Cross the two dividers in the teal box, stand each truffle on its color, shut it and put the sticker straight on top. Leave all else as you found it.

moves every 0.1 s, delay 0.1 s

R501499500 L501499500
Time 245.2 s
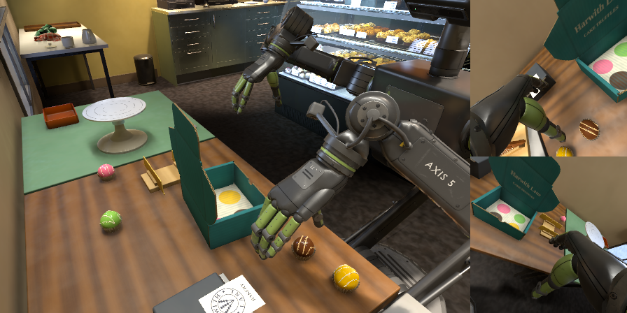C532 R515581440501600501407501463096t515488623i521606624m504606625r487607622l472604602e534558521 L522594340499600500593501538096t515512623i521394624m504394625r487393622l472396602e601581311

Lm500502500
Li498500500m500519499r500511501l500502501
Li496500500m500544485r500542494l502524507
Li495500500m501554462r502563467l506554496
Lm502539457r503549448l507560468
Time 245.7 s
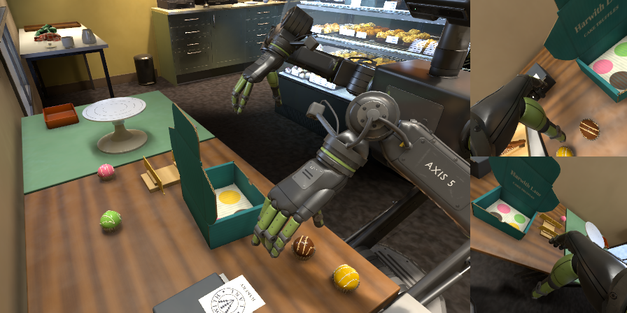C532 R515581440501600501407501463096t515488623i521606624m504606625r487607622l472604602e534558521 L522594340500600500593500538085t515512623i518395624m504430616r487425619l473412608e601581311

Li498500500m502516470l505537455
Lm501504488l501510466
Lm500501494
Lm500500496r500500498l500498495
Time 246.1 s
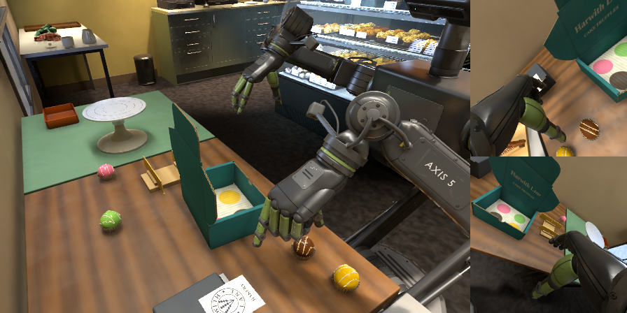C532 R515581440501600501407501463096t515488623i521606624m504606625r487607622l472604602e534558521 L522594340499600500593500538072t515512623i515395624m506456578r490460571l479462564e601581311

Rm500498500 Lr500499496l501499497
Ri498500500m500481499r500489501l500498501
Ri496500500m500456485r500458494l502476507 Lr500500498l500500499
Ri495500500m502446462r502437467l506446496 Lr500500499
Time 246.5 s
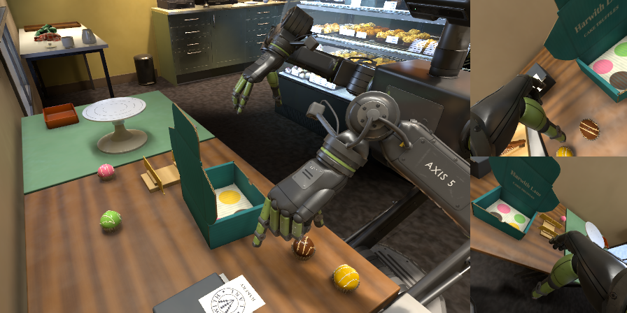C532 R515581440501600501407501463096t515488623i520606624m504593625r487598623l472602604e534558521 L522594340499600500593500538072t515512623i515394624m506456575r490460567l479461560e601581311

Rm502461457r503451448l507440468
Ri498500500m502484470l505463455
Rl501490466
Rm500499494
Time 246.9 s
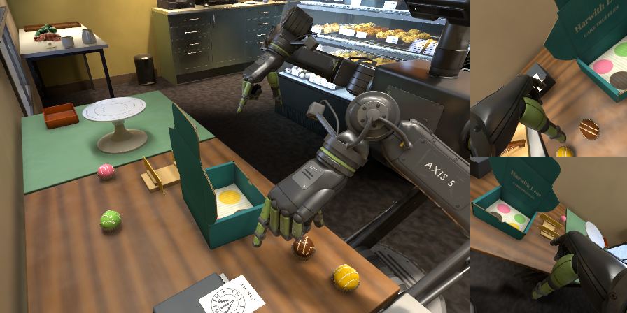C532 R515581440501600501407501463071t515488623i516605624m506544579r490539572l479537569e534558521 L522594340499600500593500538072t515512623i515394624m506456575r490460566l479461560e601581311

Rm500500496r500500498l500502495
R501497500m500500497r500501496l501501497 L501497500
R501493500r500501496e500494500 L501493500e500494500
R501488500r500500498l500500499e500488500 L501487501e500488500
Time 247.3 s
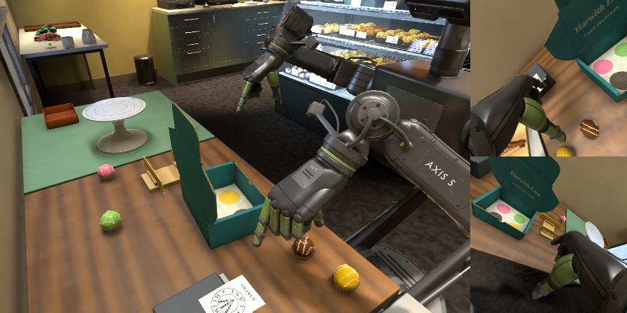C532 R515580440501600501407501463072t515488623i515606624m506544574r490540567l479539560e534557521 L522593340500600500593500538072t515512623i515394624m506456575r490460566l479461560e601580311

R501482500r500500499e500483501 L501482501e500483500
R501478501e500480500 L501478500e499480500
R501473501e500478499 L501474500e499478501
R501474500e500478499 L501474500e499478501
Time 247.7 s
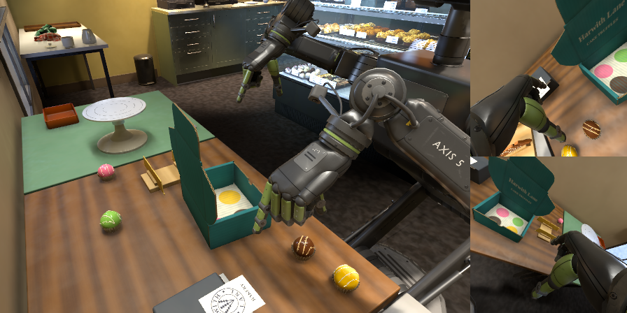C532 R515572440501600501407501463072t515488623i515606624m506544574r490540566l479539560e534551521 L522585340499600500593501538072t515512623i515394624m506456575r490460566l479461560e601574311

R501479500e500480499 L501479500e500480500
R501481500e499482500 L501481500e500481500
R501480500e499481500 L501480500e500480500
R501478500e500479500 L501478501e500479500
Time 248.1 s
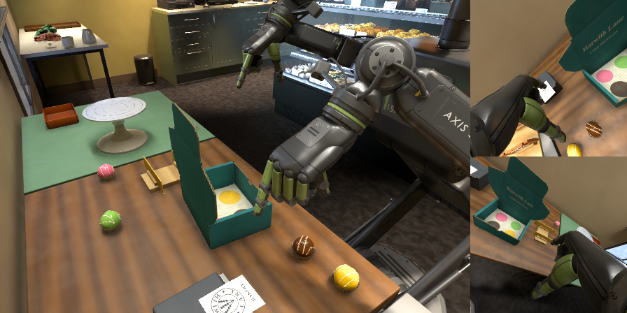C532 R515561440501600501407501463072t515488623i515606624m506544574r490540566l479539560e534539521 L522574340499600500593500538072t515512623i515394624m506456575r490460566l479461560e600563311

R502478500e500479500 L501478501e500480500
R502477500e500479500 L502477500e500479500
R501479500e500480500 L501479500e500480500
R501480500e500481500 L501480500e500481500
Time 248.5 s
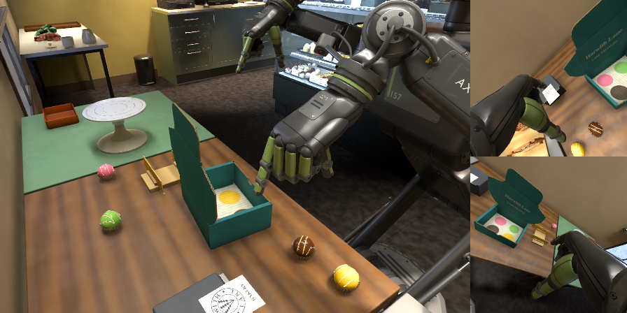C532 R515553440501600500407501463072t515488623i515606624m506544574r490540566l479539560e534532521 L522566340499600500593501538072t515512623i515394624m506456575r490460566l479461560e600556311

R501481500e500482500 L501481500e500482500
R501482500e499483500 L501482500e500483500
R501481501e499481500 L501480500e500481500
R501478501e500478500 L501477501e500479500
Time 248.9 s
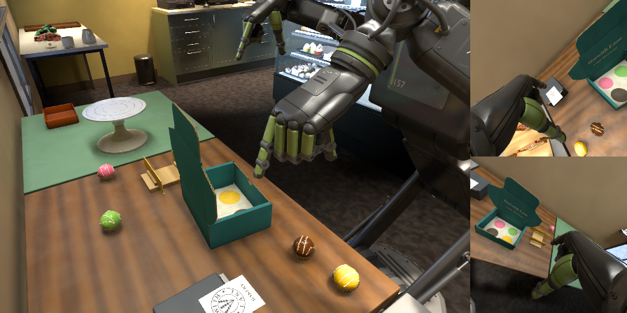C532 R515544440501600501407501463072t515488623i515606624m506544574r490540566l479539560e534522521 L522557340499600500593500538072t515512623i515394624m506456575r490460566l479461560e601545311

R502477500e500478500 L502477501e500478500
R502477500e500479499 L502478500e500479500
R502480500e500482500 L501481500e500482500
R501486500e499485500 L501486500e500486500
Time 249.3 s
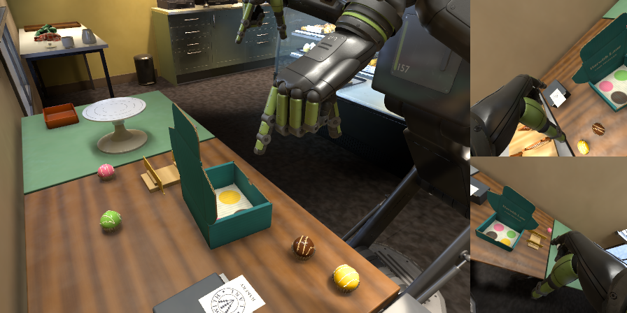C532 R515535440501600500407501463072t515488623i515606624m506544574r490540566l479539560e534514521 L522549340499600500593501538072t515512623i515394624m506456575r490460566l479461560e601538311

R501492500e499490501 L501491500e501490500
hold
hold
hold
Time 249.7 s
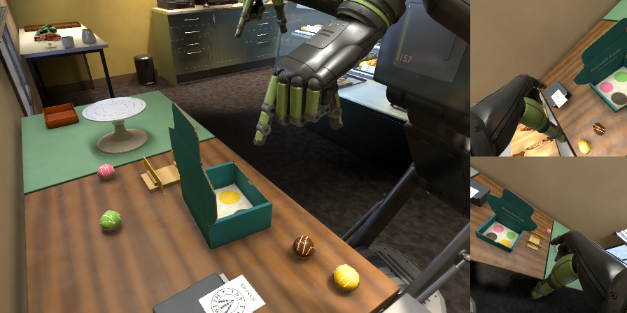C532 R515533440501600500407501463072t515488623i515606624m506544574r490540566l479539560e534510521 L522546340500600500593500538072t515512623i515394624m506456575r490460566l479461560e601534311

hold
hold
B503500503
B512499511
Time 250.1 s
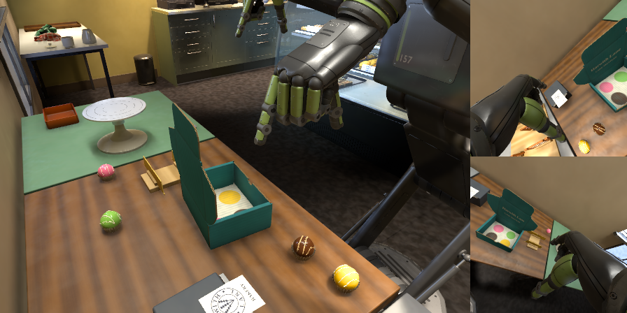C532 R515533440501600500407501463072t515488623i515606624m506544574r490540566l479539560e534510521 L522546340499600500593501538072t515512623i515394624m506456575r490460566l479461560e601534311

B524498523
B535497533
B541497539
R496501498 B542498539
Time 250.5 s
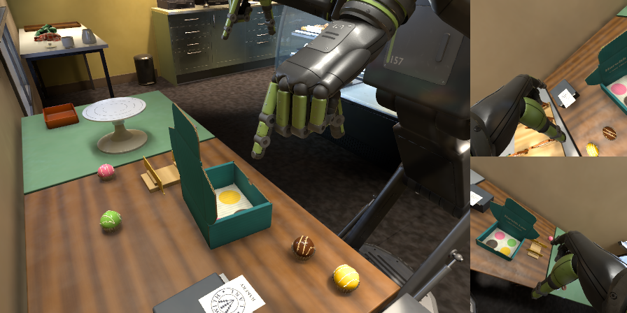C532 R502533425501600500411501454072t515488623i515606624m506544574r490540566l479539560e513510508 L518546326499600500589501546072t515512623i515394624m506456575r490460566l479461560e599534305

B536498534
B525498524
B512499512
hold
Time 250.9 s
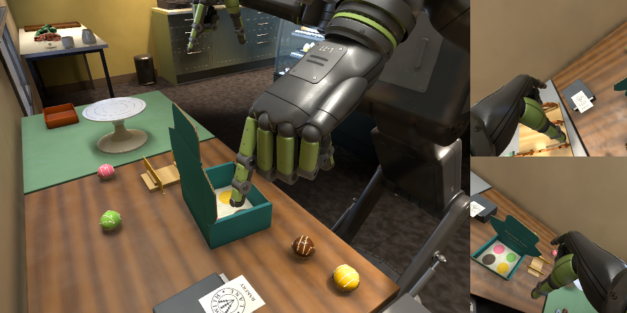C532 R490534411501600501415502448072t515488623i515606624m506544574r490540566l479539560e497510495 L514546313500600500585500553072t515512623i515394624m506456575r490460566l479461560e599534298

hold
L501499501
hold
hold
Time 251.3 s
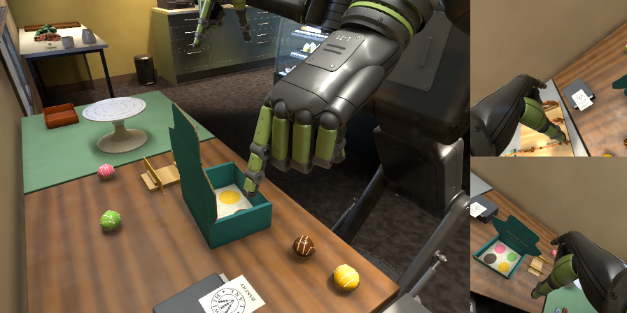C532 R493532413500600500415501448072t515488623i515606624m506544574r490540566l479539560e498510495 L517545315499600500585501553072t515512623i515394624m506456575r490460566l479461560e599534299

hold
hold
hold
hold
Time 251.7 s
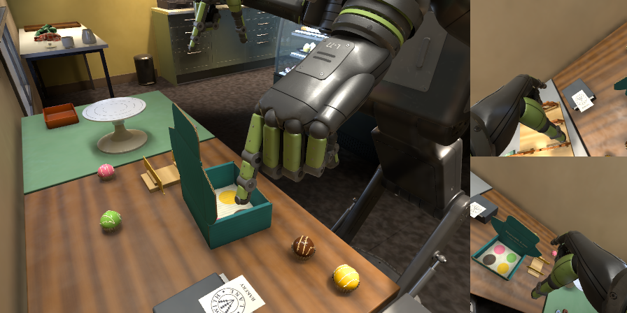C532 R492533412501600501415501448072t515488623i515606624m506544574r490540566l479539560e497510495 L515546314500600500585500553072t515512623i515394624m506456575r490460566l479461560e598534299

hold
R501500499 L500500500
R503502498499499498500
R506504496498499495500
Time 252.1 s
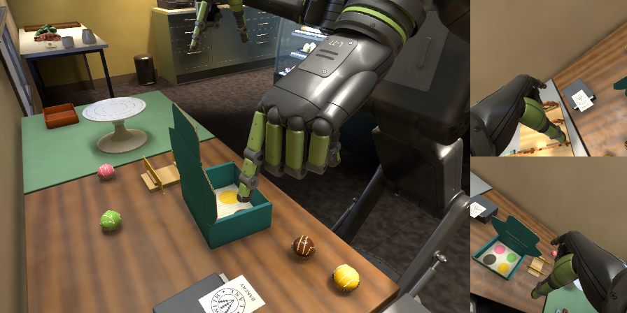C532 R492533411502600500415502447072t515488623i515606624m506544574r490540566l479539560e497510495 L515546314500600500585500553072t515512623i515394624m506456575r490460566l479461560e598534299

R511506495497499492500e500502502
R515508492495498489500e501501503
R519510490494498487500e500504504
R522511489492498483500e501505504
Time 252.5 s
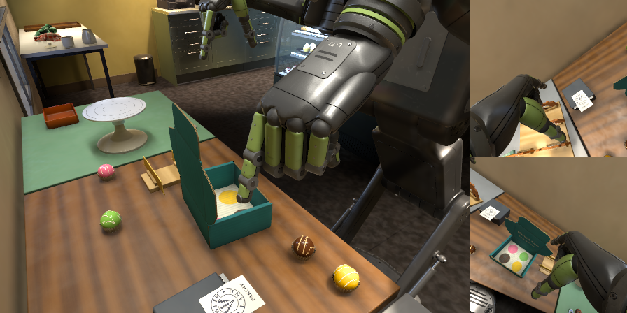C532 R497537408515599495417510445072t515488623i515606624m506544574r490540566l479539560e497511496 L516546314500600500585500553072t515512623i515394624m506456575r490460566l479461560e598534299

R526510487491499479500e501505505 L501499500
R529508486490501476500e501506505
R532505485489502473500e501507506
R533500484488504469500e502506507
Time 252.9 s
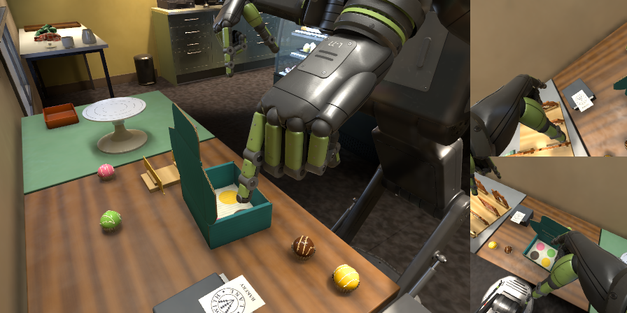C532 R510541402546587482423528443072t515488623i515606624m506544574r490540566l479539560e498513498 L516546314500600500585500553072t515512623i515394624m506456575r490460566l479461560e598534299

R532493484487506466500e502508507
R528486483487509463500e502508508
R523479481487513460500e502508507
R514472480487516457500e503506508
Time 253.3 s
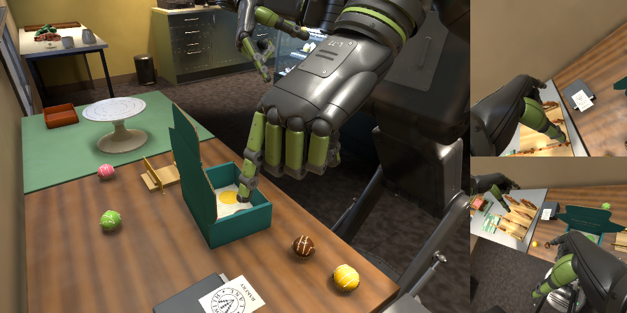C532 R524535393579548461439555443072t515488623i515606624m506544574r490540566l479539560e499516501 L516546314499600500585500553072t515512623i515394624m506456575r490460566l479461560e598534299

R503466481487519454500e503508507
R489461481488522452500e503506508
R476460483489524450500e503504506
R462460486490525449500e502505505
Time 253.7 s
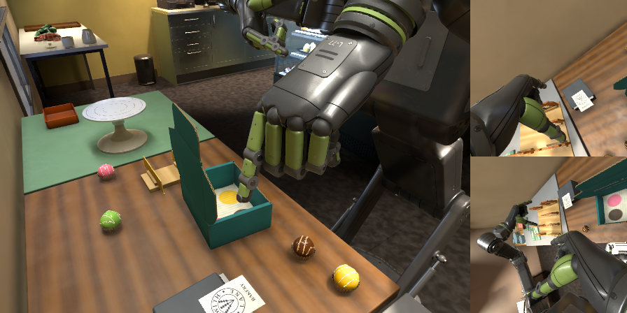C532 R520516382567474430474580445072t515488623i515606624m506544574r490540566l479539560e500519505 L516546314500600500585500553072t515512623i515394624m506456575r490460566l479461560e598534299

R451462491490526448500e502504504
R442467496490527446500
R437474502489527445500
R434481509488526445500
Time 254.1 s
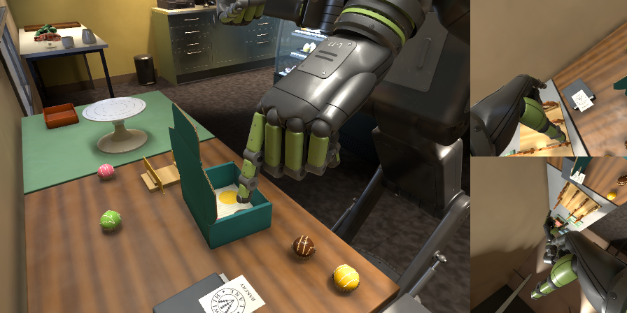C532 R493500380495435424515575435072t515488623i515606624m506544574r490540566l479539560e501519506 L516546314500600500585500553072t515512623i515394624m506456575r490460566l479461560e598534299

R434491516486526445500
R437501522485526446500
R442511527484525447500e500498500
R449520531483525448500e500497499
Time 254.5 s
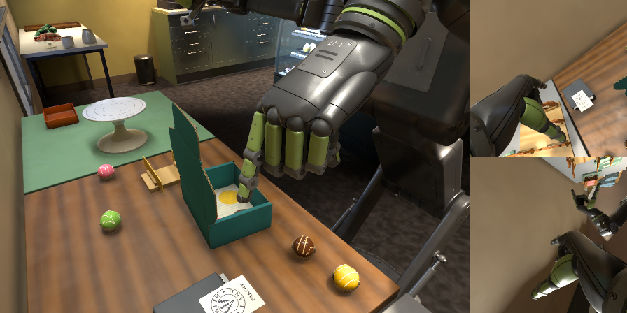C532 R465501388429452449533542415072t515488623i515606624m506544574r490540566l479539560e501519507 L516546314500600500585500553072t515512623i515394624m506456575r490460566l479461560e598534299

R458526533482526449500e499497497
R468532533481526451500e499497497
R477536533480527453500e499496497
R487537531481527455500
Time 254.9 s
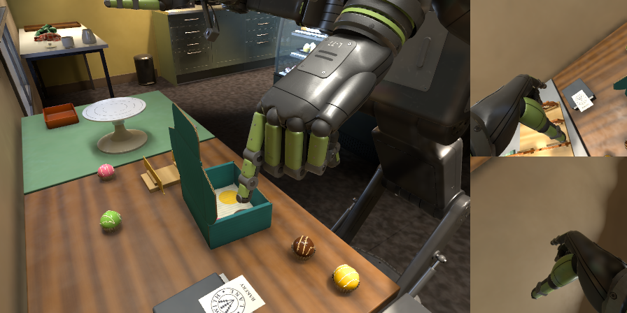C532 R446516404401512490510497401072t515488623i515606624m506544574r490540566l479539560e502518507 L516546314500600500585500553072t515512623i515394624m506456575r490460566l479461560e598534299

R496535527482526458500
R503533523483526462500
R509528519485525466500e497497494
R512524515487523470500e498494495
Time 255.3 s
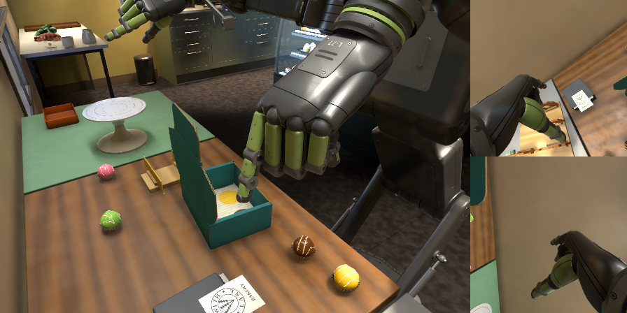C532 R446534416428567515462479410072t515488623i515606624m506544574r490540566l479539560e501518506 L515546314500600500585501553072t515512623i515394624m506456575r490460566l479461560e598534299

R514519512489521474500
R515515510491519477500
R515512508493517480500
R514509506494515483500
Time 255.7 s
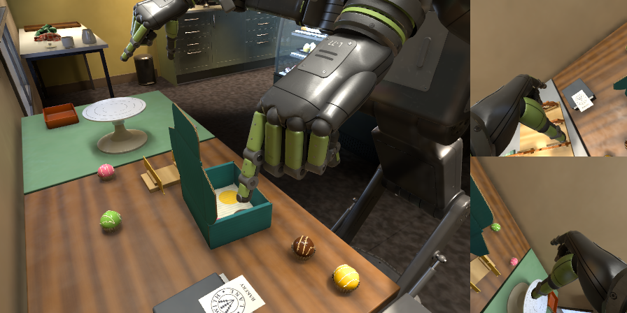C532 R453543422464591519430487430072t515488623i515606624m506544574r490540566l479539560e500516504 L516546314499600500585501553072t515512623i515394624m506456575r490460566l479461560e598534299

R512506505496513486500
R511504504497510490500
R509502503498507493500
R506501502499504495500
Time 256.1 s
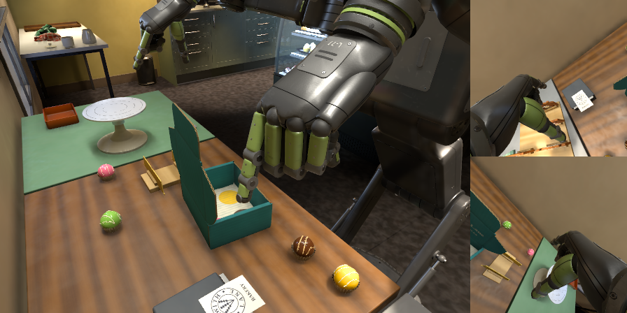C532 R459547424487597518416498445072t515488623i515606624m506544574r490540566l479539560e499516503 L515546314500600500585500553072t515512623i515394624m506456575r490460566l479461560e598534299

hold
hold
R501499500500500500500
hold
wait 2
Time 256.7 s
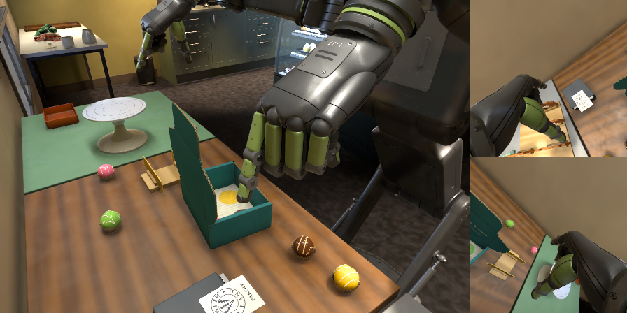C532 R459547424489598518415500447072t515488623i515606624m506544574r490540566l479539560e499516502 L516546314500600500585500553072t515512623i515394624m506456575r490460566l479461560e598534299

hold
R502498500
hold
R502498500
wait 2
R501503501t500511502i500489502 L504508506500504500500t500489502i500511502
R501508501t500512501 L507518513500508500500
R501512501t500513501i500486501 L510528519501512500500t500487501i500514501
R501515501501500501500t500510500i500489500 L512535524501515500500t500490500i500511500
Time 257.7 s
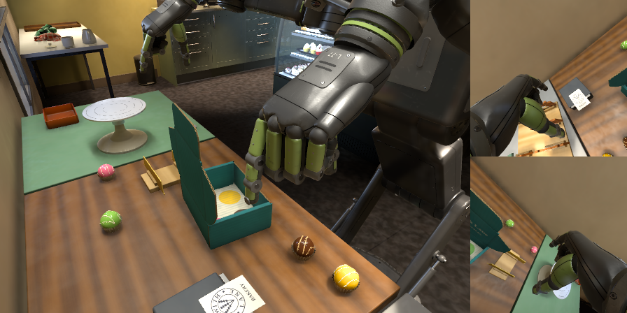C532 R459549424489598518415500447055t515499625i515595626m506544574r490540566l479539560e499517503 L517551318500600500589500546057t515502625i515405626m506456575r490460566l479461560e602538298

R500519501t500511500i500490500 L514539527501517500500t500491499i500503499
R500521502t500511500i500490500e501505503 L514540528501518500500t500498499i500503499
R500523502501501501500t500510500i500490500 L514540527501518500500t500498500i500502500
R500524502t500510500i500489500 L514539527501517500500t500492500i500511500m500500499r500500499l500500499
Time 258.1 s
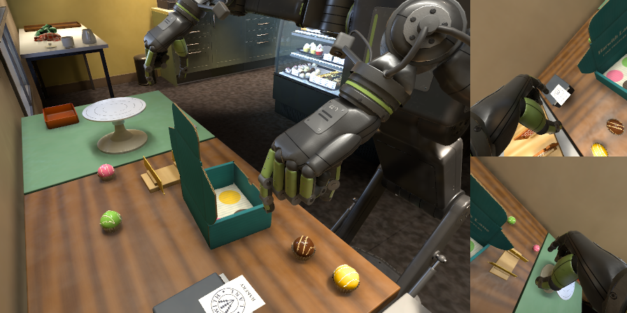C532 R459557425488598519415500447038t515510625i515583626m506544574r490540566l479539560e500519504 L522567328500600501597500525044t515493624i515412625m506456575r490460566l479461560e608546298

R500526502501500501500t500509500i500488500 L514538528501517499500t500498500i500501500r499500500l501500500
R500525502t500509500i500493500 L513538527501518499500
R500525502501500501500t500509500i500493500 L513537527501518500500
R500525503t501510498i501487497m500500499r500500499l500500499 L514535527501517500500e509512503
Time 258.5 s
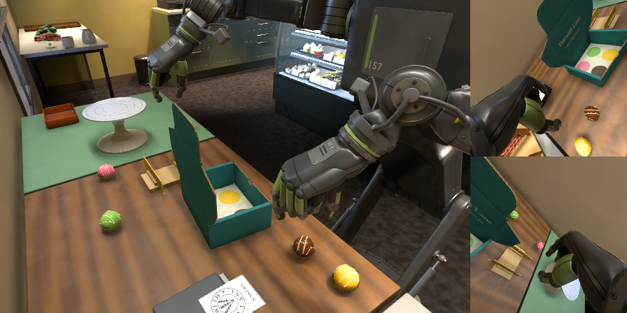C532 R459570426487597520415500447018t515523625i516569626m506544574r490540566l479539560e500524505 L528586341502600501600499495040t515491624i515416625m506456574r490460566l479461560e615556299

R500525502501500501500t500504499i500497499m501500500r499500500l501500500 L513534526501516500500r501500500
R500525502m500500501r499500500 L512531523500515500500
R499525502501500501500i499505501m500500501r500500501 L509526517500511500500
R499525503e500506498 L505519509501506500500
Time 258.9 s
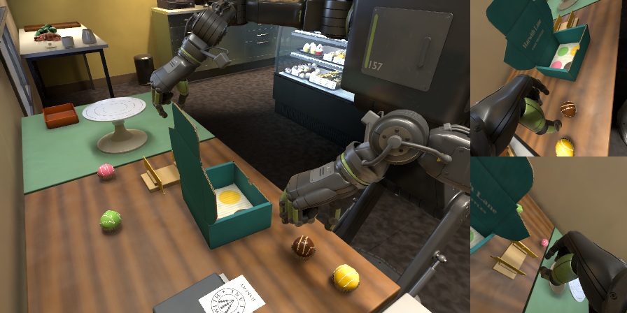C532 R458580427486597522415500447009t516529624i516563625m507544574r490540566l479539560e500527505 L532599351502600501596498474041t515491624i515415625m506456574r490460566l479461560e617560300

R500525502e499504498 L502510503
R500524501501500501500e498506496
R500522501r500500499
R500519501
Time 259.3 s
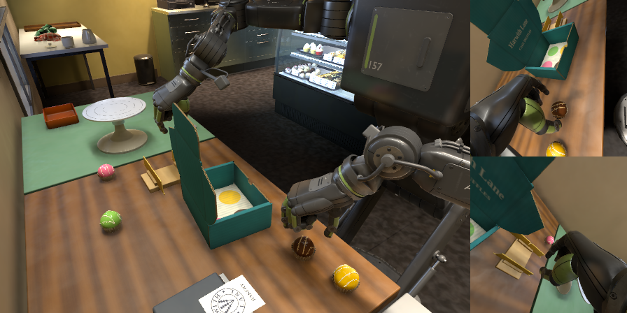C532 R458591428485596523415500447010t515529624i515565625m506544575r490540567l479539560e499530504 L533605353502600502595498468041t515491624i515415625m506456574r491460566l479461560e617562301

R501516501
R502514501
R501510500
R501506500
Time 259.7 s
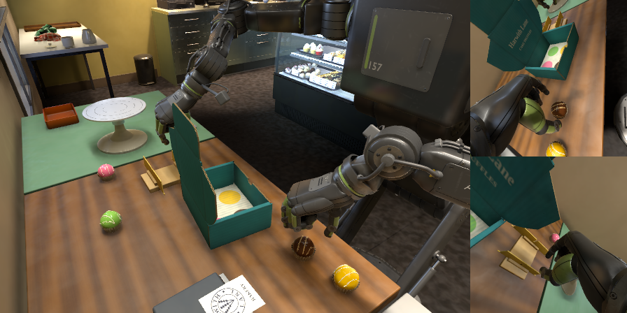C532 R458599428485596523415500447010t515529624i515565625m506544575r490540566l479539560e499533503 L533605353502600502595498468041t515491624i515415625m506456574r491460566l479461560e617562301

R501502500
hold
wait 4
L502498500
hold
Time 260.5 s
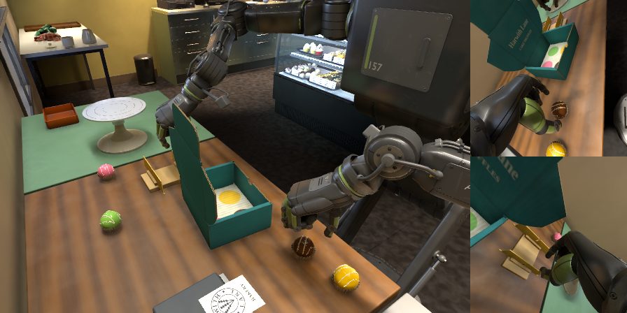C532 R457601428485596523415500447010t515529624i515565625m506544575r490540566l479539560e499533503 L533605353502600502595498469041t515491624i515415625m506456574r491460566l479461560e618562301

hold
hold
R501507499
R501515499500499500500
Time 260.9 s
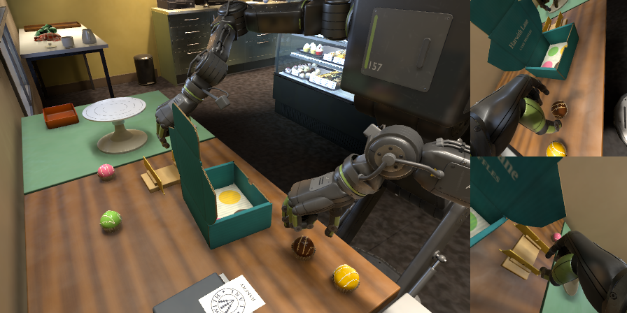C532 R457602428485596523415500447010t515529624i515565625m506544575r490540566l479539560e499533503 L533605353502600502595498469041t515491624i515415625m506456574r491460566l479461560e618562301

R502519500
R502519500
R501518500
R501515500
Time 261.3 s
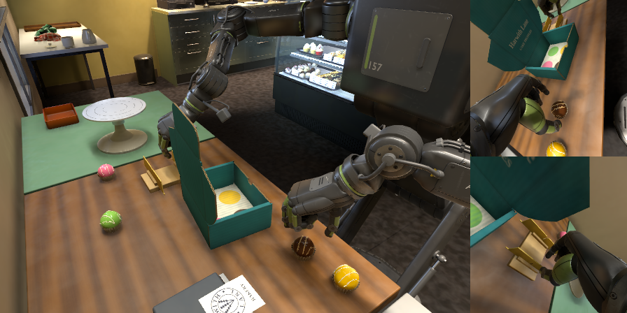C532 R458610428485596523416500446010t515529624i515565625m506544575r490540566l479539560e498537502 L533605353502600502595498469041t515491624i515415625m506456574r491460566l479461560e618562301

R501508500
R501502500
R501499500
Rt500503500i500496500
hold
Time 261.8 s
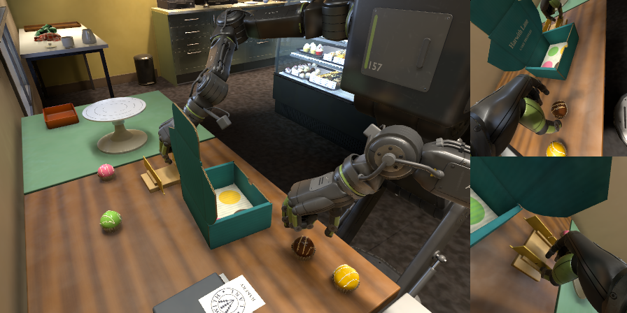C532 R458614428485596523416500446010t515529624i515565625m506544575r490540566l479539560e498539501 L533605353502600502595498469041t515491624i515415625m506456574r491460566l479461560e618562301

Rt499503500i500495500
Rt499503500i500495500
Ri501495500
Rt500503500i500495500
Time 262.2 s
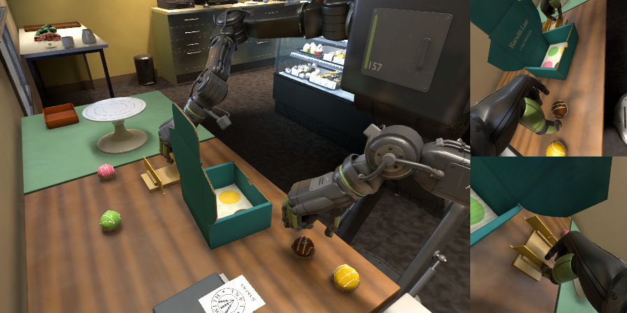C532 R458614428485596523416500446004t515532624i516560625m506544575r490540566l479539560e498539501 L533605353502600502595498469041t515491624i515415625m506456574r491460566l479461560e618562301

Rt500503500i500495500
Rt500503500i500495500
Rt501500500i500498499
Rt501504499i501495498m500500498r500500499l500500499
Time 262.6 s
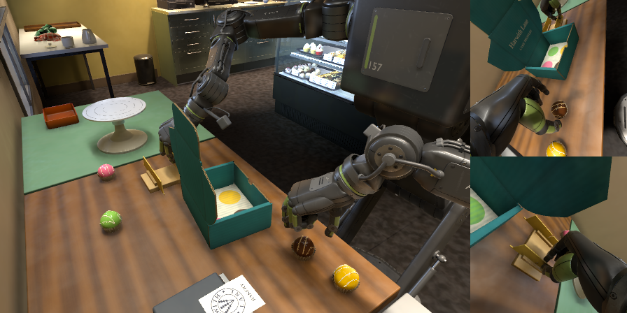C532 R458614428485596523416500446000t515535624i516553626m506544575r490540566l479539560e498539501 L533605353502600502595498469041t515491624i515415625m506456574r491460566l479461560e618562301

Rt501508497i501493496m500500497r500500497l500500497
Rt501511497i502490497m500500497
Rm500500497r500500497l501500497
Rm500500497r500500497
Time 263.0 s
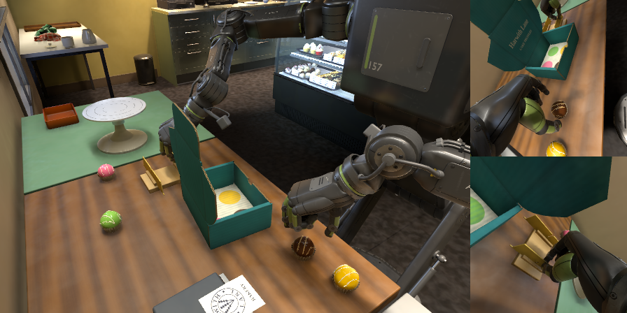C532 R458614428485596523416500446000t515537623i517550624m506544572r490540564l479539557e498539501 L533605353502600502595498469041t515491624i515415625m506456574r491460566l479461560e618562301

Ri501491496m500500497r500500497l501501498
R501498500t501510497m500500497r500500497l500500498
R501489500m500500497r500500497l500500498
R501480500
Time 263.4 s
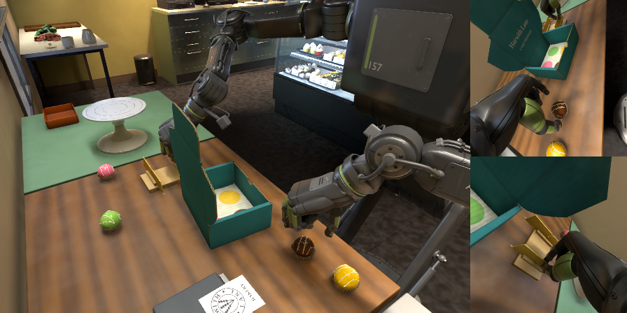C532 R458613428485596523416500446000t515537624i517550625m506544568r490540560l479540554e498538501 L533605353502600502595498469041t515491624i515415625m506456574r491460566l479461560e618562301

R501478500500499500500m500500497r500501498l500501498e500488502
R501480499500497500500e500489501
R499485498500494500500
R497491497500490501500m500501498r499501499l500501499
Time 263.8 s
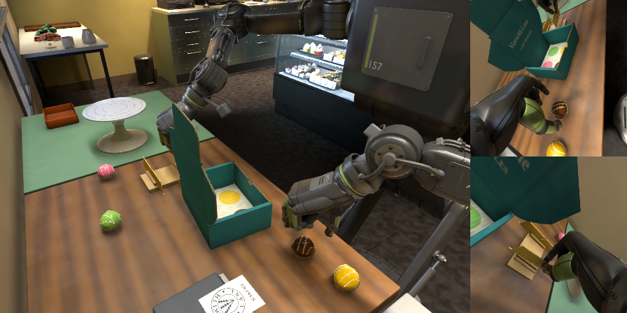C532 R457605427484596523417500444000t515538624i517550624m506544564r490540557l479540552e499534503 L533605353502600502595498469041t515491624i515415625m506456574r491460566l479461560e618562301

R495494495499486501500
R494495494499484501500
R494497494499483501500r500502499
R494498494498482501500
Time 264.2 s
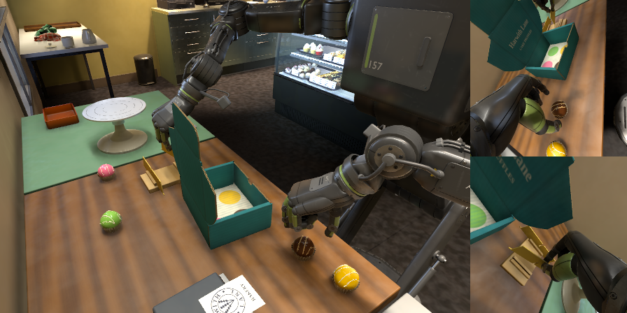C532 R455603425479596518431498428000t515538624i517550624m506545563r490541557l478541551e500533505 L533605353502600502595498469041t515491624i515415625m506456574r491460566l479461560e618562301

R494498494498482501500
R494497494498482501500
R494497494498482501500
R493497494498482501500
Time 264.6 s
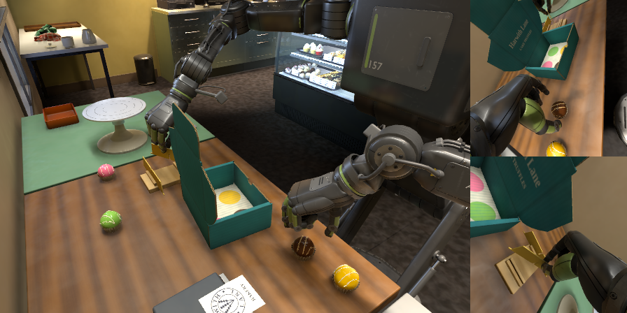C532 R452603422475596510450496413000t515538624i517550624m506545563r490543556l478541551e501532506 L533605353502600502595498469041t515491624i515415625m506456574r491460566l479461560e618562301

R494497494498482501500
R493496494498482501500
R493496494498482501500e495496492
R493496494498482501500
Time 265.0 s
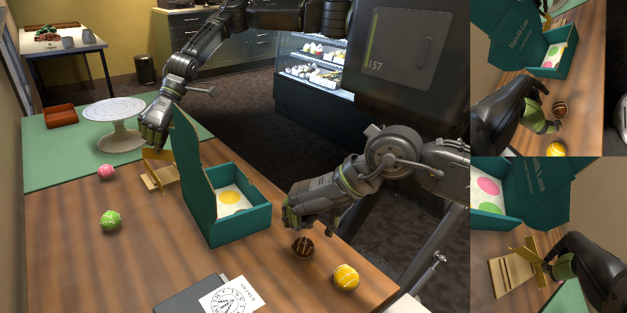C532 R448602419473596500475493403000t515538624i517550624m506545563r490543556l478541551e500531505 L533605353502600502595498469041t515491624i515415625m506456574r491460566l479461560e618562301

R493495494498482500500
R494496494498482500500
R494496493498482500500
R494497493498482500500
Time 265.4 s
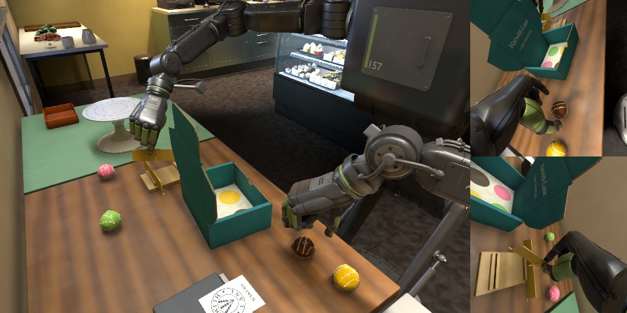C532 R444600416474596489501490401000t515538624i517550624m506545563r490543556l478541551e498533502 L533605353502600502595498469041t515491624i515415625m506456574r491460566l479461560e618562301

R494498493498483500500
R495499494499485500500
R497502496499489500500
R499505498499494500500
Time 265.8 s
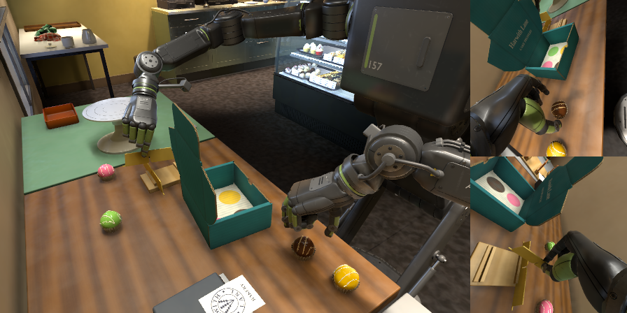C532 R441600413479596481526487404000t515538624i517550624m506545563r490543556l478541551e495539494 L533605353502600502595498469041t515491624i515415625m506456574r491460566l479461560e618562301

R500504499500497500500
hold
hold
hold
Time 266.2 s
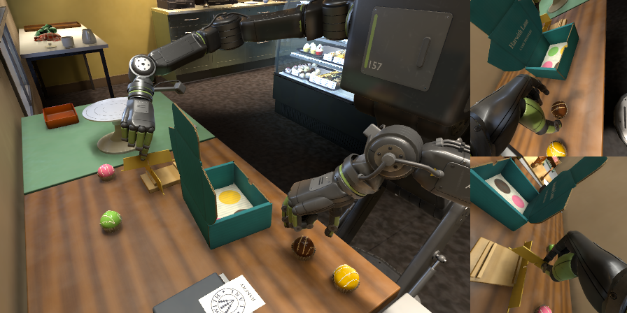C532 R441602412480596479532486406000t515538624i517550624m506545563r490543556l478541551e494541491 L533605353502600502595498469041t515491624i515415625m506456574r491460566l479461560e618562301

R502502501501499500500
R503505502502497499500
R503507501502497499500
R503508500e498501494
R502508500501499500500
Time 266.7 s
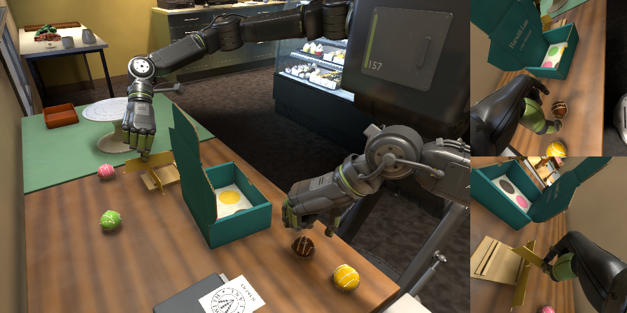C532 R441604413482596480535487407000t515538624i517550624m506545563r490543556l478541551e494542490 L533605353502600502595498469041t515491624i515415625m506456574r491460566l479461560e618562301

R501507501
R502508501
R501509500
R501509500
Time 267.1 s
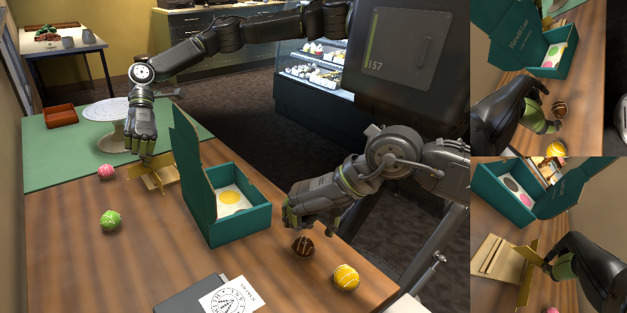C532 R441608413482596481535488407000t514538624i517550624m506545563r490543556l478541551e494543488 L534605353502600502595498469041t515491624i515415625m506456574r491460566l479461560e618562301

R502511501
Rt504509497
hold
hold
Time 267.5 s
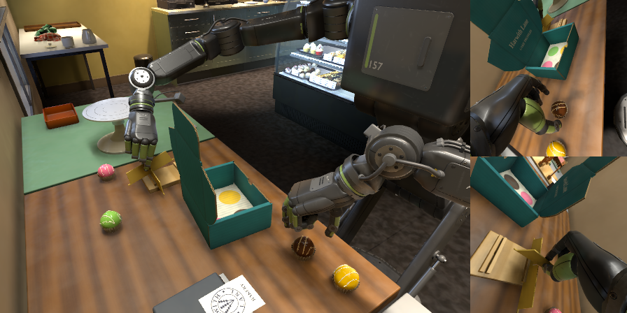C532 R441610413482596480535488407000t513538623i517550625m506545563r490543556l478541551e494544487 L534605353502600502595498469041t515491624i515415625m506456574r491460566l479461560e618562301

R502497502499500502500
R502492503498500505500
R503491503497500508500
R505492503496500510500
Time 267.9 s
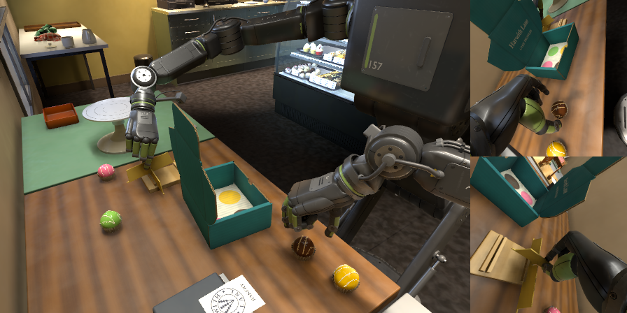C532 R441609413477595479536488408000t514538623i517550625m506545563r490543556l478541551e495543492 L533605353502600502595498468041t515491624i515415625m506456574r491460566l479461560e618562301

R505494503496500510500
R504495502497500507500
R503497500498500504500
hold
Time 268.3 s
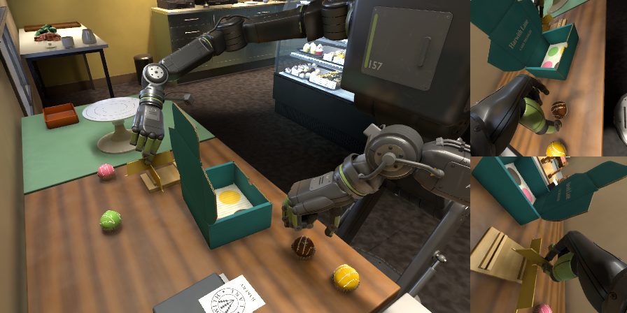C532 R442607414466591474537488408000t514538623i517550625m506545563r490543556l478541551e497543498 L534605353502600502595498469041t515491624i515415625m506456574r491460566l479461560e618562301

R501499500500500500500t505509497
hold
hold
hold
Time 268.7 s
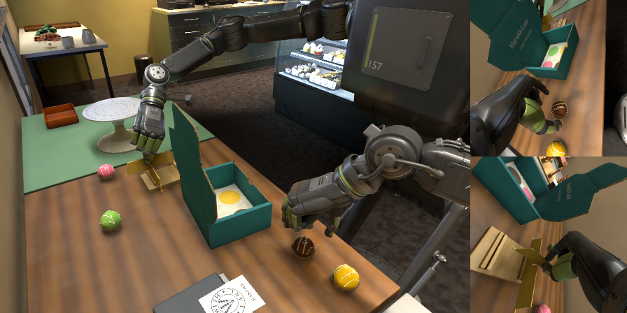C532 R442607414466590474538487408000t515538624i517550624m506545563r490543556l478541551e498543498 L533605353502600502595498469041t515491624i515415625m506456574r491460566l479461560e618562301

hold
R501499499501499501500
R501500498502497501500
R501502498
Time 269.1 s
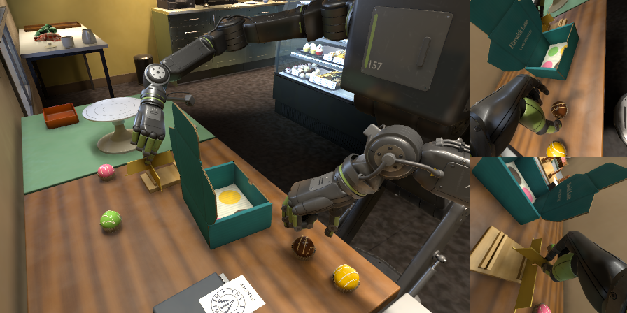C532 R442607414465590474539489409000t515538624i517550624m506545563r490543556l478541551e497543497 L533605353502600502595498469041t515491624i515415625m506456574r491460566l479461560e618562301

R501503499
R501504500
R501503501
R502502501
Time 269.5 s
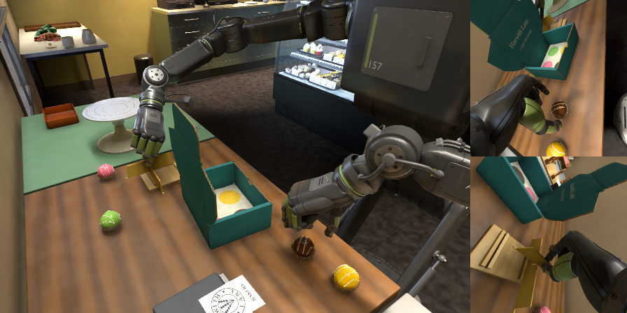C532 R442609414466590474540489409000t515538624i517550624m506545563r490543556l478541551e497544496 L533605353502600502595498469041t515491624i515415625m506456574r491460566l479461560e618562301

R502500500
hold
hold
R502499500499500502500
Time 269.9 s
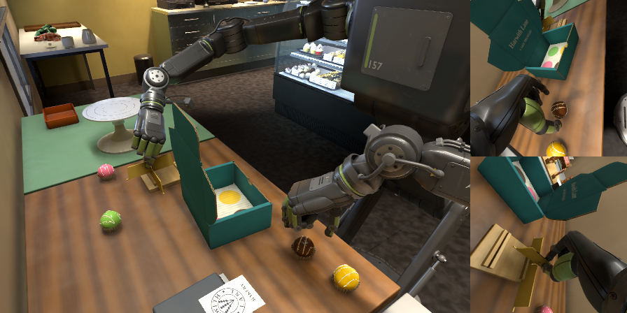C532 R442609414466590474540489409000t515538624i517550624m506545563r490543556l478541551e497544496 L533605353502600502595498469041t515491624i515415625m506456574r491460566l479461560e618562301

R503499501498500504500e502497506
R503499502498500505500
R502500502499500504500
R502501502499500503500
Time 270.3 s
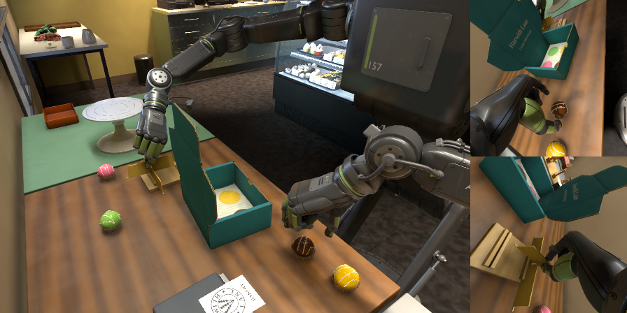C532 R443609414461588472541489409000t515538624i517550624m506545563r490543556l478541551e498544499 L534605353502600502595498469041t515491624i515415625m506456574r491460566l479461560e618562301

R501502502500500502500
R501503502
R501503501501499501500
R501502501
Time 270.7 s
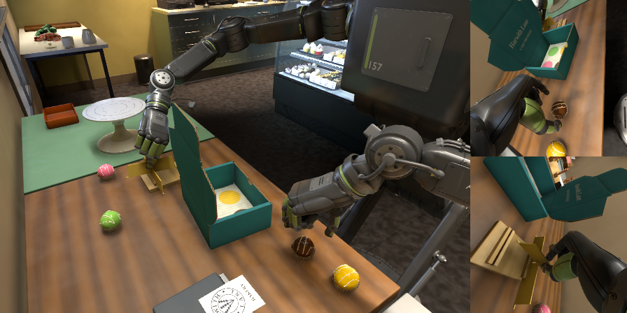C532 R443610415459587472541490409000t516538624i517550624m506545563r490543556l478541551e499544500 L533605353502600502595498469041t515491624i515415625m506456574r491460566l479461560e618562301

hold
hold
hold
R501500500
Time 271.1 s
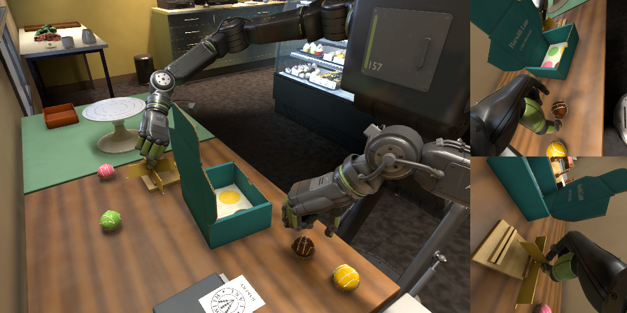C532 R443611415458587472542491410000t516538624i517550624m506545563r490543556l478541551e499545500 L533605353502600502595498469041t515491624i515415625m506456574r491460566l479461560e618562301

R500502500501499499500
R500503500502499499500
R501503500503498499500
R501503500503498499500
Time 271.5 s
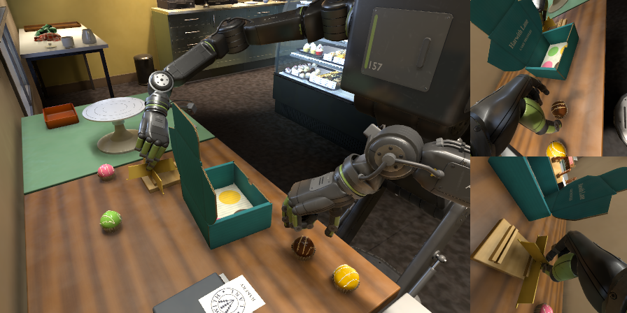C532 R442612415460588473543492410000t516538624i517550624m506545563r490543556l478541551e498545498 L533605353502600502595498469041t515491624i515415625m506456574r491460566l479461560e618562301

R501503500502499498500
R501503500502499499500
hold
hold
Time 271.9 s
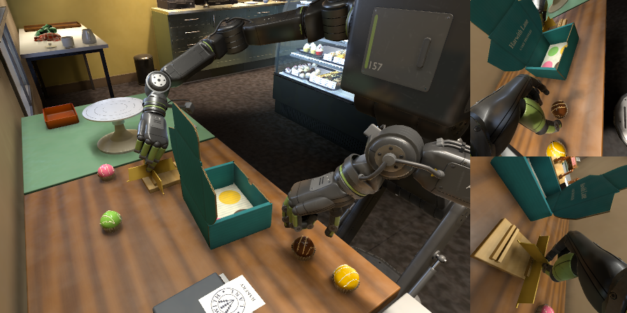C532 R442613415462589475545494411000t515538624i517550624m506545563r490543556l478541551e497545496 L534605353502600502595498469041t515491624i515415625m506456574r491460566l479461560e618562301

hold
R502503500502499499500
R502504500504498499500
R501505499506497499500
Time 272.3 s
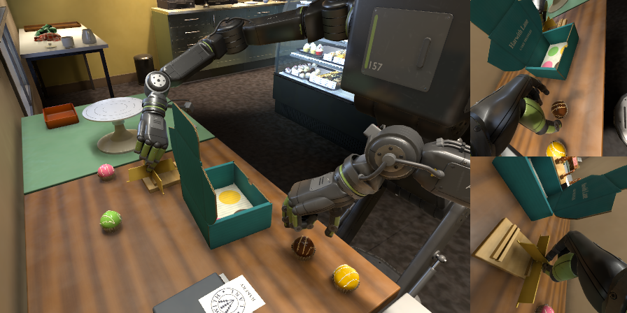C532 R442613415462590476545496411000t515538624i517550624m506545563r490543556l478541551e497544495 L534605353502600502595498469041t515491624i515415625m506456574r491460566l479461560e618562301

R501505499506496499500
R501505500505497499500
R501499500499501500500
R501499502
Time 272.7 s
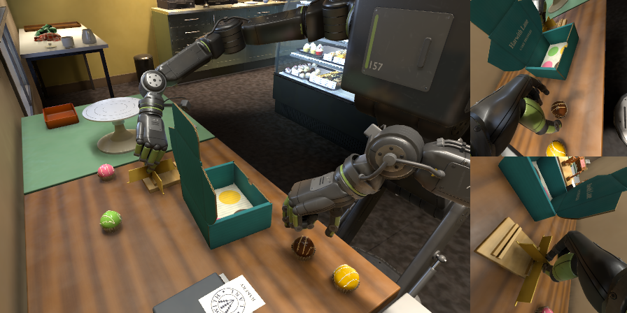C532 R442613414464591481549501413000t515538623i517550624m506545563r490543556l478541551e496544493 L534605353502600502595498469041t515491624i515415625m506456574r491460566l479461560e618562301

hold
hold
hold
hold
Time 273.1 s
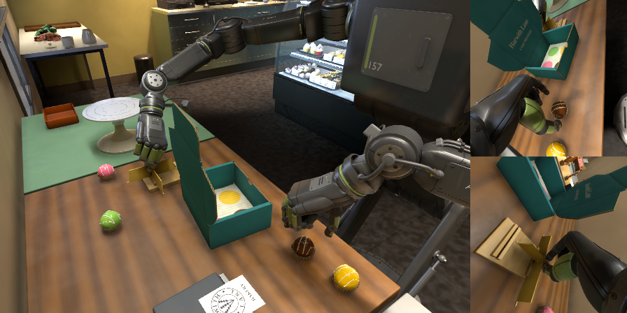C532 R442613415463591479547499412000t515538624i517550624m506545563r490543556l478541551e496544494 L533605353502600502595498469041t515491624i515415625m506456574r491460566l479461560e618562301

Rt503508498i501493498
R501500501499501500500t501503499i500497499
Rt500499500i500501500
Rt500497500i500503500
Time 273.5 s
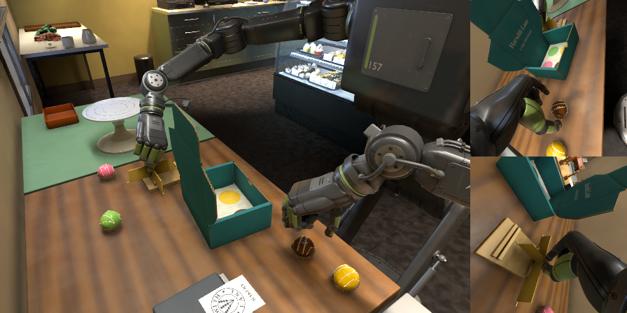C532 R442613415463591479547498412000t515537624i517550625m506545563r490543556l478541551e496544494 L533605353502600502595498469041t515491624i515415625m506456574r491460566l479461560e618562301

R501500501t501495500i500505500
Rt501493501i499510500m500500502r500498503l500499503
Rt500492501i498510500m500499507r500498507
Rt500493501m500499505r500500505l501497504
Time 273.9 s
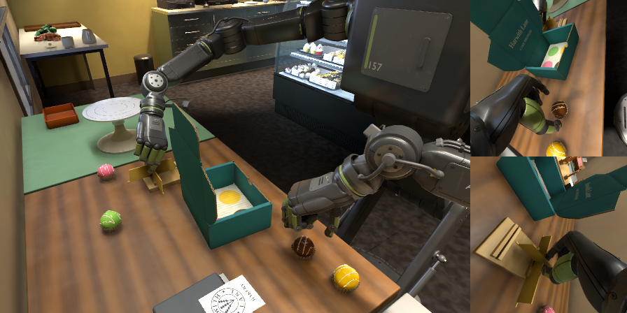C532 R442614415463591479547498412004t515532624i516558625m506545564r490541558l478541553e496544494 L533605353502600502595498469041t515491624i515415625m506456574r491460566l479461560e618562301

Rt500495500m500498505r500500502l501499505
Rt500499500i500500501m500499504r500500502
Rt500501500m500499504
Rt500502500r500500502l500500502
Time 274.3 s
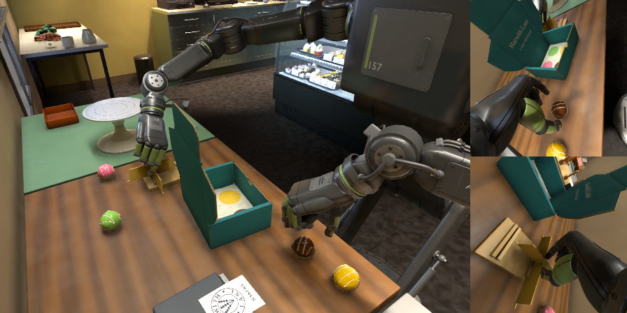C532 R442614415463591479547498412010t515527624i515563625m507543571r490541563l479539558e496544494 L533605353502600502595498469041t515491624i515415625m506456574r491460566l479461560e618562301

Rm500501502r500500502
R501497500
R502490499500499500500
R502481499501499500500t500498500i499503500r500499501
R501478499501501500500t500499500
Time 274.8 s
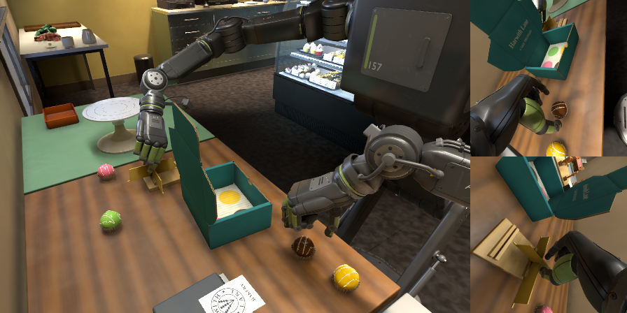C532 R442610415464591479547499412009t515528624i515562626m507543574r490541565l478539560e496542495 L533605353502600502595498469041t515491624i515415625m506456574r491460566l479461560e618562301

R501480499501503499500i500503500
R501486499501506498500t500501500
R500492499501510497500
R500495499501515496500
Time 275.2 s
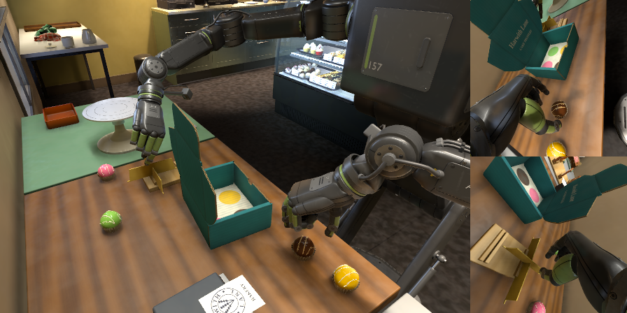C532 R442604415464592484539499408011t515528624i515565626m507544574r490540566l479539560e496539496 L533605353502600502595498469041t515491624i515415625m506456574r491460566l479461560e618562301

R501497498502517495500e499489500
R501497498501517494500
R501498498501518494500
R501499499500518495500
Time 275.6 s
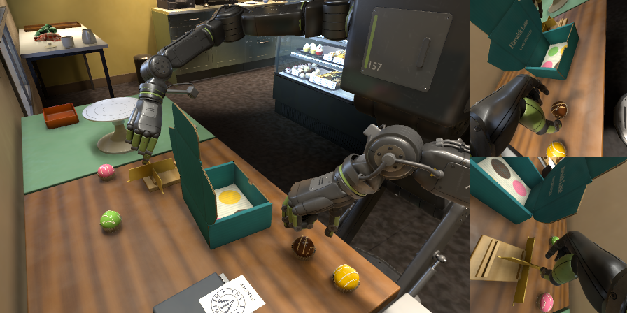C532 R442604414469595493517499401011t515528624i515565626m507544574r490540566l479539560e496536496 L533605353502600502595498469041t515491624i515415625m506456574r491460566l479461560e618562301

R501498499500518495500
R502498499500518495500
R502497498499517495500e497487495
R502497498499518495500
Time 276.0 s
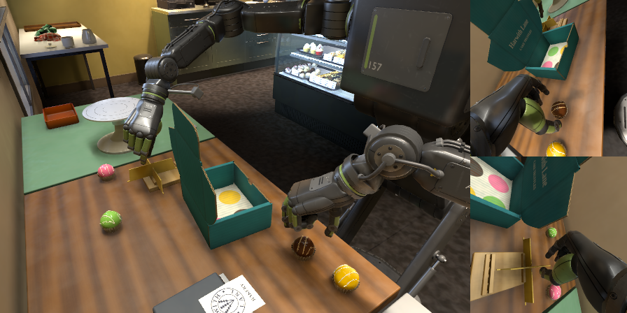C532 R442604414475597501490499401011t515528624i515565626m507544574r490540566l479539560e495532496 L533605353502600502595498469041t515491624i515415625m506456574r491460566l479461560e618562301

R502496498499518495500
R502496498499518495500
R502496498498518495500
R503496499498518495500
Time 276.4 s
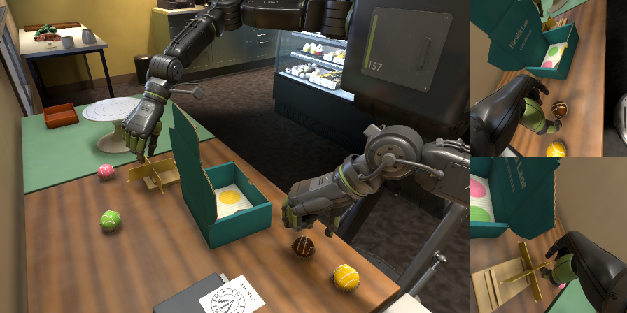C532 R443603414483598505464499407011t515528624i515565626m507544574r490540566l479539560e495527494 L533605353502600502595498469041t515491624i515415625m506456574r491460566l479461560e618562301

R503496499498518495500
R503495498497518495500
R503494498497518495500
R503494499497518496500
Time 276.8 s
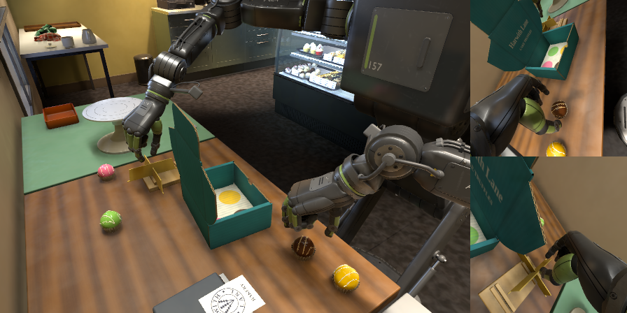C532 R444601413492600505440499420011t515528624i515565626m507544574r490540566l479539560e494525493 L533605353502600502595498469041t515491624i515415625m506456574r491460566l479461560e618562301

R504495498497518496500
R504497498496517496500
R503499498496515497500
R503503499498511498500
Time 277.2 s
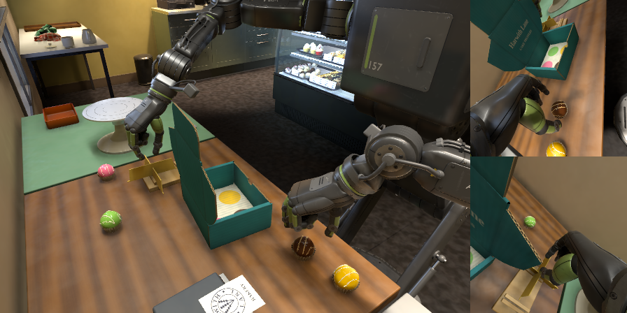C532 R445600412498600501421500438011t515528624i515565626m507544574r490540566l479539560e494526493 L533605353502600502595498469041t515491624i515415625m506456574r491460566l479461560e618562301

R503506499499507499500
R502504500
R501501500500501500500
hold
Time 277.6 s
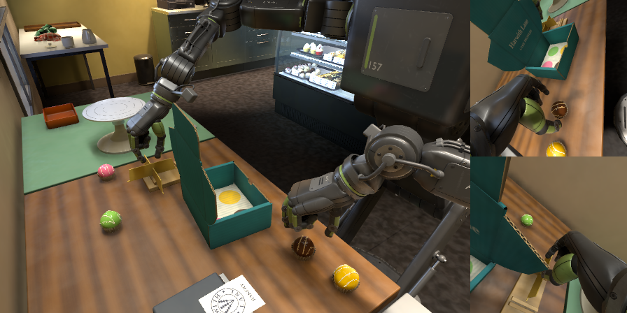C532 R445602412500600500416500446011t515528624i515565626m507544574r490540566l479539560e494527492 L533605353502600502595498469041t515491624i515415625m506456574r491460566l479461560e618562301

hold
R502506501500501500500e499501497
R503514501499502500500e499503497
R503518501499502500500
R502518501
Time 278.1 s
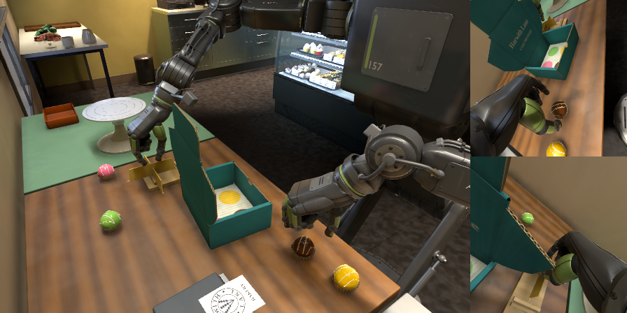C532 R446606412500600500415500447011t515528624i515565626m507544574r490540566l479539560e493529491 L533605353502600502595498469041t515491624i515415625m506456574r491460566l479461560e618562301

R501516500500501500500
R501514500
R501508500
hold
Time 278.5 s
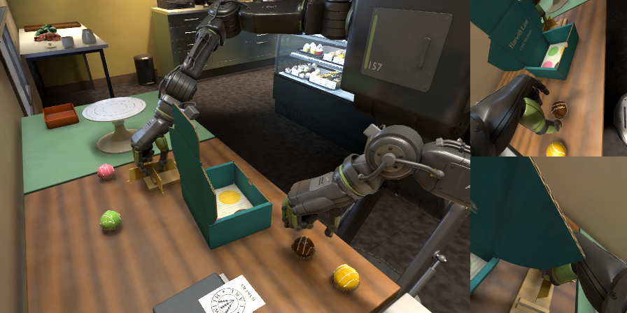C532 R446614412500600500414500449011t515528624i515565626m507544574r490540566l479539560e493532489 L533605353502600502595498469041t515491624i515415625m506456574r491460566l479461560e618562301

hold
Rt500505500i500494500
hold
Rt500505500i500493500
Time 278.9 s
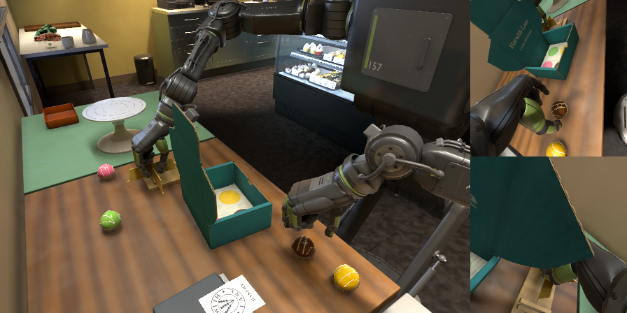C532 R446614412500600500414500448007t515531624i515562626m507544574r490540566l479539560e493532489 L533605353502600502595498469041t515491624i515415625m506456574r491460566l479461560e618562301

Rt500504500i501493500
Rt500504500i501493500
Rt500504500i501493499
Rt500504500
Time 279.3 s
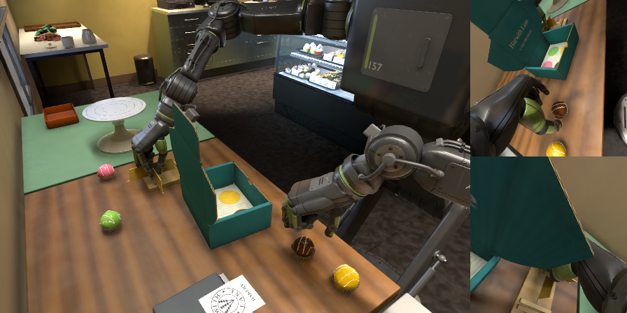C532 R446614412500600500414500448000t515537624i516553626m507544574r490540566l479539560e493532489 L533605353502600502595498469041t515491624i515415625m506456574r491460566l479461560e618562301

Rt500505500
Rt501503499i501496499
Rt501506497i502491497m500500498r500500498l500500498
Rt501510496i502486495m500500497r500500497l501500497
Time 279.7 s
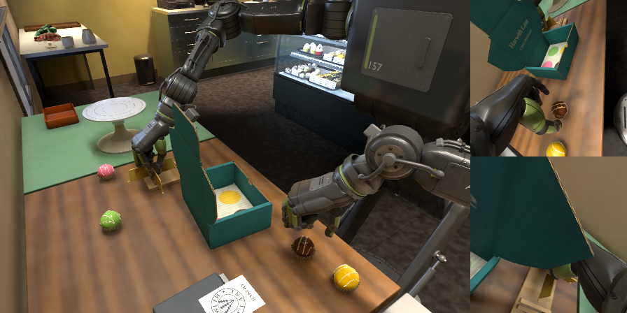C532 R446614412500600500414500448000t515538624i517551626m507544573r490540565l478539559e493532489 L533605353502600502595498469041t515491624i515415625m506456574r491460566l479461560e618562301

Ri502488495m500500497r500500497
Rm500500497r500500497l501501497
Rt501511496m500500497r500500497
Rm500500497r500500497l500500498
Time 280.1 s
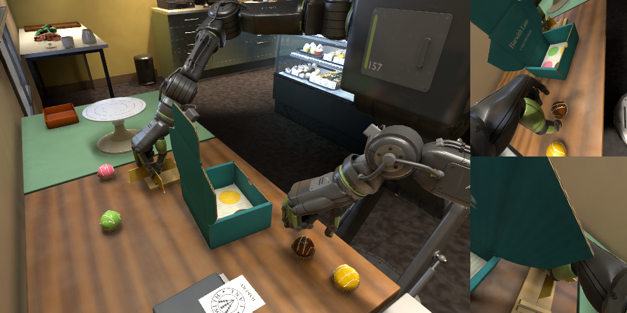C532 R446614412500600500414500449000t515538624i518550625m507544570r490540562l479540556e493532489 L533605353502600502595498469041t515491624i515415625m506456574r491460566l479461560e618562301

Ri501489496m500500497r500500497l500500498
hold
R501497500m500500497r500501498l500501498
R501489500
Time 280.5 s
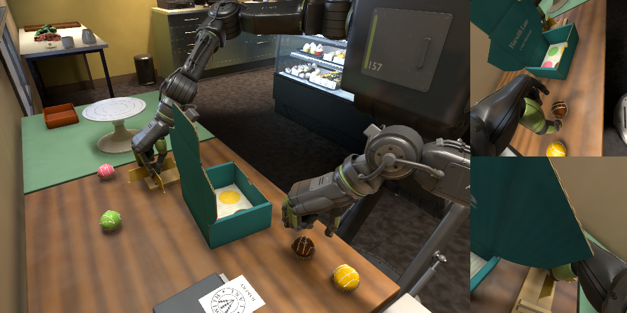C532 R446613412500600500414500449000t515539624i517551625m507544566r490540558l479540553e493532489 L533605353502600502595498469041t515491624i515415625m506456574r491460566l479461560e618562301

R501481501
R502479502m500501498r499501499l500501499
R505482503
R511485509499501501500
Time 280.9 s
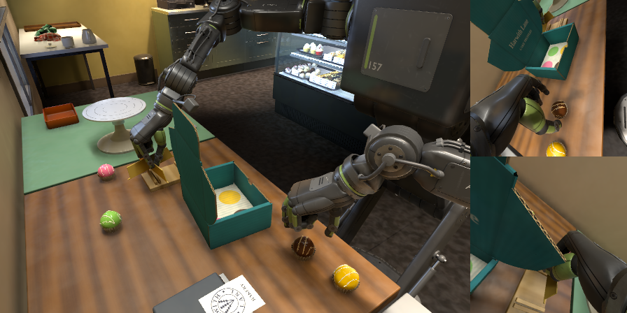C532 R447606413500600500414500449000t515539624i518550625m507545563r490541557l478541552e494529492 L533605353502600502595498469041t515491624i515415625m506456574r491460566l479461560e618562301

R520488516497502501500t502510497r500501499l500500499
R531489520495504502500e514497531
R541489518493505502500
R546488509492506503500
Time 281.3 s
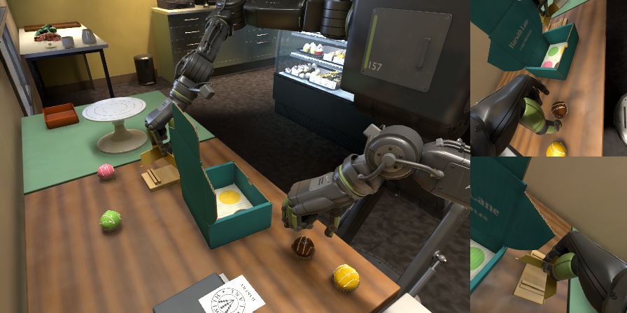C532 R459601420497600492412494453000t515538624i518550625m507545563r490542556l478541551e500528505 L533605353502600502595498469041t515491624i515415625m506456574r491460566l479461560e618562301

R547488498492506504500
R545488484492506504500
R542489475493506504500
R538489467494506504500e482507466
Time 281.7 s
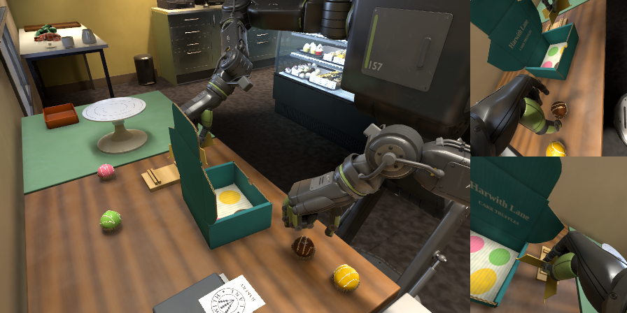C532 R476596416490598482409484462000t515538624i518550625m507545563r490542556l478541551e502531509 L534605353502600502595498469041t515491624i515415625m506456574r491460566l479461560e618562301

R534490462494505504500e479507454
R529491458495504504500e479507446
R525492457495504504500e483509441
R520493458496504504500e488510443
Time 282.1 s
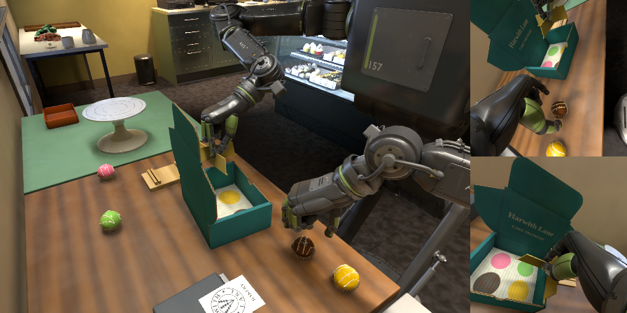C532 R489592398482595475408475471000t515538624i518550625m507545563r490542556l478541551e493534490 L533605353502600502595498469041t515491624i515415625m506456574r491460566l479461560e618562301

R516496461497503503500e493509449
R511500471498502502500e498508461
R506503482498501502500e500506476
R503502492
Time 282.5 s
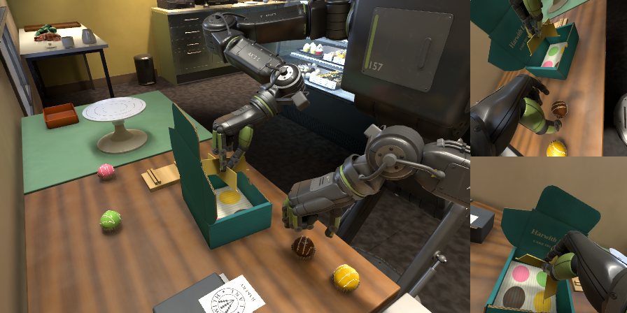C532 R494592382477593471408470476000t515538624i518550625m507545563r490542556l478541551e490538466 L534605353502600502595498469041t515491624i515415625m506456574r491460566l479461560e618562301

hold
hold
hold
hold
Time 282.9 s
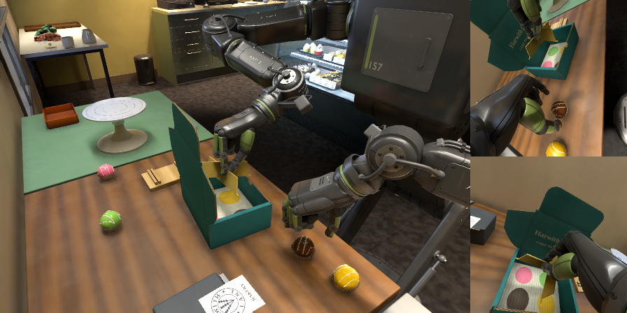C532 R495592382477593471408469476000t515538624i518550625m507545563r490542556l478541551e490539466 L534605353502600502595498469041t515491624i515415625m506456574r491460566l479461560e618562301

Rt503511497r500501500
R500500502
hold
hold
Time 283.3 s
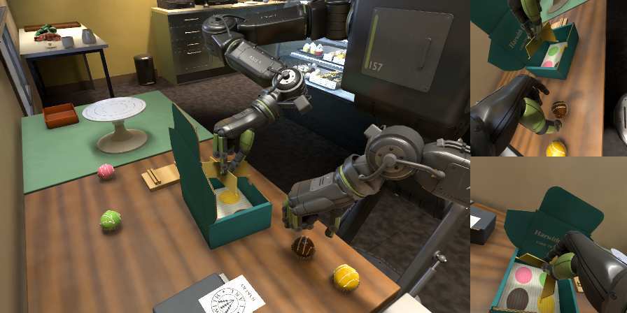C532 R495592382477593471408469476000t516539624i518550625m507545563r490543556l478541551e490539466 L534605353502600502595498469041t515491624i515415625m506456574r491460566l479461560e618562301

R500499501
hold
hold
R501500501502501499500
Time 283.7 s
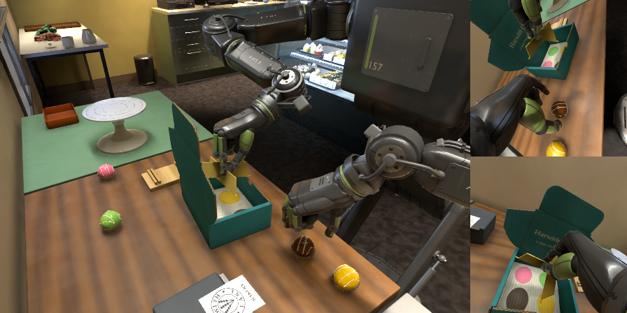C532 R494592382477593471408469476000t516539624i518550625m507545563r490543556l478541551e490539466 L534605353502600502595498469041t515491624i515415625m506456574r491460566l479461560e618562301

R502502501504500497500
R502508501503500497500
R501514502502500499500
R500517503
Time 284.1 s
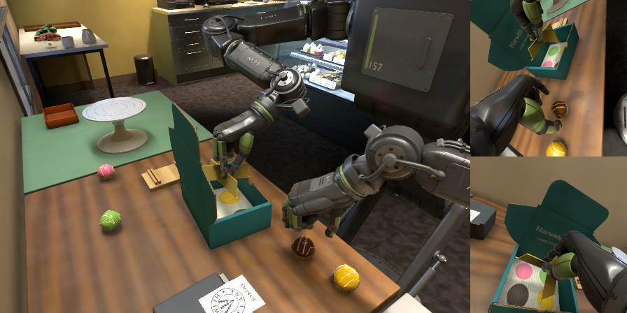C532 R495596383480595475407473475000t516539624i518550625m507545563r490543556l478541551e490540465 L534605353502600502595498469041t515491624i515415625m506456574r491460566l479461560e618562301

R500518503
R500517502500500500500e501507499
R500514500502500499500
R500512498505500498500
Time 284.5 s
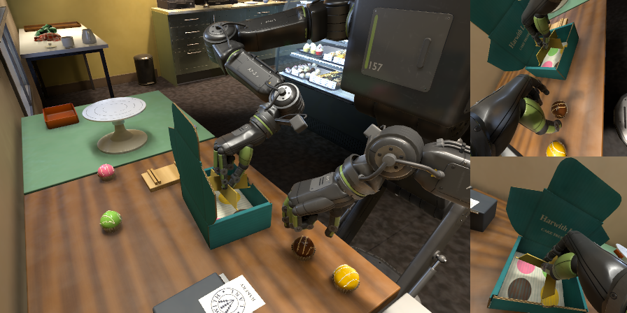C532 R495603383480595476407474475000t516539624i518550625m507545563r490543556l478541551e491543465 L534605353502600502595498469041t515491624i515415625m506456574r491460566l479461560e618562301

R500512497509499496500
R499513495512499495500
R499514494512499495500
R499513496510499496500
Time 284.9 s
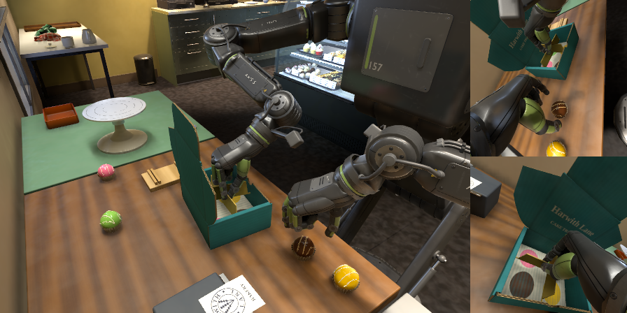C532 R494610381487599492406485470000t516539624i518550625m507545563r490543556l478541551e491544459 L534605353502600502595498469041t515491624i515415625m506456574r491460566l479461560e618562301

R499511498507500498500
R500511500e501501493
R501511501501500500500
hold
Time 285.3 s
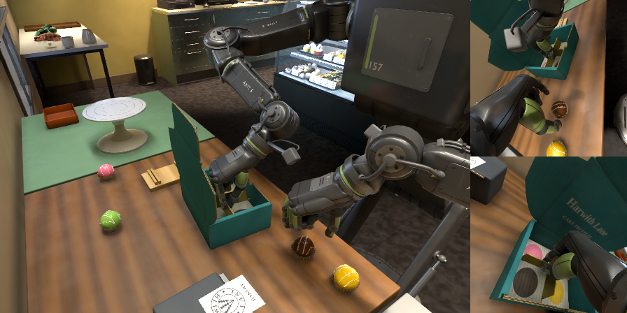C532 R494615381489599499406489469000t516539624i518550625m507545563r490543556l478541551e492545456 L534605353502600502595499469041t515491624i515415625m506456574r491460566l479461560e618562301

R500501501
hold
hold
Rt502508497i500492497
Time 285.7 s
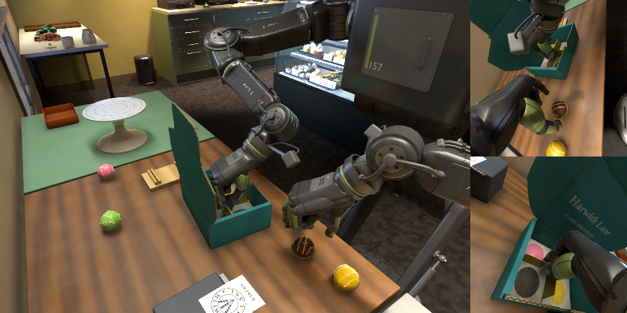C532 R494616381489599499406489469000t516539624i518550625m507545563r490543556l478541551e492545455 L534605353502600502595498469041t515491624i515415625m506456574r491460566l479461560e618562301

Rt501503499i500497499
Rt500499500i500501500
Rt500497500i500503500
Rt500495500i500505500
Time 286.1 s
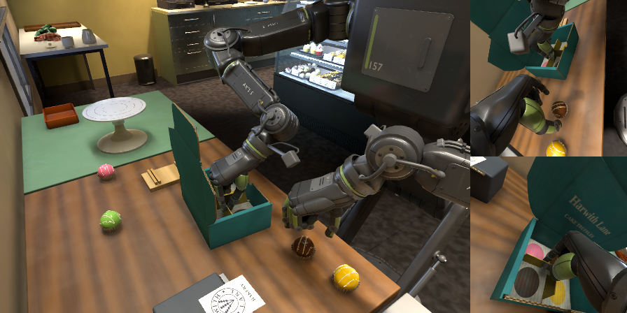C532 R494616381489599499406489469000t515537624i517552626m507545563r490543556l478541551e492545455 L534605353502600502595498469041t515491624i515415625m506456574r491460566l479461560e618562301

Rt500491500i499511500m500499505r500498503l501499504
R501499501t500495500i499508500m500500505r500497504l500499503
Rt500499500m500498505r500498507l501498506
Rt500502500m500500506l500500503
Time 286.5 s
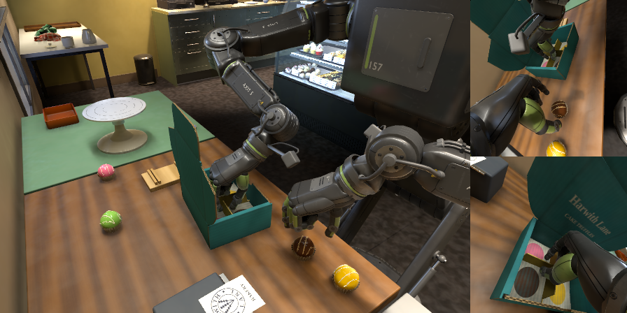C532 R494616381489599499406489469007t515531624i516561625m507544568r490540561l478540555e492545455 L534605353502600502595498469041t515491624i515415625m506456574r491460566l479461560e618562301

Rr500500504l500500503
Rr500500502l500500502
Rm499500502r500500502
hold
R500498501l501500501
R500492501m500500501
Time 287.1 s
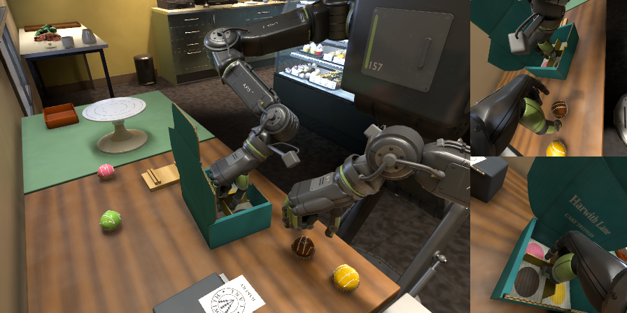C532 R494616381489599499406489469005t515532624i516562625m506544574r490540566l478540559e492545455 L534605353502600502595498469041t515491624i515415625m506456574r491460566l479461560e618562301

R501485501
R501483501
R500484502500500499500
R498489506501499497500
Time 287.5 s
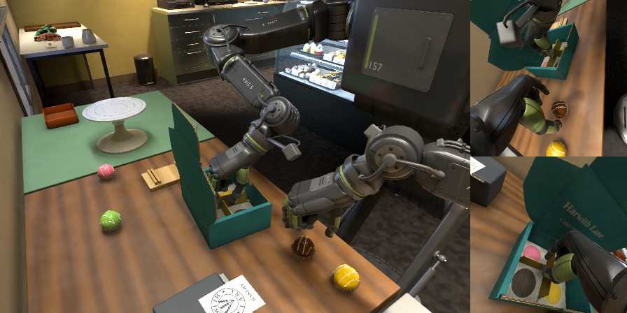C532 R494611381489599499406489469005t515532624i516562625m506544574r490540566l479540559e491542456 L534605353502600502595498469041t515491624i515415625m506456574r491460566l479461560e618562301

R496494509501499495500
R494498512501499493500
R495500512501499493500
R497503508501499496500
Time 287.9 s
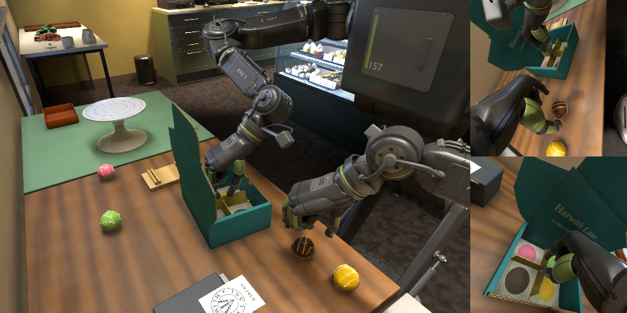C532 R492609384496600500405496468005t515532624i516562625m506544574r490540566l479540559e491541461 L534605353502600502595498469041t515491624i515415625m506456574r491460566l479461560e618562301

R499507503e500500501
R500509501
R501509501
R501509501i499500500
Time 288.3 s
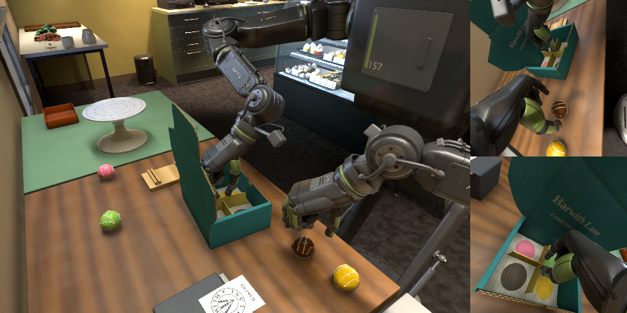C532 R492611386499600501406500467005t515532624i516561625m506544574r490540566l479540559e490540464 L534605353502600502595498469041t515491624i515415625m506456574r491460566l479461560e618562301

R500508501500499500500
R500507501500496500500
R500507502500493500500
R500507502500492500500
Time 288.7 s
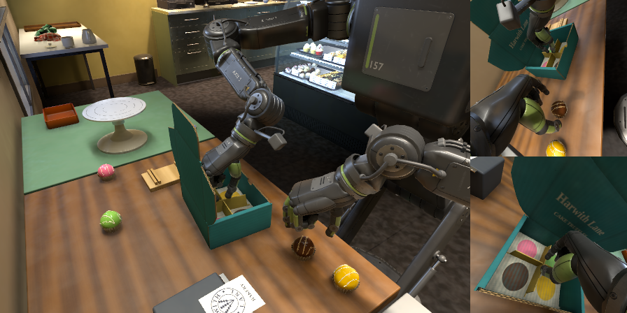C532 R492613386499600500407500464004t514533624i515561625m506544574r490540566l479540559e491541464 L534605353502600502595499469041t515491624i515415625m506456574r491460566l479461560e618562301

R500507503501493500500
Rt501499501
hold
hold
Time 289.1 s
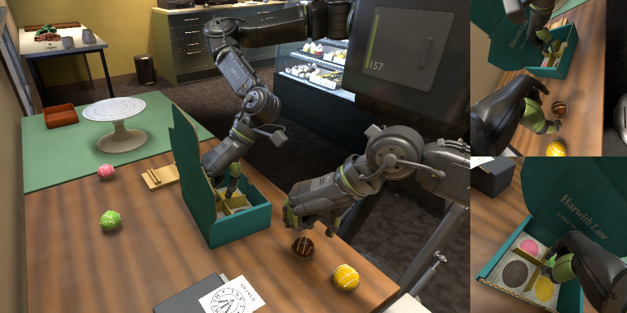C532 R492613386500600501410500456004t515533624i515561625m506544574r490540566l479540559e490541466 L534605353502600502595498469041t515491624i515415625m506456574r491460566l479461560e618562301

R501500501500498501500t500489501i500508500
R503494500500496501500t500487501
R505493499500492501500t500487500
R508495499500488500500t500497500e499493505
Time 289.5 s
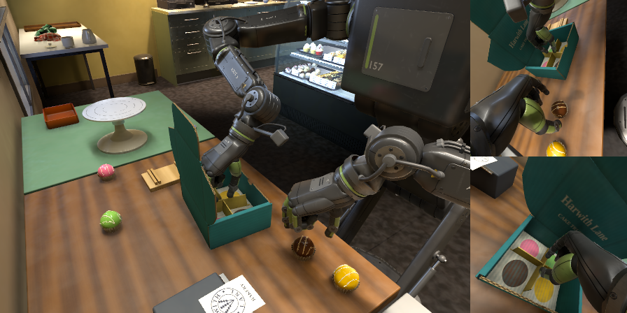C532 R492612386500600501412500453015t515525625i515567625m506544575r490540566l479540559e490540467 L533605353502600502595498469041t515491624i515415625m506456574r491460566l479461560e618562301

R510498499500485500500t500502500e499493507
R511499498499483500500t500504500e500496507
R511499498499481500500e500495508
R510499498500481501500
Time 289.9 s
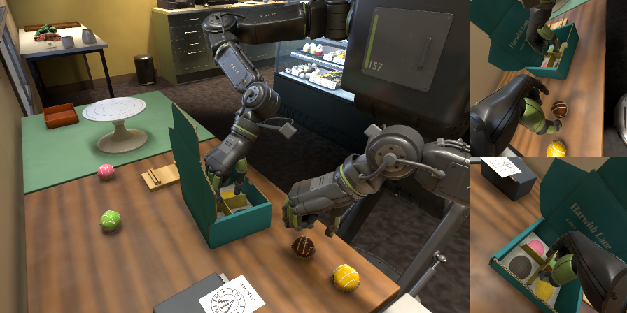C532 R497611385500600500426500432018t515524625i515569625m506544575r490540566l479540559e490537470 L534605353502600502595499469041t515491624i515415625m506456574r491460566l479461560e618562301

R510499498500482501500
R510500498500483500500
R508499499500486499500
R506500500500490500500
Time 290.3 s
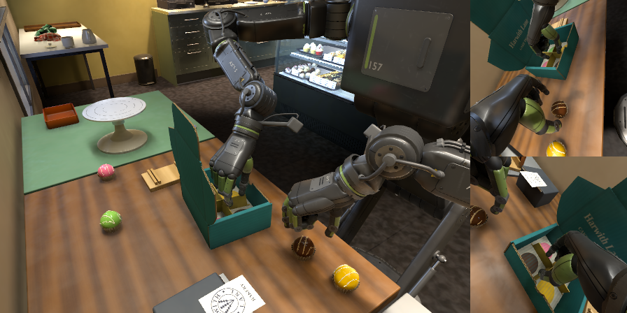C532 R500611383499600500445500417017t515524625i515569625m506544575r490540566l479540559e490536472 L534605353502600502595498469041t515491624i515415625m506456574r491460566l479461560e618562301

R504506500500494500500
R502511500
R499509501
R498504503
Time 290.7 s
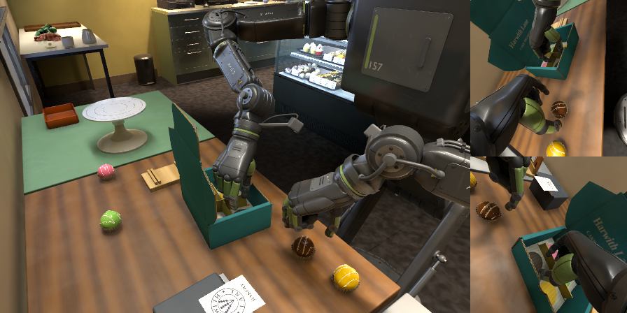C532 R502614383499600501454500411017t515524625i515569625m506544575r490540566l479540559e490536472 L534605353502600502595498469041t515491624i515415625m506456574r491460566l479461560e618562301

R497501505
R496499505
hold
R499499502
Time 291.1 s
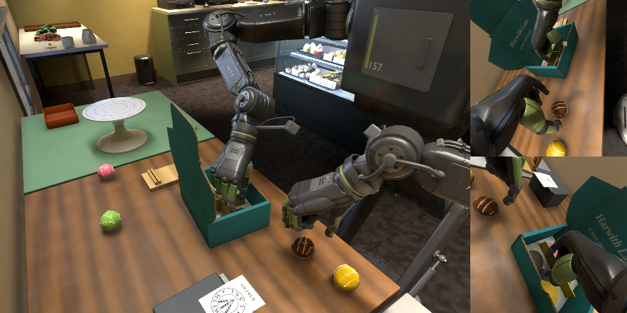C532 R500615385500600500453500411016t516525625i516569625m506544575r490540566l479540559e490537474 L534605353502600502595498469041t515491624i515415625m506456574r491460566l479461560e618562301

hold
hold
R501497501497502502500
R501496501494503503500e501504507
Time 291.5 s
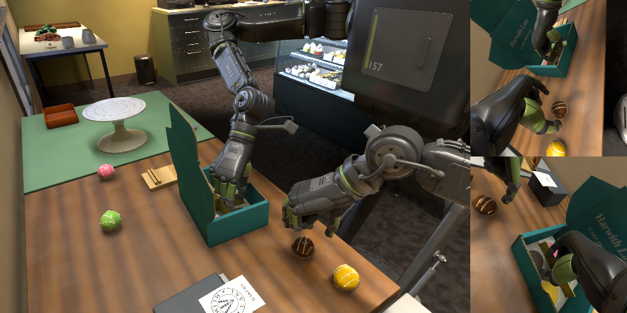C532 R500615385500600500453500412017t516525625i516569625m506544575r490540566l479540559e490537474 L534605353502600502595498469041t515491624i515415625m506456574r491460566l479461560e618562301

R501495501492504504500e502508509
R501494501491505505500
R499495501493505504500
R497497500495503502500
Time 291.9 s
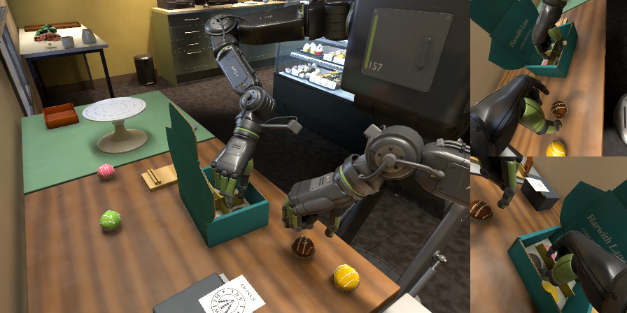C532 R500613385493599489448486416017t516525625i516569625m506544575r490540566l479540559e492542479 L534605353502600502595498469041t515491624i515415625m506456574r491460566l479461560e618562301

R496502500497502501500
R497505500499501501500
R498504500500498501500
R499503501500494500500
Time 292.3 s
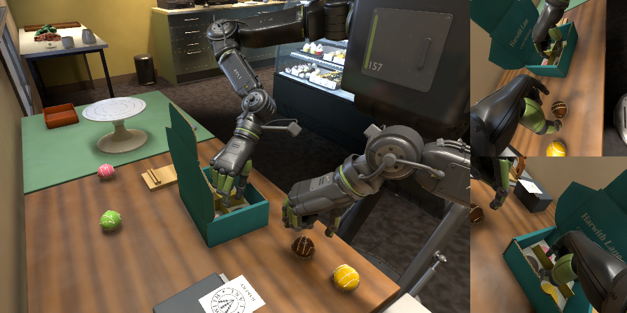C532 R498614384490598485446482418016t516525625i516569625m506544575r490540566l479540559e492544480 L534605353502600502595498469041t515491624i515415625m506456574r491460566l479461560e618562301

R499503502500490500500
R498502503501489500500i499501501
R498502503501490500500i499502501
R499502502501492500500
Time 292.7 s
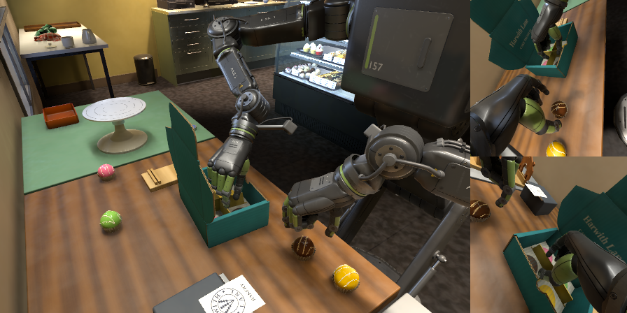C532 R497614384492598483458481411015t517525625i515568626m506544574r490540566l479540559e492541483 L534605353502600502595498469041t515491624i515415625m506456574r491460566l479461560e618562301

Rt497499500
Rt497498500i500502500
hold
Rt497498500
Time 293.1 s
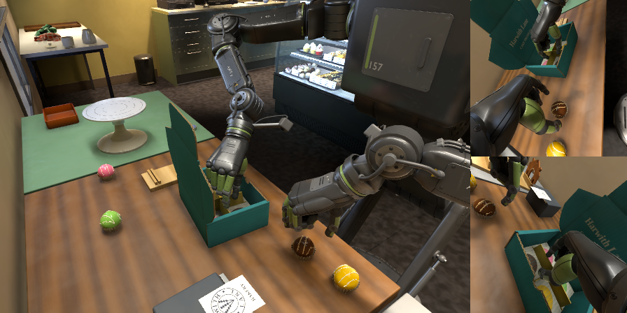C532 R497614385493598483463481409016t516525625i515569625m506544574r490540566l479540559e492540483 L534605353502600502595498469041t515491624i515415625m506456574r491460566l479461560e618562301

Rt497498499
hold
R501498500501502500500
R501494500501504500500t497498500
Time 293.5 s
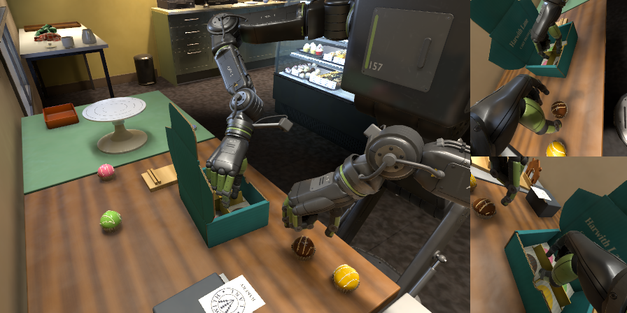C532 R497614385493598483462481409016t515525624i515569625m506544574r490540566l479540559e492540483 L534605353502600502595498469041t515491624i515415625m506456574r491460566l479461560e618562301

R502490499500503500500t499499501
R502487499500502500500t501500501i500499500
R502483500e498486498
R501479500t502501500
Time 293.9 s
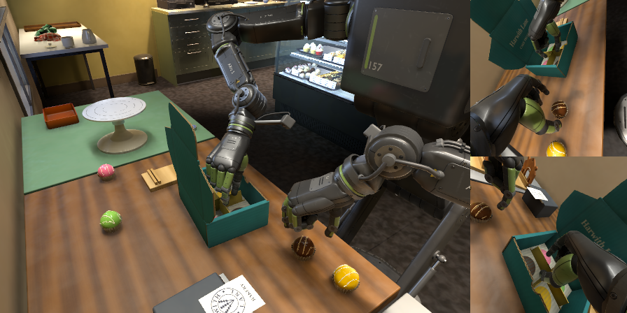C532 R497611384492598484458482411018t513523624i515570626m506544574r490540566l479540559e492539483 L533605353502600502595498469041t515491624i515415625m506456574r491460566l479461560e618562301

R501481500t501501500
R501485501
R501490501
hold
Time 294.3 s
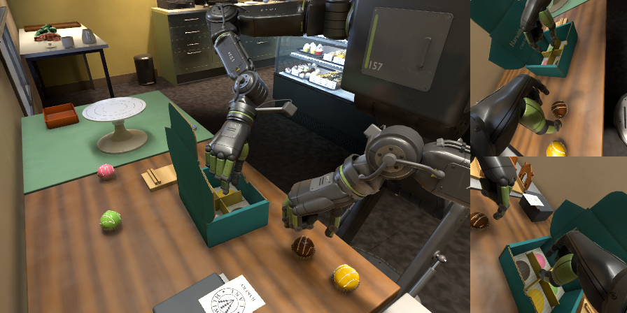C532 R497603384492598484458482411017t515524624i515569626m506544574r490540566l479540559e491533483 L534605353502600502595498469041t515491624i515415625m506456574r491460566l479461560e618562301

hold
hold
hold
R502499502 B501498503
R503499503500501500500 B502496506
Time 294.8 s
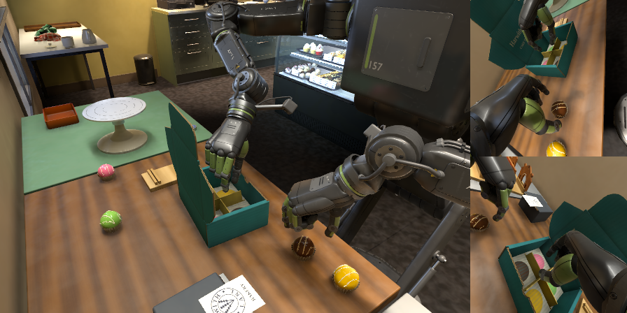C532 R497602384492598484459482411017t515524624i515569626m506544574r490540566l479540559e491532483 L534605353502600502595499469041t515491624i515415625m506456574r491460566l479461560e618562301

R503500504500502500500 B503494509
R503500505500503500500 B503493511
R504499505500503500500 B504491513
R506499506500503500500 B505490516
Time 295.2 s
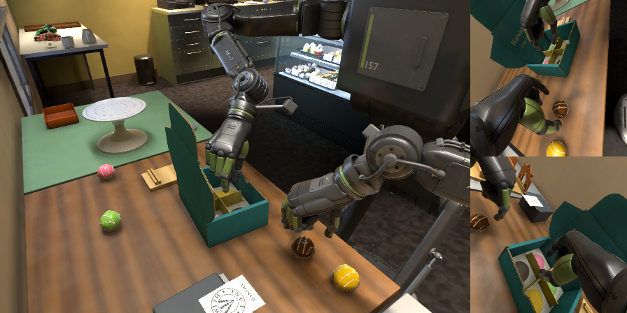C532 R497602384492598484458482411017t515524624i515569626m506544574r490540566l479540559e488533483 L533605353502600502596498471041t515491624i515415625m506456574r491460566l479461560e619562303

R506499507500503500500 B505488518
R507499507500504500500 B505487520
R507499507500504500500 B506487521
R508500508500504500500 B507486521
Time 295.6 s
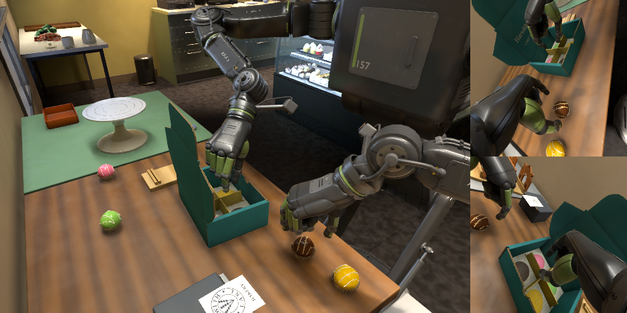C532 R497602384492598484458482411017t515524624i515569626m506544574r490540566l479540559e479535479 L533605352502600502597498478041t515491624i515415625m506456574r491460566l479461560e621562308

R508500508500504500500 B507486522
R507499508500504500500 B507486522
R507499508500504500500 B507486522
R508499507500504500500 B506486521
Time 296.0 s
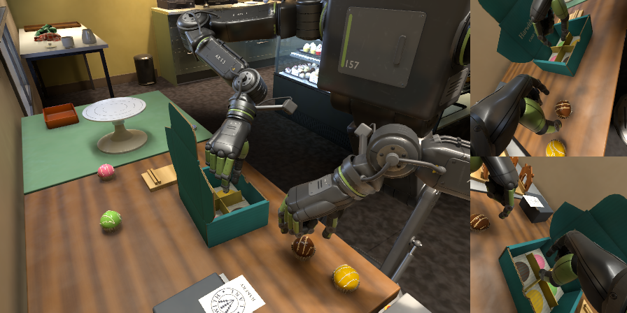C532 R497602384492598484459482411017t515524624i515569626m506544574r490540566l479540559e472537476 L532605351502600502599498483041t515491624i515415625m506456574r491460566l479461560e623562312

R507499507500504500500e500501497 B506487520
R507499506500504500500e499500497 B505488518
R506499505500503500500 B505489517
R506500505500503500500 B504491515
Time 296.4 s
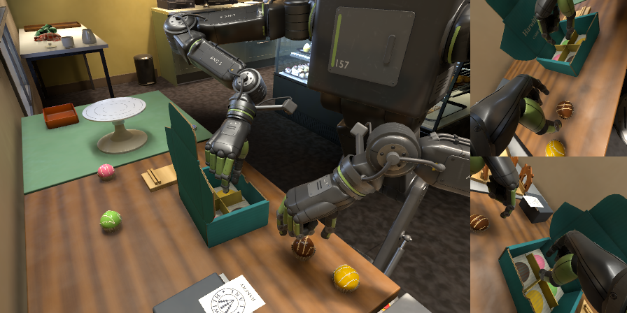C532 R497602384493598484459482411017t515524624i515569626m506544574r490540566l479540559e464538471 L531605350502600502599498489041t515491624i515415625m506456574r491460566l479461560e624562316

R505499505 B504493512
R504499504500501500500 B503494509
R503499502500501500500 B502495507
R502499501500501500500
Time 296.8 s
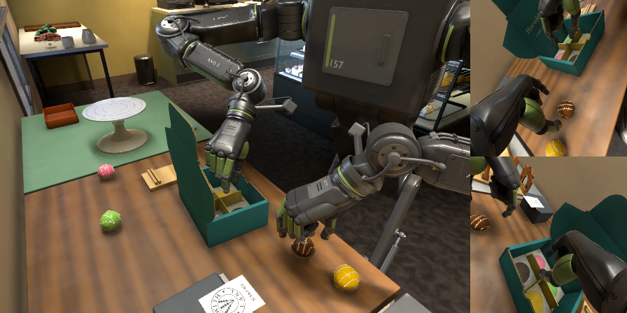C532 R497602383493598484459482410017t515524624i515569626m506544574r490540566l479540559e459539467 L531605349502600503600498493041t515491624i515415625m506456574r491460566l479461560e625562319

hold
hold
hold
hold
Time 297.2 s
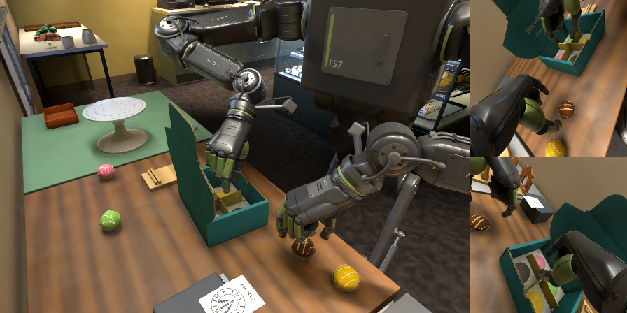C532 R497602383493598484459482410017t515524624i515569626m506544574r490540566l479540559e458539467 L531605349502600503600498493041t515491624i515415625m506456574r491460566l479461560e625562320

hold
R494495505500497501500t500497500i500503500 L504500506500499500500
R487490510501493502500t500485500i500515500 L508502510500498500500
R482483520501490503500t500485500i500515500 L508503510499498500500
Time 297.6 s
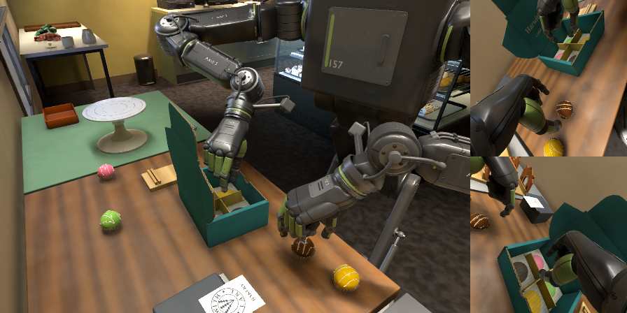C532 R494600385492598484464482408024t515520625i515575626m506544574r490540566l479540559e458537472 L532605351502600503600499495041t515491624i515415625m506456574r491460566l479461560e626562320

R479475529501488504500 L506502508499498500500
R476470534500487504500t500495500 L503501505
R477469534500486503500
R477470532500487503500
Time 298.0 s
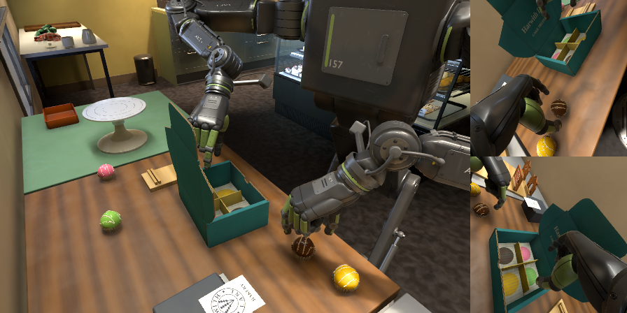C532 R484589398490598483483481403041t515508625i515585626m506544574r490540566l479540559e464528499 L534606353502600502600498496041t515491624i515415625m506456574r491460566l479461560e627563321

R476470529500487504500 L501499500
R475472526500486504500
R474475522500485505500
R472478517501484505500
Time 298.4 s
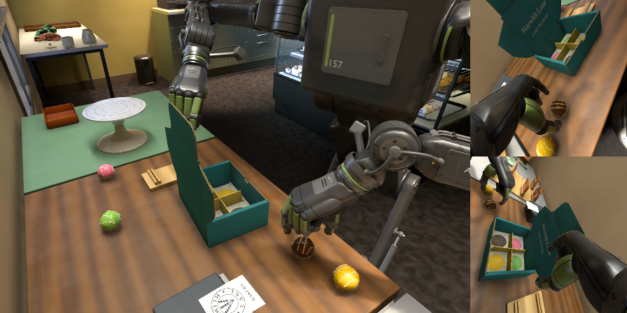C532 R473577410488597480504480402041t515508625i515585626m506544574r490540566l479540559e476529518 L534606353502600502600498496041t515491624i515415625m506456574r491460566l479461560e627563321

R470482511501484505500
R469487501501483506500
R469495492501483507500
R468503483501483507500
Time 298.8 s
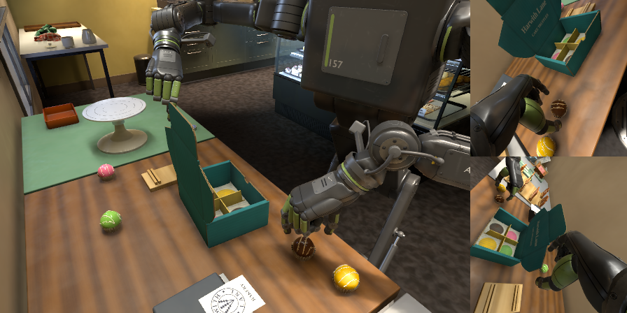C532 R458572411485596477529482406041t515508625i515585626m506544574r490540566l479540559e474527516 L534606353502600502600498496041t515491624i515415625m506456574r491460566l479461560e627563321

R468510474501483507500e476485461
R470516468501485508500
R472519465501487508500
R476524464501488507500
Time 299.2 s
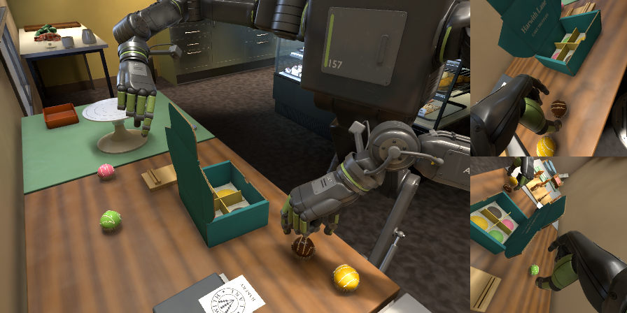C532 R446577400482595475549487414041t515508625i515585626m506544574r490540566l479540559e466523503 L534606353502600502600498496041t515491624i515415625m506456574r491460566l479461560e627563321

R478526464500490507500
R481528465500492507500e488508453
R483530465500492506500
R485532467500493505500
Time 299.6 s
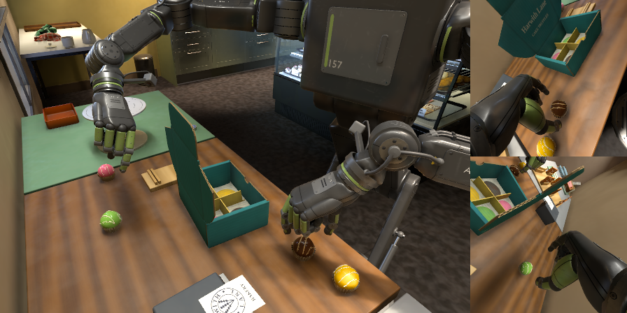C532 R435591382477593473564493423041t515508625i515585626m506544574r490540566l479540559e458527476 L534606353502600502600498496041t515491624i515415625m506456574r491460566l479461560e627563321

R488534471499494505500
R491530479499496504500
R495523489
R499514496
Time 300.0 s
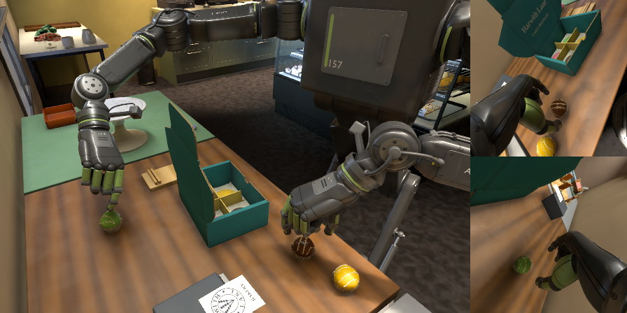C532 R430605372475592471569496428041t515508625i515585626m506544574r490540566l479540559e458536463 L534606353502600502600498496041t515491624i515415625m506456574r491460566l479461560e627563321

R501505499500500501500
hold
hold
hold
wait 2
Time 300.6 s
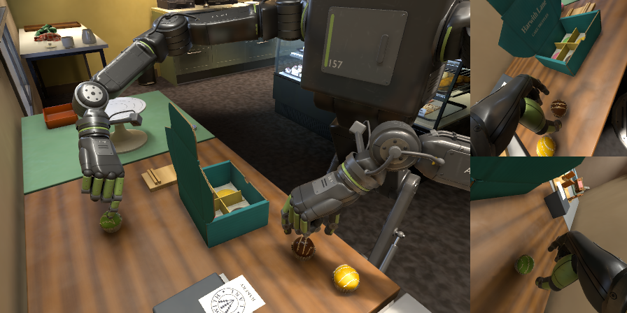C532 R430606371474592471569497428041t515508625i515585626m506544574r490540566l479540559e458537462 L534606353502600502600498496041t515491624i515415625m506456574r491460566l479461560e627563321

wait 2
R502506505
R503515509e500504502
R503520509e501508502
R501520506e502512499
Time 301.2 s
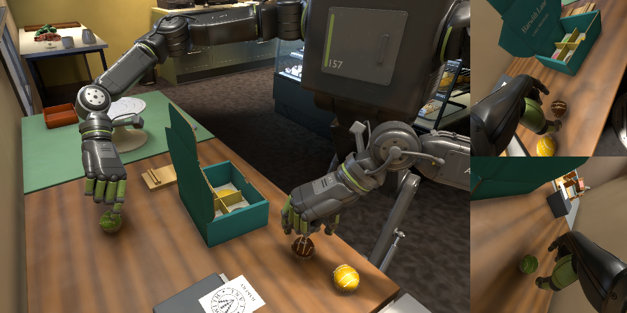C532 R431611374474592471569497428041t515508625i515585626m506544574r490540566l479540559e458539463 L534606353502600502600498496041t515491624i515415625m506456574r491460566l479461560e627563321

R501521504
R501517501
R502510501
hold
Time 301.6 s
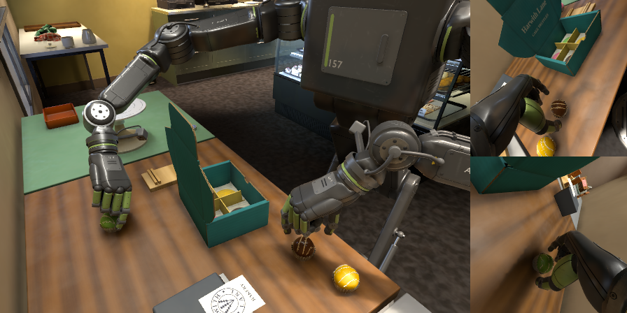C532 R431620375474592471569497428041t515508625i515585626m506544574r490540566l479540559e459544462 L534606353502600502600498496041t515491624i515415625m506456574r491460566l479461560e627563321

hold
Rt500506500i500495500
R501499500t500512500i500489500
Rt500511500i500489500
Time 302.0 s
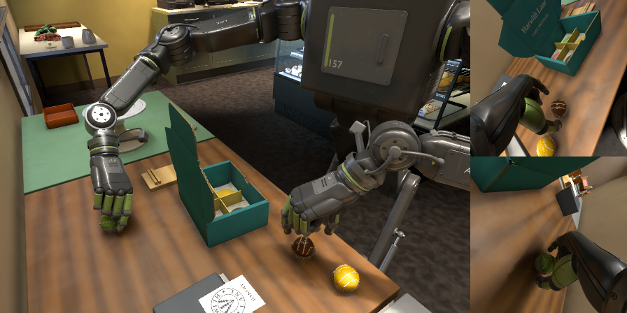C532 R431620375474592471569497428033t515513625i515580626m506544574r490540566l479540559e459544462 L534606353502600502600498496041t515491624i515415625m506456574r491460566l479461560e627563321

Rt501510500i500495500
Rt501502500i500495500
Rt500503500
Rt500501499m500500499
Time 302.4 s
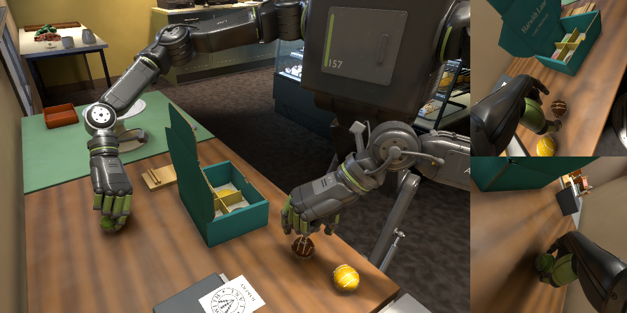C532 R431620375474592471569497428023t515520625i515574626m506544574r490540566l479540559e459544462 L534606353502600502600498496041t515491624i515415625m506456574r491460566l479461560e627563321

Rt500502499i500497499r500500499
Rt500502499i500497499m500500499l500500499
Rm500500499
Rt500502500r500500499
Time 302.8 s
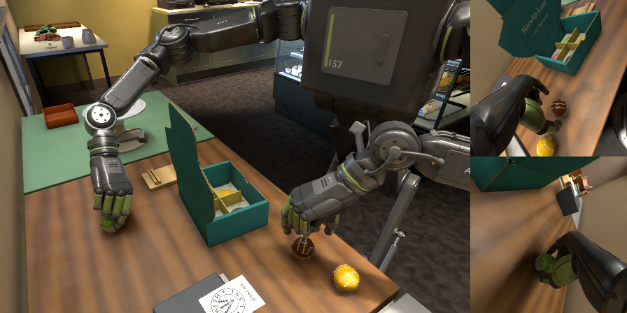C532 R431620375474592471569497428021t515521624i515571625m506544573r490540565l479540558e459544462 L534606353502600502600498496041t515491624i515415625m506456574r491460566l479461560e627563321

hold
hold
R501489500
R501481502
R502482509499500500500
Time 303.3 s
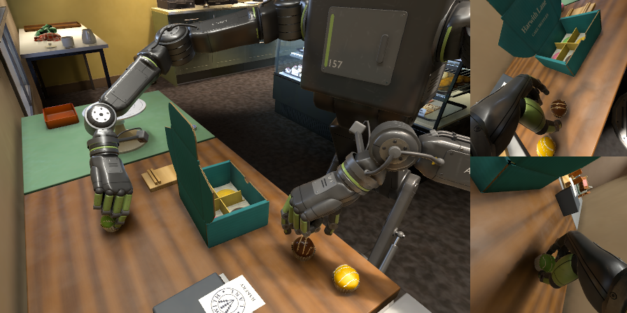C532 R431617375474592471569496428021t515521624i515571625m506544573r490540565l479540558e459542464 L534606353502600502600498496041t515491624i515415625m506456574r491460566l479461560e627563321

R503488518498500500500
R505491532497502499500e500493535
R508493544496504498500e503493548
R512495551495505498500e508495555
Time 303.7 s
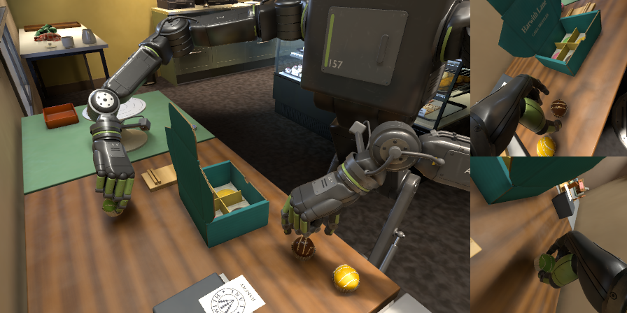C532 R432612385474591468567494426021t515521624i515571625m506544573r490540565l479540558e459538479 L534606353502600502600498496041t515491624i515415625m506456574r491460566l479461560e627563321

R516496553495505498500e514497557
R521494552495506498500e518492556
R525493549495507499500
R531492544496510500500
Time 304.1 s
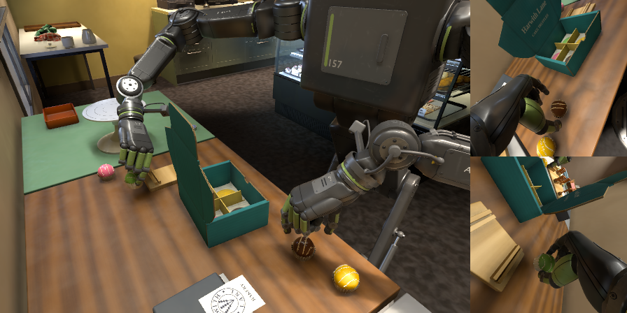C532 R440610408473589464560486421021t515521624i515571625m506544573r490540565l479540558e467535505 L534606353502600502600498496041t515491624i515415625m506456574r491460566l479461560e627564321

R535491538497511500500
R532491525498510499500
R528492512500509500500
R525493505501509500500
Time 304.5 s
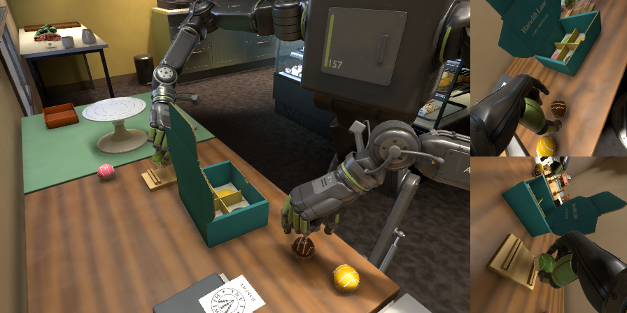C532 R453607422467588465547483413021t515521624i515571625m506544573r490540565l479540558e478531520 L534606353502600502600498496041t515491624i515415625m506456574r491460566l479461560e627563321

R522493502501508500500
R517493498501506499500
R514494495501505499500
R513495494501505500500
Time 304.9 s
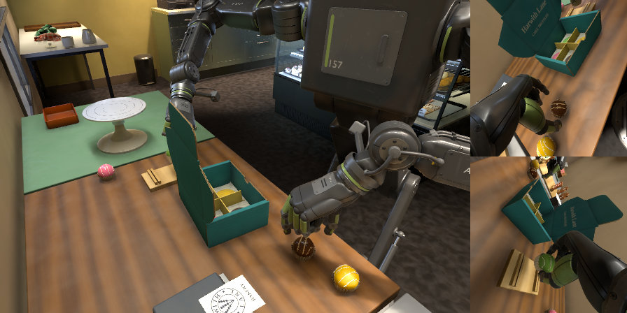C532 R461604422464588470537484409021t515521624i515571625m506544573r490540565l479540558e480530523 L534606353502600502600498496041t515491624i515415625m506456574r491460566l479461560e627564321

R513496493501504500500
R512495493501505500500
R512495494501505500500
R515494490502506500500
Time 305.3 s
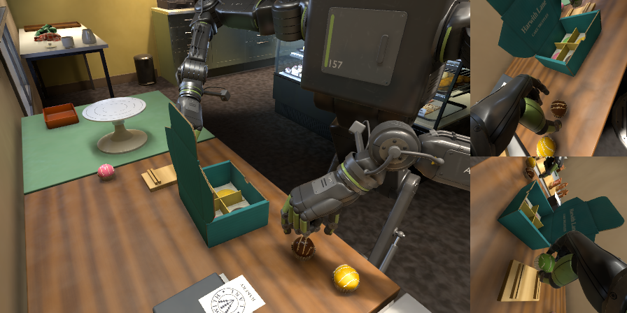C532 R466602419462589474531486406021t515521624i515571625m506544573r490540565l479540558e479530522 L534606353502600502600498496041t515491624i515415625m506456574r491460566l479461560e627564321

R521492475504510499500
R526489461505514499500
R524489453505515499500
R519493455505513498500
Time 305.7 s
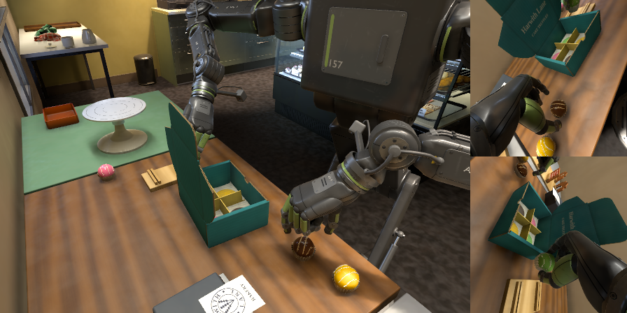C532 R475599407460590486516491402021t515521624i515571625m506544573r490540565l479540558e467536503 L534606353502600502600498496041t515491624i515415625m506456574r491460566l479461560e627564321

R512498466504509498500
R507501479503505499500e491512466
R504501492e497507484
hold
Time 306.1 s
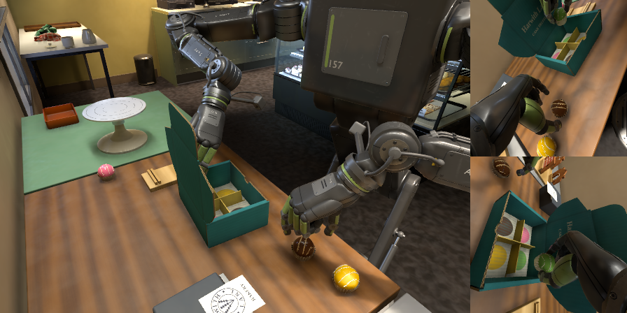C532 R479599394461592496504497400021t515521624i515571625m506544573r490540565l479540558e461540487 L534606353502600502600498496041t515491624i515415625m506456574r491460566l479461560e627563321

R500499501
hold
hold
hold
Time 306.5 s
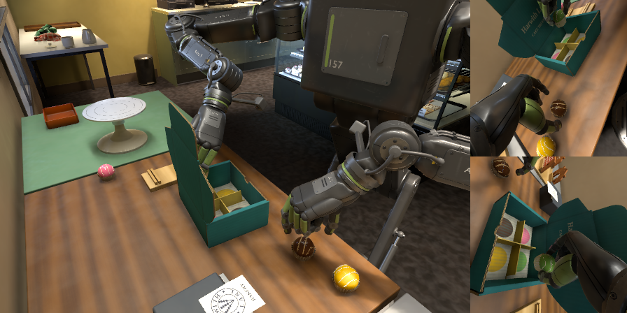C532 R479599394461592495504497400021t515521624i515571625m506544573r490540565l479540558e461540487 L534606353502600502600498496041t515491624i515415625m506456574r491460566l479461560e627563321

R501500501
R501500501
hold
hold
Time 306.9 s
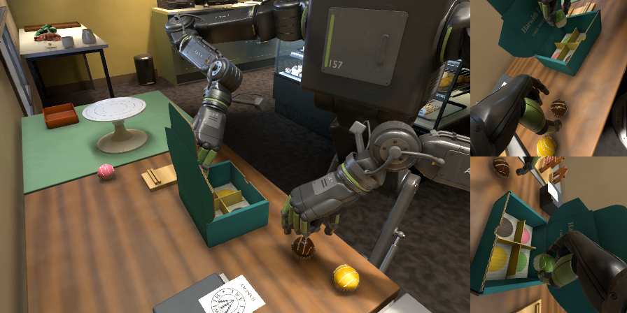C532 R479600394461592495504497400021t515521624i515571625m506544573r490540565l479540558e461541487 L534606353502600502600498496041t515491624i515415625m506456574r491460566l479461560e627563321

R499508499 L500504500
R498517499 L499508499
R498522499 L498511499
R499523500 L498511499501499500500
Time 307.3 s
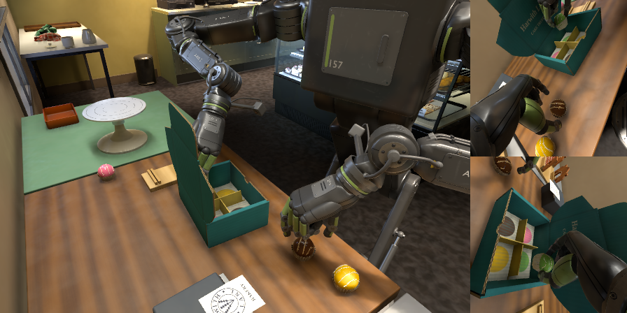C532 R478603394461592495504497400021t515521624i515571625m506544573r490540565l479540558e461542486 L533608353502600502600498496041t515491624i515415625m506456574r491460566l479461560e627564321

R500523501 L499511499
R501522501 L500512499500500500500
R501518500 L500512500
R501513500 L501511501
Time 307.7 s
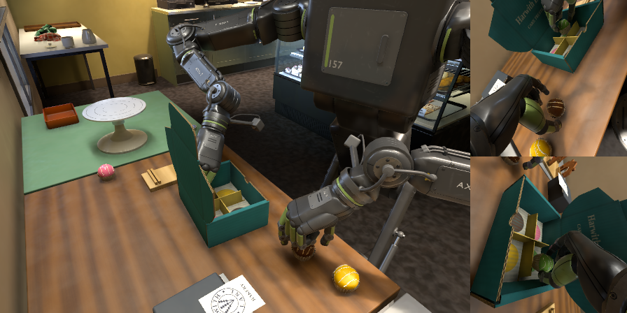C532 R478614394461592496504497400021t515521624i515571625m506544573r490540565l479540558e462547486 L533614352502600503600498497041t515491624i515415625m506456574r491460566l479461560e627566322

R501509500 L501510501
R501507501 L501508500
R501505501
hold
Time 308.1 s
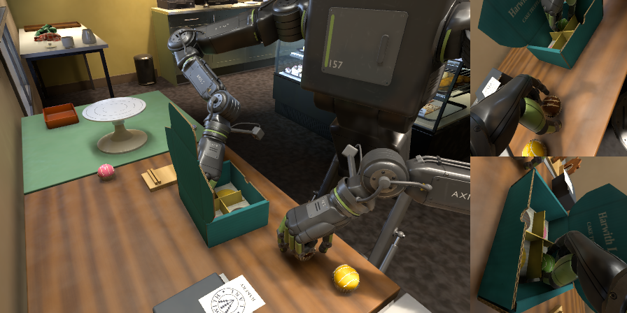C532 R478619394461592495504497400021t515521624i515571625m506544573r490540565l479540558e463550485 L532618352502600503600498497041t515491624i515415625m506456574r491460566l479461560e627568323

hold
Lt500494500i500507500
Rt499500500i500501500 Lt500488500i500513500
Rt500497500i500504500m500500501r500500501l500500501 Lt500489500i500513500
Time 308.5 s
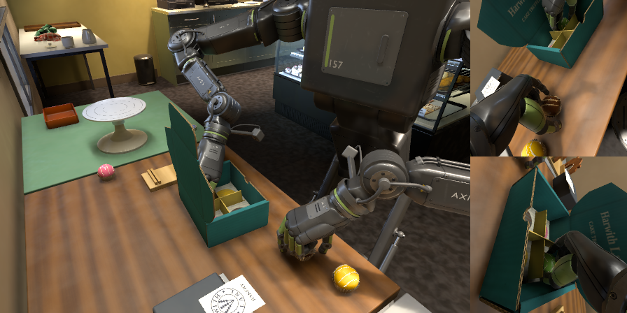C532 R478620394461592495504497400021t515521624i515571625m506544573r490540565l479540558e463550485 L532618352502600503600498497039t515490624i515417625m506456574r491460566l479461560e627568323

Rt500495500i500506500 Lt500491500i500505500
Ri500505500m500500501r500500501 Lt500498500i500504500
Rt500497500m500500501r500500501 Lt500498500
Ri500501500 Lt500500499i500501500
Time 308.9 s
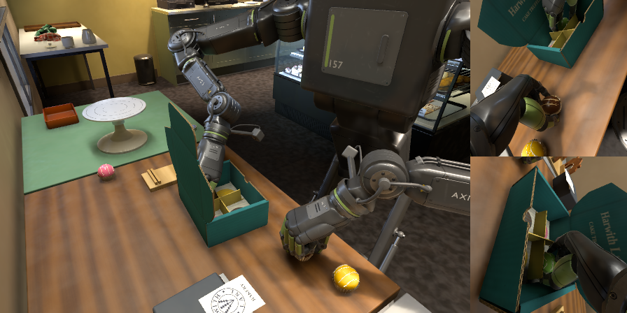C532 R478620394461592495504497400028t515517624i515577625m506543574r490540566l479540559e463550485 L532618352502600503600498497024t515480625i515427625m506456574r491460566l479461560e627568323

Rt500498500 Lt500498500i500501500r500500499l500500499
Li500502500m500500499
Lr500500498l500500499
Ll500500499
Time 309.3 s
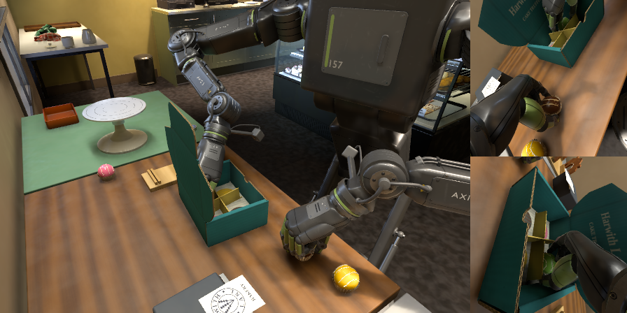C532 R478620394461592495504497400030t515516624i515578625m506543574r490540566l479540559e463550485 L532618352502600503600498497023t515480625i515427626m506456573r491460566l479461559e627568323

Lt500498500
hold
Li500503500
Lt500498499
Rt501500500 Lt500497499
hold
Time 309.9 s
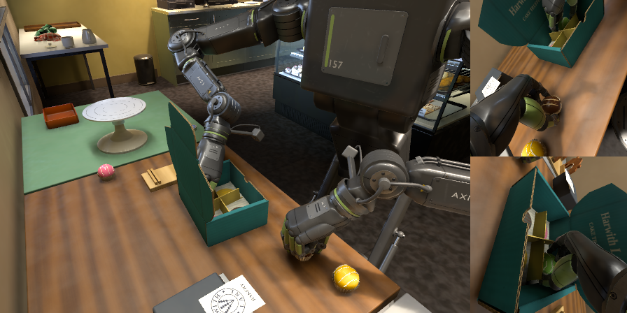C532 R478620394461592495504497400030t515515624i515578625m506543574r490540566l479540559e463550485 L532618352502600503600498497022t515479625i515429626m506456573r491460564l479461558e627568323

hold
R501492500
R501484500
R501481500501501500500t500501500
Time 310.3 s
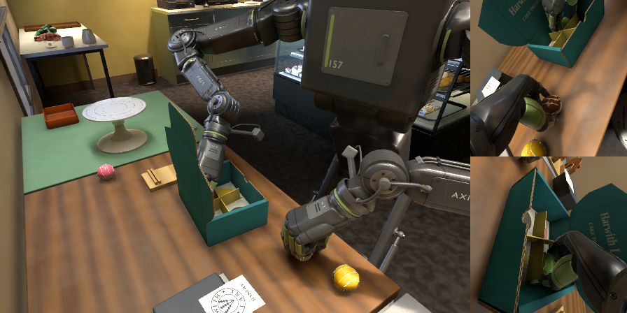C532 R478618394461592495504497400030t516515624i515578625m506543574r490540566l479540559e463550485 L532618352502600503600498497021t515478624i515429626m506456573r491460564l479461558e627568323

R503483499502501500500
R506489495504502500500e496495483
R510495492507504501500t499500500e495500472
R513497489509506502500e496503461 L501500500
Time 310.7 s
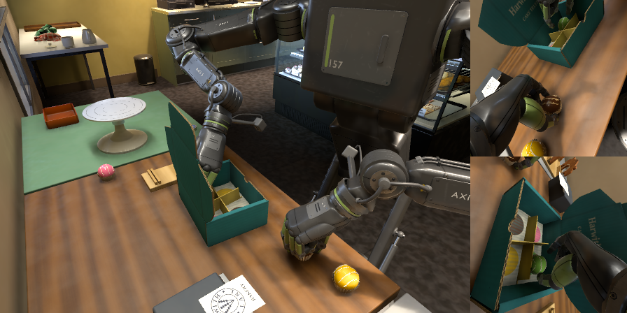C532 R479612393461592499502500400029t516516624i515578625m506543574r490540566l479540559e461547482 L532618352502600503600498497021t515478624i515429626m506456573r491460564l479461558e627568323

R516497487511506502500
R514499489510505501500
R510501493507504501500 L501499501
R505506497
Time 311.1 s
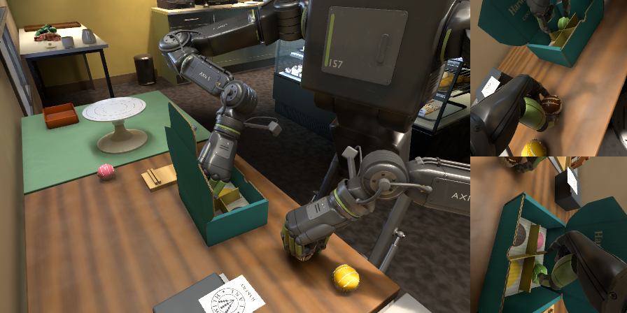C532 R485611388459590516494514401029t515516624i515578625m506543574r490540566l479540559e460549465 L532619352502600503600498497021t515478624i515429626m506456573r491460564l479461558e627568323

R502511499501501500500
R500509501500504500500
R499504501500507500500
R497503502500511500500t503501500
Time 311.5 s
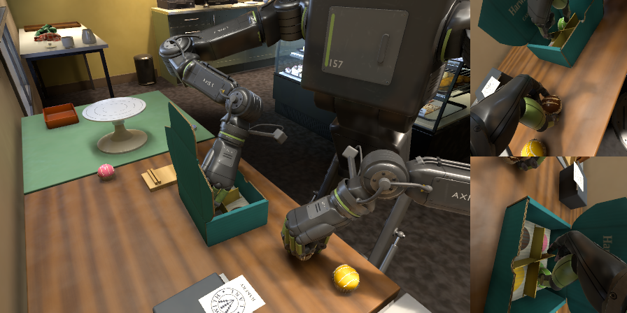C532 R486614387460589521488518402030t512516624i515578625m506543574r490540566l479540559e462551460 L533618352502600503600498497021t515478624i515429626m506456573r491460564l479461558e627568323

R495503502500513500500
R496502502499511500500t505501501
R497502502499509500500t506501501
hold
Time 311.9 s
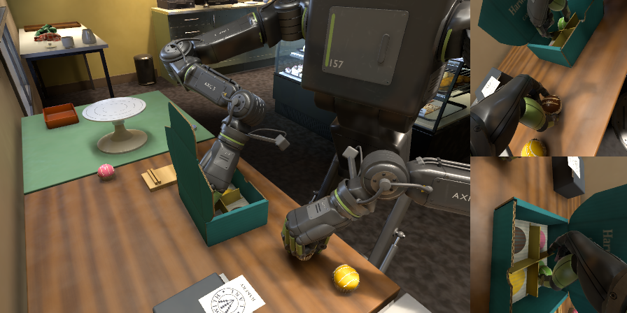C532 R484614387463589528472518406030t512515624i515578625m506543574r490540566l479540559e462553457 L533619352502600503600498497021t515478624i515429626m506456573r491460564l479461558e627568323

Rt507502500
R500503503499501500500
Rt508503500
R500503502
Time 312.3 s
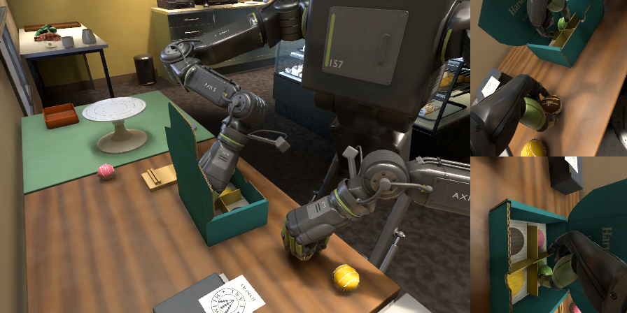C532 R484614388464589529469518407030t512515624i515578625m506543574r490540566l479540559e463554457 L533619352502600503600498497021t515478624i515429626m506456573r491460564l479461558e627568323

hold
R499502502500502501500t509503500
R499502502500505503500
R499500502499505503500t509503500
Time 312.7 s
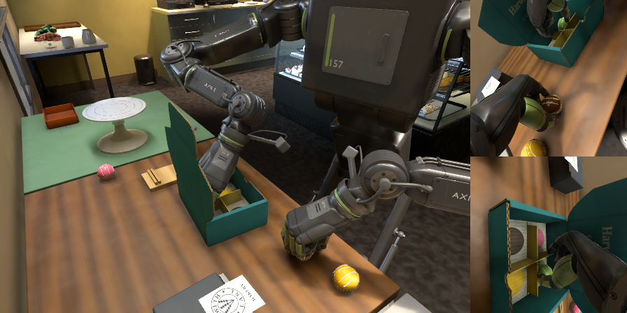C532 R484614388464588531467519408030t514515624i515578625m506543574r490540566l479540559e463554455 L533619352502600503600498497021t515478624i515429626m506456573r491460564l479461558e627568323

R500498502499502502500t509504501
R502494502499498501500 L500492501
R503488501499495500500e496491503 L500483501
R504481502499496500500t498500500e495487502 L497479503500501500500
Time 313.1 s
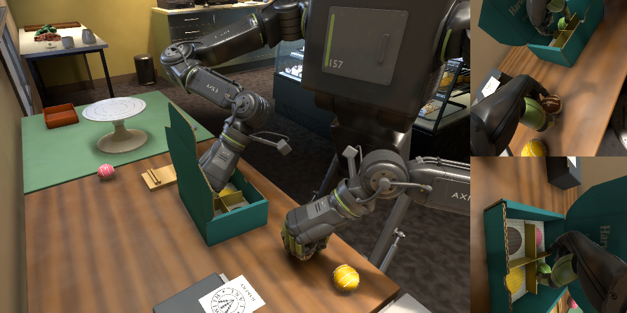C532 R484613388462587531466517408027t522518625i515578625m506543574r490540566l479540559e462552455 L532617352502600503600498497021t515478624i515429626m506456573r491460564l479461558e627567323

R506476505499498500500t494495499i500502500 L494481506500502500500
R504477510499499499500t494490499i500507500 L487479514500505500500
R501481516499498499500t496491499 L480476523500508500500
R493486529499496498500t498494500 L473476529499511500500
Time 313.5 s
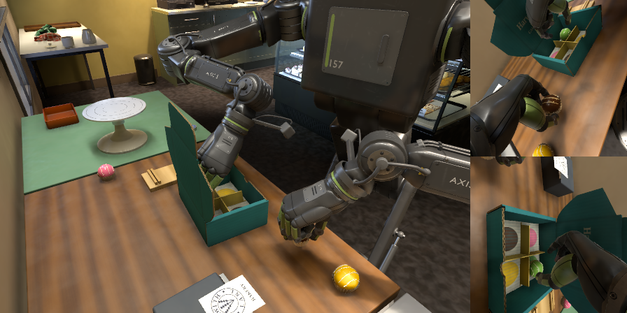C532 R485604390462588528469516406033t517514624i515581625m506543574r490540566l479540559e461549457 L529609355502600503600498493021t515478624i515429626m506456573r491460564l479461558e622566322

R486490542498495497500 L470478532499512500500
R479494549498494497500 L469480535500513500500e451495504
R475497550498493498500 L468484536500513500500
R470499547497492498500 L470490534500512500500
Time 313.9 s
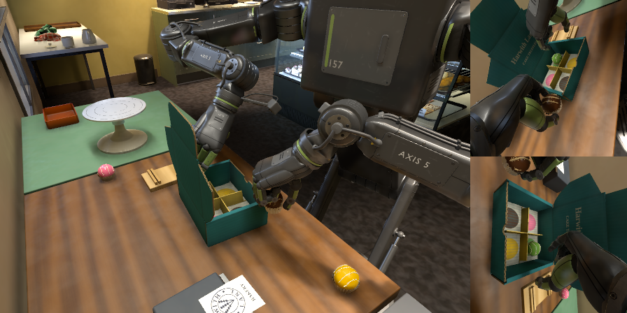C532 R480600405463590523476515404041t516508624i515585625m506543574r490540566l479540559e460543480 L517600368503600502597498476021t515478624i515429626m506456573r491460564l479461558e602565322

R466501544497493498500 L473495531500511500500
R462501540497494499500 L480500523500508501500
R458501533497494500500 L488504514500505501500
R453502525497495501500 L495504506
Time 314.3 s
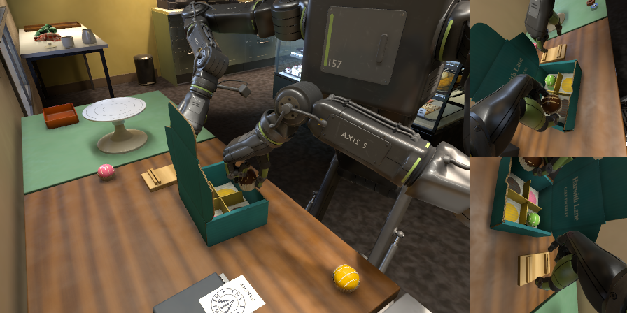C532 R463601427463592514488511401041t515508624i515585625m506543574r490540566l479540559e476531518 L504598382503600501591497460021t515478624i515429626m506456573r491460564l479461558e584565328

R450502518497495502500
R447502509497496502500 L501500500
R447501501497497502500
R448502493498498503500
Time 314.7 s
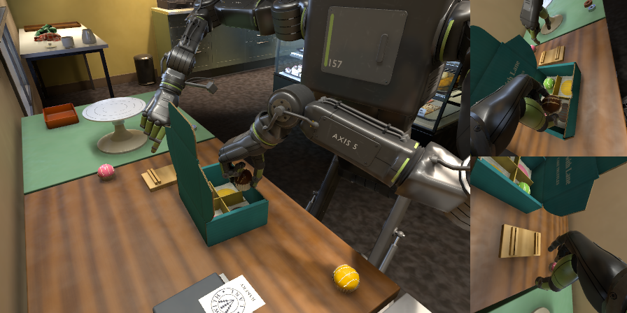C532 R440602433461592508495506400041t515508624i515585625m506543574r490540566l479540559e477530520 L503599383503600501591498459021t515478624i515429626m506456573r491460564l479461558e584566329

R449502488498499504500
R452502483499500504500
R457502480499500504500e481508472
R468504482499500503500
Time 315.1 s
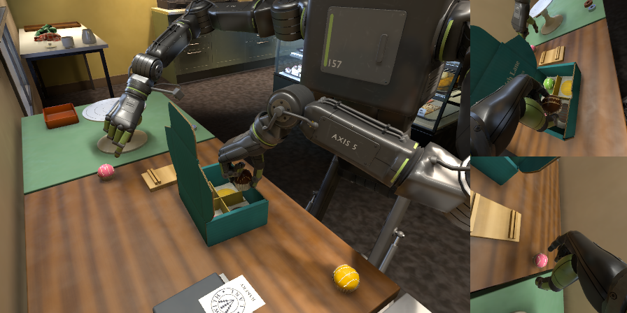C532 R420604428457590505495504400041t515508624i515585625m506543574r490540566l479540559e472533512 L503599383503600501591498459021t515478624i515429626m506456573r491460564l479461558e584566329

R480505487
R492504493500500502500
hold
R501499500
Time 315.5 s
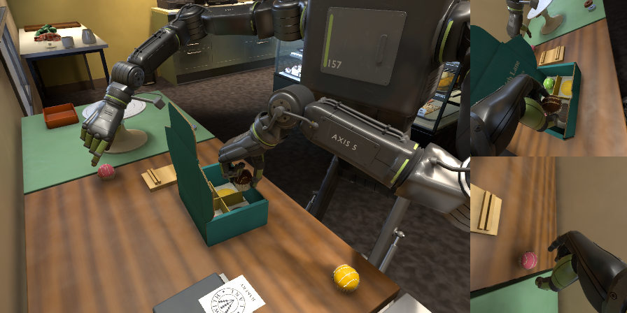C532 R409607422454589505495503400041t515508624i515585625m506543574r490540566l479540559e467536504 L503599383503600501591498459021t515478624i515429626m506456573r491460564l479461558e584566329

hold
hold
hold
hold
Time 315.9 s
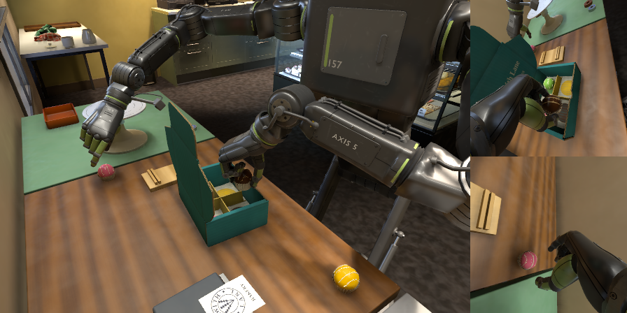C532 R409607422454589505495503400041t515508624i515585625m506543574r490540566l479540559e467536504 L503599383503600501591498459021t515478624i515429626m506456573r491460564l479461558e584566329

hold
hold
hold
R503503501 L499507497501501500500
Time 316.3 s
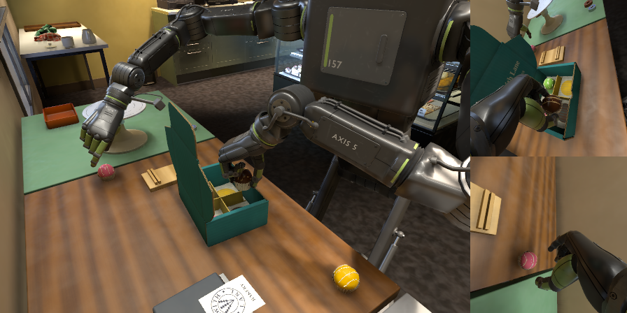C532 R409607422454589504495503400041t515508624i515585625m506543574r490540566l479540559e467536504 L503599383503600501591498459021t515478624i515429626m506456573r491460564l479461558e584566329

R505508501 L498515494
R506511500 L499520495
R506511499 L500521498500500501500
R504512500 L501522500
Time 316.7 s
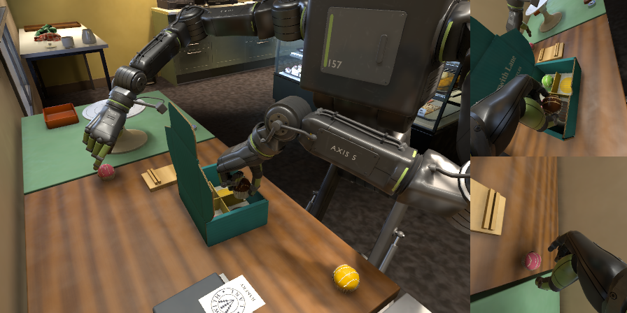C532 R410611422454589505495503400041t515508624i515585625m506543574r490540566l479540559e467537504 L502606381503600502591498458021t515478624i515429626m506456573r491460564l479461558e586569330

R503512500 L502521500
R503512500 L502517500
R502511500 L501512499
R502510500 L501509500
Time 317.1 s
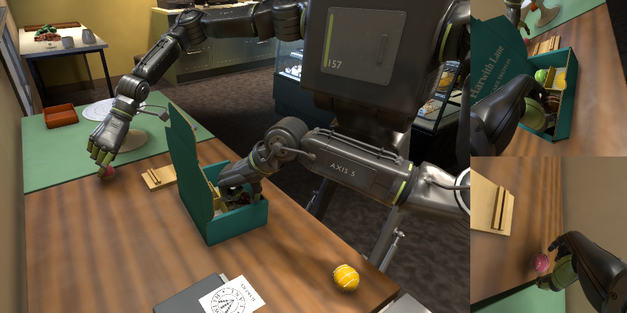C532 R411616422454589504496503400041t515508624i515585625m506543574r490540566l479540559e466538503 L502614381503600502591498458021t515478624i515429626m506456573r491460564l479461558e587572331

R501508500 L502507501
L502504500
R502500500
hold
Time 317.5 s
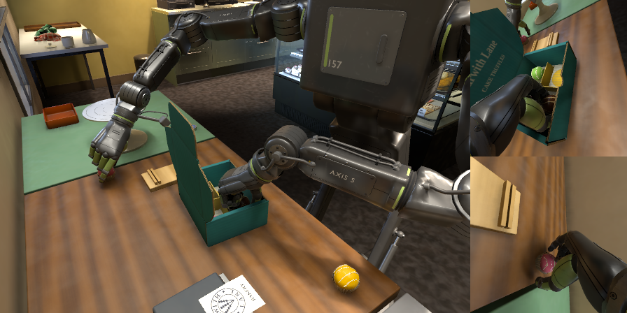C532 R411620422454589504495503400041t515508624i515585625m506543574r490540566l479540559e466540501 L502618381503600502591498458021t515478624i515429626m506456573r491460564l479461558e588574332

Rt500507500i500494500 Lt500498500
Rt500513500i500488500 Lt499500500i500501499
Rt500512500i500488500 Lt500503500i500497499m500500501r499500501l500500501
Rt500509500i500495500 Lt500505500i500494500r499500502
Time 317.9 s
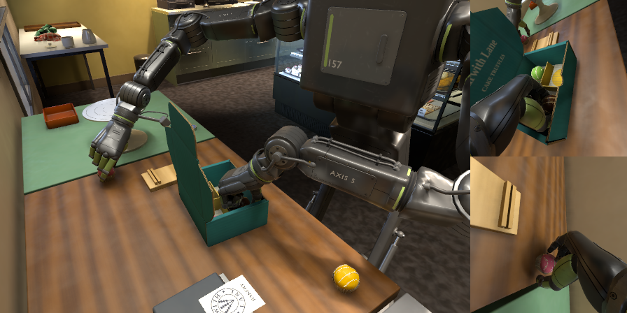C532 R411620422454589504495503400028t515517624i515576625m506543574r490540566l479540559e466540501 L502618381502600502591498458022t515479624i515429625m506456573r491460564l479461558e588574332

Rt500502500i500496500 Lm500500501l500500501
Rt500502500 Lt500503500i500497500m500500501r500500501
Rt500500499i500498500 Lt500501500i500499500
Rt500501500i500498500m500500499r500500499
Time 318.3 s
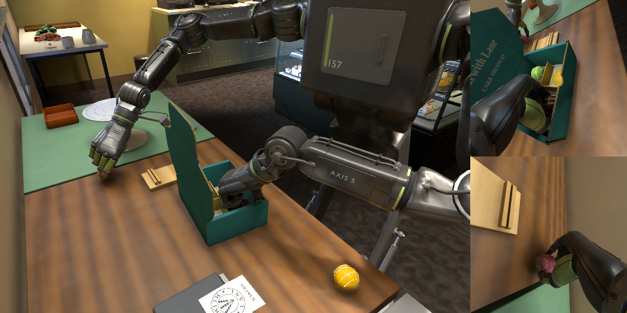C532 R411620422454589504495503400022t515520625i515573625m506543574r490540566l479540559e466540501 L502618381502600502591499458029t515484624i515423625m506456574r490460566l479461559e588574332

Rl500500499
Rt500502500m500500498
Rr500500499 Li500501500
hold
Ri500498500
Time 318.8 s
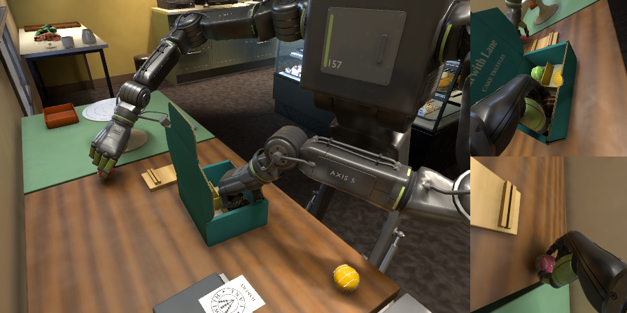C532 R411620422454589504495503400022t515521624i515572626m506543572r490540565l478540558e466540501 L502618381502600502591499458029t515484624i515423626m506456574r490460566l479461559e588574332

hold
Rt500502500
R502498500
hold
R502498500t500502500i500497500
Ri500497499
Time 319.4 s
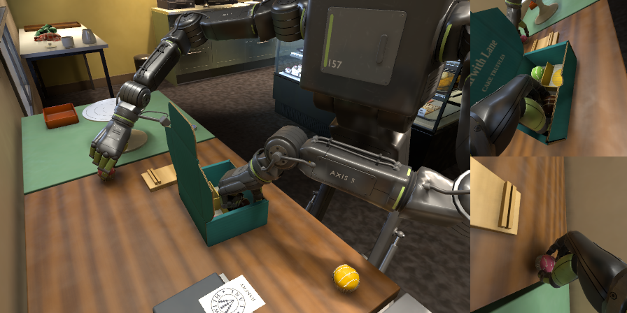C532 R411620422454589504495503400021t515521625i515572626m506543572r490540565l478540558e466540501 L502618381502600502591498458029t515484624i515423626m506456574r490460566l479461559e588574332

hold
Rt500503499i500497499
hold
R502493499 L501494500
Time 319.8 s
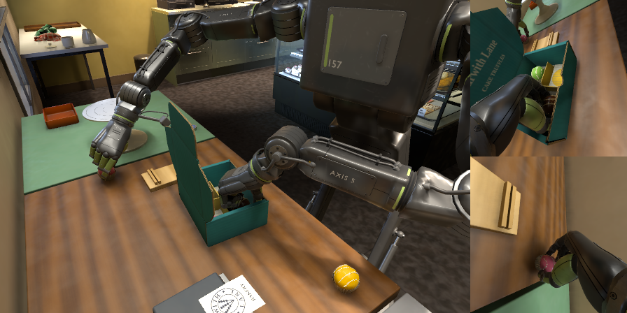C532 R411620422454589504495503400020t515522625i515570625m506543572r490540565l478540558e466540501 L502618381502600502591499458029t515484624i515423626m506456574r490460566l479461559e588574332

R502484499 L501485500
R506479501 L501478500
R512480504500498501500 L502475500
R523483507500494502500 L502474500t500508500i500492500e493486494
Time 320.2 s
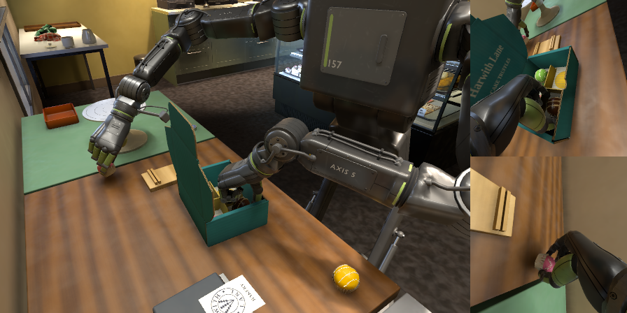C532 R412614423454589504496503400019t516523624i515570625m506543572r490540565l478540558e468537505 L502611381502600502591499458029t515484624i515423626m506456574r490460566l479461559e587571331

R536485509499491503500 L501473500
R546486509499488503500 L505477496500499500500
R551487507499486503500 L512483490499498501500
R553488503498485503500 L522490480498495502500i500499500
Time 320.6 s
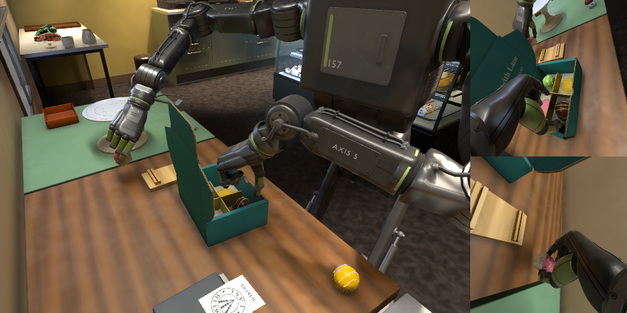C532 R425608425451587497508502400019t516523624i515570625m506543572r490540565l478540558e473534513 L502602381502600502591499458040t515491624i515416626m506456574r490460566l479461559e585566328

R554488498498485502500 L532494471497493503500
R553489492499484501500 L538497465497492503500
R551489487500484501500 L539499463496491503500
R548489481500484501500 L540501462496490502500
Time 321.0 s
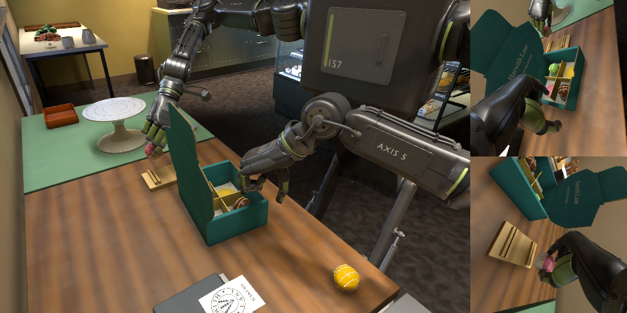C532 R451602424450585482534500406019t516523624i515570625m506543572r490540565l478540558e479530521 L517599367498600497595501469041t515492624i515415626m506456574r490460566l479461559e607564321

R545490476500483500500 L540501462496490502500
R542490470500483499500 L540502463495491502500
R538490465501484499500 L540503463495491501500
R533490461501485499500e476511464 L539504464495491501500
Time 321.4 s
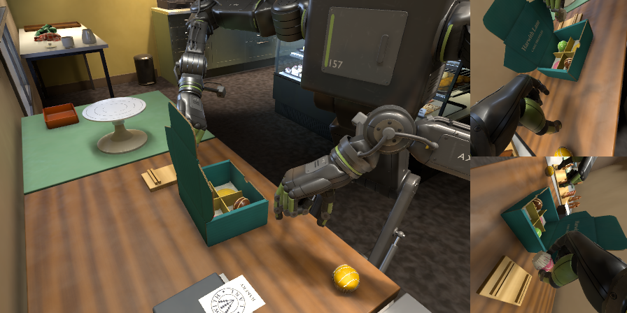C532 R469598412456585470556500417019t516523624i515570625m506543572r490540565l478540558e473533514 L534600350495599489598503483041t515492624i515415626m506456574r490460566l479461559e631559320

R529491457502486499500e474510456 L537505465495491501500
R525492455503487499500e475510450 L531507472497493500500
R521494453503487499500e478508445 L521509481498495500500
R516496452503488499500 L511507490
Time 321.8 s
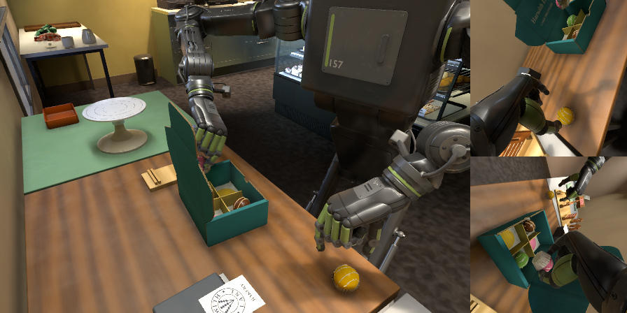C532 R482595392464587465572502431019t516523624i515570625m506543572r490540565l478540558e462538492 L548602336496598483600503494041t515492624i515415626m506456574r490460566l479461559e648552323

R512499454503490499500 L504503496499499500500
R509502463502493499500
R505506476501495499500
R502506488
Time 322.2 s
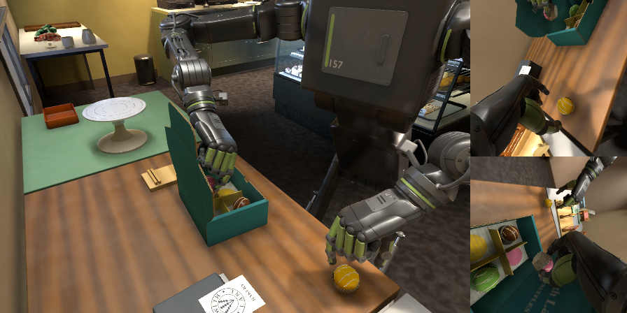C532 R486596375470589464581503441019t516523624i515570625m506543572r490540565l478540558e459539476 L550604334496598482600503496041t515492624i515415626m506456574r490460566l479461559e649552323

R501503497500499500500
hold
hold
hold
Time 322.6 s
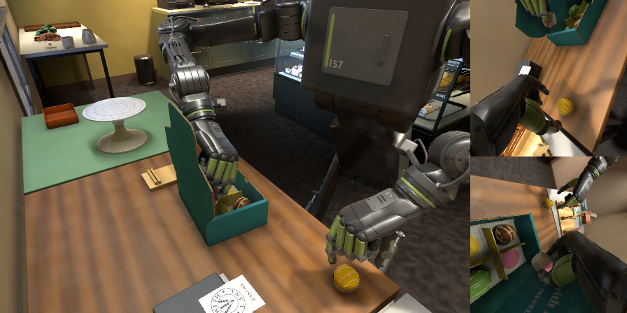C532 R487598372471589464582503443019t516523624i515570625m506543572r490540565l478540558e459541472 L550604334496598482600503496041t515492624i515415626m506456574r490460566l479461559e649552323

hold
hold
R500499501 L500499502
R499499502
hold
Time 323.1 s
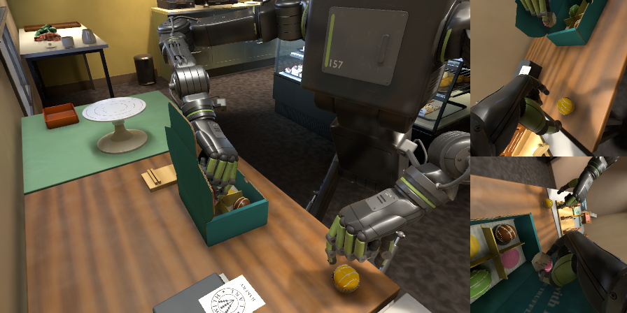C532 R487598372471589464582503443019t516523624i515570625m506543572r490540565l478540558e459541472 L550604334496598482600503496041t515492624i515415626m506456574r490460566l479461559e649552323

hold
hold
hold
R501499512
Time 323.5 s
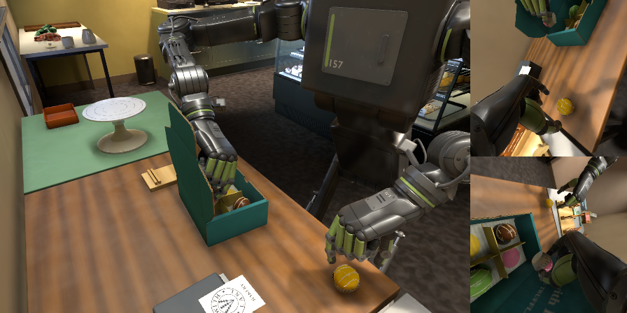C532 R486598372471589464582503443019t516523624i515570625m506543572r490540565l478540558e459541472 L550604334496598482600503496041t515492624i515415626m506456574r490460566l479461559e649552323

R500499525500501500500
R499496539501501500500
R498494548501501499500
R498493552501501499500
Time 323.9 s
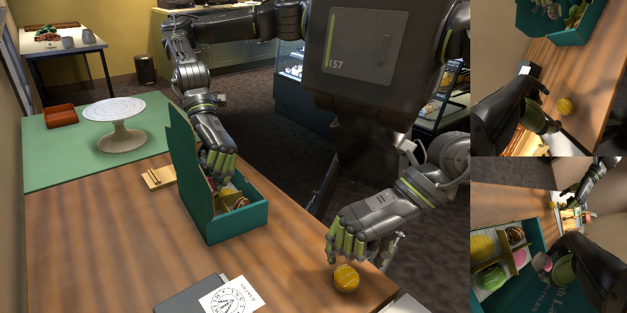C532 R486597384471589465582504442019t516523624i515570625m506543572r490540565l478540558e461538487 L550604334496598482600503496041t515492624i515415626m506456574r490460566l479461559e649552323

R499494553502501499500
R499497553502501499500
R499501552501501499500
R499505552501501499500
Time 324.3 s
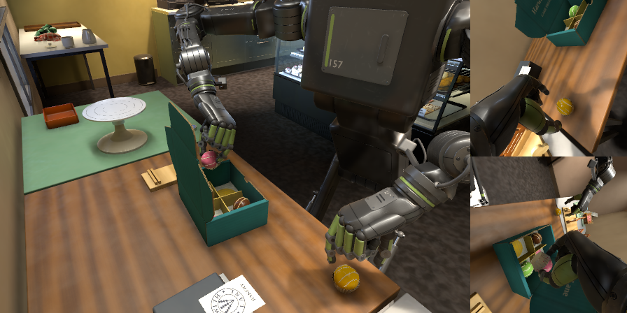C532 R485595405472590467581503441018t516523624i515570625m506543572r490540565l478540558e467535505 L550604335496598482600503496041t515492624i515415626m506456574r490460566l479461559e649552323

R499509552502501499500
R499514551
R500518549e533486532
R500521545501501500500e531489527
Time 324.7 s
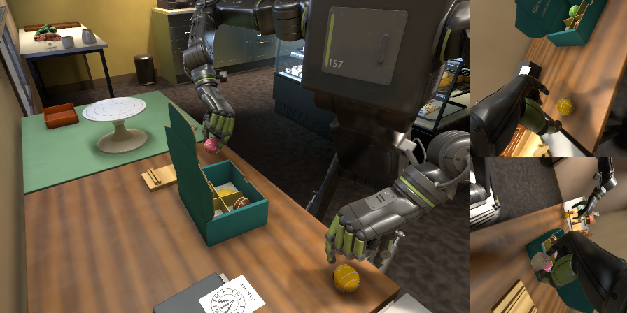C532 R485599427473591468580503440018t516523624i515570625m506543572r490540565l478540558e482528524 L550604335496598482600503496041t515492624i515415626m506456574r490460566l479461559e649552323

R500523539
R500521528
R500517516
R500509507
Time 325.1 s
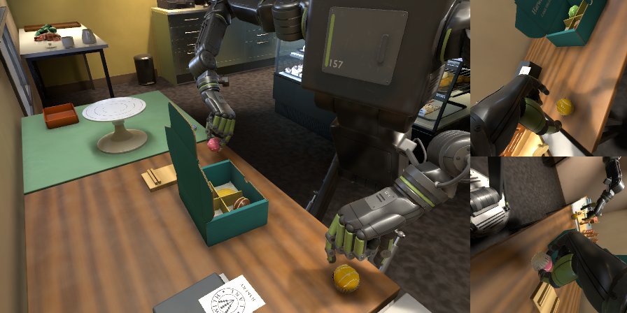C532 R485609445472591469579503439018t516523624i515570625m506543572r490540565l478540558e492524533 L550604335496598482600503496041t515492624i515415626m506456574r490460566l479461559e649552323

hold
hold
hold
hold
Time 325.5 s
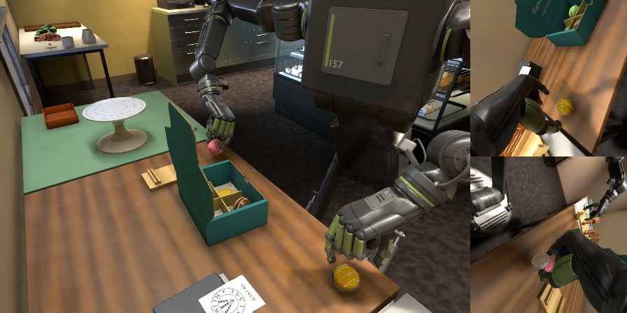C532 R485611446472591469579503439018t516523624i515570625m506543572r490540565l478540558e493524533 L550604335496598482600503496041t515492624i515415626m506456574r490460566l479461559e649552323

hold
R501499498
hold
hold
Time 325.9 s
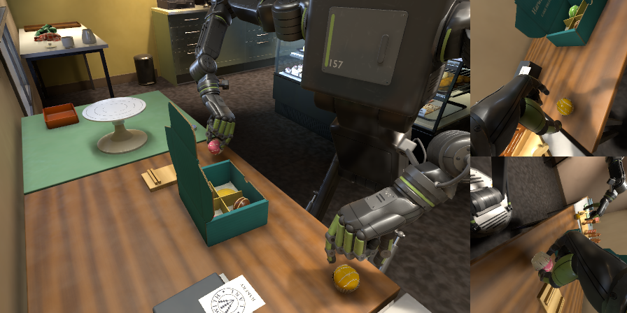C532 R485611446472591469579504439018t516523624i515570625m506543572r490540565l478540558e492524533 L550604335496598482600503496041t515492624i515415626m506456574r490460566l479461559e649552323

hold
hold
R501505500
R501511500
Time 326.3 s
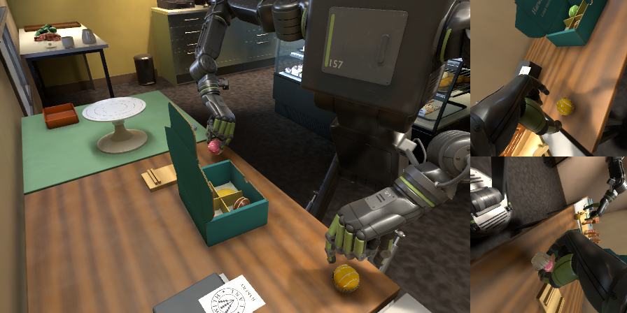C532 R485611445472591469579504439018t516523624i515570625m506543572r490540565l478540558e492524532 L550604335496598482600503496041t515492624i515415626m506456574r490460566l479461559e649552323

R501511500
R500509500
R500507500
R501505500
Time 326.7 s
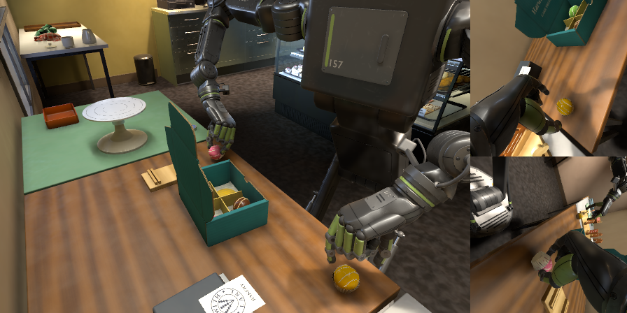C532 R485615445472591469579504439018t516523624i515570625m506543572r490540565l478540558e490525531 L550604335496598482600503496041t515492624i515415626m506456574r490460566l479461559e649552323

R501502500t500497500i500502500m500500501
Rt500491501i500510501r500500501l501500501
Rt500487500i500514500m500500502
Rt500489500i500512500r500500501
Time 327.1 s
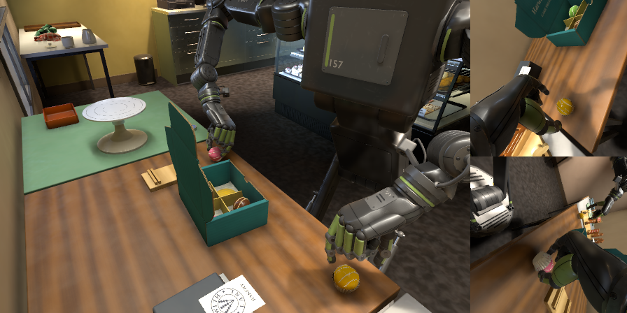C532 R485617445472591469579504439024t515519624i515574626m506543573r490540565l479540558e489526530 L550604335496598482600503496041t515492624i515415626m506456574r490460566l479461559e649552323

Ri500506500
Ri500502500
hold
hold
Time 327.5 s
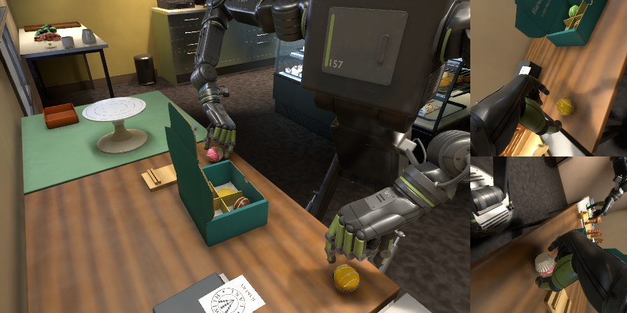C532 R485617445472591469579504439041t515508624i515585626m506543574r490540566l479540559e489526530 L550604335496598482600503496041t515492624i515415626m506456574r490460566l479461559e649552323

hold
hold
hold
hold
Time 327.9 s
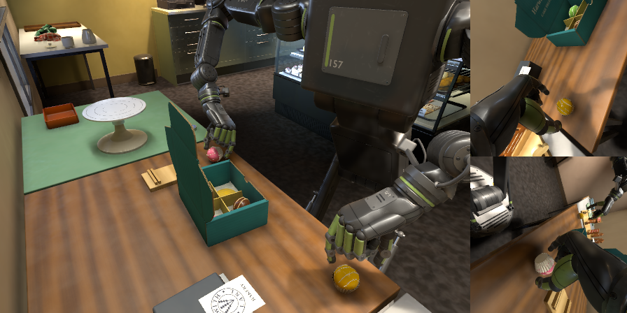C532 R485617445472591469579504439041t515508624i515585625m506543574r490540566l479540559e489526530 L550604335496598482600503496041t515492624i515415626m506456574r490460566l479461559e649552323

hold
hold
hold
hold
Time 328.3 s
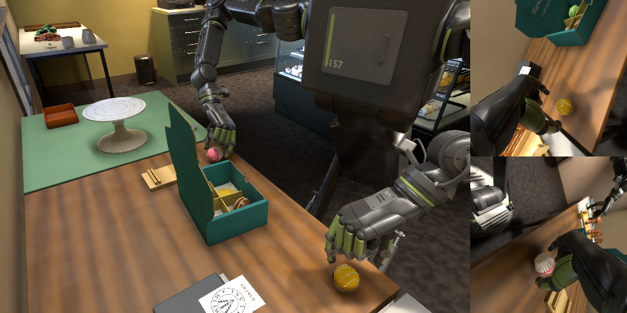C532 R485617445472591469579504439041t515508624i515585625m506543574r490540566l479540559e489526530 L550604335496598482600503496041t515492624i515415626m506456574r490460566l479461559e649552323

R500499499503501497500
R500499498507502494500
R499499497511502492500
R498499497513503490500
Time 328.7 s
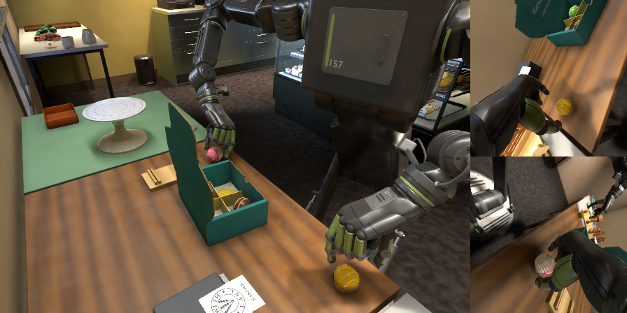C532 R485617445476594474579503438041t515508624i515585625m506543574r490540566l479540559e487526529 L550604335496598482600503496041t515492624i515415626m506456574r490460566l479461559e649552323

R497499496514504488500
R497499496514504488500
R498499496514504488500
R498499497513504487500
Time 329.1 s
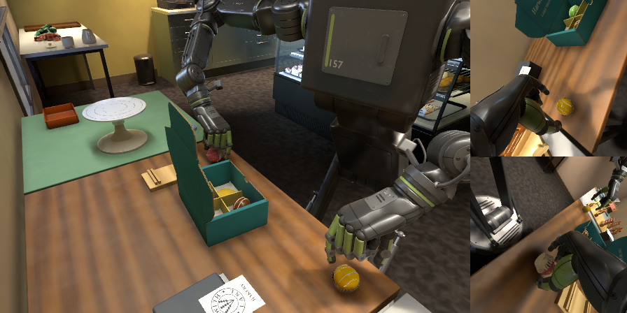C532 R484617445492600495576503435041t515508624i515585625m506543574r490540566l479540559e480530523 L550604335496598482600503496041t515492624i515415626m506456574r490460566l479461559e649552323

R498500497513504487500
R498500497513504487500
R498500497513504487500
R497500497513504487500
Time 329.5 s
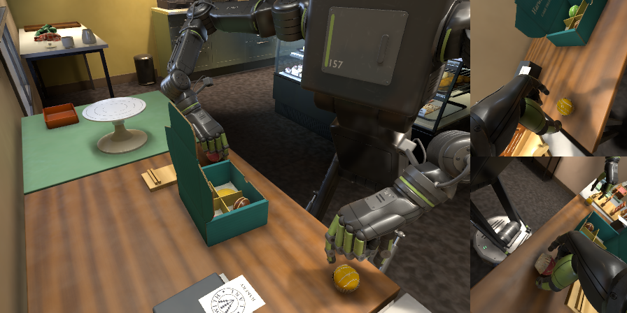C532 R484617444515597517572502430041t515508624i515585625m506543574r490540566l479540559e472535512 L550604335496598482600503496041t515492624i515415626m506456574r490460566l479461559e649552323

R497501497513504487500
R498501498513504487500
R498501498512504487500e489507477
R498501498512504486500
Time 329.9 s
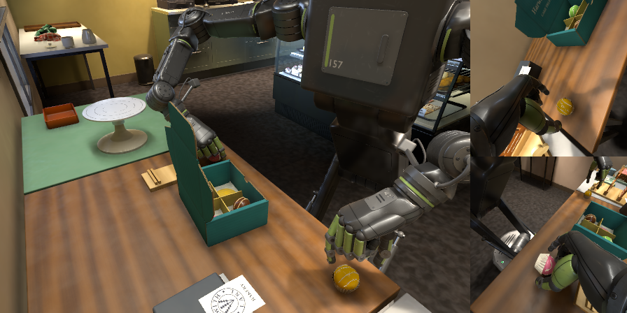C532 R483618444535587534568502426041t515508624i515585625m506543574r490540566l479540559e466539502 L550604335496598482600503496041t515492624i515415626m506456574r490460566l479461559e649552323

R498502498511504487500
R499502499510503487500
R499501499508503490500
R500500499505502494500
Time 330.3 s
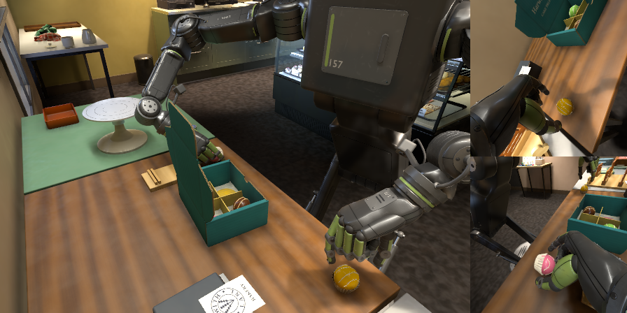C532 R483618443553572545564501423041t515508624i515585625m506543574r490540566l479540559e464544494 L549604335496598482600503496041t515492624i515415626m506456574r490460566l479461559e649552323

R501500500503501497500
hold
hold
hold
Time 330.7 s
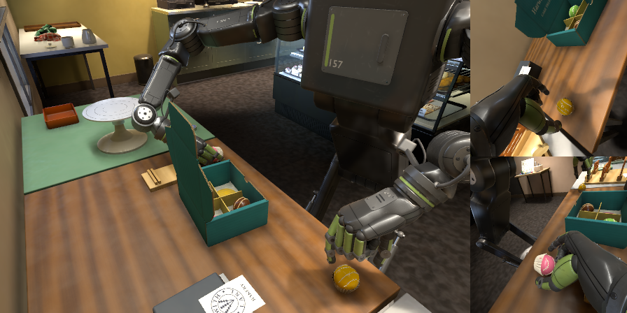C532 R483618443557568547563501422041t515508624i515585625m506543574r490540566l479540559e463544492 L550604335496598482600503496041t515492624i515415626m506456574r490460566l479461559e649552323

hold
R500499501
R500499502
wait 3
R501501500
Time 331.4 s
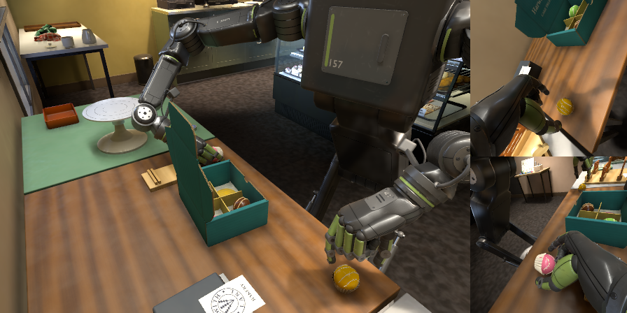C532 R483618443557568547563501422041t515508624i515585625m506543574r490540566l479540559e463544493 L550604335496598482600503496041t515492624i515415626m506456574r490460566l479461559e649552323

R501503500t500507500i500494500
R501503500t500513500i500488500
Rt500512500i500488500
Rt500499500i500499500
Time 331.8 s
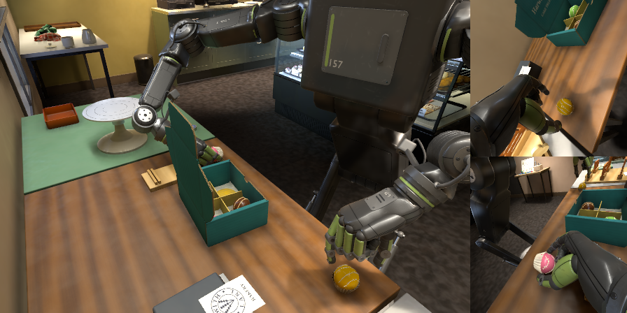C532 R483620443557568547563501422028t515517624i515577626m506543574r490540566l479540559e463545492 L550604335496598482600503496041t515492624i515415626m506456574r490460566l479461559e649552323

Rt500499500i500499500m500500499
Rt500501500r500500499l500500499
Rm500500499
Ri500498500m500500499
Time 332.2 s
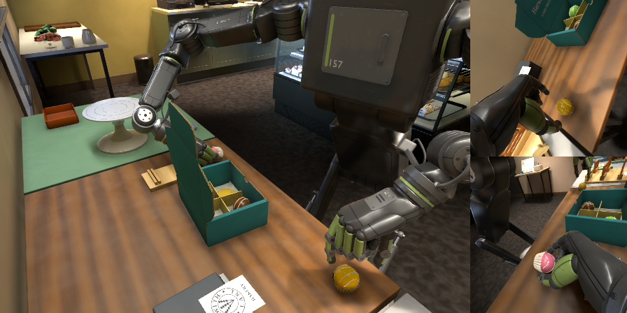C532 R483620443557568547563501422026t515518624i515575626m506543573r490540565l479540559e463545492 L550604335496598482600503496041t515492624i515415626m506456574r490460566l479461559e649552323

hold
Rt500502500i500498500
hold
R500497501i500498500
R501490501t500502500
R501482500i500498500
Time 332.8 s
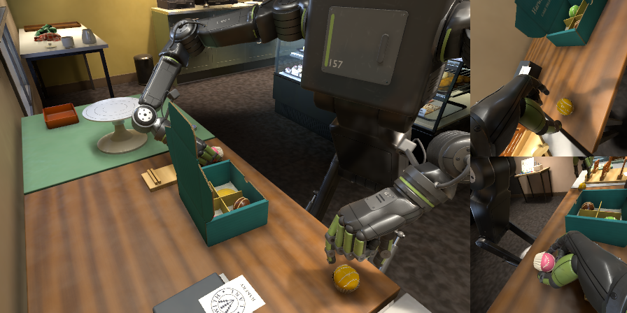C532 R483618443557568547563501422023t515519625i515573626m506543572r490540565l479540558e464544493 L549604335496598482600503496041t515492624i515415626m506456574r490460566l479461559e649552323

R502476497498499502500t500502500i500497500
R505474493496498505500i500497499
R507475487493497509500t500503499
R508476482490497512500
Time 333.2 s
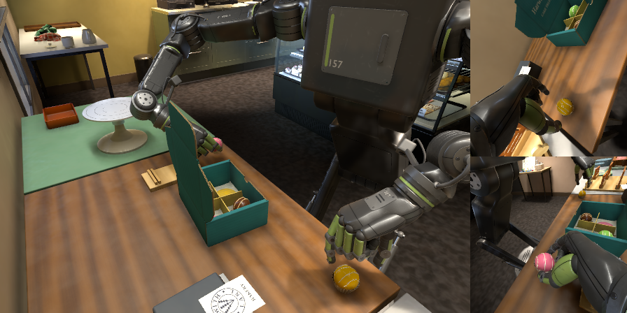C532 R484608440550575544565501424021t515520624i515571625m506543572r490540565l479540558e464540497 L550604335496598482600503496041t515492624i515415626m506456574r490460566l479461559e649552323

R509478478489496513500i500498500e500488504
R509480476489496514500t500502500e499488501
R509483475488496514500
R508484474487496513500
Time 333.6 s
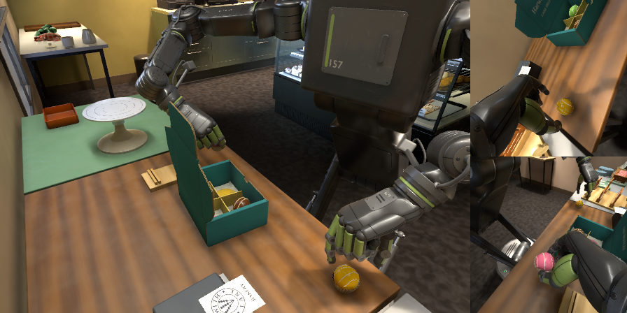C532 R486600429530590532569503428020t515521624i515571625m506543572r490540565l479540558e464535499 L550604335496598482600503496041t515492624i515415626m506456574r490460566l479461559e649552323

R507486473487495513500
R507488472488495513500
R507489471487496513500
R507490471487496512500
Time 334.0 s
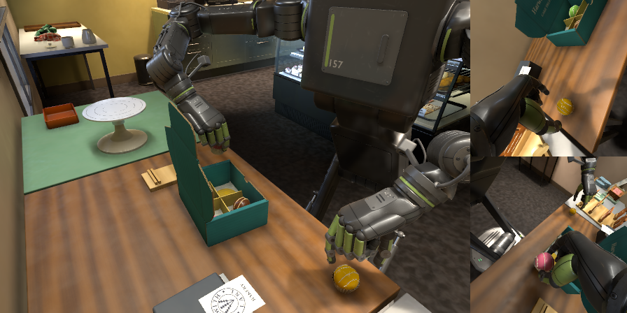C532 R488596417512598518573503432020t515522624i515571625m506543572r490540565l479540558e463534496 L550604335496598482600503496041t515492624i515415626m506456574r490460566l479461559e649552323

R506492470487495512500
R505493469486495512500
R505494467485495512500
R504496467486495511500e495499482
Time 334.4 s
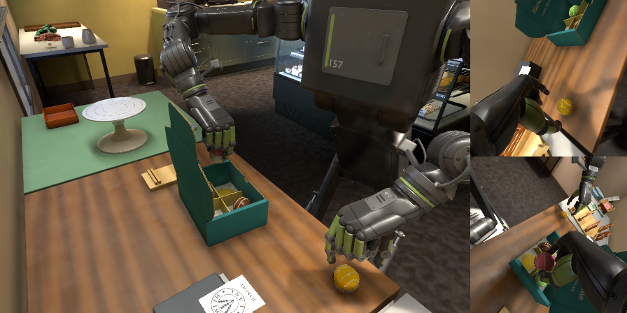C532 R489593403493600498577504437020t515522624i515571625m506543572r490540565l479540558e461534491 L550604335496598482600503496041t515492624i515415626m506456574r490460566l479461559e649552323

R503499466486495511500e495499480
R502501465485495511500
R501504466486495509500
R500506469487495508500
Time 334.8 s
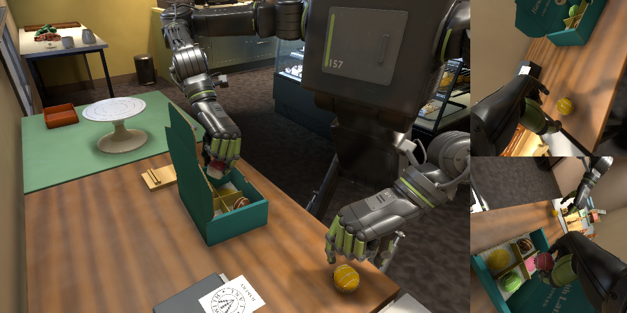C532 R489594384478594473582503443020t515522624i515571625m506543572r490540565l479540558e459535480 L550604334496598482600503496041t515492624i515415626m506456574r490460566l479461559e649552323

R499510477490496506500
R499512486493497504500
R500508494
hold
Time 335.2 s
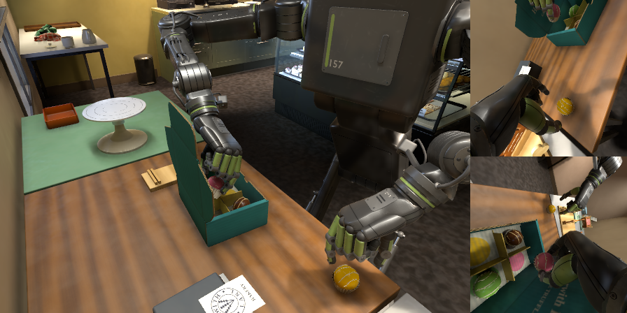C532 R489598376473589463584503446020t515522624i515571625m506543572r490540565l479540558e459538476 L550604334496598482600503496041t515492624i515415626m506456574r490460566l479461559e649552323

hold
hold
hold
R508496494
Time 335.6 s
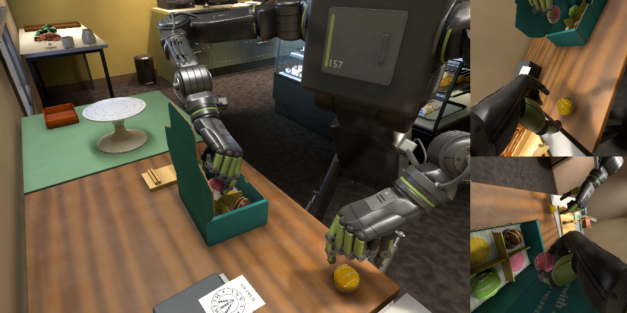C532 R489598376473589462584503446020t515522624i515571625m506543572r490540565l479540558e459538475 L550604335496598482600503496041t515492624i515415626m506456574r490460566l479461559e649552323

R518494486
R528493479
R534495475
R537502473
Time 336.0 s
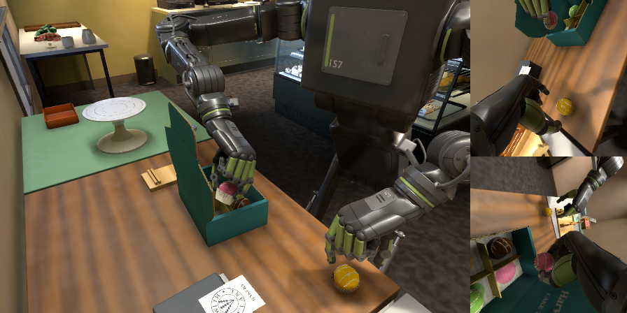C532 R499596368473589462584503446020t515522624i515571625m506543572r490540565l479540558e459540463 L550604334496598482600503496041t515492624i515415626m506456574r490460566l479461559e649552323

R537510474e507511457
R536517476
R533522479
R527524483
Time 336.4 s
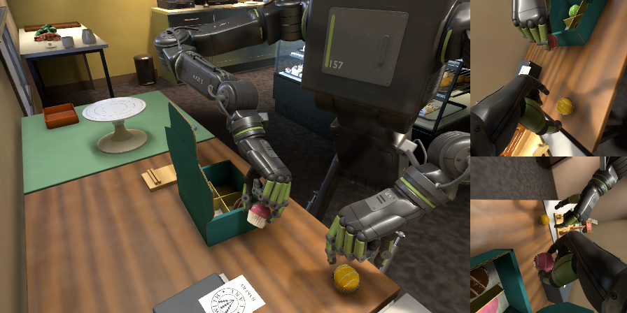C532 R515604356473589463584503446020t515522624i515571625m506543572r490540565l479540558e463547446 L550604334496598482600503496041t515492624i515415626m506456574r490460566l479461559e649552323

R520524488
R511521494
R503518499
R498514500
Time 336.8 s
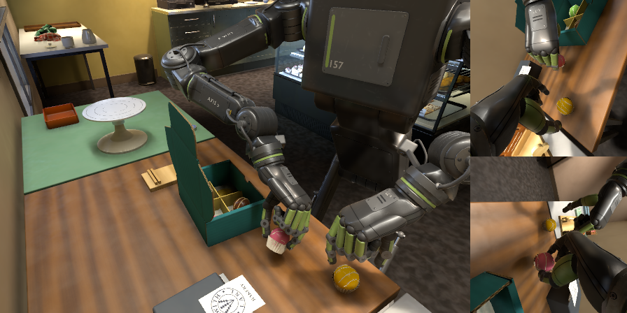C532 R520612353473589463584503446020t515522624i515571625m506543572r490540565l479540558e467553440 L550604334496598482600503496041t515492624i515415626m506456574r490460566l479461559e649552323

R497509498
R496504495
R495502494
R495501493
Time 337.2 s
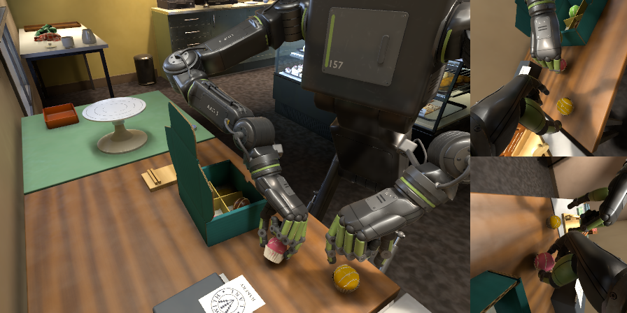C532 R519617350473589462584503446020t515522624i515571625m506543572r490540565l479540558e468555439 L550604334496598482600503496041t515492624i515415626m506456574r490460566l479461559e649552323

R495501493
R494501494
R494500494
R495500493
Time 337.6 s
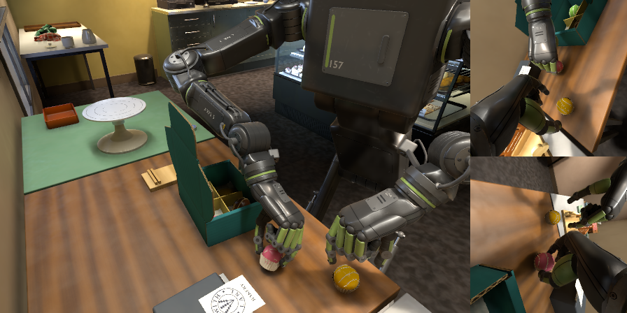C532 R516618347473589462584503446020t515522624i515571625m506543572r490540565l479540558e468555438 L550604334496598482600503496041t515492624i515415626m506456574r490460566l479461559e649552323

R495501493
R495501494
R495501495
hold
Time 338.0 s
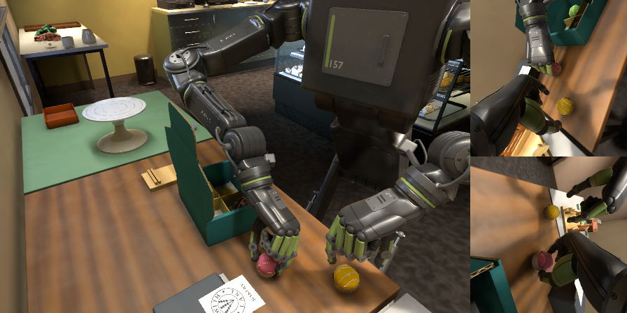C532 R514618344473589462584503446020t515522624i515571625m506543572r490540565l479540558e469554435 L550604334496598482600503496041t515492624i515415626m506456574r490460566l479461559e649552323

R499499500
hold
hold
hold
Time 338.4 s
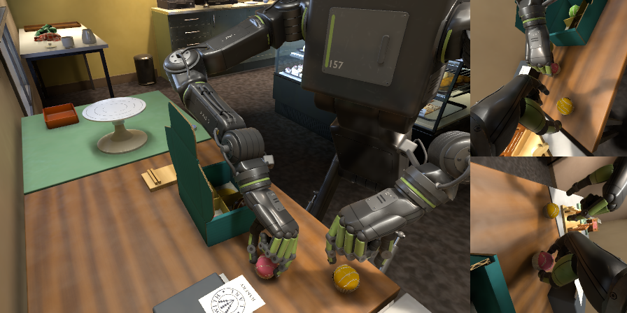C532 R514619343473589462584503446020t515522624i515571625m506543572r490540565l479540558e469554435 L550604334496598482600503496041t515492624i515415626m506456574r490460566l479461559e649552323

hold
R500499502
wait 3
Rt499500500i500499500
Rt500496500i500504500m500500501
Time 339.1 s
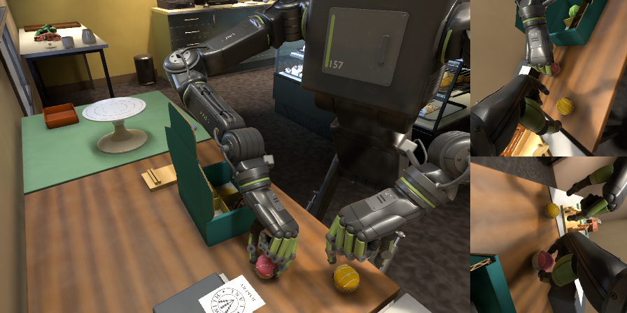C532 R514619343473589462584503446020t515522624i515571625m506543572r490540565l479540558e469554435 L550604334496598482600503496041t515492624i515415626m506456574r490460566l479461559e649552323

Rt500492500i500508500m500500502r500500501l500500501
Rt500492500i500509500
hold
hold
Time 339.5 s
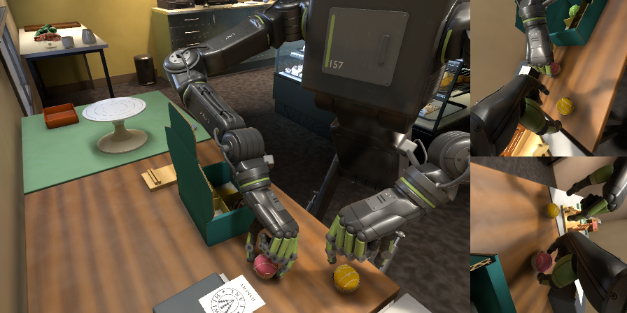C532 R514619343473589462584503446032t515514624i515580626m506543574r490540566l479539559e469554435 L550604334496598482600503496041t515492624i515415626m506456574r490460566l479461559e649552323

hold
hold
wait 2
R501500504
R501500507t500507500i500494500
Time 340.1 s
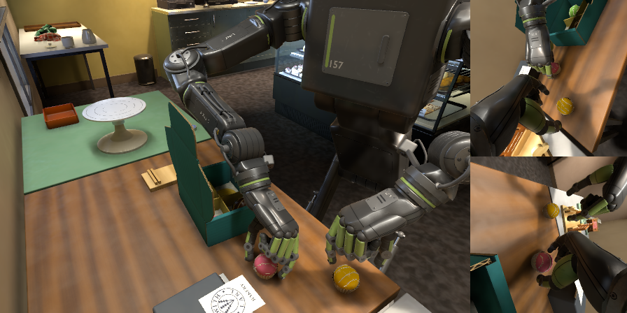C532 R514619343473589462584503446034t515513624i515581626m506543574r490540566l479540559e469554435 L550604334496598482600503496041t515492624i515415626m506456574r490460566l479461559e649552323

R501500506i500489500
R501499503i500495500
Rt500504500i500495500
hold
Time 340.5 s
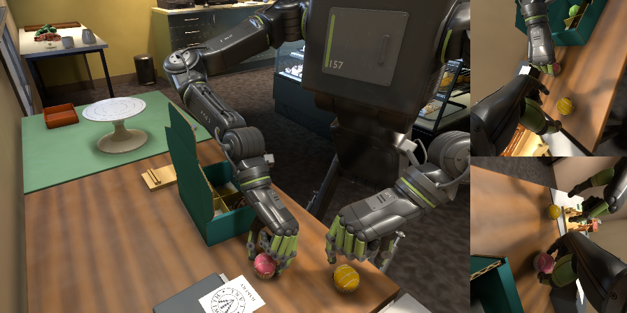C532 R514619345473589462584503446024t515519624i515574626m506543574r490540566l479540559e469555437 L550604334496598482600503496041t515492624i515415626m506456574r490460566l479461559e649552323

Rt500504500
Rt500501500i500497500
Rt500501500m500500499r500500499
Rt500502499i500496499l500500499
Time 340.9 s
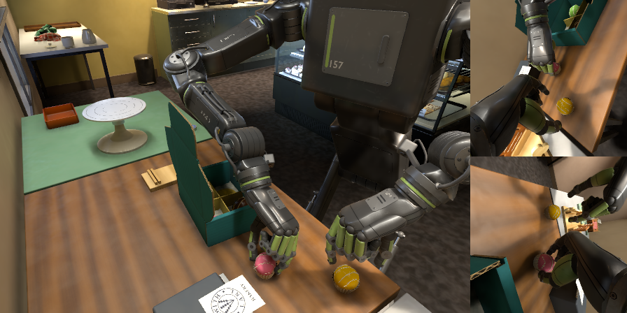C532 R514619345473589462584503446022t515521625i515572626m506543574r490540566l479540559e469554437 L550604334496598482600503496041t515492624i515415626m506456574r490460566l479461559e649552323

Rm500500499
Rt500502500m500500499
hold
R500498501
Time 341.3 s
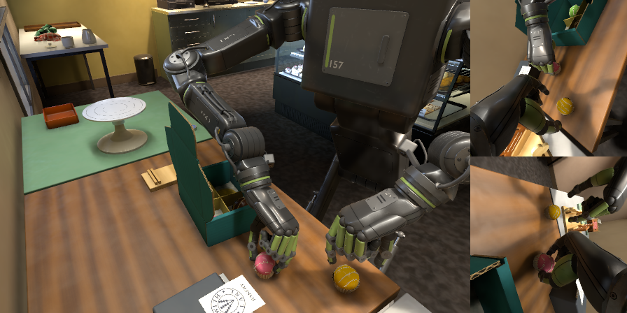C532 R514619345473589462584503446020t515521624i515570625m506543573r490540565l479540558e469554437 L550604334496598482600503496041t515492624i515415626m506456574r490460566l479461559e649552323

R500493501r500501499
R500487502
R500484502
R500485501
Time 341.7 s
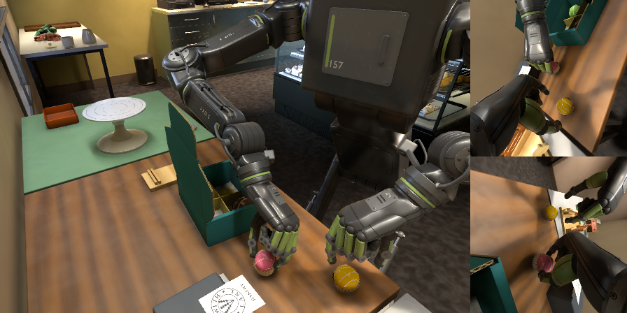C532 R514615345473589462584503446020t515521625i515570625m506543573r490541564l479540558e468552437 L550604334496598482600503496041t515492624i515415626m506456574r490460566l479461559e649552323

R500491501
hold
hold
hold
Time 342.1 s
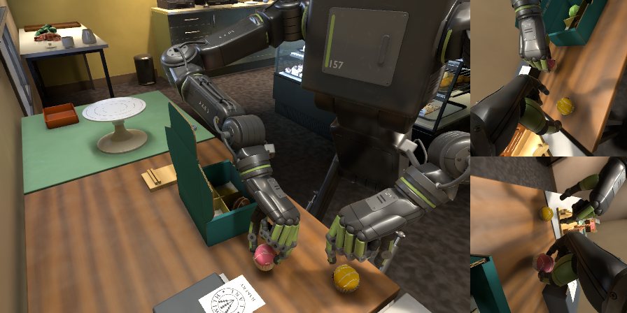C532 R514613345473589462584503446020t515521625i515570625m506543573r490541564l479540558e467551437 L550604334496598482600503496041t515492624i515415626m506456574r490460566l479461559e649552323

R500486503e497490500
R498473505e494482502
R496464508e492478506
R494462512
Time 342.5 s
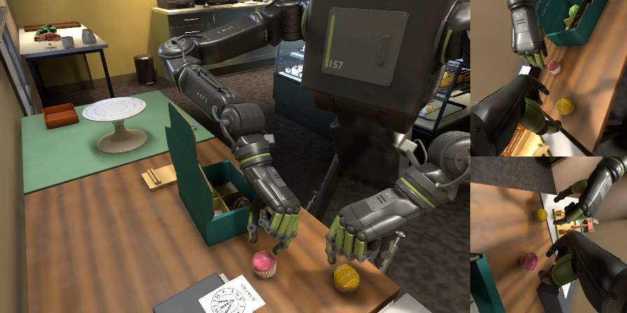C532 R513605346473589462584503446018t515522625i515568625m506543572r490541564l479540558e466547437 L550604334496598482600503496041t515492624i515415626m506456574r490460566l479461559e649552323

R489468518t500501500
R487480518t500502500m500500502r500499502l500500501
R492491511m500500501r500500501
Rm500501500l501500500
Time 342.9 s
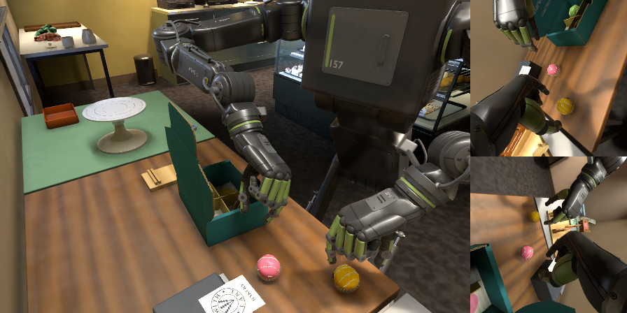C532 R509594352473588462584503446017t515523625i515568625m506543573r490540565l478539559e462540444 L550604334496598482600503496041t515492624i515415626m506456574r490460566l479461559e649552323

Rt500502499i500501500m500501501r500500501l500500501
Ri500500501m500501500r499500500l500499500
Rt500501500i500500501
R504503498t500498500i500501500m500500499r500500499l500500499
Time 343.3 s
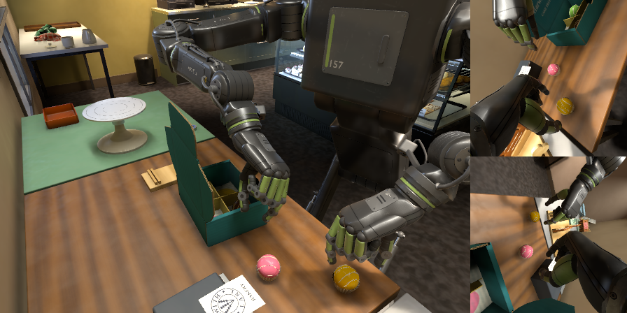C532 R509594352473589462584503446016t515525624i515569626m507544573r490540565l478539559e462539445 L550604334496598482600503496041t515492624i515415626m506456574r490460566l479461559e649552323

R508508492t500492501i500507500m500499500r501500500l501500500
R512514486t500487501i500513500m500500501r500500501
R514517483t500488500i500512500r500500501
R512521486t500492500
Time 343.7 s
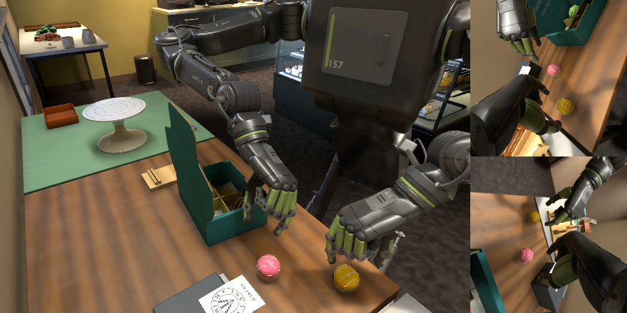C532 R514600346473589463584503446033t515514625i515581626m507544574r490540566l479539559e465543438 L550604334496598482600503496041t515492624i515415626m506456574r490460566l479461559e649552323

R508525491
R504527496
R501527500
R500524501
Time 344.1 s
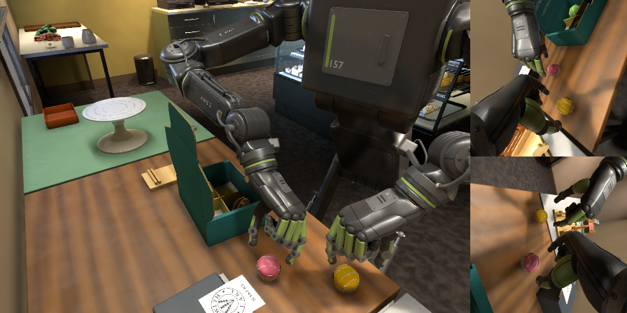C532 R516610343473589463584503446038t515510625i515583626m507544574r490540566l479539559e468549435 L550604334496598482600503496041t515492624i515415626m506456574r490460566l479461559e649552323

R500519501
R500516501
R500514501
R500509502
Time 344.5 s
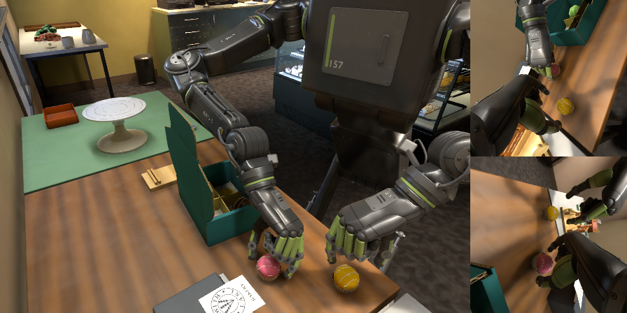C532 R516620343473589462584503446038t515510625i515583626m507544574r490540566l479539559e470555435 L550604334496598482600503496041t515492624i515415626m506456574r490460566l479461559e649552323

hold
hold
hold
Rt500510500i500492500
R499498502t500513500i500489500
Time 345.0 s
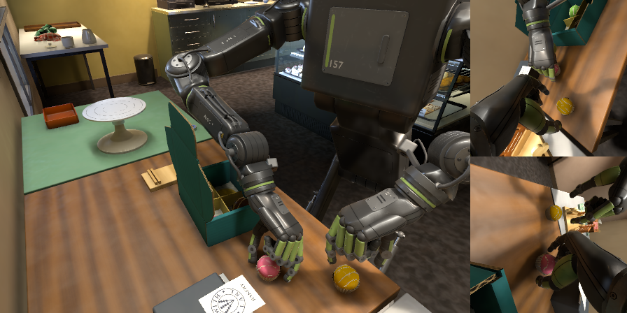C532 R516621344473589462584503446035t515512625i515581626m507544574r490540566l479539559e470556435 L550604334496598482600503496041t515492624i515415626m506456574r490460566l479461559e649552323

Ri500489500
Rt500502499i500499499
Rt500502499i500499499m500500499r500500499l500500499
Ri500498500
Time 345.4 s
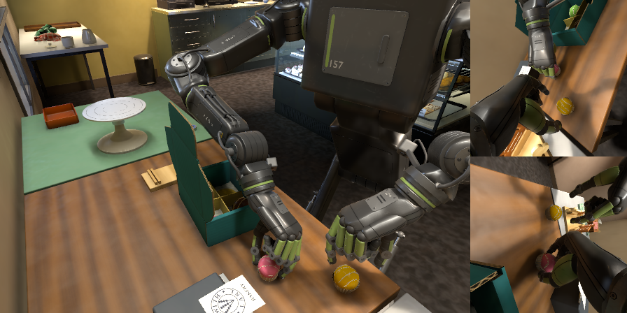C532 R516620344473589462584503446023t515520624i515574625m507544574r490540566l479539559e470556435 L550604334496598482600503496041t515492624i515415626m506456574r490460566l479461559e649552323

hold
Rm500500499r500500499
hold
hold
R500495502
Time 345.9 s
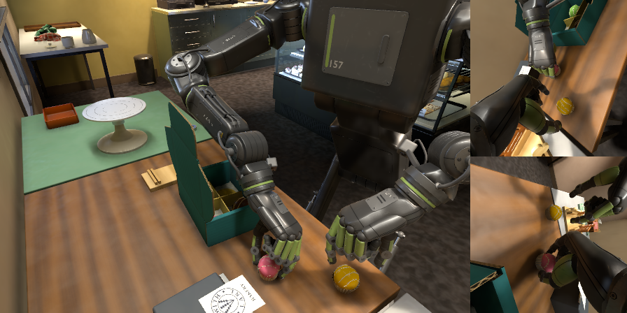C532 R516620344473589462584503446022t515521624i515573626m507544572r490540564l479539558e470556435 L550604334496598482600503496041t515492624i515415626m506456574r490460566l479461559e649552323

R500492502
R500490501
R500490501
hold
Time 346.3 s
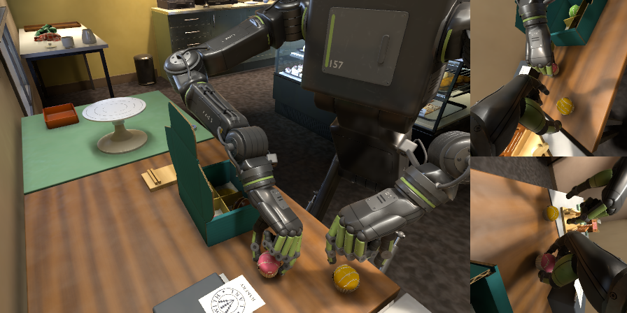C532 R516617344473589462584503446022t515521624i515573626m507544572r490540564l479539558e469554435 L550604334496598482600503496041t515492624i515415626m506456574r490460566l479461559e649552323

hold
hold
R499488504e497490499
R498475506
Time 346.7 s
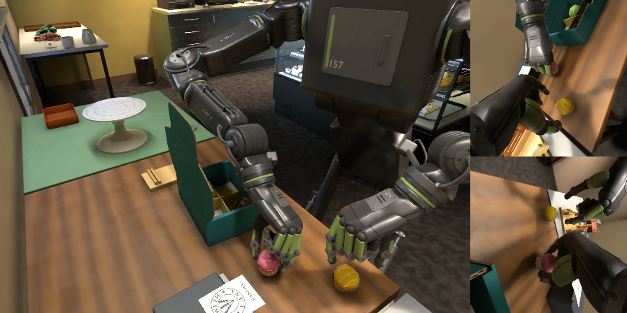C532 R515616344473589463584503446022t515521624i515573626m507544572r490540564l479539558e469554435 L550604334496598482600503496041t515492624i515415626m506456574r490460566l479461559e649552323

R497467508
R496465510
R492466513501501500500
R488471518
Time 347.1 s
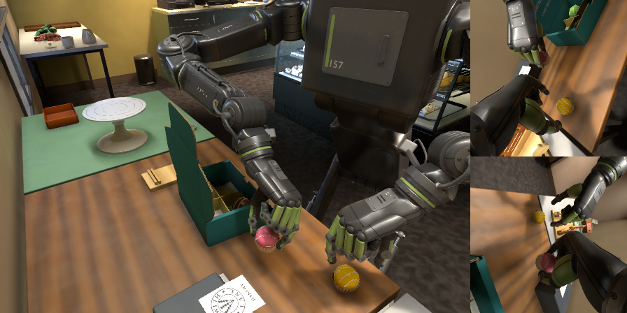C532 R513601348473589463584503446022t515521624i515573626m507544572r490540564l479539558e464544439 L550604334496598482600503496041t515492624i515415626m506456574r490460566l479461559e649552323

R484479523500500500500
R479487527
R477493529
R477497529
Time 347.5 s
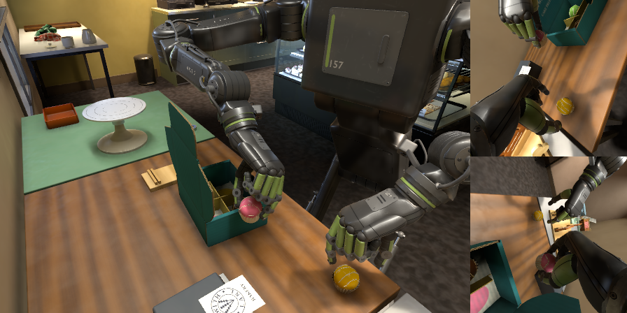C532 R505595359473589463584503446022t515521624i515573626m507544572r490540564l479539558e460539453 L550604334496598482600503496041t515492624i515415626m506456574r490460566l479461559e649552323

R477499529
R477500529e496492535
R478501527
R480503524
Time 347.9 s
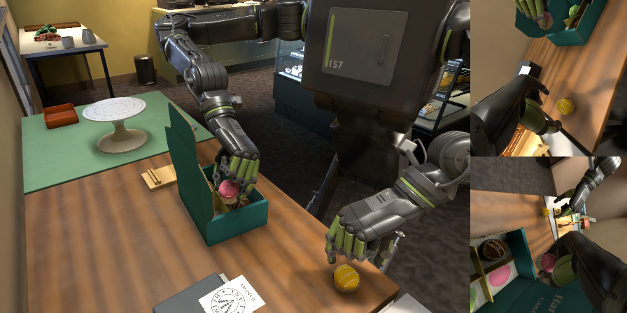C532 R496595370473589463584503446022t515521624i515573626m507544572r490540564l479539558e458538465 L550604334496598482600503496041t515492624i515415626m506456574r490460566l479461559e649552323

R483507518
R487510511
R493507506
R498502502
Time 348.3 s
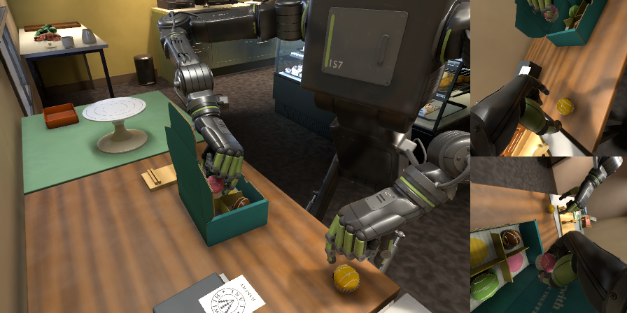C532 R489598376473589463584503446022t515521624i515573626m507544572r490540564l479539558e459538474 L550604335496598482600503496041t515492624i515415626m506456574r490460566l479461559e649552323

R500499500500500501500
hold
hold
R501499501
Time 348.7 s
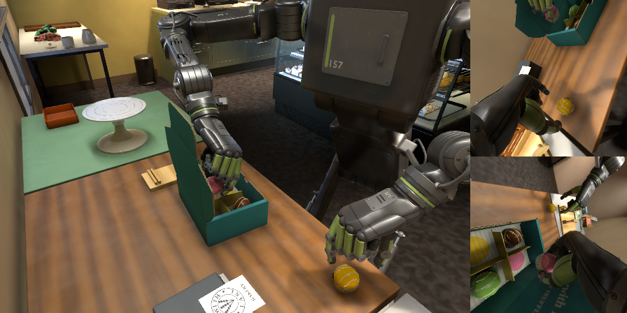C532 R489598376472589463584504446022t515521624i515573626m507544572r490540564l479539558e459538475 L550604334496598482600503496041t515492624i515415626m506456574r490460566l479461559e649552323

hold
hold
R502499500
hold
R501499501
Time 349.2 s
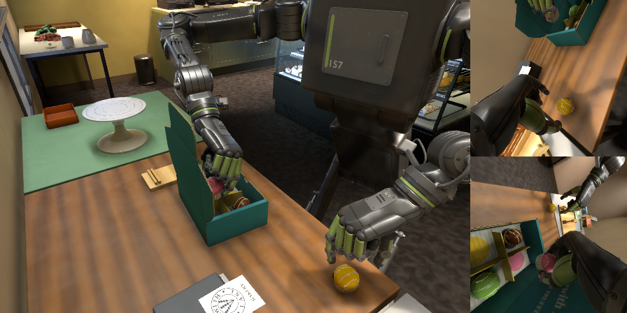C532 R489598376472589463584504446022t515521624i515573626m507544572r490540564l479539558e459538475 L550604335496598482600503496041t515492624i515415626m506456574r490460566l479461559e649552323

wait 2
R498508499 L500504502
R495518498 L499510503
R496524498 L497513503
R498525499 L497513503
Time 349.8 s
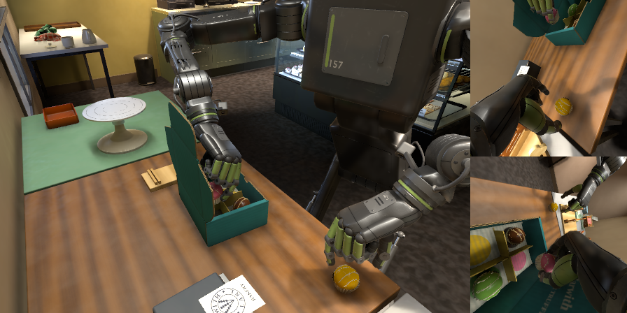C532 R488604375472589463584504446022t515521624i515573626m507544572r490540564l479539558e459541473 L549607335496598482600503496041t515492624i515415626m506456574r490460566l479461559e648554323

R499526500 L499513502
R500524501 L499513502
R501519501 L500514502
R500513501 L500513501
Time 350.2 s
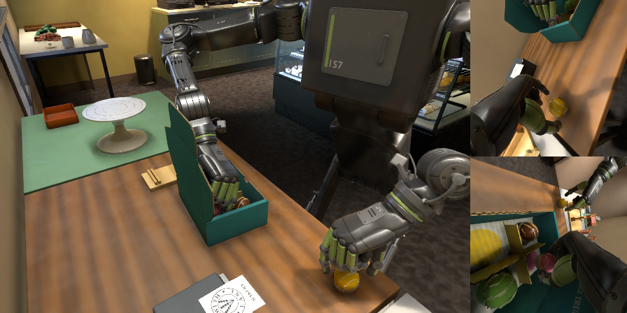C532 R487614375472589463584504446022t515521624i515573626m507544572r490540564l479539558e460545472 L548613335496598482600503496041t515492624i515415626m506456574r490460566l479461559e647557324

R500509501 L501511501
R500507500 L501509502
R501504501t500500501i500500499 L500505501
Rt500497500i500502499m500500501r500500501l500500501
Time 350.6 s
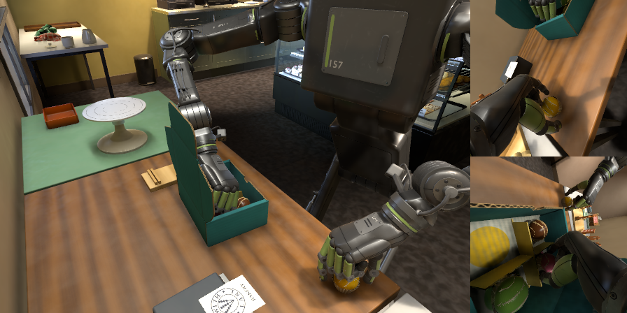C532 R487619375472589463584504446022t515521624i515573626m507544572r490540564l479539558e460548471 L548618336496598482600503496041t515492624i515415626m506456574r490460566l479461559e647559325

Rt500496500i500504500m500500502r500500502
hold
Rt500498500i500503500
Ri500501500
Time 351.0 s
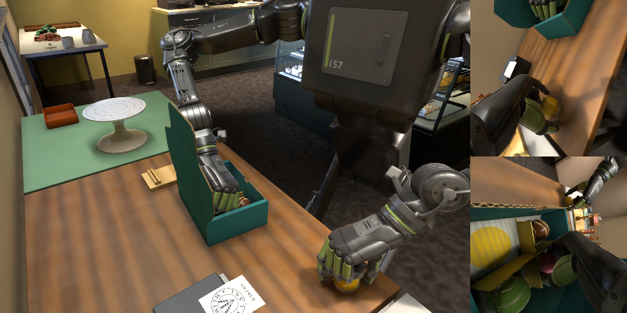C532 R487619375472589463584504446027t515517624i515576625m507544574r490540566l479539559e460548471 L548619336496598482600503496041t515492624i515415626m506456574r490460566l479461559e647559325

hold
hold
R500492500e499495499 Lt500494500i500505500
R501485500e498491500 L501498501t500488500i500511500
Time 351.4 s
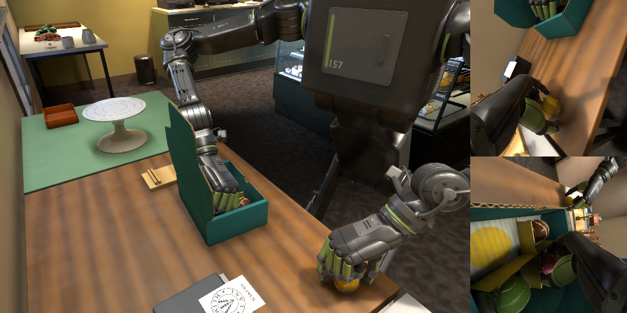C532 R487619375472589463584504446029t515517624i515577625m507544574r490540566l479539559e460547471 L548619336496598482600503496041t515492624i515415626m506456574r490460566l479461559e647559325

R501482501500500499500e498490502 Lt500488500i500511500
R500481502 Lt500494500i500503500
R500477501 Lt500501500i500501500m500500499r500500499
R501475501 Lt500501500i500502500l500500499
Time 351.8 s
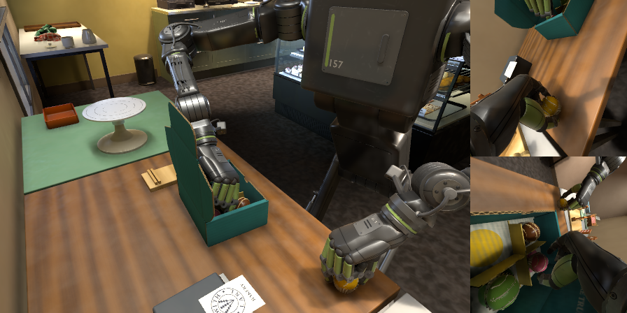C532 R487611375473589463584503446029t515517624i515577625m507544574r490540566l479539559e459543473 L548618336496598482600503496026t515481624i515424626m506456574r490460566l479461559e647559325

R500477503
R499482506499500500500 Lt500499500m500500499r500500499
R496487517499499500500 Lt500498500i500502500
R493490529498499499500
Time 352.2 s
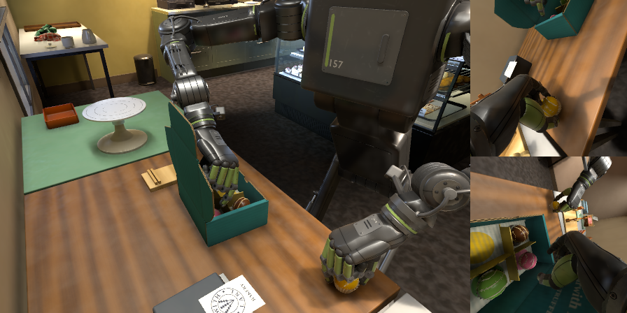C532 R487603377473589462584502446029t515517624i515577625m507544574r490540566l479539559e459539478 L548618336496598482600503496026t515482624i515426626m506456573r490460565l478461558e647559325

R489492540497499497500 Li500502500
R485492547497498497500 Lt500498500i500503500
R482491549498497497500
R482491549498496496500 Lt500498500
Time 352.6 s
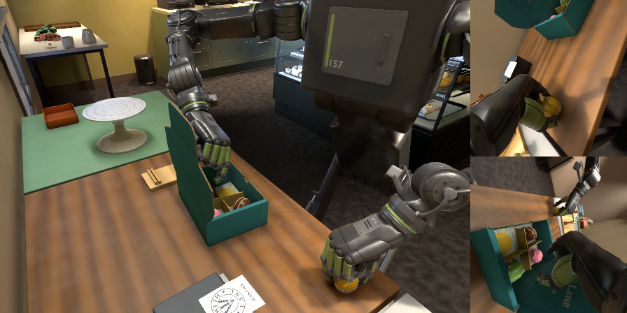C532 R481599395477588458585497448029t515517624i515577625m507544574r490540566l479539559e465536500 L548618336496598482600503496024t515481624i515428626m506456573r490460565l478461558e647559325

R481490548497496495500 Lt500497500i500503499
R480490547497497495500
R481489546498497496500
R484489542498496496500
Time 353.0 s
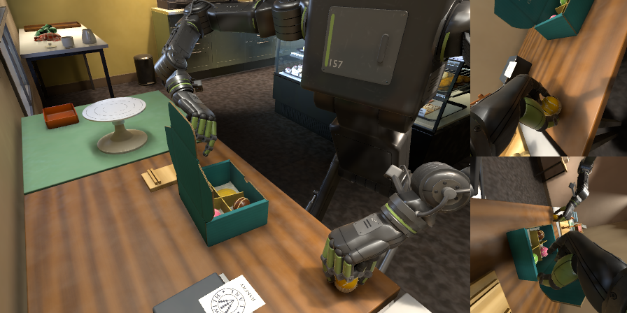C532 R473595415486587454587489452029t515517624i515577625m507544574r490540566l479539559e475531517 L548618336496598482600503496022t515479625i515429625m506456573r490460565l478461558e647559325

R488492532498497497500
R492495521499498498500
R496497511
hold
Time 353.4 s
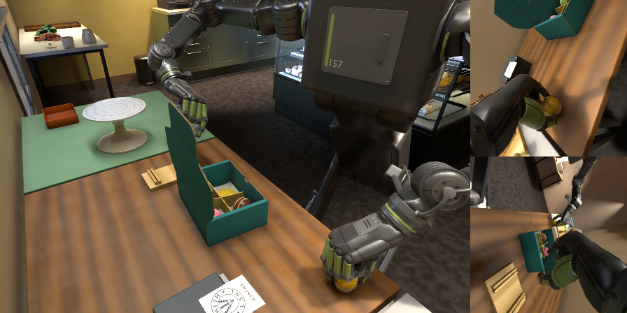C532 R468592428491587451588484456029t515516624i515577625m507544574r490540566l479539559e480528522 L548618336496598482600503496021t515479625i515429625m506456573r490460565l478461558e647559325

hold
hold
hold
L501499500
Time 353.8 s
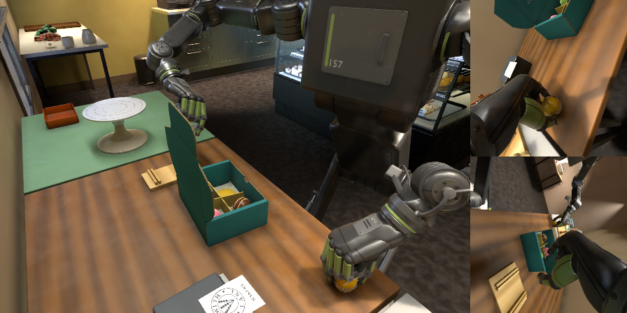C532 R468592428491587451588484456029t515516624i515577625m507544574r490540566l479539559e480528522 L548618336496598482600503496021t515479625i515429625m506456573r490460565l478461558e647559325

R501499499
hold
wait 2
L502489500
L501479500
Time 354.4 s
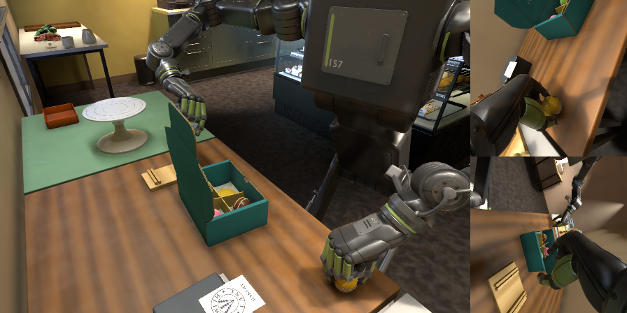C532 R468592428491587451588484456029t515516624i515577625m507544574r490540566l479539559e479528522 L548618336496598482600503496021t515479625i515429625m506456573r490460565l478461558e647558325

L497477504500503500500
L492479509500507500500
L486481515500512500500
L482483520500516500500
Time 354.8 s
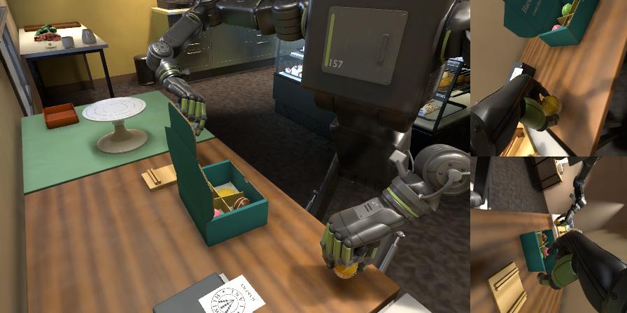C532 R468592428491587451588484456029t515516624i515577625m507544574r490540566l479539559e479528522 L547610338495598482600503491021t515479625i515429625m506456573r490460565l478461558e646556323

L480486523500518500500
L479488524500518500500
L479489525500518500500
L479490524501519500500
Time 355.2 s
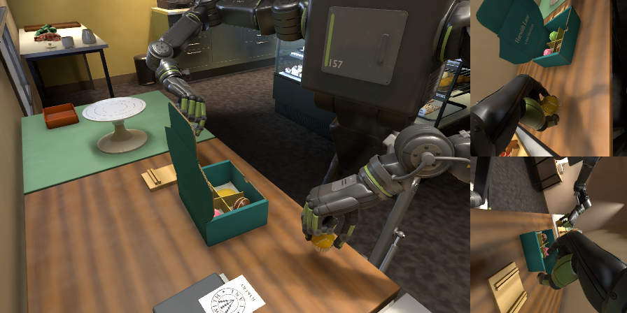C532 R468592428491587451588484456029t515516624i515577625m507544574r490540566l479539559e479528522 L538604347491598484594503466021t515479625i515429625m506456573r490460565l478461558e635558320

L479491524501519500500
L479491525500518501500
L479491525500518501500
L479491525500518500500e463498499
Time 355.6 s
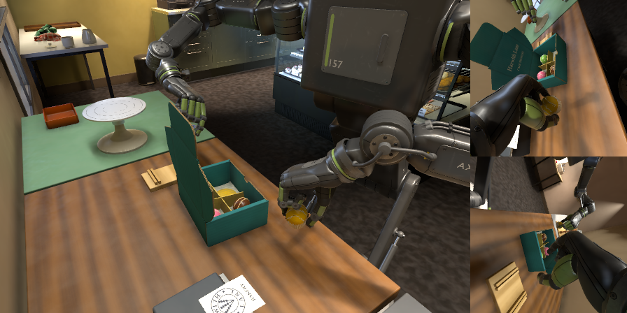C532 R468592428491587451588484456029t515516624i515577625m507544574r490540566l479539559e480528522 L526599360487598487579503438021t515479625i515429625m506456573r490460565l478461558e616560318

L479492525500518500500e462497500
L479492525501518501500
L479492525501519501500
L478492525500519500500
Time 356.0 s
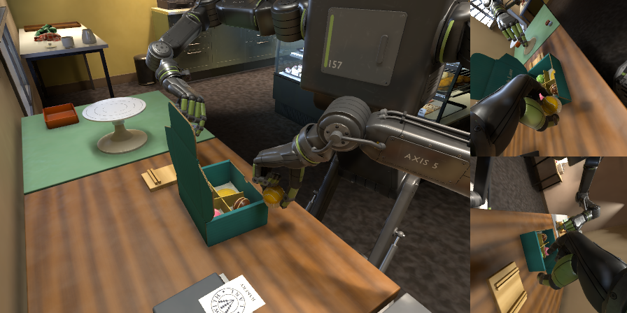C532 R468592428491587451588484456029t515516624i515577625m507544574r490540566l479539559e480529522 L516596371484598492559503419021t515479625i515429625m506456573r490460565l478461558e600559319

L478493525500518500500
L479494525500518501500
L479494525500518501500
L479494525500518500500
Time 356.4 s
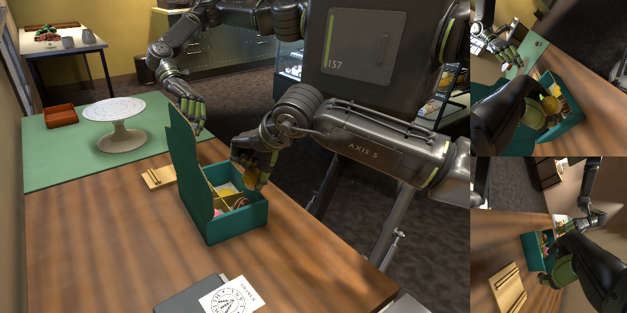C532 R468592428491587451588484456029t515516624i515577625m507544574r490540566l479539559e480529522 L507594381482598496537503407021t515479625i515429625m506456573r490460565l478461558e587558323

L478496525500518500500
L478498525500518501500
L480500523500517501500
L483503520500515500500
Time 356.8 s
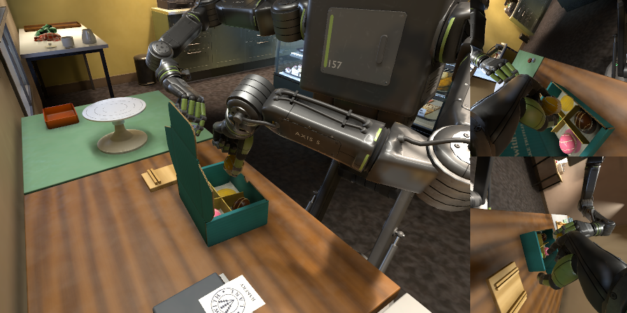C532 R468592428491587451588484456029t515516624i515577625m507544574r490540566l479539559e480529522 L496593393482598502506503400021t515479625i515429625m506456573r490460565l478461558e567557336

L488507515500510500500
L494510509500506501500
L499507503
hold
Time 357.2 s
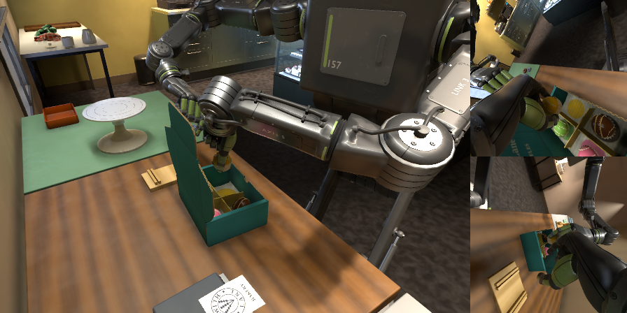C532 R468592428491587451588484456029t515516624i515577625m507544574r490540566l479539559e480529522 L491597399482598504492503400021t515479625i515429625m506456573r490460565l478461558e561558342

hold
hold
L502508501500498500500
L503518502500497500500e503507501
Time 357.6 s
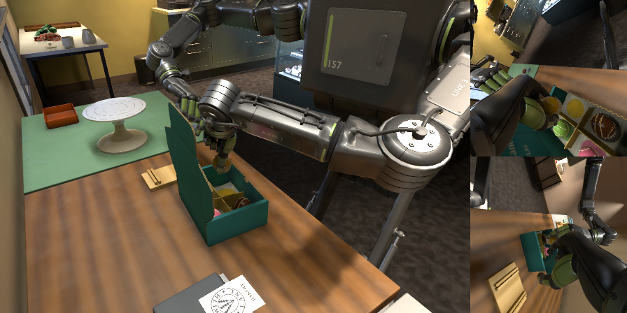C532 R468592428491587451588484456029t515516624i515577625m507544574r490540566l479539559e480529522 L491597399482598504492503400021t515479625i515429625m506456573r490460565l478461558e561558342

L504523502e503509502
L503524501500499500500e503510504
L502525500
L501523500
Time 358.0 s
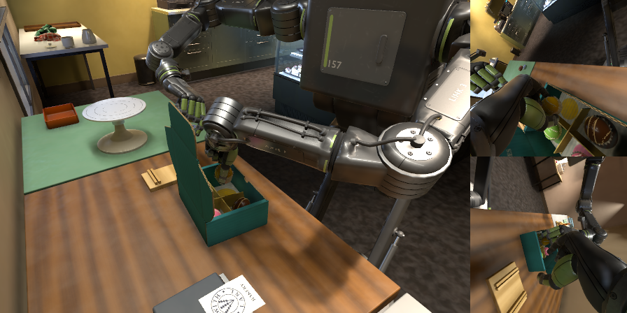C532 R468592428491587451588484456029t515516624i515577625m507544574r490540566l479539559e480529522 L491606399482598504495503400021t515479625i515429625m506456573r490460565l478461558e563562342

L501517500
L502512500
L502509500
L501507500
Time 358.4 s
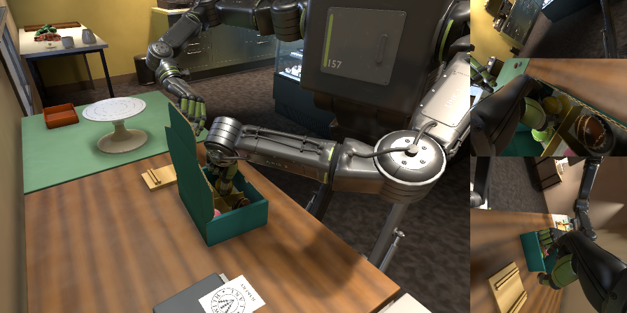C532 R468592428491587451588484456029t515516624i515577625m507544574r490540566l479539559e480529522 L492616399482598504495503400021t515479625i515429625m506456573r490460565l478461558e564566344

L501503500t500499500i499500500
Lt500502500i500497500m500500501r500500501l501500501
Lt500503500i500495500m500500502
Li500496500r500500501
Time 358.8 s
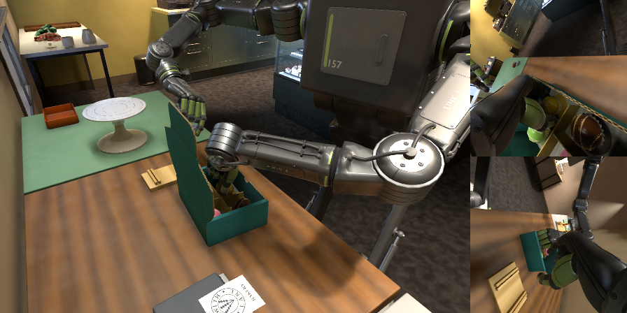C532 R468592428491587451588484456029t515516624i515577625m507544574r490540566l479539559e480529522 L491617399482598504495503400023t515480625i515428625m506456573r490460565l478461559e564567345

Lt500502500i500497500
Lt500501500i500499500
hold
hold
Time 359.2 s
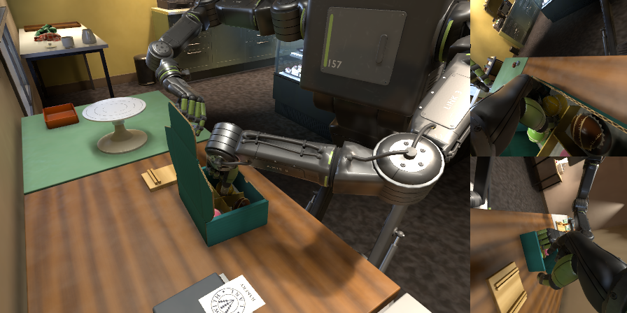C532 R468592428491587451588484456029t515516624i515577625m507544574r490540566l479539559e480529522 L491617399482598504495503400028t515483625i515423625m506456574r490460566l479461559e564567345

L501492500
L501485500
L501481500
L502481501
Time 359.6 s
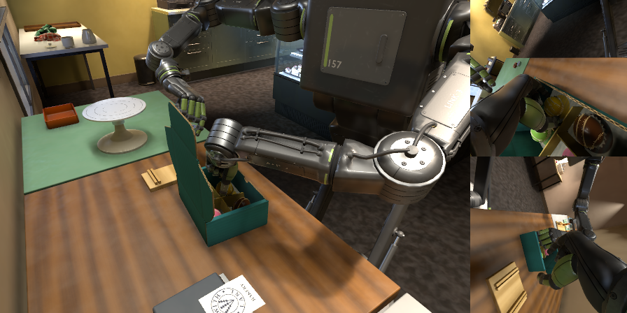C532 R468592428491587451588484456029t515516624i515577625m507544574r490540566l479539559e480529522 L491614399482598504496503400028t515483625i515423625m506456574r490460566l479461559e564566344

L502482500500499500500
L501483499500498500500
L500489498501495499500
L500495497502491498500
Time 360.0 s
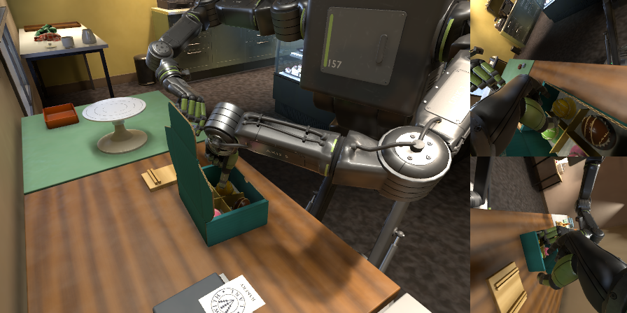C532 R468592428491587451588484456029t515516624i515577625m507544574r490540566l479539559e480529522 L491607399482598504497503400028t515483625i515423625m506456574r490460566l479461559e563563342

L500499495502487497500
L500500494503484497500e508500492
L500500495504483497500
L500500494504483497500
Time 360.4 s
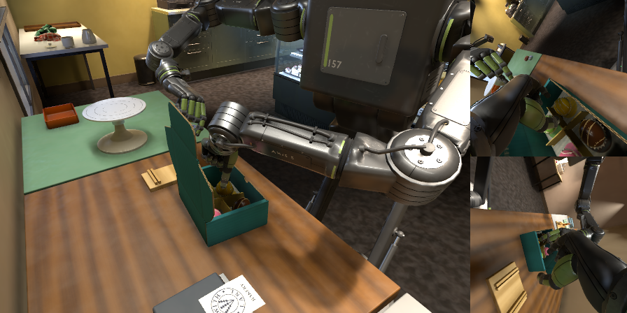C532 R468592428491587451588484456029t515516624i515577625m507544574r490540566l479539559e480529522 L491606397486599504519507402028t515483625i515423625m506456574r490460566l479461559e567563339

L501500494504483498500
L500500494503483498500
L500499494504483498500
L500499494504483499500
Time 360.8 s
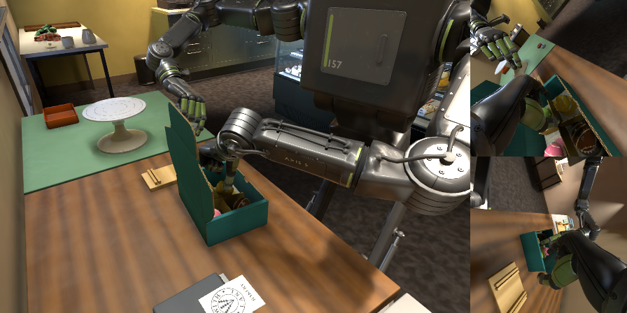C532 R468592428491587451588484456029t515516624i515577625m507544574r490540566l479539559e480529522 L490606395488599507544511411028t515483625i515423625m506456574r490460566l479461559e572565336

L501500493504482499500
L501500494504483499500
L500500495504485499500
L500500496503487500500
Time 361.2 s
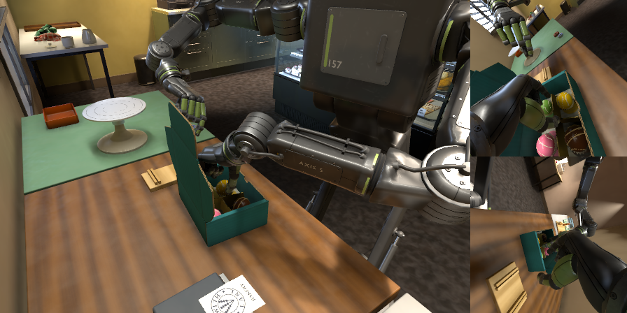C532 R468592428491587451588484456029t515516624i515577625m507544574r490540566l479539559e480529522 L490607392488599509563515424028t515483625i515423625m506456574r490460566l479461559e576567334

L501504497502491500500
L502507499502495500500
L502509499
L501509499
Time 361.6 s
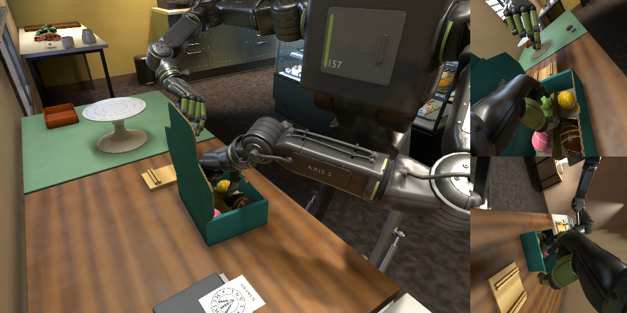C532 R468592428491587451588484456029t515516624i515577625m507544574r490540566l479539559e480529522 L490608391487598512573517434028t515483625i515423625m506456574r490460566l479461559e579569334

L501505500
hold
L501499500
hold
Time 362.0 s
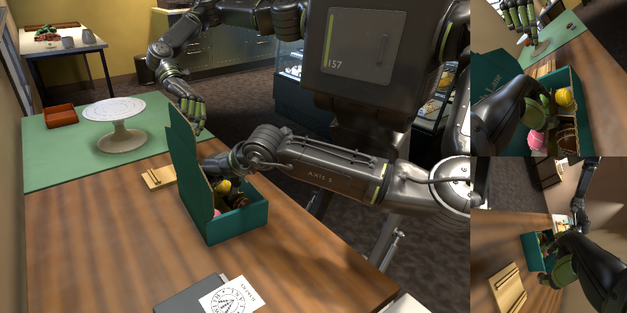C532 R468592428491587451588484456029t515516624i515577625m507544574r490540566l479539559e480529522 L490611391487598512574517435028t515483625i515423625m506456574r490460566l479461559e580570334

hold
L502500500
L502501500
L501501500
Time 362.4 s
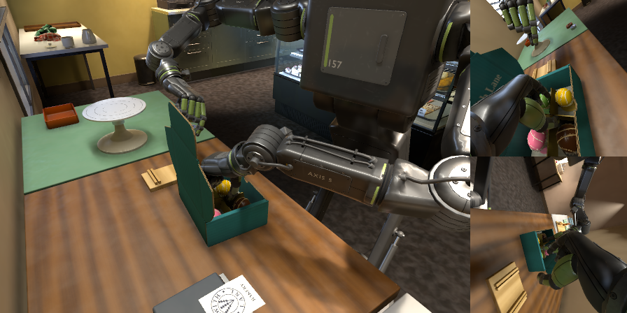C532 R468592428491587451588484456029t515516624i515577625m507544574r490540566l479539559e480529522 L490612391487598512573517434028t515483625i515423625m506456574r490460566l479461559e580571334

L501501500
L502502500
L502502500
L501499500i500501500
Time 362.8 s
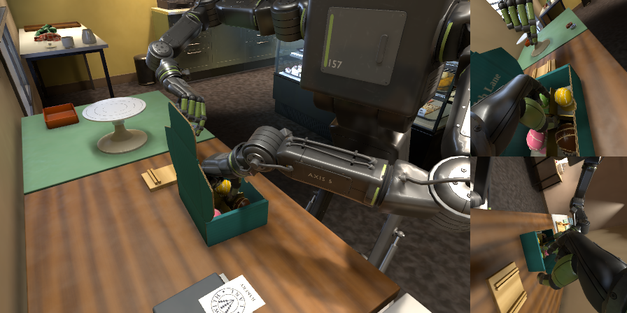C532 R468592428491587451588484456029t515516624i515577625m507544574r490540566l479539559e480529522 L490612391487598512573518435028t515483625i515423625m506456574r490460566l479461559e580571334

hold
L501499500
hold
hold
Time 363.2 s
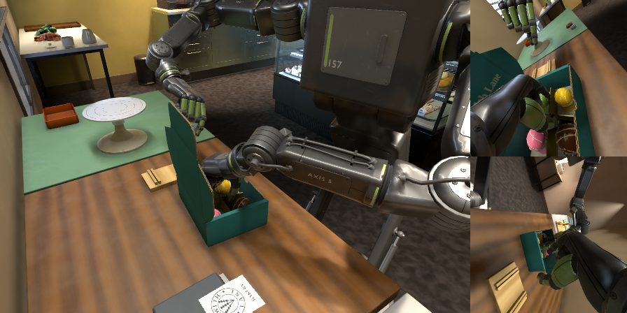C532 R468592428491587451588484456029t515516624i515577625m507544574r490540566l479539559e480529522 L490612391487598512573518434028t515483625i515424625m506456574r490460566l479461559e580571334

hold
L502499500499499500500
L502499501500497500500
L502500502500494500500
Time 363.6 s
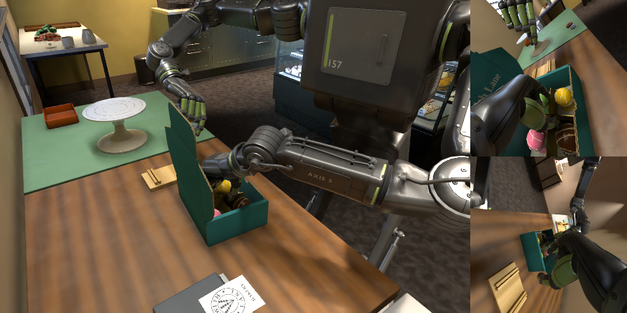C532 R468592428491587451588484456029t515516624i515577625m507544574r490540566l479539559e480529522 L490612391487599511574517435028t515483625i515424625m506456574r490460566l479461559e580571334

L503499502500491500500
L503500502500492500500
L502500501500494500500
L502499501500496500500
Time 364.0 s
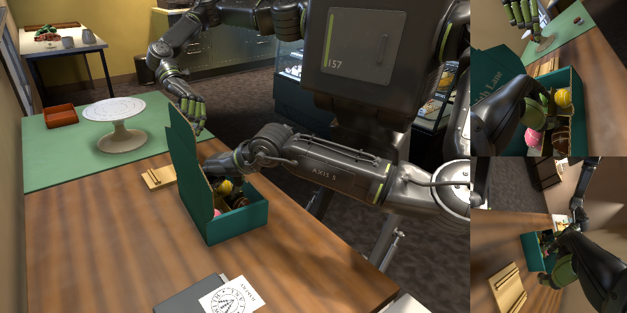C532 R468592428491587451588484456029t515516624i515577625m507544574r490540566l479539559e480529522 L490612391486598510581517444028t515483625i515424625m506456574r490460566l479461559e582573335

Li500500501
hold
hold
L501493500499501500500
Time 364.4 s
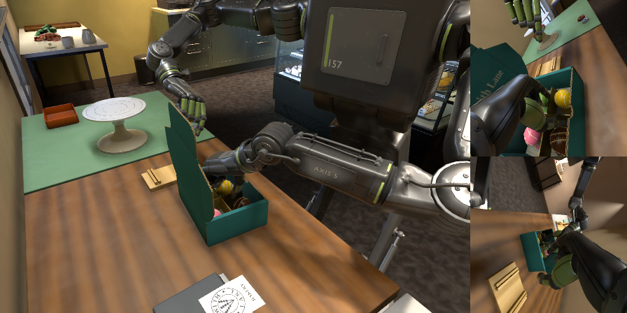C532 R468592428491587451588484456029t515516624i515577625m507544574r490540566l479539559e480529522 L491612392486598510582518446028t515483625i515424626m506456574r490460566l479461559e582573335

L501485500499502500500i500499500
L501478500500502500500
L501476500i500500499
L501476500
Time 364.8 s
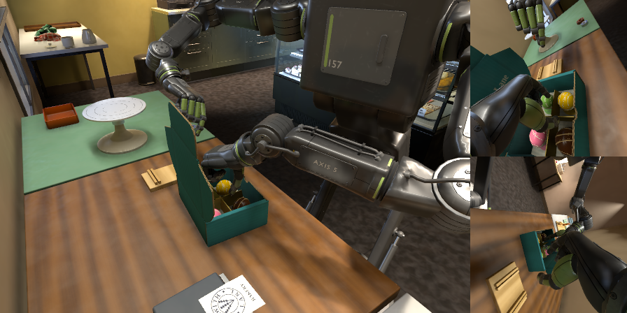C532 R468592428491587451588484456029t515516624i515577625m507544574r490540566l479539559e480529522 L491605391486599510581517444028t515483625i515424626m506456574r490460566l479461559e580570333

L501478500
L502486500
hold
L501499500
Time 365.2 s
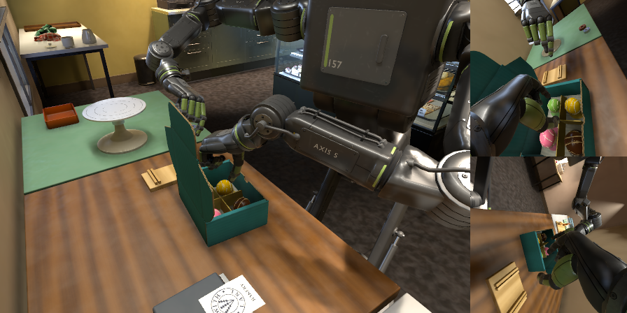C532 R468592428491587451588484456029t515516624i515577625m507544574r490540566l479539559e480529522 L491598392486599510581517444028t515483625i515424625m506456574r490460566l479461559e579567332

hold
hold
L501499499 B499500498
L501499497 B498501496
L500499494500499501500 B497503493
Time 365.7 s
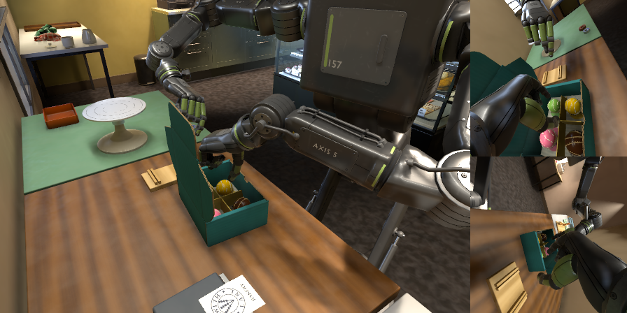C532 R468592429491587451588484456029t515516624i515577625m507544574r490540566l479539559e480529523 L490598392486599510581517444028t515483625i515424625m506456574r490460566l479461559e579567332

L500499492500498501500 B496504490
L500499490500497500500 B495504486
L499499488500496500500 B493504484
L497499487500496500500 B492505482
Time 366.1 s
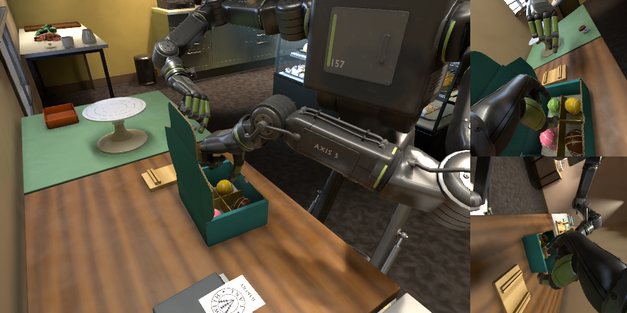C532 R471592433489587452586484452029t515516624i515577625m507544574r490540566l479539559e487529527 L491598391486598510581517444028t515483625i515424625m506456574r490460566l479461559e579567332

L498499486500496500500 B492506481
L498498485500496500500 B492507479
L498499483500496500500 B491507478
L498499483500496500500 B491507478
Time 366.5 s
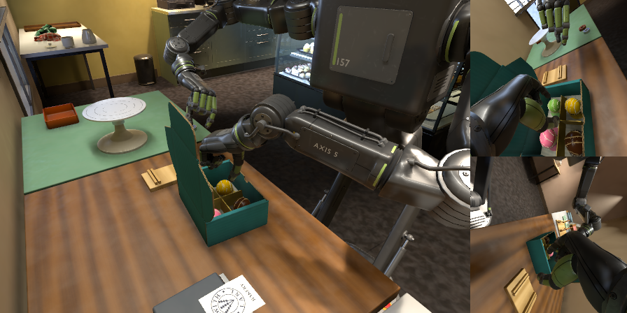C532 R475592440486587452584484448029t515516624i515577625m507544574r490540566l479539559e494529532 L490598392486599510581517444028t515483625i515424625m506456574r490460566l479461559e579566332

L498499484500495500500 B491506478
L497499485500495501500 B491506478
L497500485500496501500 B491506478
L498499485500496500500 B492506480
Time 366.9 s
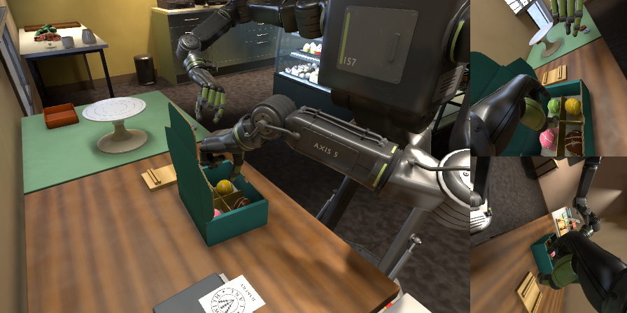C532 R481592450483587453579484441029t515516624i515577625m507544574r490540566l479539559e509529540 L490598392485598510581518444028t515483625i515424625m506456574r490460566l479461559e579566331

L498499486500496500500 B493506482
L498499488500497500500 B493506484
L499499489500498500500 B494505486
L499499491500498500500 B495503488
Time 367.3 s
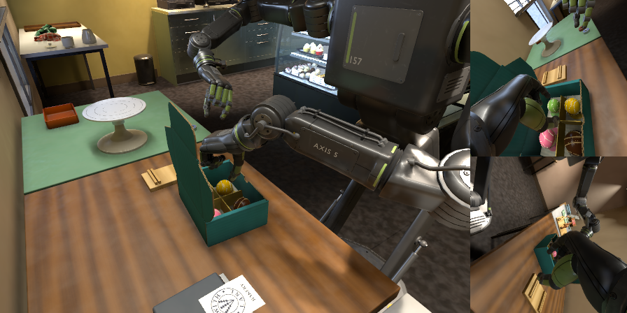C532 R486592455480587454576484437029t515516624i515577625m507544574r490540566l479539559e518529544 L491598392486598510581517444028t515483625i515424625m506456574r490460566l479461559e579566330

L499499494500498500500 B497502491
L500499497 B498501494
L501499498
hold
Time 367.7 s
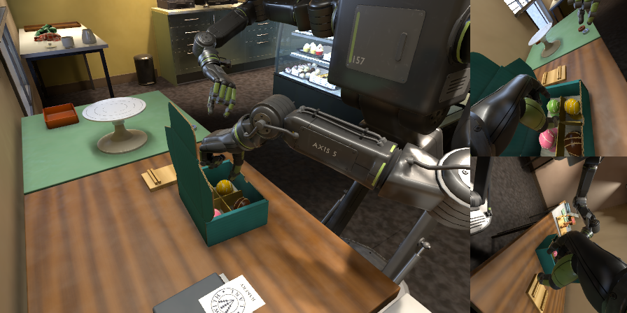C532 R487592457479587455575484436029t515516624i515577625m507544574r490540566l479539559e521529546 L490598392486598510581517444028t515483625i515424625m506456574r490460566l479461559e578565331

hold
hold
hold
R497494490499498500500t500497500i500503500 L502495495499504502500t500503500i500496500
R491489479498496499500 L502490490498508504500
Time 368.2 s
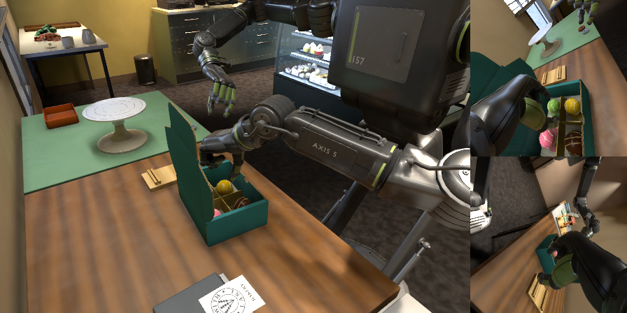C532 R487592457480587455575484436029t515516624i515577625m507544574r490540566l479539559e520529545 L491598392486598510580517443028t515483625i515424625m506456574r490460566l479461559e578565330

R484484467498494498500i500502500 L503485485497511506500
R481480459498493497500 L505482482496514507500
R480478456497492497500 L507479480497516508500
R480477456497492497500 L508478479497516508500
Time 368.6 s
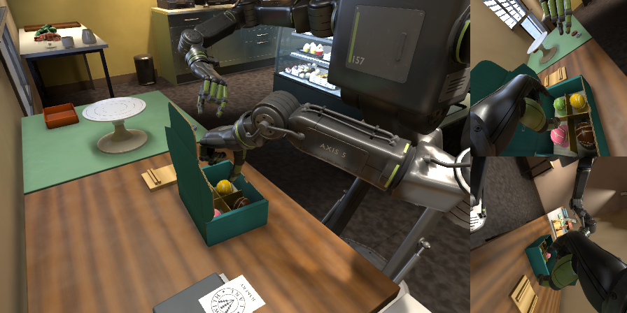C532 R479585442487586450580479444033t515514624i515580625m507544574r490540566l479539559e505535533 L491592385478597508567521428032t514486625i515420625m506456574r490460566l479461559e582561325

R480476456497492497500 L509478480497516509500
R480476456497492498500e469502452 L509478481498516509500
R479476456497492498500 L508478480498516508500
R480476457497492498500 L505478479499517509500
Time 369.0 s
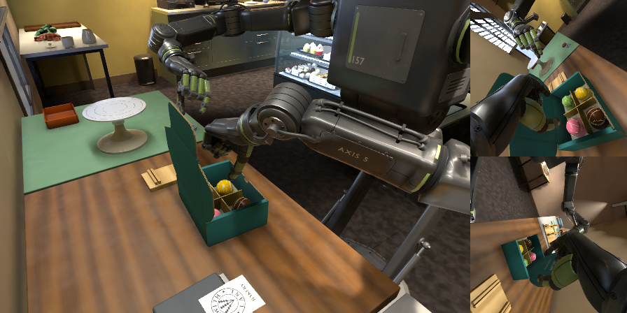C532 R471576425497584446585474455033t515514624i515580625m507544574r490540566l479539559e495537518 L494584378469595511547525415032t514486625i515420625m506456574r490460566l479461559e585558322

R482479460498493498500 L503480479500517509500
R484482465498494498500 L502480480500516508500
R489490475498496498500 L499480480500516508500
R494498485499498499500 L496482480500517508500
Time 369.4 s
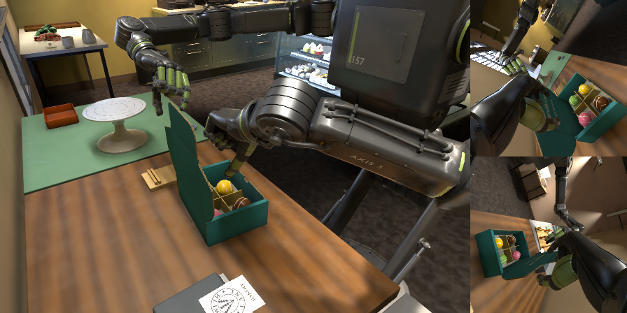C532 R463567407507582443588469466033t515514624i515580625m507544574r490540566l479539559e486536494 L495574369461590519521529407032t515486625i515420625m506456574r490460566l479461559e586557320

R497500494 L493484479501517508500
R500499499 L490485479502517508500
L487489481502515506500
L486494483501513505500
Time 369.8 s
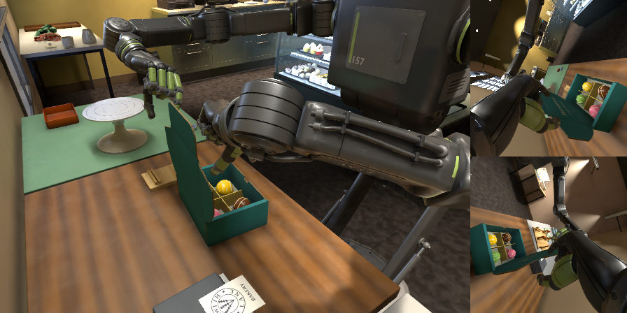C532 R461567403509581442589467468033t515514624i515580625m507544574r490540566l479539559e485536487 L491567359456584533490532406032t515486625i515420625m506456574r490460566l479461559e576551325

L489500488501509504500
L494505493501505502500
L499504496500503501500
hold
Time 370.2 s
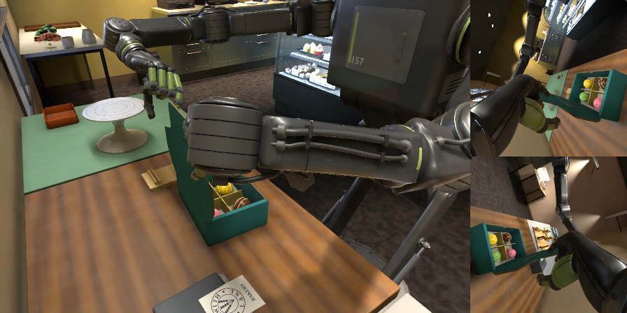C532 R460567403509581442589467468033t515514624i515580625m507544574r490540566l479539559e485536488 L486567355457581540477533409032t515486625i515420625m506456574r490460566l479461559e568548330

L502499500
hold
hold
hold
R504506502 L501505501t501501500
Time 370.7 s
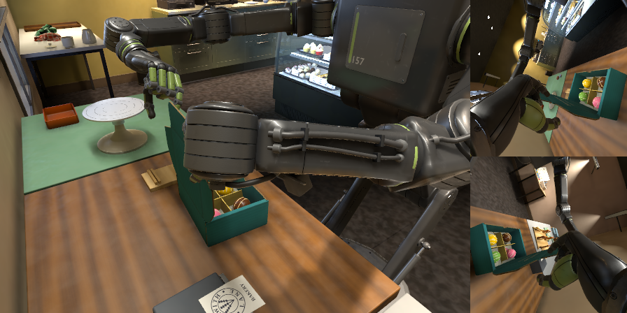C532 R460567403509581442589467467033t515514624i515580625m507544574r490540566l479539559e485536488 L486567354457581540476533408032t515486625i515420625m506456574r490460566l479461559e568547330

R506513504 L502511502
R505517505 L502514502500499500500t500501500
R503517503 L502514501
R503517501 L502513500
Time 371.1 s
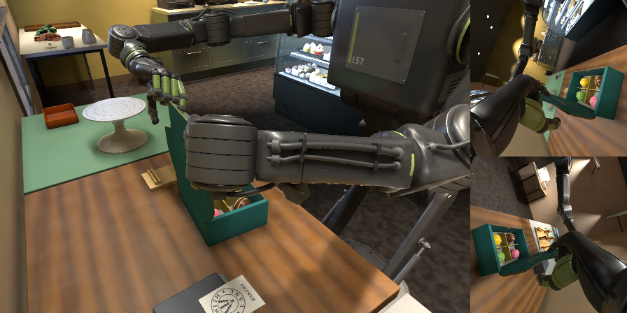C532 R462573404509581442589467467033t515514624i515580625m507544574r490540566l479539559e486540490 L486572355457581539477533408033t515486625i515420625m506456574r490460566l479461559e569551331

R502514500t500507500i500494500 L502510500t500494500i500506500
R501508500t500513500i500488500 L502506499t500488500i500512500
R501502501t500512500i500488500 L503502499t500488500i500512500
R501500502t500511500i500488500 L503500498t500489500i500512500
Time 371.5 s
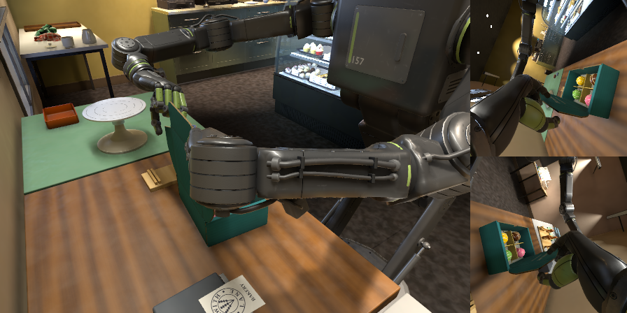C532 R462579405509581442589467467020t515522625i515571625m507544574r490540566l479539559e486542490 L486577355457581539477533408021t515479625i515429625m506456574r490460566l479461559e569552331

R501500503t500501499i500497499 L503500498t500498499i500502499
R500500503t501506498i501492498m500500497r500500498l500501498 L503500498t501493498i501507498m500500498r500499498l500500499
R500500502t500499500i500499500m499500500r499500500l500500501 L503500498t500499500i500501500m499500500r500499500l500500501
R500500502t500504500i500495500m500499499r500500499l501500500 L503500497t500496499i500504500m500500499r500500499l500500499
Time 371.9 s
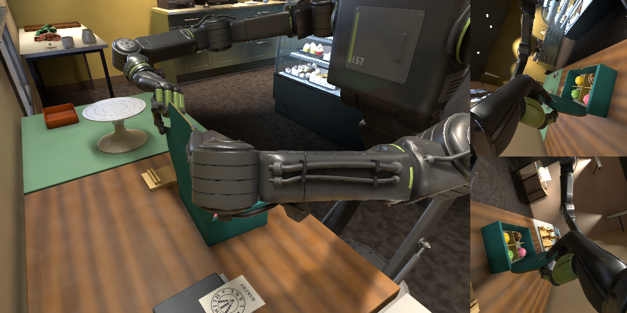C532 R461579406509581442589467467008t515530623i516562624m507544573r490540565l478539558e486542490 L487577354457581539477533408009t516470624i516437624m506456574r490460565l479461559e570552331

R501500502t500506499i500494499m500500497r500500497l501500497 L503500497t500494499i500506499m500500497r500500497l500500497
R501500502t500502501i500500501m500500501r500500501l500500501 L503500498t500498501i500501501m500500501r500500501l500500501
R501499501t500501500i500499500m500500502r500500501l500500501 L503500499t500501500i500499500m500500501r500500502l500500501
R501499501t501504499i501496499m500500499r500501499l500500499 L503500499t500499499i500501499m500500499r500500499l500500499
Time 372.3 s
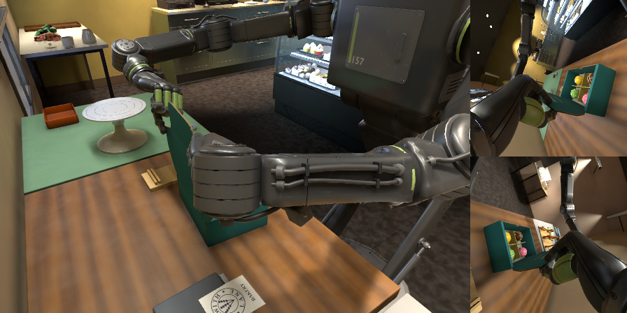C532 R461580407509581442589467468004t515532624i516560625m506544573r490540565l479539558e486543490 L487578353457581539477533408004t515467624i516439625m506457573r490460565l479461559e570553330

R501499501t500499500i500502500m500500501r500500501l500500501 Lt500496499i500504499m500500497
Ri499504501 L502499499i500504500m500500497r500500497l501500497
Ri499505501e502510496 Lt500498500i500502500m500500497r500499498l501499498
Ri500502501e503517494 Lr500499498
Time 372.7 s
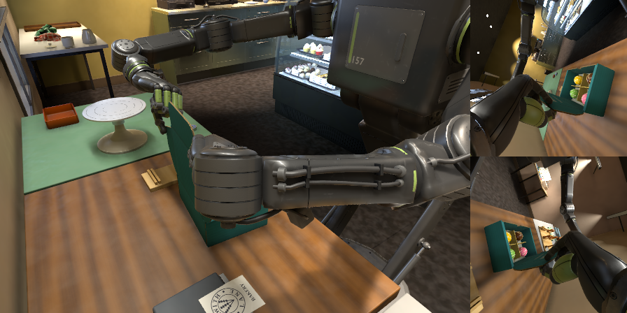C532 R461580407509581442589467468004t515532624i516560625m506544574r490540566l478539559e486543490 L487578352457581539477533408002t515466623i516441625m506456571r490460563l479461557e570553330

Re503517493 Lm500500498
Ri500499500e503514493 Lt501498500
R502499500e503513493 Li500502500
R502499500e504515492
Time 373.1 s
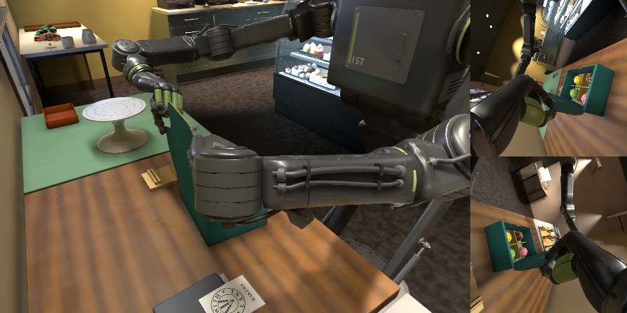C532 R461580407509581442589467467006t515531624i516562626m506544574r490540566l478539560e488550489 L487578352457581539477533408002t515466624i516441625m506456568r490459561l479460555e570552330

R502499500500501500500t500504501i500494500e504516493 Le500496500
R504499501499504501500e505514502 L504499501500496501500t501497499i501503499
R506499502499508501500t500505500i501493500e506512513 L506500503499492501500r500500499l500500499
R508499503499512501500t500501499i501494499 L508500505499488501500t501496499i501504499m500500499r500499498
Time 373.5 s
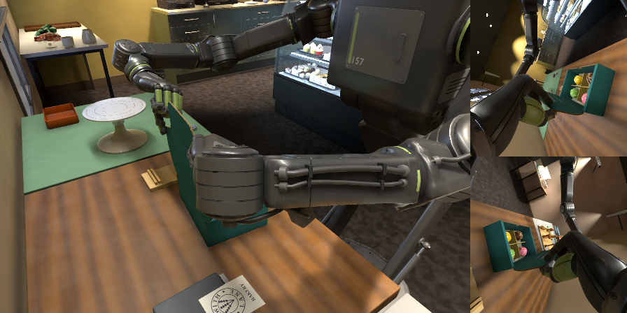C532 R461580407505581441588468464002t515534625i516558626m506544574r490540566l478539560e490557491 L488578352455581537481532407001t515465624i516441625m506456568r490459561l479460555e574554327

R510499503499515501500t501506498i501493498m500500499r500500499l501500499 L509500506499485501500t501496499i500505498m500499498l500500498
R511500502500517501500t502511497i501490496m500500497r500500497l501500497 L509500507500483501500t501495498i500505498m500500497r500499498l500499498
R511500502500518501500t503513497 L508500508500483501500t502494498m500500497r499499498
R513500502499518503500m500500497r500500497l501500497 L509500510498483502500m500500497r499499498l500499498
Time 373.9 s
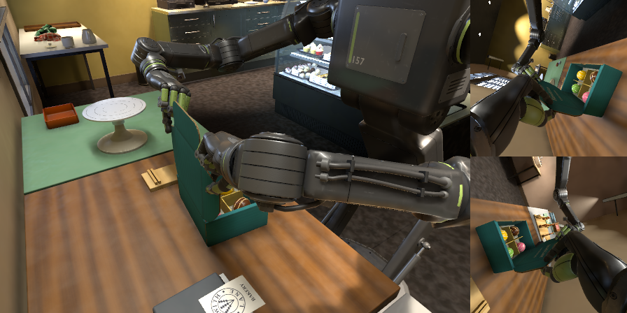C532 R464580408490581442578469445001t513534625i516555626m506544572r490540564l479539558e495560504 L490578355447581525502531405001t514466623i516443624m506456566r490458558l478459553e588560321

R515501501498517504500t503511497m500500497r500500497l501500497 L511501512497483504500t503492498m500499498r500499498
R518502501498516505500m500500497r500500497 L512502514497483505500
R518503501497517506500 L512503515497484506500t503492498
R518504499496517505500t503511497m500500497r500500497l500500498 L511504515498484506500i500502500
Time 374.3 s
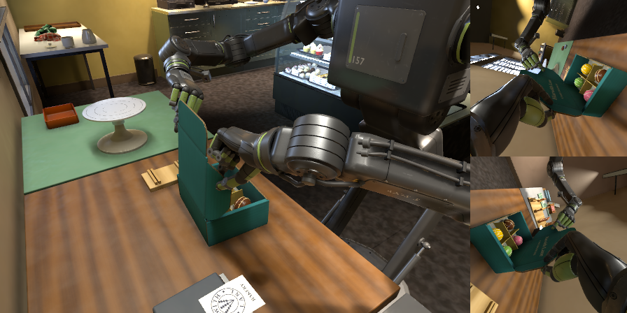C532 R470581409470578445563473427000t514535625i516554625m506544569r490540561l479539555e502559518 L494579359438578506525527407001t514466623i516445624m507455563r490457556l478458551e600563317

R518505498496516504500 L509505516499484506500
R517506497496516504500t503511497i501495498m500500497r500501497l500501498 L508505516499484506500t503492498e512505500
R516506497496515503500m500500497 L507505516500485505500t501494499i500503499
R516506496495515502500l500501499e512520500 L505505515501485505500
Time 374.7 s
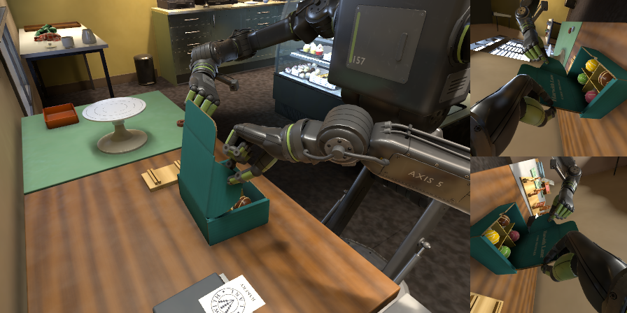C532 R476583409454573450547472416000t514536624i517552625m506544566r491540558l479539553e505557524 L498581363433573491542528414000t515464623i516445624m507455563r490457556l478458551e606564317

R515506494495516501500i501495498m500501498r499501499l500501499e518538495 L503505515501484505500t501495499
R513506494494516500500 L502505514502484505500i500503499
R510505495494516500500m500501499r500501499l500501499 L501504512503484505500
R508505496495513500500t503507498r500502499 L501503509503487504500t501495499
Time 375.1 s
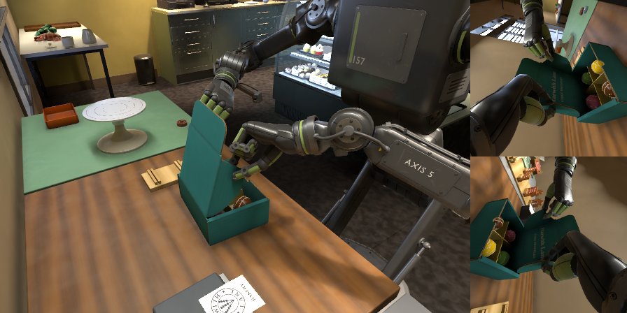C532 R482584407442568455529466411000t515538624i517553625m507545563r490541557l479541551e512570523 L499583369431569477558534426000t514463623i517447623m507455563r490457556l478458551e608577324

R505504496496509500500 L501503507502491503500
R503503497498505500500 Lt501494498
R501502499 L500501501500498501500t502494498
hold
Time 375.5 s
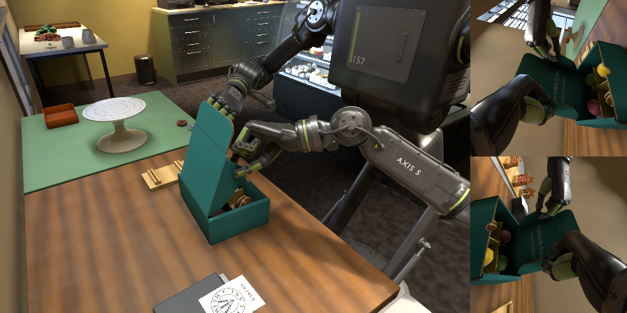C532 R484585406436565459516460410000t515538624i517553625m507545563r490543556l478542551e520582518 L500584372431566470566539436000t514462623i517447623m507455563r490457556l478458551e608587333

hold
hold
R503503501499501503500 L503502502498500503500
R506506502497501506500t503509497i501492498 L506505503496500506500t503492498i501504499
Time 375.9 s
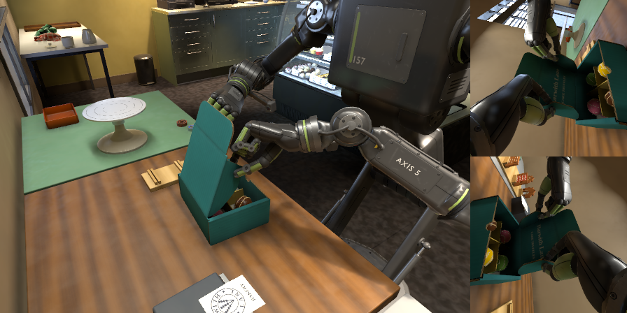C532 R484585406436565459516460410000t515538624i517553625m507545563r490543556l478542551e520582518 L500584372431566470566540436000t514462623i517447623m507455563r490457556l478458551e608587334

R509509504496500510500i501492497 L509509505495500510500i501505499
R511512505494500513500t503510497 L511511506494500513500
R511515506493500514500i501491497 L511514506492500514500t503492498i501506498
R510517506493500514500i501492497 L511515506492500514500i501507497
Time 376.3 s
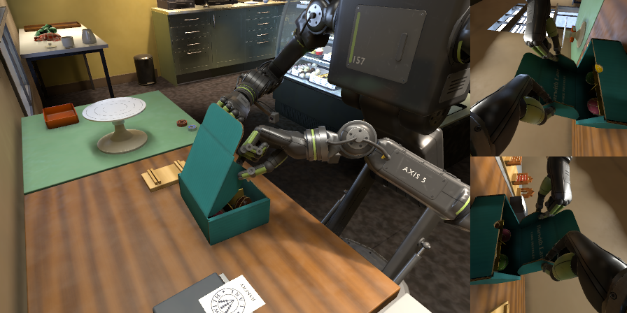C532 R487589407427550454523455414000t515538624i517552625m507545563r490543556l478542551e535589522 L503587374421551465559544433000t514461623i517447624m507455563r490457556l478458551e620595342

R508517505493501514500 L510515505492500514500t503491497
R507516504494501513500 L508515504493500512500
R505513503496500510500 L505512503495500509500i501506498
R503509501497500506500 L503509502496500507500t502493498i500505499
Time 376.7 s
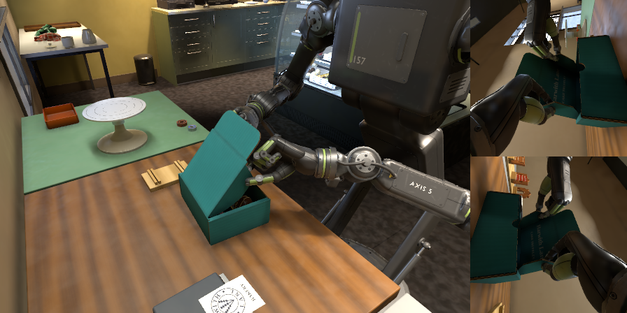C532 R491594409419530450532452418000t515539624i517552625m507545563r490543556l478542551e552595521 L506593375414531460550547427000t514461624i517448624m507455563r490457556l478458551e631601354

R501505500498500503500 L502505501t501498499i500502499
Lt500501500i500499499
Lt500503500i500497500
Lt501504500i500494500
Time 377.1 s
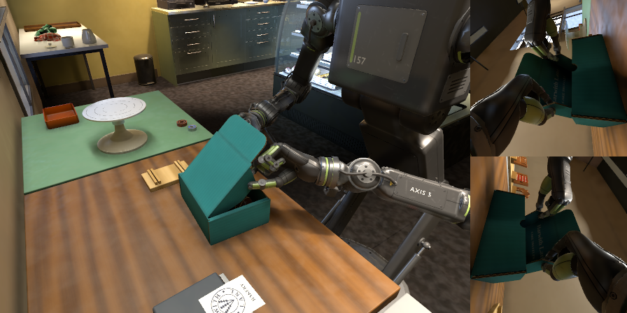C532 R491596410418525449535452420000t515539624i517552625m507545563r490543556l478542551e555596521 L507594376412526460548547426000t513464624i517447623m507455563r490457556l478458551e633602358

Lt502506500i499492501m500502503r500502503l500501501
Lt503506500i499493501m500501503r500501503l501502505
Lt503505500i498494501m500501507r500502506l500501504
Lt503503500m500499505r500501505l500501502
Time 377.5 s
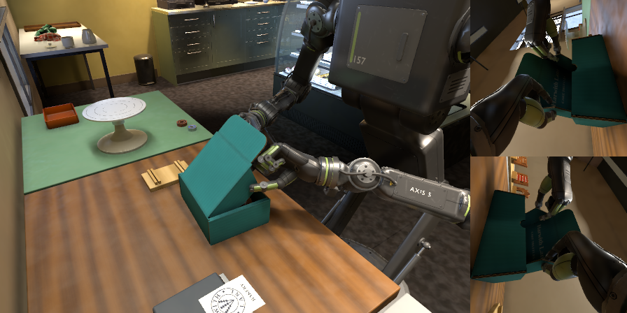C532 R491596410418526449534452419000t515539624i517552625m507545563r490543556l478542551e555596521 L507594376412526460548547426009t514472624i516439624m507456566r490458559l479460554e633602358

Li499498501m500500503r500500504l500500502
Lt503500501m500500502r500500502
Lt503498500m500500502r500500502
Lm500500502l500500502
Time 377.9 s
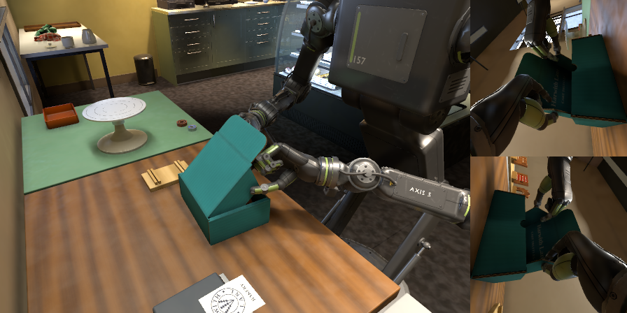C532 R491596410418526449534452419000t515539624i517552625m507545563r490543556l478542551e555596521 L507594376412526459548547426013t515474625i515436626m507457571r490459564l478460557e633602358

L501499500t502499500i500498500m499500502
L508495503m499500502r500501501
L516491505t501500500i500497500m500500502l501500501
L521487508502501501500
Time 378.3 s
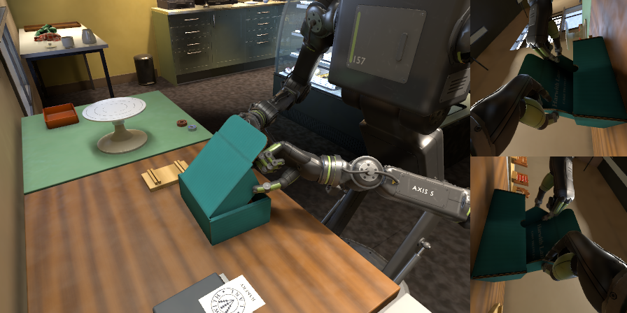C532 R491596410418526449534452419000t515539624i517552625m507545563r490543556l478542551e555596521 L510593377412526460548547426015t516474625i515434626m506457574r490460566l478460559e636602358

L521485511504502501500i500499500
L518484512507504501500t499500500l500501501
Rt504510496 L513484512512505502500
L509484510515506502500
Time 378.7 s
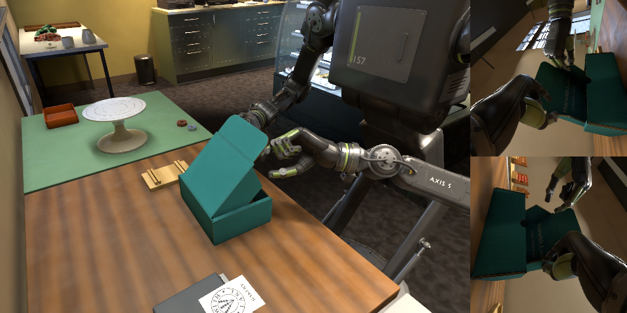C532 R491596410418526449534452419000t515539624i517552625m507545563r490543556l478542551e554596521 L518586383410528468543556429014t516474624i515433626m507457574r490460566l479461560e642600358

L505484509516507502500t499500500
L502484508517506502500
L500485507517505502500
L499485506518504502500
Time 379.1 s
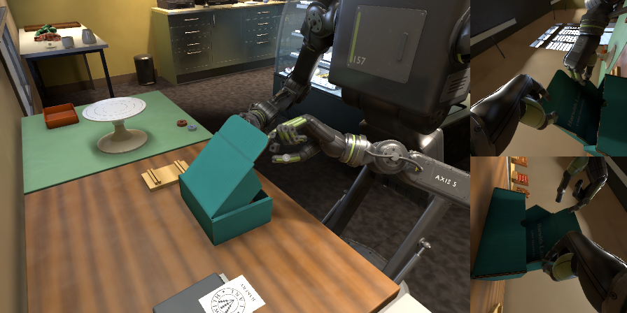C532 R491596409418526449534452419000t515539623i517552625m507545563r490543556l478542551e554596521 L519580387407532482536572440014t515474624i515433626m507457574r490460566l479461560e642600357

L498486505518504502500
L497487505518503501500
L495488504518502500500
L495489503518502500500
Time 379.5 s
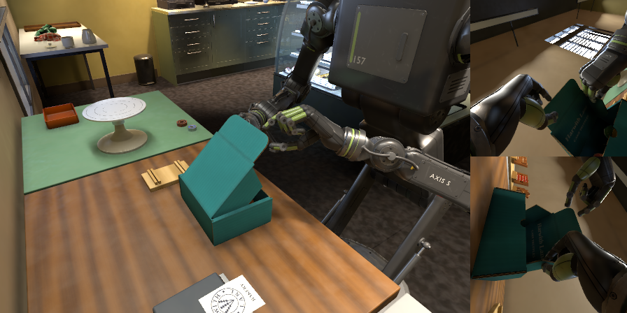C532 R491596410418526449534452419000t515539623i517552625m507545563r490543556l478542551e554596521 L518574390406533497532587463014t515474624i515433626m507457574r490460566l479461560e640602362

L495490503518502500500
L495490504518501500500
L495490504518499500500
L495491504518499500500
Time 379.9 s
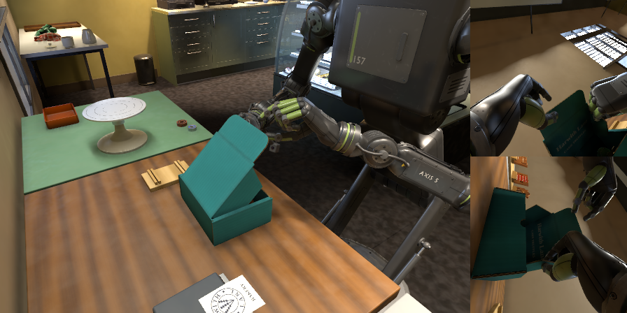C532 R491596410418526449534452419000t515539623i517552625m507545563r490543556l478542551e554596521 L516570392406533507531594484014t515474624i515433626m507457574r490460566l479461560e637604368

L496493504517499499500
L496496503516498499500
L497498503515498499500
L497501501511498499500
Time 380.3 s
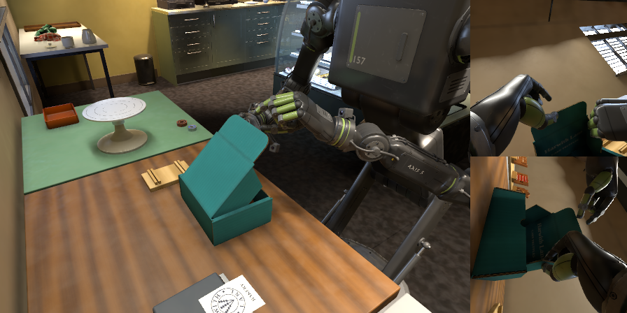C532 R491596410418526449534452419000t515539623i517552625m507545563r490543556l478542551e554596521 L514568394406531514533594512014t515474624i515433626m507457574r490460566l479461560e635607385

L496503499506499499500
hold
L499500499501500500500
hold
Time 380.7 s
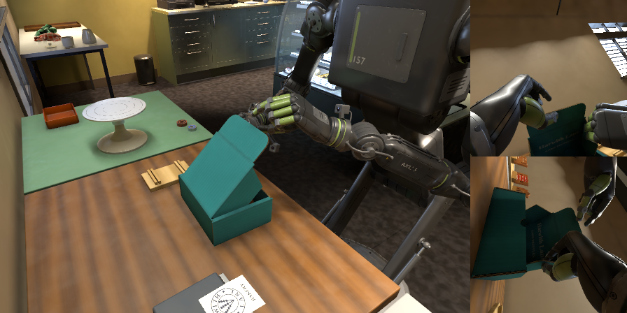C532 R491596410418526449534452419000t515539623i517552625m507545563r490543556l478542551e554596521 L513569394406531515533593517014t515474624i515433626m507457574r490460566l479461560e635607388

hold
L501500499
Rt505510497
L500502498500499500500
L499505497500497500500
L497508497500496500500
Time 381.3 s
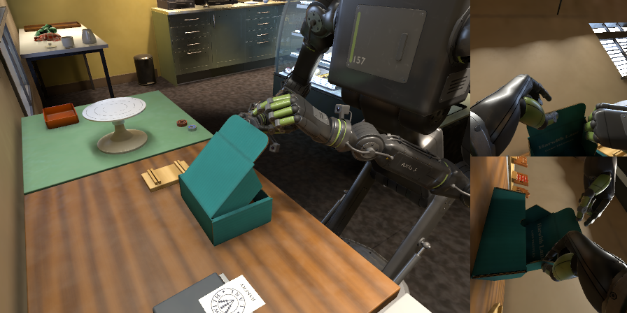C532 R491596410418526449534452419000t515539624i517552625m507545563r490543556l478542551e554596521 L513570394406531514533593518014t515474624i515433626m507457574r490460566l479461560e635607390

L494509496
L493508494
L493507494
L495505495
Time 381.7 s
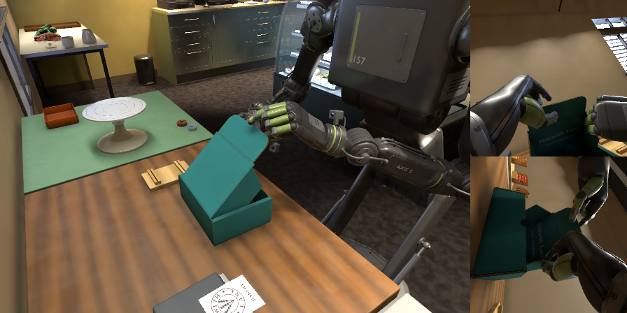C532 R491596410418526449534452419000t515539624i517552625m507545563r490543556l478542551e554596521 L510573393406531511533593519014t515474624i515433626m507457574r490460566l479461560e634607390

hold
hold
Lt500495500i500506500
hold
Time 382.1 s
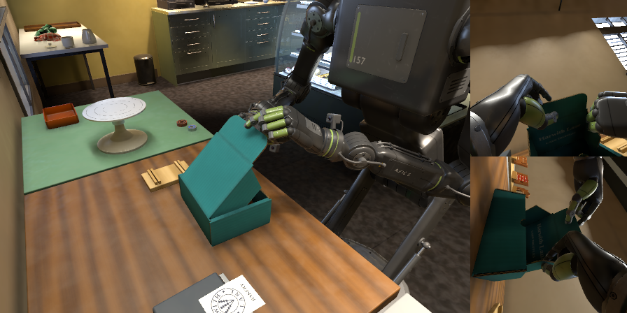C532 R491596410418526449534452419000t515538624i517552625m507545563r490543556l478542551e554596521 L509574392406531511533593519014t515474624i515433626m507457574r490460566l479461560e633607390

Lt500495500i500506500
Lt500496500i501506500
Lt500496500i501506500
Lt500496500i501507500
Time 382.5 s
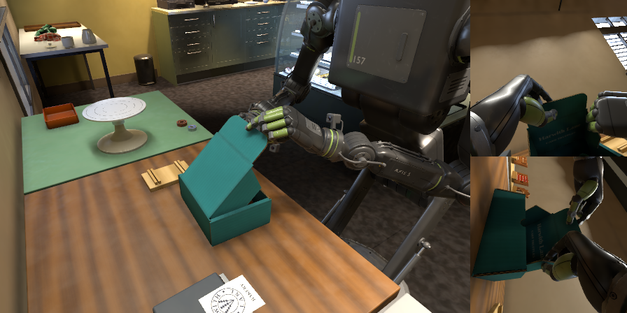C532 R491596410418526449534452419000t515538624i517552625m507545563r490543556l478542551e554596521 L509574392406531511533593519005t515468624i516440626m507457574r490460566l479461560e633607390

Lt500495500i501506500
Lt500495500i501506499
Lt500495500i500502499
Lt500499500i500504499
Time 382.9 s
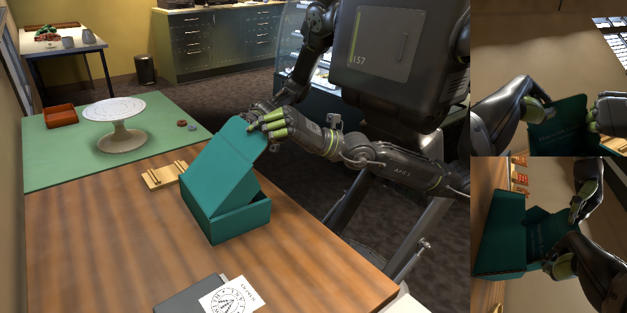C532 R491596410418526449534452419000t515538624i517552625m507545563r490543556l478542551e554596521 L509574392406531511533593519000t515463625i517446626m506457574r490460566l479461560e633607390

Lt501489496i502514495m500500499r500499499l500499499
Lt502479491i505524490m500500497r500500497l501500497
Lt503472487i506530485l501500497
Li506528485m500500497r500500497l501500497
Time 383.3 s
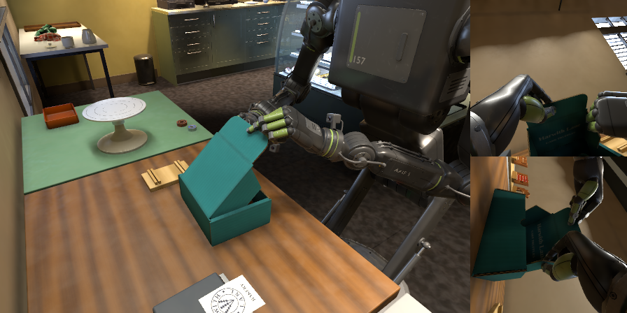C532 R491596410418526449534452419000t515538624i517552625m507545563r490543556l478542551e554596521 L509574392406531511533593519000t516461624i517449626m507456572r490460564l479461558e633607390

Lt503472487i506528485m500500497r500500497l501500497
L499500499m500500497r500500497
Lm500500497r500500497l500500498
L499500499
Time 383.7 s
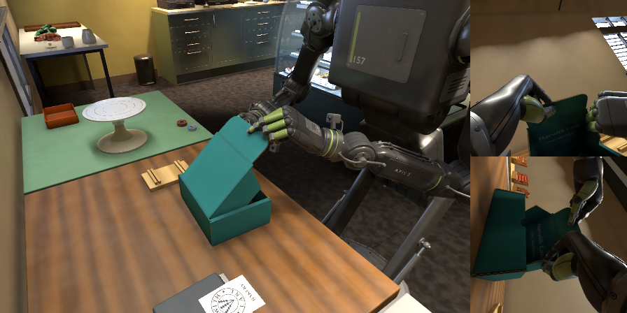C532 R491596410418526449534452419000t515538624i517552625m507545563r490543556l478542551e554596521 L509574392406531511533593519000t516461624i517449625m507456569r491460561l480461555e633607390

Lm500500497r499499497l500499498
hold
Lt502473487m500500497l500499498
R501500500t503505499i501496499
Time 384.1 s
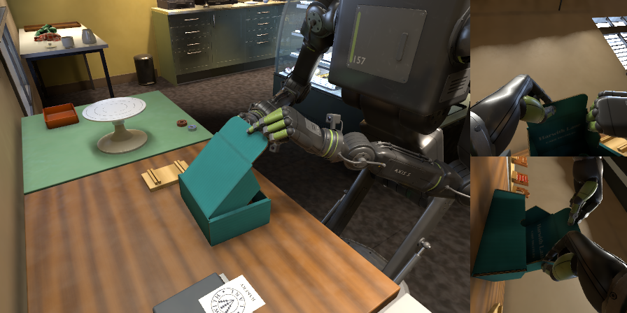C532 R491596410418526449534452419000t515538624i517552625m507545563r490543556l478542551e554596521 L509575392406531511533593519000t516461624i517449625m507456565r490460558l479460552e633607390

R502499500t499500500i500499500 Lm500499498r500499499l500499499
Rt500498500i500502500
Rt500496500i499504500
R505496502t502491500i499512500m500500502r500499502l500499501 Lr500498499
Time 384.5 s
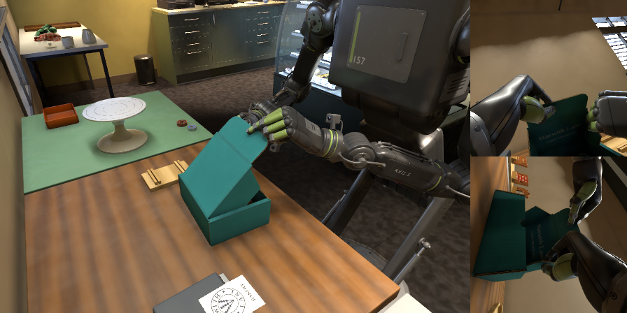C532 R492596410418526450534452419000t514535624i517553625m507545563r490543556l478542551e555596521 L509575392406531511533593519000t516461624i517449625m507455563r490459557l478459551e633607390

R511493507t502490499i499511500m500498506r500497503l501497503
R513491512t501492499i499508500m500499504r500498506l500498505
R510491514t500498500i499504500m500498505r500499504
R502493517t500501500m500498504l500500502
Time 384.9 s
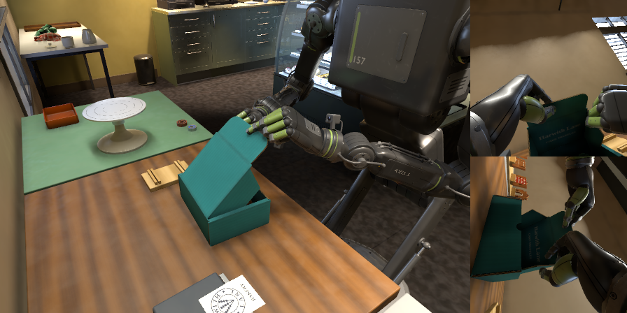C532 R496593414418526449534452419014t515525624i515565625m507544568r490540561l478539555e559593526 L509575392406531511533593519000t516461624i517449625m507455563r490457556l478459551e633607390

R493496522m500499504r500500502l501500502
R488497523500501500500t500489500i500513500
R487497521501501499500t499486500i500515500m500501502r500500502l501500502
R485495514501502496500r500500502l500500502
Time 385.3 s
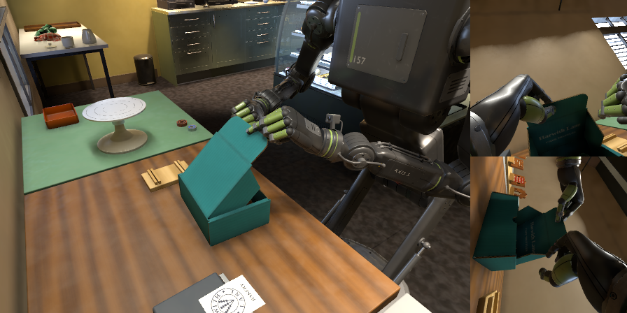C532 R493591423418526450534452419022t515521624i515573625m507542572r490540563l479539557e559586533 L509575392406531511533593519000t516461624i517449625m507455563r490457556l478459551e633607390

R482493504502503493500t500495500m500501502r500500502
R479491493503503489500r500500502
R478491484505502486500l500500501
R478492478506500485500
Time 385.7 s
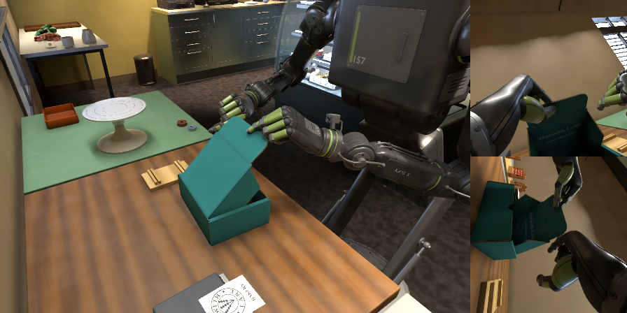C532 R486589425419536453526451417034t515513624i515581625m507543574r490540565l478539559e550584534 L509575392406531511533593519000t516461624i517449625m507455563r490457556l478459551e633607390

R480494475508499484500
R482496473510497485500
R484498472510495486500
R486499472511494487500
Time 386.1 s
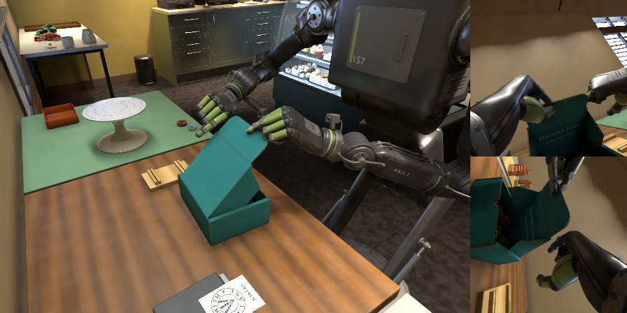C532 R477588415431559458516456411034t515512624i515581625m507544574r490540566l478539560e524576529 L509575392406531511533593519000t516461624i517449625m507455563r490457556l478459551e633607390

R488501471511493488500
R489502470512491489500
R491503470512490491500e470488464
R493503471511489492500
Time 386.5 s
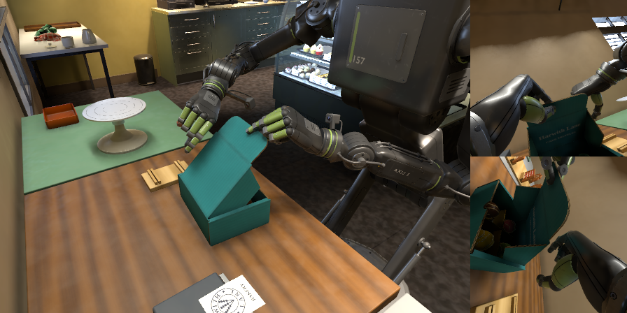C532 R471591402449579465520471406034t515512624i515581625m507544574r490540566l478539560e501566512 L509575392406531511533592519000t516461624i517449625m507455563r490457556l478459551e633607390

R495505471511488493500
R495507471511488494500
R496510472511487494500
R498512474510487496500
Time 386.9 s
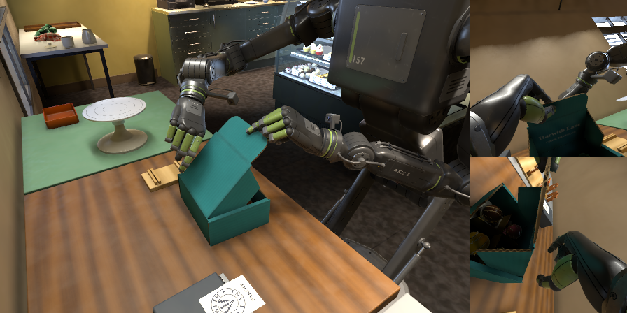C532 R469594391462588471532483407034t515512624i515581625m507544574r490540566l478539560e495563498 L509575392406531511533592519000t516461624i517449625m507455563r490457556l478459551e633607390

R500513477509487497500
R502515482507489498500
R503515489505493499500
R504515496502496500500
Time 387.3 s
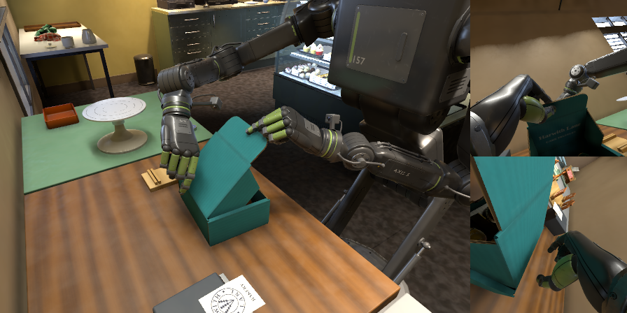C532 R468601381472593477549493413034t515512624i515581625m507544574r490540566l478539560e492562482 L509575392406531511533592519000t516461624i517449625m507455563r490457556l478459551e633607390

R505513500
R505512502500500500500
R504510502
R503507502
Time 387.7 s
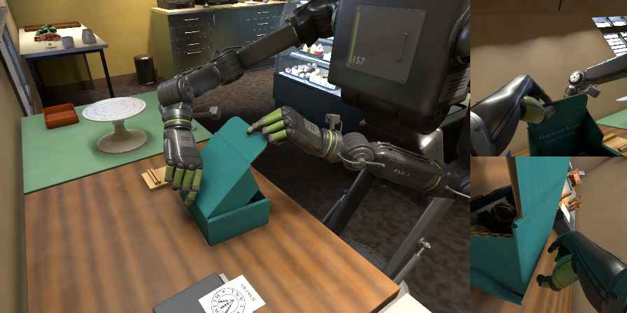C532 R470608381473594478552495415034t515512624i515581625m507544574r490540566l478539560e493565480 L509575392406531511533592519000t516461624i517449625m507455563r490457556l478459551e633607390

R503503501
hold
hold
L503502501502500497500t501475488i505526487l500499500
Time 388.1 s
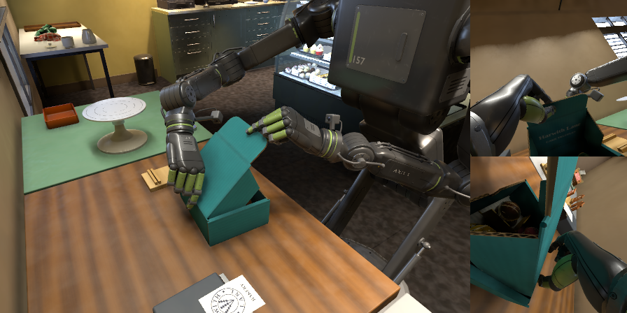C532 R471610381473594478552495415034t515512624i515581625m507544574r490540566l478539560e493566481 L509575392406531511533592519000t516461624i517449625m507455563r490457556l478459551e633607390

L506506502504500493500t500479491i504522490
R501499500 L509510503506500489500t500482493i504519492
L510512504508501486500t500484494i503518493
L509514504509501485500t500485494i503516493
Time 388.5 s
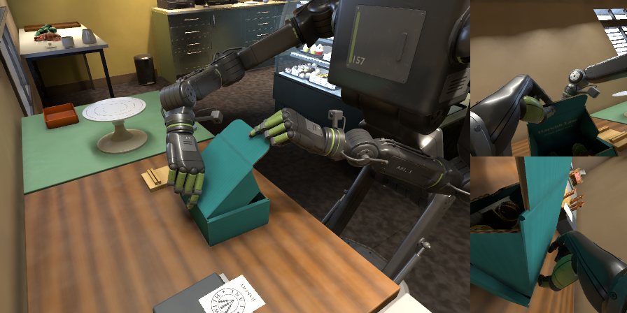C532 R471610381473594478552495415034t515512624i515581625m507544574r490540566l478539560e493566481 L511578393410542514544586526000t515461624i517449626m507455563r490457556l478458551e636606395

L508515503509501484500t501485495i503514495
L508516503509501484500t501485495i502511496
L507516504509501484500i500508497e498500503
L506516504509500484500e495502495
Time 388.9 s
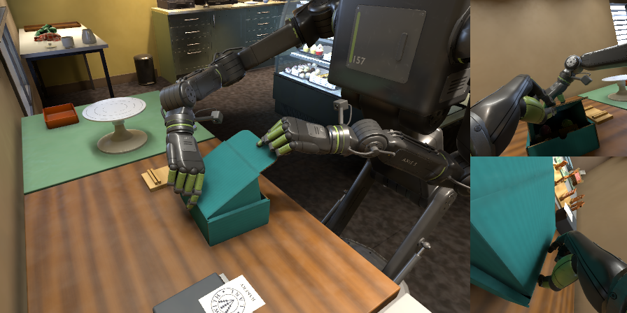C532 R471610381473594478552495415034t515512624i515581625m507544574r490540566l478539560e493566481 L515586395423559522563569536000t515464625i519451625m507455563r490457556l478458551e636606398

L505515502508500486500t502485495e494503490
L504512501506501489500e494502490
L503508501504501492500t504485495e495502490
L501501500500500498500e498502487
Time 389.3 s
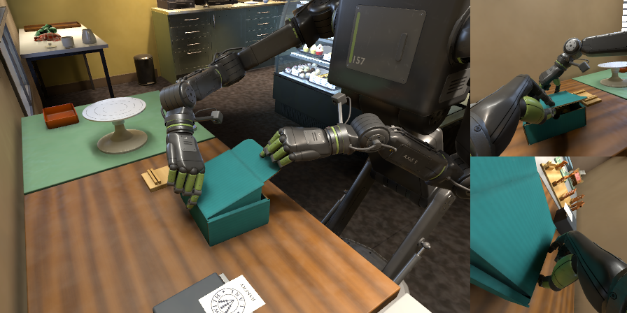C532 R471610381473594478552495415034t515512624i515581625m507544574r490540566l478539560e493566481 L517592396433569529573553542000t513464625i518450625m507455563r490457556l478458551e635606396

L500493499496500505500i500509497e502501483
L499487499493500510500e504500482
L497484498492500513500e504500485
L496483497492500515500e503500491
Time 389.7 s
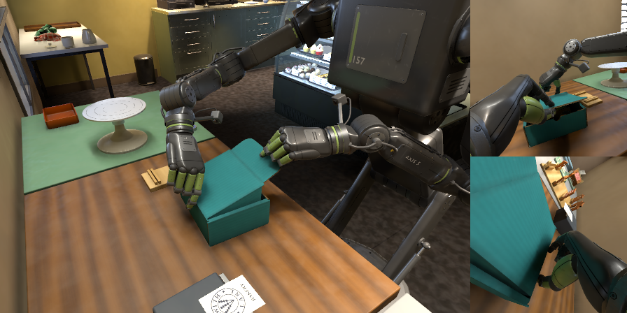C532 R471610381473594478552495415034t515512624i515581625m507544574r490540566l478539560e493566481 L516590395429566526570559540000t513464625i517451625m507455563r490457556l478458551e636607389

L495482497491500515500t505485495i501507497e501500497
L494482497491499516500e499500501
L493483496491499516500
L493485496491499515500
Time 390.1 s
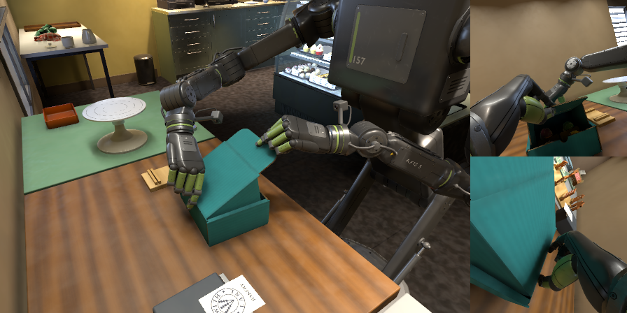C532 R471610381473594478552495415034t515512624i515581625m507544574r490540566l478539560e493566481 L513581394414549517552580530000t514463625i517451625m507455563r490457556l478458551e636607387

L493486496492499514500
L494489497493500512500
L495491497495500509500
hold
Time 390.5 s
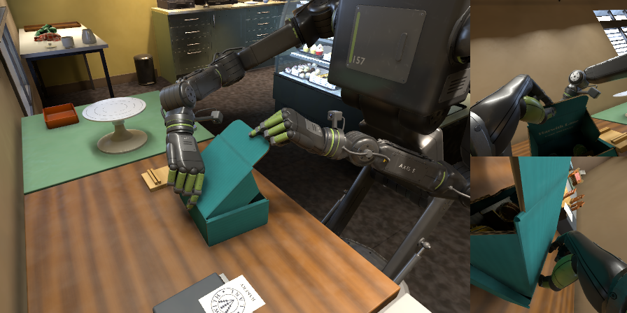C532 R471610381473594478552495415034t515512624i515581625m507544574r490540566l478539560e493566481 L509576392407535512537591521000t515464625i517450625m507455563r490457556l478458551e634607388

L500497499499500502500
hold
Li501507498
hold
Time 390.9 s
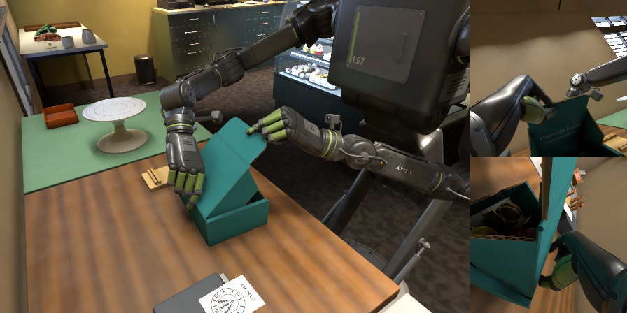C532 R471610381473594478552495415034t515512624i515581625m507544574r490540566l478539560e493566481 L508575391406531511533593519000t515464625i517450625m507455563r490457556l478458551e633607388

hold
L502499501t503485495i501509497
L503499501
hold
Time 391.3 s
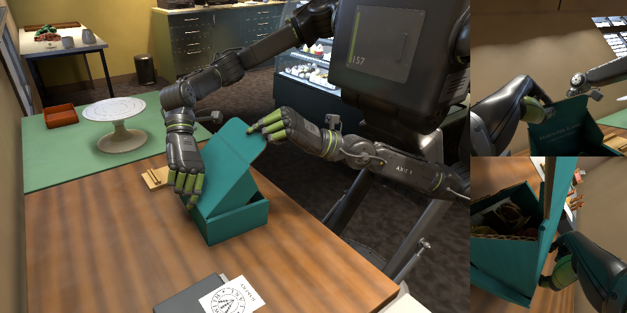C532 R471610381473594478552495415034t515512624i515581625m507544574r490540566l478539560e493566481 L508575391406531511533593519000t515463624i517449625m507455563r490457556l478458551e633607388

hold
hold
L501499500498500504500t504477490i503518492m500500501r500500501l501501501
L501500500496500508500t506466483i506529485
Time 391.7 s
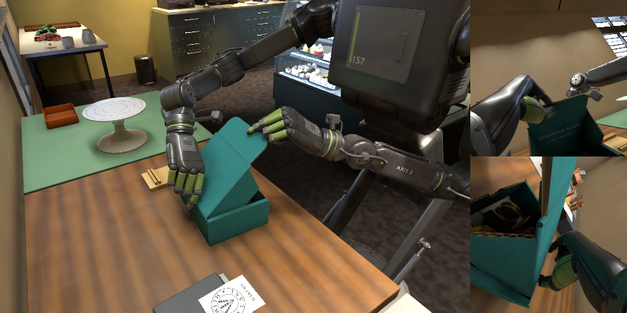C532 R471610381473594478552495415034t515512624i515581625m507544574r490540566l478539560e493566481 L509575392406531511533593519000t515462624i517449626m507455563r490457556l478458551e633607388

L500500499494500511500t506463480i507533481
L499501498493501512500i506534480m500500499l500500499
L499502499495501510500r499500499
L501502499497501507500
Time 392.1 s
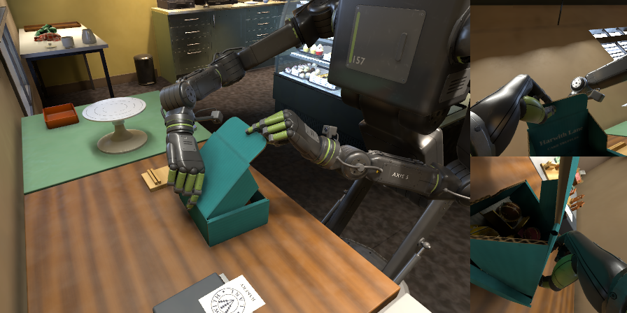C532 R471610381473594478552495414034t515512624i515581625m507544574r490540566l478539560e493566481 L508575391402517510518598510000t516461624i517449626m507455563r490457557l478459551e632607390

L502505501
L503508501499501502500
L503510501
Ri501500501 L502511500
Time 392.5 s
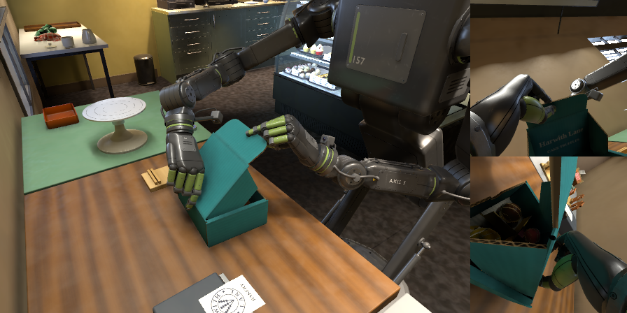C532 R471610381473594478552495414034t515512624i515581625m507544574r490540566l478539560e493566481 L509577392401513510513599508000t516460624i517449626m507455563r489457556l478459551e633607391

L500512499500501501500
Rt500500501 L499513498
Ri501500500 L498513498
L497513498499500499500
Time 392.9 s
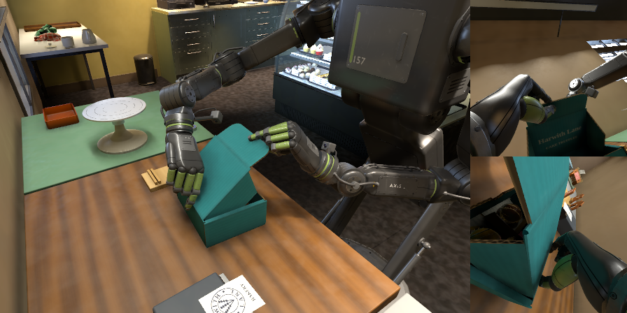C532 R470609381473594478551495414035t514512624i514581626m507544574r490540566l478539560e493566480 L510581392401510512511599507000t516459623i517448626m507455563r489457556l478459551e634607391

Rt502501500 L496510498499500499500t505467482
Ri503500500 L495508497
hold
Rt503501500
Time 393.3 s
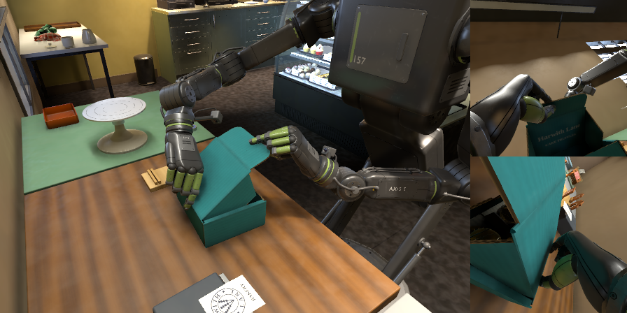C532 R470609381472594478551495414035t513512625i513581626m507544574r490540566l478539560e493566480 L510582392401510512510599507000t516459623i517448626m507455563r489457556l478459551e634607391

hold
Rt503501500i503500500 L495504497
Ri504500500 L496499498
Rt504501500 L497494498
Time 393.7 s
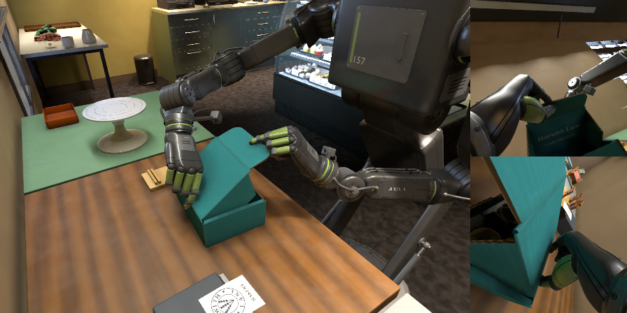C532 R470609381472594478551495414035t514512625i514581625m507544574r490540566l478539560e493566480 L510582392401510512511599507000t516459623i517448626m507455563r489457556l478459551e634607391

L495493497499500500500
Ri503501500 L494493496
L493495496
Ri502501500 L493496496
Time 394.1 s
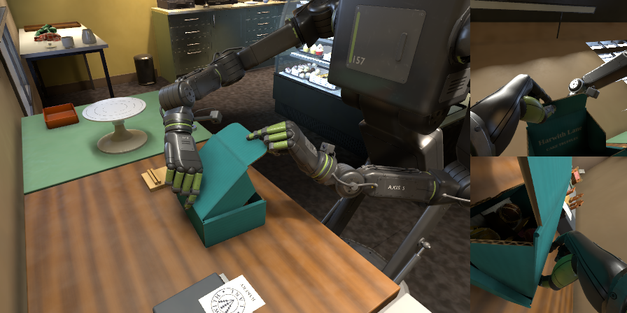C532 R470609381473594478551495414035t516512625i516581625m507544574r490540566l478539560e493566480 L508578391401510512510599506000t517459623i517448626m507455563r489457556l478459551e632607389

L495499497
L496503498
Rt501500499 L498507498500499499500
L499510499500499498500
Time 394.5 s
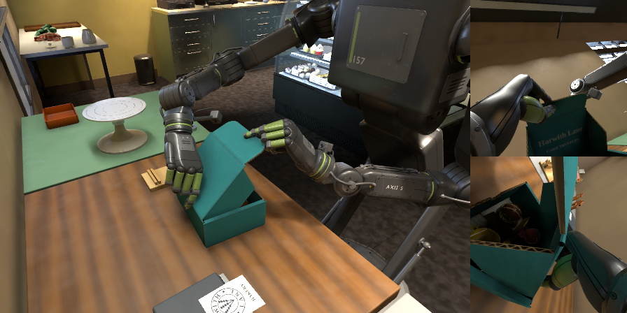C532 R470609381472594478551495414035t516512624i516581625m507544574r490540566l478539560e493566480 L507578391401509512510599506000t517458623i517448626m507455563r489457556l478459551e631608389

L499513499t503468482i507536479
Rt501500500i501501500 L498514498500499497500
L497514498
Rt501500501i501501501 L497513497500500497500
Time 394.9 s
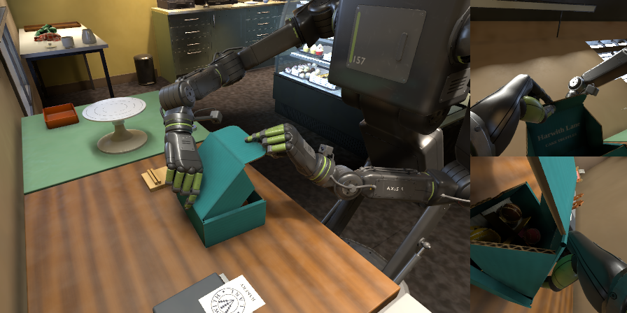C532 R470609381472594478551495414034t515513624i515581625m507544574r490540566l478539560e493566480 L508582391401511512511599506000t515459623i517448626m507455563r489457556l478459551e632607390

L497510497
hold
hold
L498503498500499498500
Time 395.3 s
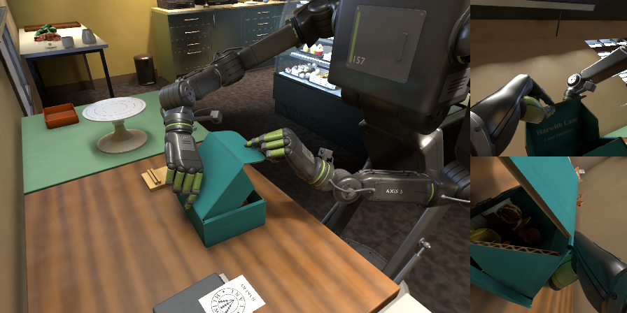C532 R470609381473594478551495414035t515512624i515582626m507544574r490540566l478539560e493566480 L507583391401511512512599506000t514460624i517449626m507455563r489457556l478459551e632607389

Rt501505500i501497500
Rt501511499i501490499m500500497r500500497l501501498 Lt506466481
Rt501514498i502486498 Lt506469483i506532482
Rt501508499i502491499m500500497r500500497l501501497 L498502498501499497500t505473487i505527486
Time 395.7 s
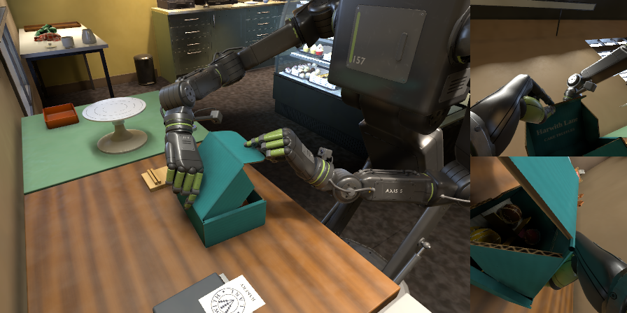C532 R470609381473594478551495414028t514518624i514578625m507544573r490540564l479539558e493566480 L507583391401511512512599506000t514460624i517449626m507455563r489457556l478459551e631607390

Rt501500500i501496500m500500497r500500497 L498501498501499496500t504476490i504524489
Rt501496501i501500500m500500497r500500497l500500498 L497503497501500496500t504478491i503521491
Rt501495501i501501500m500500497r500500497l500500498 L497505496501500496500t503484494i502515494
Rt501495500i501501500r500501498 L498508497501499496500t501493498i500504499
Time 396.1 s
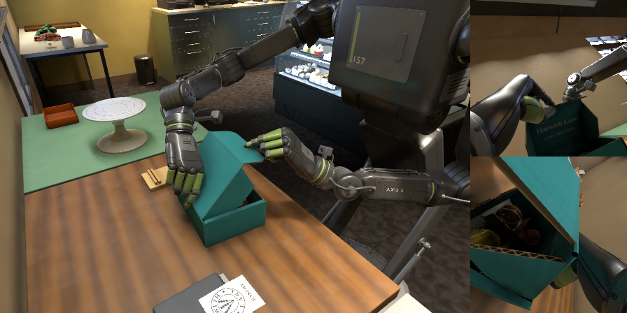C532 R470609381473594478551495414024t514520624i514576625m507544569r490540561l479540556e493566480 L507583390402514512515599508000t515462624i518450625m507455563r489457556l478459551e632607389

Ri501502500m499500500r500501500 L500510498501499497500t500499499i500498500
Rt501496500m500500502r500501502l500500501 L501511499501499497500t501501499i500495500
Rl500500502 L501511499501499496500t501502499i499494500
Ri501501500m500500502r500500502 L502511500502500496500t502508499i497479500m500501505r500500503l500500503
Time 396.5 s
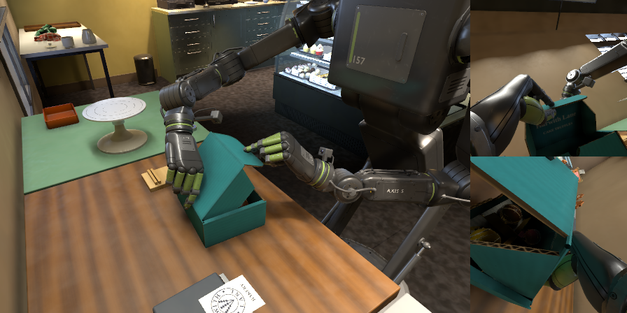C532 R470609381473594478551495414029t514516624i514578625m506544569r490541561l479540555e493566480 L507586390402517512518598509000t513467625i517449626m507455563r489457556l478459551e632607390

Rm500500502r500499502l500499502 L502510500502500496500t502509499i497477499m500502507r500501504l500501503
Rt501498500m500500502 L500508499502500495500t502506500i498481496r500502507l501502506
L498506498504499492500t500500501i498489496m500500502l501501503
Rm500500501r500500501 L496506497506499488500i499496498m500499505r500499503
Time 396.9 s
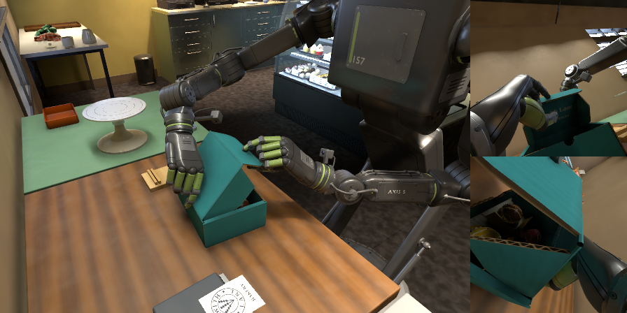C532 R470609381473594478551495414031t515514624i514579625m506544571r490540563l478539557e493566481 L507590390403522513524596512018t515475624i515425624m507457569r490459562l478460556e634607390

Ri501501500 L495506496508500485500i499501500r500500502l500500502
Rm500500501l501500501 L493507494508500484500t500498500i500506502r500500502
L491507494508500484500i500508502r500501502
L492506495507500487500i500509502l501500501
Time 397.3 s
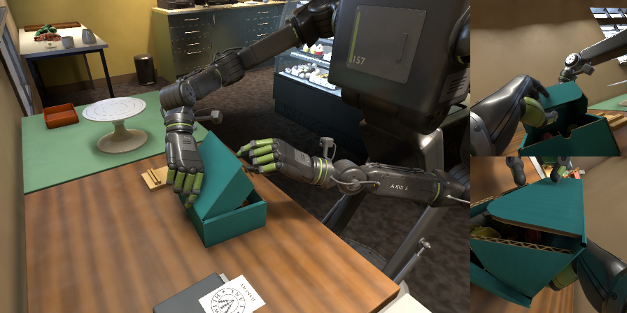C532 R470609381473594478551495414032t515514624i514579625m506544572r491540564l479539558e493566481 L504593389411542516544586524016t515472625i514426624m507456574r490459565l478461558e632607384

L496503497505500490500t500500499i500499500l501500501
L504495501504499492500t500496499i501502500m500500499l501500500
L510487504505499491500t500502500i500502501m499500500l500500501
L510481505506500489500i500504501
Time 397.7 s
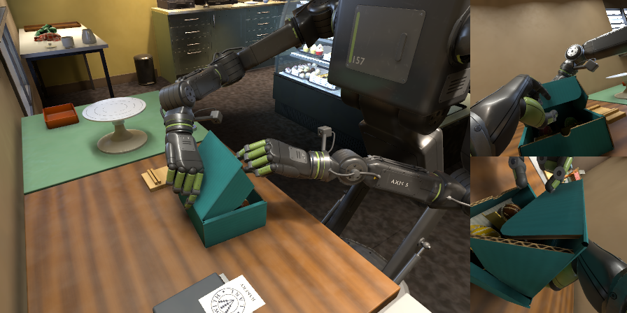C532 R470610381473594478551495414032t515514624i514579625m506544573r491540564l479539558e493566481 L505593389416550519554579529012t515470624i515430625m507456573r490460566l479461559e631607382

Rt500498501i502502501m500500502r500500502l500500501 L506476503507500487500m500500501e484500482
Ri502503501 L501475500507500486500i499501500e473500477
Rt500499500 L500483499505500491500e479499484
hold
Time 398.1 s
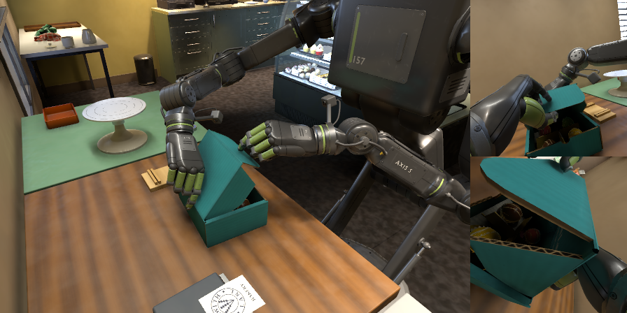C532 R471610381473594478551495414035t515512625i515581626m506544574r491540566l479539559e493566481 L507583390426563524567565536013t515473624i515434625m506457574r490460566l478461560e625607376

Li500499500
R502498500500500500500 L502499500
hold
hold
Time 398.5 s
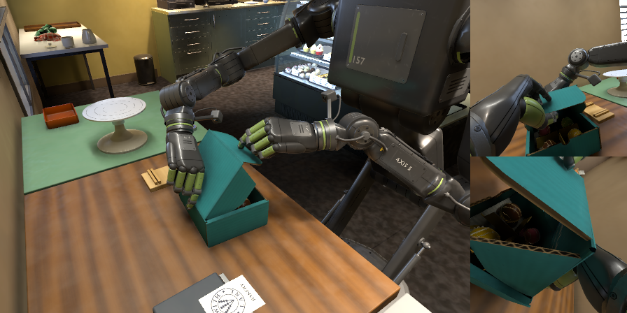C532 R471609381474594478551494414035t515512624i515582626m506544574r491540566l479539559e493566481 L507583390427564525568564537013t515473624i515433625m506457574r490460566l478461560e623607374

hold
R501499500 Li499499500
L501499500
L499492499502500497500e488498490
Ri500500499 L497483498505501493500i500499500e473495478
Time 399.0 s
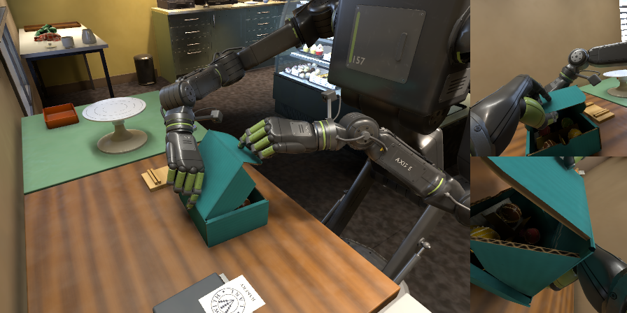C532 R471609381473594478551494414035t515512624i516582626m506544574r491540566l479539559e493566481 L507583390427564525568563537014t515473624i515433625m506456574r490460566l478461560e622607373

L498484498504501493500e475495479
L500492499
hold
hold
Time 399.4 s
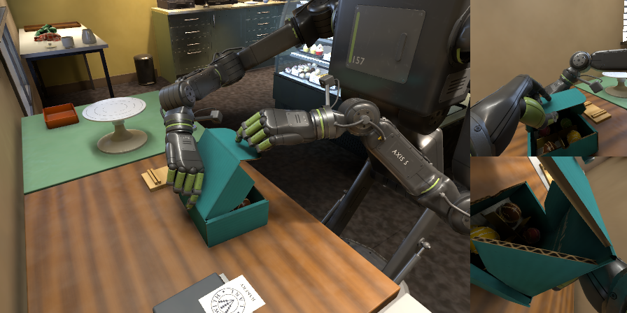C532 R471609381474594478551494414035t515512624i515581625m506544574r491540566l479539559e493566481 L506578389432568529573556539014t515474624i515433625m506456574r490460566l478461560e615606367

Ri499500501
hold
L500498500500500499500t500505500i500495500
L498494499499500495500e483494486
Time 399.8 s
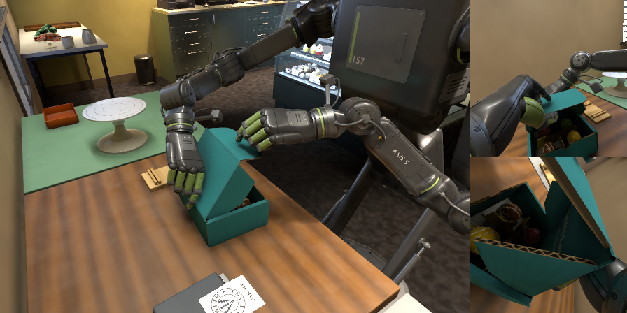C532 R471609381473594478551494414035t515512624i515582626m506544574r491540566l479539559e493566481 L506578390432568528573556539014t515474624i515433625m506456574r490460566l478461560e615606367

L495490499497500491500e468488476
Ri501500500 L492486498496500487500e454482473
L491484498496499484500e444474473
L490482498496499482500e441466473
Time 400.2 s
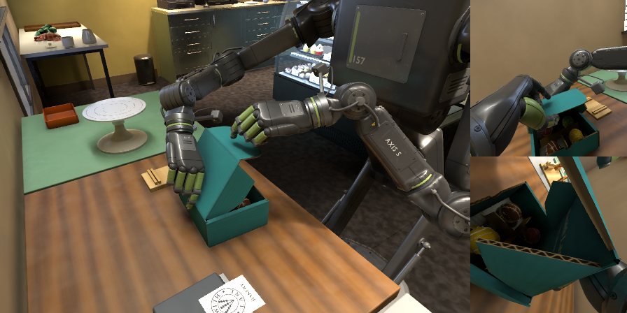C532 R471609381473594478551495414035t515512624i515582626m506544574r491540566l479539559e493566481 L504575389441577526579548538022t515479625i515428625m506456574r490460566l478461560e603601359

L490484498496498482500e446460476
L492489498497498483500e456462482
L493495498498498483500e465466487
L492501498498497483500e470466488
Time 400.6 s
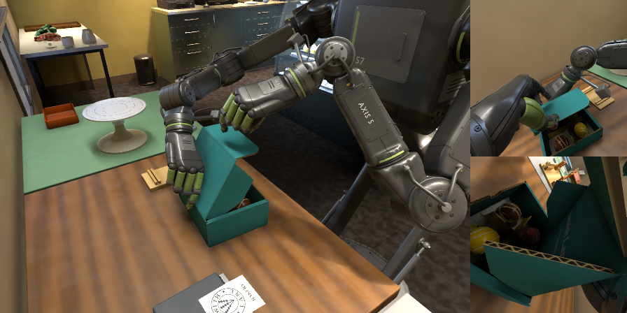C532 R470609381473594478551494414035t515512624i515582626m506544574r491540566l479539559e493566481 L500569388463591520588528538022t515479625i515428625m506456574r490460566l478461560e580586349

L490505497498496482500e474466489
L490507497499496482500e476468494
Ri500499499 L491506497500496484500e480472497
L494505498500496487500e485477497
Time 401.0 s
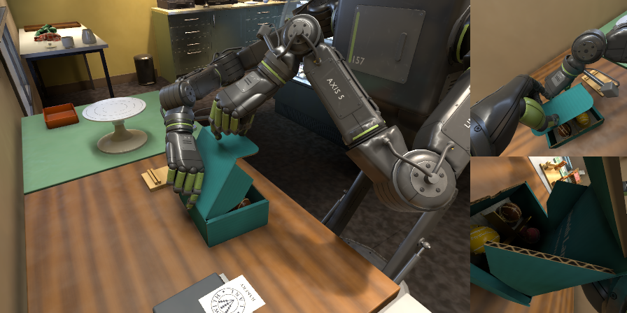C532 R471609381473594478551495414035t515512624i515582626m506544574r491540566l479539559e493566481 L496572387488598517590504543022t515479625i515428625m506456574r490460566l478461560e568571345

L497505499500497491500e491481496
L500510499500498495500e498489493
L502514500500499500500e504494490
L505512501497500505500e508497487
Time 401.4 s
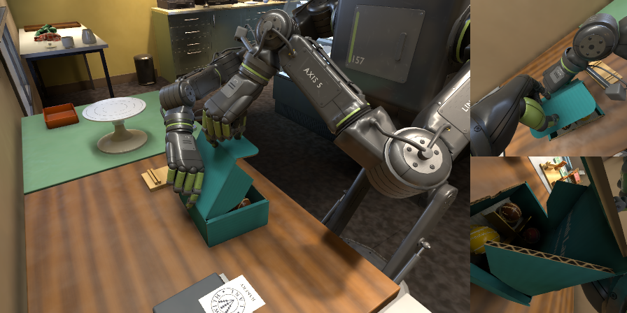C532 R471609381473594478551494414034t515512624i515581625m506544574r491540566l479539559e493566481 L495576386502599517588490547022t515479625i515428625m506456574r490460566l478461560e565563342

Ri500501501 L506508502495500510500e509498488
L507508503494500512500e511504490
L507509503494500512500e511508493
L507510503494500511500t499498499
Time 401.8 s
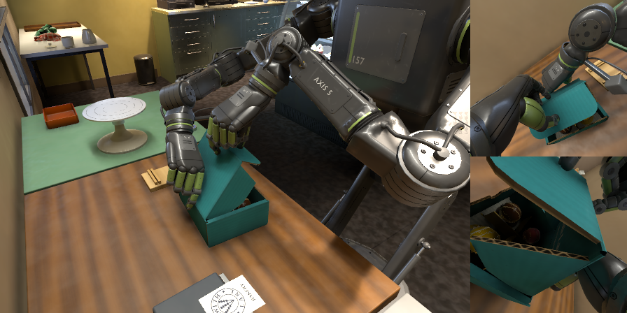C532 R471609381473594478551494414035t515512624i515582626m506544574r491540566l479539559e493566481 L496580387488599509588507547023t515480625i515428625m506456574r490460566l478461560e569564338

L506510502495500510500
Ri500499500 L504510501496500509500
L503510501496501507500t500499500
L502510501497500506500t500494499i500506499m500500499l501500499
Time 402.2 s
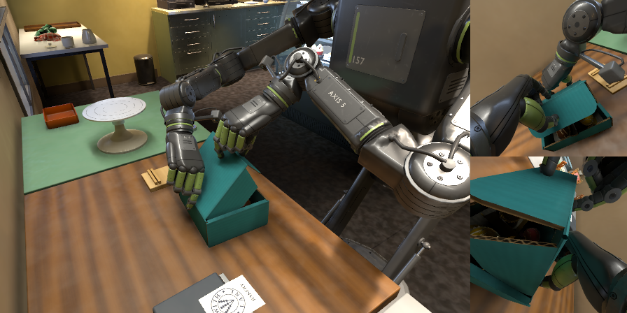C532 R471609381473594478551494414035t515512624i515582626m506544574r491540566l479539559e493566481 L497584388475597503586521546023t515480624i515428625m506456574r490460566l478461560e572567337

L501510500498500505500t501493499i501507499m500500497r500500498l501500498e508512503
L501510499498500503500r500500497e508512503
L500509499t501492499m500500497l500500498e505507501
L500506499i500502500r500499498l500500498
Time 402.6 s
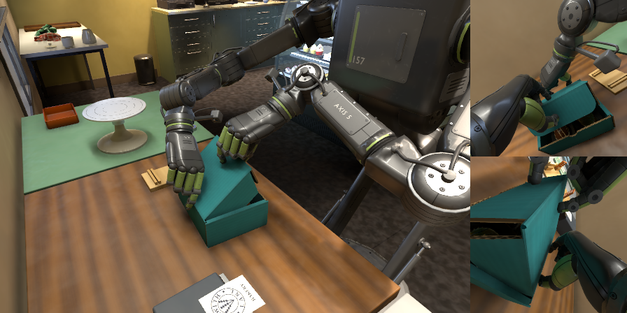C532 R471609381473594478551495414034t515512624i515581626m506544574r491540566l479539559e493566481 L498589388468595499584529545020t515480624i516432624m507456572r490460564l479461558e575572338

Lt500492499m500500498r500499498
Ri501500499 Lm500500497r500499498l500499498
Lt500493499i500499500m500500497r500500497
L501503499500500500500t500495500i499497501l500499498
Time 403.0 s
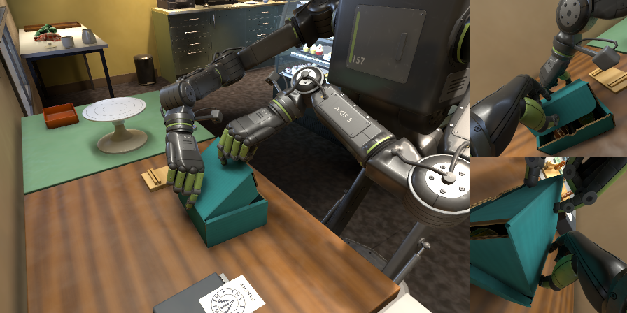C532 R471609381473594478551494414034t515512624i515581625m506544574r491540566l479539559e493566481 L498589388467594499584530545020t515480624i516433624m507456569r490459561l478460556e575572338

Ri501501500 L503504501499500502500t500496500r500500499l501500499
L506506502497499504500t500497500i499497501m500500501r500500501l501500501
Ri501501501 L506508502497499506500m500500502r500500502l501501502
L506510502497499506500t500498499i500498500m500500503r500500502
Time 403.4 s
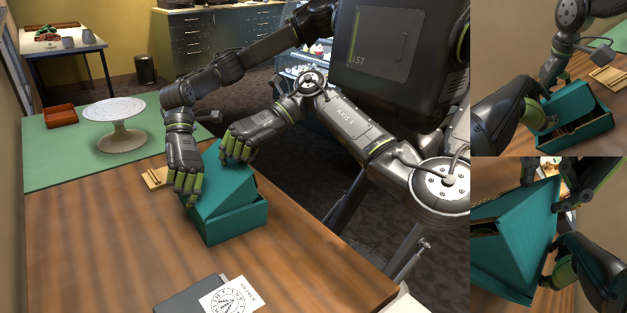C532 R470609381473594478551495414034t515512624i515581625m506544574r491540566l479539559e493566481 L499591388464593497583534544021t515480625i515430625m507456567r490459560l479460554e577573338

L505511501496499506500r500500502l500501502
L504511501496500506500t500498500m500500502
L504510500497500506500t500495500i500502500r500500501
L504510501498499504500t500495500
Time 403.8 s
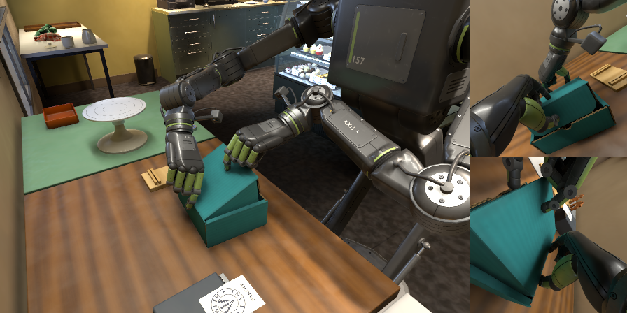C532 R470609381473594478551494414035t515512624i515581626m506544574r491540566l479539559e493566481 L500595389455589492579544543023t515481624i515429625m507457570r490459563l479461557e580577339

L505510501500499500500t500499500i500501500m500500499
L506509502502500496500t500501500i500499500r500500499l500500499
L506509502503500494500t500503500i500497500
L506510502503500493500t500501500i500500499e499500500
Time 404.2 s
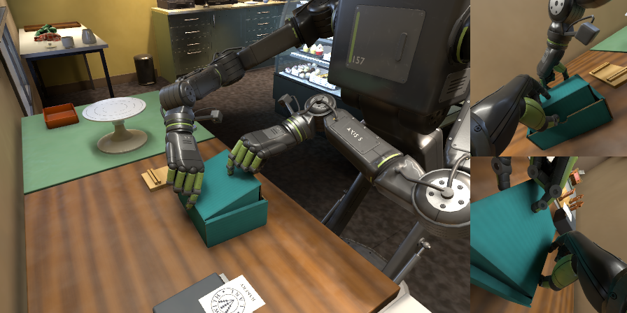C532 R471609381473594478551494414035t515512624i515581626m506544574r491540566l479539559e493566481 L502599390454589491578545543023t515480625i515428625m507457570r490459563l478461557e582579339

L506510502504500493500t500502500i500499500e499499500
L505509502504500494500t500505499i500495500m500500501r500500501l500500501
L504508501503500494500t500505500i500494501m500500503r500500502l501500502
L503507500503500494500t500504500i500495500m500500503
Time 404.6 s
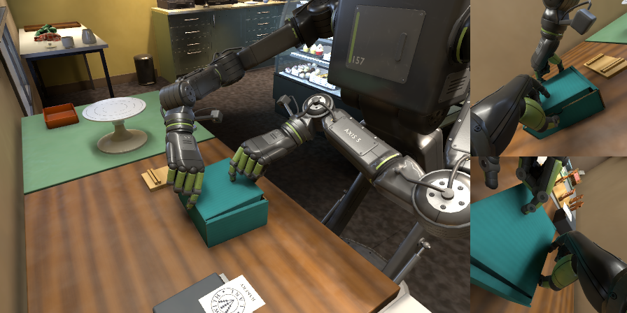C532 R471609381474594478551494414035t515512624i516582626m506544574r491540566l479539559e493566481 L504604391463593496582535545029t515483624i515423625m507457570r490459562l478461556e582580340

Ri499500500 L501505500503500495500i500496500m500500503r500500502l500500502
L500504500502500496500r500500502
L501503500l500500501
L501504499501500498500
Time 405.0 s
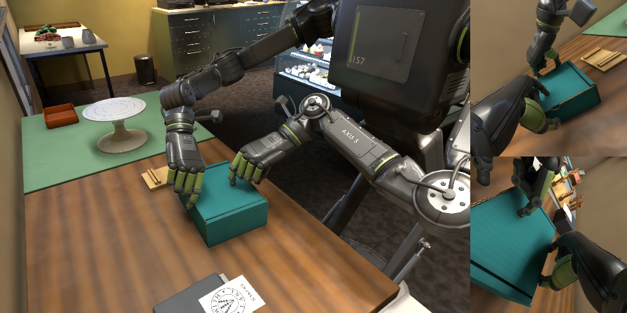C532 R471609381473594478551494414035t515512624i515582626m506544574r491540566l479539559e493566481 L505606392470595499585527546035t515487624i515418625m507457574r490459565l478461559e582580340

L500504499i500500501
hold
Ri501499499 Li500501501
Li501501500
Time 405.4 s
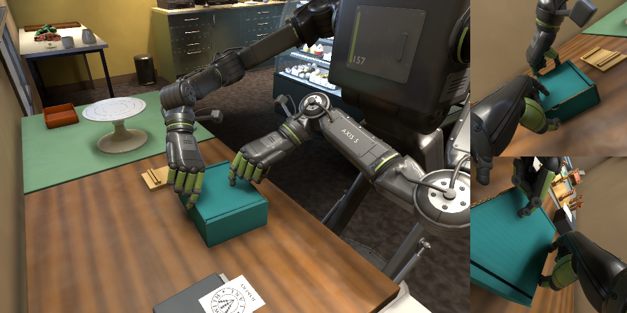C532 R471609381473594478551494414035t515512624i515581625m506544574r491540566l479539559e493566481 L505606392470595500585527546035t515487624i515418626m507457574r490459566l478461559e582580340

R500497499i501500500 L501500499i501501500
R497492498 L501488500i501501500
R496488497 L501478501i500502500
R499491499e493485500 L502482502
R501496500e490478503
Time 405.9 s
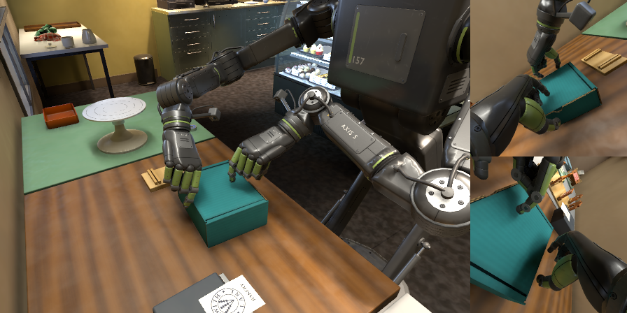C532 R469607380474594478551494414035t515512624i515581625m506544574r491540566l479539559e493564480 L505601392471596500585525546035t515487624i516419626m507457574r490459566l478461559e580579340

Re490476503
Re492478501
R501498500e493478500
Re493478499
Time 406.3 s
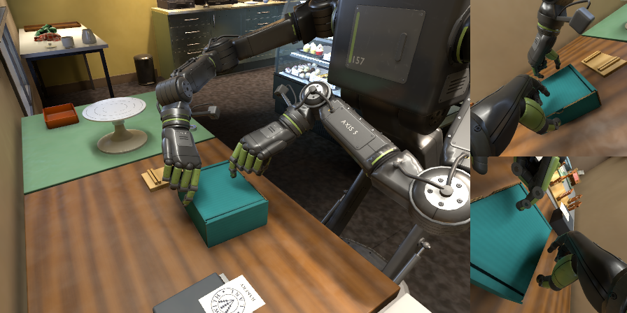C532 R469606380473594478551495414035t515512624i515581625m506544574r491540566l479539559e489555481 L505600392471596500585525546034t515487624i515419625m507457574r490459566l478461559e580578340

Re494479498
Re495479497
R502495499t500507500i499493500e496480496 L501496499t500493500i500507500
R502485498t500512500i499488500e497483497 L503487495500503499500t500488500i500512500
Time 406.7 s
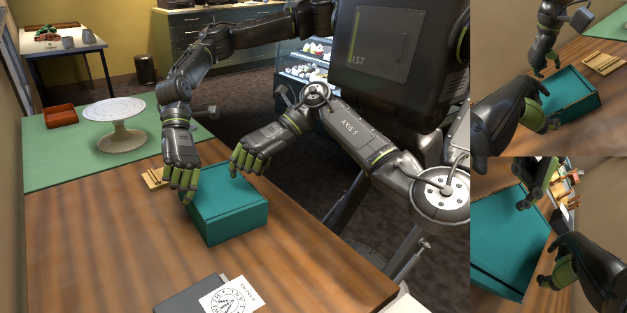C532 R469606380473594478551494414035t515512624i515581625m506544574r491540566l479539559e486545481 L505600392472596500585525546034t515487624i515419625m507457574r490459566l478461559e580578340

R503476496499501499500t500511500i500488500e498486499 L505477490500506498500t500489500i500512500
R506478492499504496500t500510500i500495500 L506474483500509497500t500490500i500512500
R511484487498506493500t500502500i500495500 L508474477499513496500t500491500i500505500e512476470
R516487481497509491500t500503500i500496500 L510472473499515495500t500497500i500504500e517471466
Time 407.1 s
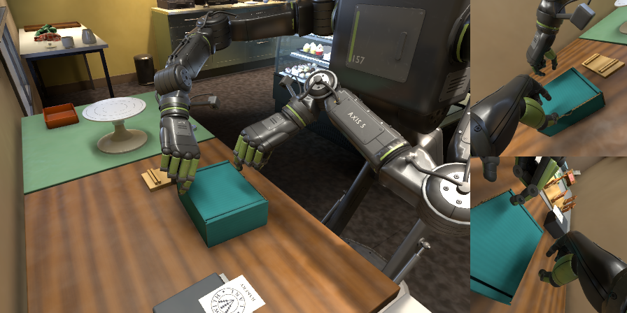C532 R470599379475594478549492413016t515525624i515569625m507544574r491540566l479539559e485538480 L507592388474597502589523539015t515475624i515433626m507457574r490459566l478461559e581573334

R518485477495511489500t500503499i500495499 L511470471499516495500t500499500
R520484476494512489500t501516496i502485496m500500497r499500498l500500498 L511468471499517495500t500494498i501509498m500500499
R521487477493513489500t500506499i501493499m500500499r499500500l500500499 L511469472499517494500t500499500i500502500m499500500
R520490478493513489500t501513496i502487496m500500498r500500498l500500498e500492489 L511469472498517494500t501491498i501509498m500500499r500500499l500500499
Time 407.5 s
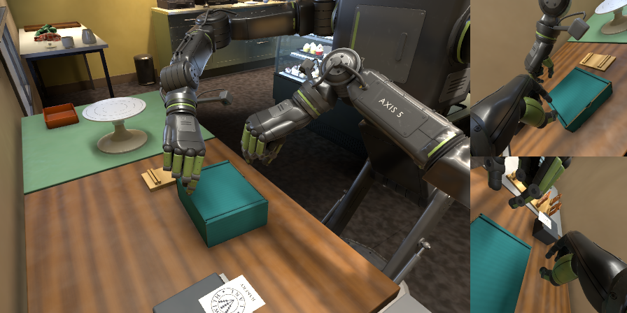C532 R477593369486596475532480408006t515531623i516561624m507544574r490540566l479539559e485537476 L511580376483598505597516516007t515470624i516439625m507457574r490459566l478461559e590560320

R519495478492513489500t500492502i499509502m500500502r500500501l500500501e500491486 L511469472498517495500t500501501i499496501m500500501r500501500l501500500
R518500479492513490500e501497486 L510469473498516496500
R518503481492512491500t499490503e502512490 L510471474497516496500r500500501l500500501
R519503481491512492500e505535494 L510471474496516495500i500498500
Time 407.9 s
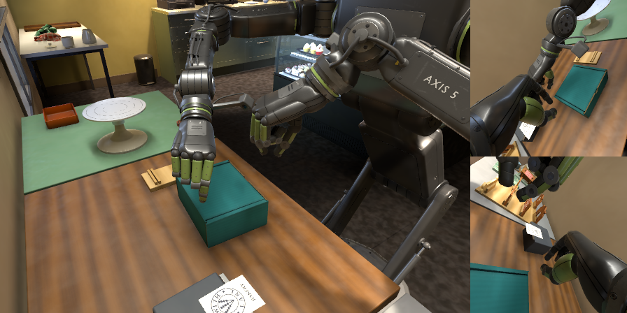C532 R486591358496593465507465407008t515530624i516563625m507544574r490540566l478539559e485535470 L516565362492600505599508488005t515468624i515439626m506457574r490460566l479461559e600546311

R520506481491513492500 L511471475496516495500
R518504481490514492500 L510470475497516496500
R516504482490514493500 L510473476497515496500
R517504481490515494500 L508477481497512497500
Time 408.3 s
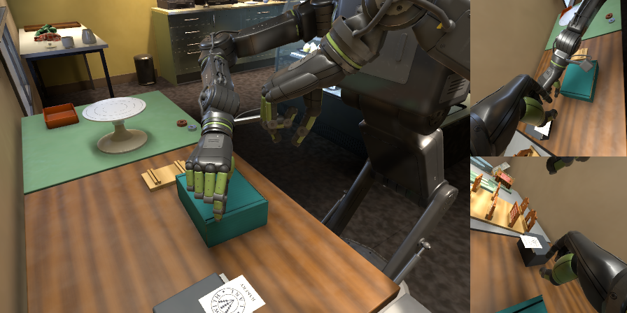C532 R494593349499589454488455412011t515528625i515565625m507544575r490540566l478539559e489554468 L521554351499600501594502467006t515469625i516438625m506457574r490460566l478461560e603540310

R518504481489515494500 L506483487497509498500
R517504481489515495500 L504491494
R517505481489514496500 L501497499499501500500
R518505482489515496500
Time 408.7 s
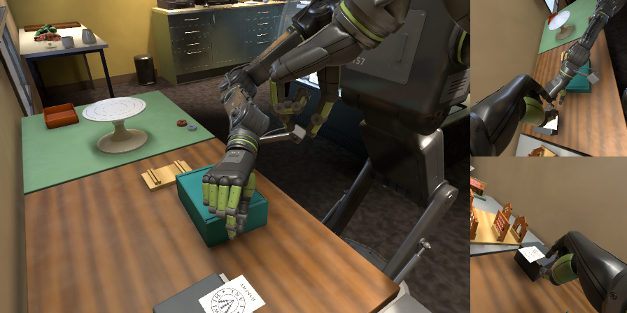C532 R502595339495580440462443427011t515528625i515565625m507544575r490540566l478539559e508583460 L523547345501600497589497454006t515469625i516438625m506457574r490460566l478461560e603536309

R518505482489515497500e553536478
R518504482490514498500 L501499502
R517504484490513498500e550519478
R511505487492511499500e537510482
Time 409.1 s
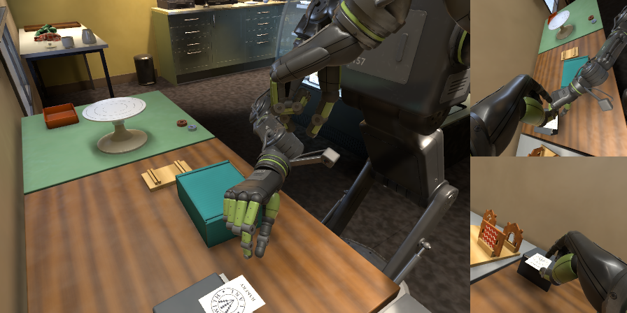C532 R509597330485571431445436447011t515528625i515565625m507544575r490540566l478539559e531595450 L523547345501600497589497454006t515469625i516438625m506457574r490460566l478461560e603536309

R505506490495508500500e523504485
R499508492497504500500e508499489
R494511493e495495492
R493507496e492494495
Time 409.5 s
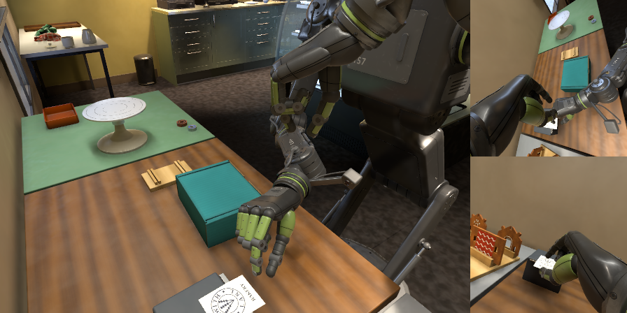C532 R511601325479566428439433457011t515528625i515565625m507544575r490540566l478539559e536595446 L523547345501600497589497454006t515469625i516438625m506457574r490460566l478461560e602536309

Re496497498
hold
R501499502
hold
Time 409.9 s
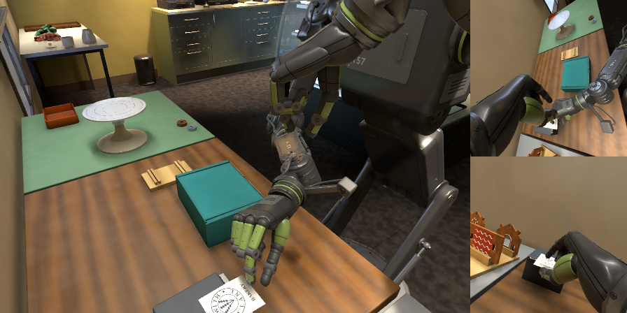C532 R509602324479566428440433457011t515528625i515565625m507544575r490540566l478539559e535595446 L523547345501600497589497455006t515469625i516438625m506457574r490460566l478461560e602536309

hold
R499499502 L499499502
R499498503 L499499503
L499499503
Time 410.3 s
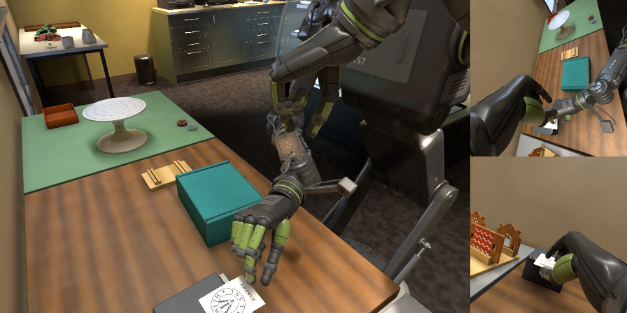C532 R509602324479566428440433457011t515528625i515565625m507544575r490540566l478539559e535595446 L523547345501600497589497454006t515469625i516438625m506457574r490460566l478461560e602536309

hold
hold
R498504498499502500500e498497495
R495509496499503500500e496494492
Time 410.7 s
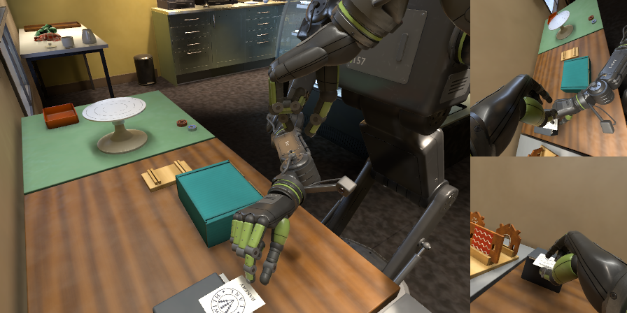C532 R509602324479566428439433457011t515528625i515565625m507544575r490540566l478539559e534595446 L523547345501600497589497454006t515469625i516438625m506457574r490460566l478461560e602536309

R493509495500502500500e494493492
R492506495e493493492
R494503498
hold
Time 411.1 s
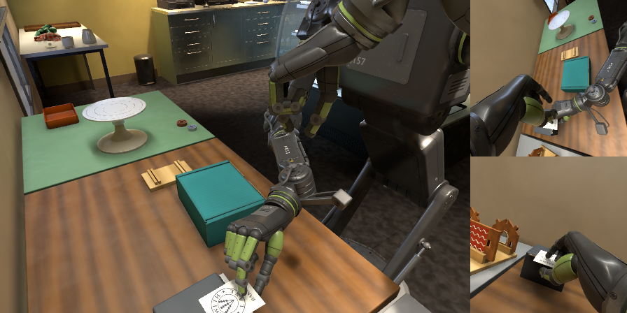C532 R505607322477566428438433459011t515528625i515565625m507544575r490540566l478539559e532592443 L523547345501600497589497455006t515469625i516438625m506457574r490460566l478461560e602536309

hold
Rt500507500i500497501
hold
Rt500506500i500495500
Rt500505500i500493500
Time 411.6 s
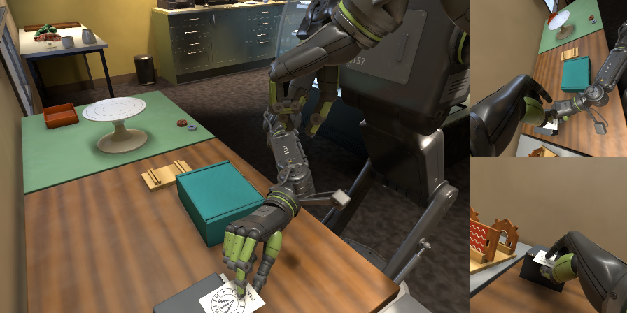C532 R505606322477566428438433459004t515534625i515563626m507544575r490540566l478539559e532592443 L523547345501600497589498454006t515469625i516438625m506457574r490460566l478461560e602536309

Rt500505500i501493500
R501498501t500505500
Rt500506499i500499499
Rt500505498i501492498m500500499
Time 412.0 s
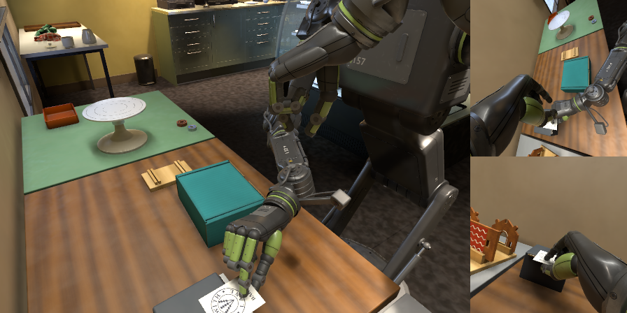C532 R506606322477566428438433459000t515537625i516559627m507544575r490540566l478539559e532592443 L523547345501600497589497454006t515469625i516438625m506457574r490460566l478461560e602536309

Rt501508497i502487496m500500497r500500498l501500498
Rt501510496i503483494r500500497
Ri503485495m500500497r500500497l501501497
Rm500500497r500500497
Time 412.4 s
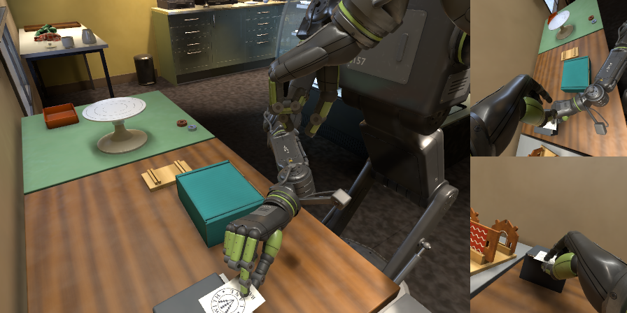C532 R505606322477565428439433459000t516541623i516556626m507544572r490540564l479539557e532592443 L523547345501600497589497454006t515469625i516438625m506457574r490460566l478461560e602536309

Rt500507498i502487495m500500497r500500497l501500498
Rm500500497r500500497l500500498
Rm500500497r500500497l500500498
R501500501t500506498m500500497l500500498
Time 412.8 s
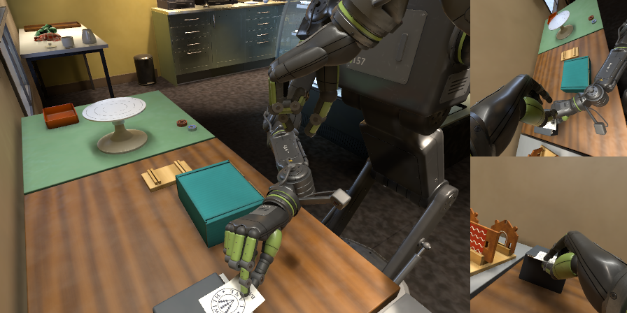C532 R505606322477565428439433459000t516542623i517556626m507544568r490540560l479540554e532592443 L523547345501600497589497454006t515469625i516438625m506457574r490460566l478461560e602536309

R500493500t500504498i501488496m500500497r500501497l500501498e491494498
R499485500500499499500i501489496m500500497l500501498e483489498
R499480500500499499500t500503499m500501498e480487498
R501479501t500503500i501494498r500501499l500501499e481486498
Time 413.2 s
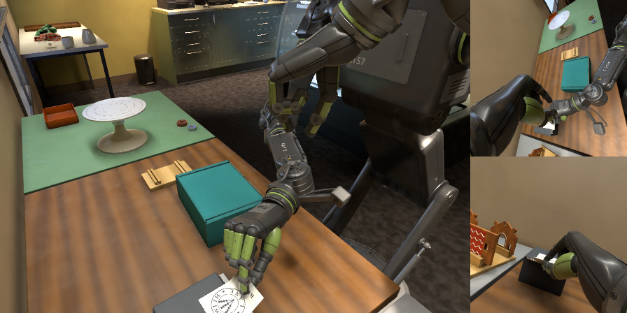C532 R505602321478566428438433459000t515541623i516553625m507544564r490541557l478541552e526588443 L523547345501600497589497455006t515469625i516438625m506457574r490460566l478461560e602536309

R502481503t500502500i501496499r500502500l500501500e482486498
R502481503t500501500i500498499m500500502r500501501l500500501e483486498
R503482503m500499503r500500502l501499502e483486498
R503482503m500499503r500499502l501499502e484486498
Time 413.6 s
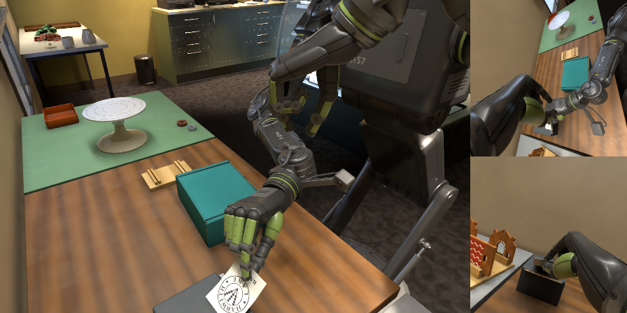C532 R505594322478566428438433458000t515541624i516553625m507545565r490542557l478541552e518583442 L523547345501600497589498455006t515469625i516438625m506457574r490460566l478461560e602536309

R503482503r500499502l501499502e489488498
R502481503
R500481503
R499482505
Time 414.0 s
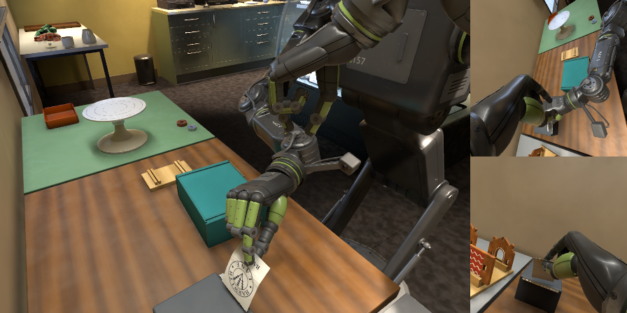C532 R506588322478566428438433458000t515541624i516553625m507544567r490541560l479540554e515579442 L523547345501600497589498454006t515469625i516438625m506457574r490460566l478461560e602536309

R497488513500501500500
R495495522499502500500 L499499502500501500500
R491499534498502500500e489507528 L490503507499504499500
R488500544498502500500e487508538 L479508513497507498500
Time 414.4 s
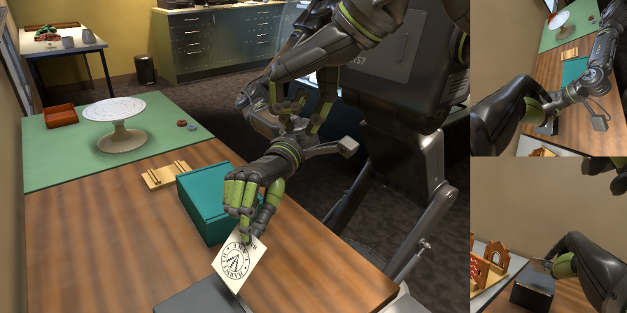C532 R505583329477565428437433460000t515541624i516553625m507544567r490541560l479540554e511580449 L522547345501600497588497453006t515469625i516438625m506457574r490460566l478461560e600536310

R487502549498503500500e493512543 L466512519496511498500
R487502551498503500500 L457515523495514499500
R487501551498503500500t500502499m500500501 L455517525495515499500
R487501550498503501500t501503499i501496499 L455517525495515499500
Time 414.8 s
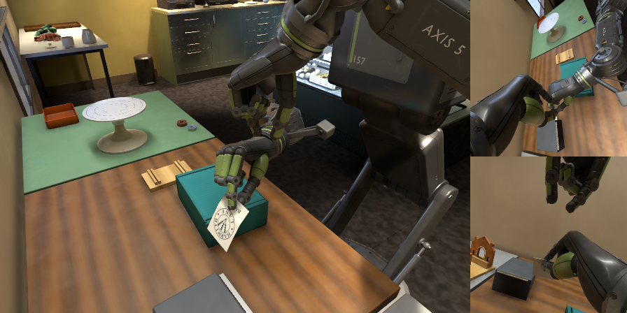C532 R499584350474563427436432464000t515541624i516553625m507544567r490541560l479540554e508585470 L506553353504599491579491439006t515469625i516438625m506457574r490460566l478461560e581537318

R488501550498503501500i501495499m500500499r499501499l500501499e497501548 L455518524494515499500
R488501550497503500500t501504498i501494498e498496549 L455519524494515500500
R488502549497503500500m500501498r500501498l500501499e500494549 L457523523495515501500
R489501546498503500500t500505498m500501498l500500499e503492546 L462530520495513501500
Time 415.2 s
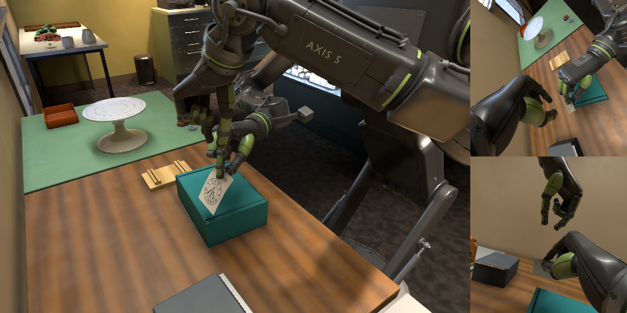C532 R493584369470561427435431469000t516541624i517553625m507544567r490542559l479541554e508585486 L489561361503599483565485425006t515469625i516438625m506457574r490460566l478461560e567536329

R492501536499503500500e504492536 L470539516496510501500
R495502525t500504499i500497499e504493525 L477545512497508501500
R497507513e504498514 L484549507498506501500
R500511504t500502500i500498500m500499502r500500501l501500501e504503506 L489547505498505501500
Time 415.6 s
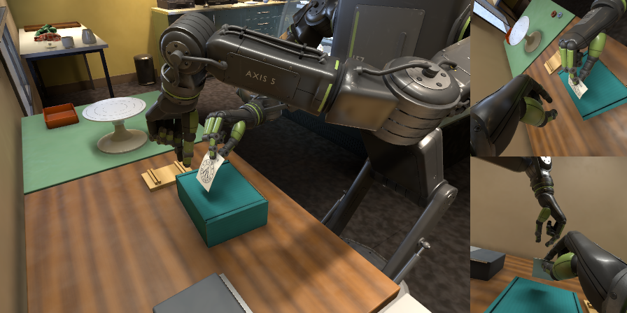C532 R489585386468559426434430473000t515540623i517552625m507545565r490542558l478541553e509581503 L474577369500597477551480416006t515469625i516438625m506457574r490460566l478461560e555539343

R501508500e503503501 L492536504
Rr500499502l500499502e501501500 L495523503499502501500e495505512
Rm500500501 L499511502e497499505
Rt501503499m500500501 Le498500502
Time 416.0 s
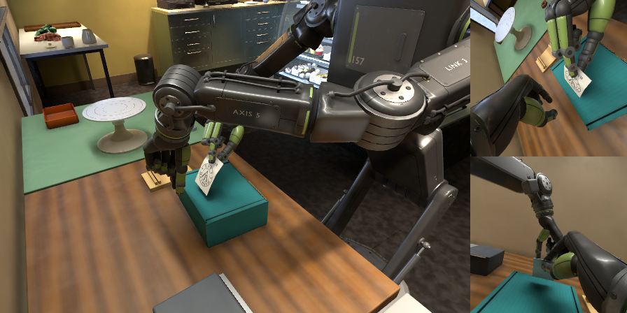C532 R489589387468559426433430473000t515540624i516553626m507544567r490542559l479541554e511582504 L469594371499597475547479414006t515469625i516438625m506457574r490460566l478461560e552545350

hold
hold
R501498500i501497499
hold
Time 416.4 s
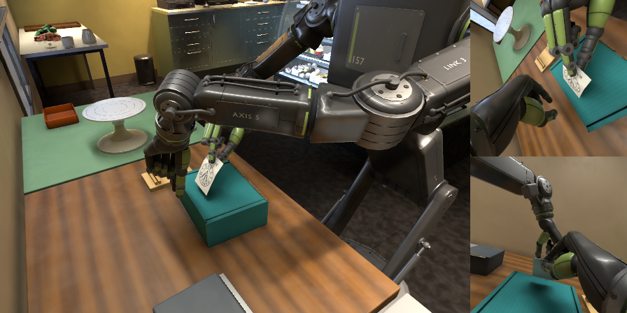C532 R489589387468559426433430473000t516540624i516553626m507544567r490541560l478540555e511582504 L469595371498597475547479414006t515469625i516438625m506457574r490460566l478461560e552545350

R502498499
hold
hold
hold
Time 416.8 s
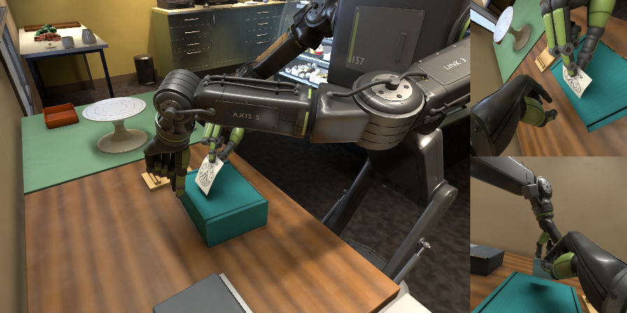C532 R489588387468559426434430473000t516540624i517553626m507544567r490541560l478540555e511582504 L469595371498597475547479414006t515469625i516438625m506457574r490460566l478461560e552545350

R502499500498504500500
R502500500497506499500
R502504500497505499500
R502508500499503500500
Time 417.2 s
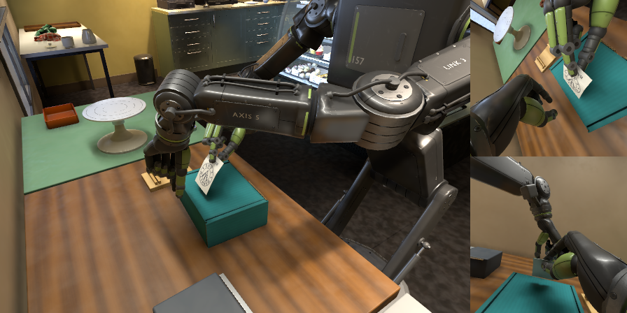C532 R489589387465558427432430478000t516540624i517553626m507544567r490541560l478540555e512584503 L469595371498597475547479414006t515469625i516438625m506457574r490460566l478461560e552545350

R503510501 L501499500
R504511502e504502501
R506511503e504502502
R508509503e505503503 L503499501
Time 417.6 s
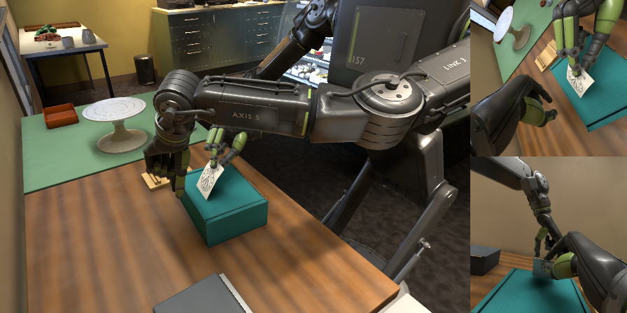C532 R490594387463557427431430480000t516540624i517553626m507544567r490541560l478540555e516587503 L469595371498597475547479414006t515469625i516438625m506457574r490460566l478461560e552545351

R509509504e506504503 L510500505
R509509503e506503503 L519502509
R508510503e505503502 L524503511
R507510502e505503502 L525504512501500500500
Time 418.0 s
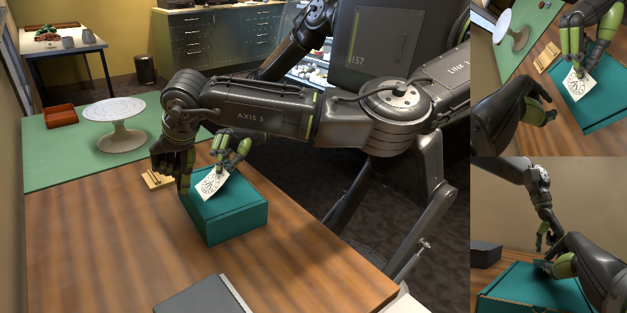C532 R493598389463557427431430480000t516540624i517553626m507544567r490541560l478540555e518588504 L473595373498597475547479414006t515469625i516438625m506457574r490460566l478461560e555547347

R506511502e505503501 L524506513
R505509502e505503501 L523508513
R503505501e503502500 L520510510
R502501500e500501499 L515511507
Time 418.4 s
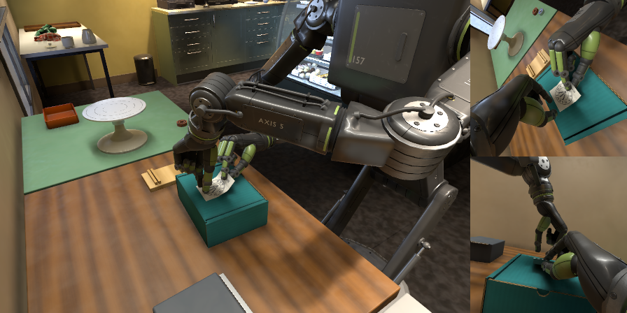C532 R495602390463557427431430480000t516540624i517553626m507544567r490541560l478540555e520590505 L483598379498597475547479414006t515469625i516438625m506457574r490460566l478461560e561551340

Re500500499 L509507504
hold
R501499500
hold
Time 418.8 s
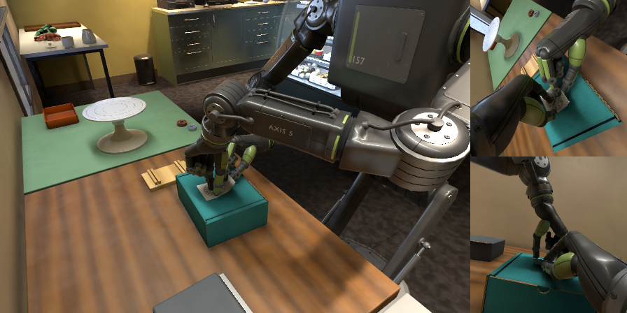C532 R495603390463557427431430480000t516540624i517553626m507544567r490541560l478540555e520590505 L487601381498597475547479414006t515469625i516438625m506457574r490460566l478461560e563554338

hold
hold
hold
R501500500 Li499498501
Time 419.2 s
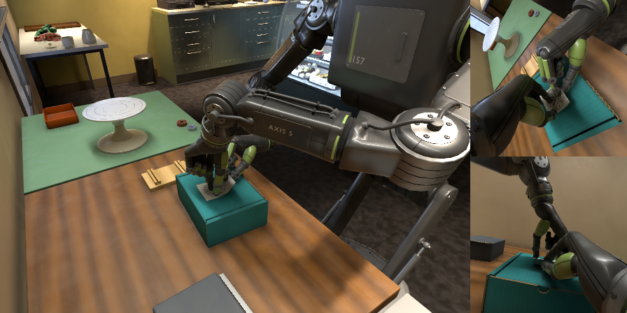C532 R495603390463557427431430480000t516540624i517553626m507544567r490541560l478540555e520590506 L486601381498597476547479414006t515469625i516439625m506457574r490460566l478461560e563554338

hold
hold
Li499497500
hold
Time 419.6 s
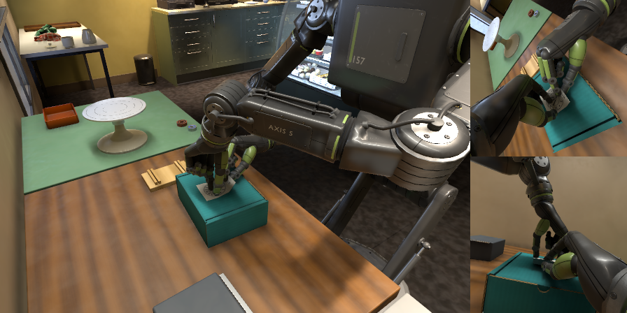C532 R495603390463557427431430480000t516540624i517553626m507544567r490541560l478540555e520590506 L487601381498597476547479414006t515469625i515439626m506457574r490460566l478461560e563554338

L501501500
L501503499
L501504499
L501505498i499496501
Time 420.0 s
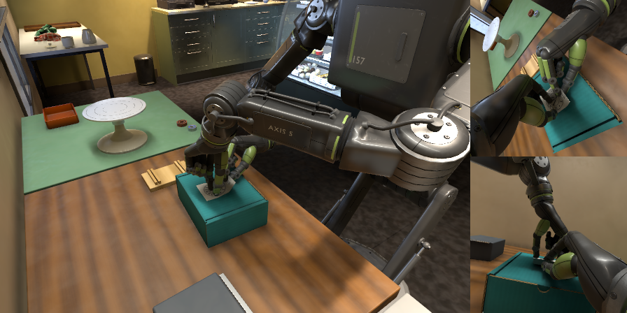C532 R495603390463557427431430480000t516540624i517553626m507544567r490541560l478540555e520590506 L486602381498597476547480414006t515469625i516439625m506457575r490460566l478461560e563554338

hold
L501506497i499494502
hold
Li499493502
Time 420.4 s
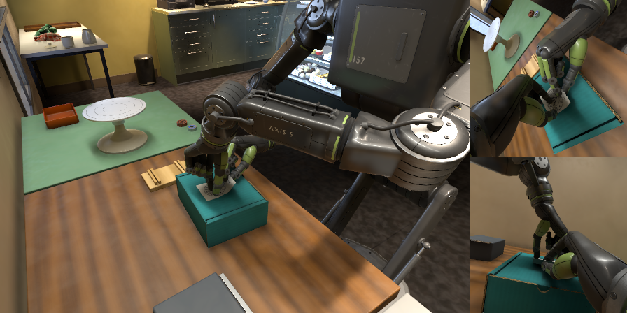C532 R495603390463557427431430480000t516540624i517553626m507544567r490541560l478540555e520590505 L486602381497597476547480414005t515469625i516440624m506457574r490460566l478461560e563554339

Li498492502
Li498491502
hold
Li498490503
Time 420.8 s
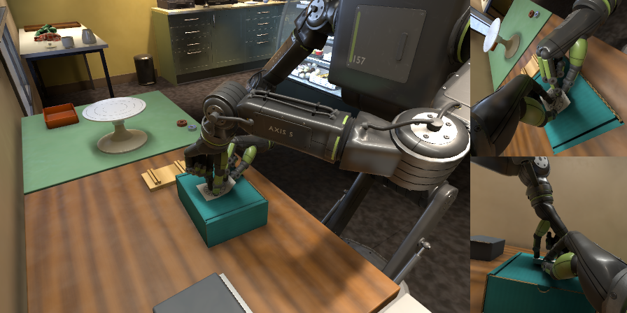C532 R495603390463557427431430480000t516540624i517553626m507544567r490541560l478540555e520590505 L486602381497597476547480414005t515469625i516441625m506457574r490460566l478461560e563554339

hold
R500499499t501502500i500498500 Li498489502
R499499498t501500500i500499500 L502507497i498488502
R499498498t500498500i500502500
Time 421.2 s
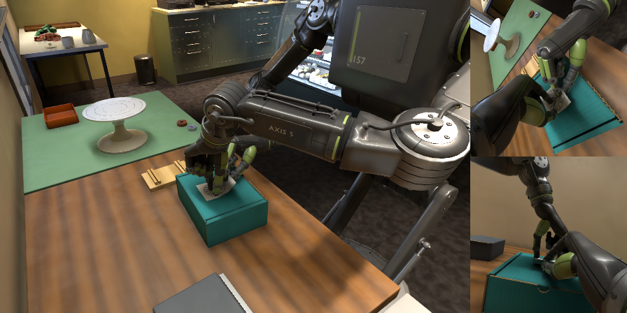C532 R495603390463557427431430480000t516540624i517553626m507544567r490541560l478540555e520590505 L486602381497597476547480414005t515469625i516441625m506457574r490460566l478461560e563554339

R499497498t500495500i500504500 Li498488502
Rt500493500i499511500m500500502r500500502l500500501 Li498487502
R502498500t500493500i498512499m500500504r500499503l501499502
R504499502t500493500i499507499m500500505r500499504l501499504 Li498486502
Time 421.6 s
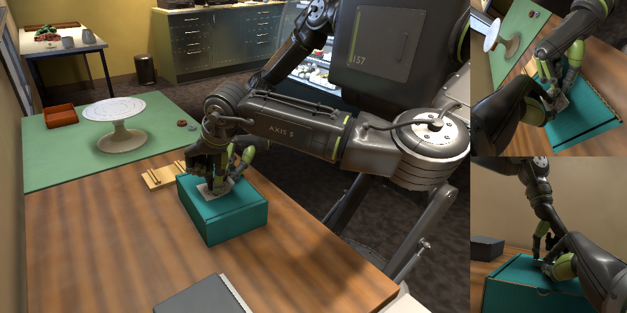C532 R495602390463557427431430480001t515535624i517557626m507544569r490541561l478540555e520590505 L486602381497597476547480414006t515469625i516440625m506457574r490460566l478461560e563554338

R505499502t501495500i499502500m500499503l501499502
R508499504m499500502r500500502l500500502 Li497486502
R513499506m499500502r500500502 Li497485503
R516499508 L501506497
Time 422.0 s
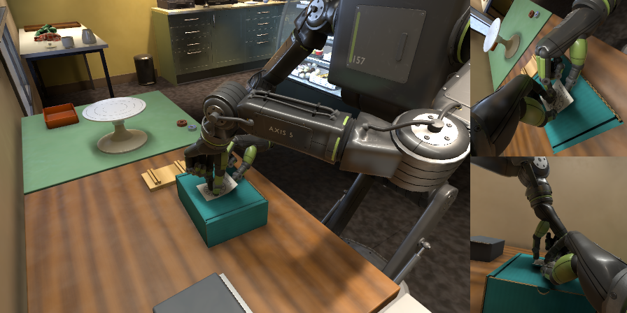C532 R496603390462557427431430481006t514531624i515562626m506543573r490540565l479539559e521590506 L486602381497597477546481414006t515469625i516439625m506457574r490460566l478461560e563554338

R518499509m500500501l500500501e504500507
R519499509t503496501e504500507 L501506497i497485502
R519499508t504496501e506501507
R515499506e506500505 L501506497
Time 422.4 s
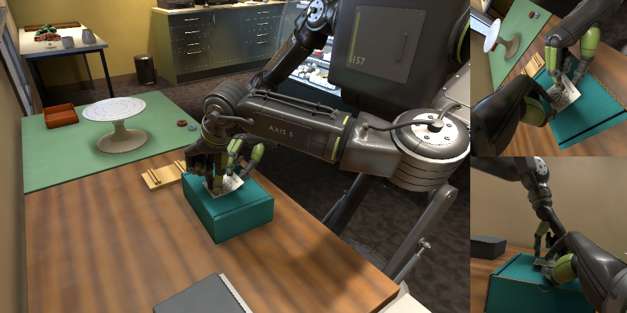C532 R501603394462557427431430481005t513532624i515561626m506543574r490540566l479539560e523590509 L486601381497597477546480414007t515469625i515437626m506457574r490460566l478461560e563554338

R510499504t505495501e503500503
R503500502500500500500e501500501 L501506497499500500500
Rt500501501 Li498489501
R500500499t498501501 L500507498
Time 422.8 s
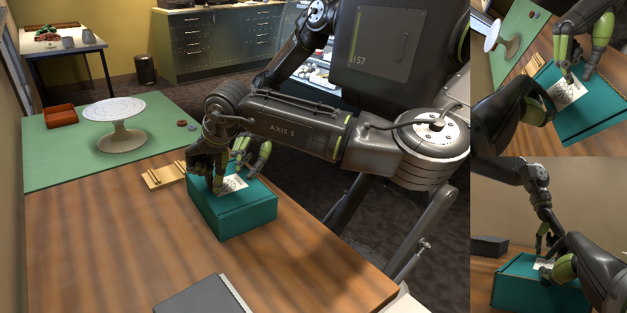C532 R505602395463557427431430481008t518529624i515561626m506543574r490540566l479539560e524590510 L487601381497597476546481414008t515469625i515435626m506457575r490460566l478461560e563554338

R500500499t498501500 Li498490501
Rt497501500 Li498490502
L500497499i498491502
Rt498500500 L500493498
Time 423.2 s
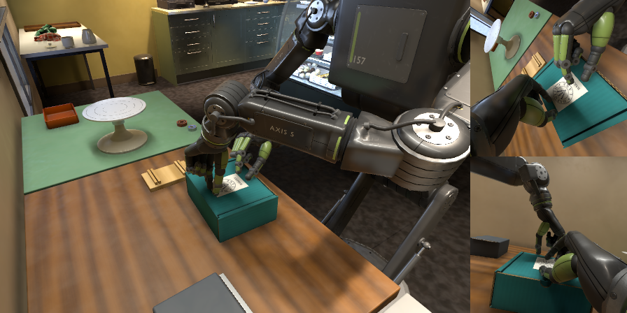C532 R505602395463557427431430480006t516531625i515561626m506543574r490540566l479539560e524590510 L486601381497597476546480414008t515469625i515435626m506457575r490460566l478461560e563554338

L497492497i499497500
L493491495i501507499
Rt498498500 L488491493499500500500i501509498
Rt498498499 L482493490i501507499
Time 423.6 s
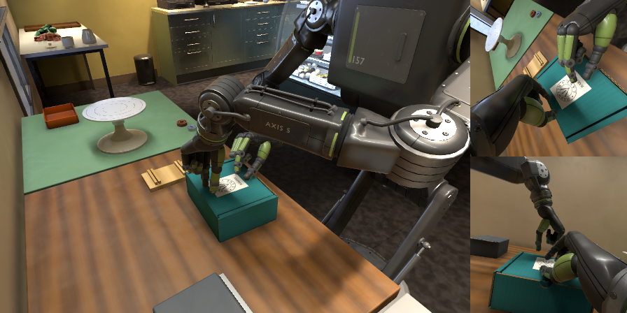C532 R504603395463557427431430480005t515532625i515561626m506543574r490540566l479539560e524590510 L484598379498597476546480414010t515469625i514432627m506457574r490460566l478461560e561551340

L481495490499500500500i501504499
L484497491
Rt500499500 L490497494
L497498497
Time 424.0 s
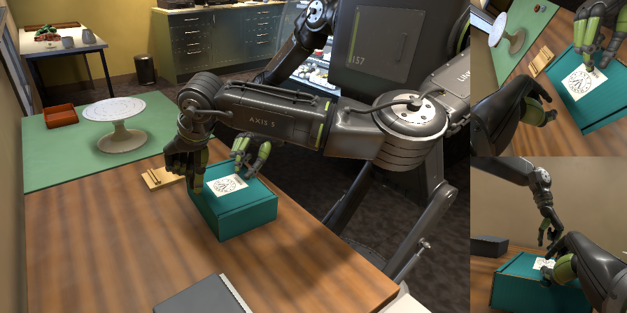C532 R504603395463557427431430480006t514531624i515561626m506543574r490540566l479539560e524590510 L476597375498597475546478414007t515469625i516438625m506457574r490460566l478461560e556549345

Rt500499501 L501499499500500500500
hold
hold
R501495499
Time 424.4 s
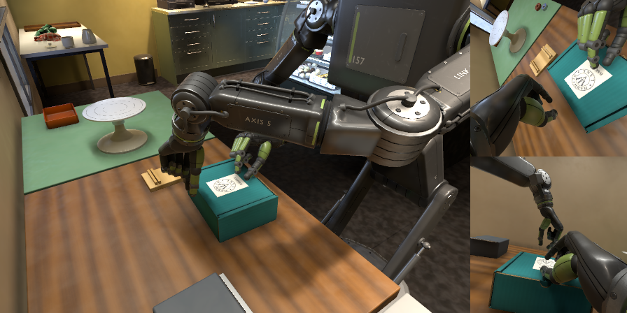C532 R504603395463557427431430480005t514532624i515561626m506543574r490540566l479539560e524590510 L475597375498597475546478414007t515469625i516438625m506457574r490460566l478461560e556549345

R499492498
R495493496t501501500
R492496494
R491497494
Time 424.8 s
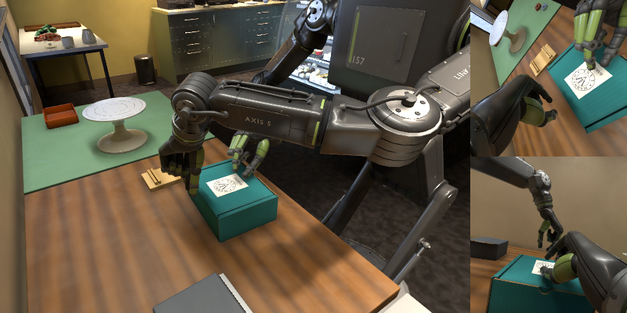C532 R503601394463557427431430480006t515531624i515561626m506543574r490540566l479539560e523590509 L475597375498597475546478414007t515469625i516438625m506457574r490460566l478461560e556549345

R491497495
R491497495
R491497494 L503499500
R491498494 L509499504
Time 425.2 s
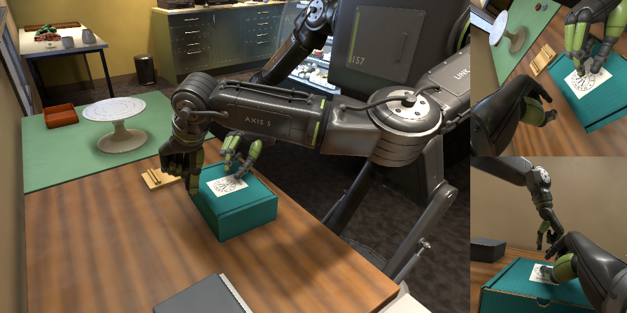C532 R497600391463557427431430480005t515532624i515561626m506543574r490540566l479539560e521590506 L475597375498597475546478414007t515469625i516438625m506457574r490460566l478461560e557549345

R492500495 L517500509
R495505497 L521503511
R499508499 L521506511501500501500
R501505500e498499499 L518509509
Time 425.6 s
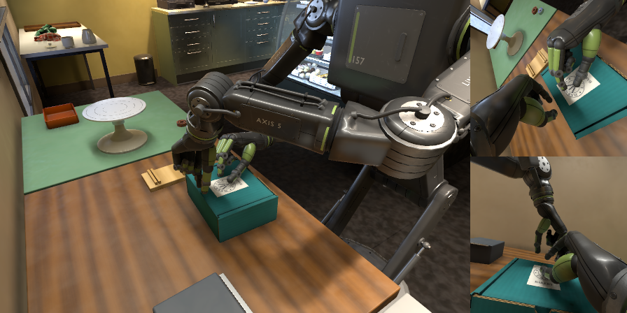C532 R495602390463557427431430480005t515532624i515561626m506543574r490540566l479539560e521590505 L483598379498597475547479414007t515469625i516438625m506457574r490460566l478461560e561552340

L514510507
L508507504
hold
hold
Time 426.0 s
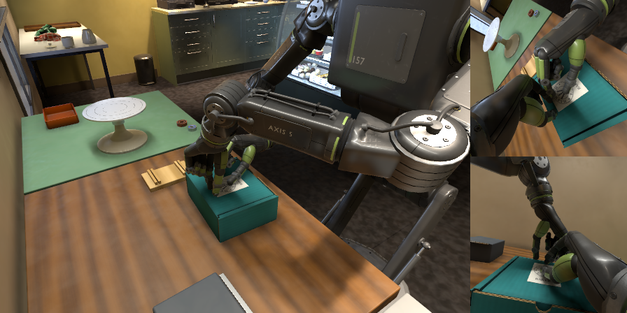C532 R495602390463557427431430480005t515532624i515561626m506543574r490540566l479539560e520590505 L486601381497597475547479414007t515469625i516438625m506457574r490460566l478461560e563555339

hold
hold
Li499499501
L502502499
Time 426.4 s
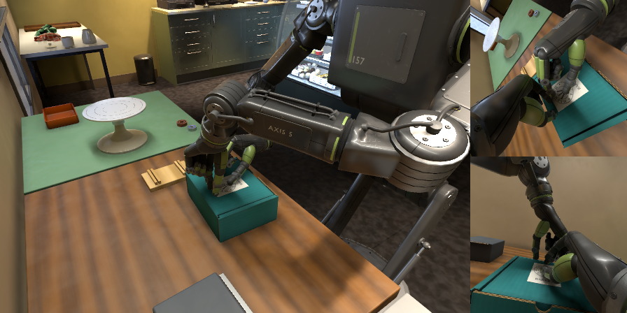C532 R495602390463557427431430480005t515532624i515561626m506543574r490540566l479539560e520589505 L486601381497597475547479414006t515469625i515438625m506457574r490460566l478461560e563555339

L502505498
L502506498
L502507497i499497500
L502507497499500499500i499496500
L502507496
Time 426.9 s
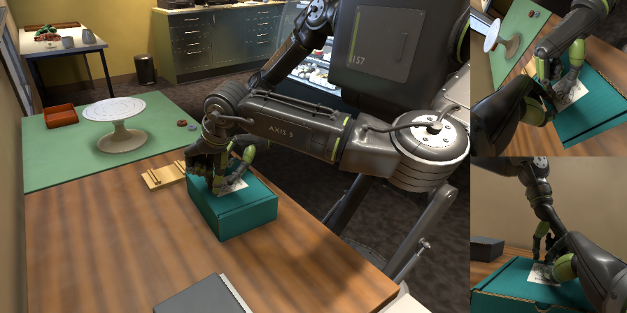C532 R495602390463557427431430480005t515532624i515561626m506543574r490540566l479539560e520589505 L486602381496597476547480414005t515469625i516440625m506457574r490460566l478461560e563555339

L502507496i499495501
L503508496i499494502
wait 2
R502499500 Li499493502
hold
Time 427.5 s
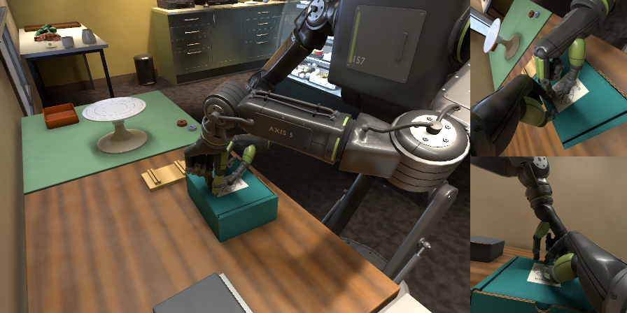C532 R495602390463557427431430480005t515532624i515561626m506543574r490540566l479539560e520590505 L486602381496597476547480414005t515469625i516440625m506457574r490460566l478461560e563555339

R503499501 Li499492502
R505499502 Li498491502
R508499503
R511500505
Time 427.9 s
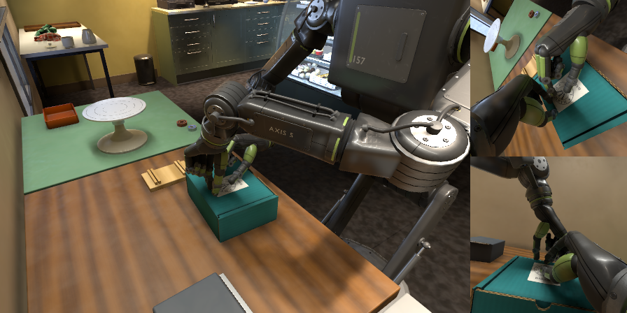C532 R496602391463557427431430481005t515532624i515561626m506543574r490540566l479539560e520590506 L486602381496597476547480414006t515469625i516440625m506457574r490460566l478461560e563555339

R514500507 Li498490503
R514499507
R514499506
R512500505 Li498489502
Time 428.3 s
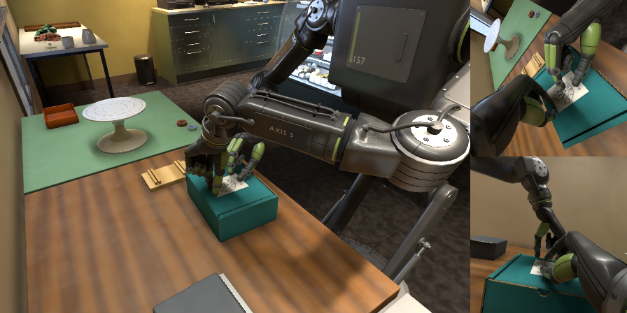C532 R502602394463557427431430480005t515532624i515561626m506543574r490540566l479539560e524590509 L486602381496597476547480414006t515469625i515440626m506457574r490460566l478461560e563555339

R507500503
L502508497i498488502
Li498488501
hold
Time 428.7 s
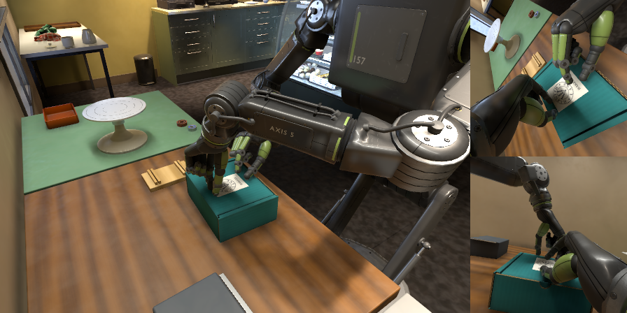C532 R504602395463557427431430480005t515532624i515561626m506543574r490540566l479539560e525591510 L486601381496597476547480414006t515469625i515439626m506457574r490460566l478461560e563555339

Li498488501
R501499500
R502496502t500493500i500508500 L502505498i498488502
R504491507 L503499498
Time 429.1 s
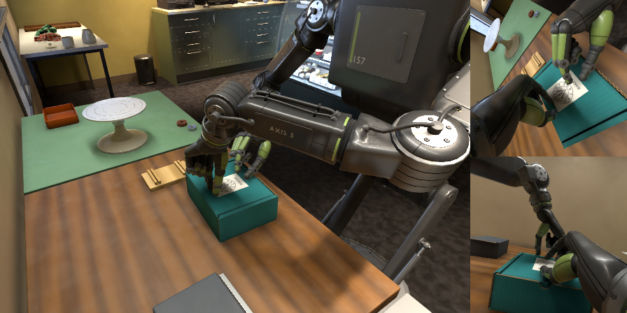C532 R505602395463557427431430480007t515530624i515563626m506543574r490540566l479539560e525590510 L486602381497597476547480414007t515469625i515438625m506457575r490460566l478461560e563555339

R500488512t500494500e494489512 L506496501499499499500
R492490517e491484517 L509498505499499499500
R484491523e490478524 L509502506499499499500i499496501
R479490530 L506508503i500500501
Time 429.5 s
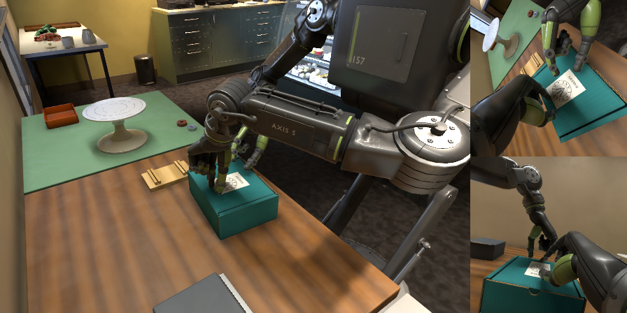C532 R501598403463557427431430480016t515525624i516569626m506543574r490540566l479539560e521584518 L489601382498597475548479415011t515469625i514430627m506457575r490460566l478461560e564555338

R477489533 L504511501i500501501
R476489532 Li500501500
R478490528 Li500501500
R483492521
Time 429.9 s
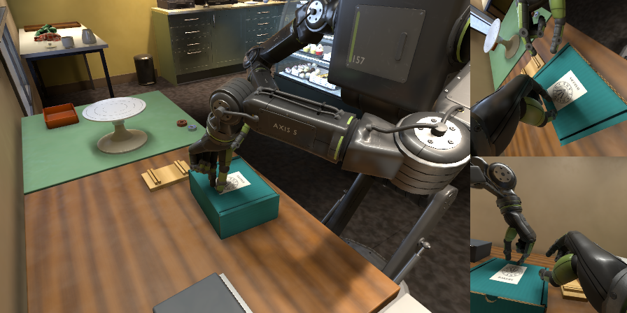C532 R490593417463557427431430480016t515525624i516569626m506543574r490540566l479539560e519569531 L488601383497597475548480415008t515469625i515434626m506457574r490460566l478461560e564555338

R491495512t500489500i499511500
R497497505t500485500i499515500 Li500501500
hold
Li500502499
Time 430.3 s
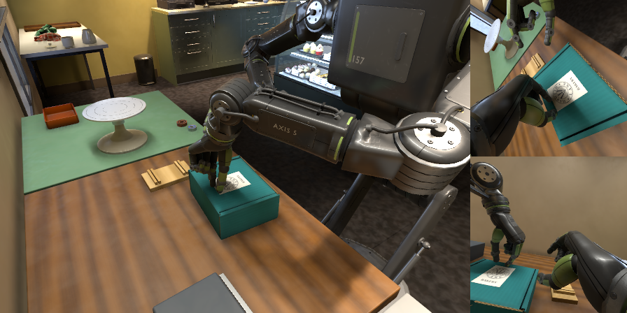C532 R488592420463557427431430480036t515512625i515583626m506543574r490540566l479539560e518564534 L488601383497597476548480415008t515469625i515435626m506457574r490460566l478461560e565556338

hold
Li500499500
hold
hold
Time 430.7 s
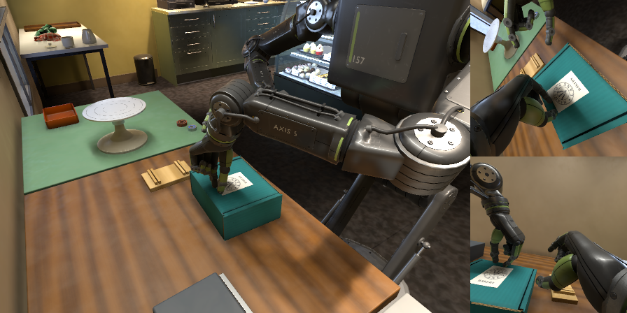C532 R488592420463557427431430480039t515510624i515584626m506543574r490540566l479539560e518565534 L489602383497597476548480415006t515469625i515439625m506457574r490460566l478461560e565556338

hold
Li500498501
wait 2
L503501497i500497501
L502494497
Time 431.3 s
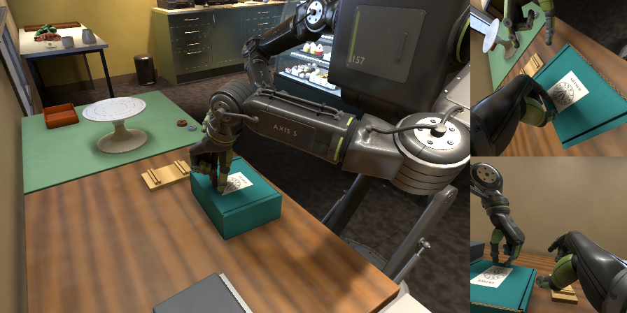C532 R488592420463557427431430480039t515510624i515584626m506543574r490540566l479539560e518565533 L489602383497597475548480415006t515469625i515439625m506457574r490460566l478461560e565556338

L502489499i500498501
L505485503i499500500
L517489509i500502500
L526497513
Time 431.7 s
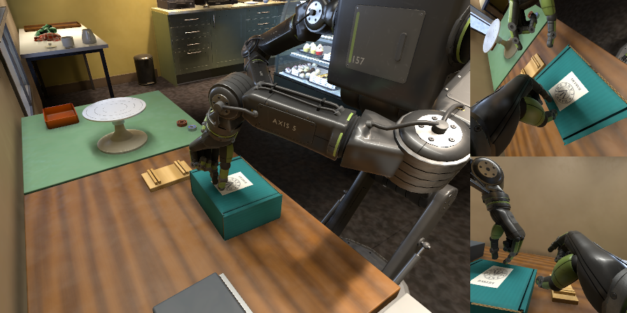C532 R487592420463557427431430480039t515510624i515584626m506543574r490540566l479539560e518564534 L490598383499597475547478415008t515469625i515436626m506457574r490460566l478461560e564554337

L522505510
L512509505500501499500
L505512502
L502511501500500500500
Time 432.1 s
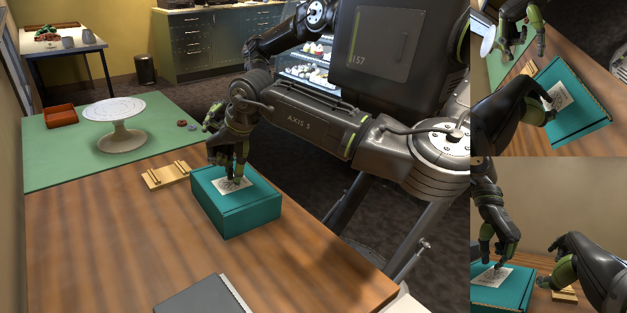C532 R488592420463557427431430480039t515510624i515584626m506543574r490540566l479539560e518564534 L498600387499597474547477415007t515469625i515438626m506457574r490460566l478461560e568557335

L501508500
L502508498
Li499496501
Li499494501
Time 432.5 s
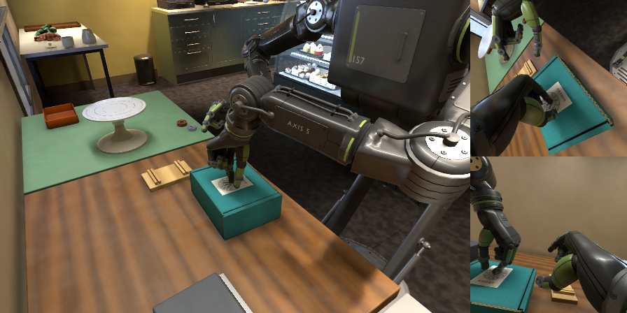C532 R488592420463557427431430481039t515510624i515584626m506543574r490540566l479539560e518564534 L497602388498597475547479414005t515469625i516442625m506457574r490460566l478461560e568558335

hold
Li499493501
R501498500t500494500i500506500 L503506497i499492502
R502492504t500483500i500517500 L502500497i499491502
R502485508t500481499i500518498 L501494498
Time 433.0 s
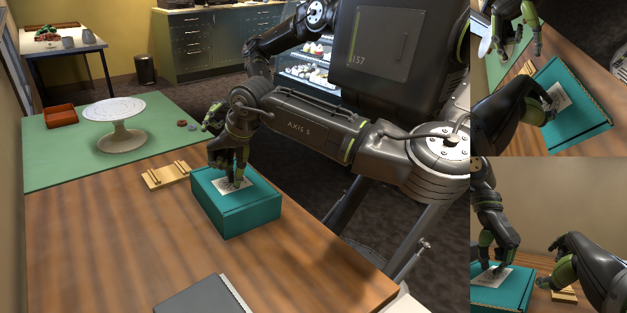C532 R488591421463557427431430480050t515502625i514593626m506543574r490540566l479539560e518563534 L498602387499597475547478414006t515469625i516440625m506457574r490460566l478461560e568558335

R502481510i501511498 L501488499i499492502
R502481511 L504485502i499497501
R503481511 L513490506i500503500
R503480510 L520497508i500505499e505499494
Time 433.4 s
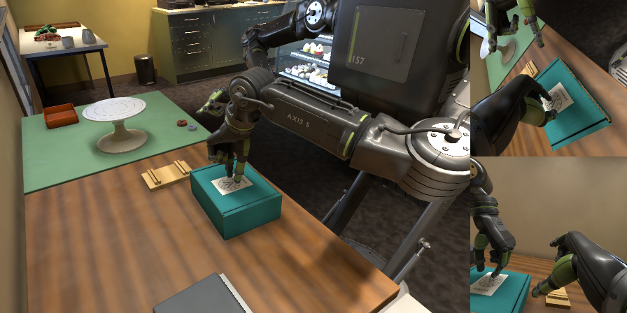C532 R488584425463557427431430480067t515489623i515601625m506543574r490540566l479539560e518557538 L499598388499597474547478415009t515469625i515432627m506457574r490460566l478461560e567556335

R503482509 L517505507
R502485508 L509509503
R501491505 L504512501
L502510500i500501500
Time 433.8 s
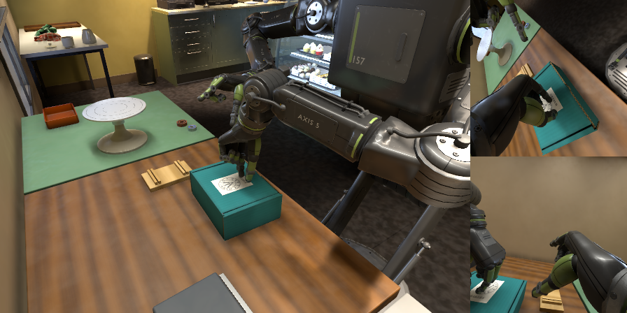C532 R488577429463557427431430480068t515489623i515601625m506543574r490540566l479539560e518547541 L504600390499597474547477415007t515469625i515437626m506457574r490460566l478461560e570557333

L501508500
L502508499
L503508498
L504506497i499496501
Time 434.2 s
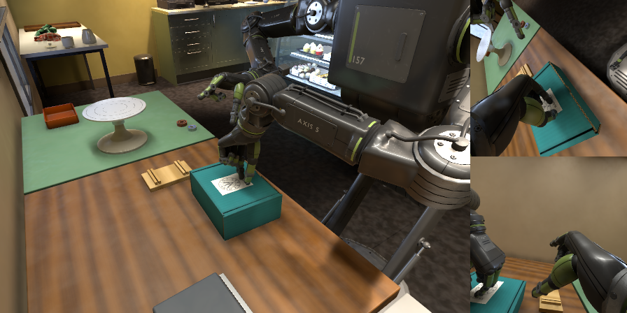C532 R488577429463557427431430481068t515489623i515601625m506543574r490540566l479539560e518546541 L503602391498597475547479414005t515469625i516441625m506457574r490460566l478461560e570558333

L504498497i499495501
L503489497t500505500i499489501
L502479499t500517500i500476500
R502498500 L502474499t500528500i500471500
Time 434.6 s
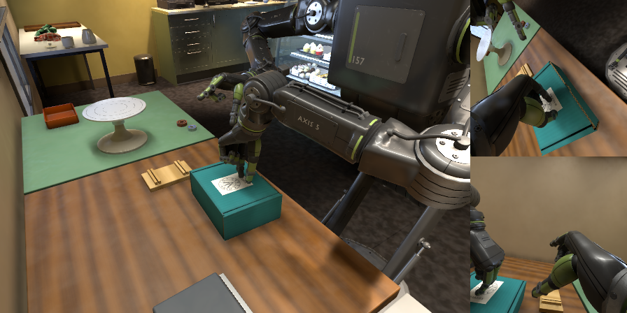C532 R488577429463557427431430480068t515489623i515601625m506543574r490540566l479539560e518546541 L504598390499597474547478415018t515475625i515428626m506457574r490460566l478461560e570556333

L505476494i500480500
L510478487
L515477479
L519475473
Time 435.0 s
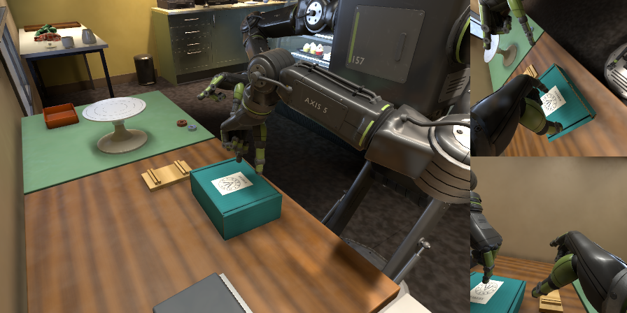C532 R488577429463557427431430480068t515489623i515601625m506543574r490540566l479539560e518546541 L508588385499597474547478415050t515497625i515408626m506457574r490460566l478461560e572552328

L521474471
L520475473
L516480479
L511486485
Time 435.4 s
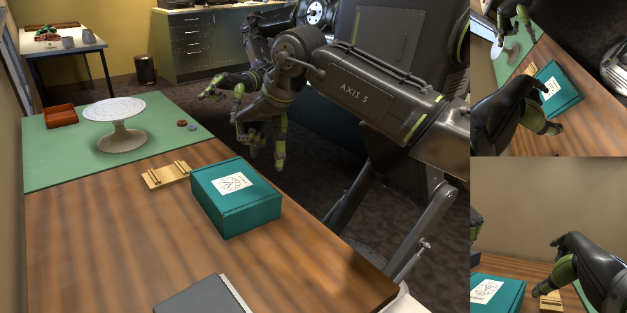C532 R488577429463557427431430480068t515489623i515601625m506543574r490540566l479539560e518546541 L515579375499597474547478415051t515498625i515408626m506457574r490460566l478461560e579548321

L506493493
hold
L501499499
hold
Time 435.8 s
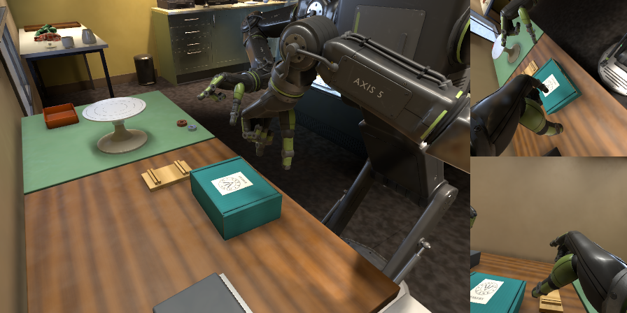C532 R488577429463557427431430480068t515489623i515601625m506543574r490540566l479539560e518546541 L517576372499597474547478415051t515498625i515408626m506457574r490460566l478461560e582546319

hold
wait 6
L503499499
R502499500
L502500499
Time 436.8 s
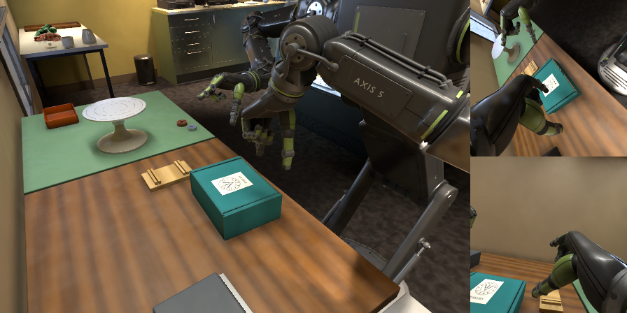C532 R488577429463557427431430480068t515489623i515601625m506543574r490540566l479539560e518546541 L517576372499597474547477415051t515498625i515408626m506457574r490460566l478461560e583546319

hold
hold
hold
hold
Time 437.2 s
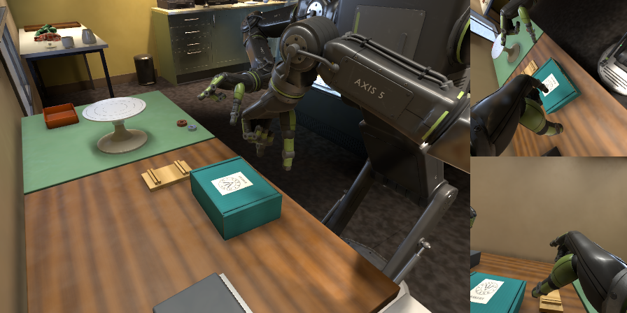C532 R488577429463557427431430480068t515489623i515601625m506543574r490540566l479539560e518546541 L517576372499597474547477415051t515498625i515408626m506457574r490460566l478461560e583546319

hold
hold
hold
hold
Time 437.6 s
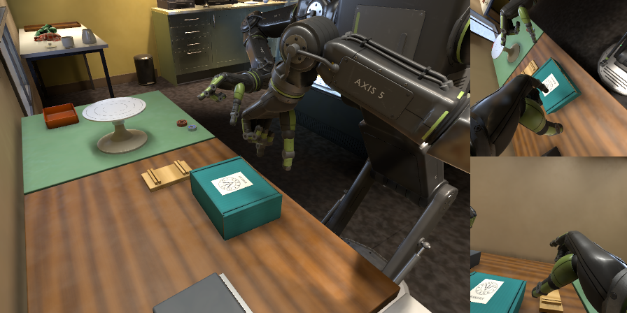C532 R488577429463557427431430480068t515489623i515601625m506543574r490540566l479539560e518546541 L517576372499597474547477415051t515498625i515408626m506457574r490460566l478461560e583546319

hold
hold
hold
hold
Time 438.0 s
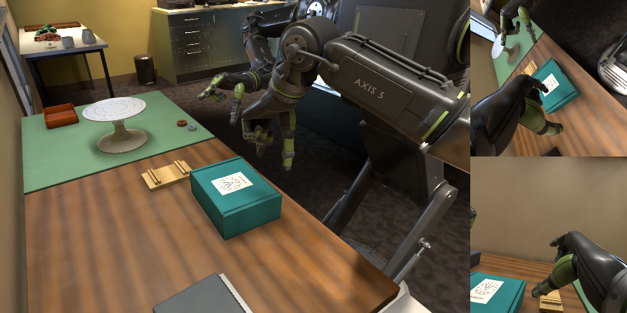C532 R488577429463557427431430480068t515489623i515601625m506543574r490540566l479539560e518546541 L517576372499597474547477415051t515498625i515408626m506457574r490460566l478461560e583546319

done
